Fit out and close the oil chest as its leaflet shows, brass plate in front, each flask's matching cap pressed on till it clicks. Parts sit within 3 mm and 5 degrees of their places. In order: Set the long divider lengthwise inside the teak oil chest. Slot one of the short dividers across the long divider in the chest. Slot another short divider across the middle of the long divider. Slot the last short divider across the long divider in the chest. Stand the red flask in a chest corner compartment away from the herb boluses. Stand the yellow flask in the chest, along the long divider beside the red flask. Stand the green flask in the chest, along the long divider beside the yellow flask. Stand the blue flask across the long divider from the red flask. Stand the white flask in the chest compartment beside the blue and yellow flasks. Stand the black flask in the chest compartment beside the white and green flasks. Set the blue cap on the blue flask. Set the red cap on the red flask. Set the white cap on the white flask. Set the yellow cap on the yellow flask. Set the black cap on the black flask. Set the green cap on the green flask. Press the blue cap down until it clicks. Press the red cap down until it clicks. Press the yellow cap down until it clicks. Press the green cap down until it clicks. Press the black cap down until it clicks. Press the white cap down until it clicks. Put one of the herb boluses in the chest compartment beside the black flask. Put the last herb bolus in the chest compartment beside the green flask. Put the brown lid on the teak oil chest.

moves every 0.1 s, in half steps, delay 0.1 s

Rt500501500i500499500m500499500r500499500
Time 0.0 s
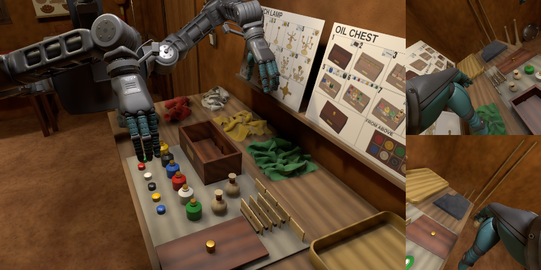C532 R466586383500600500538500408096t515488623i521606624m504606625r487607622e369563418 L539595475500600500462500593096t515512623i521394624m504394625r487393622e513556586

Rt500512501i500488501m500488500r500488500 L489500502
Rt500512501i500486501 L472500507
Rt500514501i500487501m500488500r500489500 L445500515
Rt500513500i500488500m500488500r500488500 L417500520
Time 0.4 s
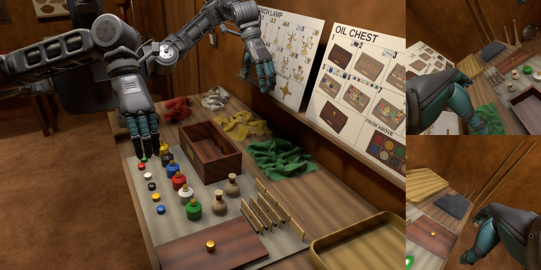C532 R466585383500600500538500408080t515499624i521593625m504595625r487596622e369563418 L536595476500600500462500593096t515512623i521394624m504394625r487393622e512556587

Rt500512500i500489500m500488500r500488500 L400500526
Rt500512500i500490500m500488500r500488500 L394500527
Rt500511500i500488500m500488500r500488500 L409500523
Rt500510500i500488500m500488500r500488500 L434500517e472496520
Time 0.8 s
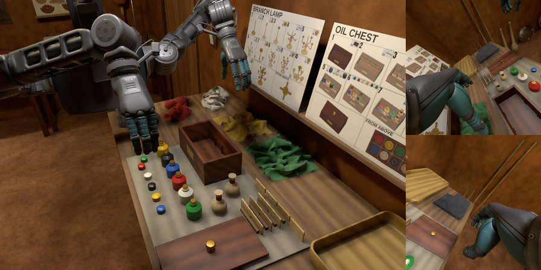C532 R466586383500600500538500408051t515514625i521579626m504581625r488581622e369563418 L516595481501600500462500593096t515512623i521394624m504394625r487393622e504554594

Rt500509500i500487500m500488500r500488500 L464500510e482496511
Rt500509500i500489500m500488500r500487500 L485500504
Rt500510500i500493500m500495500r500494500
Rt500504500i500496500m500494500r500495500
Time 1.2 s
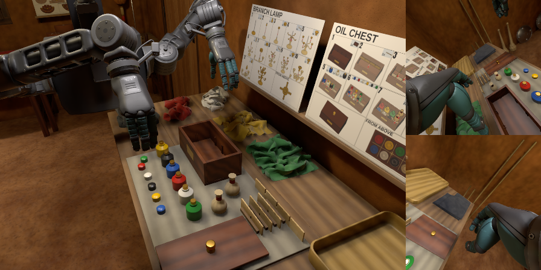C532 R466586383500600500538500408024t515526625i521564626m504565626r487565622e369563418 L509595483500600500462500593096t515512623i521394624m504394625r487393622e500554596

Rt500504500
Rt500503499i500497499m500498499
Rt500501500i500499500m500499500 B501500504
Rt500502500 B504500514
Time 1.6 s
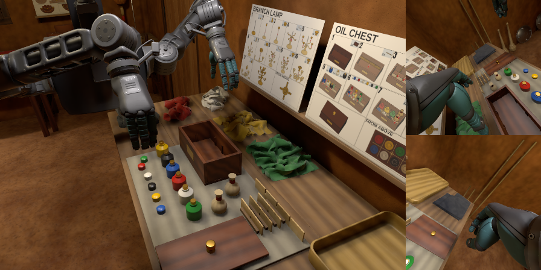C532 R466586383500600500538500408015t515531624i521560625m504562625r488562622e369563418 L509595483500600500462500593096t515512623i521394624m504394625r487393622e500554596

Ri500501500 B508500528
B512500542
B515499554
B518498565
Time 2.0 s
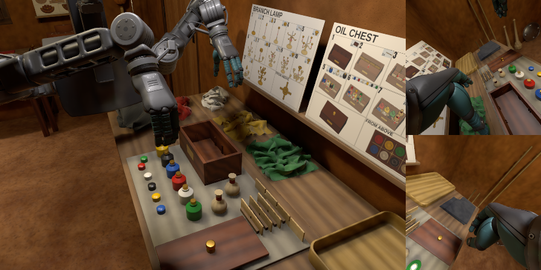C532 R479586386500600500546500411014t515532624i521561625m504561626r488562622e377563414 L514595490500600500454500589096t515512623i521394624m504394625r487393622e496554601

B520498573
B522497578
B522495579
B522494578
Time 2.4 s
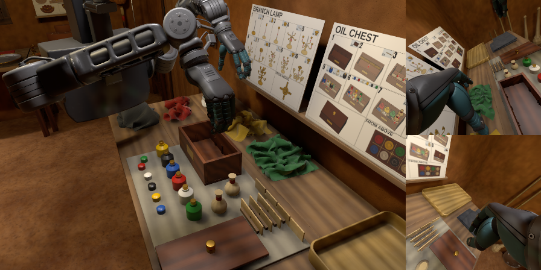C532 R508585399500600500564500423014t515532624i521561625m504561626r488562622e402563405 L521595507500600500437500578096t515512623i521394624m504394625r487393622e481554612

B520493575
B518493569
B515493559
B512494548
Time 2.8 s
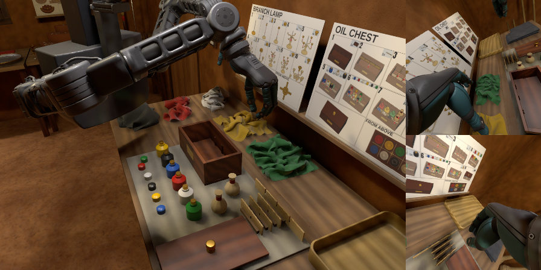C532 R533585415500600500578500438014t515532624i521561625m504561626r488562622e428563400 L522595524500600500422500563096t515512623i521394624m504394625r487393622e462554618

B508495535
B505497521
hold
hold
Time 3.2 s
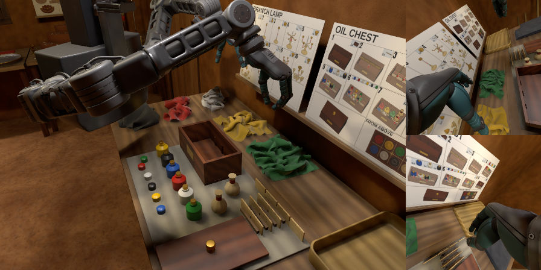C532 R541586424500600500583500445014t515532624i521561625m504561626r488562622e441563399 L521595531500600500417500556096t515512623i521394624m504394625r487393622e451554620

hold
hold
hold
hold
hold
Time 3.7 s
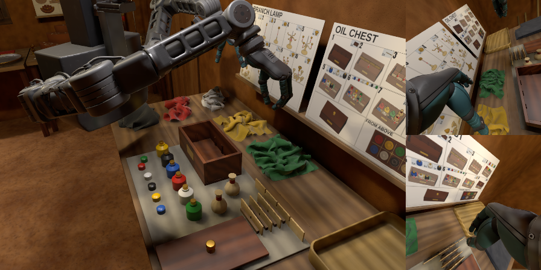C532 R541586424500600500583500445014t515532624i521561625m504561626r488562622e441563399 L522595531500600500417500556096t515512623i521394624m504394625r487393622e451554620

R499502504504500501500
R500506510510502500500
R501508516516502499500e495506493
R500510522521502497500e497502493
R497510528527504498500e493504491
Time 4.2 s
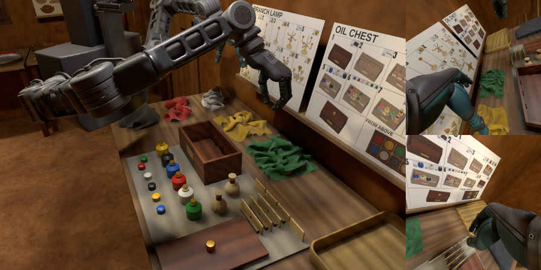C532 R541587426501600506583503444014t515532624i521561625m504561626r488562622e441564399 L522595531500600500417500556096t515512623i521394624m504394625r487393622e451554620

R496512534535506500500e494508489
R497512540541508499500e494510487
R497508544545510499500e494512485
R494504550550510502500e494514485
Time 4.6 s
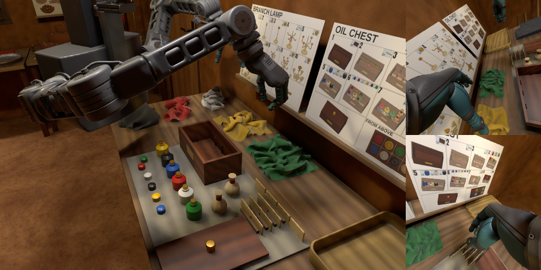C532 R541589433502596528581515443014t515532624i521561625m504561626r488562622e440565396 L522595531500600500417500556096t515512623i521394624m504394625r487393622e451554620

R491498553558512504500e493512483
R491494555564516507500e489516480
R489484555567520509500e491518480
R489474555573522514500e489520480
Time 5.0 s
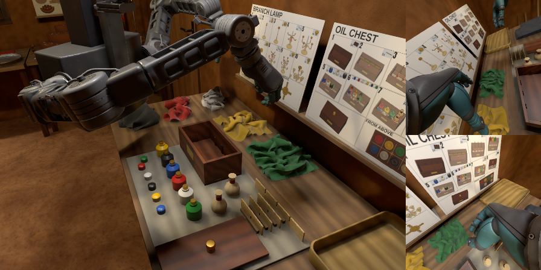C532 R540588444504581558576535446014t515532624i521561625m504561626r488562622e438568393 L522595531500600500417500556096t515512623i521394624m504394625r487393622e451554620

R487466553578522519500e487520480
R486454544581524524500e486520477
R486446536584526529500e482522475
R487438526587528535500e482524475
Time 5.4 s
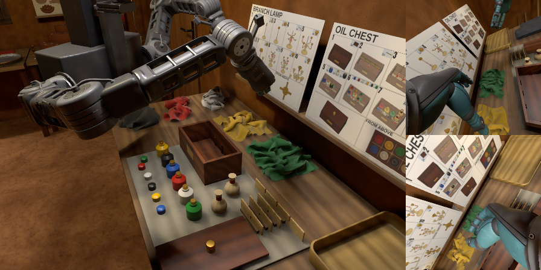C532 R537581456509543590563568462014t515532624i521561625m504561626r488562622e436572389 L522595531500600500417500556096t515512623i521394624m504394625r487393622e451554620

R491432515590528542500e482526477
R494426501594526546500e482526477
R496426485595524553500e480526476
R499430471596520559500e476526476
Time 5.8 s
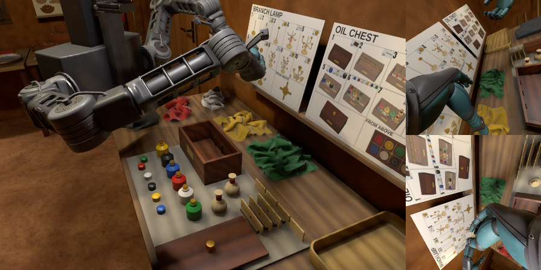C532 R536564461527480594534594510014t515532624i521561625m504561626r488562622e432577384 L522595531500600500417500556096t515512623i521394624m504394625r487393622e451554620

R503434458597518563500e479528478
R507440444598516565500e477526478
R509450433600512570500e475528478
R511462425599508572500e471528477
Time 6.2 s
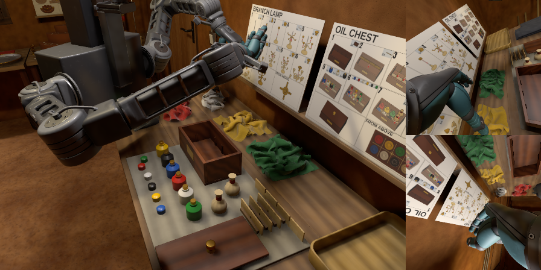C532 R537548452556444561500573568014t515532624i521561625m504561626r488562622e427582379 L522595531500600500417500556096t515512623i521394624m504394625r487393622e451554620

R513476421599504574500e471532479
R516490419601500574500e473526481
R518506416601498574500
R526524417601502576500
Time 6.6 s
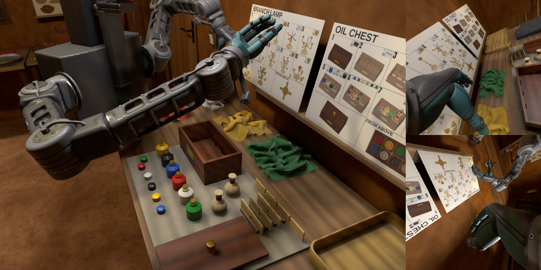C532 R541543434587454519481506598014t515532624i521561625m504561626r488562622e422587375 L522595531500600500417500556096t515512623i521394624m504394625r487393622e451553620

R538550421598508578500
R544572432589512576500
R543592448575516574500
R535602463563518572500e500510500
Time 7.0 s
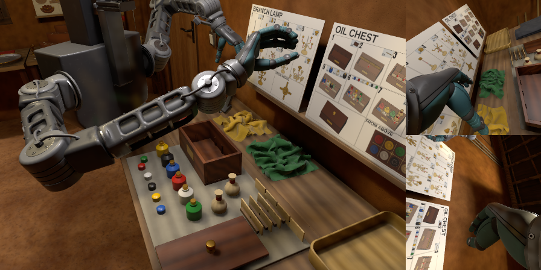C532 R549554417600501499502436577014t515532624i521561625m504561626r488562622e418592373 L521595531500600500417500556096t515512623i521394624m504394625r487393622e451553620

R524610476555518570500e504514503
R513618482549518569500e504516503
R500618486542516566500e502516502
R490624486532516564500e502516502
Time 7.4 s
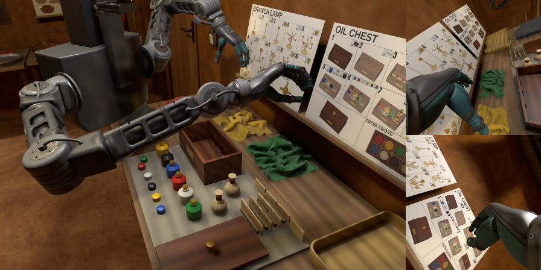C532 R554577411587550498546423544014t515532624i521561625m504561626r488562622e419594373 L522595531500600500417500556096t515512623i521394624m504394625r487393622e451554620

R480620484522516561500e500516502
R473622481515516557500e502518502
R465616478509514554500e496514499
R460608475504512549500e496514499
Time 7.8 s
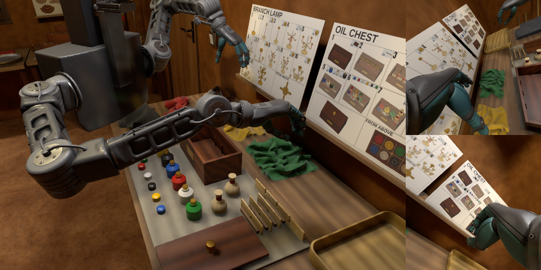C532 R549604408558582502579444524014t515532624i521561625m504561626r488562622e419598374 L522595531500600500417500556096t515512623i521394624m504394625r487393622e451554620

R456598474502510547500e496514499
R455588478501508543500e496510499
R456576482500506538500e496508499
R460564487498504534500e500512502
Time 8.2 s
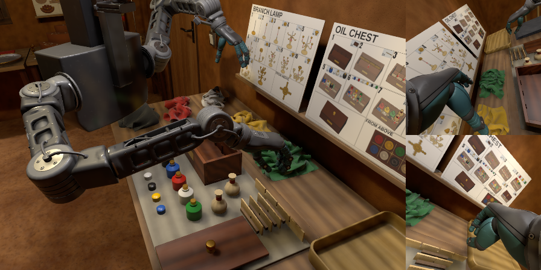C532 R540625403528596501595472516014t515532624i521561625m504561626r488562622e418601373 L522595531500600500417500556096t515512623i521394624m504394625r487393622e451554620

R463554490499504528500
R467544492500502524500
R473534493501502520500
R481524495500502514500
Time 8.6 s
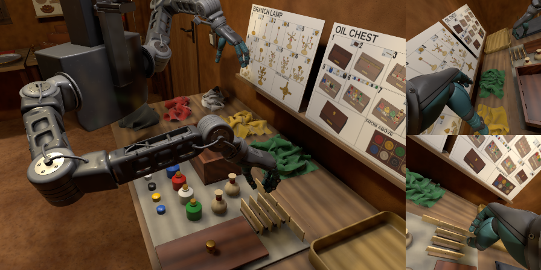C532 R531637401508600500599492514014t515532624i521561625m504561626r488562622e417603373 L522595531500600500417500556096t515512623i521394624m504394625r487393622e451554620

R488514498501502508500
R492506499499500504500
hold
R500500500
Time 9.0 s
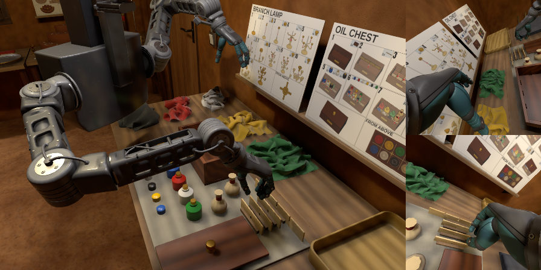C532 R528641400500600500599500513014t515532624i521561625m504561626r488562622e417603373 L522595531500600500417500556096t515512623i521394624m504394625r487393622e451554620

hold
hold
R513506506500494500500
R530518513500488500500
R555538523500478500500
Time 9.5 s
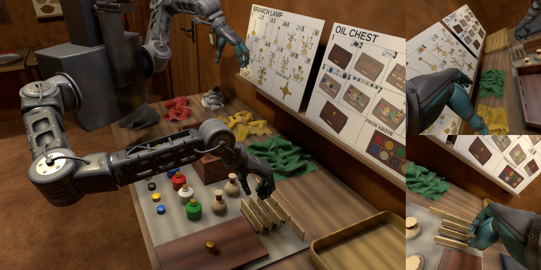C532 R529642401500600500599500516014t515532624i521561625m504561626r488562622e418604374 L521595531500600500417500556096t515512623i521394624m504394625r487393622e451554620

R572558530500470500500
R581570534500466500500
R578572531500466498500
R560558526500474498500
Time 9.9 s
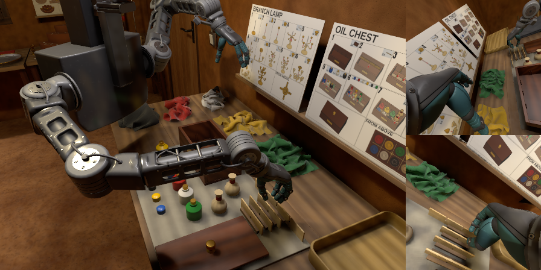C532 R544653407500600500593500535014t515532624i521561625m504561626r488562622e431608384 L522595531500600501417500556096t515512623i521394624m504394625r487393622e451554620

R542542517500482498500
R523520508
R508508501498496500500
hold
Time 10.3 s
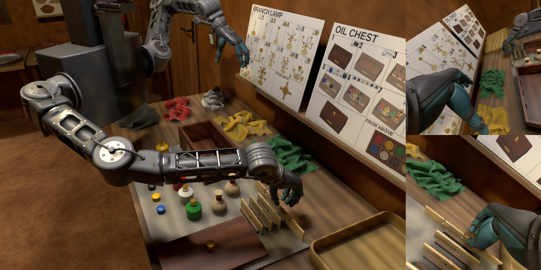C532 R551661410500600501589499546014t515532624i521561625m504561626r488562622e441611396 L522595531500600501417500556096t515512623i521394624m504394625r487393622e451554620

hold
hold
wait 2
R500508498
R498516498502502498500
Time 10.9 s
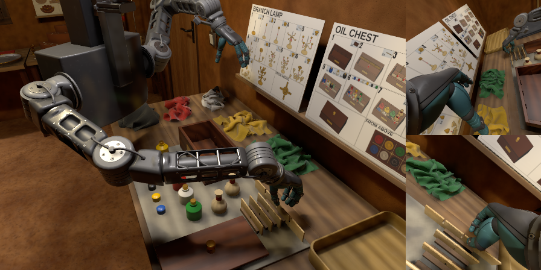C532 R551661410500600500589500546014t515532624i521561625m504561626r488562622e442611396 L522595531500600500417500556096t515512623i521394624m504394625r487393622e451554620

R498522498
R498522498
R502516500
R502512502t500505500i500495500m500494500r500494500
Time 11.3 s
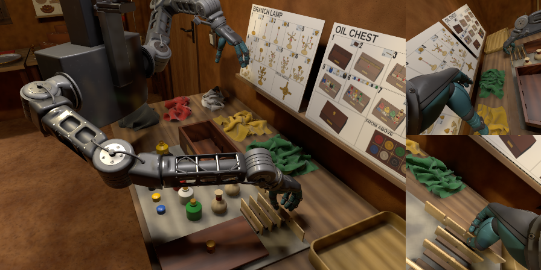C532 R551665409501600501589499545014t515532624i521561625m504561626r488562622e441613396 L521595531500600500417500556096t515512623i521394624m504394625r487393622e451554620

R500508500
Rt500505500i500495500m500494500r500494500
Rt500505500i500494500m500494500r500494500
R500502500t500505500i500495500r500494500
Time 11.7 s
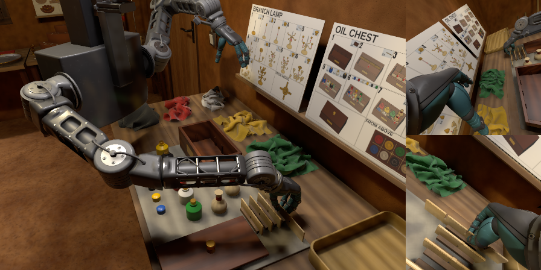C532 R551666410501600501589499545003t515537625i521556626m504555626r487556622e441614397 L521595531500600500417500556096t515512623i521394624m504394625r487393622e451554620

Rt500502499i500498499m500499499r500494499
Rt500507497i500497498m500499498
Rt501513495i499495497m500498498
Rt501514495i499494498
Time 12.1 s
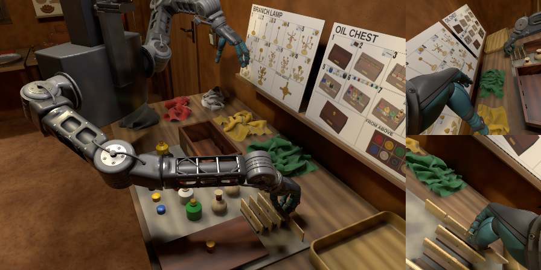C532 R551667410501600501589499545001t515538624i521554625m504553625r487551622e441614397 L522595531500600500417500556096t515512623i521394624m504394625r487393622e451554620

R500498500m500497499
R500484500i500493498
R500466500r501497499
R497436504
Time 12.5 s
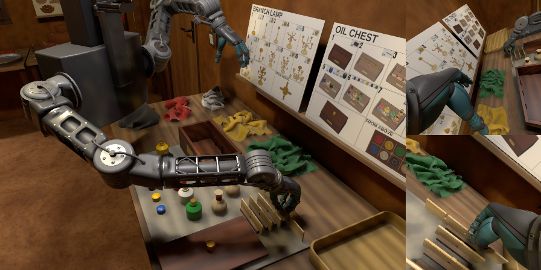C532 R551665410501600501589499546000t515539624i521554626m504553625r487551622e441613397 L521595531500600500417500556096t515512623i521394624m504394625r487393622e451554620

R494412509e496460477
R484400524500496500500e489454470
R471406540500494502500
R455424559500494502500
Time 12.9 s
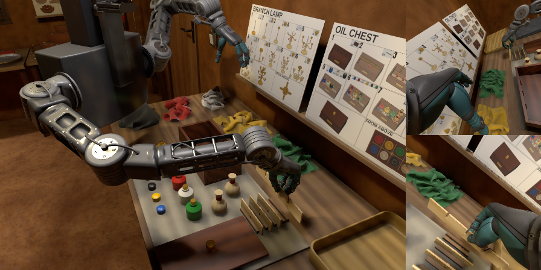C532 R549648413501600500588499547000t516539624i521554626m504552625r488550622e440607392 L522595531500600500417500556096t515512623i521394624m504394625r487393622e451554620

R445440574500492500500
R439466585502490500500
R436486589502490500500
R436498591502490502500e479502482
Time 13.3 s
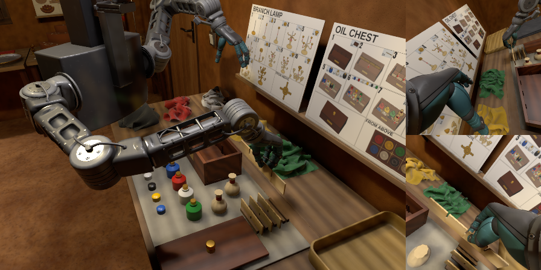C532 R538637428501600500586499552000t516539624i521554626m504552625r488550622e434603386 L522595531500600500417500556096t515512623i521394624m504394625r487393622e451554620

R436500591500490502500
R436500593500490500500
R434502592502488500500
R434500590502488500500
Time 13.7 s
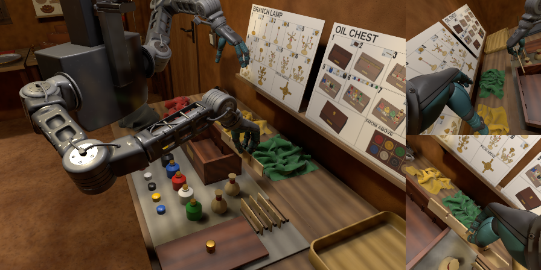C532 R524637447501600500582499558000t516539624i521554626m504552625r488550622e431604383 L522595531500600500417500556096t515512623i521394624m504394625r487393622e451554620

R436500591500490502500
R436500593500490502500e512498510
R436500591502490500500e512498510
R439498587502490500500
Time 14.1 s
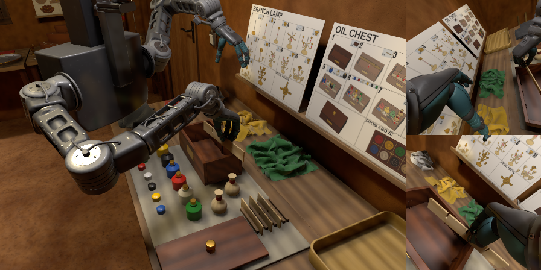C532 R511637465501600500577499564000t516539624i521554626m504552625r488550622e432605384 L522595531500600500417500556096t515512623i521394624m504394625r487393622e451554620

R442500579500490500500
R457504560500492500500
R473508538i499492496r500499500
R487508518
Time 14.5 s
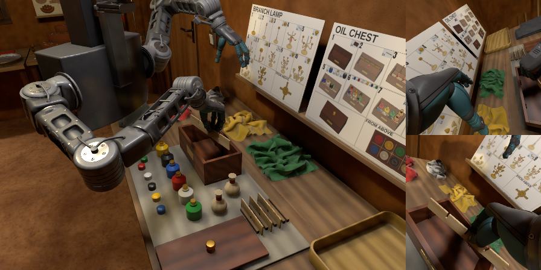C532 R501638480501600501573499568000t516539624i521554626m504552625r488550622e435606387 L522595531500600500417500556096t515512623i521394624m504394625r487393622e451554620

hold
hold
hold
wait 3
R500508498501492494500
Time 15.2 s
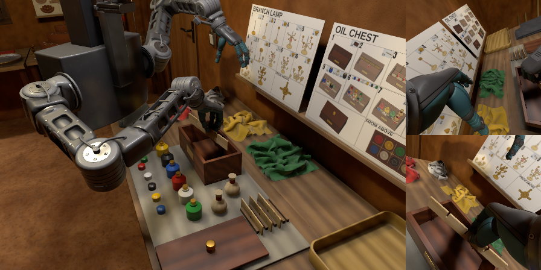C532 R500638481501600501573499568000t516539624i521554625m504553625r487550622e435606388 L522595531500600500417500556096t515512623i521394624m504394625r487393622e451554620

R500516498504484489500t500512495r500498499
R498526498
R498532498501500496500
R498540500500510500500
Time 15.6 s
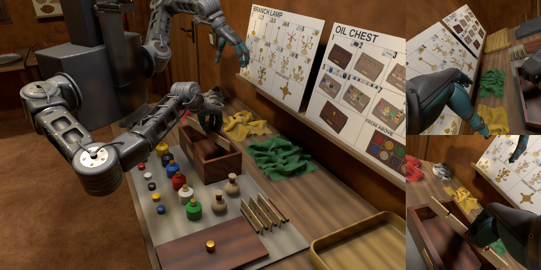C532 R500641481506600503568494573000t516539624i521554625m504552625r487550622e433609386 L521595531500600500417500556096t515512623i521394624m504394625r487393622e451554620

R500542500500518500500
R498538500500522500500
R496530499500522500500
R498520498500522500500
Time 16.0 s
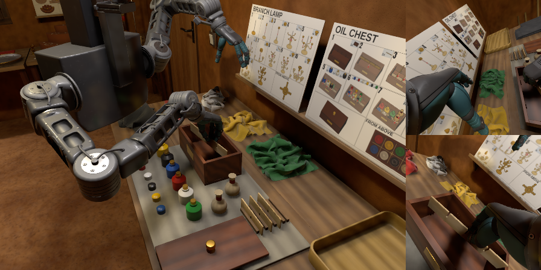C532 R500649481506600502575494565000t515539624i521554625m504552625r487550622e432614386 L522595531500600500417500556096t515512623i521394624m504394625r487393622e451554620

R498512498500522500500
R498504500500518498500
R498502502500512500500
R500500500
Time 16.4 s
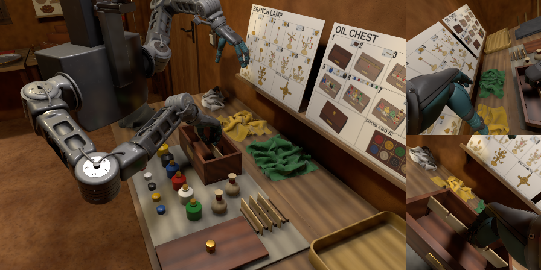C532 R499652480507600502584494554000t515539624i521554625m504552625r487550622e431616387 L522595531500600500417500556096t515512623i521394624m504394625r487393622e451554620

hold
hold
hold
hold
hold
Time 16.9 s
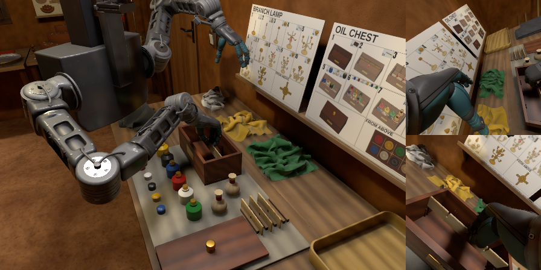C532 R499652480506600501585494552000t515539624i521554625m504552625r487550622e432617388 L522595531500600500417500556096t515512623i521394624m504394625r487393622e451554620

R498502500500500498500
R498504500501498496500t499512496m501498499r501497499
R498508500
R500508500
R500510500
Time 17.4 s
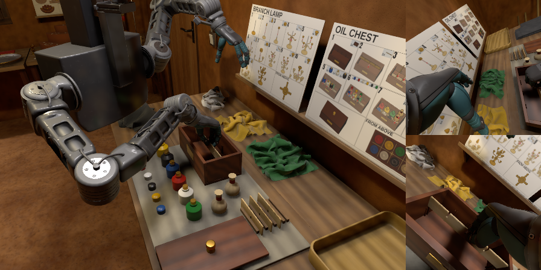C532 R499653480508600502585492552000t515539624i521554625m504552625r488549622e431617387 L521595531500600500417500556096t515512623i521394624m504394625r487393622e451554620

R500510500e500498500
R500508500
R500504500
hold
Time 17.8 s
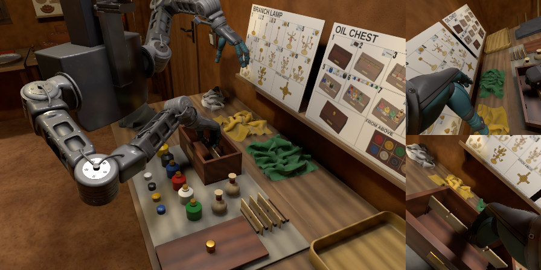C532 R499655480508600502585493552000t515539624i521554625m505552625r488549622e431617387 L522595531500600500417500556096t515512623i521394624m504394625r487393622e451554620

hold
hold
R502508500
R502516500498500502500
R500522502
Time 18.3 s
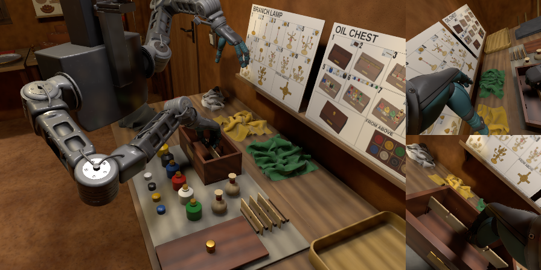C532 R499656480508600502585492552000t515539624i521554625m505552625r488549622e430618387 L522595531500600500417500556096t515512623i521394624m504394625r487393622e451554620

R500524502
R500526500
R500526500
R498522502
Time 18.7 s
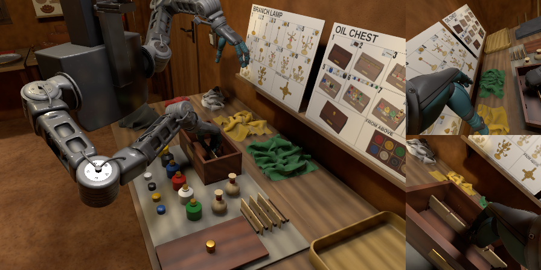C532 R499660480507600501585494552000t515539624i521554625m505552625r488549622e430620388 L522595531500600500417500556096t515512623i521394624m504394625r487393622e451554620

R500516500t501512496i500493498m500499500r500497498
R500510500
R500506500
hold
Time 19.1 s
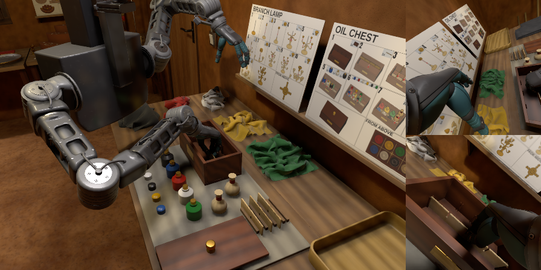C532 R499664480507600501585494553000t515539624i521554625m505553626r487549622e429622388 L522595531500600500417500556096t515512623i521394624m504394625r487393622e451554620

R500502500
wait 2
Rt500506498i499496498r500499500
R500500500t501500500i500500501m500500501r500500501
R500498500t500498500i500502500m500502500r500502500
R500496500t500499500i500501500m500501500r500501499
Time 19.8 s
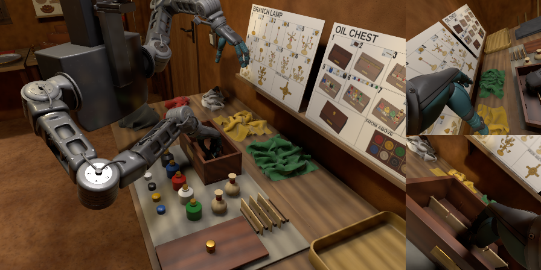C532 R499664480507600501585494553002t516538624i521555626m505553626r487550622e429622388 L522595531500600500417500556096t515512623i521394624m504394625r487393622e451554620

R500482500t500498500i500502499m500503499r500504500
R500462498t500496500i500505500m500506500r500506500
R508432487t500495500i500505500m500507500r500511500
R517414472502500502500t499497500e507448483
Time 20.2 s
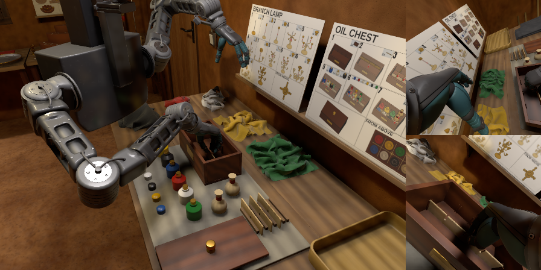C532 R499659480507600501585494553009t516534624i521559625m505558625r487555622e430620388 L522595531500600500417500556096t515512623i521394624m504394625r487393622e451554620

R534424445
R548448421500502502500r501501500
R556476406499502504500
R561490403
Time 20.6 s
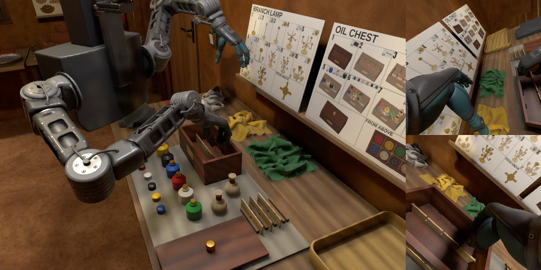C532 R507645468506600501585495552014t515532624i521561626m505561626r487562621e429611383 L522595531500600500417500556096t515512623i521394624m504394625r487393622e451554620

R564500399500502502500
R562500399500504502500
R562500399500504502500e495488493
R562500399e501486496
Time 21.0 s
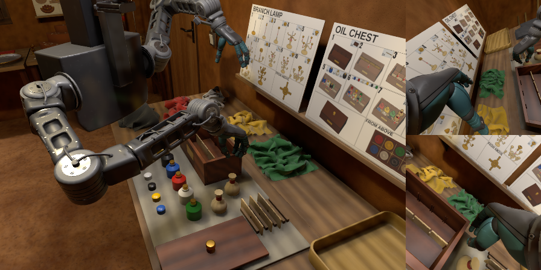C532 R519645448504600501586496550014t515532624i521561626m505561626r488562621e426609380 L522595531500600500417500556096t515512623i521394624m504394625r487393622e451554620

R562502399500502502500
R561504401
R561516403500504502500
R558534406
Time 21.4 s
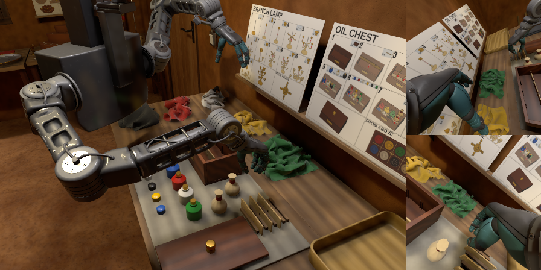C532 R532645427502600501587498550014t515532624i521561626m505561626r488562621e427607380 L522595531500600500417500556096t515512623i521394624m504394625r487393622e451554620

R553554414498502502500
R548564421498502502500
R539556440
R525542460
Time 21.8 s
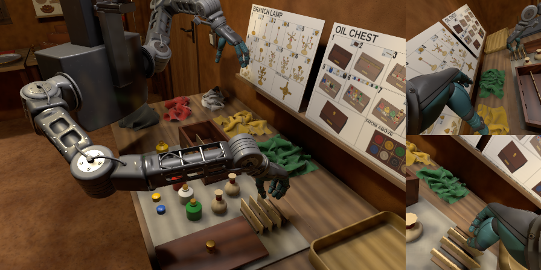C532 R542656410500600501588500548014t515532624i521561626m505561626r488562621e432610386 L522595531500600501417500556096t515512623i521394624m504394625r487393622e451554620

R514522480
R503508492
hold
hold
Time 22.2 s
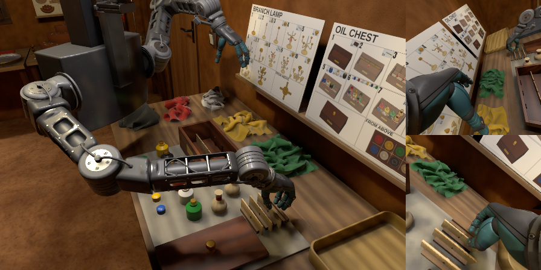C532 R545660406500600500588499548014t515532624i521561626m505561626r488562621e435612389 L522595531500600500417500556096t515512623i521394624m504394625r487393622e451554620

hold
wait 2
R500508498
R502516498
R502524500e501502504
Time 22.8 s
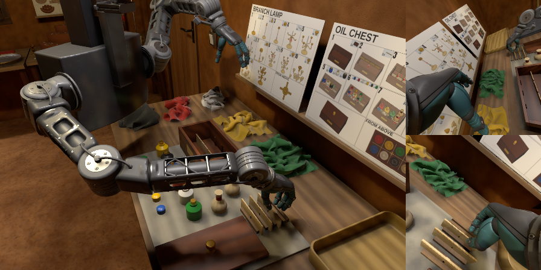C532 R545661406501600500588499548014t515532624i521561626m505561626r488562621e435612389 L522595531500600500417500556096t515512623i521394624m504394625r487393622e451554620

R500524500
R500520500
R500514500t500505500i500494500m499494500r500495500
R500508502
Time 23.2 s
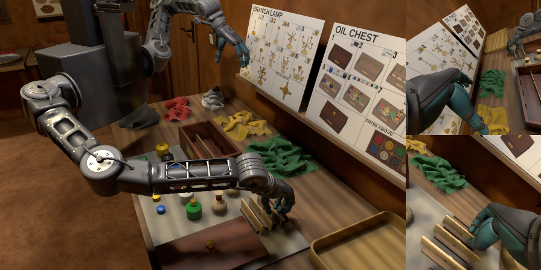C532 R545665406501600500588499548014t515532624i521561626m504561626r488561621e435613390 L522595531500600500417500556096t515512623i521394624m504394625r487393622e451554620

R500504500i500494499m500494499r500495500
R500504500t500504500i500494499m500494499r500495500
Rt500504500i500495500m500495500r500495500
Rt500502499i500499500m500500499r500494500
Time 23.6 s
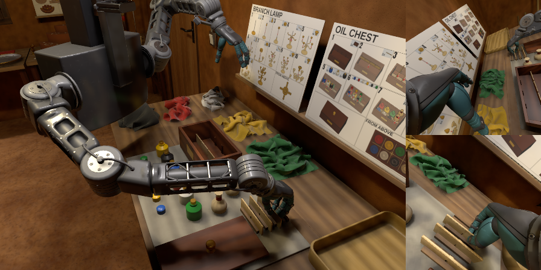C532 R545666406501600500588499548002t515537625i521554625m504553625r488554622e435614390 L522595531500600500417500556096t515512623i521394624m504394625r487393622e451554620

Rt501507497i499498498m500500499
Rt501512495i499495497m501499498
Ri499494497r500498499
R500498500i500493498m500497499r500497499
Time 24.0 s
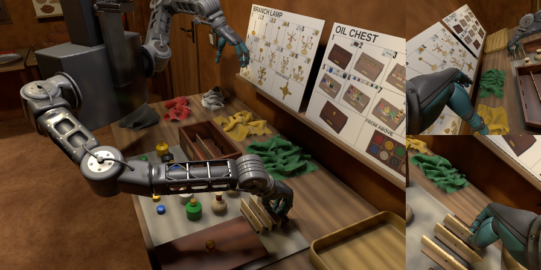C532 R545666406501600500588500548000t515539624i521554625m504553624r488551622e435614390 L522595531500600500417500556096t515512623i521394624m504394625r487393622e451554620

R500484500
R500464500
R497432504r501497499
R492410513500496500500
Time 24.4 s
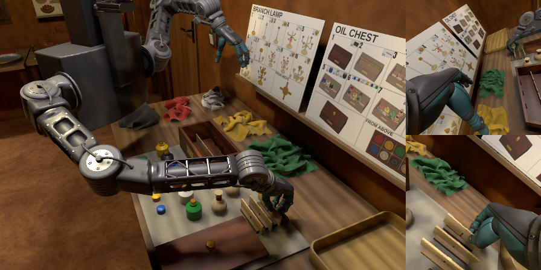C532 R545662406501600500588499548000t515538624i521554625m504552624r487550622e435613390 L522595531500600500417500556096t515512623i521394624m504394625r487393622e451554620

R482400532500488500500
R473410554500480500500e493464483
R461432577502474500500
R452456589502468502500
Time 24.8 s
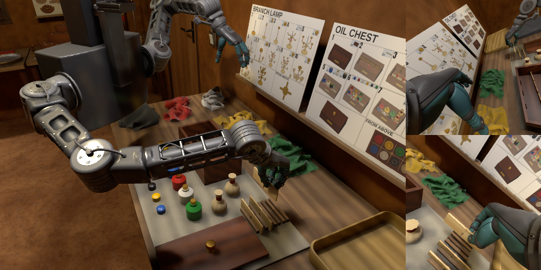C532 R541643414501600500583499556000t515538624i521554625m504552624r488549622e434606386 L522595531500600500417500556096t515512623i521394624m504394625r487393622e451554620

R449480599500464502500
R448492601500464500500
R448500603502464500500e500508502
R446500602502464500500
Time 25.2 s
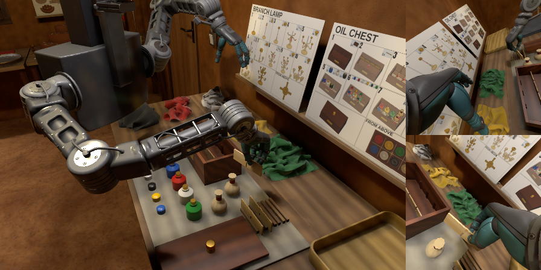C532 R530639434501600500567499574000t515538624i521554625m504552624r488549622e433606385 L522595531500600500417500556096t515512623i521394624m504394625r487393622e451554620

R446500602500462500500
R446500602500462500500
R448500603500464500500
R448500603502464502500
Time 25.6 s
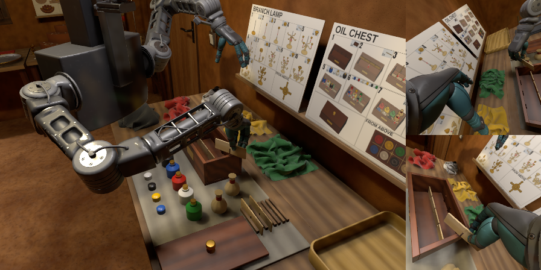C532 R521639452501600500548499588000t515538624i521554625m504552624r488549622e434608387 L522595531500600500417500556096t515512623i521394624m504394625r487393622e451554620

R446500602502464502500e526504529
R448498601502464500500e527502531
R448498601500464500500e530502538
R446500600500464500500e533506544
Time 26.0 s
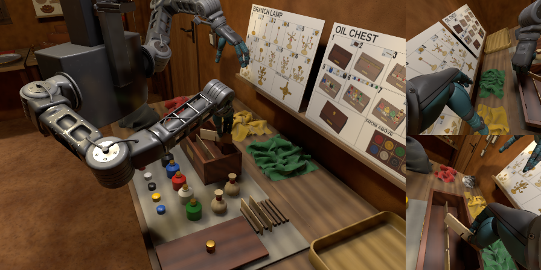C532 R510639473501600500524499597000t515538624i521554626m504552624r488549622e439609392 L522595531500600500417500556096t515512623i521394624m504394625r487393622e451554620

R449500599500464500500t500510497i499492497e533504546
R454500592500468500500e532502548
R464500569500476500500
R477500543500484500500
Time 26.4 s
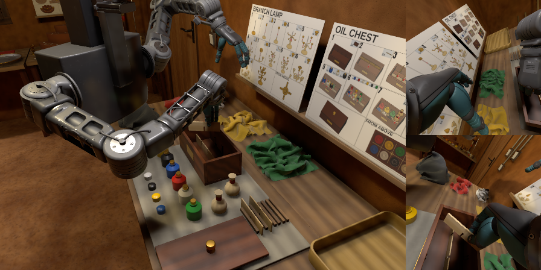C532 R498639495501600500498500600000t515538624i521554625m504552624r488549622e446610402 L522595531500600500417500556096t515512623i521394624m504394625r487393622e451554620

R489500518502492500500
hold
hold
R502500500500500500500
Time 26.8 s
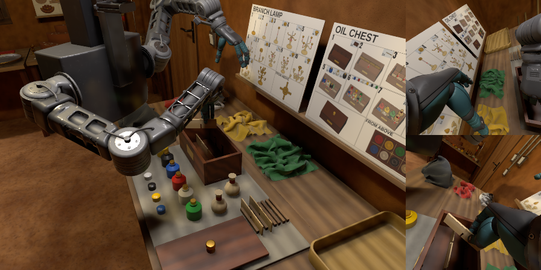C532 R496639499501600501492499600000t515538624i521554625m504552624r488549622e448610405 L522595531500600500417500556096t515512623i521394624m504394625r487393622e451554620

hold
hold
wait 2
R500504498506494499500
R499512496510490500500
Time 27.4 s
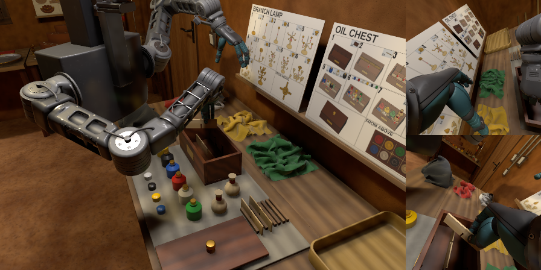C532 R496639499501600501492499600000t515538624i521554625m504552624r488549622e448610405 L522595531500600500417500556096t515512623i521394624m504394625r487393622e451554620

R498524498510490502500
R500532502504490501500
R499538504500482500500
R499542504500474500500
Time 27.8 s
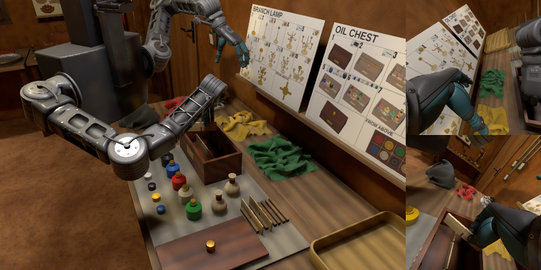C532 R496642498501600506487494599000t515538624i521554625m504552624r488549622e447615406 L521595531500600500417500556096t515512623i521394624m504394625r487393622e451554620

R499538506500468500500
R499532506500466500500e516494527
R499520506500466500500e521472522
R499510504500468500500e521464520
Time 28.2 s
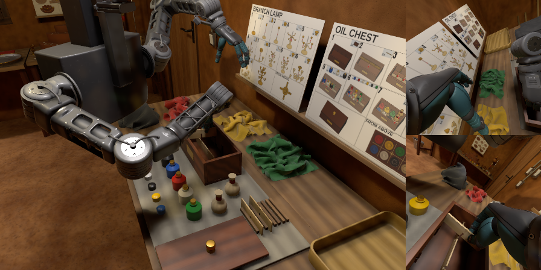C532 R496651500499600506465494594000t515538624i521554625m504552624r488549622e448617411 L521595531500600500417500556096t515512623i521394624m504394625r487393622e451554620

R500504502500476500500e517470517
R500502502500484500500
R500500502498492500500
hold
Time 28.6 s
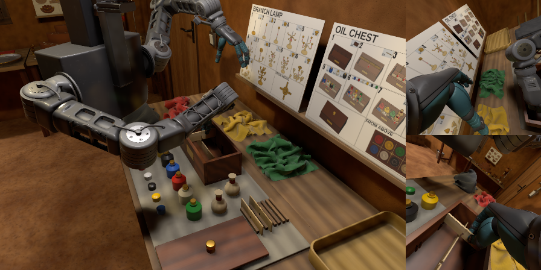C532 R496652500498600506450494587000t515538624i521554625m504552624r488549622e452611414 L522595531500600500417500556096t515512623i521394624m504394625r487393622e451554620

R500500500500500500500
hold
hold
hold
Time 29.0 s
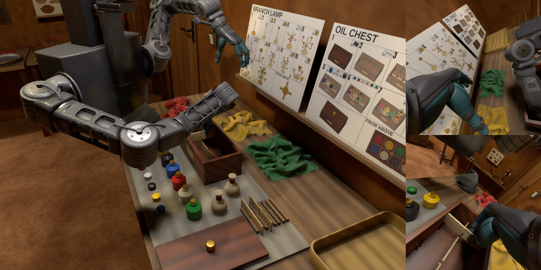C532 R496653500498600506448494585000t515538624i521554625m504552624r488549622e452611414 L522595531500600500417500556096t515512623i521394624m504394625r487393622e451554620

Rt499510497m500499500r500498499
hold
hold
R500500500500500498500e503488496
R500502500e501482492
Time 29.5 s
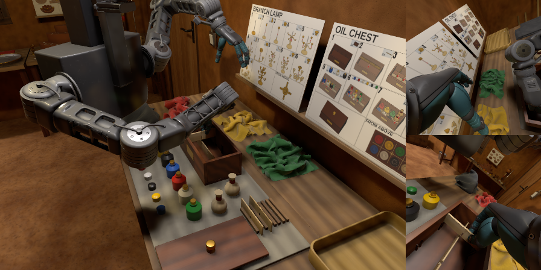C532 R496652500498600506448494585000t515538624i521554625m504552625r487549622e452611414 L522595531500600500417500556096t515512623i521394624m504394625r487393622e451554620

R500506500e501484494
R500508500e501488496
R500510500e500494498
R500510500
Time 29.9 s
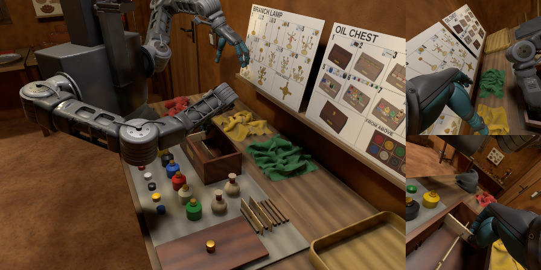C532 R496653500499600506448495585000t515538624i521554625m504552625r487549622e452608413 L522595531500600500417500556096t515512623i521394624m504394625r487393622e451554620

R500508500
hold
R500502500
hold
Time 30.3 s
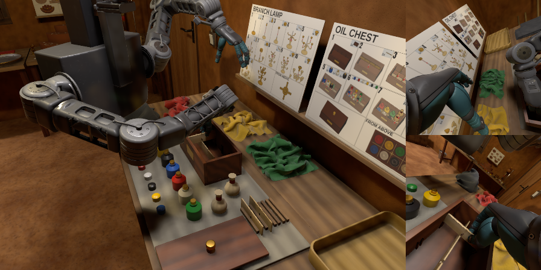C532 R496655500499600506448495585000t515538624i521554625m504552625r487549622e452608413 L522595531500600500417500556096t515512623i521394624m504394625r487393622e451554620

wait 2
R500506500500500498500
R500514500498500498500
R500524500
R500526500
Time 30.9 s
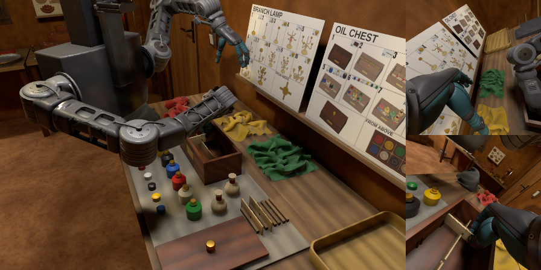C532 R496657500500600505448496585000t515538624i521554625m504552625r487549622e452609413 L521595531500600500417500556096t515512623i521394624m504394625r487393622e451554620

R500528500
R500526500
R500520502
R500514500500500502500
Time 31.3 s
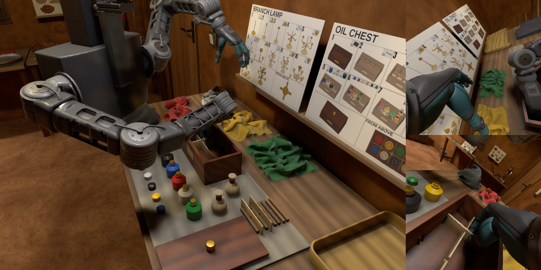C532 R496662500500600505448496585000t515538624i521554625m504552625r487549622e452611414 L522595531500600500417500556096t515512623i521394624m504394625r487393622e451554620

R500510500
R500508500
hold
hold
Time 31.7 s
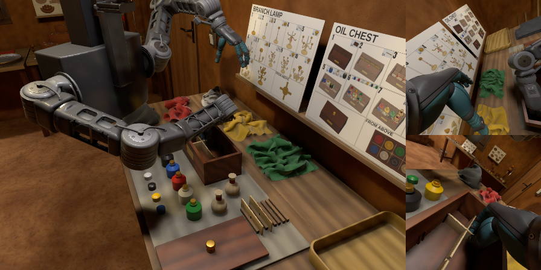C532 R496664500499600505448495585000t515538624i521554625m504552625r487549622e452613415 L522595531500600500417500556096t515512623i521394624m504394625r487393622e451554620

R500500500t499507498i500494498
Rt500502499i500498499r500499500
R500498500t500499500i500501500m500501500r500501500
R500496500
R500482498t500498500i500503500m500503500r500503500
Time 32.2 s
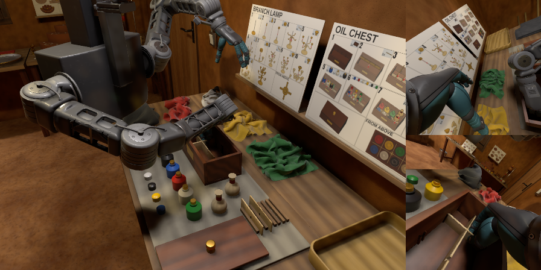C532 R496664500499600505448495585002t515537624i521554625m504552625r487549622e452613415 L522595531500600500417500556096t515512623i521394624m504394625r487393622e451554620

R503464494500502500500t500496500i500504500m500505500r500505500e502476490
R509438481500510500500t500494500i500506500m500508500r500511500
R516418464498516500500t500497500r500508499
R524420443498526500500r500507500
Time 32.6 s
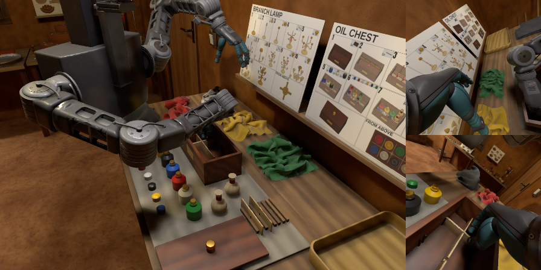C532 R497657499499600505450495587010t515533624i521559625m504558625r487555622e452609413 L522595531500600500417500556096t515512623i521394624m504394625r487393622e451553620

R528436430500534502500r500503500
R534464421500538502500e470476440
R534484419500538502500
R536496417498538500500
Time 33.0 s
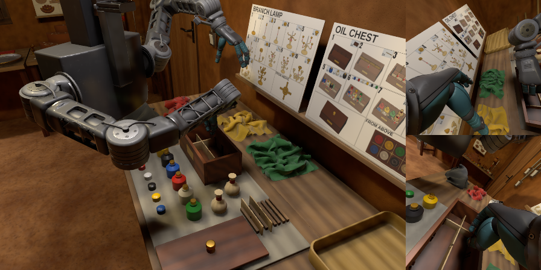C532 R502644486500600504470496595015t515532624i521561626m504561625r487562621e447602402 L522595531500600500417500556096t515512623i521394624m504394625r487393622e451554620

R534500419500540500500
R534500419500540500500
R534502419498540502500e468488460
R536502419498538502500e473486467
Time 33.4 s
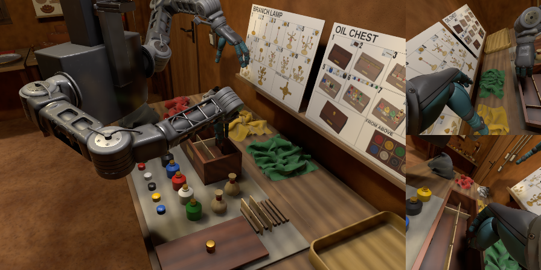C532 R509643469501600504498496600015t515532624i521561626m504561625r487562621e440602392 L522595531500600500417500556096t515512623i521394624m504394625r487393622e451553620

R536500419498538500500e473488469
R536500419500540500500e472490471
R534500419498540500500e472492473
R534500419498538502500e473494477
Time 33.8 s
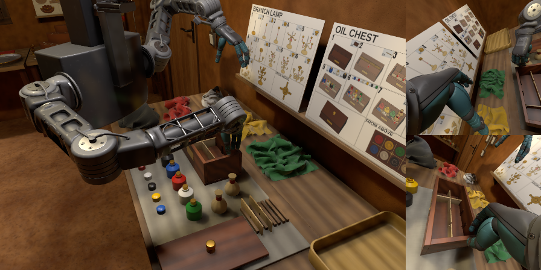C532 R517643452501600503525497597015t515532624i521561626m504561625r487562621e434599385 L522595531500600500417500556096t515512623i521394624m504394625r487393622e451554620

R536500419498538500500e477490480
R536500419498540500500
R536500417498540500500
R534502419500538500500
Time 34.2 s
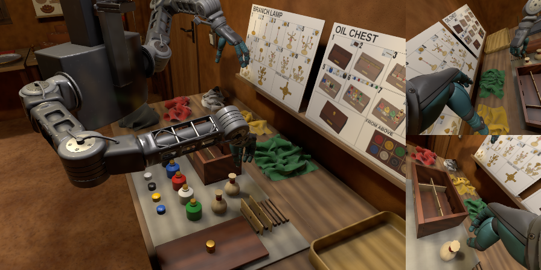C532 R524643436501600502551498586015t515532624i521561626m504561625r487562621e430597381 L522595531500600500417500556096t515512623i521394624m504394625r487393622e451554620

R536506419500538500500
R536524419498540500500
R534542421498540502500
R531562424498536502500e500510502
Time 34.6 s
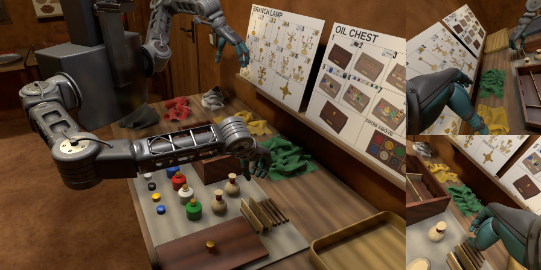C532 R531645419501600501572498569015t515532624i521561626m504561625r487562621e428597379 L522595531500600500417500556096t515512623i521394624m504394625r487393622e451554620

R530568432498532500500
R523558449498526500500
R516540466498518500500
R509520485
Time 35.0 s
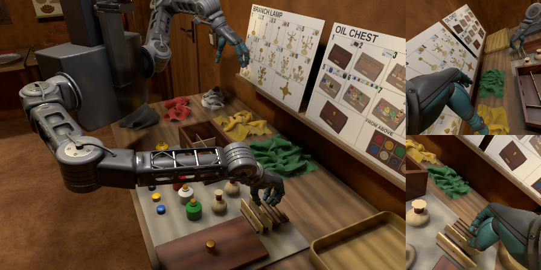C532 R537657405500600500586500550015t515532624i521561626m504561625r487562621e429601380 L522595531500600500417500556096t515512623i521394624m504394625r487393622e451554620

hold
R500500500
hold
hold
hold
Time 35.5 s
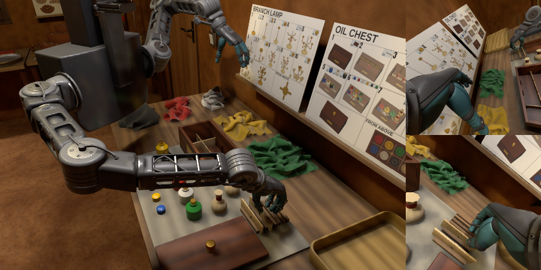C532 R538660403500600500588500547015t515532624i521561626m504561625r487562621e429602381 L522595531500600500417500556096t515512623i521394624m504394625r487393622e451554620

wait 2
R500508500
R500518500
R500524502
R500524502
R500520500
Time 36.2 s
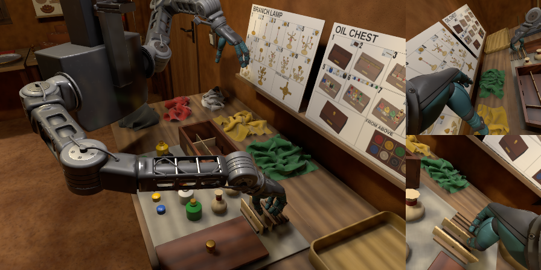C532 R538663403500600500588500547015t515532624i521561626m504561625r487562621e429603381 L522595531500600500417500556096t515512623i521394624m504394625r487393622e451554620

R500514498t500505500i500494500m500496500r500495500
R502508500
Rt500505500i500494499m500496500r500495500
R500502500t500504500i500494500m500496500r500495500
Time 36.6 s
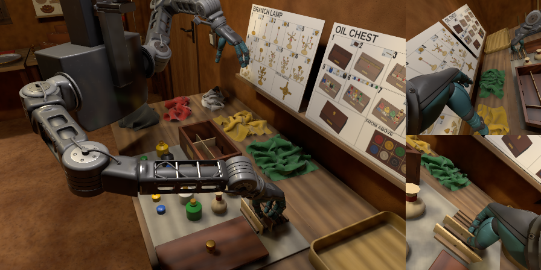C532 R538666403500600500588500547008t515535624i521557626m504559625r487558622e430605382 L522595531500600500417500556096t515512623i521394624m504394625r487393622e451554620

Rt500504500i500495500m500496500r500495500
R498502500t500499500i499500500m500495500r500495500
Rt500499500m500495500
R500502500t500506498i499494498m501500500r500495500
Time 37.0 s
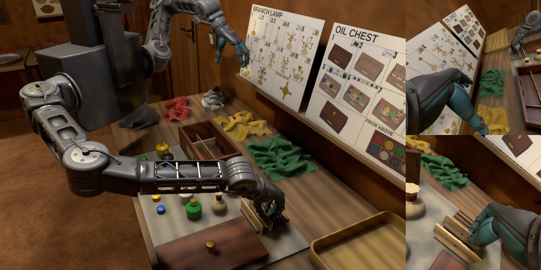C532 R538666403501600500588500547002t515537625i521554626m504554625r487553622e430605382 L522595531500600500417500556096t515512623i521394624m504394625r487393622e451554620

Rt501513496i500491497m501501499
R500498500t501516495i500490497m500500498
R500484500r501497499
R500464500t501514495r501496498
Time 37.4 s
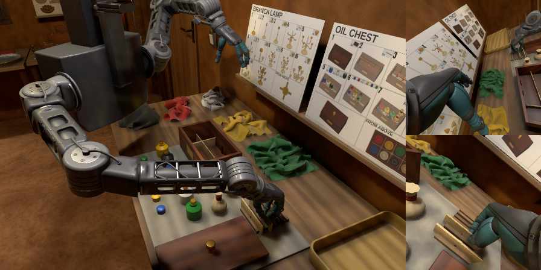C532 R538666403500600500588500547000t515538624i521553626m504553624r487550622e430605382 L522595531500600500417500556096t515512623i521394624m504394625r487393622e451554620

R497432506500498498500
R494408513500494498500i499490496e494456487
R484398534500486500500e496452489
R477408555502478502500e497456493
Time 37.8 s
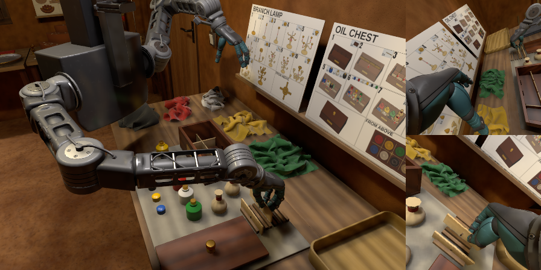C532 R537654404501600500587499549000t516538624i521553626m504553624r487549622e428600380 L522595531500600500417500556096t515512623i521394624m504394625r487393622e451554620

R467434578502468500500e499474496
R460458591500462500500e498486498 Le500506500
R457480598500460500500e506500503
R457494600500460502500e511504508
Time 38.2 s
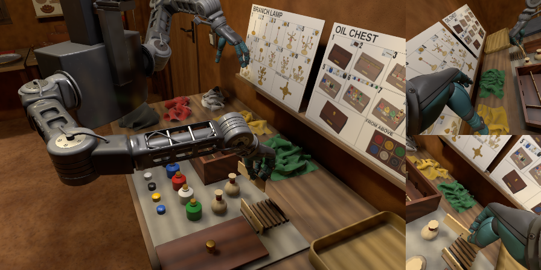C532 R532640416501600500578499563000t516538624i522553626m504553624r487549622e427593379 L522595531500600500417500556096t515512623i521394624m504394625r487393622e451553620

R459498599500460500500e514502511
R457502598500460500500
R457500598502460500500
R457498600502458500500
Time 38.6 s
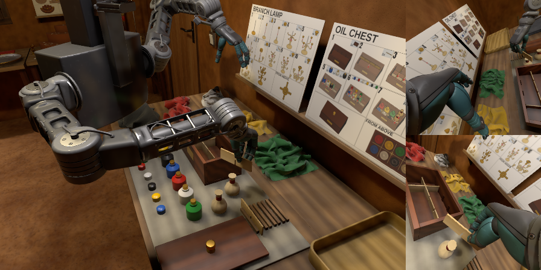C532 R522639438502600499554500584000t516538624i522553626m504553624r487549622e430594380 L522595531500600500417500556096t515512623i521394624m504394625r487393622e451554620

R457500598500460500500
R457500598500460500500e530502527
R457500598500460502500e535502534
R457500596500460502500e534502536
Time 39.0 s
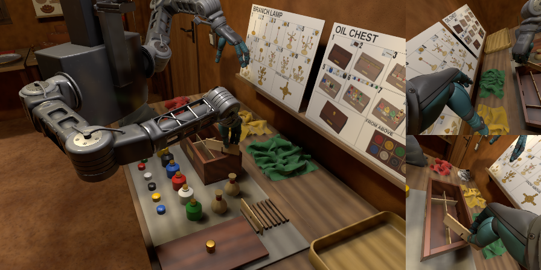C532 R513639459502600500528500596000t516538624i522553626m504553624r487549622e435596385 L522595531500600500417500556096t515512623i521394624m504394625r487393622e451554620

R457500596500460500500e534504538
R461500589500464500500e534504540
R471500566500472500500e529502535
R482498544500482500500e520500526
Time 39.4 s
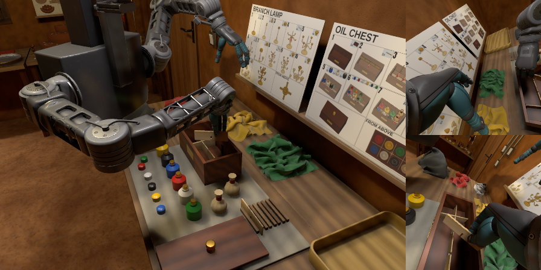C532 R505639478502600499501500600000t516538624i522553626m504553624r487549622e442596393 L522595531500600500417500556096t515512623i521394624m504394625r487393622e451554620

R492500521
R497500508502498500500
hold
R500500498
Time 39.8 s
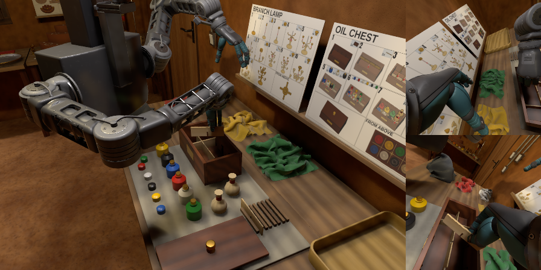C532 R502639484502600500493500600000t516538624i522553626m504553624r487549622e445596397 L522595531500600500417500556096t515512623i521394624m504394625r487393622e451554620

hold
hold
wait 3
R500506500504496501500
R500512500506494501500
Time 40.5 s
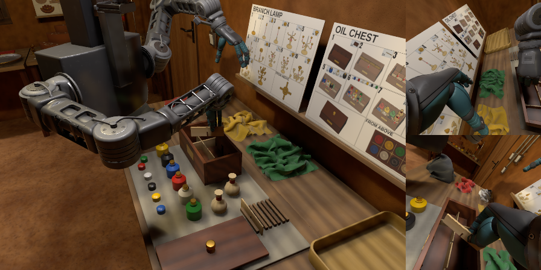C532 R502639484502600500493500600000t516538624i522553626m504553624r487549622e445597396 L522595531500600500417500556096t515512623i521394624m504394625r487393622e451554620

R500522500506492501500
R500530500502492500500
R499540504500484500500
R499542506500474498500
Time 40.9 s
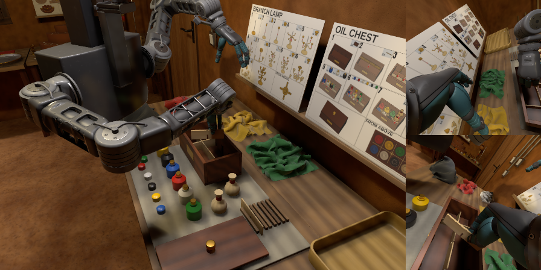C532 R502643484501600504488496599000t516538624i522553626m504553624r487549622e445601397 L522595531500600500417500556096t515512623i521394624m504394625r487393622e451554620

R499538506500468500500
R499530506500466500500
R499520506500466500500
R499510506500468500500e519496532
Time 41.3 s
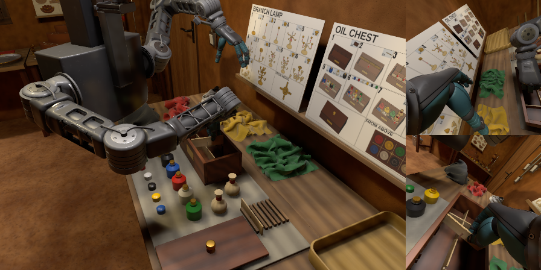C532 R502651485500600504468497595000t516538624i522553626m504553624r487549622e447606402 L522595531500600500417500556096t515512623i521394624m504394625r487393622e451554620

R500504502500474500500t500513496i499489496r501496498e512494522
R500500502500484500500
R500502500500492500500
hold
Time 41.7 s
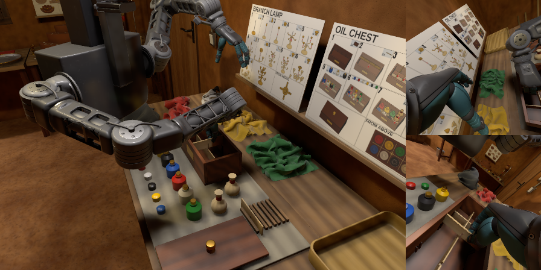C532 R502652486500600504451496587000t516538625i522552626m504553624r487549622e450606407 L522595531500600500417500556096t515512623i521394624m504394625r487393622e451554620

R500500500
hold
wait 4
R500502500498502500500
R500502500498504500500
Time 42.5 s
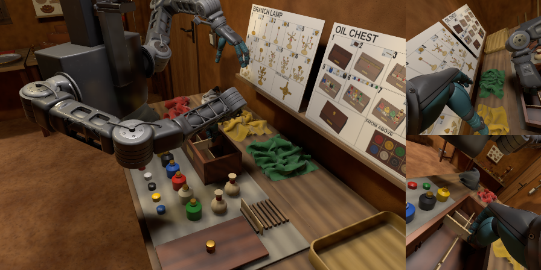C532 R502652486500600504450496587000t516537625i522552626m504552624r487549622e450606408 L522595531500600500417500556096t515512623i521394624m504394625r487393622e451554620

R500506500
R500508500
R500510500
R500508500
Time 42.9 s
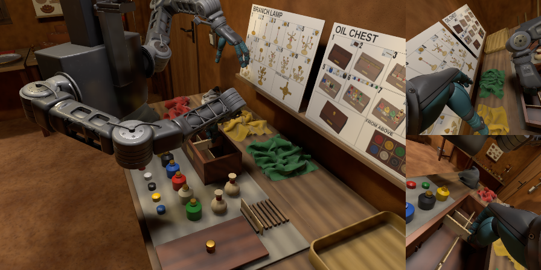C532 R502653486500600503452497587000t516537625i522552626m504552624r487549622e450606407 L522595531500600500417500556096t515512623i521394624m504394625r487393622e451554620

R500506500
R500504500
hold
hold
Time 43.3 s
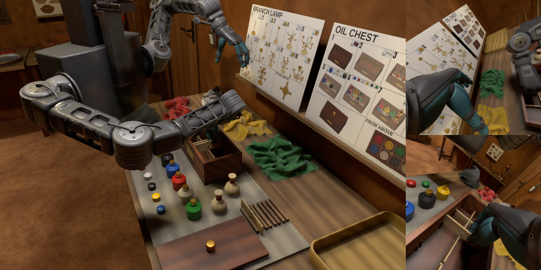C532 R502655486500600503452497587000t516537625i522552626m504552624r487549622e450607407 L522595531500600500417500556096t515512623i521394624m504394625r487393622e451554620

hold
R500508500
R500516500
R500522500498500500500
R500524500
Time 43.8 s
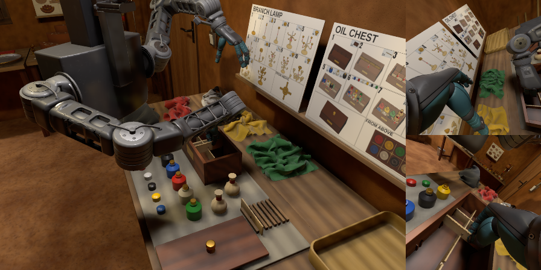C532 R502656486500600503451497587000t516537625i522552626m504552624r487549622e450607408 L522595531500600500417500556096t515512623i521394624m504394625r487393622e451554620

R500526500
R500526500t501514495
R500522500
R500516500
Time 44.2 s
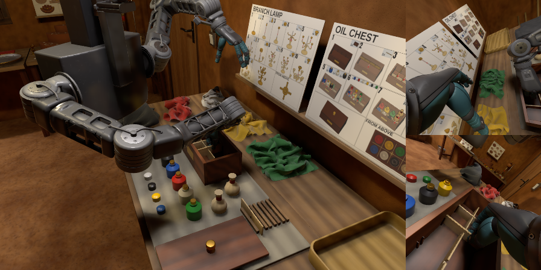C532 R502661486500600502451498587000t516537625i522552626m504552624r487549622e449610408 L522595531500600500417500556096t515512623i521394624m504394625r487393622e451554620

R500510500500500502500
R500506500
hold
hold
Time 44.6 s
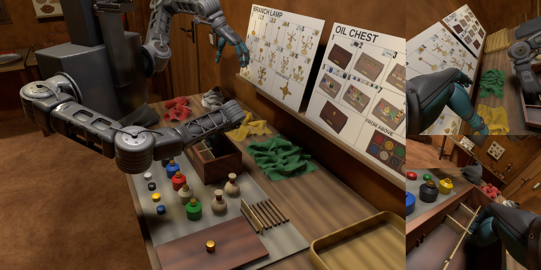C532 R502664486499600502451498587000t516538625i522552626m504552624r487549622e449611409 L522595531500600500417500556096t515512623i521394624m504394625r487393622e451554620

Rt501510497i498492497r501497499
R500500500t500503499i499497499r500499500
R500498500t500499500i500501500m500501500r500501500
R500494500
R500480498500502500500t500498500i501503500m500503500r500503500e501486494
R501462492500504500500t500496500i501505500m500505500r500505500e500476488
R508436477500512500500t500495499i500509499m500506501r500509499e496464475
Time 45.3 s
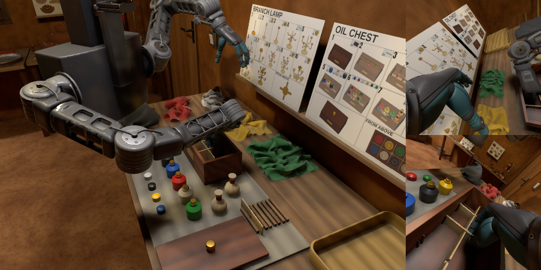C532 R502662486499600502452498588004t516535625i522554626m504554623r487550622e450610409 L522595531500600500417500556096t515512623i521394624m504394625r487393622e451554620

R515418460500520500500t500497499i499506499m500505501
R520426443500530500500t499499500r500507500
R522452431500536500500m500502501
R525478423500540500500t500501500
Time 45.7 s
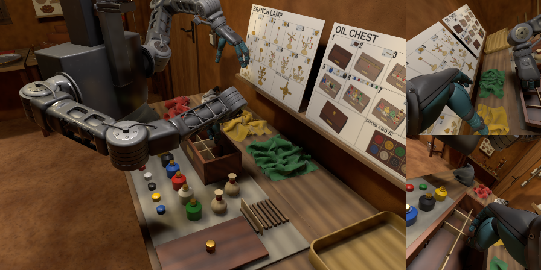C532 R504648479500600502464498593015t515531624i521562625m504560624r487559621e447603402 L522595531500600500417500556096t515512623i521394624m504394625r487393622e451554620

R525492423500542500500t500501500
R525500423500542502500e463490453
R525502423498540502500
R527500423498540500500
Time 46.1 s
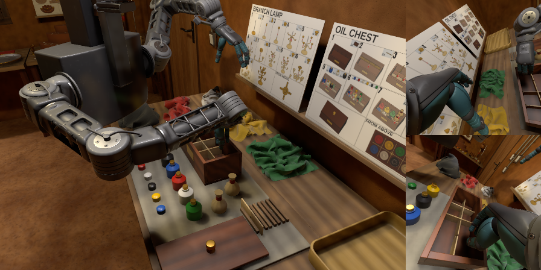C532 R509645463500600502492498600014t515532625i521562625m504561625r487561622e440601391 L522595531500600500417500556096t515512623i521394624m504394625r487393622e451554620

R527500423500540500500
R525500423500540500500
R525500423498542500500
R525500423498542500500e470490473
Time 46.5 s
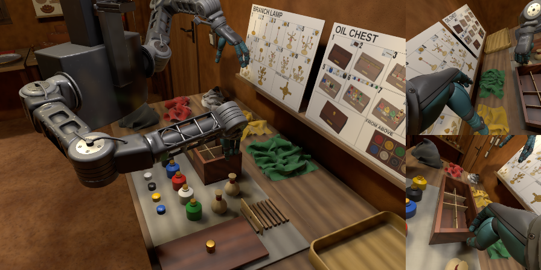C532 R515645447500600502520498598014t515532625i521562625m504561625r487562622e433601384 L522595531500600500417500556096t515512623i521394624m504394625r487393622e451554620

R525500423500540500500e472486475
R527500423500540500500
R527500423498540500500
R527500423498542500500
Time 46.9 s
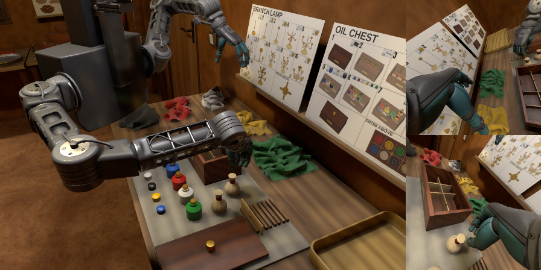C532 R520645432500600501547499588014t515532625i521562625m504561625r487562622e427598379 L522595531500600500417500556096t515512623i521394624m504394625r487393622e451554620

R525502423498542500500
R525514423498540500500
R525528423500540500500e489500492
R525552427500540500500e491506494
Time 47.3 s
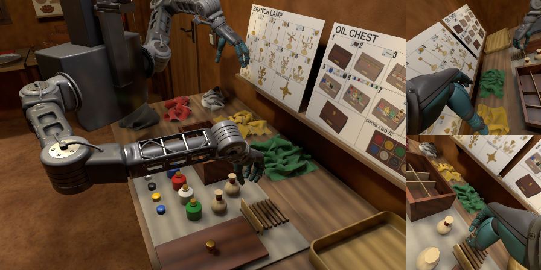C532 R526646416500600500571499571014t515532625i521562625m504561625r487562622e423597376 L522595531500600500417500556096t515512623i521394624m504394625r487393622e451554620

R524566431498536498500
R519562448498528500500
R512542466498518500500
R507522485
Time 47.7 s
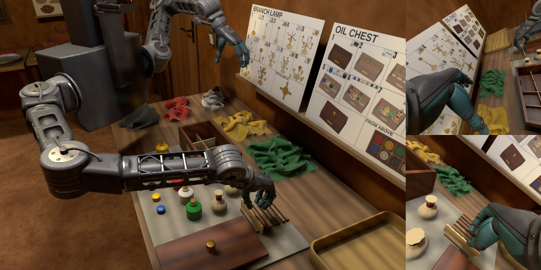C532 R530657402500600500586499551014t515532625i521562625m504561625r487562622e422600376 L521595531500600500417500556096t515512623i521394624m504394625r487393622e451554620

R501508494500504498500
hold
R500498500500500500500
hold
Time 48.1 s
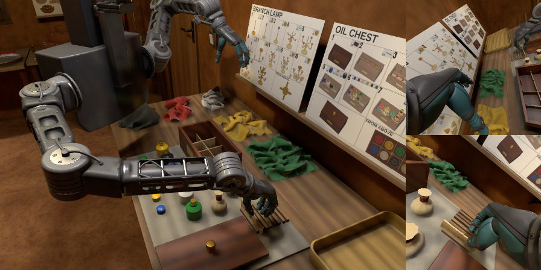C532 R531660400501600500588499547014t515532625i521562625m504561625r487562622e422601376 L522595531500600500417500556096t515512623i521394624m504394625r487393622e451554620

hold
hold
hold
hold
R500510502
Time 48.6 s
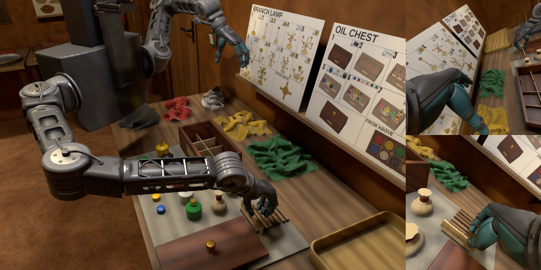C532 R531660400501600500588499547014t515532625i521562625m504561625r487562622e422601376 L522595531500600500417500556096t515512623i521394624m504394625r487393622e451554620

R500518502
R500526500
R500524500
R500520500
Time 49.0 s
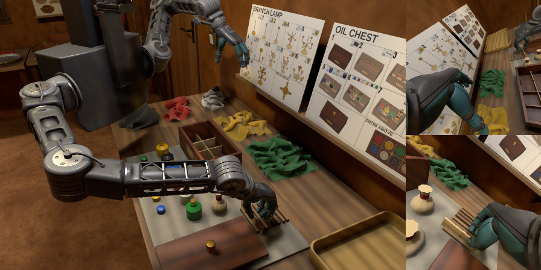C532 R531663400501600500588499547014t515532625i521562625m504561625r487562622e423603376 L522595531500600500417500556096t515512623i521394624m504394625r487393622e451554620

R500512500t500506500i500496500m500495500r500495500
R500508498
Rt500506500i500496500m500495500r500495500
R500504500t500505500i500496500m500495500r500495500
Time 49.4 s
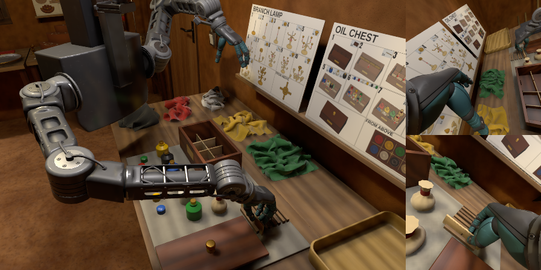C532 R531666400501600500588499547006t515537625i521558625m504557625r487557622e423604377 L522595531500600500417500556096t515512623i521394624m504394625r487393622e451554620

Rt500505500i500496500m500495500r500495500
Rt500500499i500495500m500495500r500495500
Rt500505498i500499499m500499499r500496500
Rt501511496i499498498m501499498
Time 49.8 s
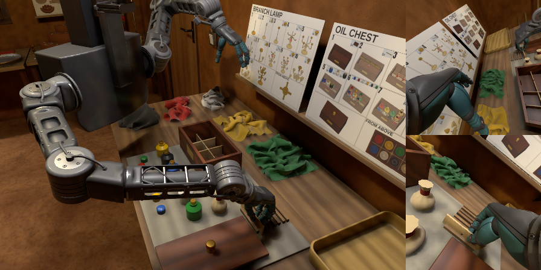C532 R531666400501600500588499547001t515537625i521555626m503553626r487552622e423605377 L522595531500600500417500556096t515512623i521394624m504394625r487393622e451554620

Rt501517495i499496498m501499498
R500498500i499494498m501497499r501497498
R500484500m500496498r501496498
R502464500r501495498
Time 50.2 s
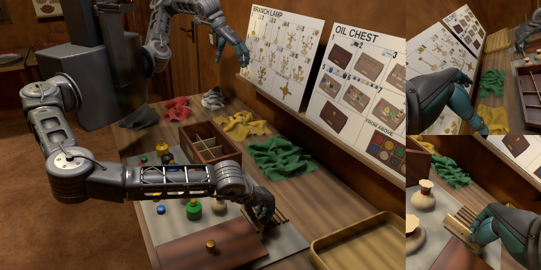C532 R531666400501600500588499548000t515540625i521555625m504554625r487552622e423605377 L522595531500600500417500556096t515512623i521394624m504394625r487393622e451554620

R499432504500498500500r501496498e497466493
R496408513500494500500e497456491
R491398531500486500500e497454493
R483408550500476500500i500492497m500497499r500499500e501464496 Le500504500
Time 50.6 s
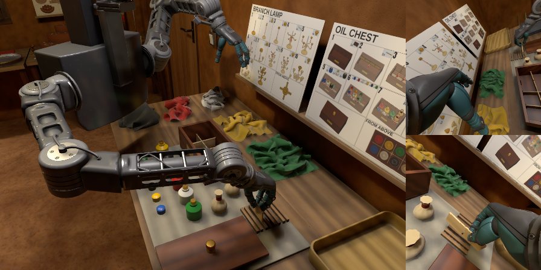C532 R531652402501600500587499550000t516541625i521556625m504553625r488549621e422599376 L522595531500600500417500556096t515512623i521394624m504394625r487393622e451553620

R478430567500468500500e504474501
R474460579500462500500e511492506
R473480585500460500500e511502508
R473494585500460500500e516504511
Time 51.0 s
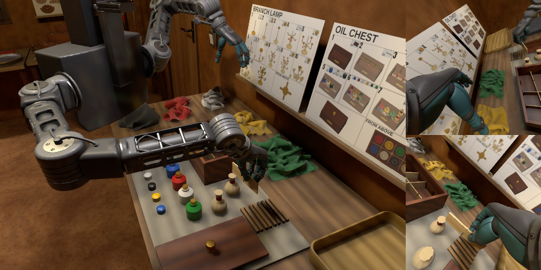C532 R526639416501600500573499569000t516541625i521556625m504553625r487550622e423594375 L521595531500600500417500556096t515512623i521394624m504394625r487393622e451553620

R471502584502460502500e518510513
R474498583502460500500e522508516
R474502583500458500500e523508518
R474500583500460500500e527504521
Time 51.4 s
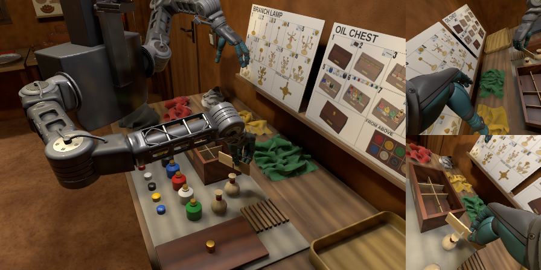C532 R520639433502600500551499586000t516541625i521556625m504553625r487550622e426595378 L522595531500600500417500556096t515512623i521394624m504394625r487393622e451554620

R472500582500460500500
R472500582500460502500
R474500583500460500500
R475500585502460500500
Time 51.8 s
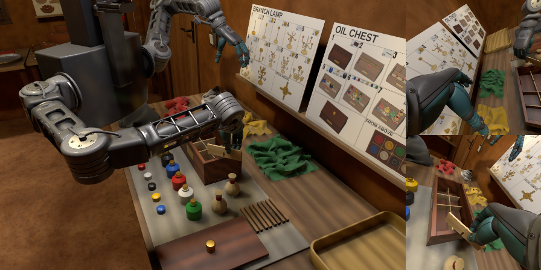C532 R515639450501600500524500597000t516541625i521556625m504553625r487550622e432596383 L521595531500600500417500556096t515512623i521394624m504394625r487393622e451554620

R474500581502462500500e538500537
R475500575500464502500e532500536
R480498556500472500500e526500529
R488500536500482500500
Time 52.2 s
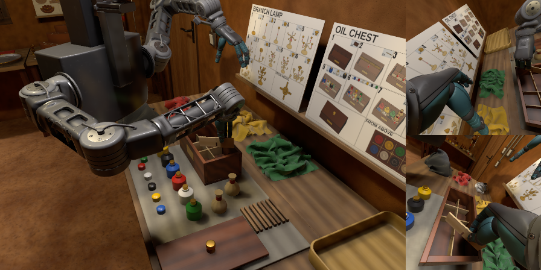C532 R510639464501600500501500600000t516541625i521556625m504553625r487550622e439597390 L522595531500600500417500556096t515512623i521394624m504394625r487393622e451554620

R495500517500492500500
hold
R500500500
Rt499513495r500498499
hold
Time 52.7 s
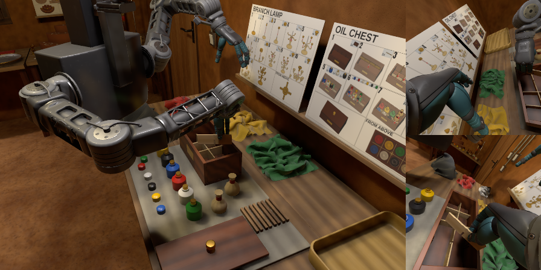C532 R509639469501600500492500600000t516541625i521556625m504553625r487550622e442597393 L522595531500600500417500556096t515512623i521394624m504394625r487393622e451554620

hold
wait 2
R500506498502492500500
R498512498502484498500
R498524498502484498500
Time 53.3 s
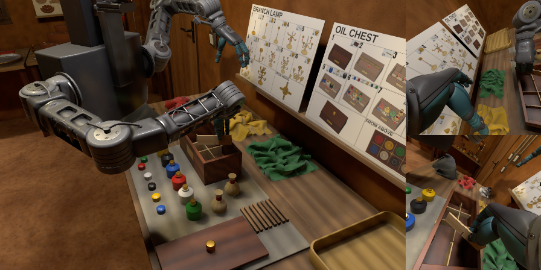C532 R508640469501600501489499599000t515540625i521556625m504553625r487550622e442598393 L522595531500600500417500556096t515512623i521394624m504394625r487393622e451554620

R500532500500488500500
R500540502500484500500
R501540506500474500500
R501538506500468500500
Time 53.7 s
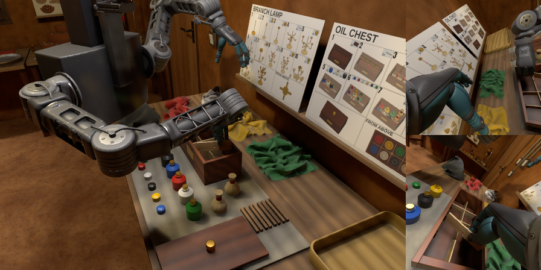C532 R508646469502600502477499597000t515540625i521556625m504553625r487550622e443602395 L522595531500600500417500556096t515512623i521394624m504394625r487393622e451554620

R499530506500466500500
R499520504498466500500e521500532
R499512504498468500500e519494530
R499504504500476500500
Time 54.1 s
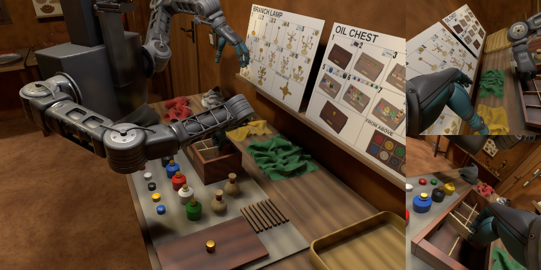C532 R508652470501600501455499589000t515540625i521556625m504553625r487550622e447605401 L521595531500600500417500556096t515512623i521394624m504394625r487393622e451554620

R499502504500484500500
R500500502
hold
hold
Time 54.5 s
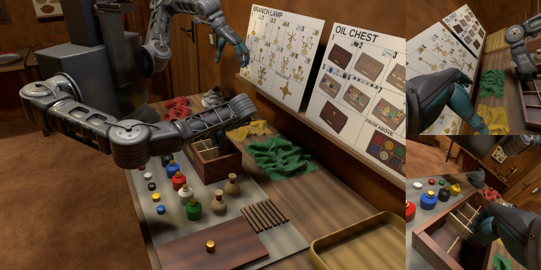C532 R508653471501600502446499584000t515540625i521556625m504553625r487550622e449604405 L522595531500600500417500556096t515512623i521394624m504394625r487393622e451554620

hold
R500500500500498500500
hold
hold
hold
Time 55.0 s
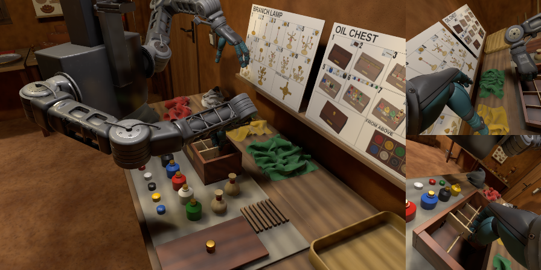C532 R508653471501600501446499584000t515540625i521556625m504553625r487550622e449604405 L522595531500600500417500556096t515512623i521394624m504394625r487393622e451554620

R500502498502498498500
R500506498
R500508500
R500510500
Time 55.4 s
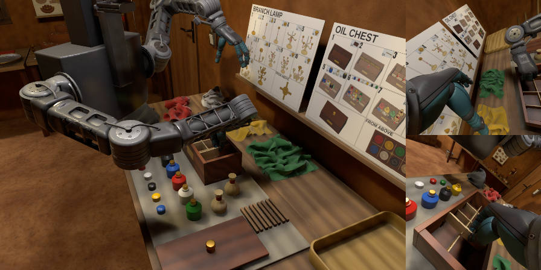C532 R508653470502600502445499583000t515540625i521556625m504553625r487550622e449604405 L522595531500600500417500556096t515512623i521394624m504394625r487393622e451554620

R500510500
R500508500
hold
R500502500
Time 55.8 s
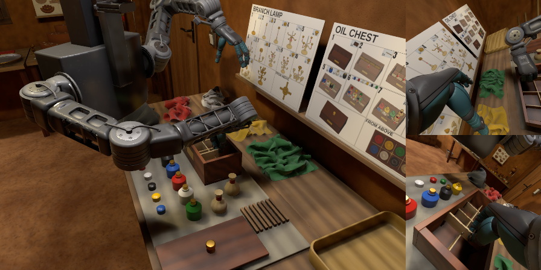C532 R508655471502600502445499583000t515540625i521556625m504553625r487550622e449605405 L522595531500600500417500556096t515512623i521394624m504394625r487393622e451554620

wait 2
Rt498513495m500498499
R500502500
R500508500
R500516500500500502500
R500522500
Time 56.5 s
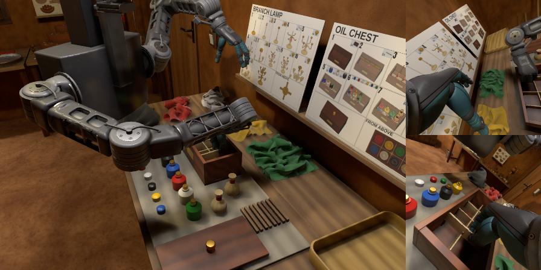C532 R508656470501600502445499583000t515540625i521556625m503553625r487550622e449606405 L522595531500600500417500556096t515512623i521394624m504394625r487393622e451554620

R500524500
R500526500
R500526500
R500522500
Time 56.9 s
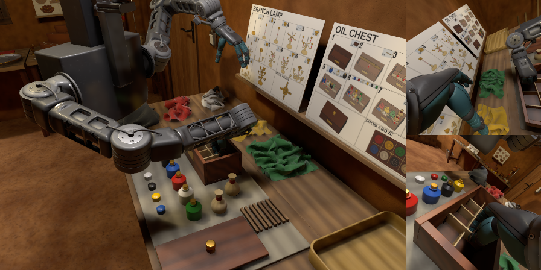C532 R508661470501600502445498583000t515540625i521556625m503553625r487550622e449608406 L522595531500600500417500556096t515512623i521394624m504394625r487393622e451554620

R500516500500500502500
R500510500
R500506500
hold
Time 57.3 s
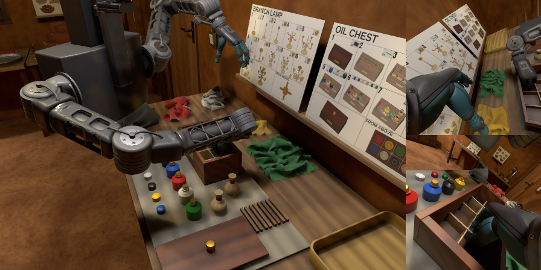C532 R508664470500600502445498583000t515540625i521556625m503553625r487550622e449610407 L522595531500600500417500556096t515512623i521394624m504394625r487393622e451554620

hold
Rt499507498i500496499m500499500r500499499
R500500500t500500501i500499500m500500501r500499500
Rt500498500i500502500m500502500r500502500
R500496500t500496500i500504500m500504500r500505500
R500482500t500493499i500507500m500507500r501508500e503484496
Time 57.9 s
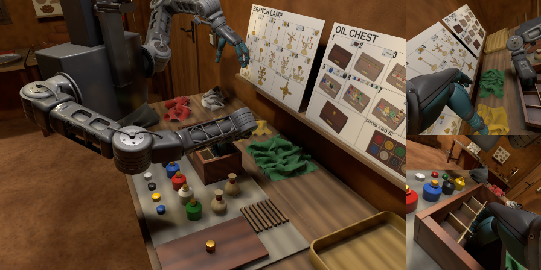C532 R508664470500600502445498583003t515538625i521557625m503555625r487551622e449610407 L522595531500600500417500556096t515512623i521394624m504394625r487393622e451554620

R500462500t500494499m500505500r500508500
R500434500i500501500r500507500
R500414500t500499500i500498500r500504500
R500422500m501501500
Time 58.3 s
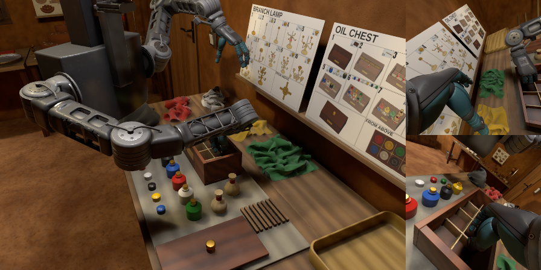C532 R508654471500600502445498583014t515532624i521562625m503560625r487561622e449606406 L522595531500600500417500556096t515512623i521394624m504394625r487393622e451554620

R500446500e503470496
R500474500
R500490500
hold
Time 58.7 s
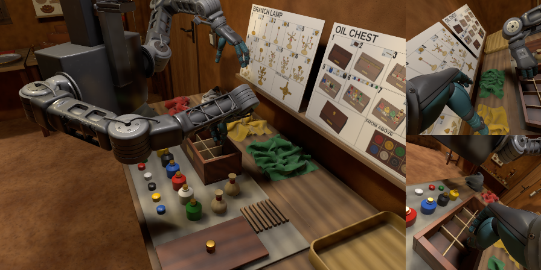C532 R508645470500600502445498583014t515532625i521561625m504561625r487562622e450600405 L522595531500600500417500556096t515512623i521394624m504394625r487393622e451553620

hold
Rt500499500i500502500m500499499
Rt499490502i499513503m500493494r501495497
Rt499474502i497529502m501482476r502482484
Rt500464500i495538499m502483461r502477464
Rt501466496i495531495m502491462r501485454
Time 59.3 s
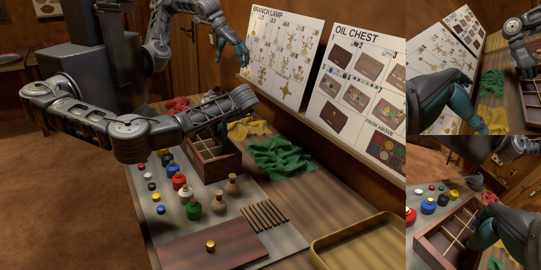C532 R508645470500600502445498583021t514527626i521569628m504556621r488558620e450600405 L522595531500600500417500556096t515512623i521394624m504394625r487393622e451554620

Rt501479496i497517496m501501475r501497464
Rm500502489r501501484
Rm500501495r501501495
Rr500501497
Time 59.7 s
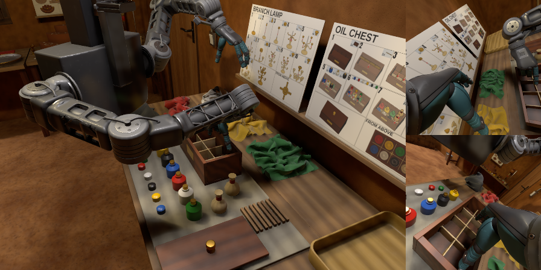C532 R508645471500600502445498583071t515489623i515606624m506544576r490539569e450600405 L522595531500600500417500556096t515512623i521394624m504394625r487393622e451554620

B497502500
B490507500
R498500502 B478515500
B467522500
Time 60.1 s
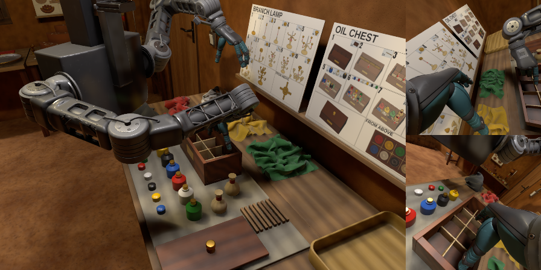C532 R508644471500600502445498583072t515488623i515606624m506544574r490540566e449600407 L521595532500600500417500556096t515512623i521394624m504394625r487393622e450553622

B457529500
B450534500
B446536499
B445537499
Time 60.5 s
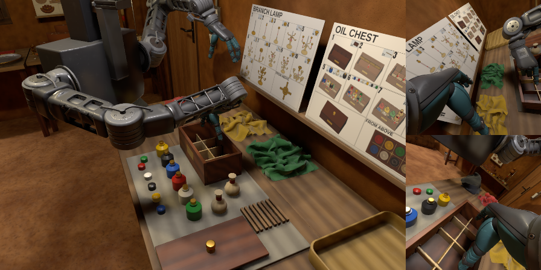C532 R500645490500600502445498583072t515488623i515606624m506544574r490540566e442600424 L514595550500600500417500556096t515512623i521394624m504394625r487393622e443553639

B446536500
B450533500
B458529500
B467523500
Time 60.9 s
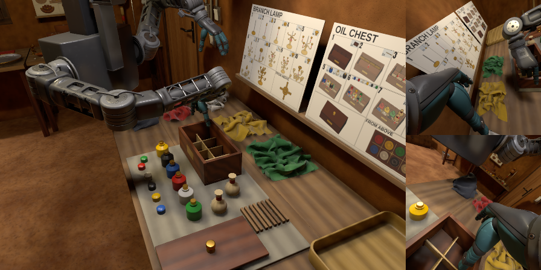C532 R490645515500600502445498583072t515488623i515606624m506544574r490540566e431600449 L503595575500600501417499556096t515512623i521394624m504394625r487393622e433554664

B477515500
B489507500
hold
hold
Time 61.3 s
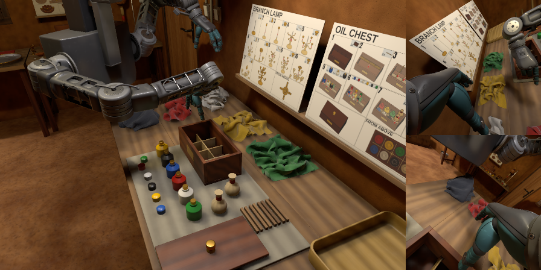C532 R484645527500600502445498583072t515488623i515606624m506544574r490540566e427600461 L498595587500600501417499556096t515512623i521394624m504394625r487393622e428554676

hold
hold
hold
hold
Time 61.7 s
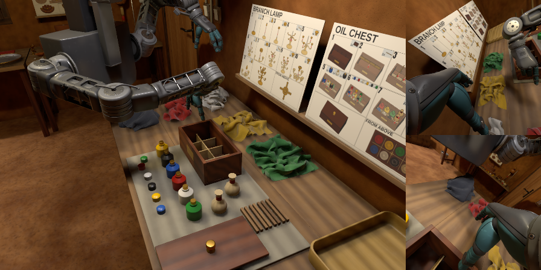C532 R485645525500600502445498583072t515488623i515606624m506544574r490540566e427600460 L499595586500600500417500556096t515512623i521394624m504394625r487393622e428554675

hold
hold
hold
R498500488500504500500t500509502i500491502
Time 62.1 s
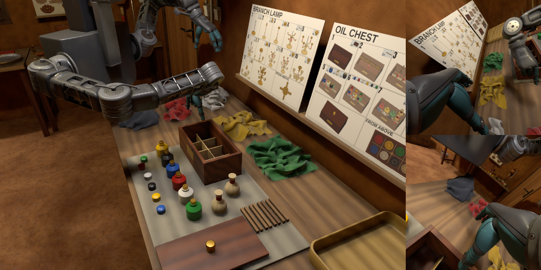C532 R485645525500600502445498583072t515488623i515606624m506544574r490540566e427600460 L499595586500600500417500556096t515512623i521394624m504394625r487393622e428554675

R495500469500510500500t500512502i500488502
R490500439500520500500t500514501i500487501
R485500418500528500500t500510500i500489500
R482500402500534500500t500509499i500489499e438500421
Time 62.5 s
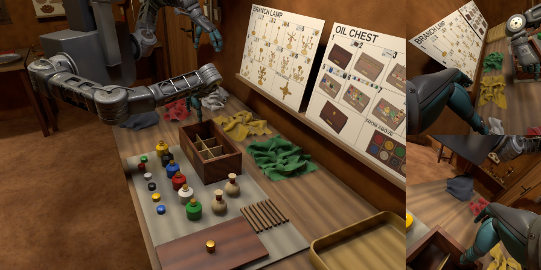C532 R484645520500600502451498587054t515500625i515593626m506544574r490540566e423601455 L499595586500600500417500556096t515512623i521394624m504394625r487393622e428554675

R481502395498536500500t500510500i500489500e430494421
R482500391498538502500t500511500i500488500
R482500391500538502500t500511500i500488500
R482500391500538500500t500509500i500488500
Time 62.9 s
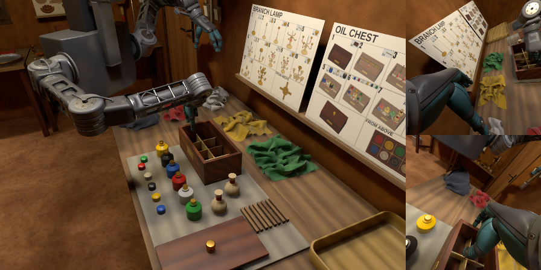C532 R481645499501600501474499597035t515512625i515579625m506544574r490540566e410601439 L499595586500600500417500556096t515512623i521394624m504394625r487393622e428554675

R482502391500538500500t500509500i500495500e427496449
R482502391498538500500t500505500e428492455
R484500392498536500500t500503499i500494499e429490462
R482502393500536500500t500504500i500498500
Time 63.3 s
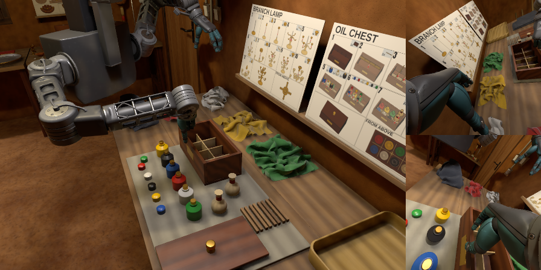C532 R477645479501600501498499600020t515522625i515569626m506544574r490540566e395600428 L499595586500600500417500556096t515512623i521394624m504394625r487393622e428554675

R481506395500536500500t500504499i500496499
R483522400500536502500t500502500i500501500
R485536408498532502500t500503499i500496499
R489540431498524500500t500499500i500502500
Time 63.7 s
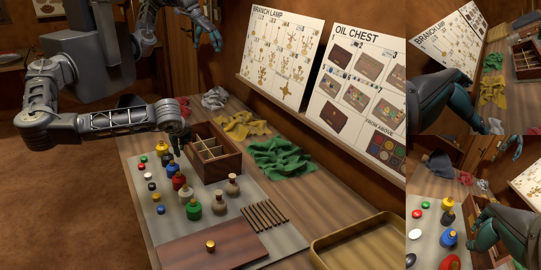C532 R473646455501600501526499596013t515527624i516566625m506544574r490540566e382601423 L499595586500600500417500556096t515512623i521394624m504394625r487393622e428554675

R493532456498516500500t500503500i500498500
R497518479t499499501i499502501
R499508492500502500500
Rt500498500
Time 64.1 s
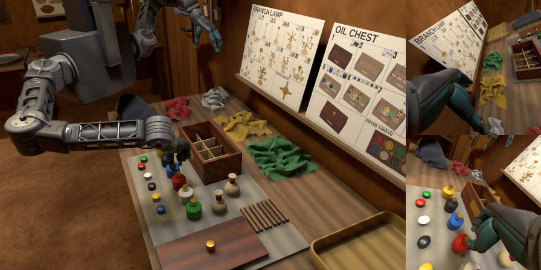C532 R472653445501600500538500592012t515528624i515566625m506544574r490540566e377603422 L499595586500600500417500556096t515512623i521394624m504394625r487393622e428554675

Ri500501500
hold
R502508500e500496500
R502516498
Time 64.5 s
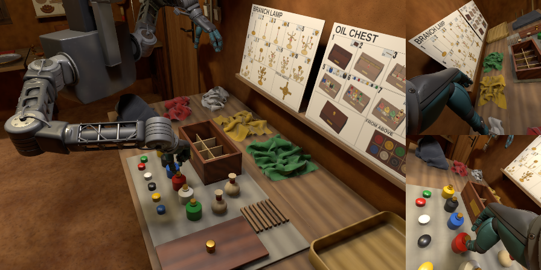C532 R472653444501600500538500592015t515526624i515567625m506544574r490540566e377603422 L499595586500600500417500556096t515512623i521394624m504394625r487393622e428554675

R502524498
R500526500
R500520502
R500514500t500504500i500495500
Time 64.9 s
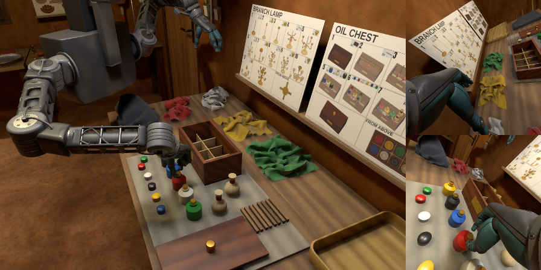C532 R472658444501600500538500592015t515526624i515567625m506544574r490540566e377604422 L499595586500600500417500556096t515512623i521394624m504394625r487393622e428553675

R500508500
R500504500t500504500i500495500
Rt500504500i501494500
Ri501494500
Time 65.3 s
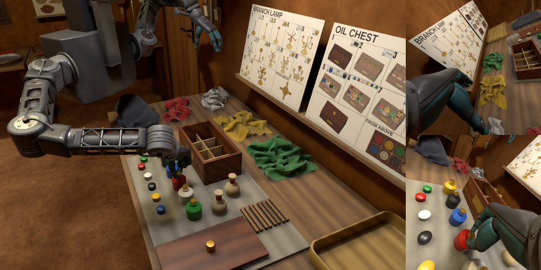C532 R472659444501600500538500592008t515530624i515563626m506544574r490540566e377605422 L499595586500600500417500556096t515512623i521394624m504394625r487393622e428553675

Rt500499500i500498499
R500502500t500504499i500495498r500500499
R500500500t501507498i501493497m500500497r500500497
R500486500i501494498
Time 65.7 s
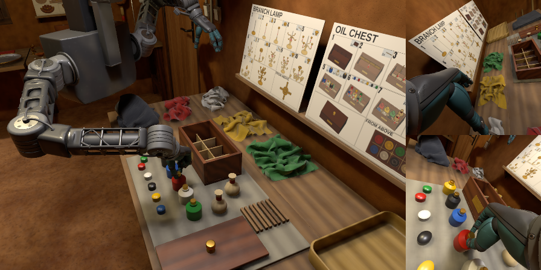C532 R472659444501600500538500592007t515530624i516560625m506544574r490540565e377605422 L499595586500600500417500556096t515512623i521394624m504394625r487393622e428553675

R502466502t500508498i501493498m500500497r500500497
R506436515t500509498i501492498m500500497r500500497
R513416533t500510497m500500497e511464498
R520406550500502500500t501511497i501490497m500500497r500500497
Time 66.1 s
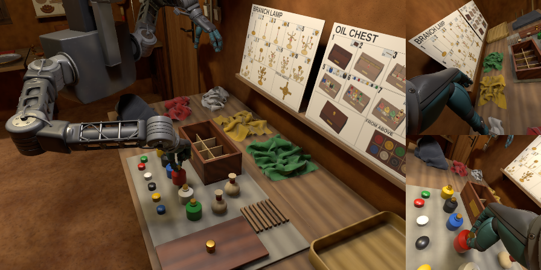C532 R472653445501600500538500592006t515531624i516559625m507544570r490540562e377603422 L499595586500600500417500556096t515512623i521394624m504394625r487393622e428553675

R525412565t502512497i502489497m500500497
R528422576500502500500m500500497r500501497
R531432582500502500500
R533450591500504500500t501511497m500500497r500501498e544472516
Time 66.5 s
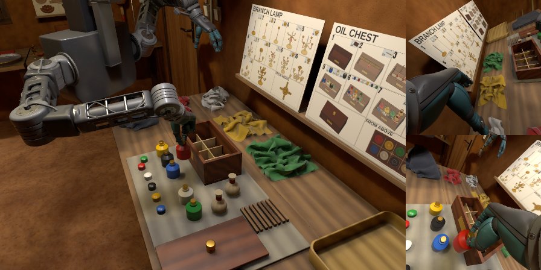C532 R478633460501600500540500592005t515532624i516560626m507544566r490541558e383596422 L499595586500600500417500556096t515512623i521394624m504394625r487393622e428554675

R538470600
R539488604500504500500
R539496606m500501499r500501499
R539500606e559492534
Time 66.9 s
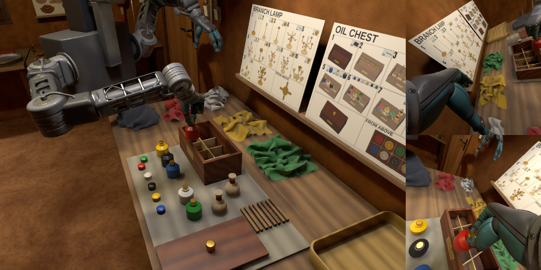C532 R485628480500600499542500591005t515532624i516560626m507544564r490542557e393592427 L499595586500600501417500556096t515512623i521394624m504394625r487393622e428554675

R539500604502504498500e561488537
R538504600e558490540
R535508591500504500500
R527516569
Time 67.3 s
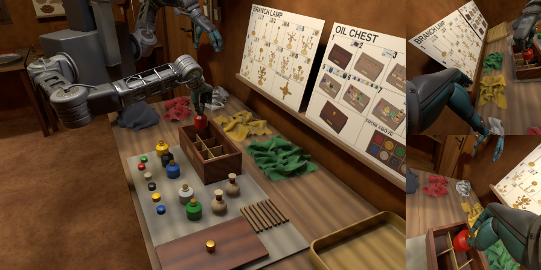C532 R493629501500600500543500590005t515532624i516560626m507545563r490543556e405590434 L499595586500600501417499556096t515512623i521394624m504394625r487393622e428553675

R517520545
R507516519
hold
hold
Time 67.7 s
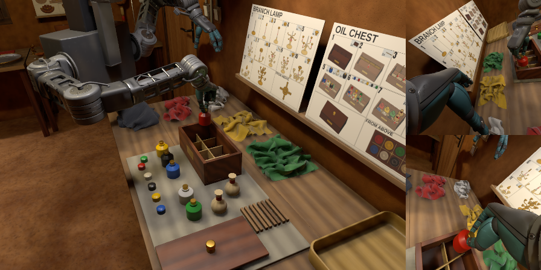C532 R496632509500600500544500590005t515532624i516560626m507545563r490543556e412591440 L499595586500600501417500556096t515512623i521394624m504394625r487393622e428553675

R500500500500500498500
hold
hold
R500512498502500498500
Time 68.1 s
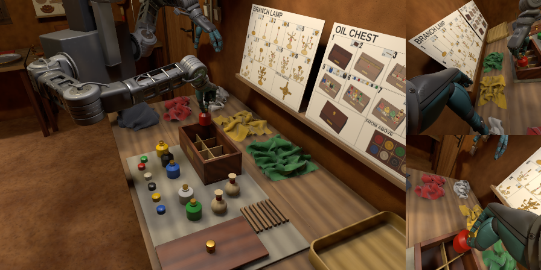C532 R496632509501600500544500590005t515532624i516560626m507545563r490543556e412591440 L499595586500600500417500556096t515512623i521394624m504394625r487393622e428553675

R500528498505500497500
R498552498505500497500
R498568500e494530497
R500578500e494532499
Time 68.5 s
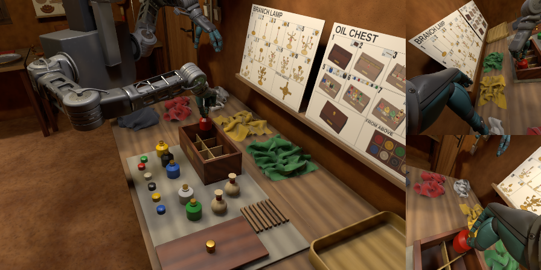C532 R496639509503600502544497590005t515532624i516560626m507545563r490543556e411595439 L499595586500600500417500556096t515512623i521394624m504394625r487393622e428553675

R502574500e496532501
R500562500
R500544502
R500526500
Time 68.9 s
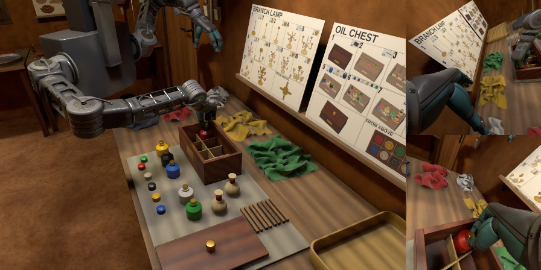C532 R496652509503600503544496590005t515532624i516560626m507545563r490543556e410602439 L499595586500600500417500556096t515512623i521394624m504394625r487393622e428554675

R500516500t502508498i501491497
Rt500503499i500497499
R500504498t500499500i500501500
Rt500497500i500503500
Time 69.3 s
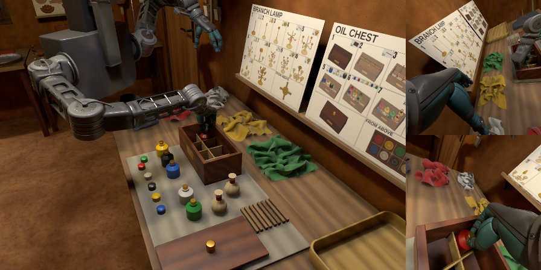C532 R496656509503600502544497590006t516531624i516560626m507545563r490543556e410604440 L499595586500600500417500556096t515512623i521394624m504394625r487393622e428554675

Rt500496500i500505500
Rt500496500
Rt500498500i500504500m500500502r500499502
R500496500t500499500i500503500m500501504r500499505
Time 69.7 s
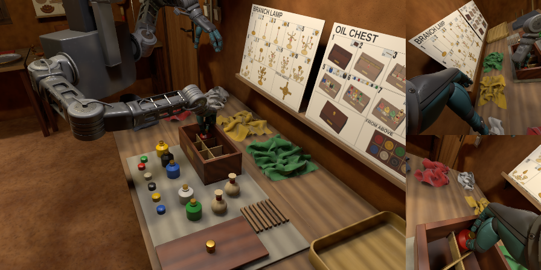C532 R496656509503600502544497590013t515527624i516565626m507545563r490543556e410604440 L499595586500600500417500556096t515512623i521394624m504394625r487393622e428554675

R496482499m500499505r500498506
R488466498i499501500m499498508r500498506
R464450488500496500500m500498505r500499505
R437446479500494502500m500499504e456468460
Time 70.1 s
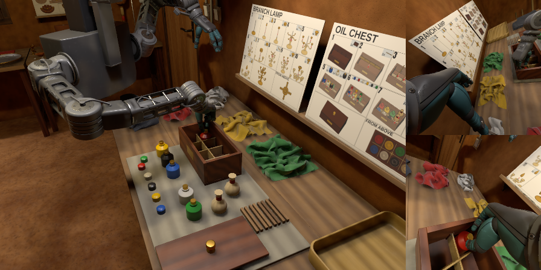C532 R495652509503600502544496590014t515527624i515568626m506543571r490540563e409602439 L499595586500600500417500556096t515512623i521394624m504394625r487393622e428554675

R412462469498492502500m500500502
R398484467498490502500m500500502r500500501
R390498465500488502500
R390504467499488504500
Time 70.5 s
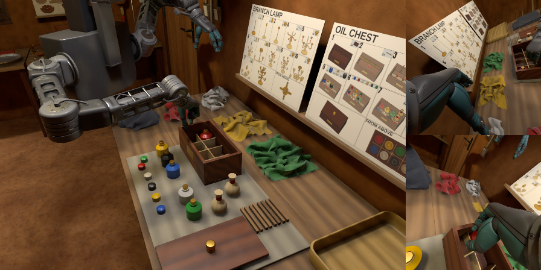C532 R477645502503600501539498592014t515527624i515568626m507543573r490540566e397598429 L499595586500600500417500556096t515512623i521394624m504394625r487393622e428554675

R394518466497488504500e409500462
R402532467497490504500
R425538475500492502500
R450534485500494502500
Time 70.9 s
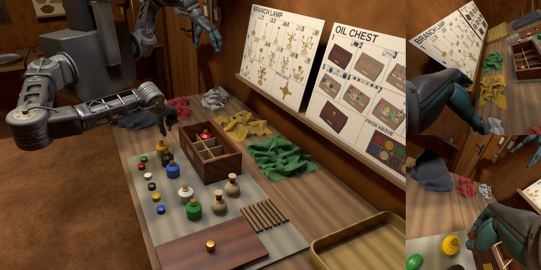C532 R456649495502600500532500595014t515527624i515568626m507543574r490540566e379599422 L499595586500600500417500556096t515512623i521394624m504394625r487393622e428553675

R477520494
hold
hold
hold
R500510500
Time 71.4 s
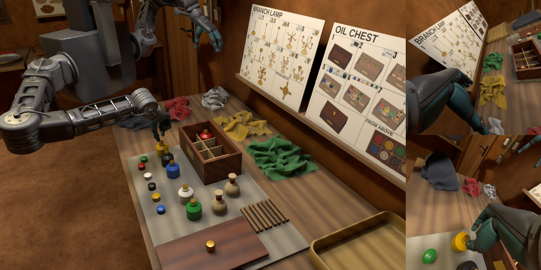C532 R451653494501600500530500595014t515527624i515568626m507543574r490540566e373600420 L499595586500600500417500556096t515512623i521394624m504394625r487393622e428553675

R500518500
R500526502
R502526500
R502522500
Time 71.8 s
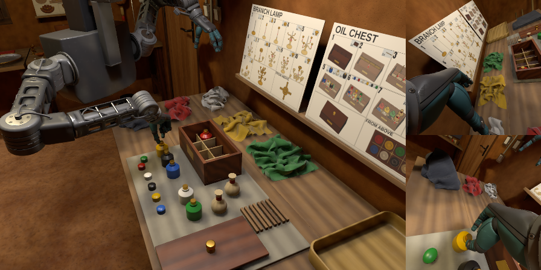C532 R451656494501600500530500595014t515527624i515568626m507543574r490540566e373602420 L499595586500600500417500556096t515512623i521394624m504394625r487393622e428553675

R500514500t500505500i501493500
R500508500
Rt500505500i501493500
Rt500504500i500498499
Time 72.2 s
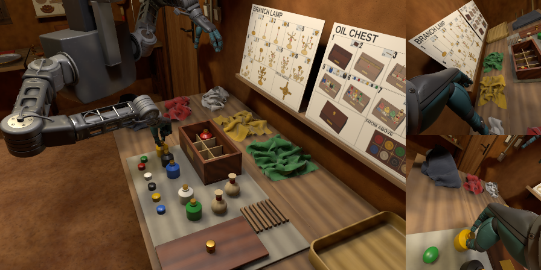C532 R452659494501600500530500595008t515530624i516563626m507543574r490540566e373603421 L499595586500600500417500556096t515512623i521394624m504394625r487393622e428553675

Rt500503499i500494498
Rt500507498i501491497m500500498r500501498
Rm500500497r500500497
R500500500t500507498i501492498m500500497r500500497
R498488500t500508498i501491498m500500497r500500497
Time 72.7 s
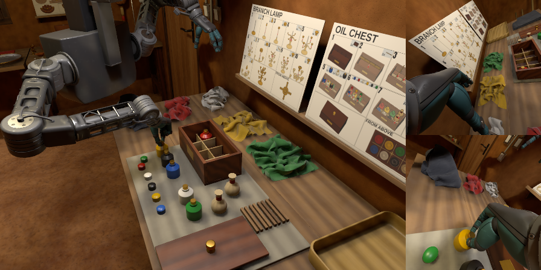C532 R452659494501600500530500595005t516531624i516560625m507543572r490540563e373603421 L499595586500600500417500556096t515512623i521394624m504394625r487393622e428553675

R500470500t500509497i501490497m500500497r500500497
R504438499t501511497i502489497m500500497r500500497e505470497
R510414500t501512496i502488496m500500497r500500497e511462498
R527404498e526458502
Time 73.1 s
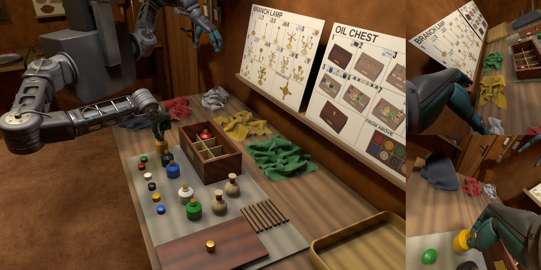C532 R452651494501600500530500595005t515532624i516559626m507543568r490540560e373601420 L499595586500600500417500556096t515512623i521394624m504394625r487393622e428553675

R547408500m500500497r500501498
R571422500
R587438501
R597464500m500501498r500501499
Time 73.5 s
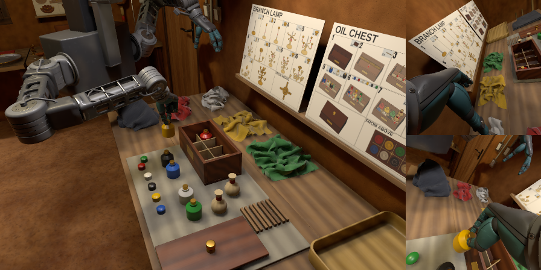C532 R463634494501600500530500595005t515532624i516559626m507544565r490541557e381594422 L499595586500600500417500556096t515512623i521394624m504394625r487393622e428554675

R604484499e585488539
R608496500
R608498500r500501499
R601500501
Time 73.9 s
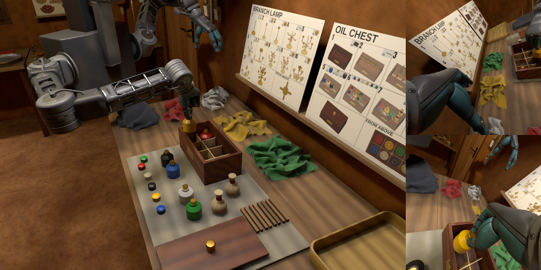C532 R484630494500600500530500595005t515532624i516559626m507545563r490542557e398591429 L499595586500600501417499556096t515512623i521394624m504394625r487393622e428553675

R591502499
R569508500
R545512499
R520510499
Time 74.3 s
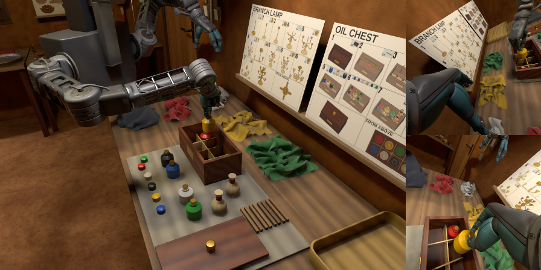C532 R500631494500600500530500595005t515532624i516559626m507545563r490543556e412592440 L499595586500600501417500556096t515512623i521394624m504394625r487393622e428553675

hold
hold
hold
R502512500502500498500e496504497
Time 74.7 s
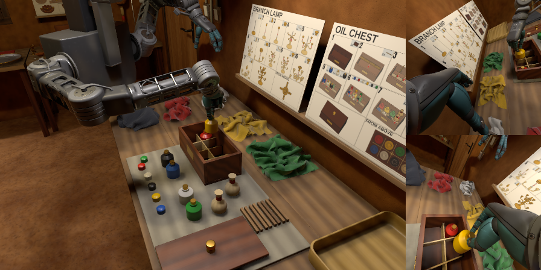C532 R502632494501600500530500595005t515532624i516559626m507545563r490543556e414593442 L499595586500600500417500556096t515512623i521394624m504394625r487393622e428553675

R502530500504500499500e496514497
R500554498504500499500e494530497
R498568500504500499500e492536497
R500576500e498536502
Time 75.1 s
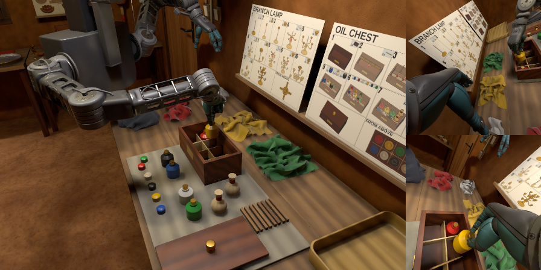C532 R502639494502600502530497595005t515532624i516559626m507545563r490543556e413596442 L499595586500600500417500556096t515512623i521394624m504394625r487393622e428554675

R500576500e499534504
R500562500
R500544500
R500526500
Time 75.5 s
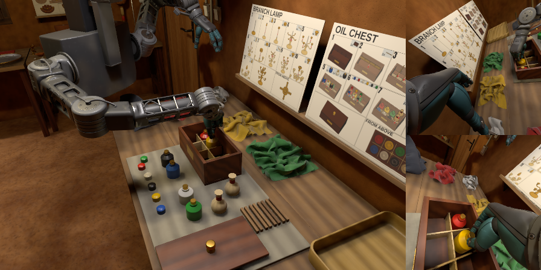C532 R502653494502600503530496595005t515532624i516559626m507545563r490543556e413603442 L499595586500600500417500556096t515512623i521394624m504394625r487393622e428553675

R500516500t501509498i501492498
R500508500t500503499i500497499
Rt500499500i500501500
Rt500497500i500503500
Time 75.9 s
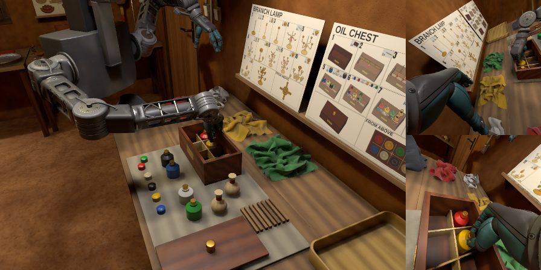C532 R502656494502600503530496595006t515531624i516560626m507545563r490543556e412605442 L499595586500600500417500556096t515512623i521394624m504394625r487393622e428553675

Rt500496500i500504500
hold
Rt500499500i499504500m500500501r500500501
R500498500t500499500i499504500m500500502r500498505
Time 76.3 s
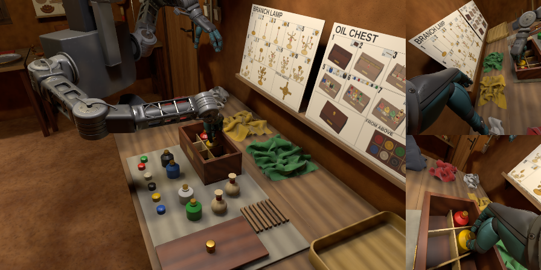C532 R502656494502600503530496595012t515527624i516564626m507545563r490543556e412605442 L499595586500600500417500556096t515512623i521394624m504394625r487393622e428553675

R499484496500502500500m500499507r500499505
R496466485500506500500m499499504r500499505
R493448460500514500500r500499505
R487446433500522502500m500500502r500499504e462466461
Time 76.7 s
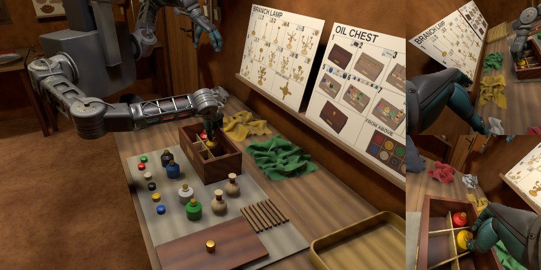C532 R502652492502600503533496594014t515527624i515568626m506543568r490541562e412604441 L499595586500600500417500556096t515512623i521394624m504394625r487393622e428553675

R482460406500530502500r500499503
R478484391500536502500m500500502
R475498384500538502500m500500502
R475502384498538502500m500500502e436492461
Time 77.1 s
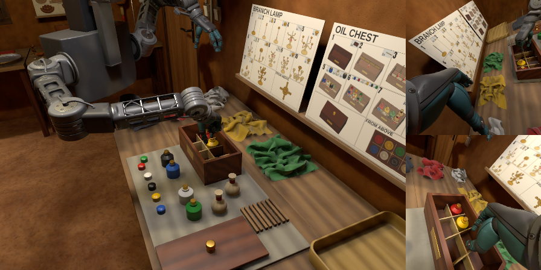C532 R498645473502600502552497585014t515527624i515568626m507543570r490540565e402599432 L499595586500600500417500556096t515512623i521394624m504394625r487393622e428553675

R477500385498538502500m500500502e439486465
R477500385498538502500m500500502e444488472 Le500500500
R477500385500538500500m499500502e445494477
R477500385500538500500e453490480
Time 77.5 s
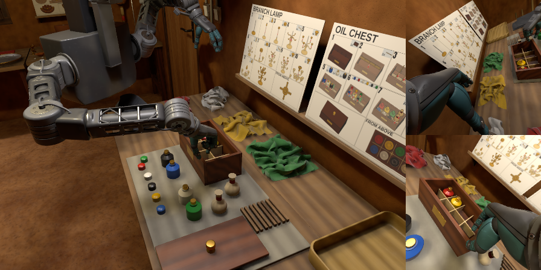C532 R494645452501600501571498570014t515527624i515568626m507543572r490540566e389597425 L499595586500600500417500556096t515512623i521394624m504394625r487393622e428554675

R477502385498538502500
R477502385498538502500m500501501
R479514387498538500500
R481532397500534500500
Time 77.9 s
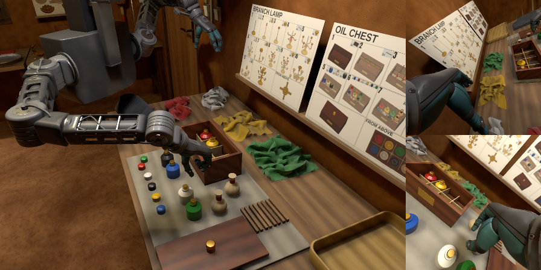C532 R489645426501600500589499546014t515527624i515568626m506543574r490540566e380596422 L499595586500600500417500556096t515512623i521394624m504394625r487393622e428554675

R485538422498526502500
R490532450498518502500
R496520475
hold
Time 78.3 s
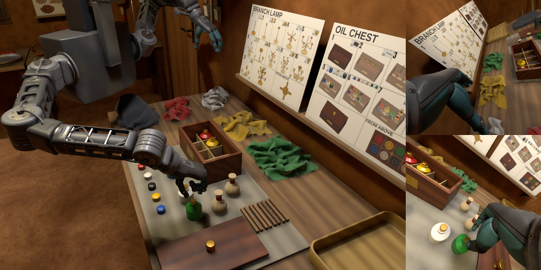C532 R486652411500600500595500530014t515527624i515568626m506544574r490540566e376598421 L499595586500600500417500556096t515512623i521394624m504394625r487393622e428554675

R500500500
hold
hold
R500508500
R502518500
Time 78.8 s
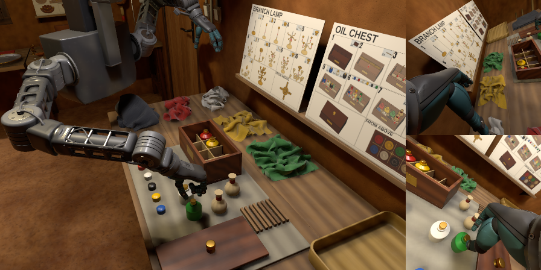C532 R486653411500600499595500530014t515527624i515568626m506544574r490540566e376599421 L499595586500600500417500556096t515512623i521394624m504394625r487393622e428554675

R502526502e500504502
R500526502e504504501
R500520500e498504502
R500514498t501504501i501493500e500508502
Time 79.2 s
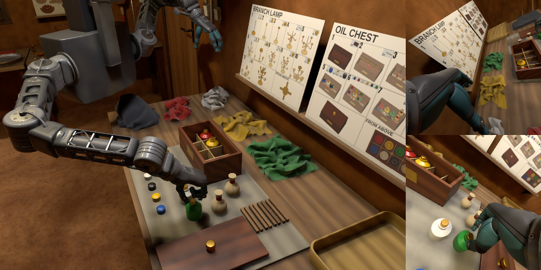C532 R486658411500600499595500530014t515527624i515568626m506544574r490540566e377600421 L499595586500600500417500556096t515512623i521394624m504394625r487393622e428554675

R500508500e502502500
R500504500t500505500i500493500
Rt500506499i500498499
Ri501495498
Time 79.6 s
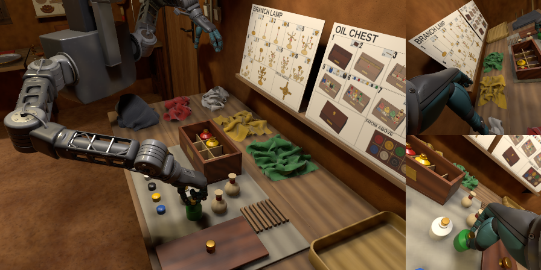C532 R486659411501600499595500530007t515531625i515562626m506544575r490540566e377600421 L499595586500600500417500556096t515512623i521394624m504394625r487393622e428554675

Rt501508498i502491497m500500497r500500498
Ri501492498r500500497
R500498500m500500497
R500486502t501509498i501492498m500500497r500500497
R501466504500502500500t500510497i501490497m500500497r500500497
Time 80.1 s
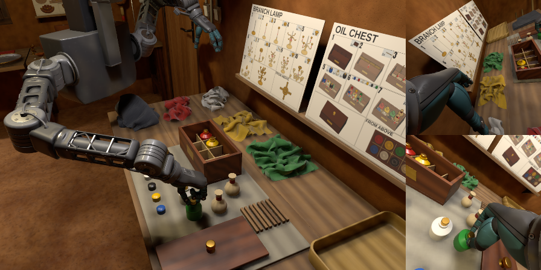C532 R486659411500600499595500530006t515531625i516560625m506544572r490540563e377600421 L499595586500600500417500556096t515512623i521394624m504394625r487393622e428554675

R507436517500506498500t501512497i502489497m500500497
R512414535500512500500t501513496i502488496m500500497r500500497
R519406554500518500500
R523412567500524500500m500500497r500501498e502450498
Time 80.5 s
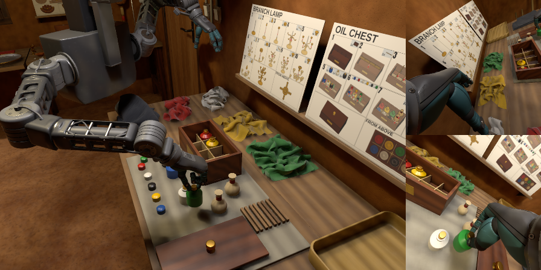C532 R487645416501600499597500525005t515532624i516560625m506544568r490540559e376596420 L499595586500600500417500556096t515512623i521394624m504394625r487393622e428554675

R527426582500528500500e510450504
R529440590500532500500m500500497r500501498e521454508 Le500502500
R532464599502534500500e533464512
R537476606502536500500e544470516
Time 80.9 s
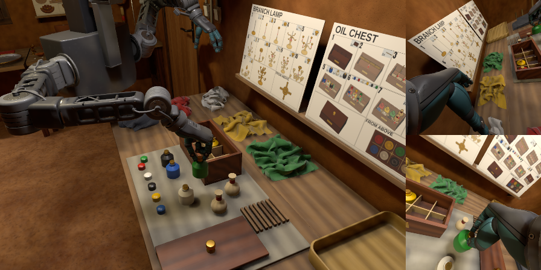C532 R493631432500600499600500505005t515532624i516560625m506544564r490541557e378587421 L499595586500600500417500556096t515512623i521394624m504394625r487393622e428555675

R536498610500538500500m500501499r500502499e555480522
R536498610500538500500e566476529
R537500608500538500500
R537498608500538500500
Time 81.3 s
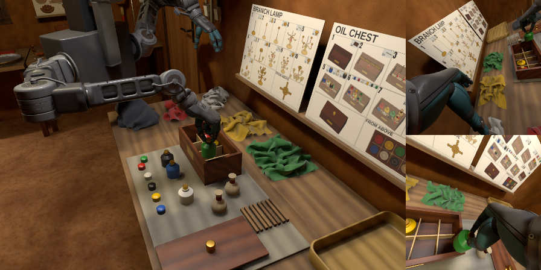C532 R500630455500600500598500479006t515532624i516560625m506545563r490543556e389581425 L499595586500600501417499556096t515512623i521394624m504394625r487393622e428554675

R535500605500536500500
R532500597500534500500e576484555
R524504571500526498500
R515510545500518500500
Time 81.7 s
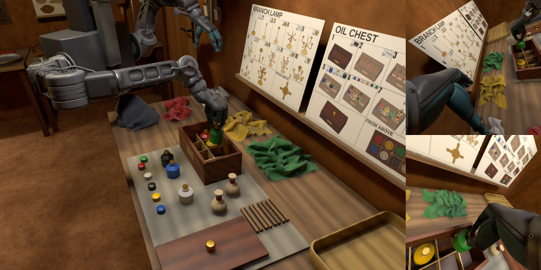C532 R507630475500600500590500456006t515532624i516560625m506545563r490543556e405578435 L499595586500600501417499556096t515512623i521394624m504394625r487393622e428553675

R507512521500508500500
hold
hold
hold
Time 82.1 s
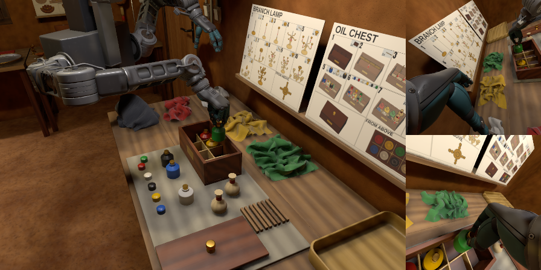C532 R508632479501600500587499451006t515532624i516560625m506545563r490543556e410578440 L499595586500600500417500556096t515512623i521394624m504394625r487393622e428553675

hold
R500512498
R500528498
R500552500
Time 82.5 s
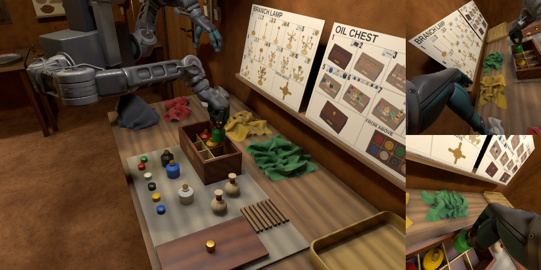C532 R508633479501600500587499451006t515532624i516560625m506545563r490543556e410578440 L499595586500600500417500556096t515512623i521394624m504394625r487393622e428554675

R500568500500500498500t503512496e502526498
R500578500
R500574500
R500560500
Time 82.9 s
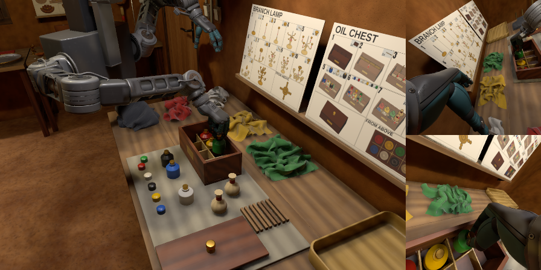C532 R508647479501600500587499451006t516532624i516559625m506545563r490543556e411584440 L499595586500600500417500556096t515512623i521394624m504394625r487393622e428554675

R500544500
R500528500
R500516500t501509498i501492498
R500508500t500503499i500497499
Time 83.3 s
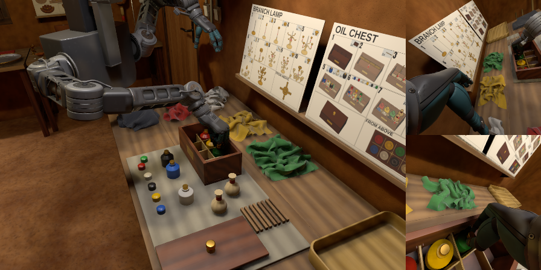C532 R508655479501600500587499451006t516532624i516559625m506545563r490543556e412589440 L499595586500600500417500556096t515512623i521394624m504394625r487393622e428554675

R500504500t500499500i500501500
Rt500497500i500503500
Rt500497500i500504500
hold
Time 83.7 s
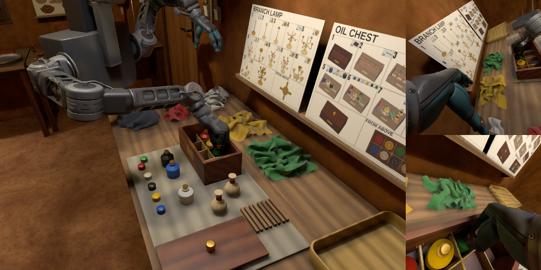C532 R508656479502600500587499451010t516529624i516562625m506545563r490543556e412589440 L499595586500600500417500556096t515512623i521394624m504394625r487393622e428554675

Rt500498500
R500498500t500498500i499503500m500500502r500499502
R500486500t500499500m500501504r500499505
R498472500i500503500m500499505r500499505e496482497
R487454496m500498507r500499505e488472490
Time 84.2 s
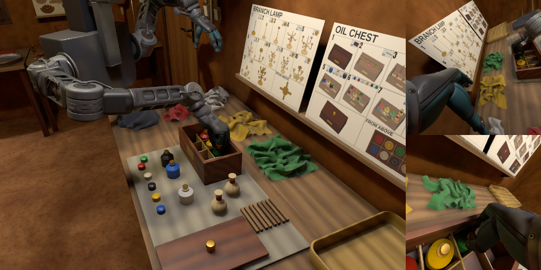C532 R508655479502600500587499451014t516526624i515566625m506545565r490542558e412589440 L499595586500600500417500556096t515512623i521394624m504394625r487393622e428554675

R470444487500498500500r500499505e471468477
R445456475500496500500m500499504r500499504e450472461
R424478467500494502500m500500502r500499503
R409494462500492502500m500500502
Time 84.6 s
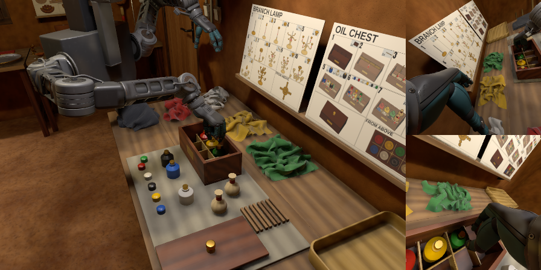C532 R503646477502600500588498452014t516526624i516568625m507543572r490541564e406583435 L499595586500600500417500556096t515512623i521394624m504394625r487393622e428553675

R405498462500492502500
R403502461500492502500e404496453
R405506462500492502500e401500459
R411520463502492502500e406506468
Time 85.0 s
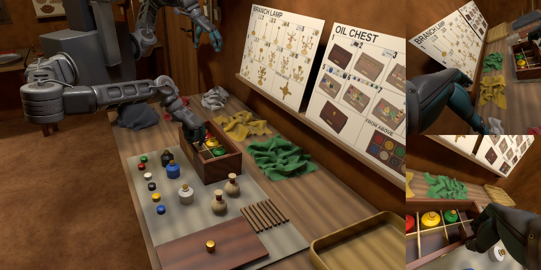C532 R484645469501600499590498457014t516526624i516568625m507543574r490540566e388582425 L499595586500600500417500556096t515512623i521394624m504394625r487393622e428554675

R419532466502494502500
R439538476500496500500
R462530485500498500500
R483518493
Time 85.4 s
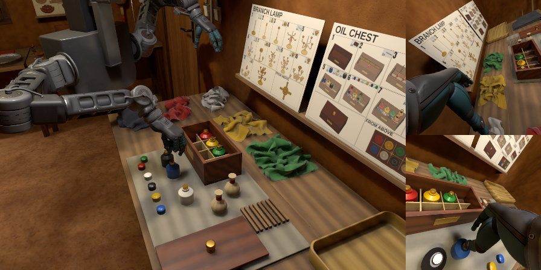C532 R469650462501600500592499461014t516526624i516568625m507543574r490540566e371585419 L499595586500600500417500556096t515512623i521394624m504394625r487393622e428554675

hold
hold
hold
R500508500
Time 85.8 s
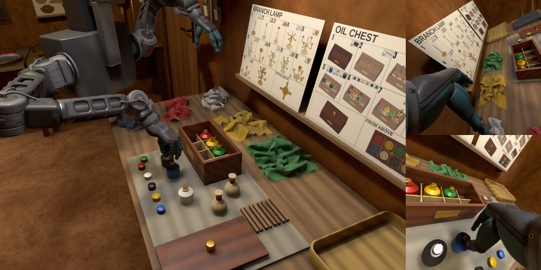C532 R465653461501600500592499462014t516526624i516568625m507543574r490540566e368586419 L499595586500600500417500556096t515512623i521394624m504394625r487393622e428554675

R500518500
R500524500
R500524500
R500522500
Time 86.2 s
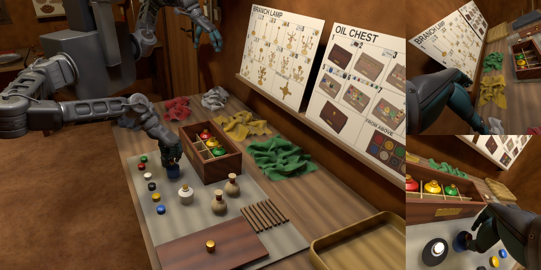C532 R465656461501600500592499461014t516526624i516568625m507543574r490540566e369588419 L499595586500600500417500556096t515512623i521394624m504394625r487393622e428554675

R500516500t500505500i500495500
R500508500
R500504500t500505500i500495500
Rt499504500i500495500
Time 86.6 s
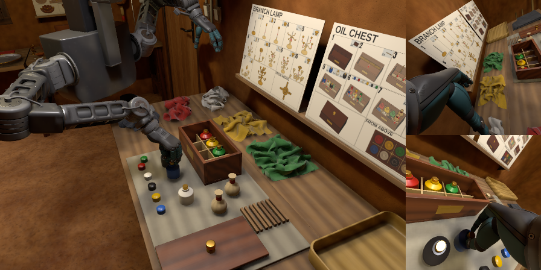C532 R465659461501600500592499461008t516530624i516563626m507543574r490540566e369589419 L499595586500600500417500556096t515512623i521394624m504394625r487393622e428554675

Rt499500500i500497500
Rt500504499i500496499
Rt501507498i501493498m500500498r500500498
R500500500m500500497r500500497
R500486500t500508498i501492498m500500497
R501468504t500509498m500500497r500500497e498482500
R506438515t501511497i502491497m500500497r500500497e508468503
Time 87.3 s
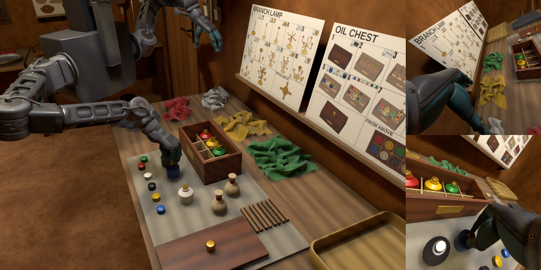C532 R465658461501600500592499461005t515532624i516560626m507543571r490540563e369589419 L499595586500600500417500556096t515512623i521394624m504394625r487393622e428554675

R513416531t501512497i502489497m500500497e517458505
R520408548t501512496i502488496m500500497r500500497e535456510
R526414561e554460517
R530422572m500500497r500501497e565458523
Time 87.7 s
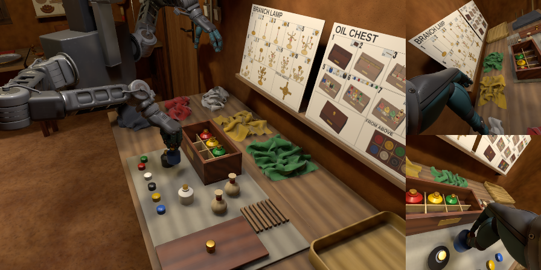C532 R467644467501600500592499461004t515533624i516560626m507544567r490540560e372582420 L499595586500600500417500556096t515512623i521394624m504394625r487393622e428554675

R531432580e572462528
R534448589e581466536
R537468595t502512497m500501498r499501499e590472546
R539490596e591482552
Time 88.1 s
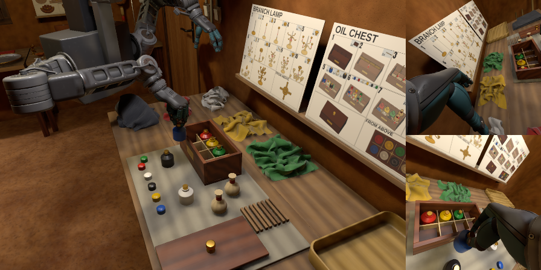C532 R473630483501600500592499462004t515533624i516560626m507544565r490541557e387574426 L499595586500600500417500556096t515512623i521394624m504394625r487393622e428553675

R536504589e581490550
R527516567500498500500
R517522541
R507516517
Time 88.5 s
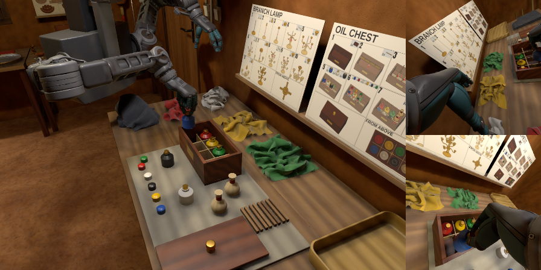C532 R480630500500600500592500462005t516533624i516560626m507545563r489542556e403571436 L499595586500600501417500556096t515512623i521394624m504394625r487393622e428553675

R501506506
hold
hold
R500512498500500498500
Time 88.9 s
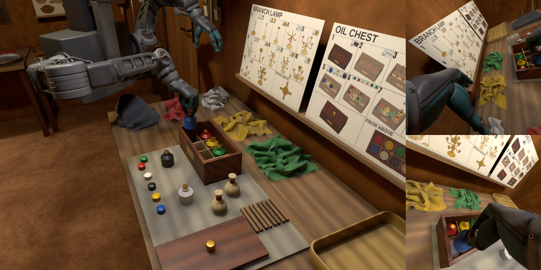C532 R481632503500600500593499462005t516533624i516560626m507545563r489542556e406573437 L499595586500600500417500556096t515512623i521394624m504394625r487393622e428553675

R500528498
R500552500500500498500
R500568500500500498500
R500578500e510534502
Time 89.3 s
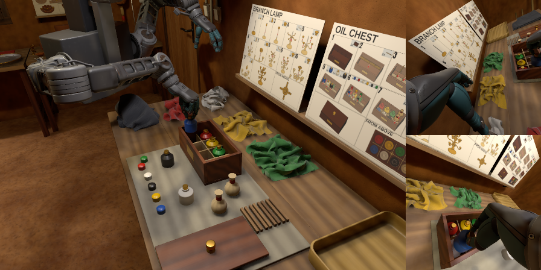C532 R481635503501600500593499462005t516533624i516560626m507545563r489542556e406575437 L499595586500600500417500556096t515512623i521394624m504394625r487393622e428553675

R500576500
R500560500
R500544502
R500526500
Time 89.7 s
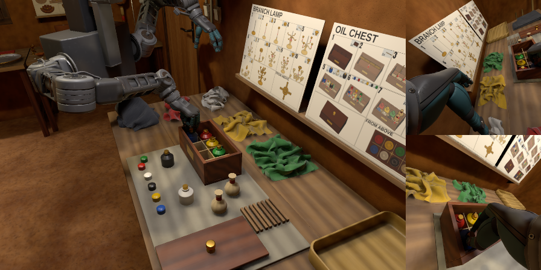C532 R481651503502600500593498462005t516533624i516560626m507545563r489542556e408583437 L499595586500600500417500556096t515512623i521394624m504394625r487393622e428554675

R500516500t501509497i501491497r500501500
R500508498t500503499i500497499r500501500
Rt500499500i500501500r500499500
Rt500497500i500503500r500499500
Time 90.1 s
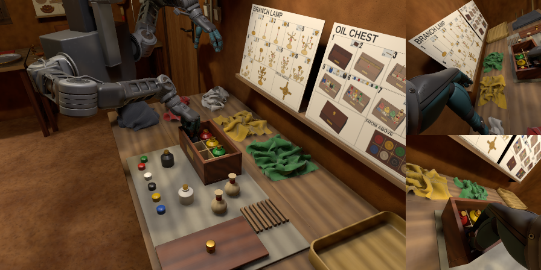C532 R481656503502600500593498462005t516532624i516560626m507545563r489543556e409585438 L499595586500600500417500556096t515512623i521394624m504394625r487393622e428554675

Rt500496500i500505500
hold
Rm500500502r500500502
R500498500t500498500i500502500m500499506r500499505
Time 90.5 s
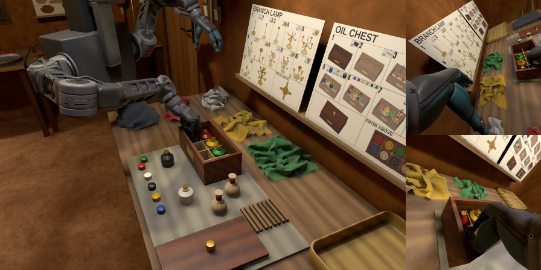C532 R481656503502600500593498462012t515528624i516565626m507545563r489542556e409585437 L499595586500600500417500556096t515512623i521394624m504394625r487393622e428554675

R500484500r501498506
R500466498m499500505r501499506
R500450490500496500500m499501504r500499505e485470491
R498444475500492500500i499500500r500500503e469462481
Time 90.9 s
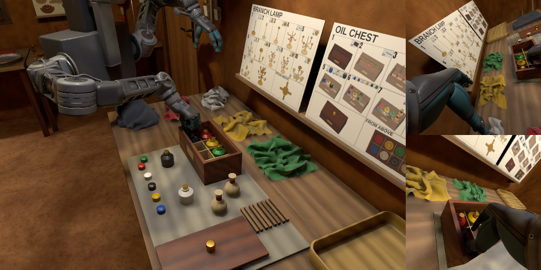C532 R481652502502600500593498462014t515527624i516567626m506544570r490540563e408584437 L499595586500600500417500556096t515512623i521394624m504394625r487393622e428554675

R497460445500482500500m500500502r500500502
R496484416500472502500m500500502
R496496394500466502500
R497500386500462500500m500500502e401502451
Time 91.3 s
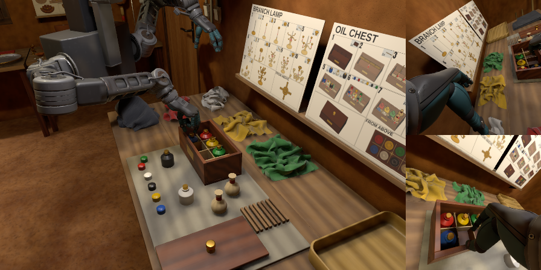C532 R481645490501600500597499476014t515526624i515567626m506544573r490540566e398579430 L499595586500600500417500556096t515512623i521394624m504394625r487393622e428554675

R497500384500462500500
R495500384500460500500
R495502384500460500500
R495500384500460500500
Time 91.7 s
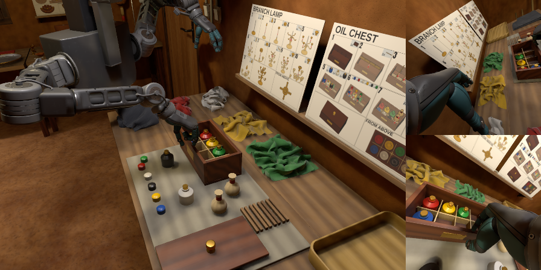C532 R480645466501600500600499503014t515526624i515567626m506544574r490540566e379580422 L499595586500600500417500556096t515512623i521394624m504394625r487393622e428554675

R497500384500460500500
R497502384500460500500
R497516388500462500500e489526496
R497530398498464500500
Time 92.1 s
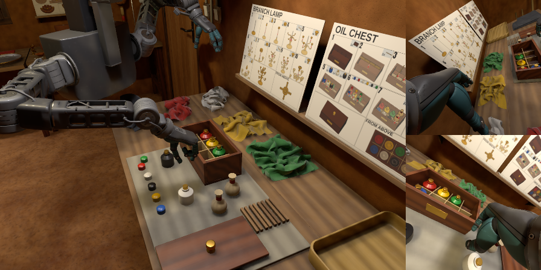C532 R479646442501600500595499530014t515526624i515567626m506544574r490540566e369584419 L499595586500600500417500556096t515512623i521394624m504394625r487393622e428554675

R497536424498472500500
R498534451500482500500
R500520478
R499508492
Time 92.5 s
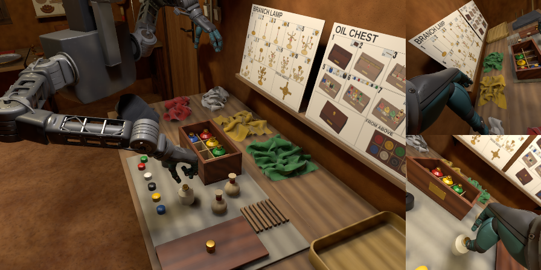C532 R479652428501600501589499546014t515526624i515567626m506544574r490540566e370590419 L499595586500600500417500556096t515512623i521394624m504394625r487393622e428553675

R500500500498498500500
hold
hold
R500508500
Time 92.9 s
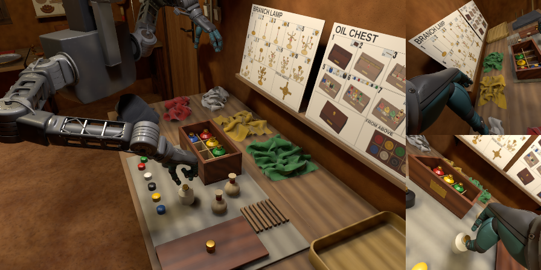C532 R479653428501600500588499547014t515526624i515567626m506544574r490540566e370591419 L499595586500600500417500556096t515512623i521394624m504394625r487393622e428553675

R500518500
R500526500
R500526500
R500520498
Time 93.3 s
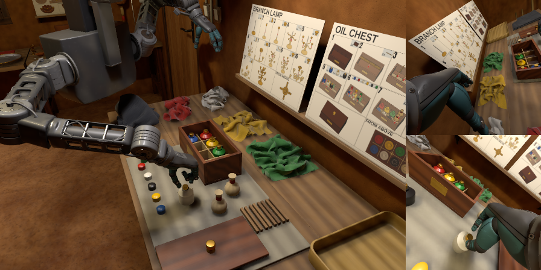C532 R479656428501600500588499547014t515526624i515567626m506544574r490540566e370592419 L499595586500600500417500556096t515512623i521394624m504394625r487393622e428553675

R500514498t500505500i501494500
R500508500
Rt500505500i501494500
Rt499505500i500494500
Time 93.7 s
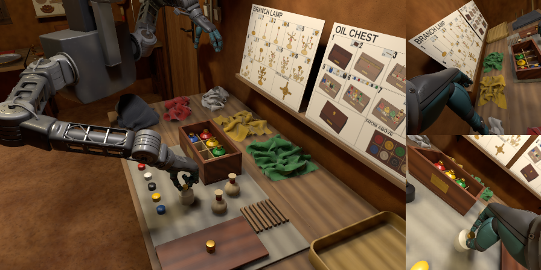C532 R479659428501600500588499547008t515530625i516563626m506544574r490540566e371594419 L499595586500600500417500556096t515512623i521394624m504394625r487393622e428553675

R500502500t500503499i500496499
Rt501507497i501492497m500500498r500500498
Ri501493497m500500497r500500497
R498498500t501509498i501492498m500500497
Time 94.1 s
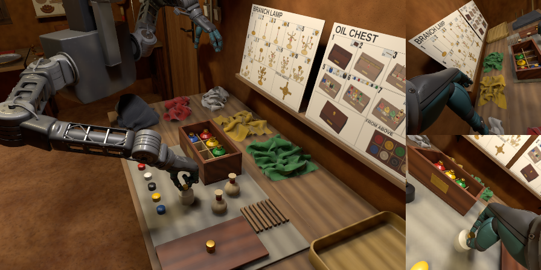C532 R479659428501600500588499547006t515531624i516560625m506544573r490540565e371594419 L499595586500600500417500556096t515512623i521394624m504394625r487393622e428553675

R498484502t501510498i501491498m500500497r500500497
R499464504t501511497i502490497m500500497r500500497
R505432519500494500500t501512497i502488496m500500497e500470498
R508410538500486500500m500500497r500500497e510460502
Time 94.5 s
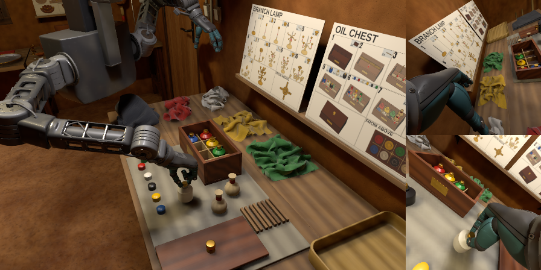C532 R479655428501600500588499547005t515532624i516560626m506544569r490540561e370593419 L499595586500600500417500556096t515512623i521394624m504394625r487393622e428553675

R512402561500476500500
R510414575500472502500m500500497r500501497
R513426591500466500500
R514442600500464500500e545480512
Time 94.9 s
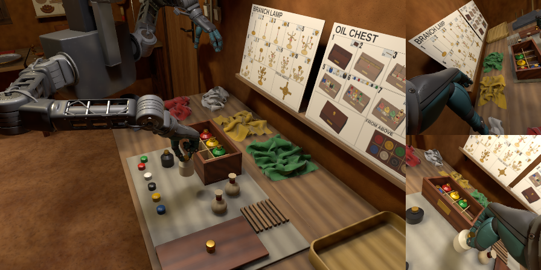C532 R481636441501600499579500561005t515532624i516560626m506544566r490541558e373586420 L499595586500600500417500556096t515512623i521394624m504394625r487393622e428554675

R516466606500460500500m500500497r500501499e550488515
R516484608500460500500e556494518
R516496608502458500500e561498523
R516498608502460500500m500501499r500501499
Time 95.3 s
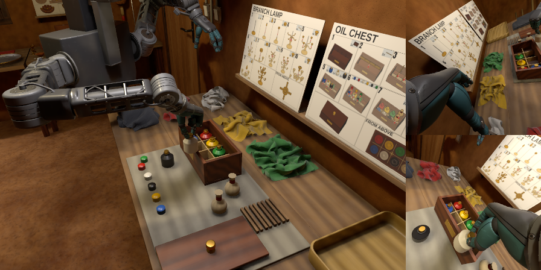C532 R483630460501600499562500578005t515532624i516560626m506545563r490542557e383583423 L499595586500600500417500556096t515512623i521394624m504394625r487393622e428553675

R516500606500460500500
R516500600500462500500
R511506577500472500500
R508512550502482500500e535504520
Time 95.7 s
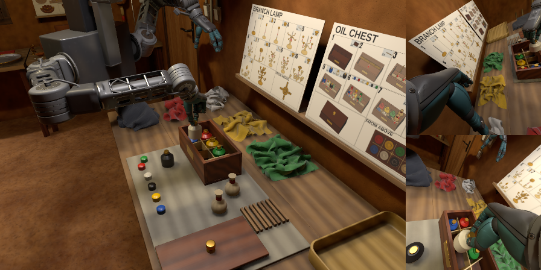C532 R487630484501600500535500594006t515532624i516560626m507545562r490543556e396584428 L499595586500600501417500556096t515512623i521394624m504394625r487393622e428554675

R502510523
R501504506500496500500
R500500500
hold
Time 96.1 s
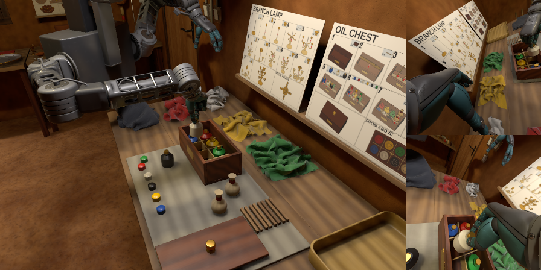C532 R487632488501600500530500595006t515532624i516560626m507545562r490543556e400584431 L499595586500600500417500556096t515512623i521394624m504394625r487393622e428553675

R500502500
R498512500500500498500
R498528498503500496500
R498552498
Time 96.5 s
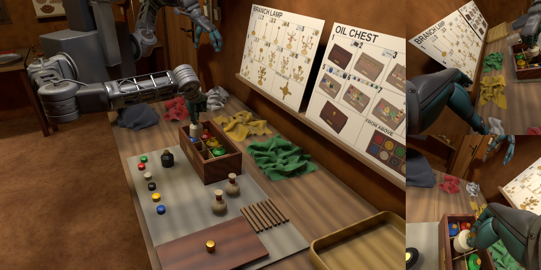C532 R487633488502600500530499596006t515532624i516560626m507545562r490543556e400585431 L499595586500600500417500556096t515512623i521394624m504394625r487393622e428553675

R500570500
R500578500e500530500
R500574500
R500560500
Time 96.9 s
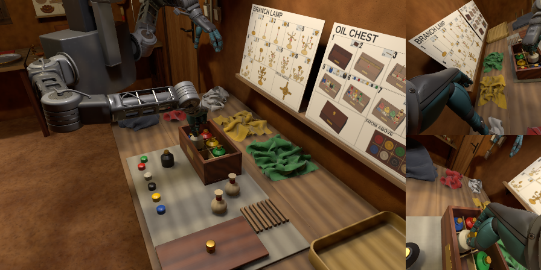C532 R487647488502600501530498595006t515532624i516560626m507545562r490543556e400591431 L499595586500600500417500556096t515512623i521394624m504394625r487393622e428554675

R500544500
R502526500
R500516500t501509497i502491497
R500508500t500503499i500497499
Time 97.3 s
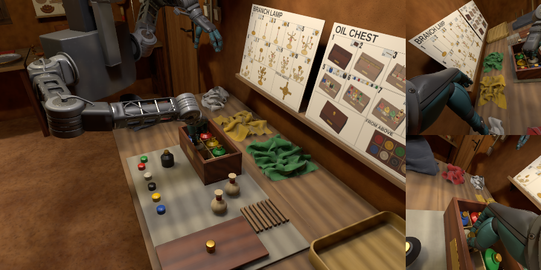C532 R487655488502600501530498595006t515532624i516560626m507545562r490543556e400596431 L499595586500600500417500556096t515512623i521394624m504394625r487393622e428554675

Rt500499500i500501500
Rt500497500i499503500
Rt500496500i499505500
hold
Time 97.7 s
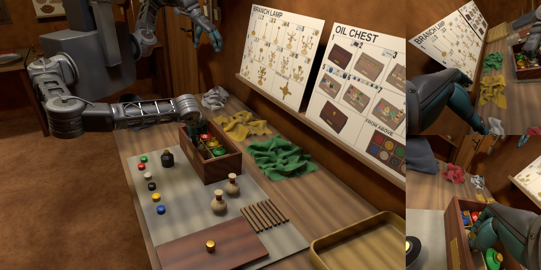C532 R487656488503600501530498595009t515530624i515562626m507545562r490543556e400596431 L499595586500600500417500556096t515512623i521394624m504394625r487393622e428554675

Rt500499500i500503500m500500502r500499502
R500498500t500498500i500503500m500500504r500499505
R500488500i500502500m500499505r500497506
R498474500t500499500m500498507r500498506
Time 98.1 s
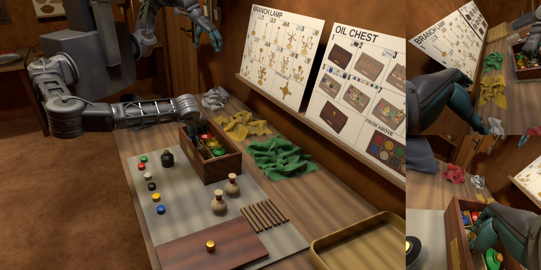C532 R487656488503600501530498595014t515527624i515567626m507545565r490542559e400596431 L499595586500600500417500556096t515512623i521394624m504394625r487393622e428554675

R490450496m500499504r500499505e491472492
R479434492e478460484
R458438485m500500502r500500502e458468475
R437460477e442480470
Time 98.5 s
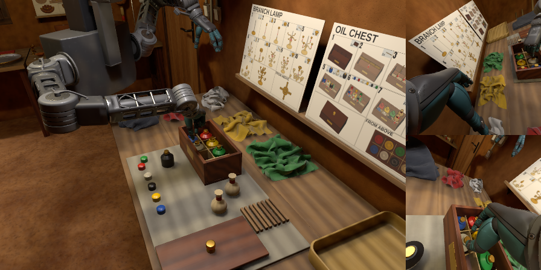C532 R485645487503600501530498595015t515526624i515568626m507544570r490540565e398591429 L499595586500600500417500556096t515512623i521394624m504394625r487393622e428553675

R420490470500500502500m500500502r500500501
R414516469m500500502
R416538470499500504500m499500502
R427550473m499500502
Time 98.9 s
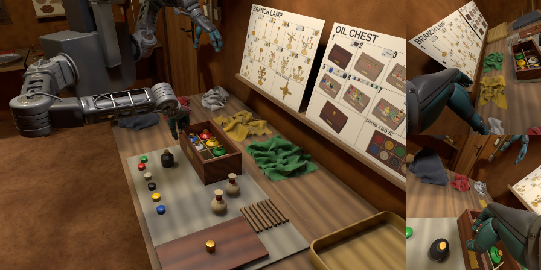C532 R469645481503600500530499595014t515526624i515568626m507543572r490540566e384590423 L499595586500600500417500556096t515512623i521394624m504394625r487393622e428554675

R446544481
R466532488
R485514495e488500498
Re498494500
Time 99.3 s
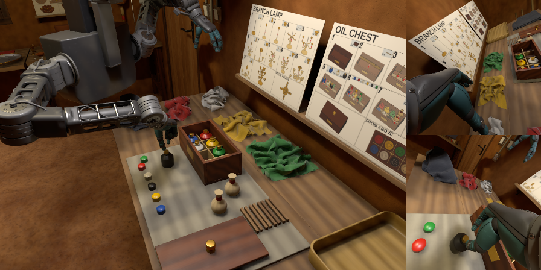C532 R459653478501600500530499595014t515526624i515568626m506543574r490540566e373593420 L499595586500600500417500556096t515512623i521394624m504394625r487393622e428554675

R500500500
hold
hold
hold
R500508500
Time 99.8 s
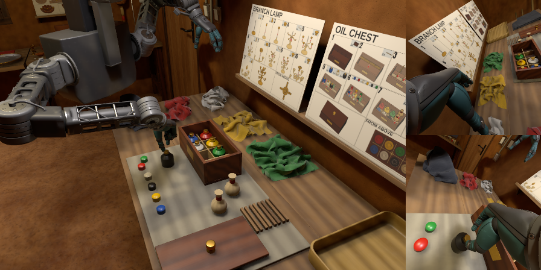C532 R458653477501600500530499595014t515526624i515568626m506543574r490540566e372593419 L499595586500600500417500556096t515512623i521394624m504394625r487393622e428553675

R500518500
R500526500
R502526500
R502520500
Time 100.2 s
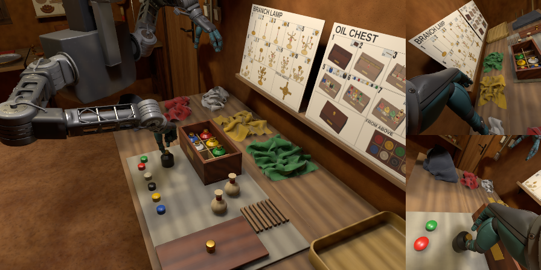C532 R458656477501600500530499595014t515526624i515568626m506543574r490540566e372594420 L499595586500600500417500556096t515512623i521394624m504394625r487393622e428553675

R500514500t500505500i500494500
R498508500
Ri501493500
R500502500t500504500i501493500
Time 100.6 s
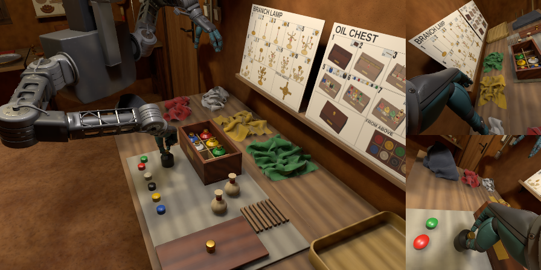C532 R458659478501600500530499595009t515530624i515564626m506543574r490540566e373595420 L499595586500600500417500556096t515512623i521394624m504394625r487393622e428553675

Rt500504500i500498499
Rt500503499i500495498
Rt500507498i501491497m500500498r500500498
R500498500m501500497r500500497
R500484500t500507498r500500497
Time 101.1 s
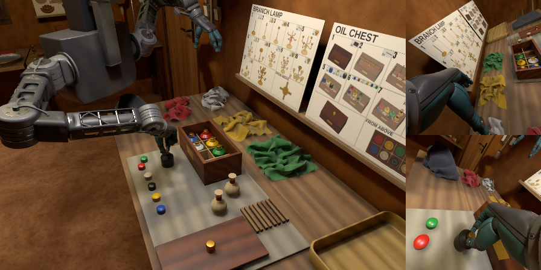C532 R458659478501600500530499595006t515531624i515561626m506544574r490540566e373595420 L499595586500600500417500556096t515512623i521394624m504394625r487393622e428553675

R500462498t501509497i502491497m500500497r500500497
R507430497t501511497i502490497m500500497r500500497e500466498
R517406497t501512497i501489497m500500497r500500497
R539396496
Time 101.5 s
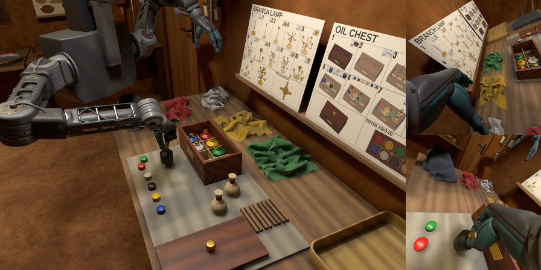C532 R459652477501600500530499595005t515532624i516560625m506544570r490540562e372593419 L499595586500600500417500556096t515512623i521394624m504394625r487393622e428554675

R562404494i502488496m500500497r500501497
R586426492
R603450489e590476533
R610476488m500500497r500501498
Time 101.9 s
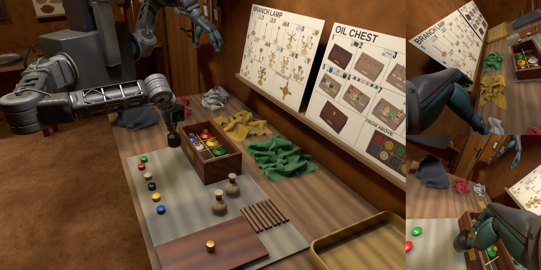C532 R470633476501600500530499595005t515532624i516559626m507544567r490541558e382586422 L499595586500600500417500556096t515512623i521394624m504394625r487393622e428554675

R604492487
R579506491
R552514495t502512496m500501498r500501499
R525510496
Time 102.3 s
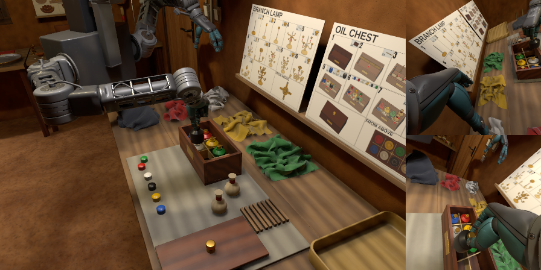C532 R490630474501600501530499596005t515532624i516559626m507544564r490542556e399585430 L499595586500600501417500556096t515512623i521394624m504394625r487393622e428554675

hold
hold
R500502500498500500500
hold
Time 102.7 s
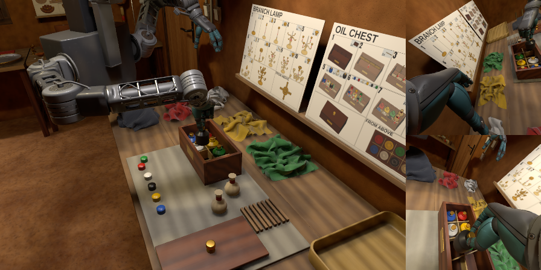C532 R493632474501600500530499595005t515532624i516559626m507545562r490543556e402586432 L499595586500600500417500556096t515512623i521394624m504394625r487393622e428554675

hold
R500512500502500498500
R500528498504500499500
R498552498504500499500e495524495
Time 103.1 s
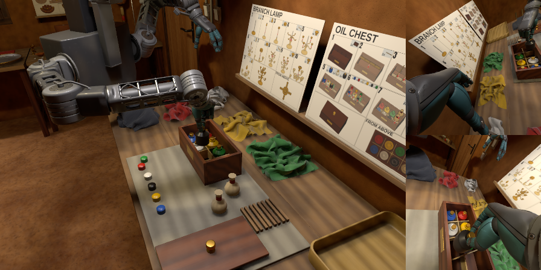C532 R493632474501600500530499595005t515532624i516559626m507545562r490543556e402587432 L499595586500600500417500556096t515512623i521394624m504394625r487393622e428554675

R500568498e496524497
R500578500
R500576500
R500558500
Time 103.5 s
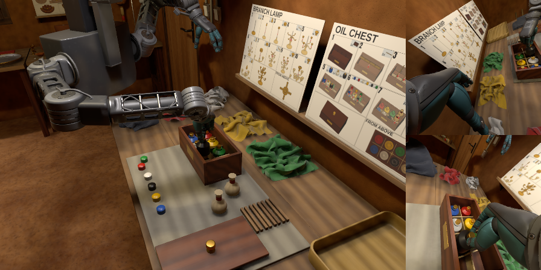C532 R494643473502600502530497595005t515532624i516559626m507545562r490543556e402592432 L499595586500600500417500556096t515512623i521394624m504394625r487393622e428554675

R500544500
R500526500t503512497
R500516500t502509498i500492498
R500508500t500503499i500497499
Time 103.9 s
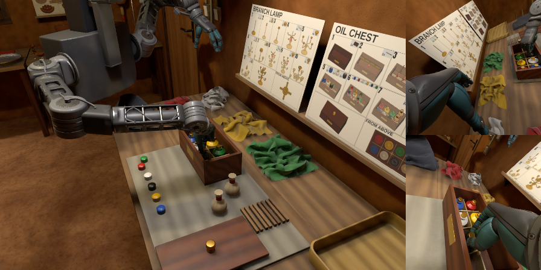C532 R493655473502600502530497595005t515532624i516559626m507545562r490543556e402597432 L499595586500600500417500556096t515512623i521394624m504394625r487393622e428554675

Rt499499500i500501500
R500502500t499497500i500503500
Rt500496500i500504500
hold
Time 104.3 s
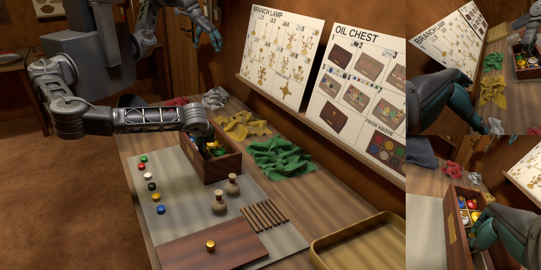C532 R493656473502600502530498595008t515530624i516561626m507545562r490543556e402598432 L499595586500600500417500556096t515512623i521394624m504394625r487393622e428554675

hold
R500484500t500497500i500506500m500499505r500498505
R498464500t500495500i500508500m500499504r500497506e495476495
R495442493500504500500m500499507r500498508 Le500496500
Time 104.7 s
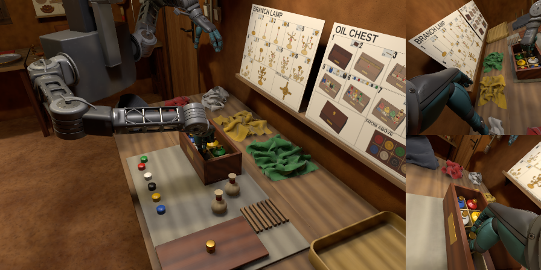C532 R493656473502600502530498595013t515527624i516565626m507545563r490542557e402598432 L499595586500600500417500556096t515512623i521394624m504394625r487393622e428554675

R489436482500508500500i499503500m500499507
R476450459500516500500m499500506r500500504
R462478437500524502500m499500504
R449492416500532502500
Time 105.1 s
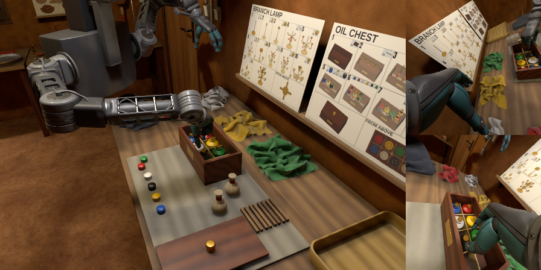C532 R491644470502600502535498594020t515522624i515572626m507543572r490540565e397591429 L499595586500600500417500556096t515512623i521394624m504394625r487393622e428553675

R443498405500536500500
R439500403500538500500e405494464
R441504403500540502500e409492474
R443516405500538502500e416496482
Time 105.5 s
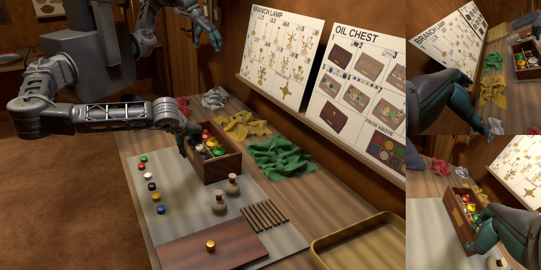C532 R482643454502600501554498584020t515522624i515572626m506543574r490540566e380590421 L499595586500600500417500556096t515512623i521394624m504394625r487393622e428553675

R445532407500536502500e421506485
R448550414498534502500e428512492
R453564421498532502500e444514495
R455574428498528500500
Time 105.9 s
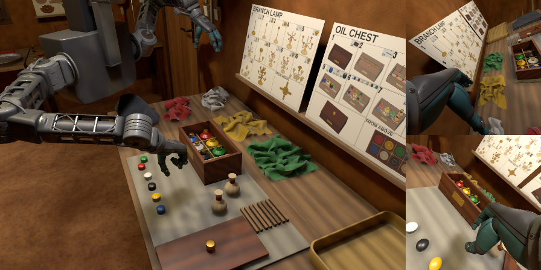C532 R470647435502600501574498567020t515522624i515572626m506543574r490540566e363591418 L499595586500600500417500556096t515512623i521394624m504394625r487393622e428554675

R459570430500526500500
R467556444500522500500
R476540461498516500500
R489520480498508500500
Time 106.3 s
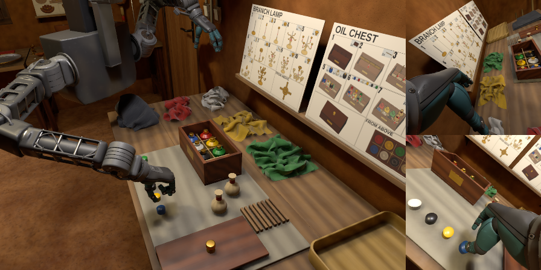C532 R461663419501600500587499549020t515522624i515572626m506543574r490540566e355595418 L499595586500600500417500556096t515512623i521394624m504394625r487393622e428554675

hold
hold
hold
hold
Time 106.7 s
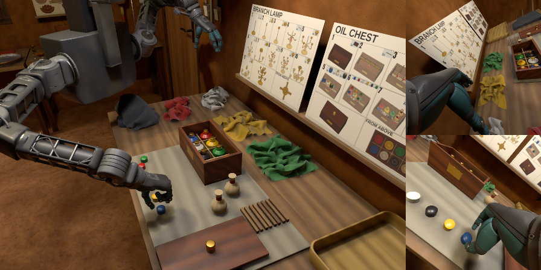C532 R459665416501600499589499546020t515522624i515572626m506543574r490540566e353596418 L499595586500600500417500556096t515512623i521394624m504394625r487393622e428554675

hold
R500508500
R500518500
R500526500
R500526502
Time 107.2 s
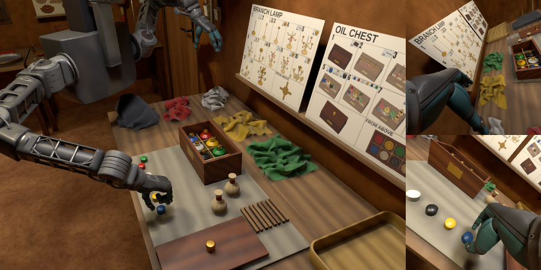C532 R459667416501600499589499546020t515522624i515572626m506543574r490540566e354596418 L499595586500600500417500556096t515512623i521394624m504394625r487393622e428554675

R500522500
R500514500t500505500i500493500
R500508500
R500504500t500505500i500493499
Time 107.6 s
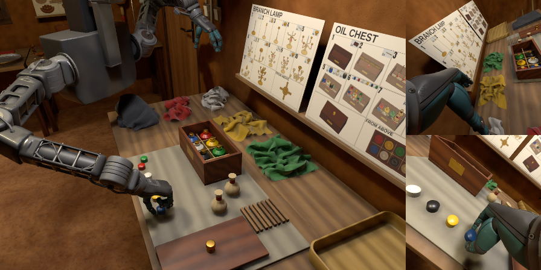C532 R459671416501600499589499546017t515524624i515569626m506543574r490540566e355598418 L499595586500600500417500556096t515512623i521394624m504394625r487393622e428554675

Rt500504500i501492499
Rt500503499i500494498
Rt500507498i501491498m500501498r500501498
R500500500t501512497i502488497m500500497r500500497
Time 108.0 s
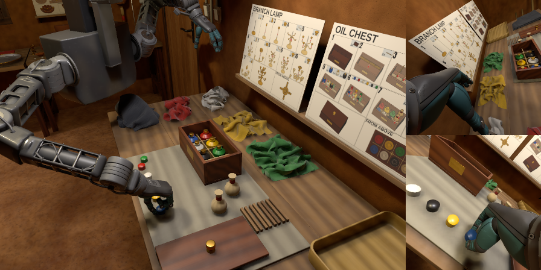C532 R459672416501600499589499546013t515526625i515564625m506543574r490540566e355598418 L499595586500600500417500556096t515512623i521394624m504394625r487393622e428554675

R500496500i502489497m500500497r500500497
R502482502t501513497m500500497r500500497
R501462504500502500500m500500497r500500497
R507434521500506500500m500500497r500500497e490470498
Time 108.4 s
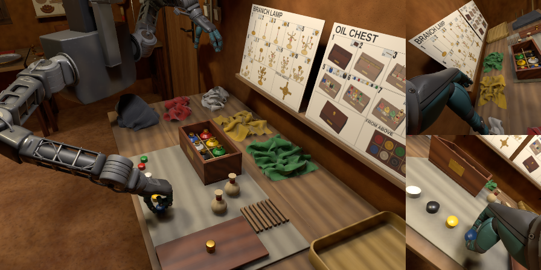C532 R459671416501600499589499546012t515526624i516564625m506543570r490540562e354598418 L499595586500600500417500556096t515512623i521394624m504394625r487393622e428554675

R511414540500512500500e488460498
R516408564500518500500m500500497r500501497
R517418578502524502500
R523434593502526500500m500500497r500501498
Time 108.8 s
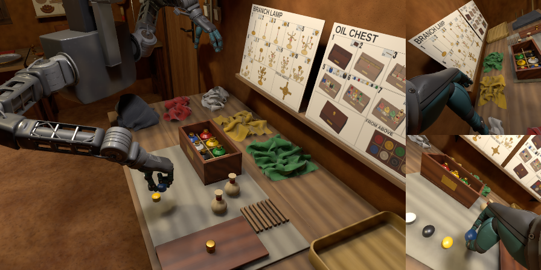C532 R462653426501600499593499537012t515527624i516564625m506544566r490541558e352591418 L499595586500600500417500556096t515512623i521394624m504394625r487393622e428554675

R527454602502530500500
R530476611500532500500m500501498r500501499
R529490615500534500500e551478500
R529498616500534500500e566480503
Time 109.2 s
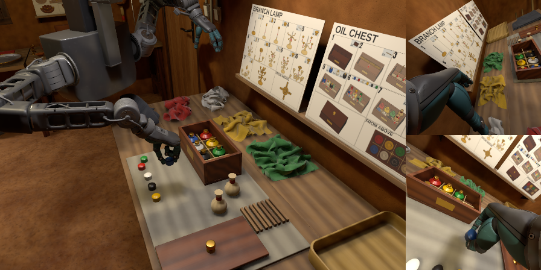C532 R466645444501600499598499520012t515527624i516564625m506544564r490542557e355586418 L499595586500600500417500556096t515512623i521394624m504394625r487393622e428554675

R531500615500534500500e582484508
R531502615502534500500e593490514
R531500615502534498500e604488524
R529498615500534498500
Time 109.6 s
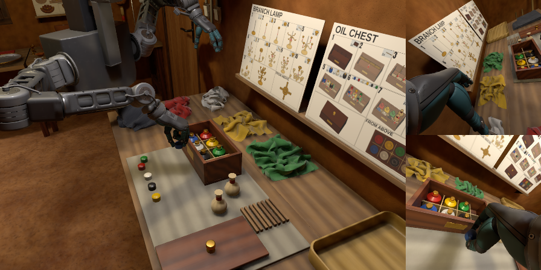C532 R472645467500600499600500497012t515527624i516564625m506545563r490542556e371583420 L499595586500600501417499556096t515512623i521394624m504394625r487393622e428553675

R529500615500534500500
R530498613500532500500
R527500604500530500500e613500564
R521500579500524498500e584496555
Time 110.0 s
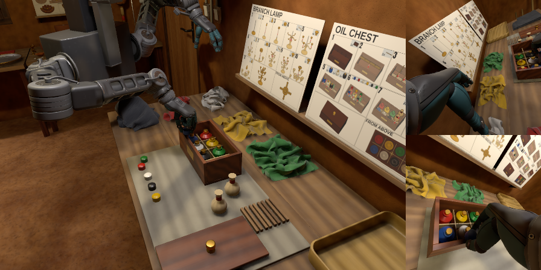C532 R479645493501600500596499471012t515527624i516564625m506545563r490542556e395582428 L499595586500600501417500556096t515512623i521394624m504394625r487393622e428554675

R514500551500516500500
R504502523500508500500t502512497i501489497r500501499
hold
R500500500
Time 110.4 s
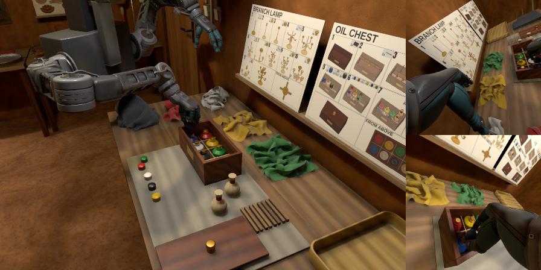C532 R481645503501600500592499462012t515527624i515564625m506545563r490543556e408581437 L499595586500600501417499556096t515512623i521394624m504394625r487393622e428553675

hold
R500502500
R500514498
R500528498
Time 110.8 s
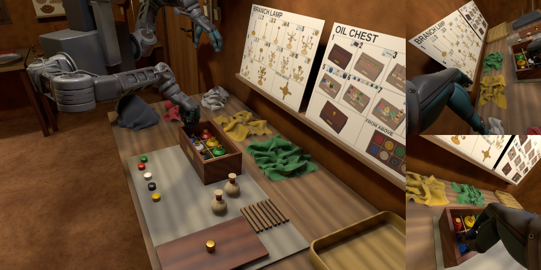C532 R481645503501600500592499462012t516527624i515564625m506545563r490543555e408581437 L499595586500600500417500556096t515512623i521394624m504394625r487393622e428553675

R500538498
R502540500
R500534502
R500524500t501509498i501492498
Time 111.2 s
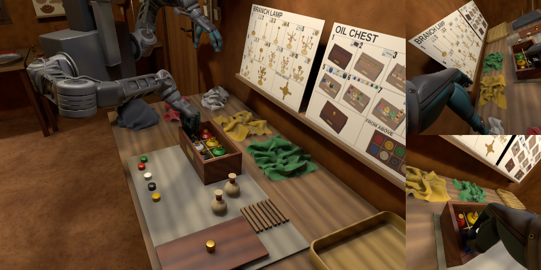C532 R482653503501600500592499462012t516527624i515564625m506545563r490543555e408585437 L499595586500600500417500556096t515512623i521394624m504394625r487393622e428553675

R500512500t500503499i500497499
R500506500t500499500i500501500
Rt500497500i500503500
Rt500496500i500504500
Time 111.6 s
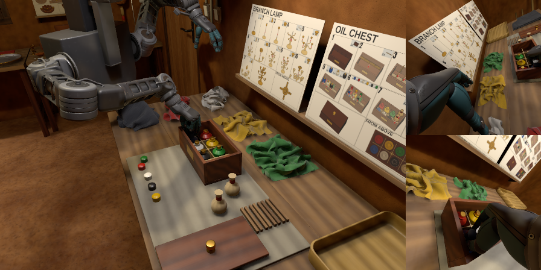C532 R481655503501600500592499462014t516526624i515565626m506545563r490543555e409587437 L499595586500600500417500556096t515512623i521394624m504394625r487393622e428553675

hold
hold
Rt500496500
R498498502t500494500i500503500m500499502r500499502
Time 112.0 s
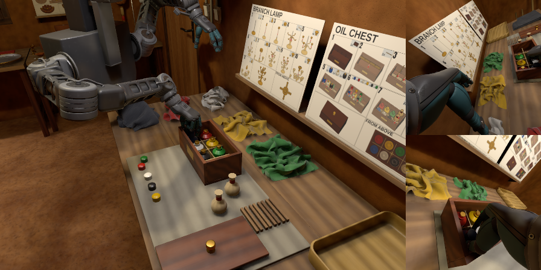C532 R482655502501600500592499462017t516525624i515569626m506545563r490543555e409587437 L499595586500600500417500556096t515512623i521394624m504394625r487393622e428553675

R498484502t499493501m500499506r500498506e498482500
R496466499500498500500t499492501r500497507
R489444496500492500500m500500506r500498506
R482436489500486500500t499501500m500500502r500499505
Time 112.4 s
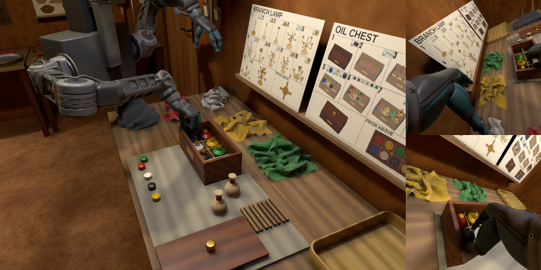C532 R481651503501600500593499463024t516519625i515572626m506543569r490540562e408585437 L499595586500600500417500556096t515512623i521394624m504394625r487393622e428555675

R469452479500474502500m500500502
R458478473500466502500t500504500m500500502
R452494470500462500500e421494452
R450500471500460500500m500500502
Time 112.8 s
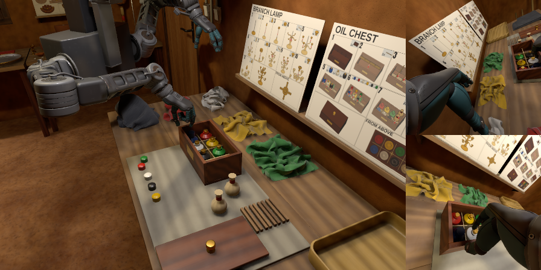C532 R476642499501600500598499478023t515520625i515572626m506543571r490540565e398581430 L499595586500600500417500556096t515512623i521394624m504394625r487393622e428554675

R452500470500458500500m500500502
R452500470502458500500
R450500469502460500500
R450500469500460500500m500501501
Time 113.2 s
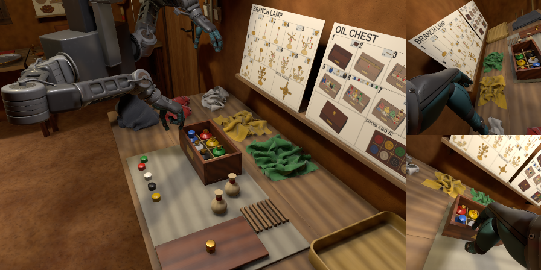C532 R466642493501600500600499507021t515522625i515572626m506543573r490540566e381581422 L499595586500600500417500556096t515512623i521394624m504394625r487393622e428554675

R452500472500460502500
R452500472500458502500e421498487
R452500470500458500500
R450502469500460500500
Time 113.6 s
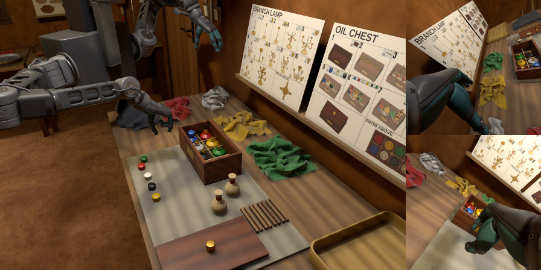C532 R454642486501600500592499538021t515522625i515572626m506544574r490540566e365582419 L499595586500600500417500556096t515512623i521394624m504394625r487393622e428554675

R450508469500460500500
R452520470500458502500
R452544470500458502500
R452568470500458500500
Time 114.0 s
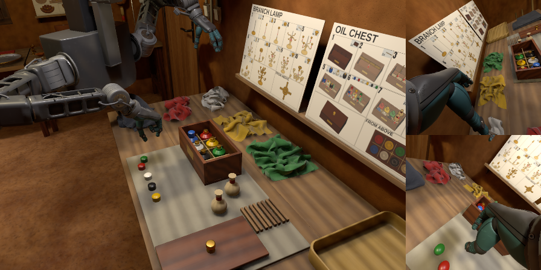C532 R445645480501600500578499563021t515522625i515572626m506544574r490540566e351585418 L499595586500600500417500556096t515512623i521394624m504394625r487393622e428554675

R454584472500460500500
R458586475500464500500e482522501
R467568480500472500500e489514502
R478546486498480500500e496512501
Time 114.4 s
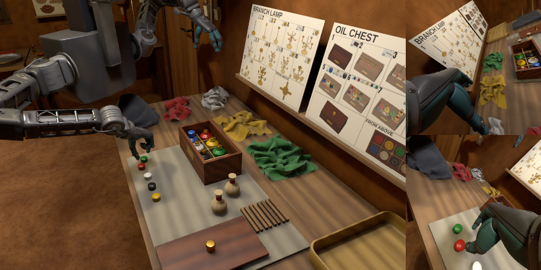C532 R436661474501600500559499581021t515522625i515572626m506544574r490540566e344591419 L499595586500600500417500556096t515512623i521394624m504394625r487393622e428554675

R489522492
R496508497
hold
hold
R500508498
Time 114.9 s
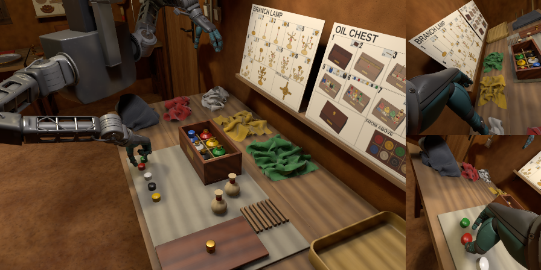C532 R434666473502600499554500584021t515522625i515572626m506544574r490540566e343592419 L499595586500600500417500556096t515512623i521394624m504394625r487393622e428554675

R500518498
R500526498
R500526500
R500520500
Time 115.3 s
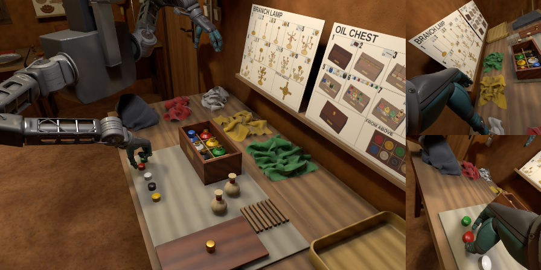C532 R434669473501600499554500584021t515522625i515572626m506544574r490540566e344593419 L499595586500600500417500556096t515512623i521394624m504394625r487393622e428554675

R500514500t500506500i500494500
hold
R500504500t500506500i500494500
Rt500505500i500494500
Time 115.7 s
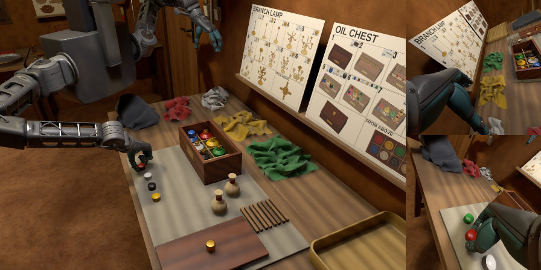C532 R434672473501600499554500584015t515526625i515568626m506544574r490540566e344594419 L499595586500600500417500556096t515512623i521394624m504394625r487393622e428554675

Rt500503499i500496499
Rt500507498i501492498m500500498r500500499
Rt501511496i502489496m500500497r500500497
R500498500t501512497i502489497m500500497
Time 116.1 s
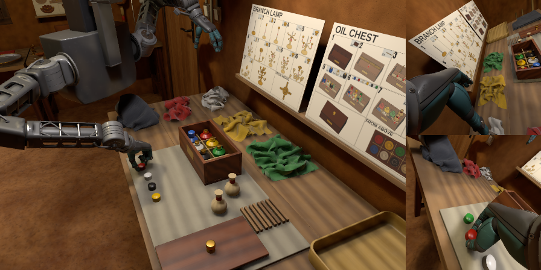C532 R434672473501600499554500584013t515527625i515566626m506544574r490540565e345594419 L499595586500600500417500556096t515512623i521394624m504394625r487393622e428554675

R502484500t501513497i502488497m500500497r500500497
R506466503t501512497m500500497r500500497
R517438509500498500500i501488497m500500497
R533418520m500500497r500500497
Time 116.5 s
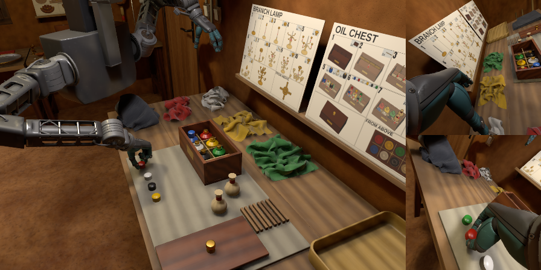C532 R434669473501600499554500584011t515529624i516566626m506544570r490540561e344594419 L499595586500600500417500556096t515512623i521394624m504394625r487393622e428554675

R552410529e552468495
R565416537502496500500m500500497r500501497e576460497
R576430543e595466502
R583450549500496500500m500500497e606476508
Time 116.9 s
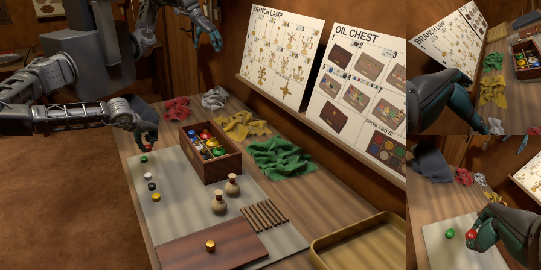C532 R443652478502600500552500585011t515528624i515566625m507544567r490540558e353587418 L499595586500600501417500556096t515512623i521394624m504394625r487393622e428553675

R592470554500496500500r500501499e611482513
R598488555500496500500
R600500556500496500500m500501499r500501499
R598500557500496498500
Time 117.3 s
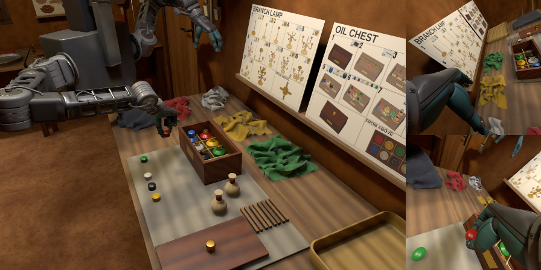C532 R461645489501600500550500587011t515528624i515566625m507544564r490542556e376584421 L499595586500600501417500556096t515512623i521394624m504394625r487393622e428554675

R598500557500496498500e602500544
R596500555500496498500e599502551
R595500553500496498500e592502556
R587500549500496498500
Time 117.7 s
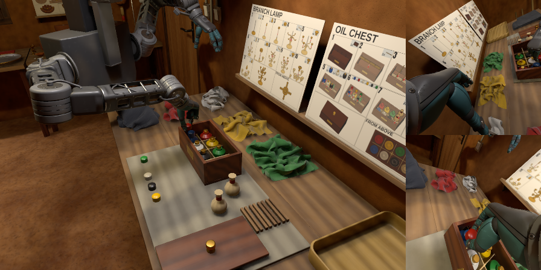C532 R481645500501600500547500588012t515528624i515566625m507545563r490542556e398584430 L499595586500600501417499556096t515512623i521394624m504394625r487393622e428553675

R567500538500496498500
R543500523
R519500509
hold
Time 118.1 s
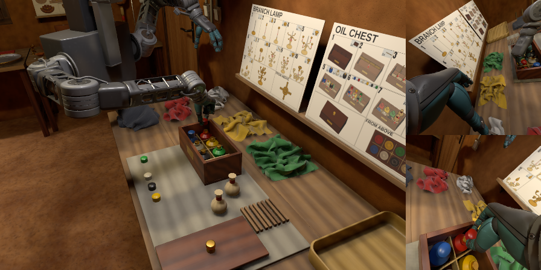C532 R495645508501600500545499589012t515528624i515566625m507545563r490542556e411586439 L499595586500600501417500556096t515512623i521394624m504394625r487393622e428554675

hold
hold
R500514500
R500530500
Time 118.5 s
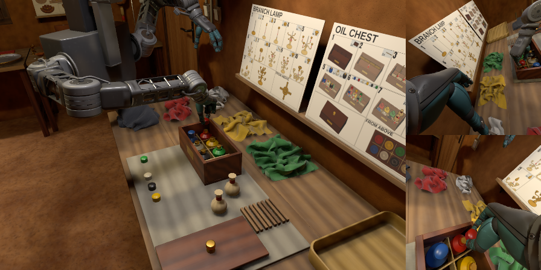C532 R496645509501600500545499589012t515528624i515566625m507545563r490542556e411586440 L499595586500600500417500556096t515512623i521394624m504394625r487393622e428554675

R500542500
R500540500
R500534498
R500524500t500509498i502491498r500501500e504504503
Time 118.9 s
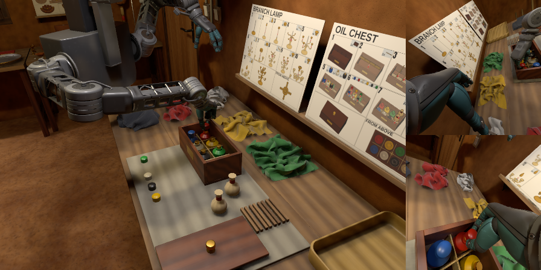C532 R496651509501600500545499589012t515528624i515566625m507545563r490542556e412590440 L499595586500600500417500556096t515512623i521394624m504394625r487393622e428554675

R500514500t500503499i501497499
Rt500499500i500501500r500499500
Rt500497500i499503500r500499500
R500500500t500496500i499504500
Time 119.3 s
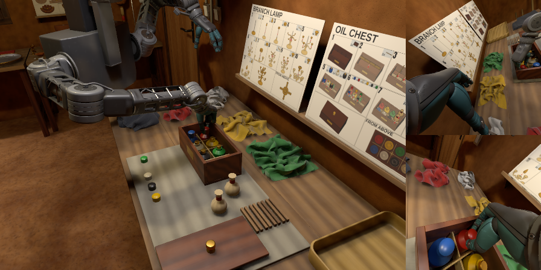C532 R496655509501600500545499589014t515527624i515567626m507545563r490543556e412591440 L499595586500600500417500556096t515512623i521394624m504394625r487393622e428554675

Ri500503500
hold
R502498500t500498500i500504500m500500502r500500502
R502482500i500504500m500499505r500499505
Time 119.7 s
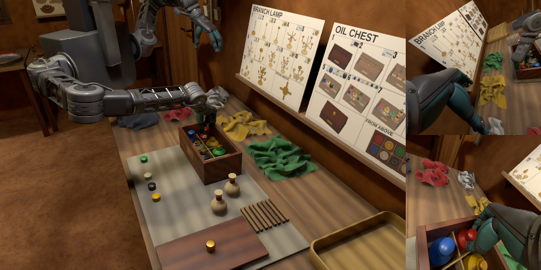C532 R496655509501600500545499589018t515524624i515569625m507545563r490542556e412591440 L499595586500600500417500556096t515512623i521394624m504394625r487393622e428554675

R498466500i500505500m500498507r500498506
R490454490t500499500m500499507r500499506
R477456478500498502500i500501500m500500506r500500505
R453472455500496502500i500499500
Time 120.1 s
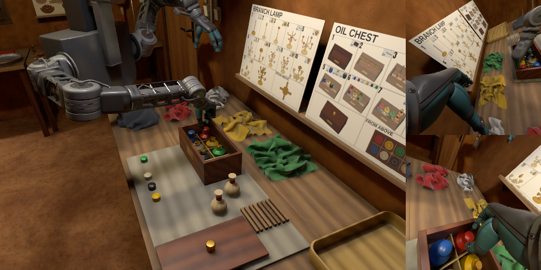C532 R495648507502600500545499589021t515522624i515574625m507543571r490540563e411589439 L499595586500600500417500556096t515512623i521394624m504394625r487393622e428554675

R432490436500494500500i500498500r500500502e430494448
R418500423500494500500e414494443
R414500421500492500500e406498445
R412502420500492502500e406508454
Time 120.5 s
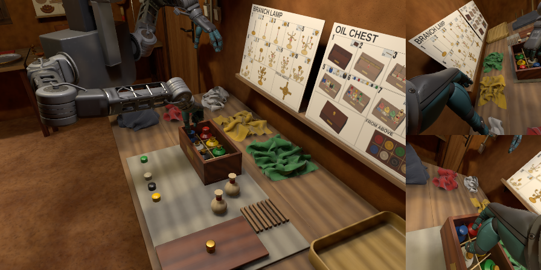C532 R481646494502600500541499591021t515522624i515572625m507544574r490540566e398587430 L499595586500600500417500556096t515512623i521394624m504394625r487393622e428554675

R414502419500492502500e400506459
R412508418500492502500e402512467
R414514421500492502500e401514473
R419536425500494502500e410518481
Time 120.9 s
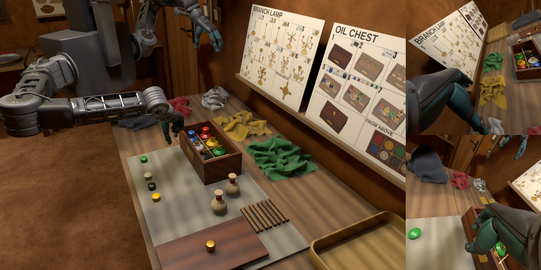C532 R463647478502600500536500593021t515522624i515572625m507544574r490540566e378588421 L499595586500600500417500556096t515512623i521394624m504394625r487393622e428554675

R427554431500494502500e419518488
R430568435500494502500
R437570441500494500500
R449560453500496500500
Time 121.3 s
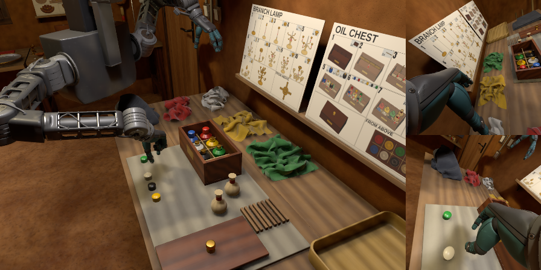C532 R448658464501600500532500595021t515522624i515572625m507544574r490540566e360592418 L499595586500600500417500556096t515512623i521394624m504394625r487393622e428554675

R465544466500496500500
R483522483
hold
R500500500
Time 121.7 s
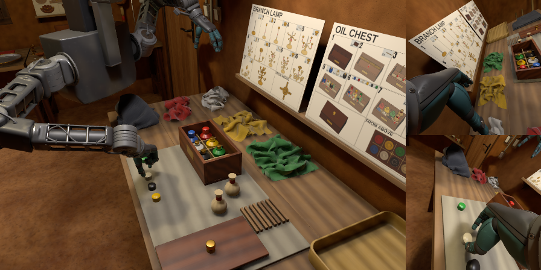C532 R442665458502600500530500595021t515522624i515572625m507544574r490540566e353596418 L499595586500600500417500556096t515512623i521394624m504394625r487393622e428554675

hold
R500502500
R502510500
R502518500
R500524500
R500524500
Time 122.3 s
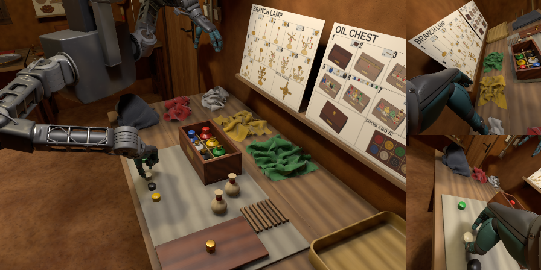C532 R442667458501600500530500595021t515522624i515572625m507544574r490540566e353596418 L499595586500600500417500556096t515512623i521394624m504394625r487393622e428554675

R500520500
R500514500t500504500i500495500
R500508500
R500504500t500504500i500495500
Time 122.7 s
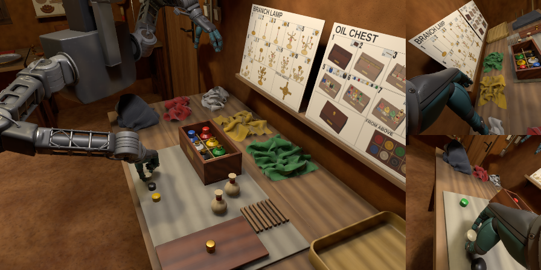C532 R442671458501600500530500595020t515523624i515571625m507544574r490540566e354598418 L499595586500600500417500556096t515512623i521394624m504394625r487393622e428554675

Rt500504500i500495500
Rt500504500i500495500
Rt500501499i500498499
Rt500505499i501494498m500500499r500500499
R500498498t501510498i502490497m500500497r500500497
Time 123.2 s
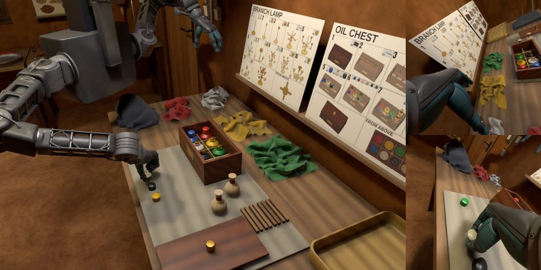C532 R442672458501600500530500595014t515526624i515566626m507544574r490540566e354598418 L499595586500600500417500556096t515512623i521394624m504394625r487393622e428554675

R500486500t501511497i501490497
R504470501t501512497i501489497m500500497r500500497e502482498
R515444509m500500497r500500497
R528424517m500500497
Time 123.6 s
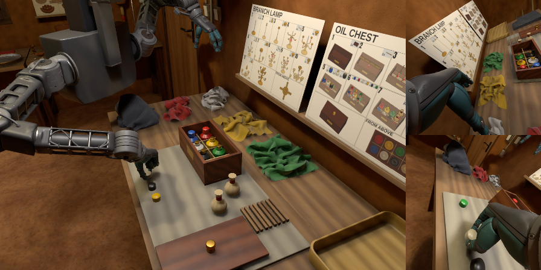C532 R442670458502600500530500595012t515527624i515565625m507544571r490540563e354597418 L499595586500600500417500556096t515512623i521394624m504394625r487393622e428554675

R542416529m500500497r500500497
R553420537
R564430543m500500497r500501497
R573442549e582474510
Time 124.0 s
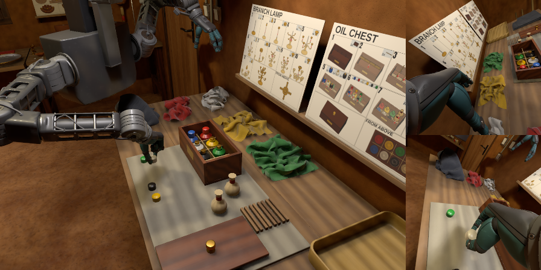C532 R450653463502600500530500595012t515527624i515565625m507544567r490540559e360592418 L499595586500600500417500556096t515512623i521394624m504394625r487393622e428554675

R580464554m500500497r500501498
R586482557
R588494557m500501498r500501499
R588498557e598494535
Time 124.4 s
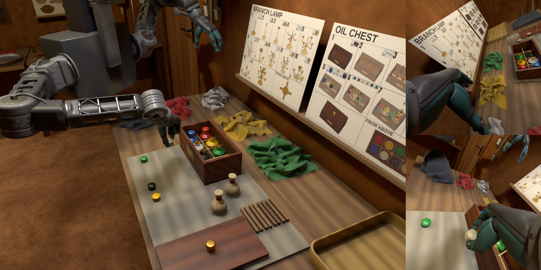C532 R466645474501600500530500595012t515527624i515565625m507544564r490542557e377588421 L499595586500600501417500556096t515512623i521394624m504394625r487393622e428554675

R582500554
R575500549
R554502538
R536500524
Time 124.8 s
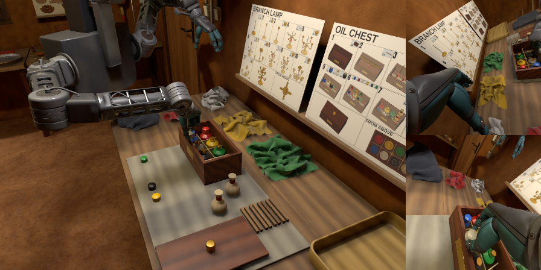C532 R482645485501600500530500595013t515527624i515565625m507545563r490542556e396588428 L499595586500600501417500556096t515512623i521394624m504394625r487393622e428554675

R516500511
hold
hold
hold
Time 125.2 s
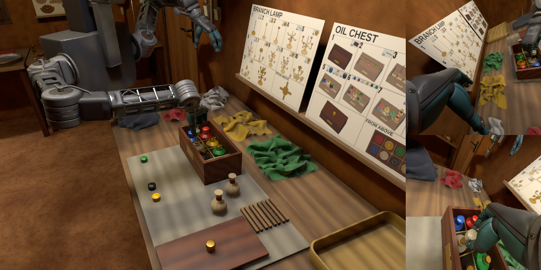C532 R487645488501600500530500595013t515527624i515565625m507545563r490542556e400589431 L499595586500600500417500556096t515512623i521394624m504394625r487393622e428554675

R500514500
R500528498
R500540500
R500540500e506510503
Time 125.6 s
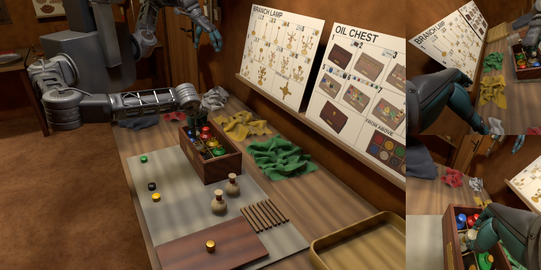C532 R487648488501600500530500595013t515527624i515565625m507545563r490542556e400590431 L499595586500600500417500556096t515512623i521394624m504394625r487393622e428554675

R500534500e504508503
R500524498t500508498i501492498
R500514500t500503500i500497500
R500506500t500499500i500501500
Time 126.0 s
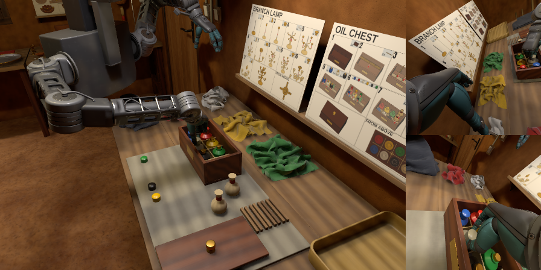C532 R487655488501600500530500595013t515527624i515565625m507545563r490542556e401593431 L499595586500600500417499556096t515512623i521394624m504394625r487393622e428553675

Rt500497500i500503500
hold
hold
Ri500501500m500499504r500499503
R500498500t500498500i500503500m500498507r500499505
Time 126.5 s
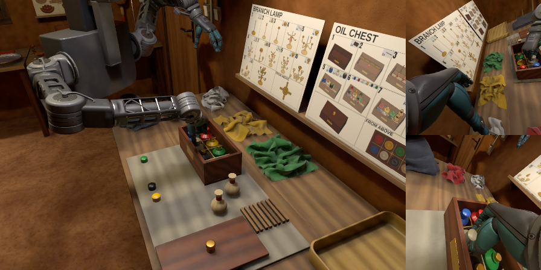C532 R487655488501600500530500595017t515524624i515568625m507545563r490542556e401593431 L499595586500600500417500556096t515512623i521394624m504394625r487393622e428553675

R500486500m500498507r500499505
R498468498m499500506r500499506
R490448486m499501504
R481438470m500500502r500499503
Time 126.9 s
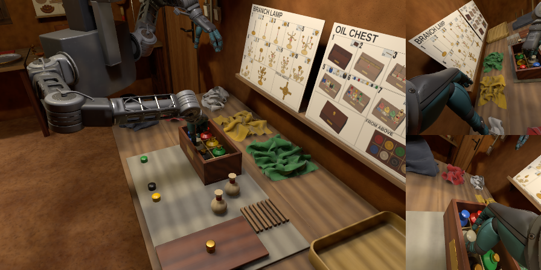C532 R487652488502600500530500595019t515523624i515571625m507543570r490541562e400592431 L499595586500600500417500556096t515512623i521394624m504394625r487393622e428553675

R467450446m500500502r500500502e456476474 Le500502500
R456472424e442484470
R448490410e432494468
R445498405
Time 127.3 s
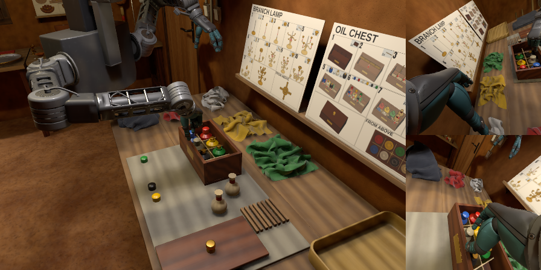C532 R481643478502600500530500595020t515523624i515572625m506543573r490540566e392588426 L499595586500600500417500556096t515512623i521394624m504394625r487393622e428554675

R445502405
R445508407
R446524410e440508486
R450540412
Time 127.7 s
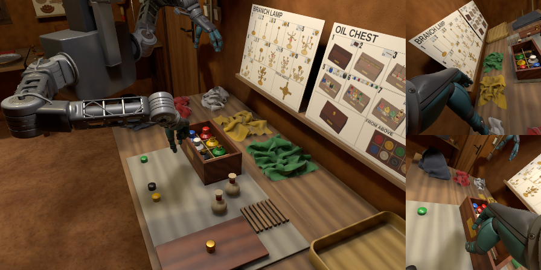C532 R472642461502600500530500595020t515523624i515572625m506543573r490541566e378589421 L499595586500600500417500556096t515512623i521394624m504394625r487393622e428554675

R455556419
R458568426
R459572430
R461570432e476520498
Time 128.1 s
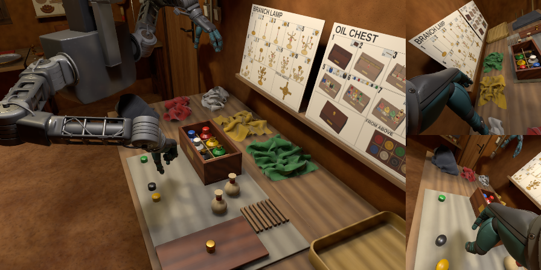C532 R461653442502600500530499595020t515523624i515572625m506543573r490541566e368594419 L499595586500600500417500556096t515512623i521394624m504394625r487393622e428554675

R469554446e482510499
R478538462
R489518482
hold
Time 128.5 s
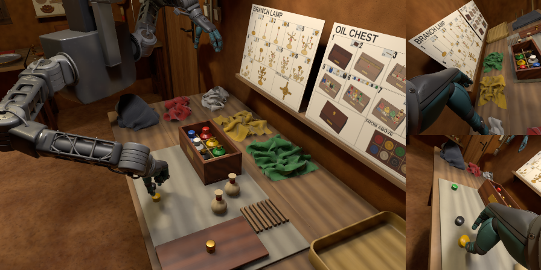C532 R454665431502600500530500595020t515523624i515572625m506543573r490541566e364597418 L499595586500600500417500556096t515512623i521394624m504394625r487393622e428554675

hold
hold
hold
R502510502
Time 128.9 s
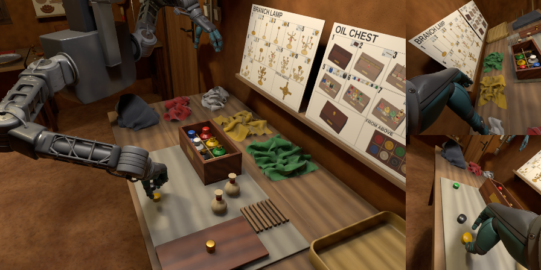C532 R453665430501600500530500595020t515523624i515572625m506543573r490541566e364597418 L499595586500600500417500556096t515512623i521394624m504394625r487393622e428554675

R502518502
R500526500
R500526500
R500522500
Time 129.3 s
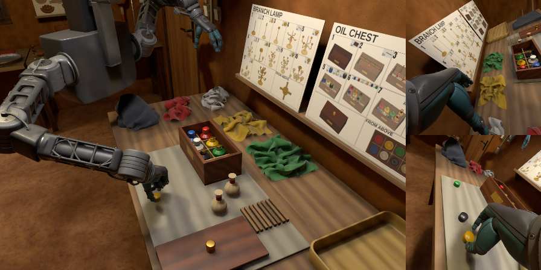C532 R454669430501600500530500595020t515523624i515572625m506543573r490541566e364598419 L499595586500600500417500556096t515512623i521394624m504394625r487393622e428554675

R500514500t500504500i500495500
hold
R500504500t500504500i500495500
Rt500504500i500495500
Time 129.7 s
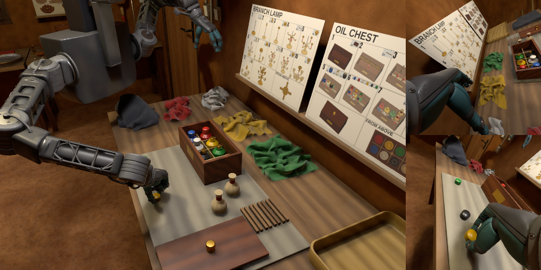C532 R454672430501600500530500595015t515526624i515568625m506543573r490541566e365600419 L499595586500600500417500556096t515512623i521394624m504394625r487393622e428554675

Ri500495500
Rt500501500i500498500
Rt501505499i501494498m500501499r500500499
R500498500t501510498i502490497m500500497r500500497
R500486500t501511497i502489497m500500497
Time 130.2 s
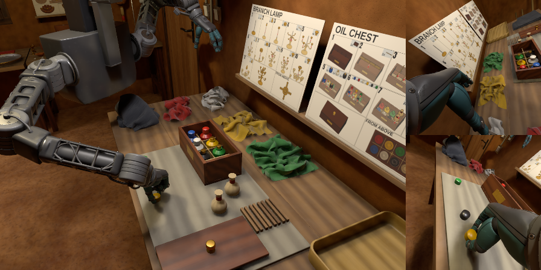C532 R454672430501600500530500595013t515527624i515566625m506544573r490541565e365600419 L499595586500600500417500556096t515512623i521394624m504394625r487393622e428554675

R502468502t501512497i501489497m500500497r500500497
R510440514t501512497m500500497r500500497
R522420528m500500497e504470499
R535412543m500500497r500500497e522464500
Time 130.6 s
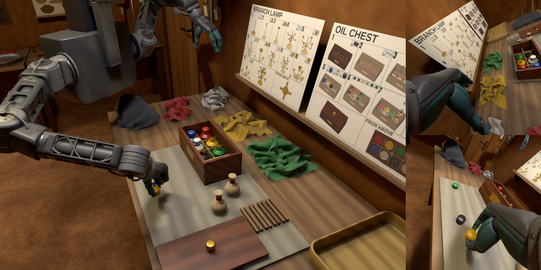C532 R455663432502600500530500595012t515527624i515565625m506544569r490541561e364598419 L499595586500600500417500556096t515512623i521394624m504394625r487393622e428554675

R544418554
R551432568m500500497r500501497
R556444574
R561468581e563486511
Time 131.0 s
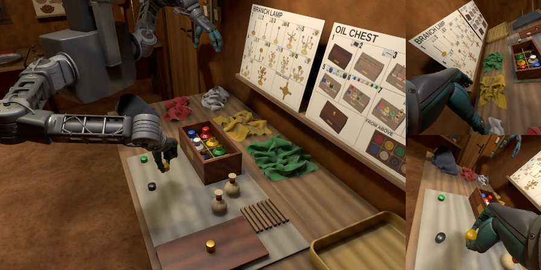C532 R464648444501600499530500595012t515527624i515565625m507544565r490541558e370592419 L499595586500600500417500556096t515512623i521394624m504394625r487393622e428554675

R567484584m500501498r500501498e568490518
R568496589e573496523
R566500588e573500527
R567500586e572498530
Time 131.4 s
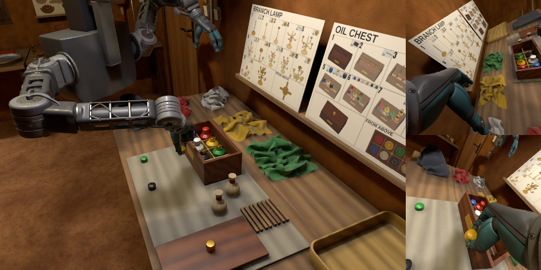C532 R477645461501600500530500595012t515527624i515565625m507544563r490542556e383590423 L499595586500600501417500556096t515512623i521394624m504394625r487393622e428553675

R567500586e575496537
R568500587e576498541
R567500586e573502547
R563500584e571498551
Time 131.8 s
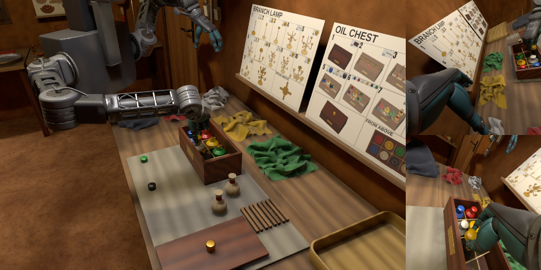C532 R491644479501600500530500595012t515527624i515565625m507545563r490542556e399589430 L499595586500600501417499556096t515512623i521394624m504394625r487393622e428553675

R558502577
R543498556
R528498537
R511500516
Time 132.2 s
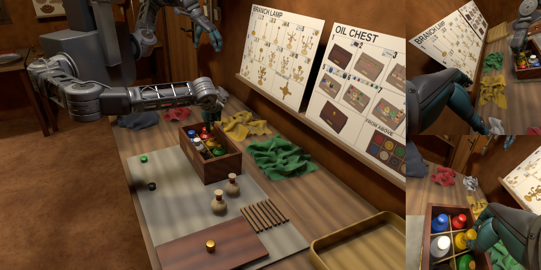C532 R501644492501600500530500595012t515527624i515565625m507545563r490542556e412590440 L499595586500600501417500556096t515512623i521394624m504394625r487393622e428554675

hold
R500500498
hold
R500502498
R500514500
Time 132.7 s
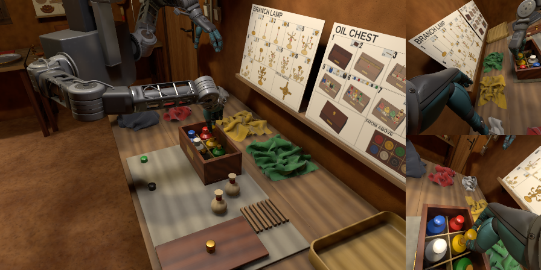C532 R502644494501600500530500595012t515527624i515565625m507545563r490542556e414590442 L499595586500600500417500556096t515512623i521394624m504394625r487393622e428554675

R500528500
R500540500
R500542500e502514502
R500534500
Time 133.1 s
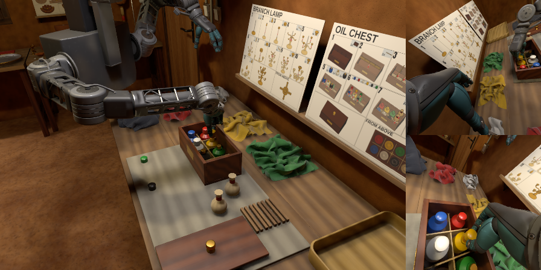C532 R502650494501600500530500595012t515527624i515565625m507545563r490542556e414593442 L499595586500600500417500556096t515512623i521394624m504394625r487393622e428554675

R500522500t500509498i501492498r500501500
R500512500t500503499i500497499r500501500
R500508500t500499500i500501500r500499500
Rt500497500i500503500r500499500
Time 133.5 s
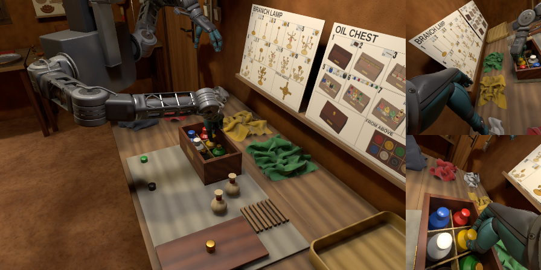C532 R502654494501600500530500595013t515527624i515566625m507545563r490543556e414594442 L499595586500600500417500556096t515512623i521394624m504394625r487393622e428554675

Rt500497500i500503500
hold
Rm500499503r500499503
R500496500t500498500i500502500m500500506r500499505
R500482500i500502500m500499507r500498506
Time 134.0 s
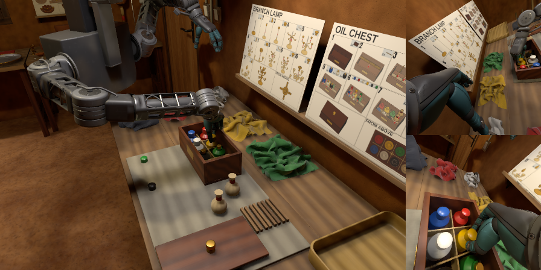C532 R502655494501600500530500595018t514524624i515569625m507544564r490542556e414595442 L499595586500600500417500556096t515512623i521394624m504394625r487393622e428554675

R496466497i500502500m500500506r500499506
R484450485t501499500m500500502r500500505
R467446468m500500502
R444460448m500500502r500500502e445474452
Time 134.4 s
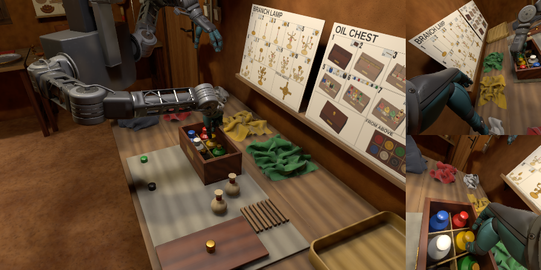C532 R501649493501600500530500595020t514522624i515572625m507544571r490540564e413592441 L499595586500600500417500556096t515512623i521394624m504394625r487393622e428554675

R426484433e425484443
R415498425m500500502e413494441
R414502422e408502446
R414500422e408500454 Le500500500
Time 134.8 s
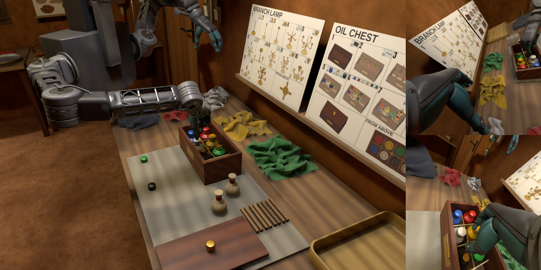C532 R488644480502600500530500595021t515522624i515572625m507543573r490540566e398589430 L499595586500600500417500556096t515512623i521394624m504394625r487393622e428553675

R416504423e411498463
R416512423
R417524425
R423546430
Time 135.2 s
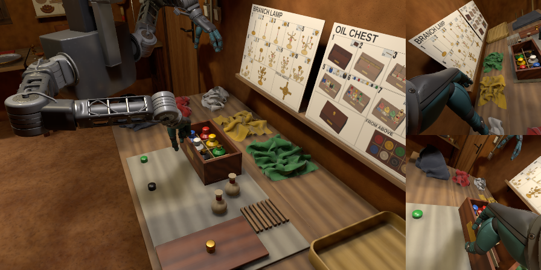C532 R470645465502600500530500595021t515522624i515572625m507543574r490540566e379589421 L499595586500600500417500556096t515512623i521394624m504394625r487393622e428554675

R430562435
R435572440e442520492
R439572443e448516495 Le500496500
R451558455
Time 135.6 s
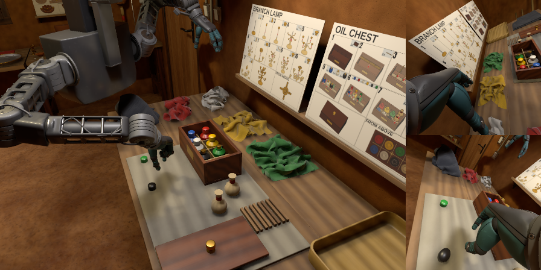C532 R456656451502600500530500595021t515522624i515572625m507543574r490540566e364594418 L499595586500600500417500556096t515512623i521394624m504394625r487393622e428554675

R467540468
R484524485
hold
hold
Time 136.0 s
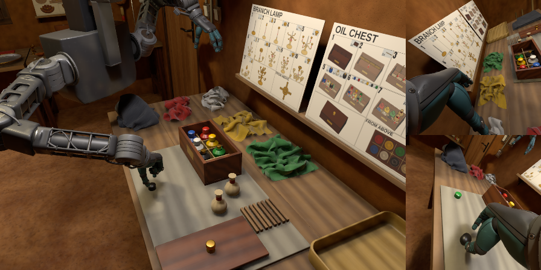C532 R448665444502600500530500595021t515522624i515572625m507543574r490540566e357596418 L499595586500600500417500556096t515512623i521394624m504394625r487393622e428553675

R500498500
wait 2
R500508500
R500518500
R500526500
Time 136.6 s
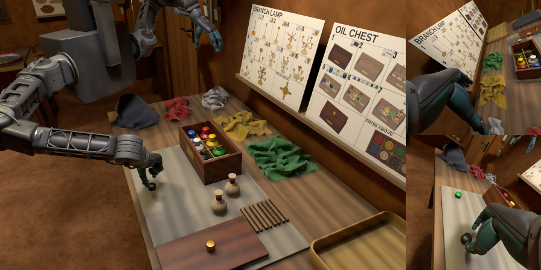C532 R448666444501600500530500595021t515522624i515572625m507543574r490540566e357596418 L499595586500600500417500556096t515512623i521394624m504394625r487393622e428553675

R502526500
R500522500
R500514500t500504500i500495500
R500508500
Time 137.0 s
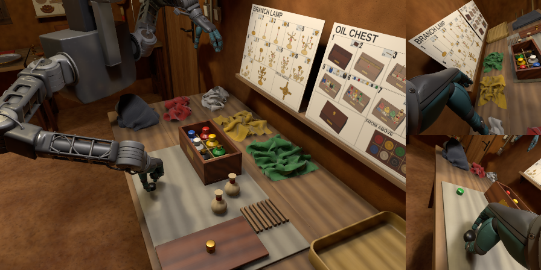C532 R448670444501600500530500595021t515522624i515572625m507543574r490540566e358598418 L499595586500600500417500556096t515512623i521394624m504394625r487393622e428553675

Rt500504500i500495500
Rt500504500i500495500
Ri500495500
Rt500501500i501498500
Rt500505499i501494498m500500499r500500499
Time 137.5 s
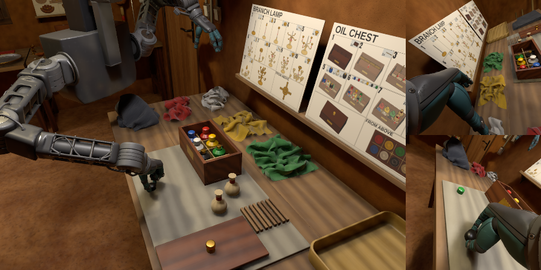C532 R448672444501600500530500595014t515526624i515566626m507543574r490540566e358599418 L499595586500600500417500556096t515512623i521394624m504394625r487393622e428553675

R500498500t501510498i502490497m500500497r500500497
R500488500t501511497i501490497
R504470503t501513497i501490497m500500497r500500497
R513444508t501512497i501489497m500500497r500500497
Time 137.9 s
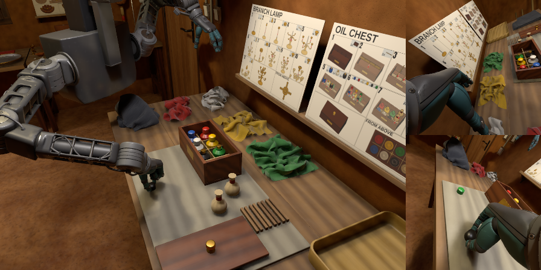C532 R448671444501600500530500595012t515527624i516565625m507543571r490540563e358598418 L499595586500600500417500556096t515512623i521394624m504394625r487393622e428553675

R526424517m500500497e514474498
R542416525m500500497r500500497e533468499
R555420534e548470502
R566428542m500500497r500501497e562474504
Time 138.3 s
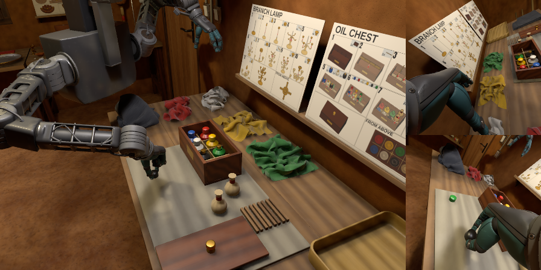C532 R453657447502600500530500595012t515527624i515565625m507543568r490540560e361594418 L499595586500600500417500556096t515512623i521394624m504394625r487393622e428554675

R573442547
R580464552m500500497
R586482555m500501498r499501499
R590492556e592494530
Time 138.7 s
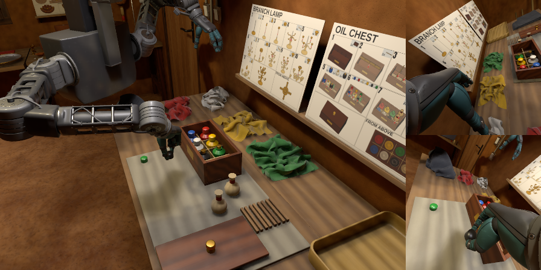C532 R467645456501600500530500595012t515527624i515565625m507543565r490541557e375590420 L499595586500600500417500556096t515512623i521394624m504394625r487393622e428554675

R588498555
R582500553m500501499r500501499
R575502549
R557500536
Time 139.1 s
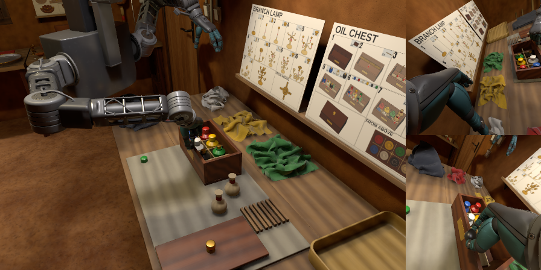C532 R485644468501600500530500595013t515527624i515565625m507545563r489542556e393590427 L499595586500600501417500556096t515512623i521394624m504394625r487393622e428554675

R537500522
R515500509
R504500503
hold
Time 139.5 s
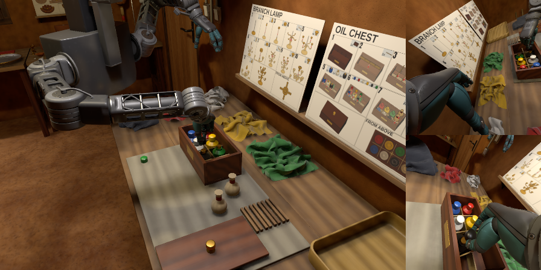C532 R493644473501600500530500595013t515527624i515565625m507545562r490543556e402591432 L499595586500600501417500556096t515512623i521394624m504394625r487393622e428554675

hold
R500514500e502498498
R500528500
R502540500
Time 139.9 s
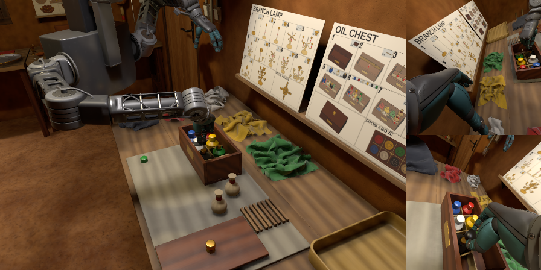C532 R493646473501600500530500595013t515527624i515565625m507545562r490543556e402590432 L499595586500600500417500556096t515512623i521394624m504394625r487393622e428554675

R500542500
R500534500
R500522500t500509498i501492498
R502512500t500503499i500497499
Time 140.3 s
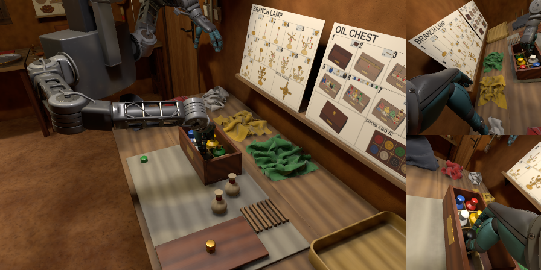C532 R493653473501600500530500595013t515527624i515565625m507545562r490543556e402594432 L499595586500600500417500556096t515512623i521394624m504394625r487393622e428554675

R500506500t500499500i500501500
Rt500497500i500503500
Rt500497500i500503500
R500500500
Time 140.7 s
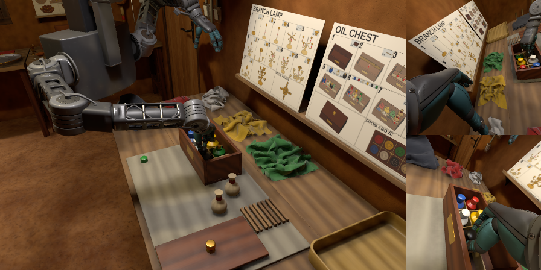C532 R494655473501600500530500595016t515525624i515567625m507545562r490543556e402595432 L499595586500600500417500556096t515512623i521394624m504394625r487393622e428554675

Rm500499503r500499503
R500498500t500498500i500503500m500498507r500498506
R500484500m499499508r500497507
R496464501m499499507r500499506
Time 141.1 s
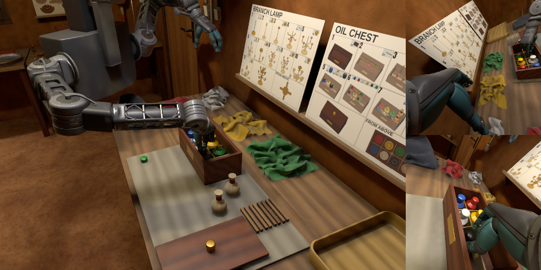C532 R493654473501600500530500595019t515523624i515570625m507543567r490541560e402595432 L499595586500600500417500556096t515512623i521394624m504394625r487393622e428554675

R481444503500498500500e484468487
R460438507500494500500m500500502r500500502e465464478
R429454512500492500500m500501502e446470469
R404478518500488502500r500500501e431482464
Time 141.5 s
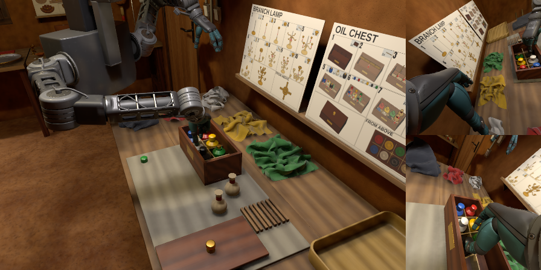C532 R488643474502600500527500596021t515522624i515572625m506543572r490540565e399590430 L499595586500600500417500556096t515512623i521394624m504394625r487393622e428553675

R389496522500486502500e421494462 Le500504500
R387502521502486500500m500500501e417502466
R389516522502486500500e421506472
R393536520502486502500e425514477
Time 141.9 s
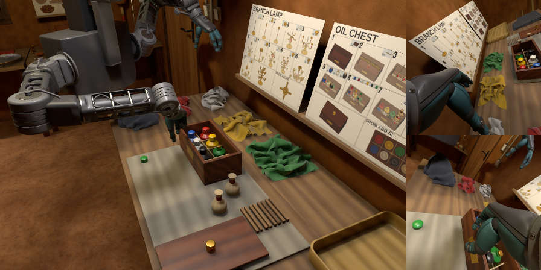C532 R466643478502600500519500598021t515522624i515572625m506543574r490540566e384587423 L499595586500600500417500556096t515512623i521394624m504394625r487393622e428553675

R401554520500486502500e436520483
R410568517500488502500e441524488
R414576518500488502500e445526491
R418572517500490500500e452524496
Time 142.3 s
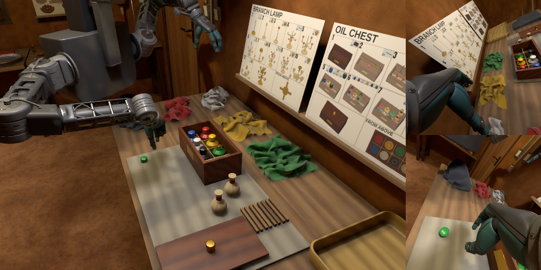C532 R446654482502600499510501600021t515522624i515572625m506543574r490540566e370591419 L499595586500600500417500556096t515512623i521394624m504394625r487393622e428554675

R435558513502492500500
R456540509502494500500
R477522502
hold
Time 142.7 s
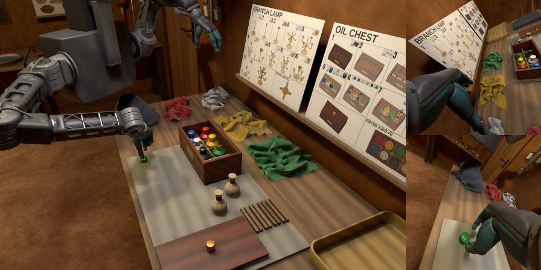C532 R434665485502600500504500600021t515522624i515572625m506543574r490540566e361595418 L499595586500600500417500556096t515512623i521394624m504394625r487393622e428553675

R500500500
hold
R502500500
R500508498
R500518498
R500526500
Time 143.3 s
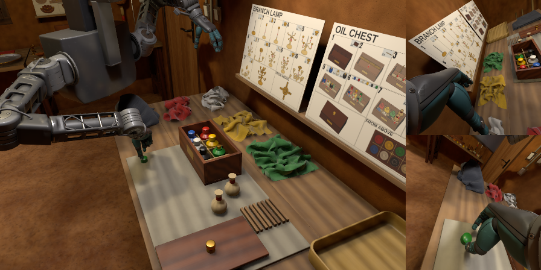C532 R434666484501600500504500600021t515522624i515572625m506543574r490540566e360596418 L499595586500600500417500556096t515512623i521394624m504394625r487393622e428553675

R500526502
R500520500
R500514500t500505500i500496500
R500508500
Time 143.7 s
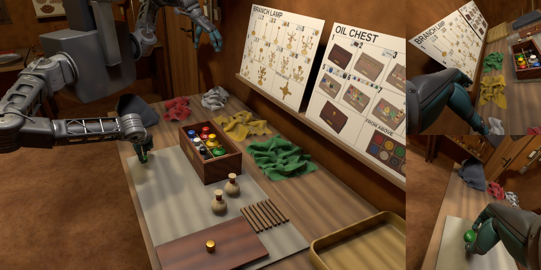C532 R434670484501600500504500600021t515522624i515572625m506543574r490540566e361598418 L499595586500600500417500556096t515512623i521394624m504394625r487393622e428553675

R500504500i500496500
R500502500t500504500i500496500
Ri500496500
Rt500501500i500501500
Rt500503499i500496499
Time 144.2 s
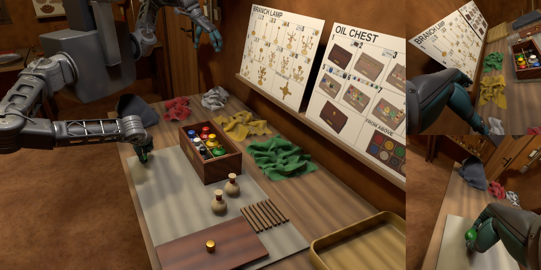C532 R434672484501600500504500600013t515527624i515568626m506543574r490540566e361598418 L499595586500600500417500556096t515512623i521394624m504394625r487393622e428553675

R500498500t501507498i501492498m500500497r500500498
R502484500t501510497i501488497r500500497
R506464499m500500497
R521436497500502500500t501511497m500500497r500500497e507470497
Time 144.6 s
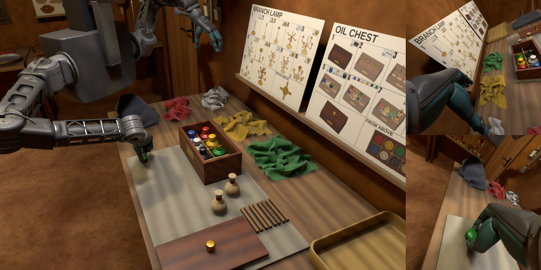C532 R434672484501600500504500600012t515528624i515567625m506543572r490540565e361598418 L499595586500600500417500556096t515512623i521394624m504394625r487393622e428553675

R539416496500504500500m500500497r500500497
R561408496500506500500t501510498m500500497
R576416495500508500500m500500497r500501497
R590434493500510500500
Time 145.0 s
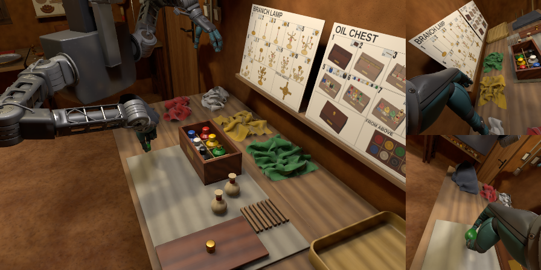C532 R441656484502600500507500600011t515528624i515566625m506543568r490540560e365592418 L499595586500600500417500556096t515512623i521394624m504394625r487393622e428554675

R601450493500510500500m500500497r500501497e580476518
R611472492500510500500
R615490493500512500500
R615502493500512500500m500501498r500501499
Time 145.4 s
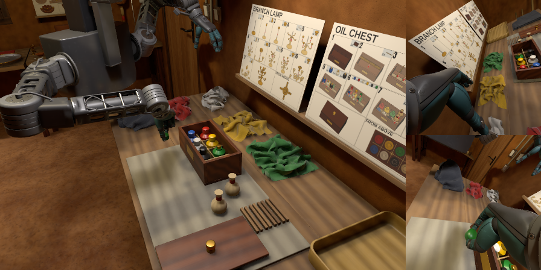C532 R461645482501600500514500599012t515528624i515566625m506544565r490542557e380588422 L499595586500600501417500556096t515512623i521394624m504394625r487393622e428554675

R615500491498512500500e585506539
R615500491498512498500e584504545
R615500491498512498500e586500553
R611502492500512498500e584508557
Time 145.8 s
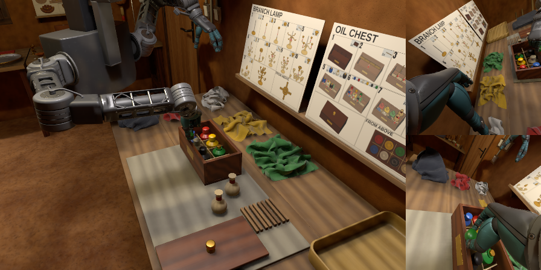C532 R485644481501600500522500598012t515528624i515566625m506545563r490543556e398589430 L499595586500600501417499556096t515512623i521394624m504394625r487393622e428553675

R605502491500512498500e577506562
R578502493
R552502495498506498500
R523504496
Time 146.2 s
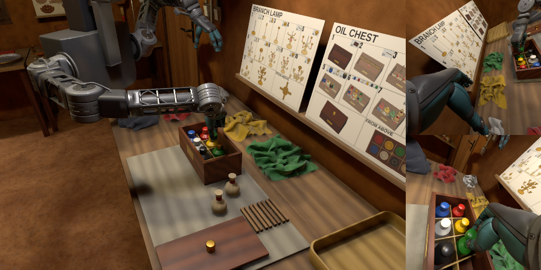C532 R505644480501600501529499596012t515528624i515566625m506545563r490543556e414591442 L499595586500600501417500556096t515512623i521394624m504394625r487393622e428553675

hold
R500500500
hold
R500502500
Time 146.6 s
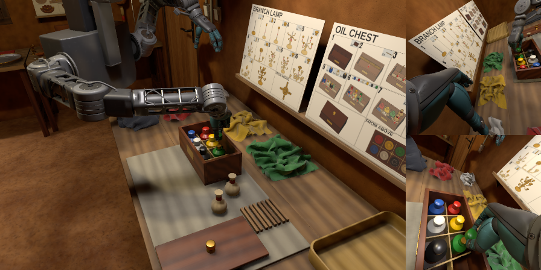C532 R508645479501600500530499595012t515528624i515566625m506545563r490543556e416591444 L499595586500600500417500556096t515512623i521394624m504394625r487393622e428553675

R500514498
R501528496
R500538498
R502540500
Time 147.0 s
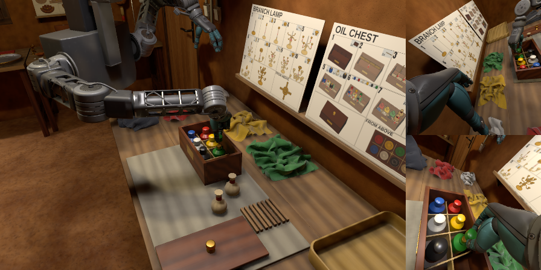C532 R508646479501600500530500595012t515528624i515566625m506545563r490543556e416592444 L499595586500600500417500556096t515512623i521394624m504394625r487393622e428553675

R502534500
R500524500t500508498i501492498
R500514500t500503499i501497499
Rt500499500i500501500
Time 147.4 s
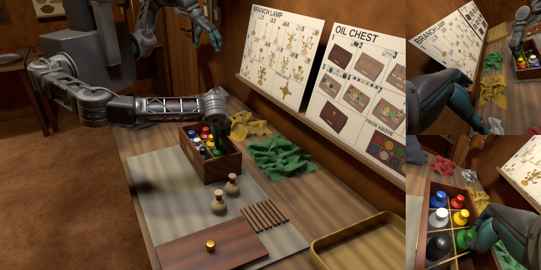C532 R508654479501600500530499595012t515528624i515566625m506545563r490543556e416596445 L499595586500600500417500556096t515512623i521394624m504394625r487393622e428553675

R500502498t500497500i500503500
hold
hold
hold
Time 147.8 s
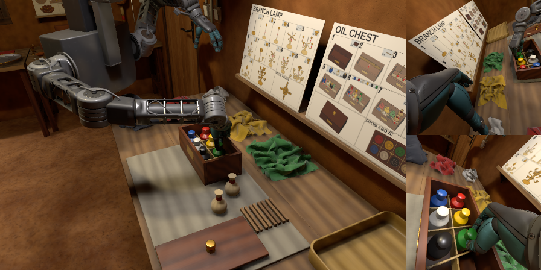C532 R508655479501600500530499595016t515526624i515569625m506545563r490543556e416597445 L499595586500600500417500556096t515512623i521394624m504394625r487393622e428553675

R500482502t500498500m500499504r500499504
R500466502m500500506r500499505
R495456505m500500507r500499505e499472494
R488462510t500504500i500496500m500500508r500499507e490472488 Le500500500
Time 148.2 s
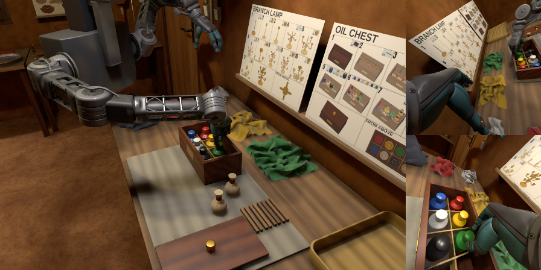C532 R508652479502600500530499595018t515524624i515570625m506544566r490542559e416595444 L499595586500600500417500556096t515512623i521394624m504394625r487393622e428553675

R469474529e478474474
R446494546
R428496563t500504500i500496500
R421500570i500496500
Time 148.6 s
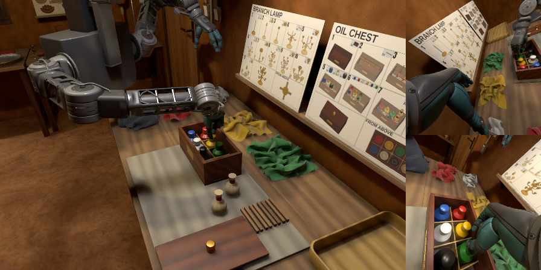C532 R500646486502600500530500595012t515528624i515566625m507544574r490541566e411590440 L499595586500600500417500556096t515512623i521394624m504394625r487393622e428554675

R421502572t500503500i500496500e461484469
R426506567t500503500i500496500e468484476
R443512549t500503500i500496500e482492487
R464518532t500503500i500496500e487498492
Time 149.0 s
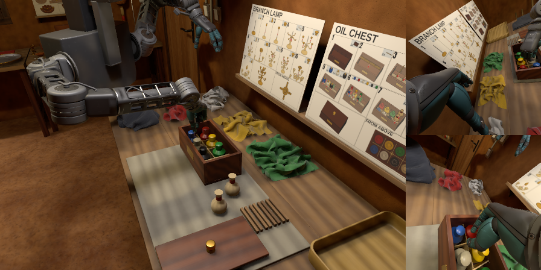C532 R485647500502600500530500595006t515532624i515561625m506544574r490541566e403587433 L499595586500600500417500556096t515512623i521394624m504394625r487393622e428553675

R483514515t500503500i501496500e496504497
Rt500504500i501496500e500502500
Ri501496500
Rt500504500i500496500
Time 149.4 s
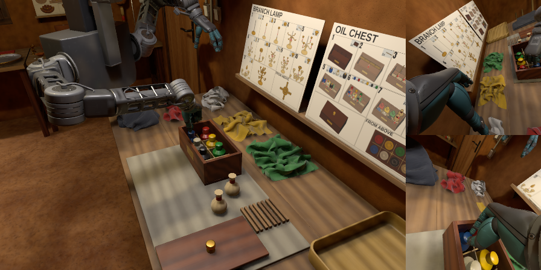C532 R482649503502600500530500595000t515536624i516556625m506544574r490541566e402588432 L499595586500600500417500556096t515512623i521394624m504394625r487393622e428554675

Rt500504500i500496500
R500502500t500504500i500496500
R500508500t500504500
R500514500t500501500
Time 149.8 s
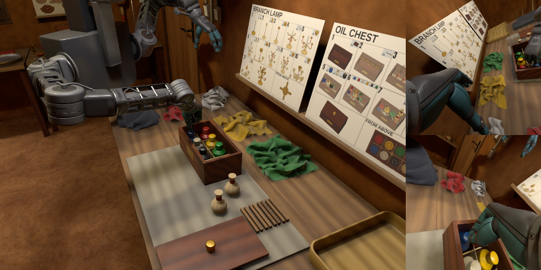C532 R482650503502600500530499595000t515540624i516553626m506544574r490541566e402587432 L499595586500600500417500556096t515512623i521394624m504394625r487393622e428554675

R500518500t500507498i501492497m500500499r500500499
R498520500i502491497m500500497r500500497
R498520500t501509497i502491497
Rm500500497r500500497
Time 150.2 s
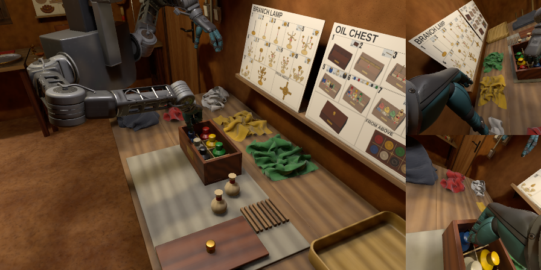C532 R482651503502600501530499595000t515538625i517551625m506544572r490541564e402588432 L499595586500600500417500556096t515512623i521394624m504394625r487393622e428554675

R496520497i501492497m500500497r500500498
hold
R496518497
R496508497
R500494500
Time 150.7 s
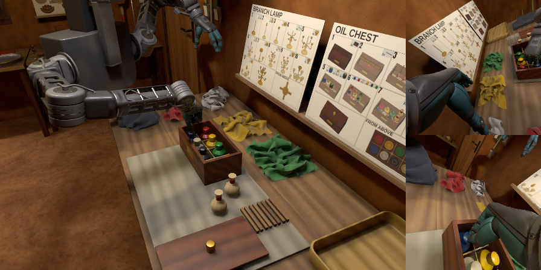C532 R482651503502600501530499595000t516538625i517551625m506544569r490541562e402589432 L499595586500600500417500556096t515512623i521394624m504394625r487393622e428554675

R515482507
R536474514
R557482522t500509497i501491497r500500499
R565496525t501511496i502490496m500500499e553502544
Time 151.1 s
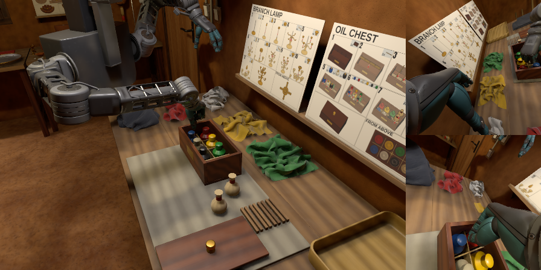C532 R487647505501600500530499595000t515540624i517551625m506544569r490541562e405588434 L499595586500600500417500556096t515512623i521394624m504394625r487393622e428554675

R553510523t501512496i502488496r500501498e546502540
R536518516t501513495i502488495m500500498e533508530
R517520507t502514495i502486494r500501498
R506518501t502511496i502489496m500500497r500501497
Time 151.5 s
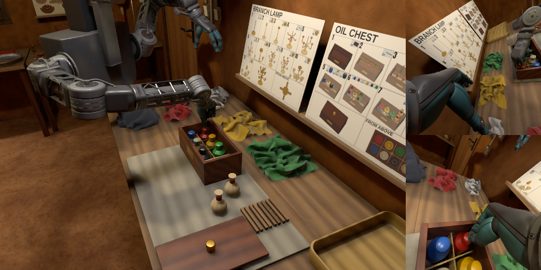C532 R496649509501600500530500595000t515541624i517550625m507544568r490542560e414589442 L499595586500600501417499556096t515512623i521394624m504394625r487393622e428554675

R500518500t501503499i500497499
R498520500t500507498i499494498m500500499r501500500
R498520500i500493497m500500502r500499502
Rm500500503r500499503
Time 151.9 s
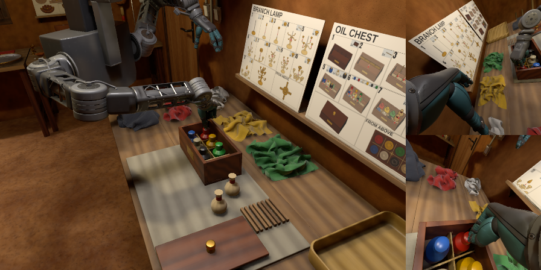C532 R497651509502600501530499595000t514539625i517549625m507544565r490542558e414590442 L499595586500600500417500556096t515512623i521394624m504394625r487393622e428553675

Rm500500503
hold
Rr500500501
hold
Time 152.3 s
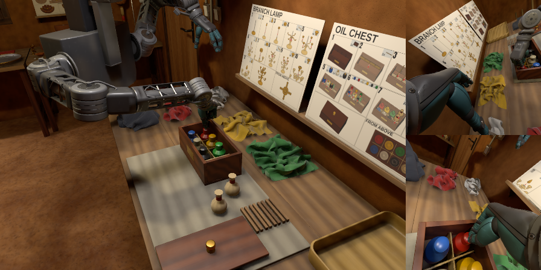C532 R497651509502600501530499595000t514538625i517549625m507544568r490541560e414591442 L499595586500600500417500556096t515512623i521394624m504394625r487393622e428553675

hold
hold
R497506495
R499494494
R505478481
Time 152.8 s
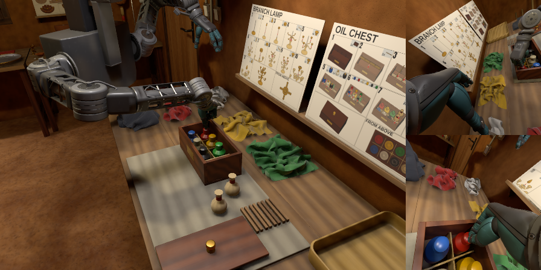C532 R497651509502600501530499595000t514539625i517549625m506544569r490541561e414591442 L499595586500600500417500556096t515512623i521394624m504394625r487393622e428553675

R514468464t502509497i501492497
R524480443t502510497i501490497e496494497
R525500435t502511496i502489496m500500499r500500499e502502500
R522514445t502512496i502488496
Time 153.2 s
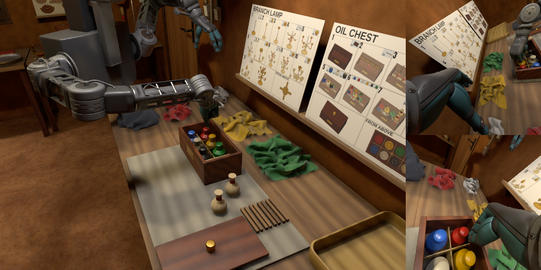C532 R499646502502600500530499595000t514540624i517551625m506544569r490541561e414590442 L499595586500600500417500556096t515512623i521394624m504394625r487393622e428554675

R514520464t502513495i502487495m500500498r500500498
R507522483t502514495i502486494
R503520494t501507498i501494498m500500497r500501497
R500518500t502504499i501497499m500501498r500501498
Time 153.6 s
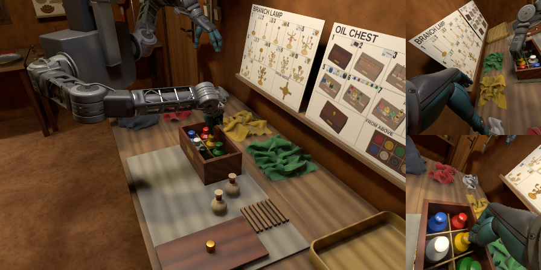C532 R502650494501600500530499595000t514541624i517550625m507544567r490541559e414592442 L499595586500600500417500556096t515512623i521394624m504394625r487393622e428554675

R500520500m500501500r500501500
R498520500t501508497i501494498m500500502r500499502
Rt502516494i502487495
Rt503522491i503482492m500500499r500500499
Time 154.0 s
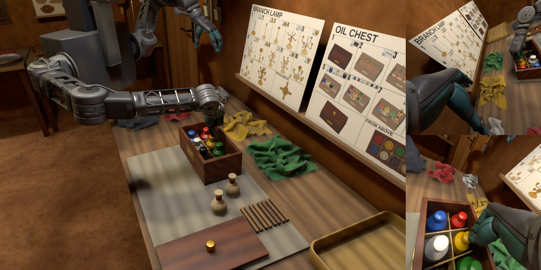C532 R503651494502600501530499595000t514539625i518549625m507545566r490542558e414593442 L499595586500600500417500556096t515512623i521394624m504394625r487393622e428553675

Rt502519493i502485493
Rt502513496i501490496
R496506499t502510497i500494498m500500501r500500501
R497492495i500494498m500499502r500499502
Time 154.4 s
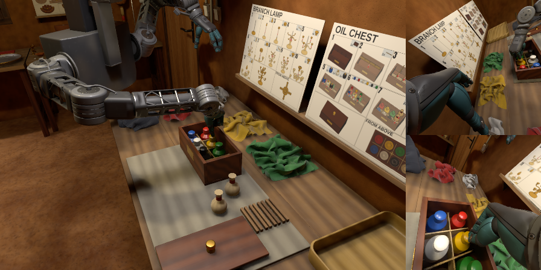C532 R503651494502600501530499595000t514539625i518548625m507545565r490542558e414593442 L499595586500600500417500556096t515512623i521394624m504394625r487393622e428554675

R503478482t501506498i499498499m500499503r500499503
R514468466t502507498i501497499m500499504r500499503
R523480445t502506499i500498500m500500504r500499503
R527500438m500500503r500499503e514500513
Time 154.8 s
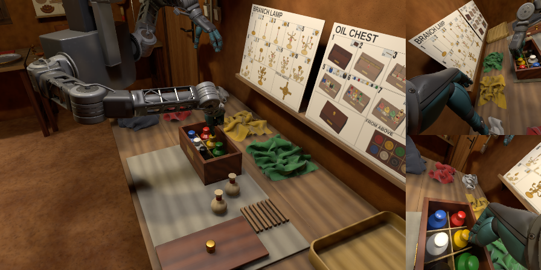C532 R504647490501600500530499595000t513539625i517549625m507543568r490541561e414592442 L499595586500600500417500556096t515512623i521394624m504394625r487393622e428554675

R521516447t502513496i501490496r500500502
R514520464t503516494i503486494m500500498r500501499
R507522483t503517494i503485494m500500497r500500497
R503518494t503508498i501493498m500500497r500500497
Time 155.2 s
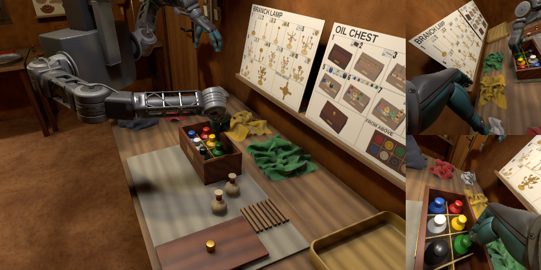C532 R508649480501600500530499595000t513541624i517551625m507543571r490541563e416593444 L499595586500600500417500556096t515512623i521394624m504394625r487393622e428553675

R500518500t501504499i496497499m500500497r500500497
R500522500t502506498i496494498m500501498r500501498
Rt503513495i501484493r500501499
Rt503511496i502486495
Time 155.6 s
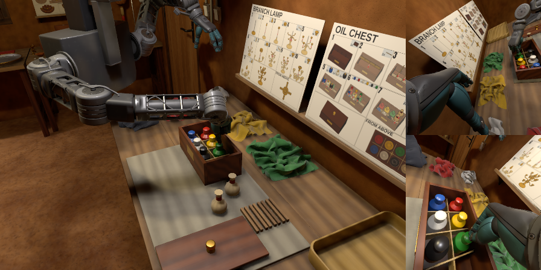C532 R509651479502600500530499595000t513543624i517552626m507544567r490541559e416594445 L499595586500600500417500556096t515512623i521394624m504394625r487393622e428553675

Rt503513495i503484494
Rt503515494i503483493m500500499
Rt502509497i499489496r500500499
R496520499t502507498i497492497m500500501r500500501
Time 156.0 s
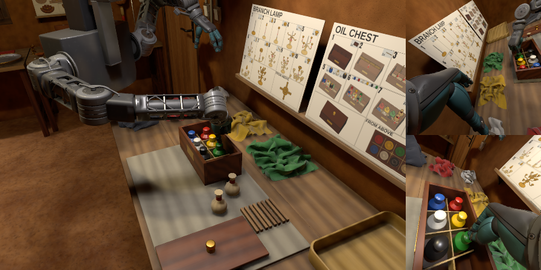C532 R509651479502600500530499595000t514544624i521550626m507544566r490542559e416595445 L499595586500600500417500556096t515512623i521394624m504394625r487393622e428553675

R498518498t504508497i500491496
R498508498t505510497i502489496
R492494497t505513495i503483493r500500499
R479480492t504507498i501489496r500500499
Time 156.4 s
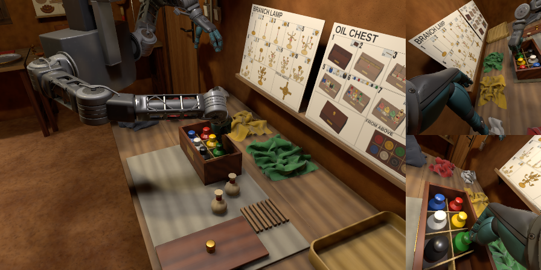C532 R509651479502600500530499595000t512543624i518551626m507544567r490542560e416595445 L499595586500600500417500556096t515512623i521394624m504394625r487393622e428553675

R464470484t504507498i501492497r500500501
R447480477t504509498i501491497e450480451
R436500473t504510497i501490496r500500501
R443516478t505511497i502489496
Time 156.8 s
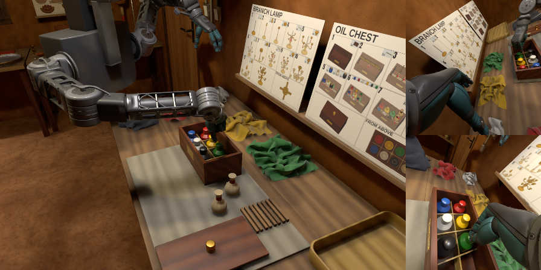C532 R504647477502600500530500595000t511542624i517550625m506544567r490542560e410592438 L499595586500600500417500556096t515512623i521394624m504394625r487393622e428554675

R462518485t505510496i502490496r500500499
R485520495t505511496i502488496
R496520497t504508498i500492497m500500498r500501498
R500518500t504503499i500496499m500500497r500501498
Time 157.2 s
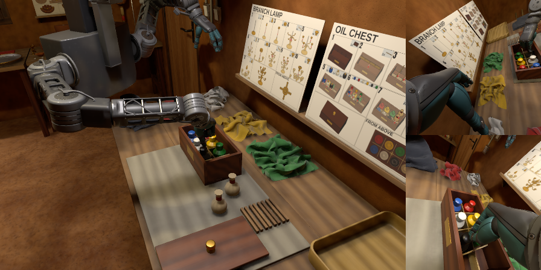C532 R494650473502600500530499595000t511543624i518550625m506544567r490542560e402593432 L499595586500600500417500556096t515512623i521394624m504394625r487393622e428554675

R498522500t504506498i500494498m500500499r500500499
R498522500t505511496i501488495m500500501r500499501
Rt505513496i502487495
Rt506516494i503484493
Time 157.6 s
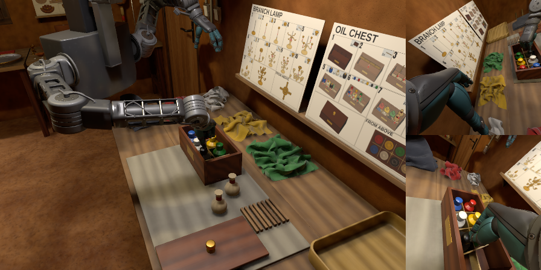C532 R494651473502600500530499595000t511543624i517550625m507544566r490542558e402593432 L499595586500600500417500556096t515512623i521394624m504394625r487393622e428554675

Rt506520492i504480491m500500498r500501498
Rt505513495i501486494
R496518499t506517493i503483492
R498508502t506511496i502489495
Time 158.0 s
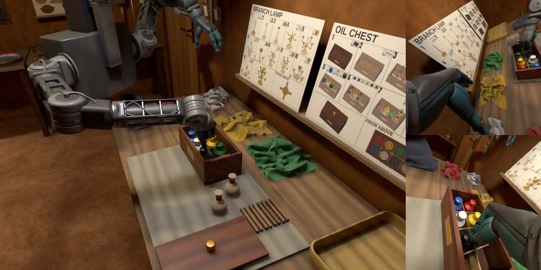C532 R494651473502600500530499595000t510544623i517549625m507544565r490542558e402594432 L499595586500600500417500556096t515512623i521394624m504394625r487393622e428554675

R495494505t507519493i504481492
R489482518
R484472536m500501499r500500499e495476495
R479482553t506500501i499503501m500500502r500499502
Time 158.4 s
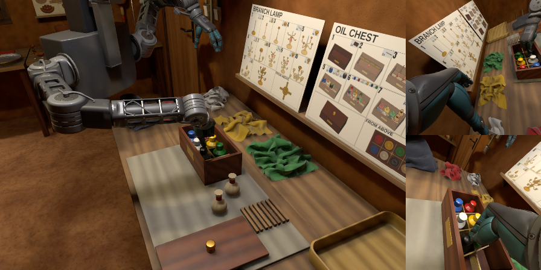C532 R493649474501600500530500595000t509543623i517547624m507544564r490543557e402593432 L499595586500600500417500556096t515512623i521394624m504394625r487393622e428554675

R475498563m500499506r500498505
R477514555m500499507r500498507
R486516536t506516494i503486494m500499504r500499503
R493518517i503484494m500500499r500501499
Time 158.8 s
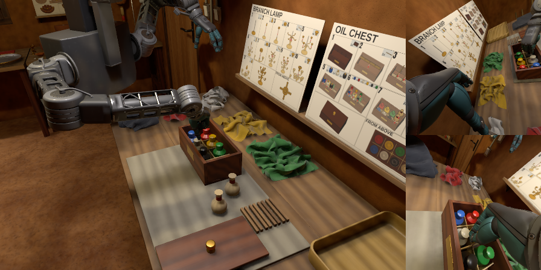C532 R489648486502600500530500595000t511542625i517551626m507544569r490540561e401590431 L499595586500600500417499556096t515512623i521394624m504394625r487393622e428554675

R499518506i501486495m500500497r500500497
R500520500t504506498i497494497m500500497r500500497
R500518500t504496501i497504501m500500497r500501498
R500520500m500500501r500500501
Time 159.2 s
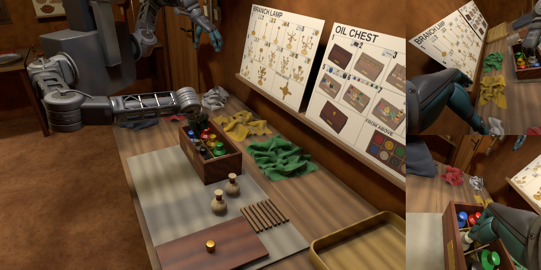C532 R488651488502600500530499595000t508546623i518546624m507544568r490541560e401592431 L499595586500600500417500556096t515512623i521394624m504394625r487393622e428554675

Rt507498502m500500504r500500504
Rt507503501i499500500m500500505r500499505
Rt506502501i499501500
R498518498t506498501i499503501m500500502
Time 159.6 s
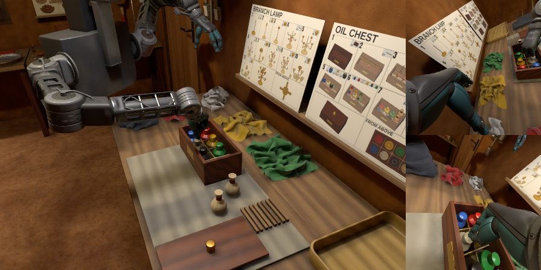C532 R488651488502600500530499595000t509545623i518547624m507543570r490541563e401592431 L499595586500600500417500556096t515512623i521394624m504394625r487393622e428554675

R499506496t507492502i499508502r500500501
R499492494t507483502i498518502m500500502r500500501e500486498
R510474479500506502500t506478502i498518501m500500502r500500502e500480500
R520462463500512500500t504483500i498524500
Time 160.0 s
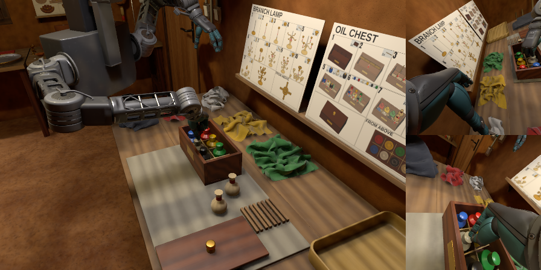C532 R488651488502600500530499595000t509543623i517549625m507543572r490540564e401591431 L499595586500600500417500556096t515512623i521394624m504394625r487393622e428554675

R534470441500520500500i499511499
R543488424500526500500
R549500413500530500500e504502503
R550500407500530500500e507500505
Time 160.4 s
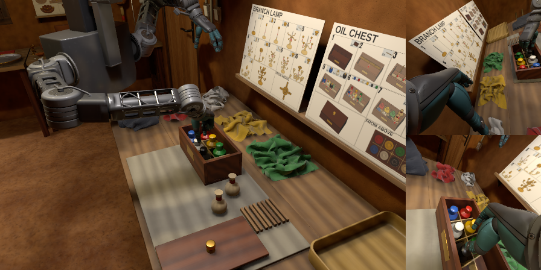C532 R494645477501600500542500591020t515522624i515572625m507543574r490540566e400589431 L499595586500600500417500556096t515512623i521394624m504394625r487393622e428554675

R553498405500530500500e514498511
R553500405498530500500e520504514
R552502407498532500500e525506518
R552502409498532500500e531506523
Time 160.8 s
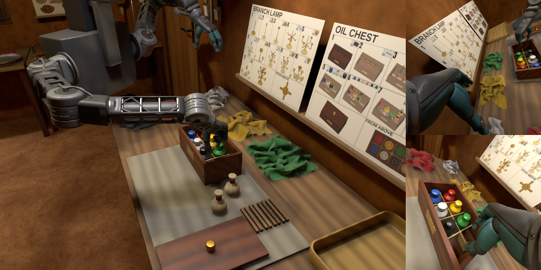C532 R503645460501600500558499581021t515522624i515572625m507543574r490540566e403590433 L499595586500600500417500556096t515512623i521394624m504394625r487393622e428554675

R549514413498530500500e535512530
R546524421498526498500e539516535
R532532441500520498500
R520530463500512500500
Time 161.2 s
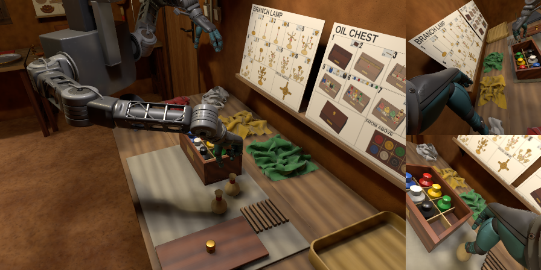C532 R514647440501600500576499565021t515522624i515572625m507543574r490540566e411592439 L499595586500600500417500556096t515512623i521394624m504394625r487393622e428553675

R509520483498506500500
R505506495
hold
hold
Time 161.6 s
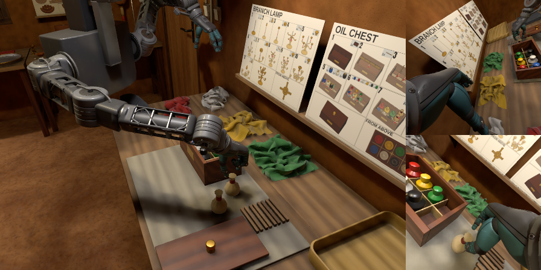C532 R517651435501600500579499561021t515522624i515572625m507543574r490540566e414595443 L499595586500600501417500556096t515512623i521394624m504394625r487393622e428553675

R500510500
R500518500
R500526502
R502524502
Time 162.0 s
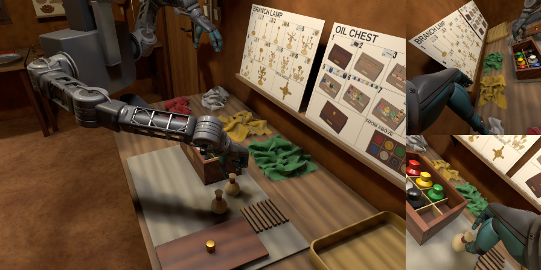C532 R517653435501600499579499561021t515522624i515572625m507543574r490540566e414596443 L499595586500600500417500556096t515512623i521394624m504394625r487393622e428553675

R500520500
R500514500t500505500i500495500
hold
R500506500i500495500
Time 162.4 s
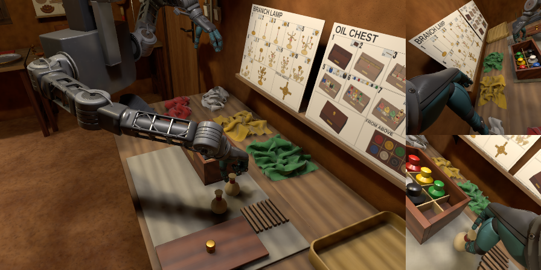C532 R517657435501600500579499561019t515523624i515571625m507543574r490540566e415598443 L499595586500600500417500556096t515512623i521394624m504394625r487393622e428553675

Rt500504500i500495500
R500504500t500504500i500495500
Ri500495500
R500502500t499504500i500495500
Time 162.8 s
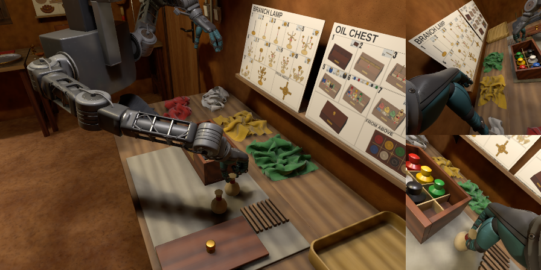C532 R517658435501600500579499561010t515529624i515564626m507543574r490540566e415598444 L499595586500600500417500556096t515512623i521394624m504394625r487393622e428553675

Rt499504500i500495500
Rt500504500
Rt501503499i501495498
Rt501507498i501491497m500500498r500500498
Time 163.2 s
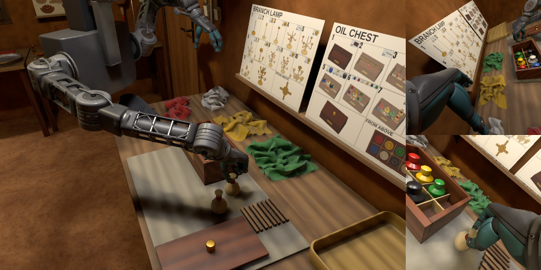C532 R517658435501600500579499561006t515531625i515561626m507543574r490540566e415598444 L499595586500600500417500556096t515512623i521394624m504394625r487393622e428553675

R500498500t501511496i502488496m500500497r500500497
R500486500i502490497m500500497
R500468500t501511497i502489497m500500497r500500497
R500440502500498500500i502489496m500500497r500500497
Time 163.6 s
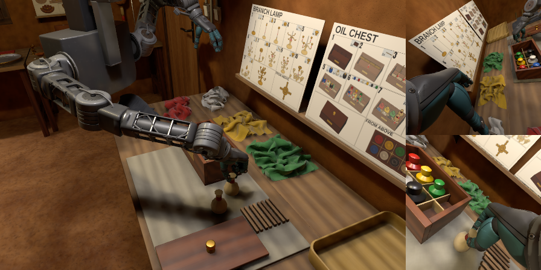C532 R517657435501600500579499561004t515532624i516559625m507544571r490540564e415598444 L499595586500600500417500556096t515512623i521394624m504394625r487393622e428553675

R495416505500496500500m500500497
R487400516500490500500m500500497r500500497e483446481 Le500502500
R477404531500480500500e477444480
R466422545500472500500m500500497r500501497e477456480
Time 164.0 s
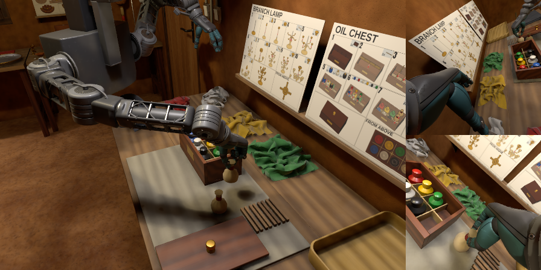C532 R516642437501600499577499563004t515532624i516559625m507544568r490540560e412590440 L499595586500600500417500556096t515512623i521394624m504394625r487393622e428553675

R460444554502466502500e477474482 Le500500500
R458468558502462502500m500500497r500501498
R458484558500462500500
R458502556500464500500
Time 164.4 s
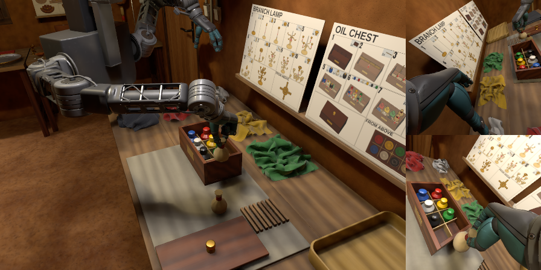C532 R508629447501600500561500579004t515532624i516559625m507544565r490541557e408584437 L499595586500600500417500556096t515512623i521394624m504394625r487393622e428554675

R461500552502466500500m500501499r500501499
R471506540502474502500
R483512526500484502500
R492510513500492500500
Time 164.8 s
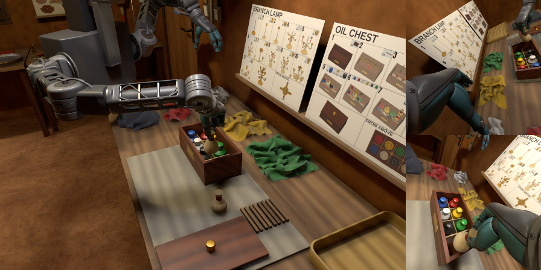C532 R501629456502600500543500590004t515532624i516559625m507544563r490542556e405585434 L499595586500600500417500556096t515512623i521394624m504394625r487393622e428554675

hold
hold
hold
R500514498504500499500e498506498
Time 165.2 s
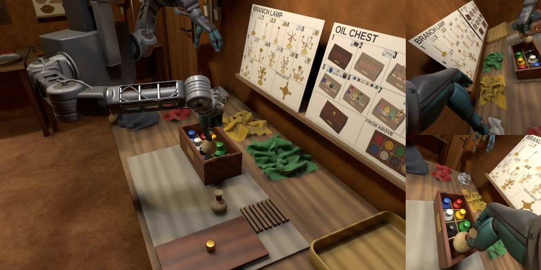C532 R500631459502600499538500592005t515532624i516559625m507545563r490543556e404586434 L499595586500600500417500556096t515512623i521394624m504394625r487393622e428554675

R498530498507500495500e493516493
R499554496t502511497r500501500e491528492
R500570498503500496500e495532495
R502576498
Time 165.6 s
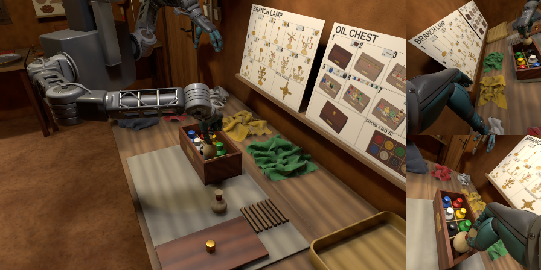C532 R500637458504600503538496592005t515532624i516559625m507545563r490543556e403589433 L499595586500600500417500556096t515512623i521394624m504394625r487393622e428553675

R500576498
R500560500
R500546500
R500526500
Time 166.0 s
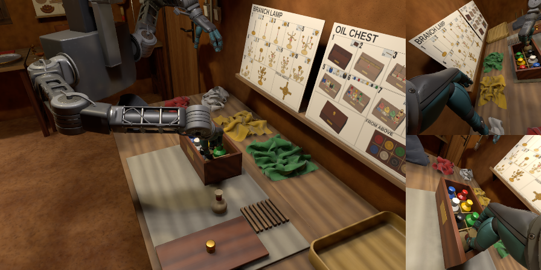C532 R500651458504600503538495592005t516532624i516559625m507545563r490544556e404596433 L499595586500600500417500556096t515512623i521394624m504394625r487393622e428554675

R500516500t502508498i501492498
R500506500t500503499i500497499
Rt500499500i500501500
Rt500497500i500503500
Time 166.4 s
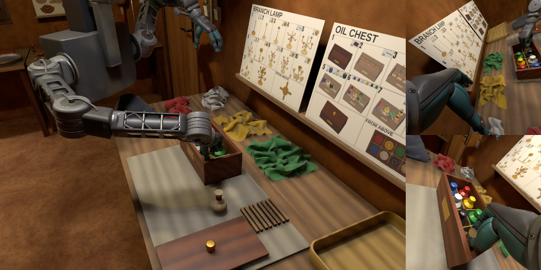C532 R500655458504600503538495592005t516532624i516559625m507545563r490544556e404598434 L499595586500600500417500556096t515512623i521394624m504394625r487393622e428554675

R500498500t500495500i500505500
R500494500t499491500i499511500m500498503r500498504
R500492500t499494500i499509500m500499507r500497506
R500488498t499495500i499505500m499499509r500497507
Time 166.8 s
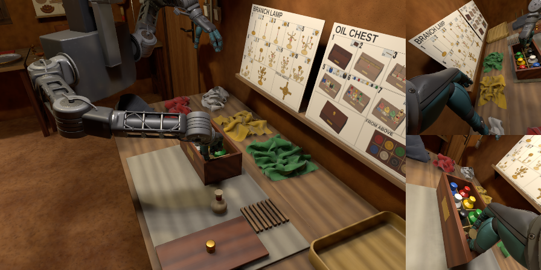C532 R500655458504600503538495592013t516527624i516565625m507544564r490543557e404598434 L499595586500600500417500556096t515512623i521394624m504394625r487393622e428554675

R500486498t499495501r500499505
Rm500500504r500500504
R500496498
Rt499498500m500501502
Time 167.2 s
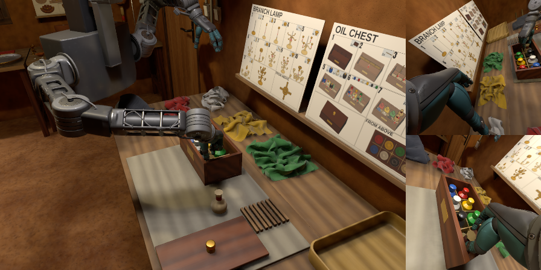C532 R500653458504600503538496592020t515522625i515571626m506543572r490540564e404597433 L499595586500600500417500556096t515512623i521394624m504394625r487393622e428554675

Rr500500501
R500498500t499497500i500501500
R500486498500502500500
R499468494500504500500e493482495
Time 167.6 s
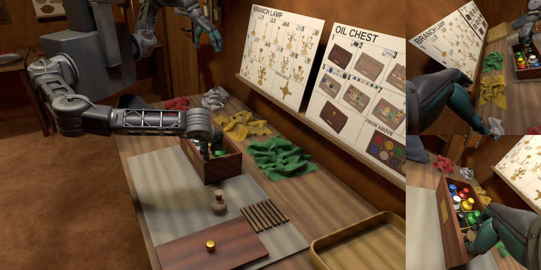C532 R500652458504600503538496592021t515521625i515571626m506544574r490540566e404597433 L499595586500600500417500556096t515512623i521394624m504394625r487393622e428554675

R501450480500512500500e491466490
R504442466500520502500t500501500e486464487
R506458452500530502500
R507476446500536502500t500502500
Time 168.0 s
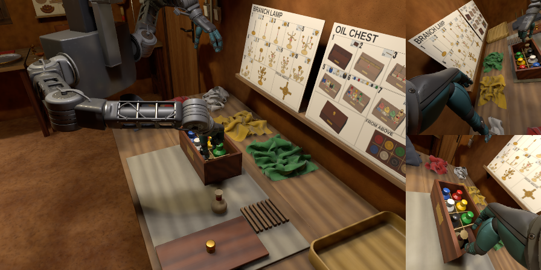C532 R500642454504600502547496588023t515520625i515572626m506544574r490540566e402591432 L499595586500600500417500556096t515512623i521394624m504394625r487393622e428554675

R506496442500538502500
R508498442500538502500
R508500441500540502500
R508500441500540502500
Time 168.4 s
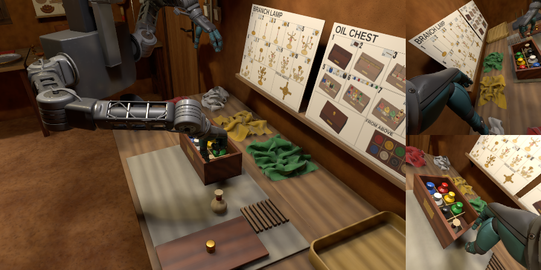C532 R502641442503600502569497572022t515521625i515572626m506544574r490540566e398590429 L499595586500600500417500556096t515512623i521394624m504394625r487393622e428554675

R508500441498538500500e487488492
R508502441498538500500e489482494
R508504442498538502500
R506510440500540502500
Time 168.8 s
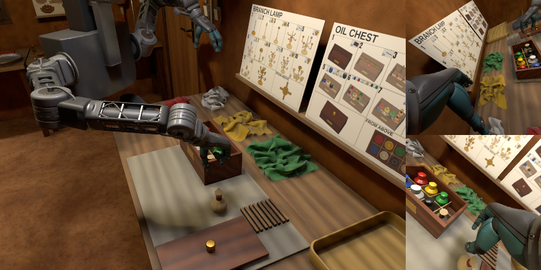C532 R504641430503600500586497550022t515521625i515572626m506544574r490540566e395587428 L499595586500600500417500556096t515512623i521394624m504394625r487393622e428554675

R508528442500538502500
R507546446500534502500
R504548462498526502500
R504534476498518500500
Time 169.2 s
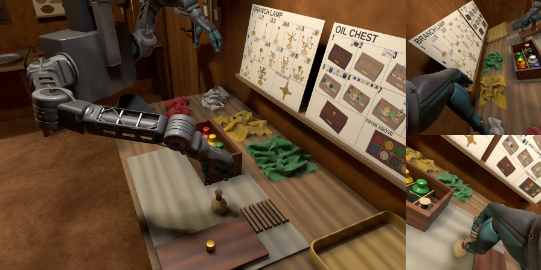C532 R505648418501600500596499527022t515521625i515572626m506544574r490540566e395588428 L499595586500600500417500556096t515512623i521394624m504394625r487393622e428554675

R502518488
hold
hold
hold
R500508500
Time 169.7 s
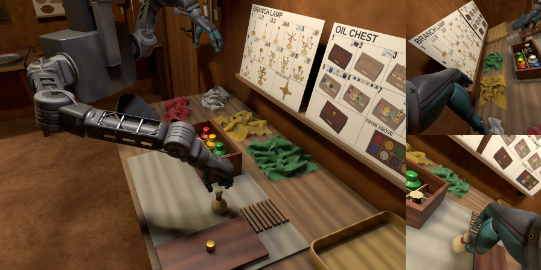C532 R505651416501600500598499522022t515521625i515572626m506544574r490540566e395590428 L499595586500600500417500556096t515512623i521394624m504394625r487393622e428554675

R500518500
R500526500
R500526500
R500520500
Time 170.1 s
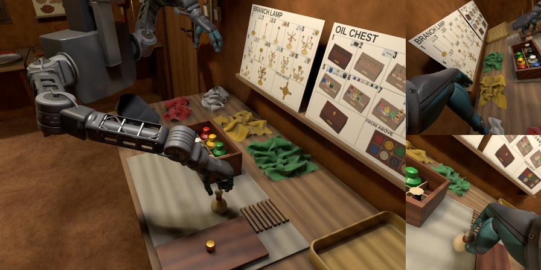C532 R505655416501600500598499522022t515521625i515572626m506544574r490540566e396591428 L499595586500600500417500556096t515512623i521394624m504394625r487393622e428554675

R500514500t500506500i500494500
R502508500
Rt500506500i500494500
R500502500t500506500i500494500
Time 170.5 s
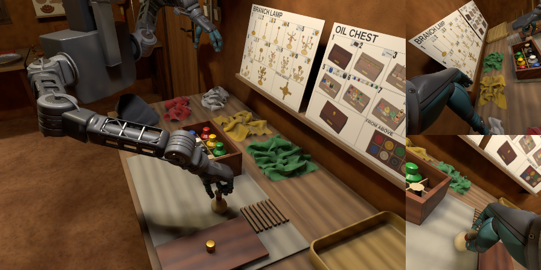C532 R505657416501600499598499522014t515526625i515567626m506544574r490540566e396593428 L499595586500600500417500556096t515512623i521394624m504394625r487393622e428554675

Rt500505500i500494500
R498502500t500505500i500494500
R500504500t500505500i501494500
Rt500504499i501496499
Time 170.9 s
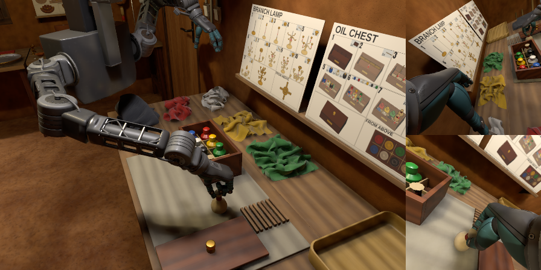C532 R505658416501600499598499522007t515531625i515562626m506544574r490540566e396593428 L499595586500600500417500556096t515512623i521394624m504394625r487393622e428554675

Rt500508497i501492497m500500498r500500498
Rt501512496i501489496m500500497r500500497
Rm500500497
R500496500i502489496m500500497r500500497
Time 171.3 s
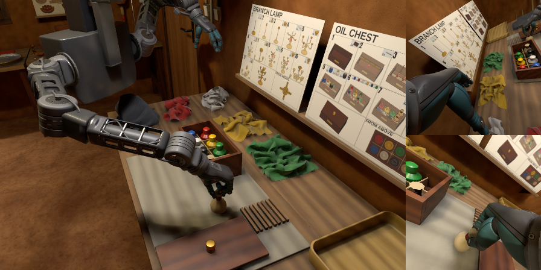C532 R505658416501600499598499522004t515533624i516560625m506544572r490540564e396594428 L499595586500600500417500556096t515512623i521394624m504394625r487393622e428554675

R500482502m500500497r500500497e500484498
R501464504500502500500m500500497
R505434519500508500500t502512497m500500497r500500497
R508414538500514502500
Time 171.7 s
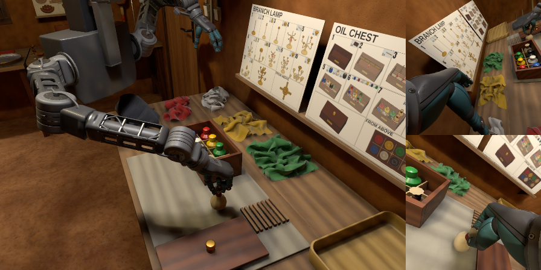C532 R505653417501600500598499521004t515533624i516559625m506544569r490540561e396591428 L499595586500600500417500556096t515512623i521394624m504394625r487393622e428554675

R512406559500522500500m500500497r500501497e489422502
R516414572500528500500
R518428586500532500500t501511497m500500497r500501498
R520444597500536500500
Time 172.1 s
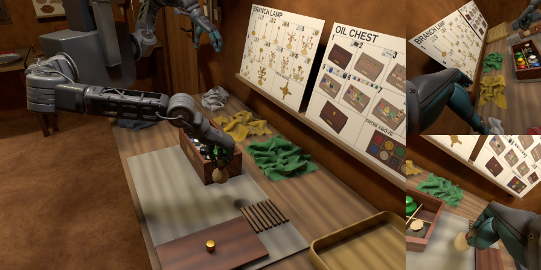C532 R508635429501600499600499505003t515534624i516560625m506545565r490541557e394577429 L499595586500600500417500556096t515512623i521394624m504394625r487393622e428554675

R521466603500538500500m500501497r500501499
R521484605502540500500e542434552
R521496603502540500500
R520500597500538500500
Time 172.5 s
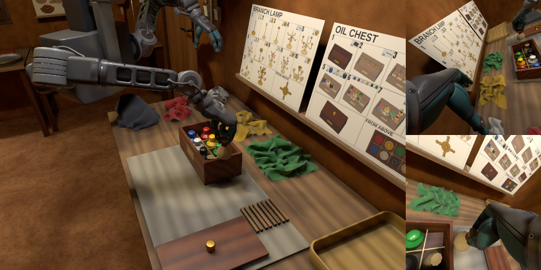C532 R512629450501600500598499478004t515534624i516560625m506546562r490542556e400563436 L499595586500600500417500556096t515512623i521394624m504394625r487393622e428554675

R516508576500528500500
R512512551500518500500
R505510521500510500500
hold
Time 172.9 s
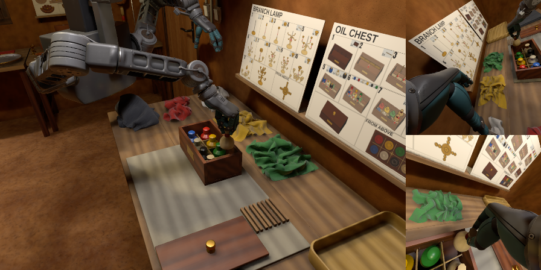C532 R515631463501600499593499462004t515534624i516560625m506546562r490542556e408557446 L499595586500600501417500556096t515512623i521394624m504394625r487393622e428554675

R500500500
hold
hold
hold
R498512500498500498500
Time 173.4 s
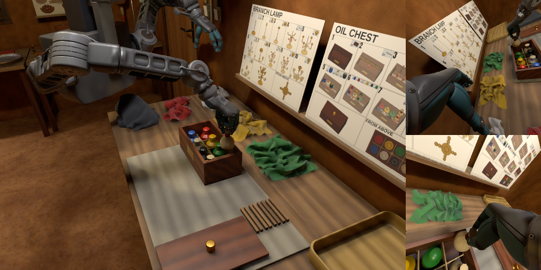C532 R515631464501600499592499461004t515534624i516560625m506546562r490542556e409557447 L499595586500600500417500556096t515512623i521394624m504394625r487393622e428554675

R496528501495500493500
R493552503e504522490
R496570501e510540488
R498578500498500498500
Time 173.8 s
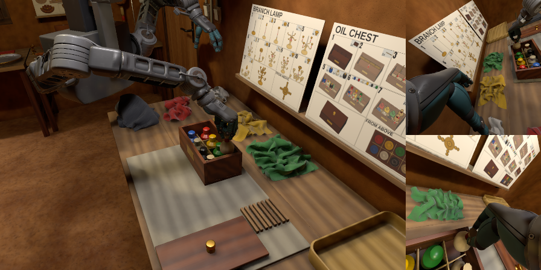C532 R514639465503600497592496461004t515534624i516560625m506546562r490542556e409559446 L499595586500600500417500556096t515512623i521394624m504394625r487393622e428554675

R500574500498500498500
R500562502e511540494
R500546500e506544489
R500526498e502532490
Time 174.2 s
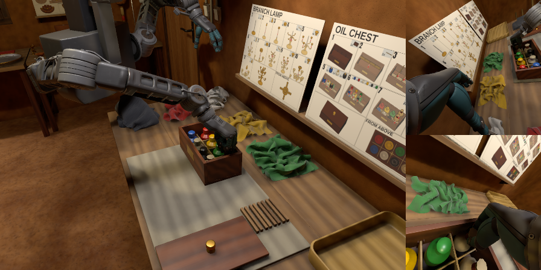C532 R514652465504600497592495461004t515534624i516560625m506546562r490542556e412568444 L499595586500600500417500556096t515512623i521394624m504394625r487393622e428554675

R500514498t501508498i501491498
R502506500t500503499i500497499
Rt500499500i500501500
Rt500497500i500503500
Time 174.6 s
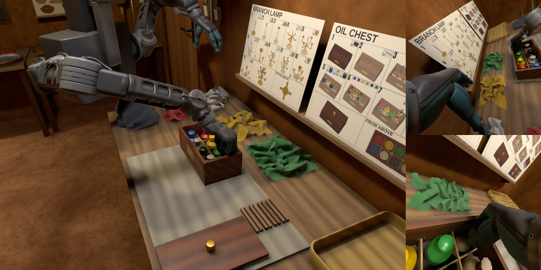C532 R514656464504600497592495461005t515533624i515561626m506546562r490542556e412572443 L499595586500600500417500556096t515512623i521394624m504394625r487393622e428554675

R498500502t500495500i500505500
R498496502t500489500i499510500m500499505r500499504
R498492500t500492500i499508500m500497506r500498506
R500488500i500504500m500499505r500498507
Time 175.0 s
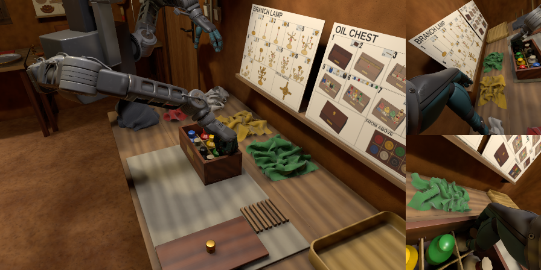C532 R514655465505600497592495461016t515525624i515569626m507545565r490542558e412572443 L499595586500600500417500556096t515512623i521394624m504394625r487393622e428554675

R500486500i500501500m500498505r500499505
Rr500500504
Rm500499504
hold
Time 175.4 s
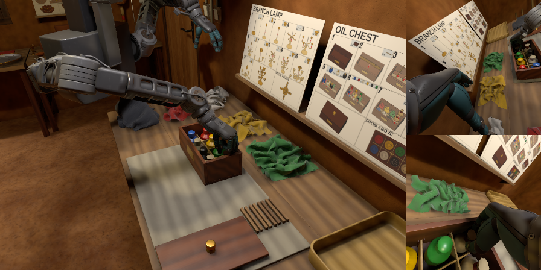C532 R514653465505600497592495461019t515523624i515571626m507542571r490540565e411571443 L499595586500600500417500556096t515512623i521394624m504394625r487393622e428554675

hold
R500482500m500501501
R500464500m500501501
R500454500
R500460500m500501501e492476501
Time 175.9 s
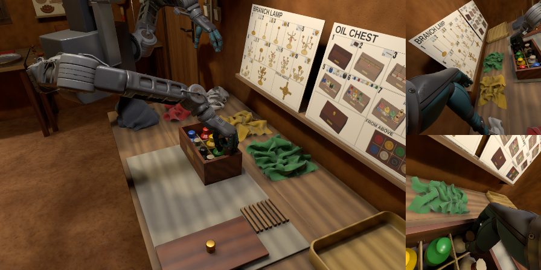C532 R514650465505600497592495461019t515523624i515571626m507543573r490540566e411570443 L499595586500600500417500556096t515512623i521394624m504394625r487393622e428554675

R500474500
hold
hold
R500500500
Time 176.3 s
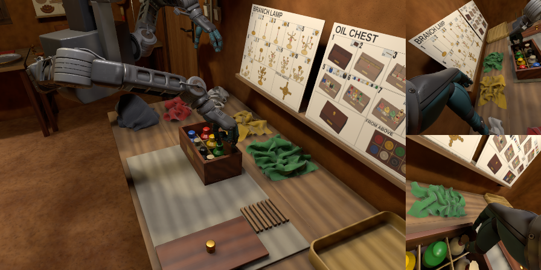C532 R514644465505600497592495461020t515523624i515571626m507543574r490540566e410566443 L499595586500600500417500556096t515512623i521394624m504394625r487393622e428553675

hold
Rt500497501i500505501m499500505
Rt500486502i500514502m498505523
Rt500474501i503525501m497528544
Rt500471498i507527498m501552543
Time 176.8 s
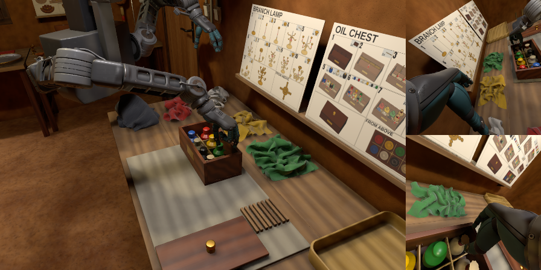C532 R514644465504600497592495461034t515514626i516582628m504544589r490540566e410566443 L499595586500600500417500556096t515512623i521394624m504394625r487393622e428553675

Rt500479497i505518497m502552526
Ri505509497m501537506
Ri503504499m501517500
hold
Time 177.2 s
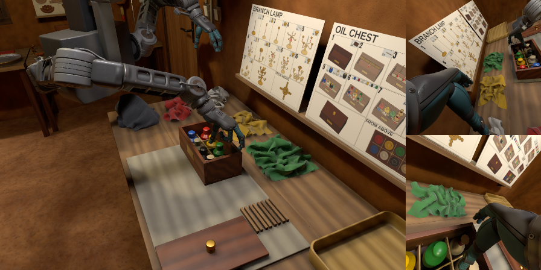C532 R514644465504600497592495461096t515489623i522604625m506599626r490540566e410566443 L499595586500600500417500556096t515512623i521394624m504394625r487393622e428553675

hold
hold
hold
hold
R498500488t500514502i500492501m500491500
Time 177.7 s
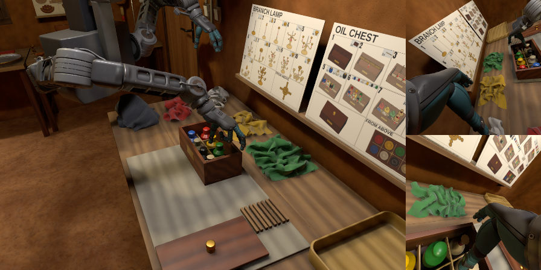C532 R514644465504600497592495461096t515488623i524606624m507606625r490540566e410566443 L499595586500600500417500556096t515512623i521394624m504394625r487393622e428553675

R495500471500502500500t500518502i500488501m500488500
R487500443502504502500i500487500m500488500
R485500420502504502500t500511500i500489500m500488500
R482500402502504500500t500511500i500488500m500488500e465506470
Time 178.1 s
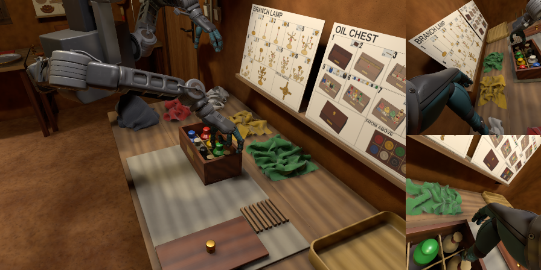C532 R512644457504600497591496459073t515505625i524592625m507593625r490540566e407567440 L499595586500600500417500556096t515512623i521394624m504394625r487393622e428553675

R481500397500506500500t500513500i500487500m500488500e464506472
R479498395500506500500t500511500i500488500m500488500e466510472
R479500395502506502500t500509500i500489500m500488500e468512474
R480500393502506502500t500501499i500498500m500499500e471516477
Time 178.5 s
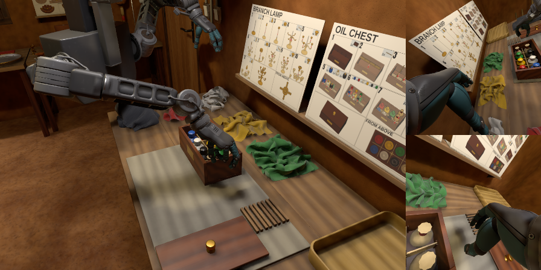C532 R509644436503600498590496456043t515519625i524576625m507578625r490540566e400569434 L499595586500600500417500556096t515512623i521394624m504394625r487393622e428554675

R482500393t501506498i500496499m500497499r500500498e475518480
R482500393500506500500t500500499i500499500m500499500r500499500e479520482
R482500393500506500500t500504500i500496500m500495500r500500499e482520485
R481504395502506500500t500507499i499496499m500495499r500500497e486524487
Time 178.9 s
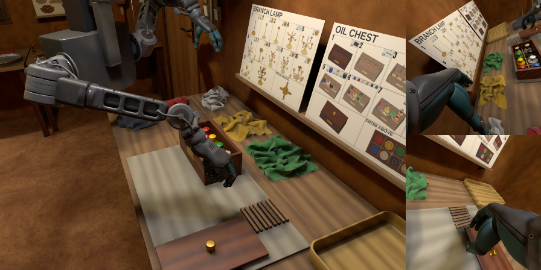C532 R505644414502600498588497452035t515523623i524572625m506573625r490540565e395572430 L499595586500600500417500556096t515512623i521394624m504394625r487393622e428554675

R479510395502506502500t500499501i500499500m500499500r500500501
R481526399t500503500i500498500m500498500r500500501
R484542404500504500500t500496501i500502501m500501501r500500503
R484556412500506500500
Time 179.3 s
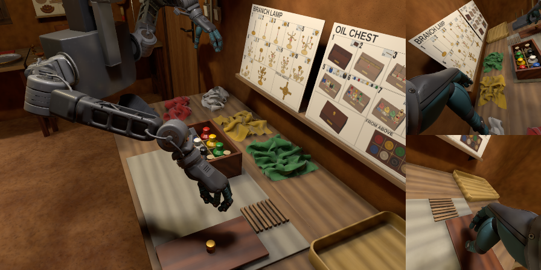C532 R501647393501600499586499450029t515526624i524569625m506570625r490540565e393579428 L499595586500600500417500556096t515512623i521394624m504394625r487393622e428554675

R485562422
R488552441500504500500
R493536460
R497516479
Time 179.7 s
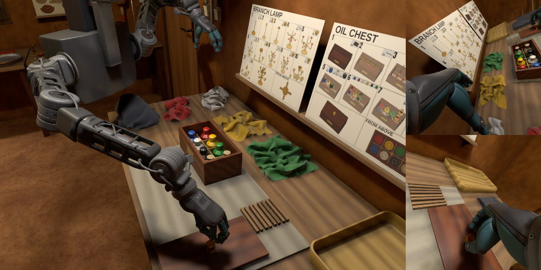C532 R498659379501600500585500447033t515523624i523571625m507571625r490540566e397590429 L499595586500600500417500556096t515512623i521394624m504394625r487393622e428554675

hold
hold
R500500500
R500502500
R500510500
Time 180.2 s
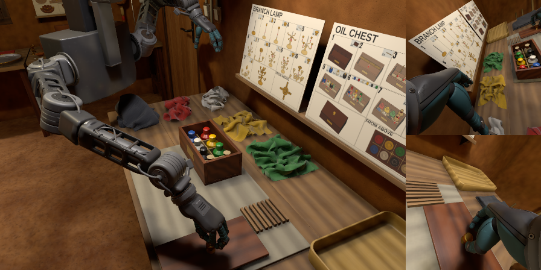C532 R498660377501600500584499446033t515523624i523571625m507571625r490540566e398593429 L499595586500600500417500556096t515512623i521394624m504394625r487393622e428554675

R502520500
R502528500
R502530500
R500524500
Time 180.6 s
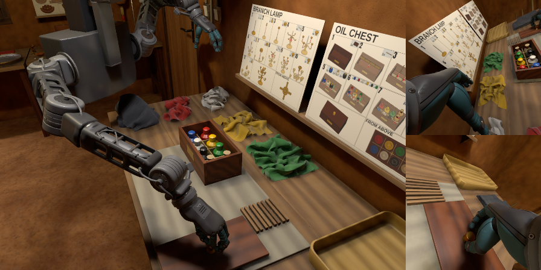C532 R498663377501600500584499447033t515523624i523571625m507571625r490540566e399595430 L499595586500600500417500556096t515512623i521394624m504394625r487393622e428554675

R500518500t500505500i500495500m500495500
R500508500
R500506500t500505500i500495500m500495500
Rt500504500i500495500m500495500
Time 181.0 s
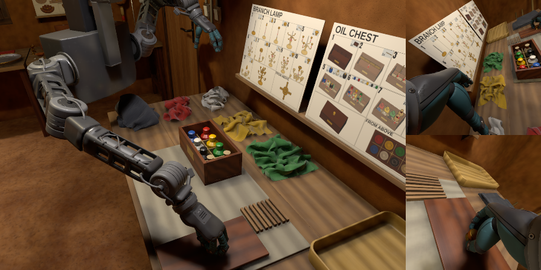C532 R498667377501600500584499446026t515526624i523567626m506567625r490540566e400597431 L499595586500600500417500556096t515512623i521394624m504394625r487393622e428554675

R500504500t500504500i500495500m500495500
Rt500504500i500494500m500495500
R500502500t500499500i500494500m500495500
R500502500i500494500m500495500
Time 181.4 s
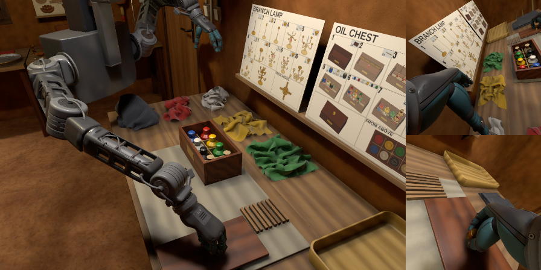C532 R498668377501600500584499446017t515530625i523561626m506561625r490540566e400598431 L499595586500600500417500556096t515512623i521394624m504394625r487393622e428554675

Rt500502500i500499500m500499500
Rt500509498i500497498m500497498r500500499
Rt501515496i499495497m499495497r500500497
Rt501517495i499493497m499493497
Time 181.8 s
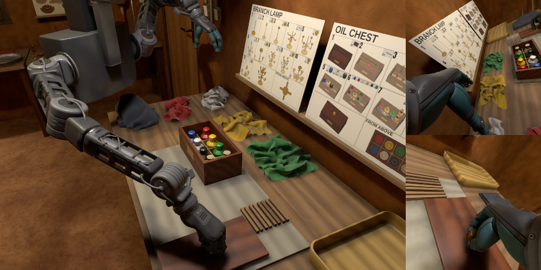C532 R498668377501600500584499446015t515529625i524559626m507559626r490540566e400598431 L499595586500600500417500556096t515512623i521394624m504394625r487393622e428554675

R500502500m499492496r500500497
Rr500500497
hold
R500500500m500493497r500500497
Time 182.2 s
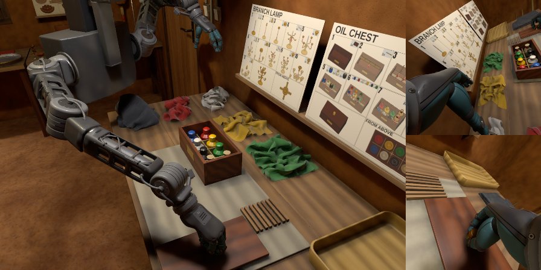C532 R498668377501600500584499446012t515531624i524557625m506559625r490540562e400598431 L499595586500600500417500556096t515512623i521394624m504394625r487393622e428554675

R500486500e502484498
R500466502500498500500r500501497
R502432514500494500500
R501408529500488500500
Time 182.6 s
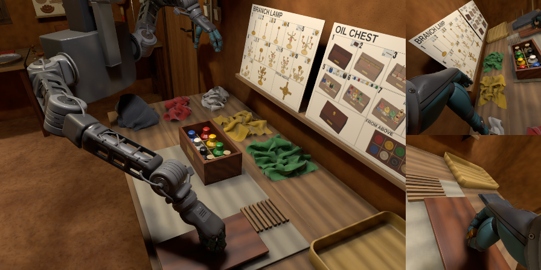C532 R498665378501600500585499447011t515532624i524558625m506559624r490541558e400595431 L499595586500600500417500556096t515512623i521394624m504394625r487393622e428554675

R500396547500480500500i498493498r500501498
R500402561500472500500
R499414575500468500500e462448485
R500428583502464500500r500501499
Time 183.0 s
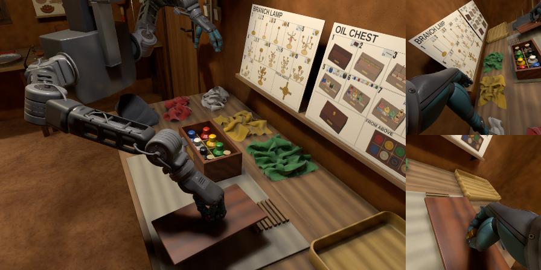C532 R498645388501600499592499461011t515532624i523558625m506559624r490542556e392584426 L499595586500600500417500556096t515512623i521394624m504394625r487393622e428554675

R499452589502462500500
R499476591502460500500
R498492593500460500500
R501496591500460500500
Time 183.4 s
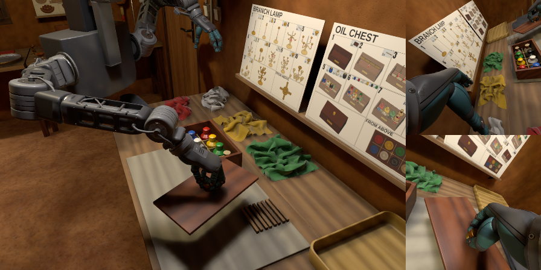C532 R497637404501600499599499483011t515532624i523558625m506559624r490543556e385579424 L499595586500600500417500556096t515512623i521394624m504394625r487393622e428554675

R499498591500460500500e496502497
R499496591502460500500e500498500
R499498591502462500500
R501498591500462500500
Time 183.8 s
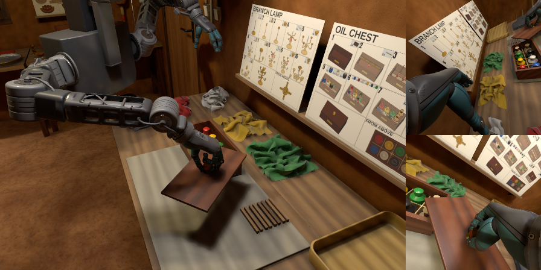C532 R497637425501600499599499515011t515532624i523558625m506559624r490543556e384579423 L499595586500600500417500556096t515512623i521394624m504394625r487393622e428554675

R500498593500460500500
R498498593500460500500
R499496591502460500500e521504508
R499496591500462502500e525502510
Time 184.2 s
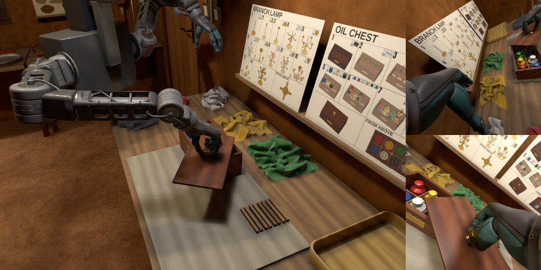C532 R497637444501600499591499541011t515532624i523558625m506559624r490543556e386581424 L499595586500600500417500556096t515512623i521394624m504394625r487393622e428553675

R501496591500462502500e530502513
R499498591500460500500e532506514
R499498591502460500500e534506516
R499498591500462500500
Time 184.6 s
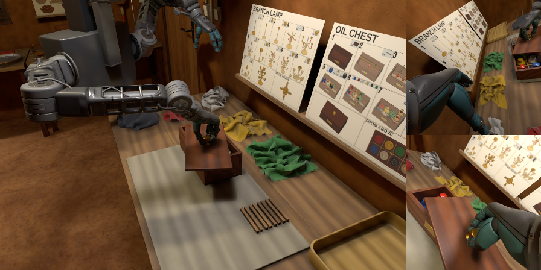C532 R496637462501600499576500565011t515532624i523558625m506559624r490543556e391582426 L499595586500600500417500556096t515512623i521394624m504394625r487393622e428554675

R499498587500462500500
R500498581500464500500
R500502561502474500500
R501504541500484500500
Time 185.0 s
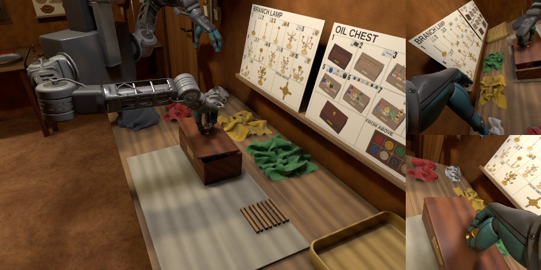C532 R496637480501600499557501582011t515532624i523558625m506559625r490543556e399584430 L499595586500600501417500556096t515512623i521394624m504394625r487393622e428554675

R499508518500492500500
R501506506t500514496i499492497m500494498
hold
hold
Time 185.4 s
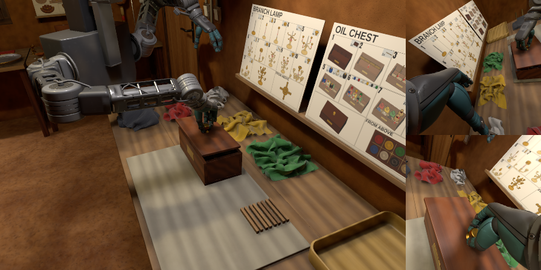C532 R496639484501600499553500585011t515532624i524558625m506559625r490543556e401585432 L499595586500600500417500556096t515512623i521394624m504394625r487393622e428554675

hold
hold
R498502498502500502500
R498508498e500500500
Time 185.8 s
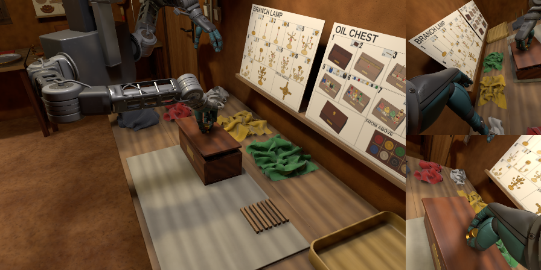C532 R496639483501600499553500585011t514532624i524558625m506559625r490543556e402586432 L499595586500600500417500556096t515512623i521394624m504394625r487393622e428554675

R498514498e502504500
R500514500e500502500
R504512503
R508506503t502514495i498492497
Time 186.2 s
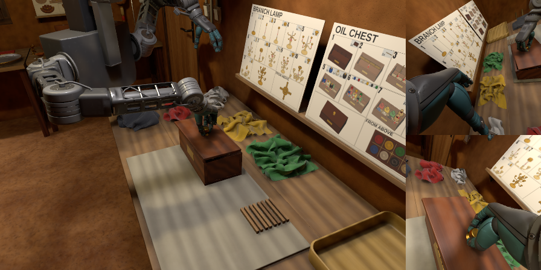C532 R496642483500600500553500585011t514532624i524558625m506559625r490543556e402586432 L499595586500600500417500556096t515512623i521394624m504394625r487393622e428554675

R512502502500502500500
R514498502
R510498500500502498500
R504500499501502496500
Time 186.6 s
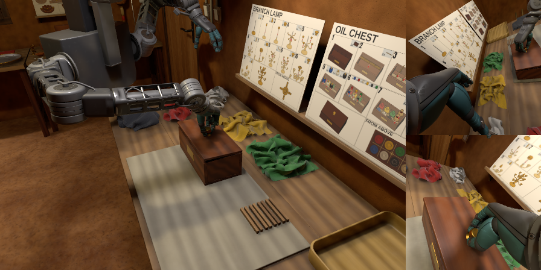C532 R498643484500600500554500584011t515532624i524558625m506559625r490543556e403587433 L499595586500600500417500556096t515512623i521394624m504394625r487393622e428554675

R498506498501504494500
R496508499499504492500
R496508499499502492500
R496504499501500494500
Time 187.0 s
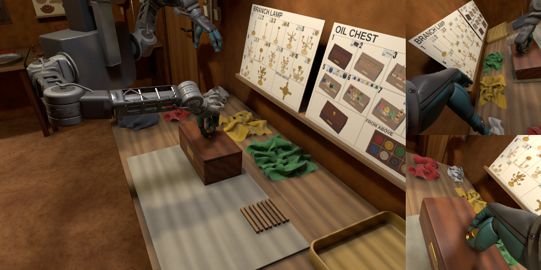C532 R498644484504600500555498583011t515532624i524558625m506559625r490543556e402588432 L499595586500600500417500556096t515512623i521394624m504394625r487393622e428554675

R498502498
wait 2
R500502500t501507498i499496499m500497499
Rt500501500i500499500m500499500
R500500500t500498500i500502500m500502500
Rt500496500i500504500m500505500
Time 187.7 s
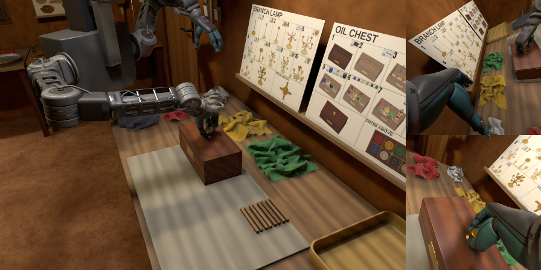C532 R498645484507600500555496583012t515532624i524559625m506559625r490543556e400588431 L499595586500600500417500556096t515512623i521394624m504394625r487393622e428554675

R500498500t500490500i500512500m500511500r500499502
R500496500t500489500i500512500m500511500r500499505
Rt500493500i500508500m500507500r500499506
R500494500t500499500i500502500m500502500r500499506
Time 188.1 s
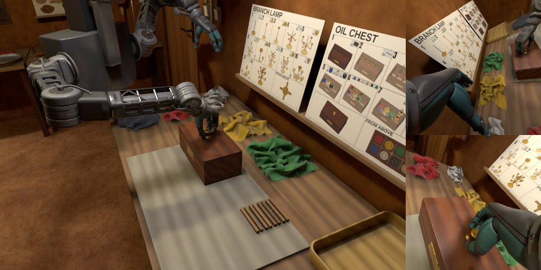C532 R498645483506600500555496583031t515523624i524569625m506569625r490542558e400588431 L499595586500600500417500556096t515512623i521394624m504394625r487393622e428554675

R500484500r500499505
R500466500r500499504
R496440497e496466499
R491422490
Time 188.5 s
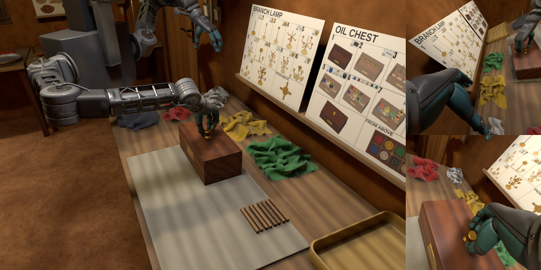C532 R497640484506600500555496583034t515522624i524571625m506571625r490540565e400587431 L499595586500600500417500556096t515512623i521394624m504394625r487393622e428554675

R480432476
R466456462
R464480461
R475494469
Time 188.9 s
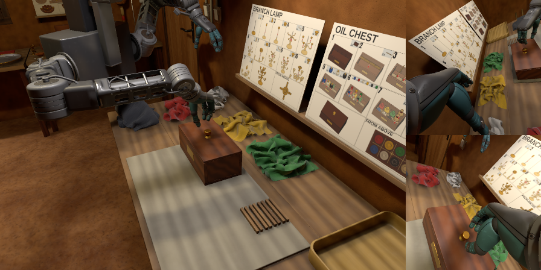C532 R493628478507600500555496583034t515522624i524571625m506571625r490540566e395581428 L499595586500600500417500556096t515512623i521394624m504394625r487393622e428554675

R487500484
hold
R500500500
hold
hold
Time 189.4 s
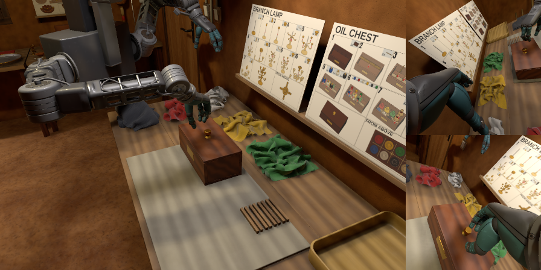C532 R490628475506600500555496583034t515522624i524571625m506571625r490540566e391582426 L499595586500600500417500556096t515512623i521394624m504394625r487393622e428554675

hold
hold
hold
hold
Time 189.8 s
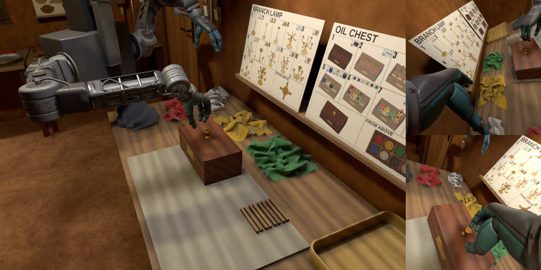C532 R490628475506600500555496583034t515522624i524571625m506571625r490540566e391582426 L499595586500600500417500556096t515512623i521394624m504394625r487393622e428554675

hold
hold
hold
hold
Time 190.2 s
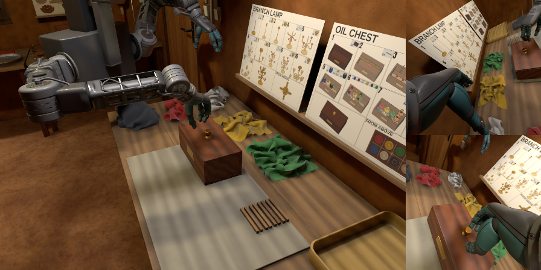C532 R490628475506600500555496583034t515522624i524571625m506571625r490540566e391582426 L499595586500600500417500556096t515512623i521394624m504394625r487393622e428554675

done
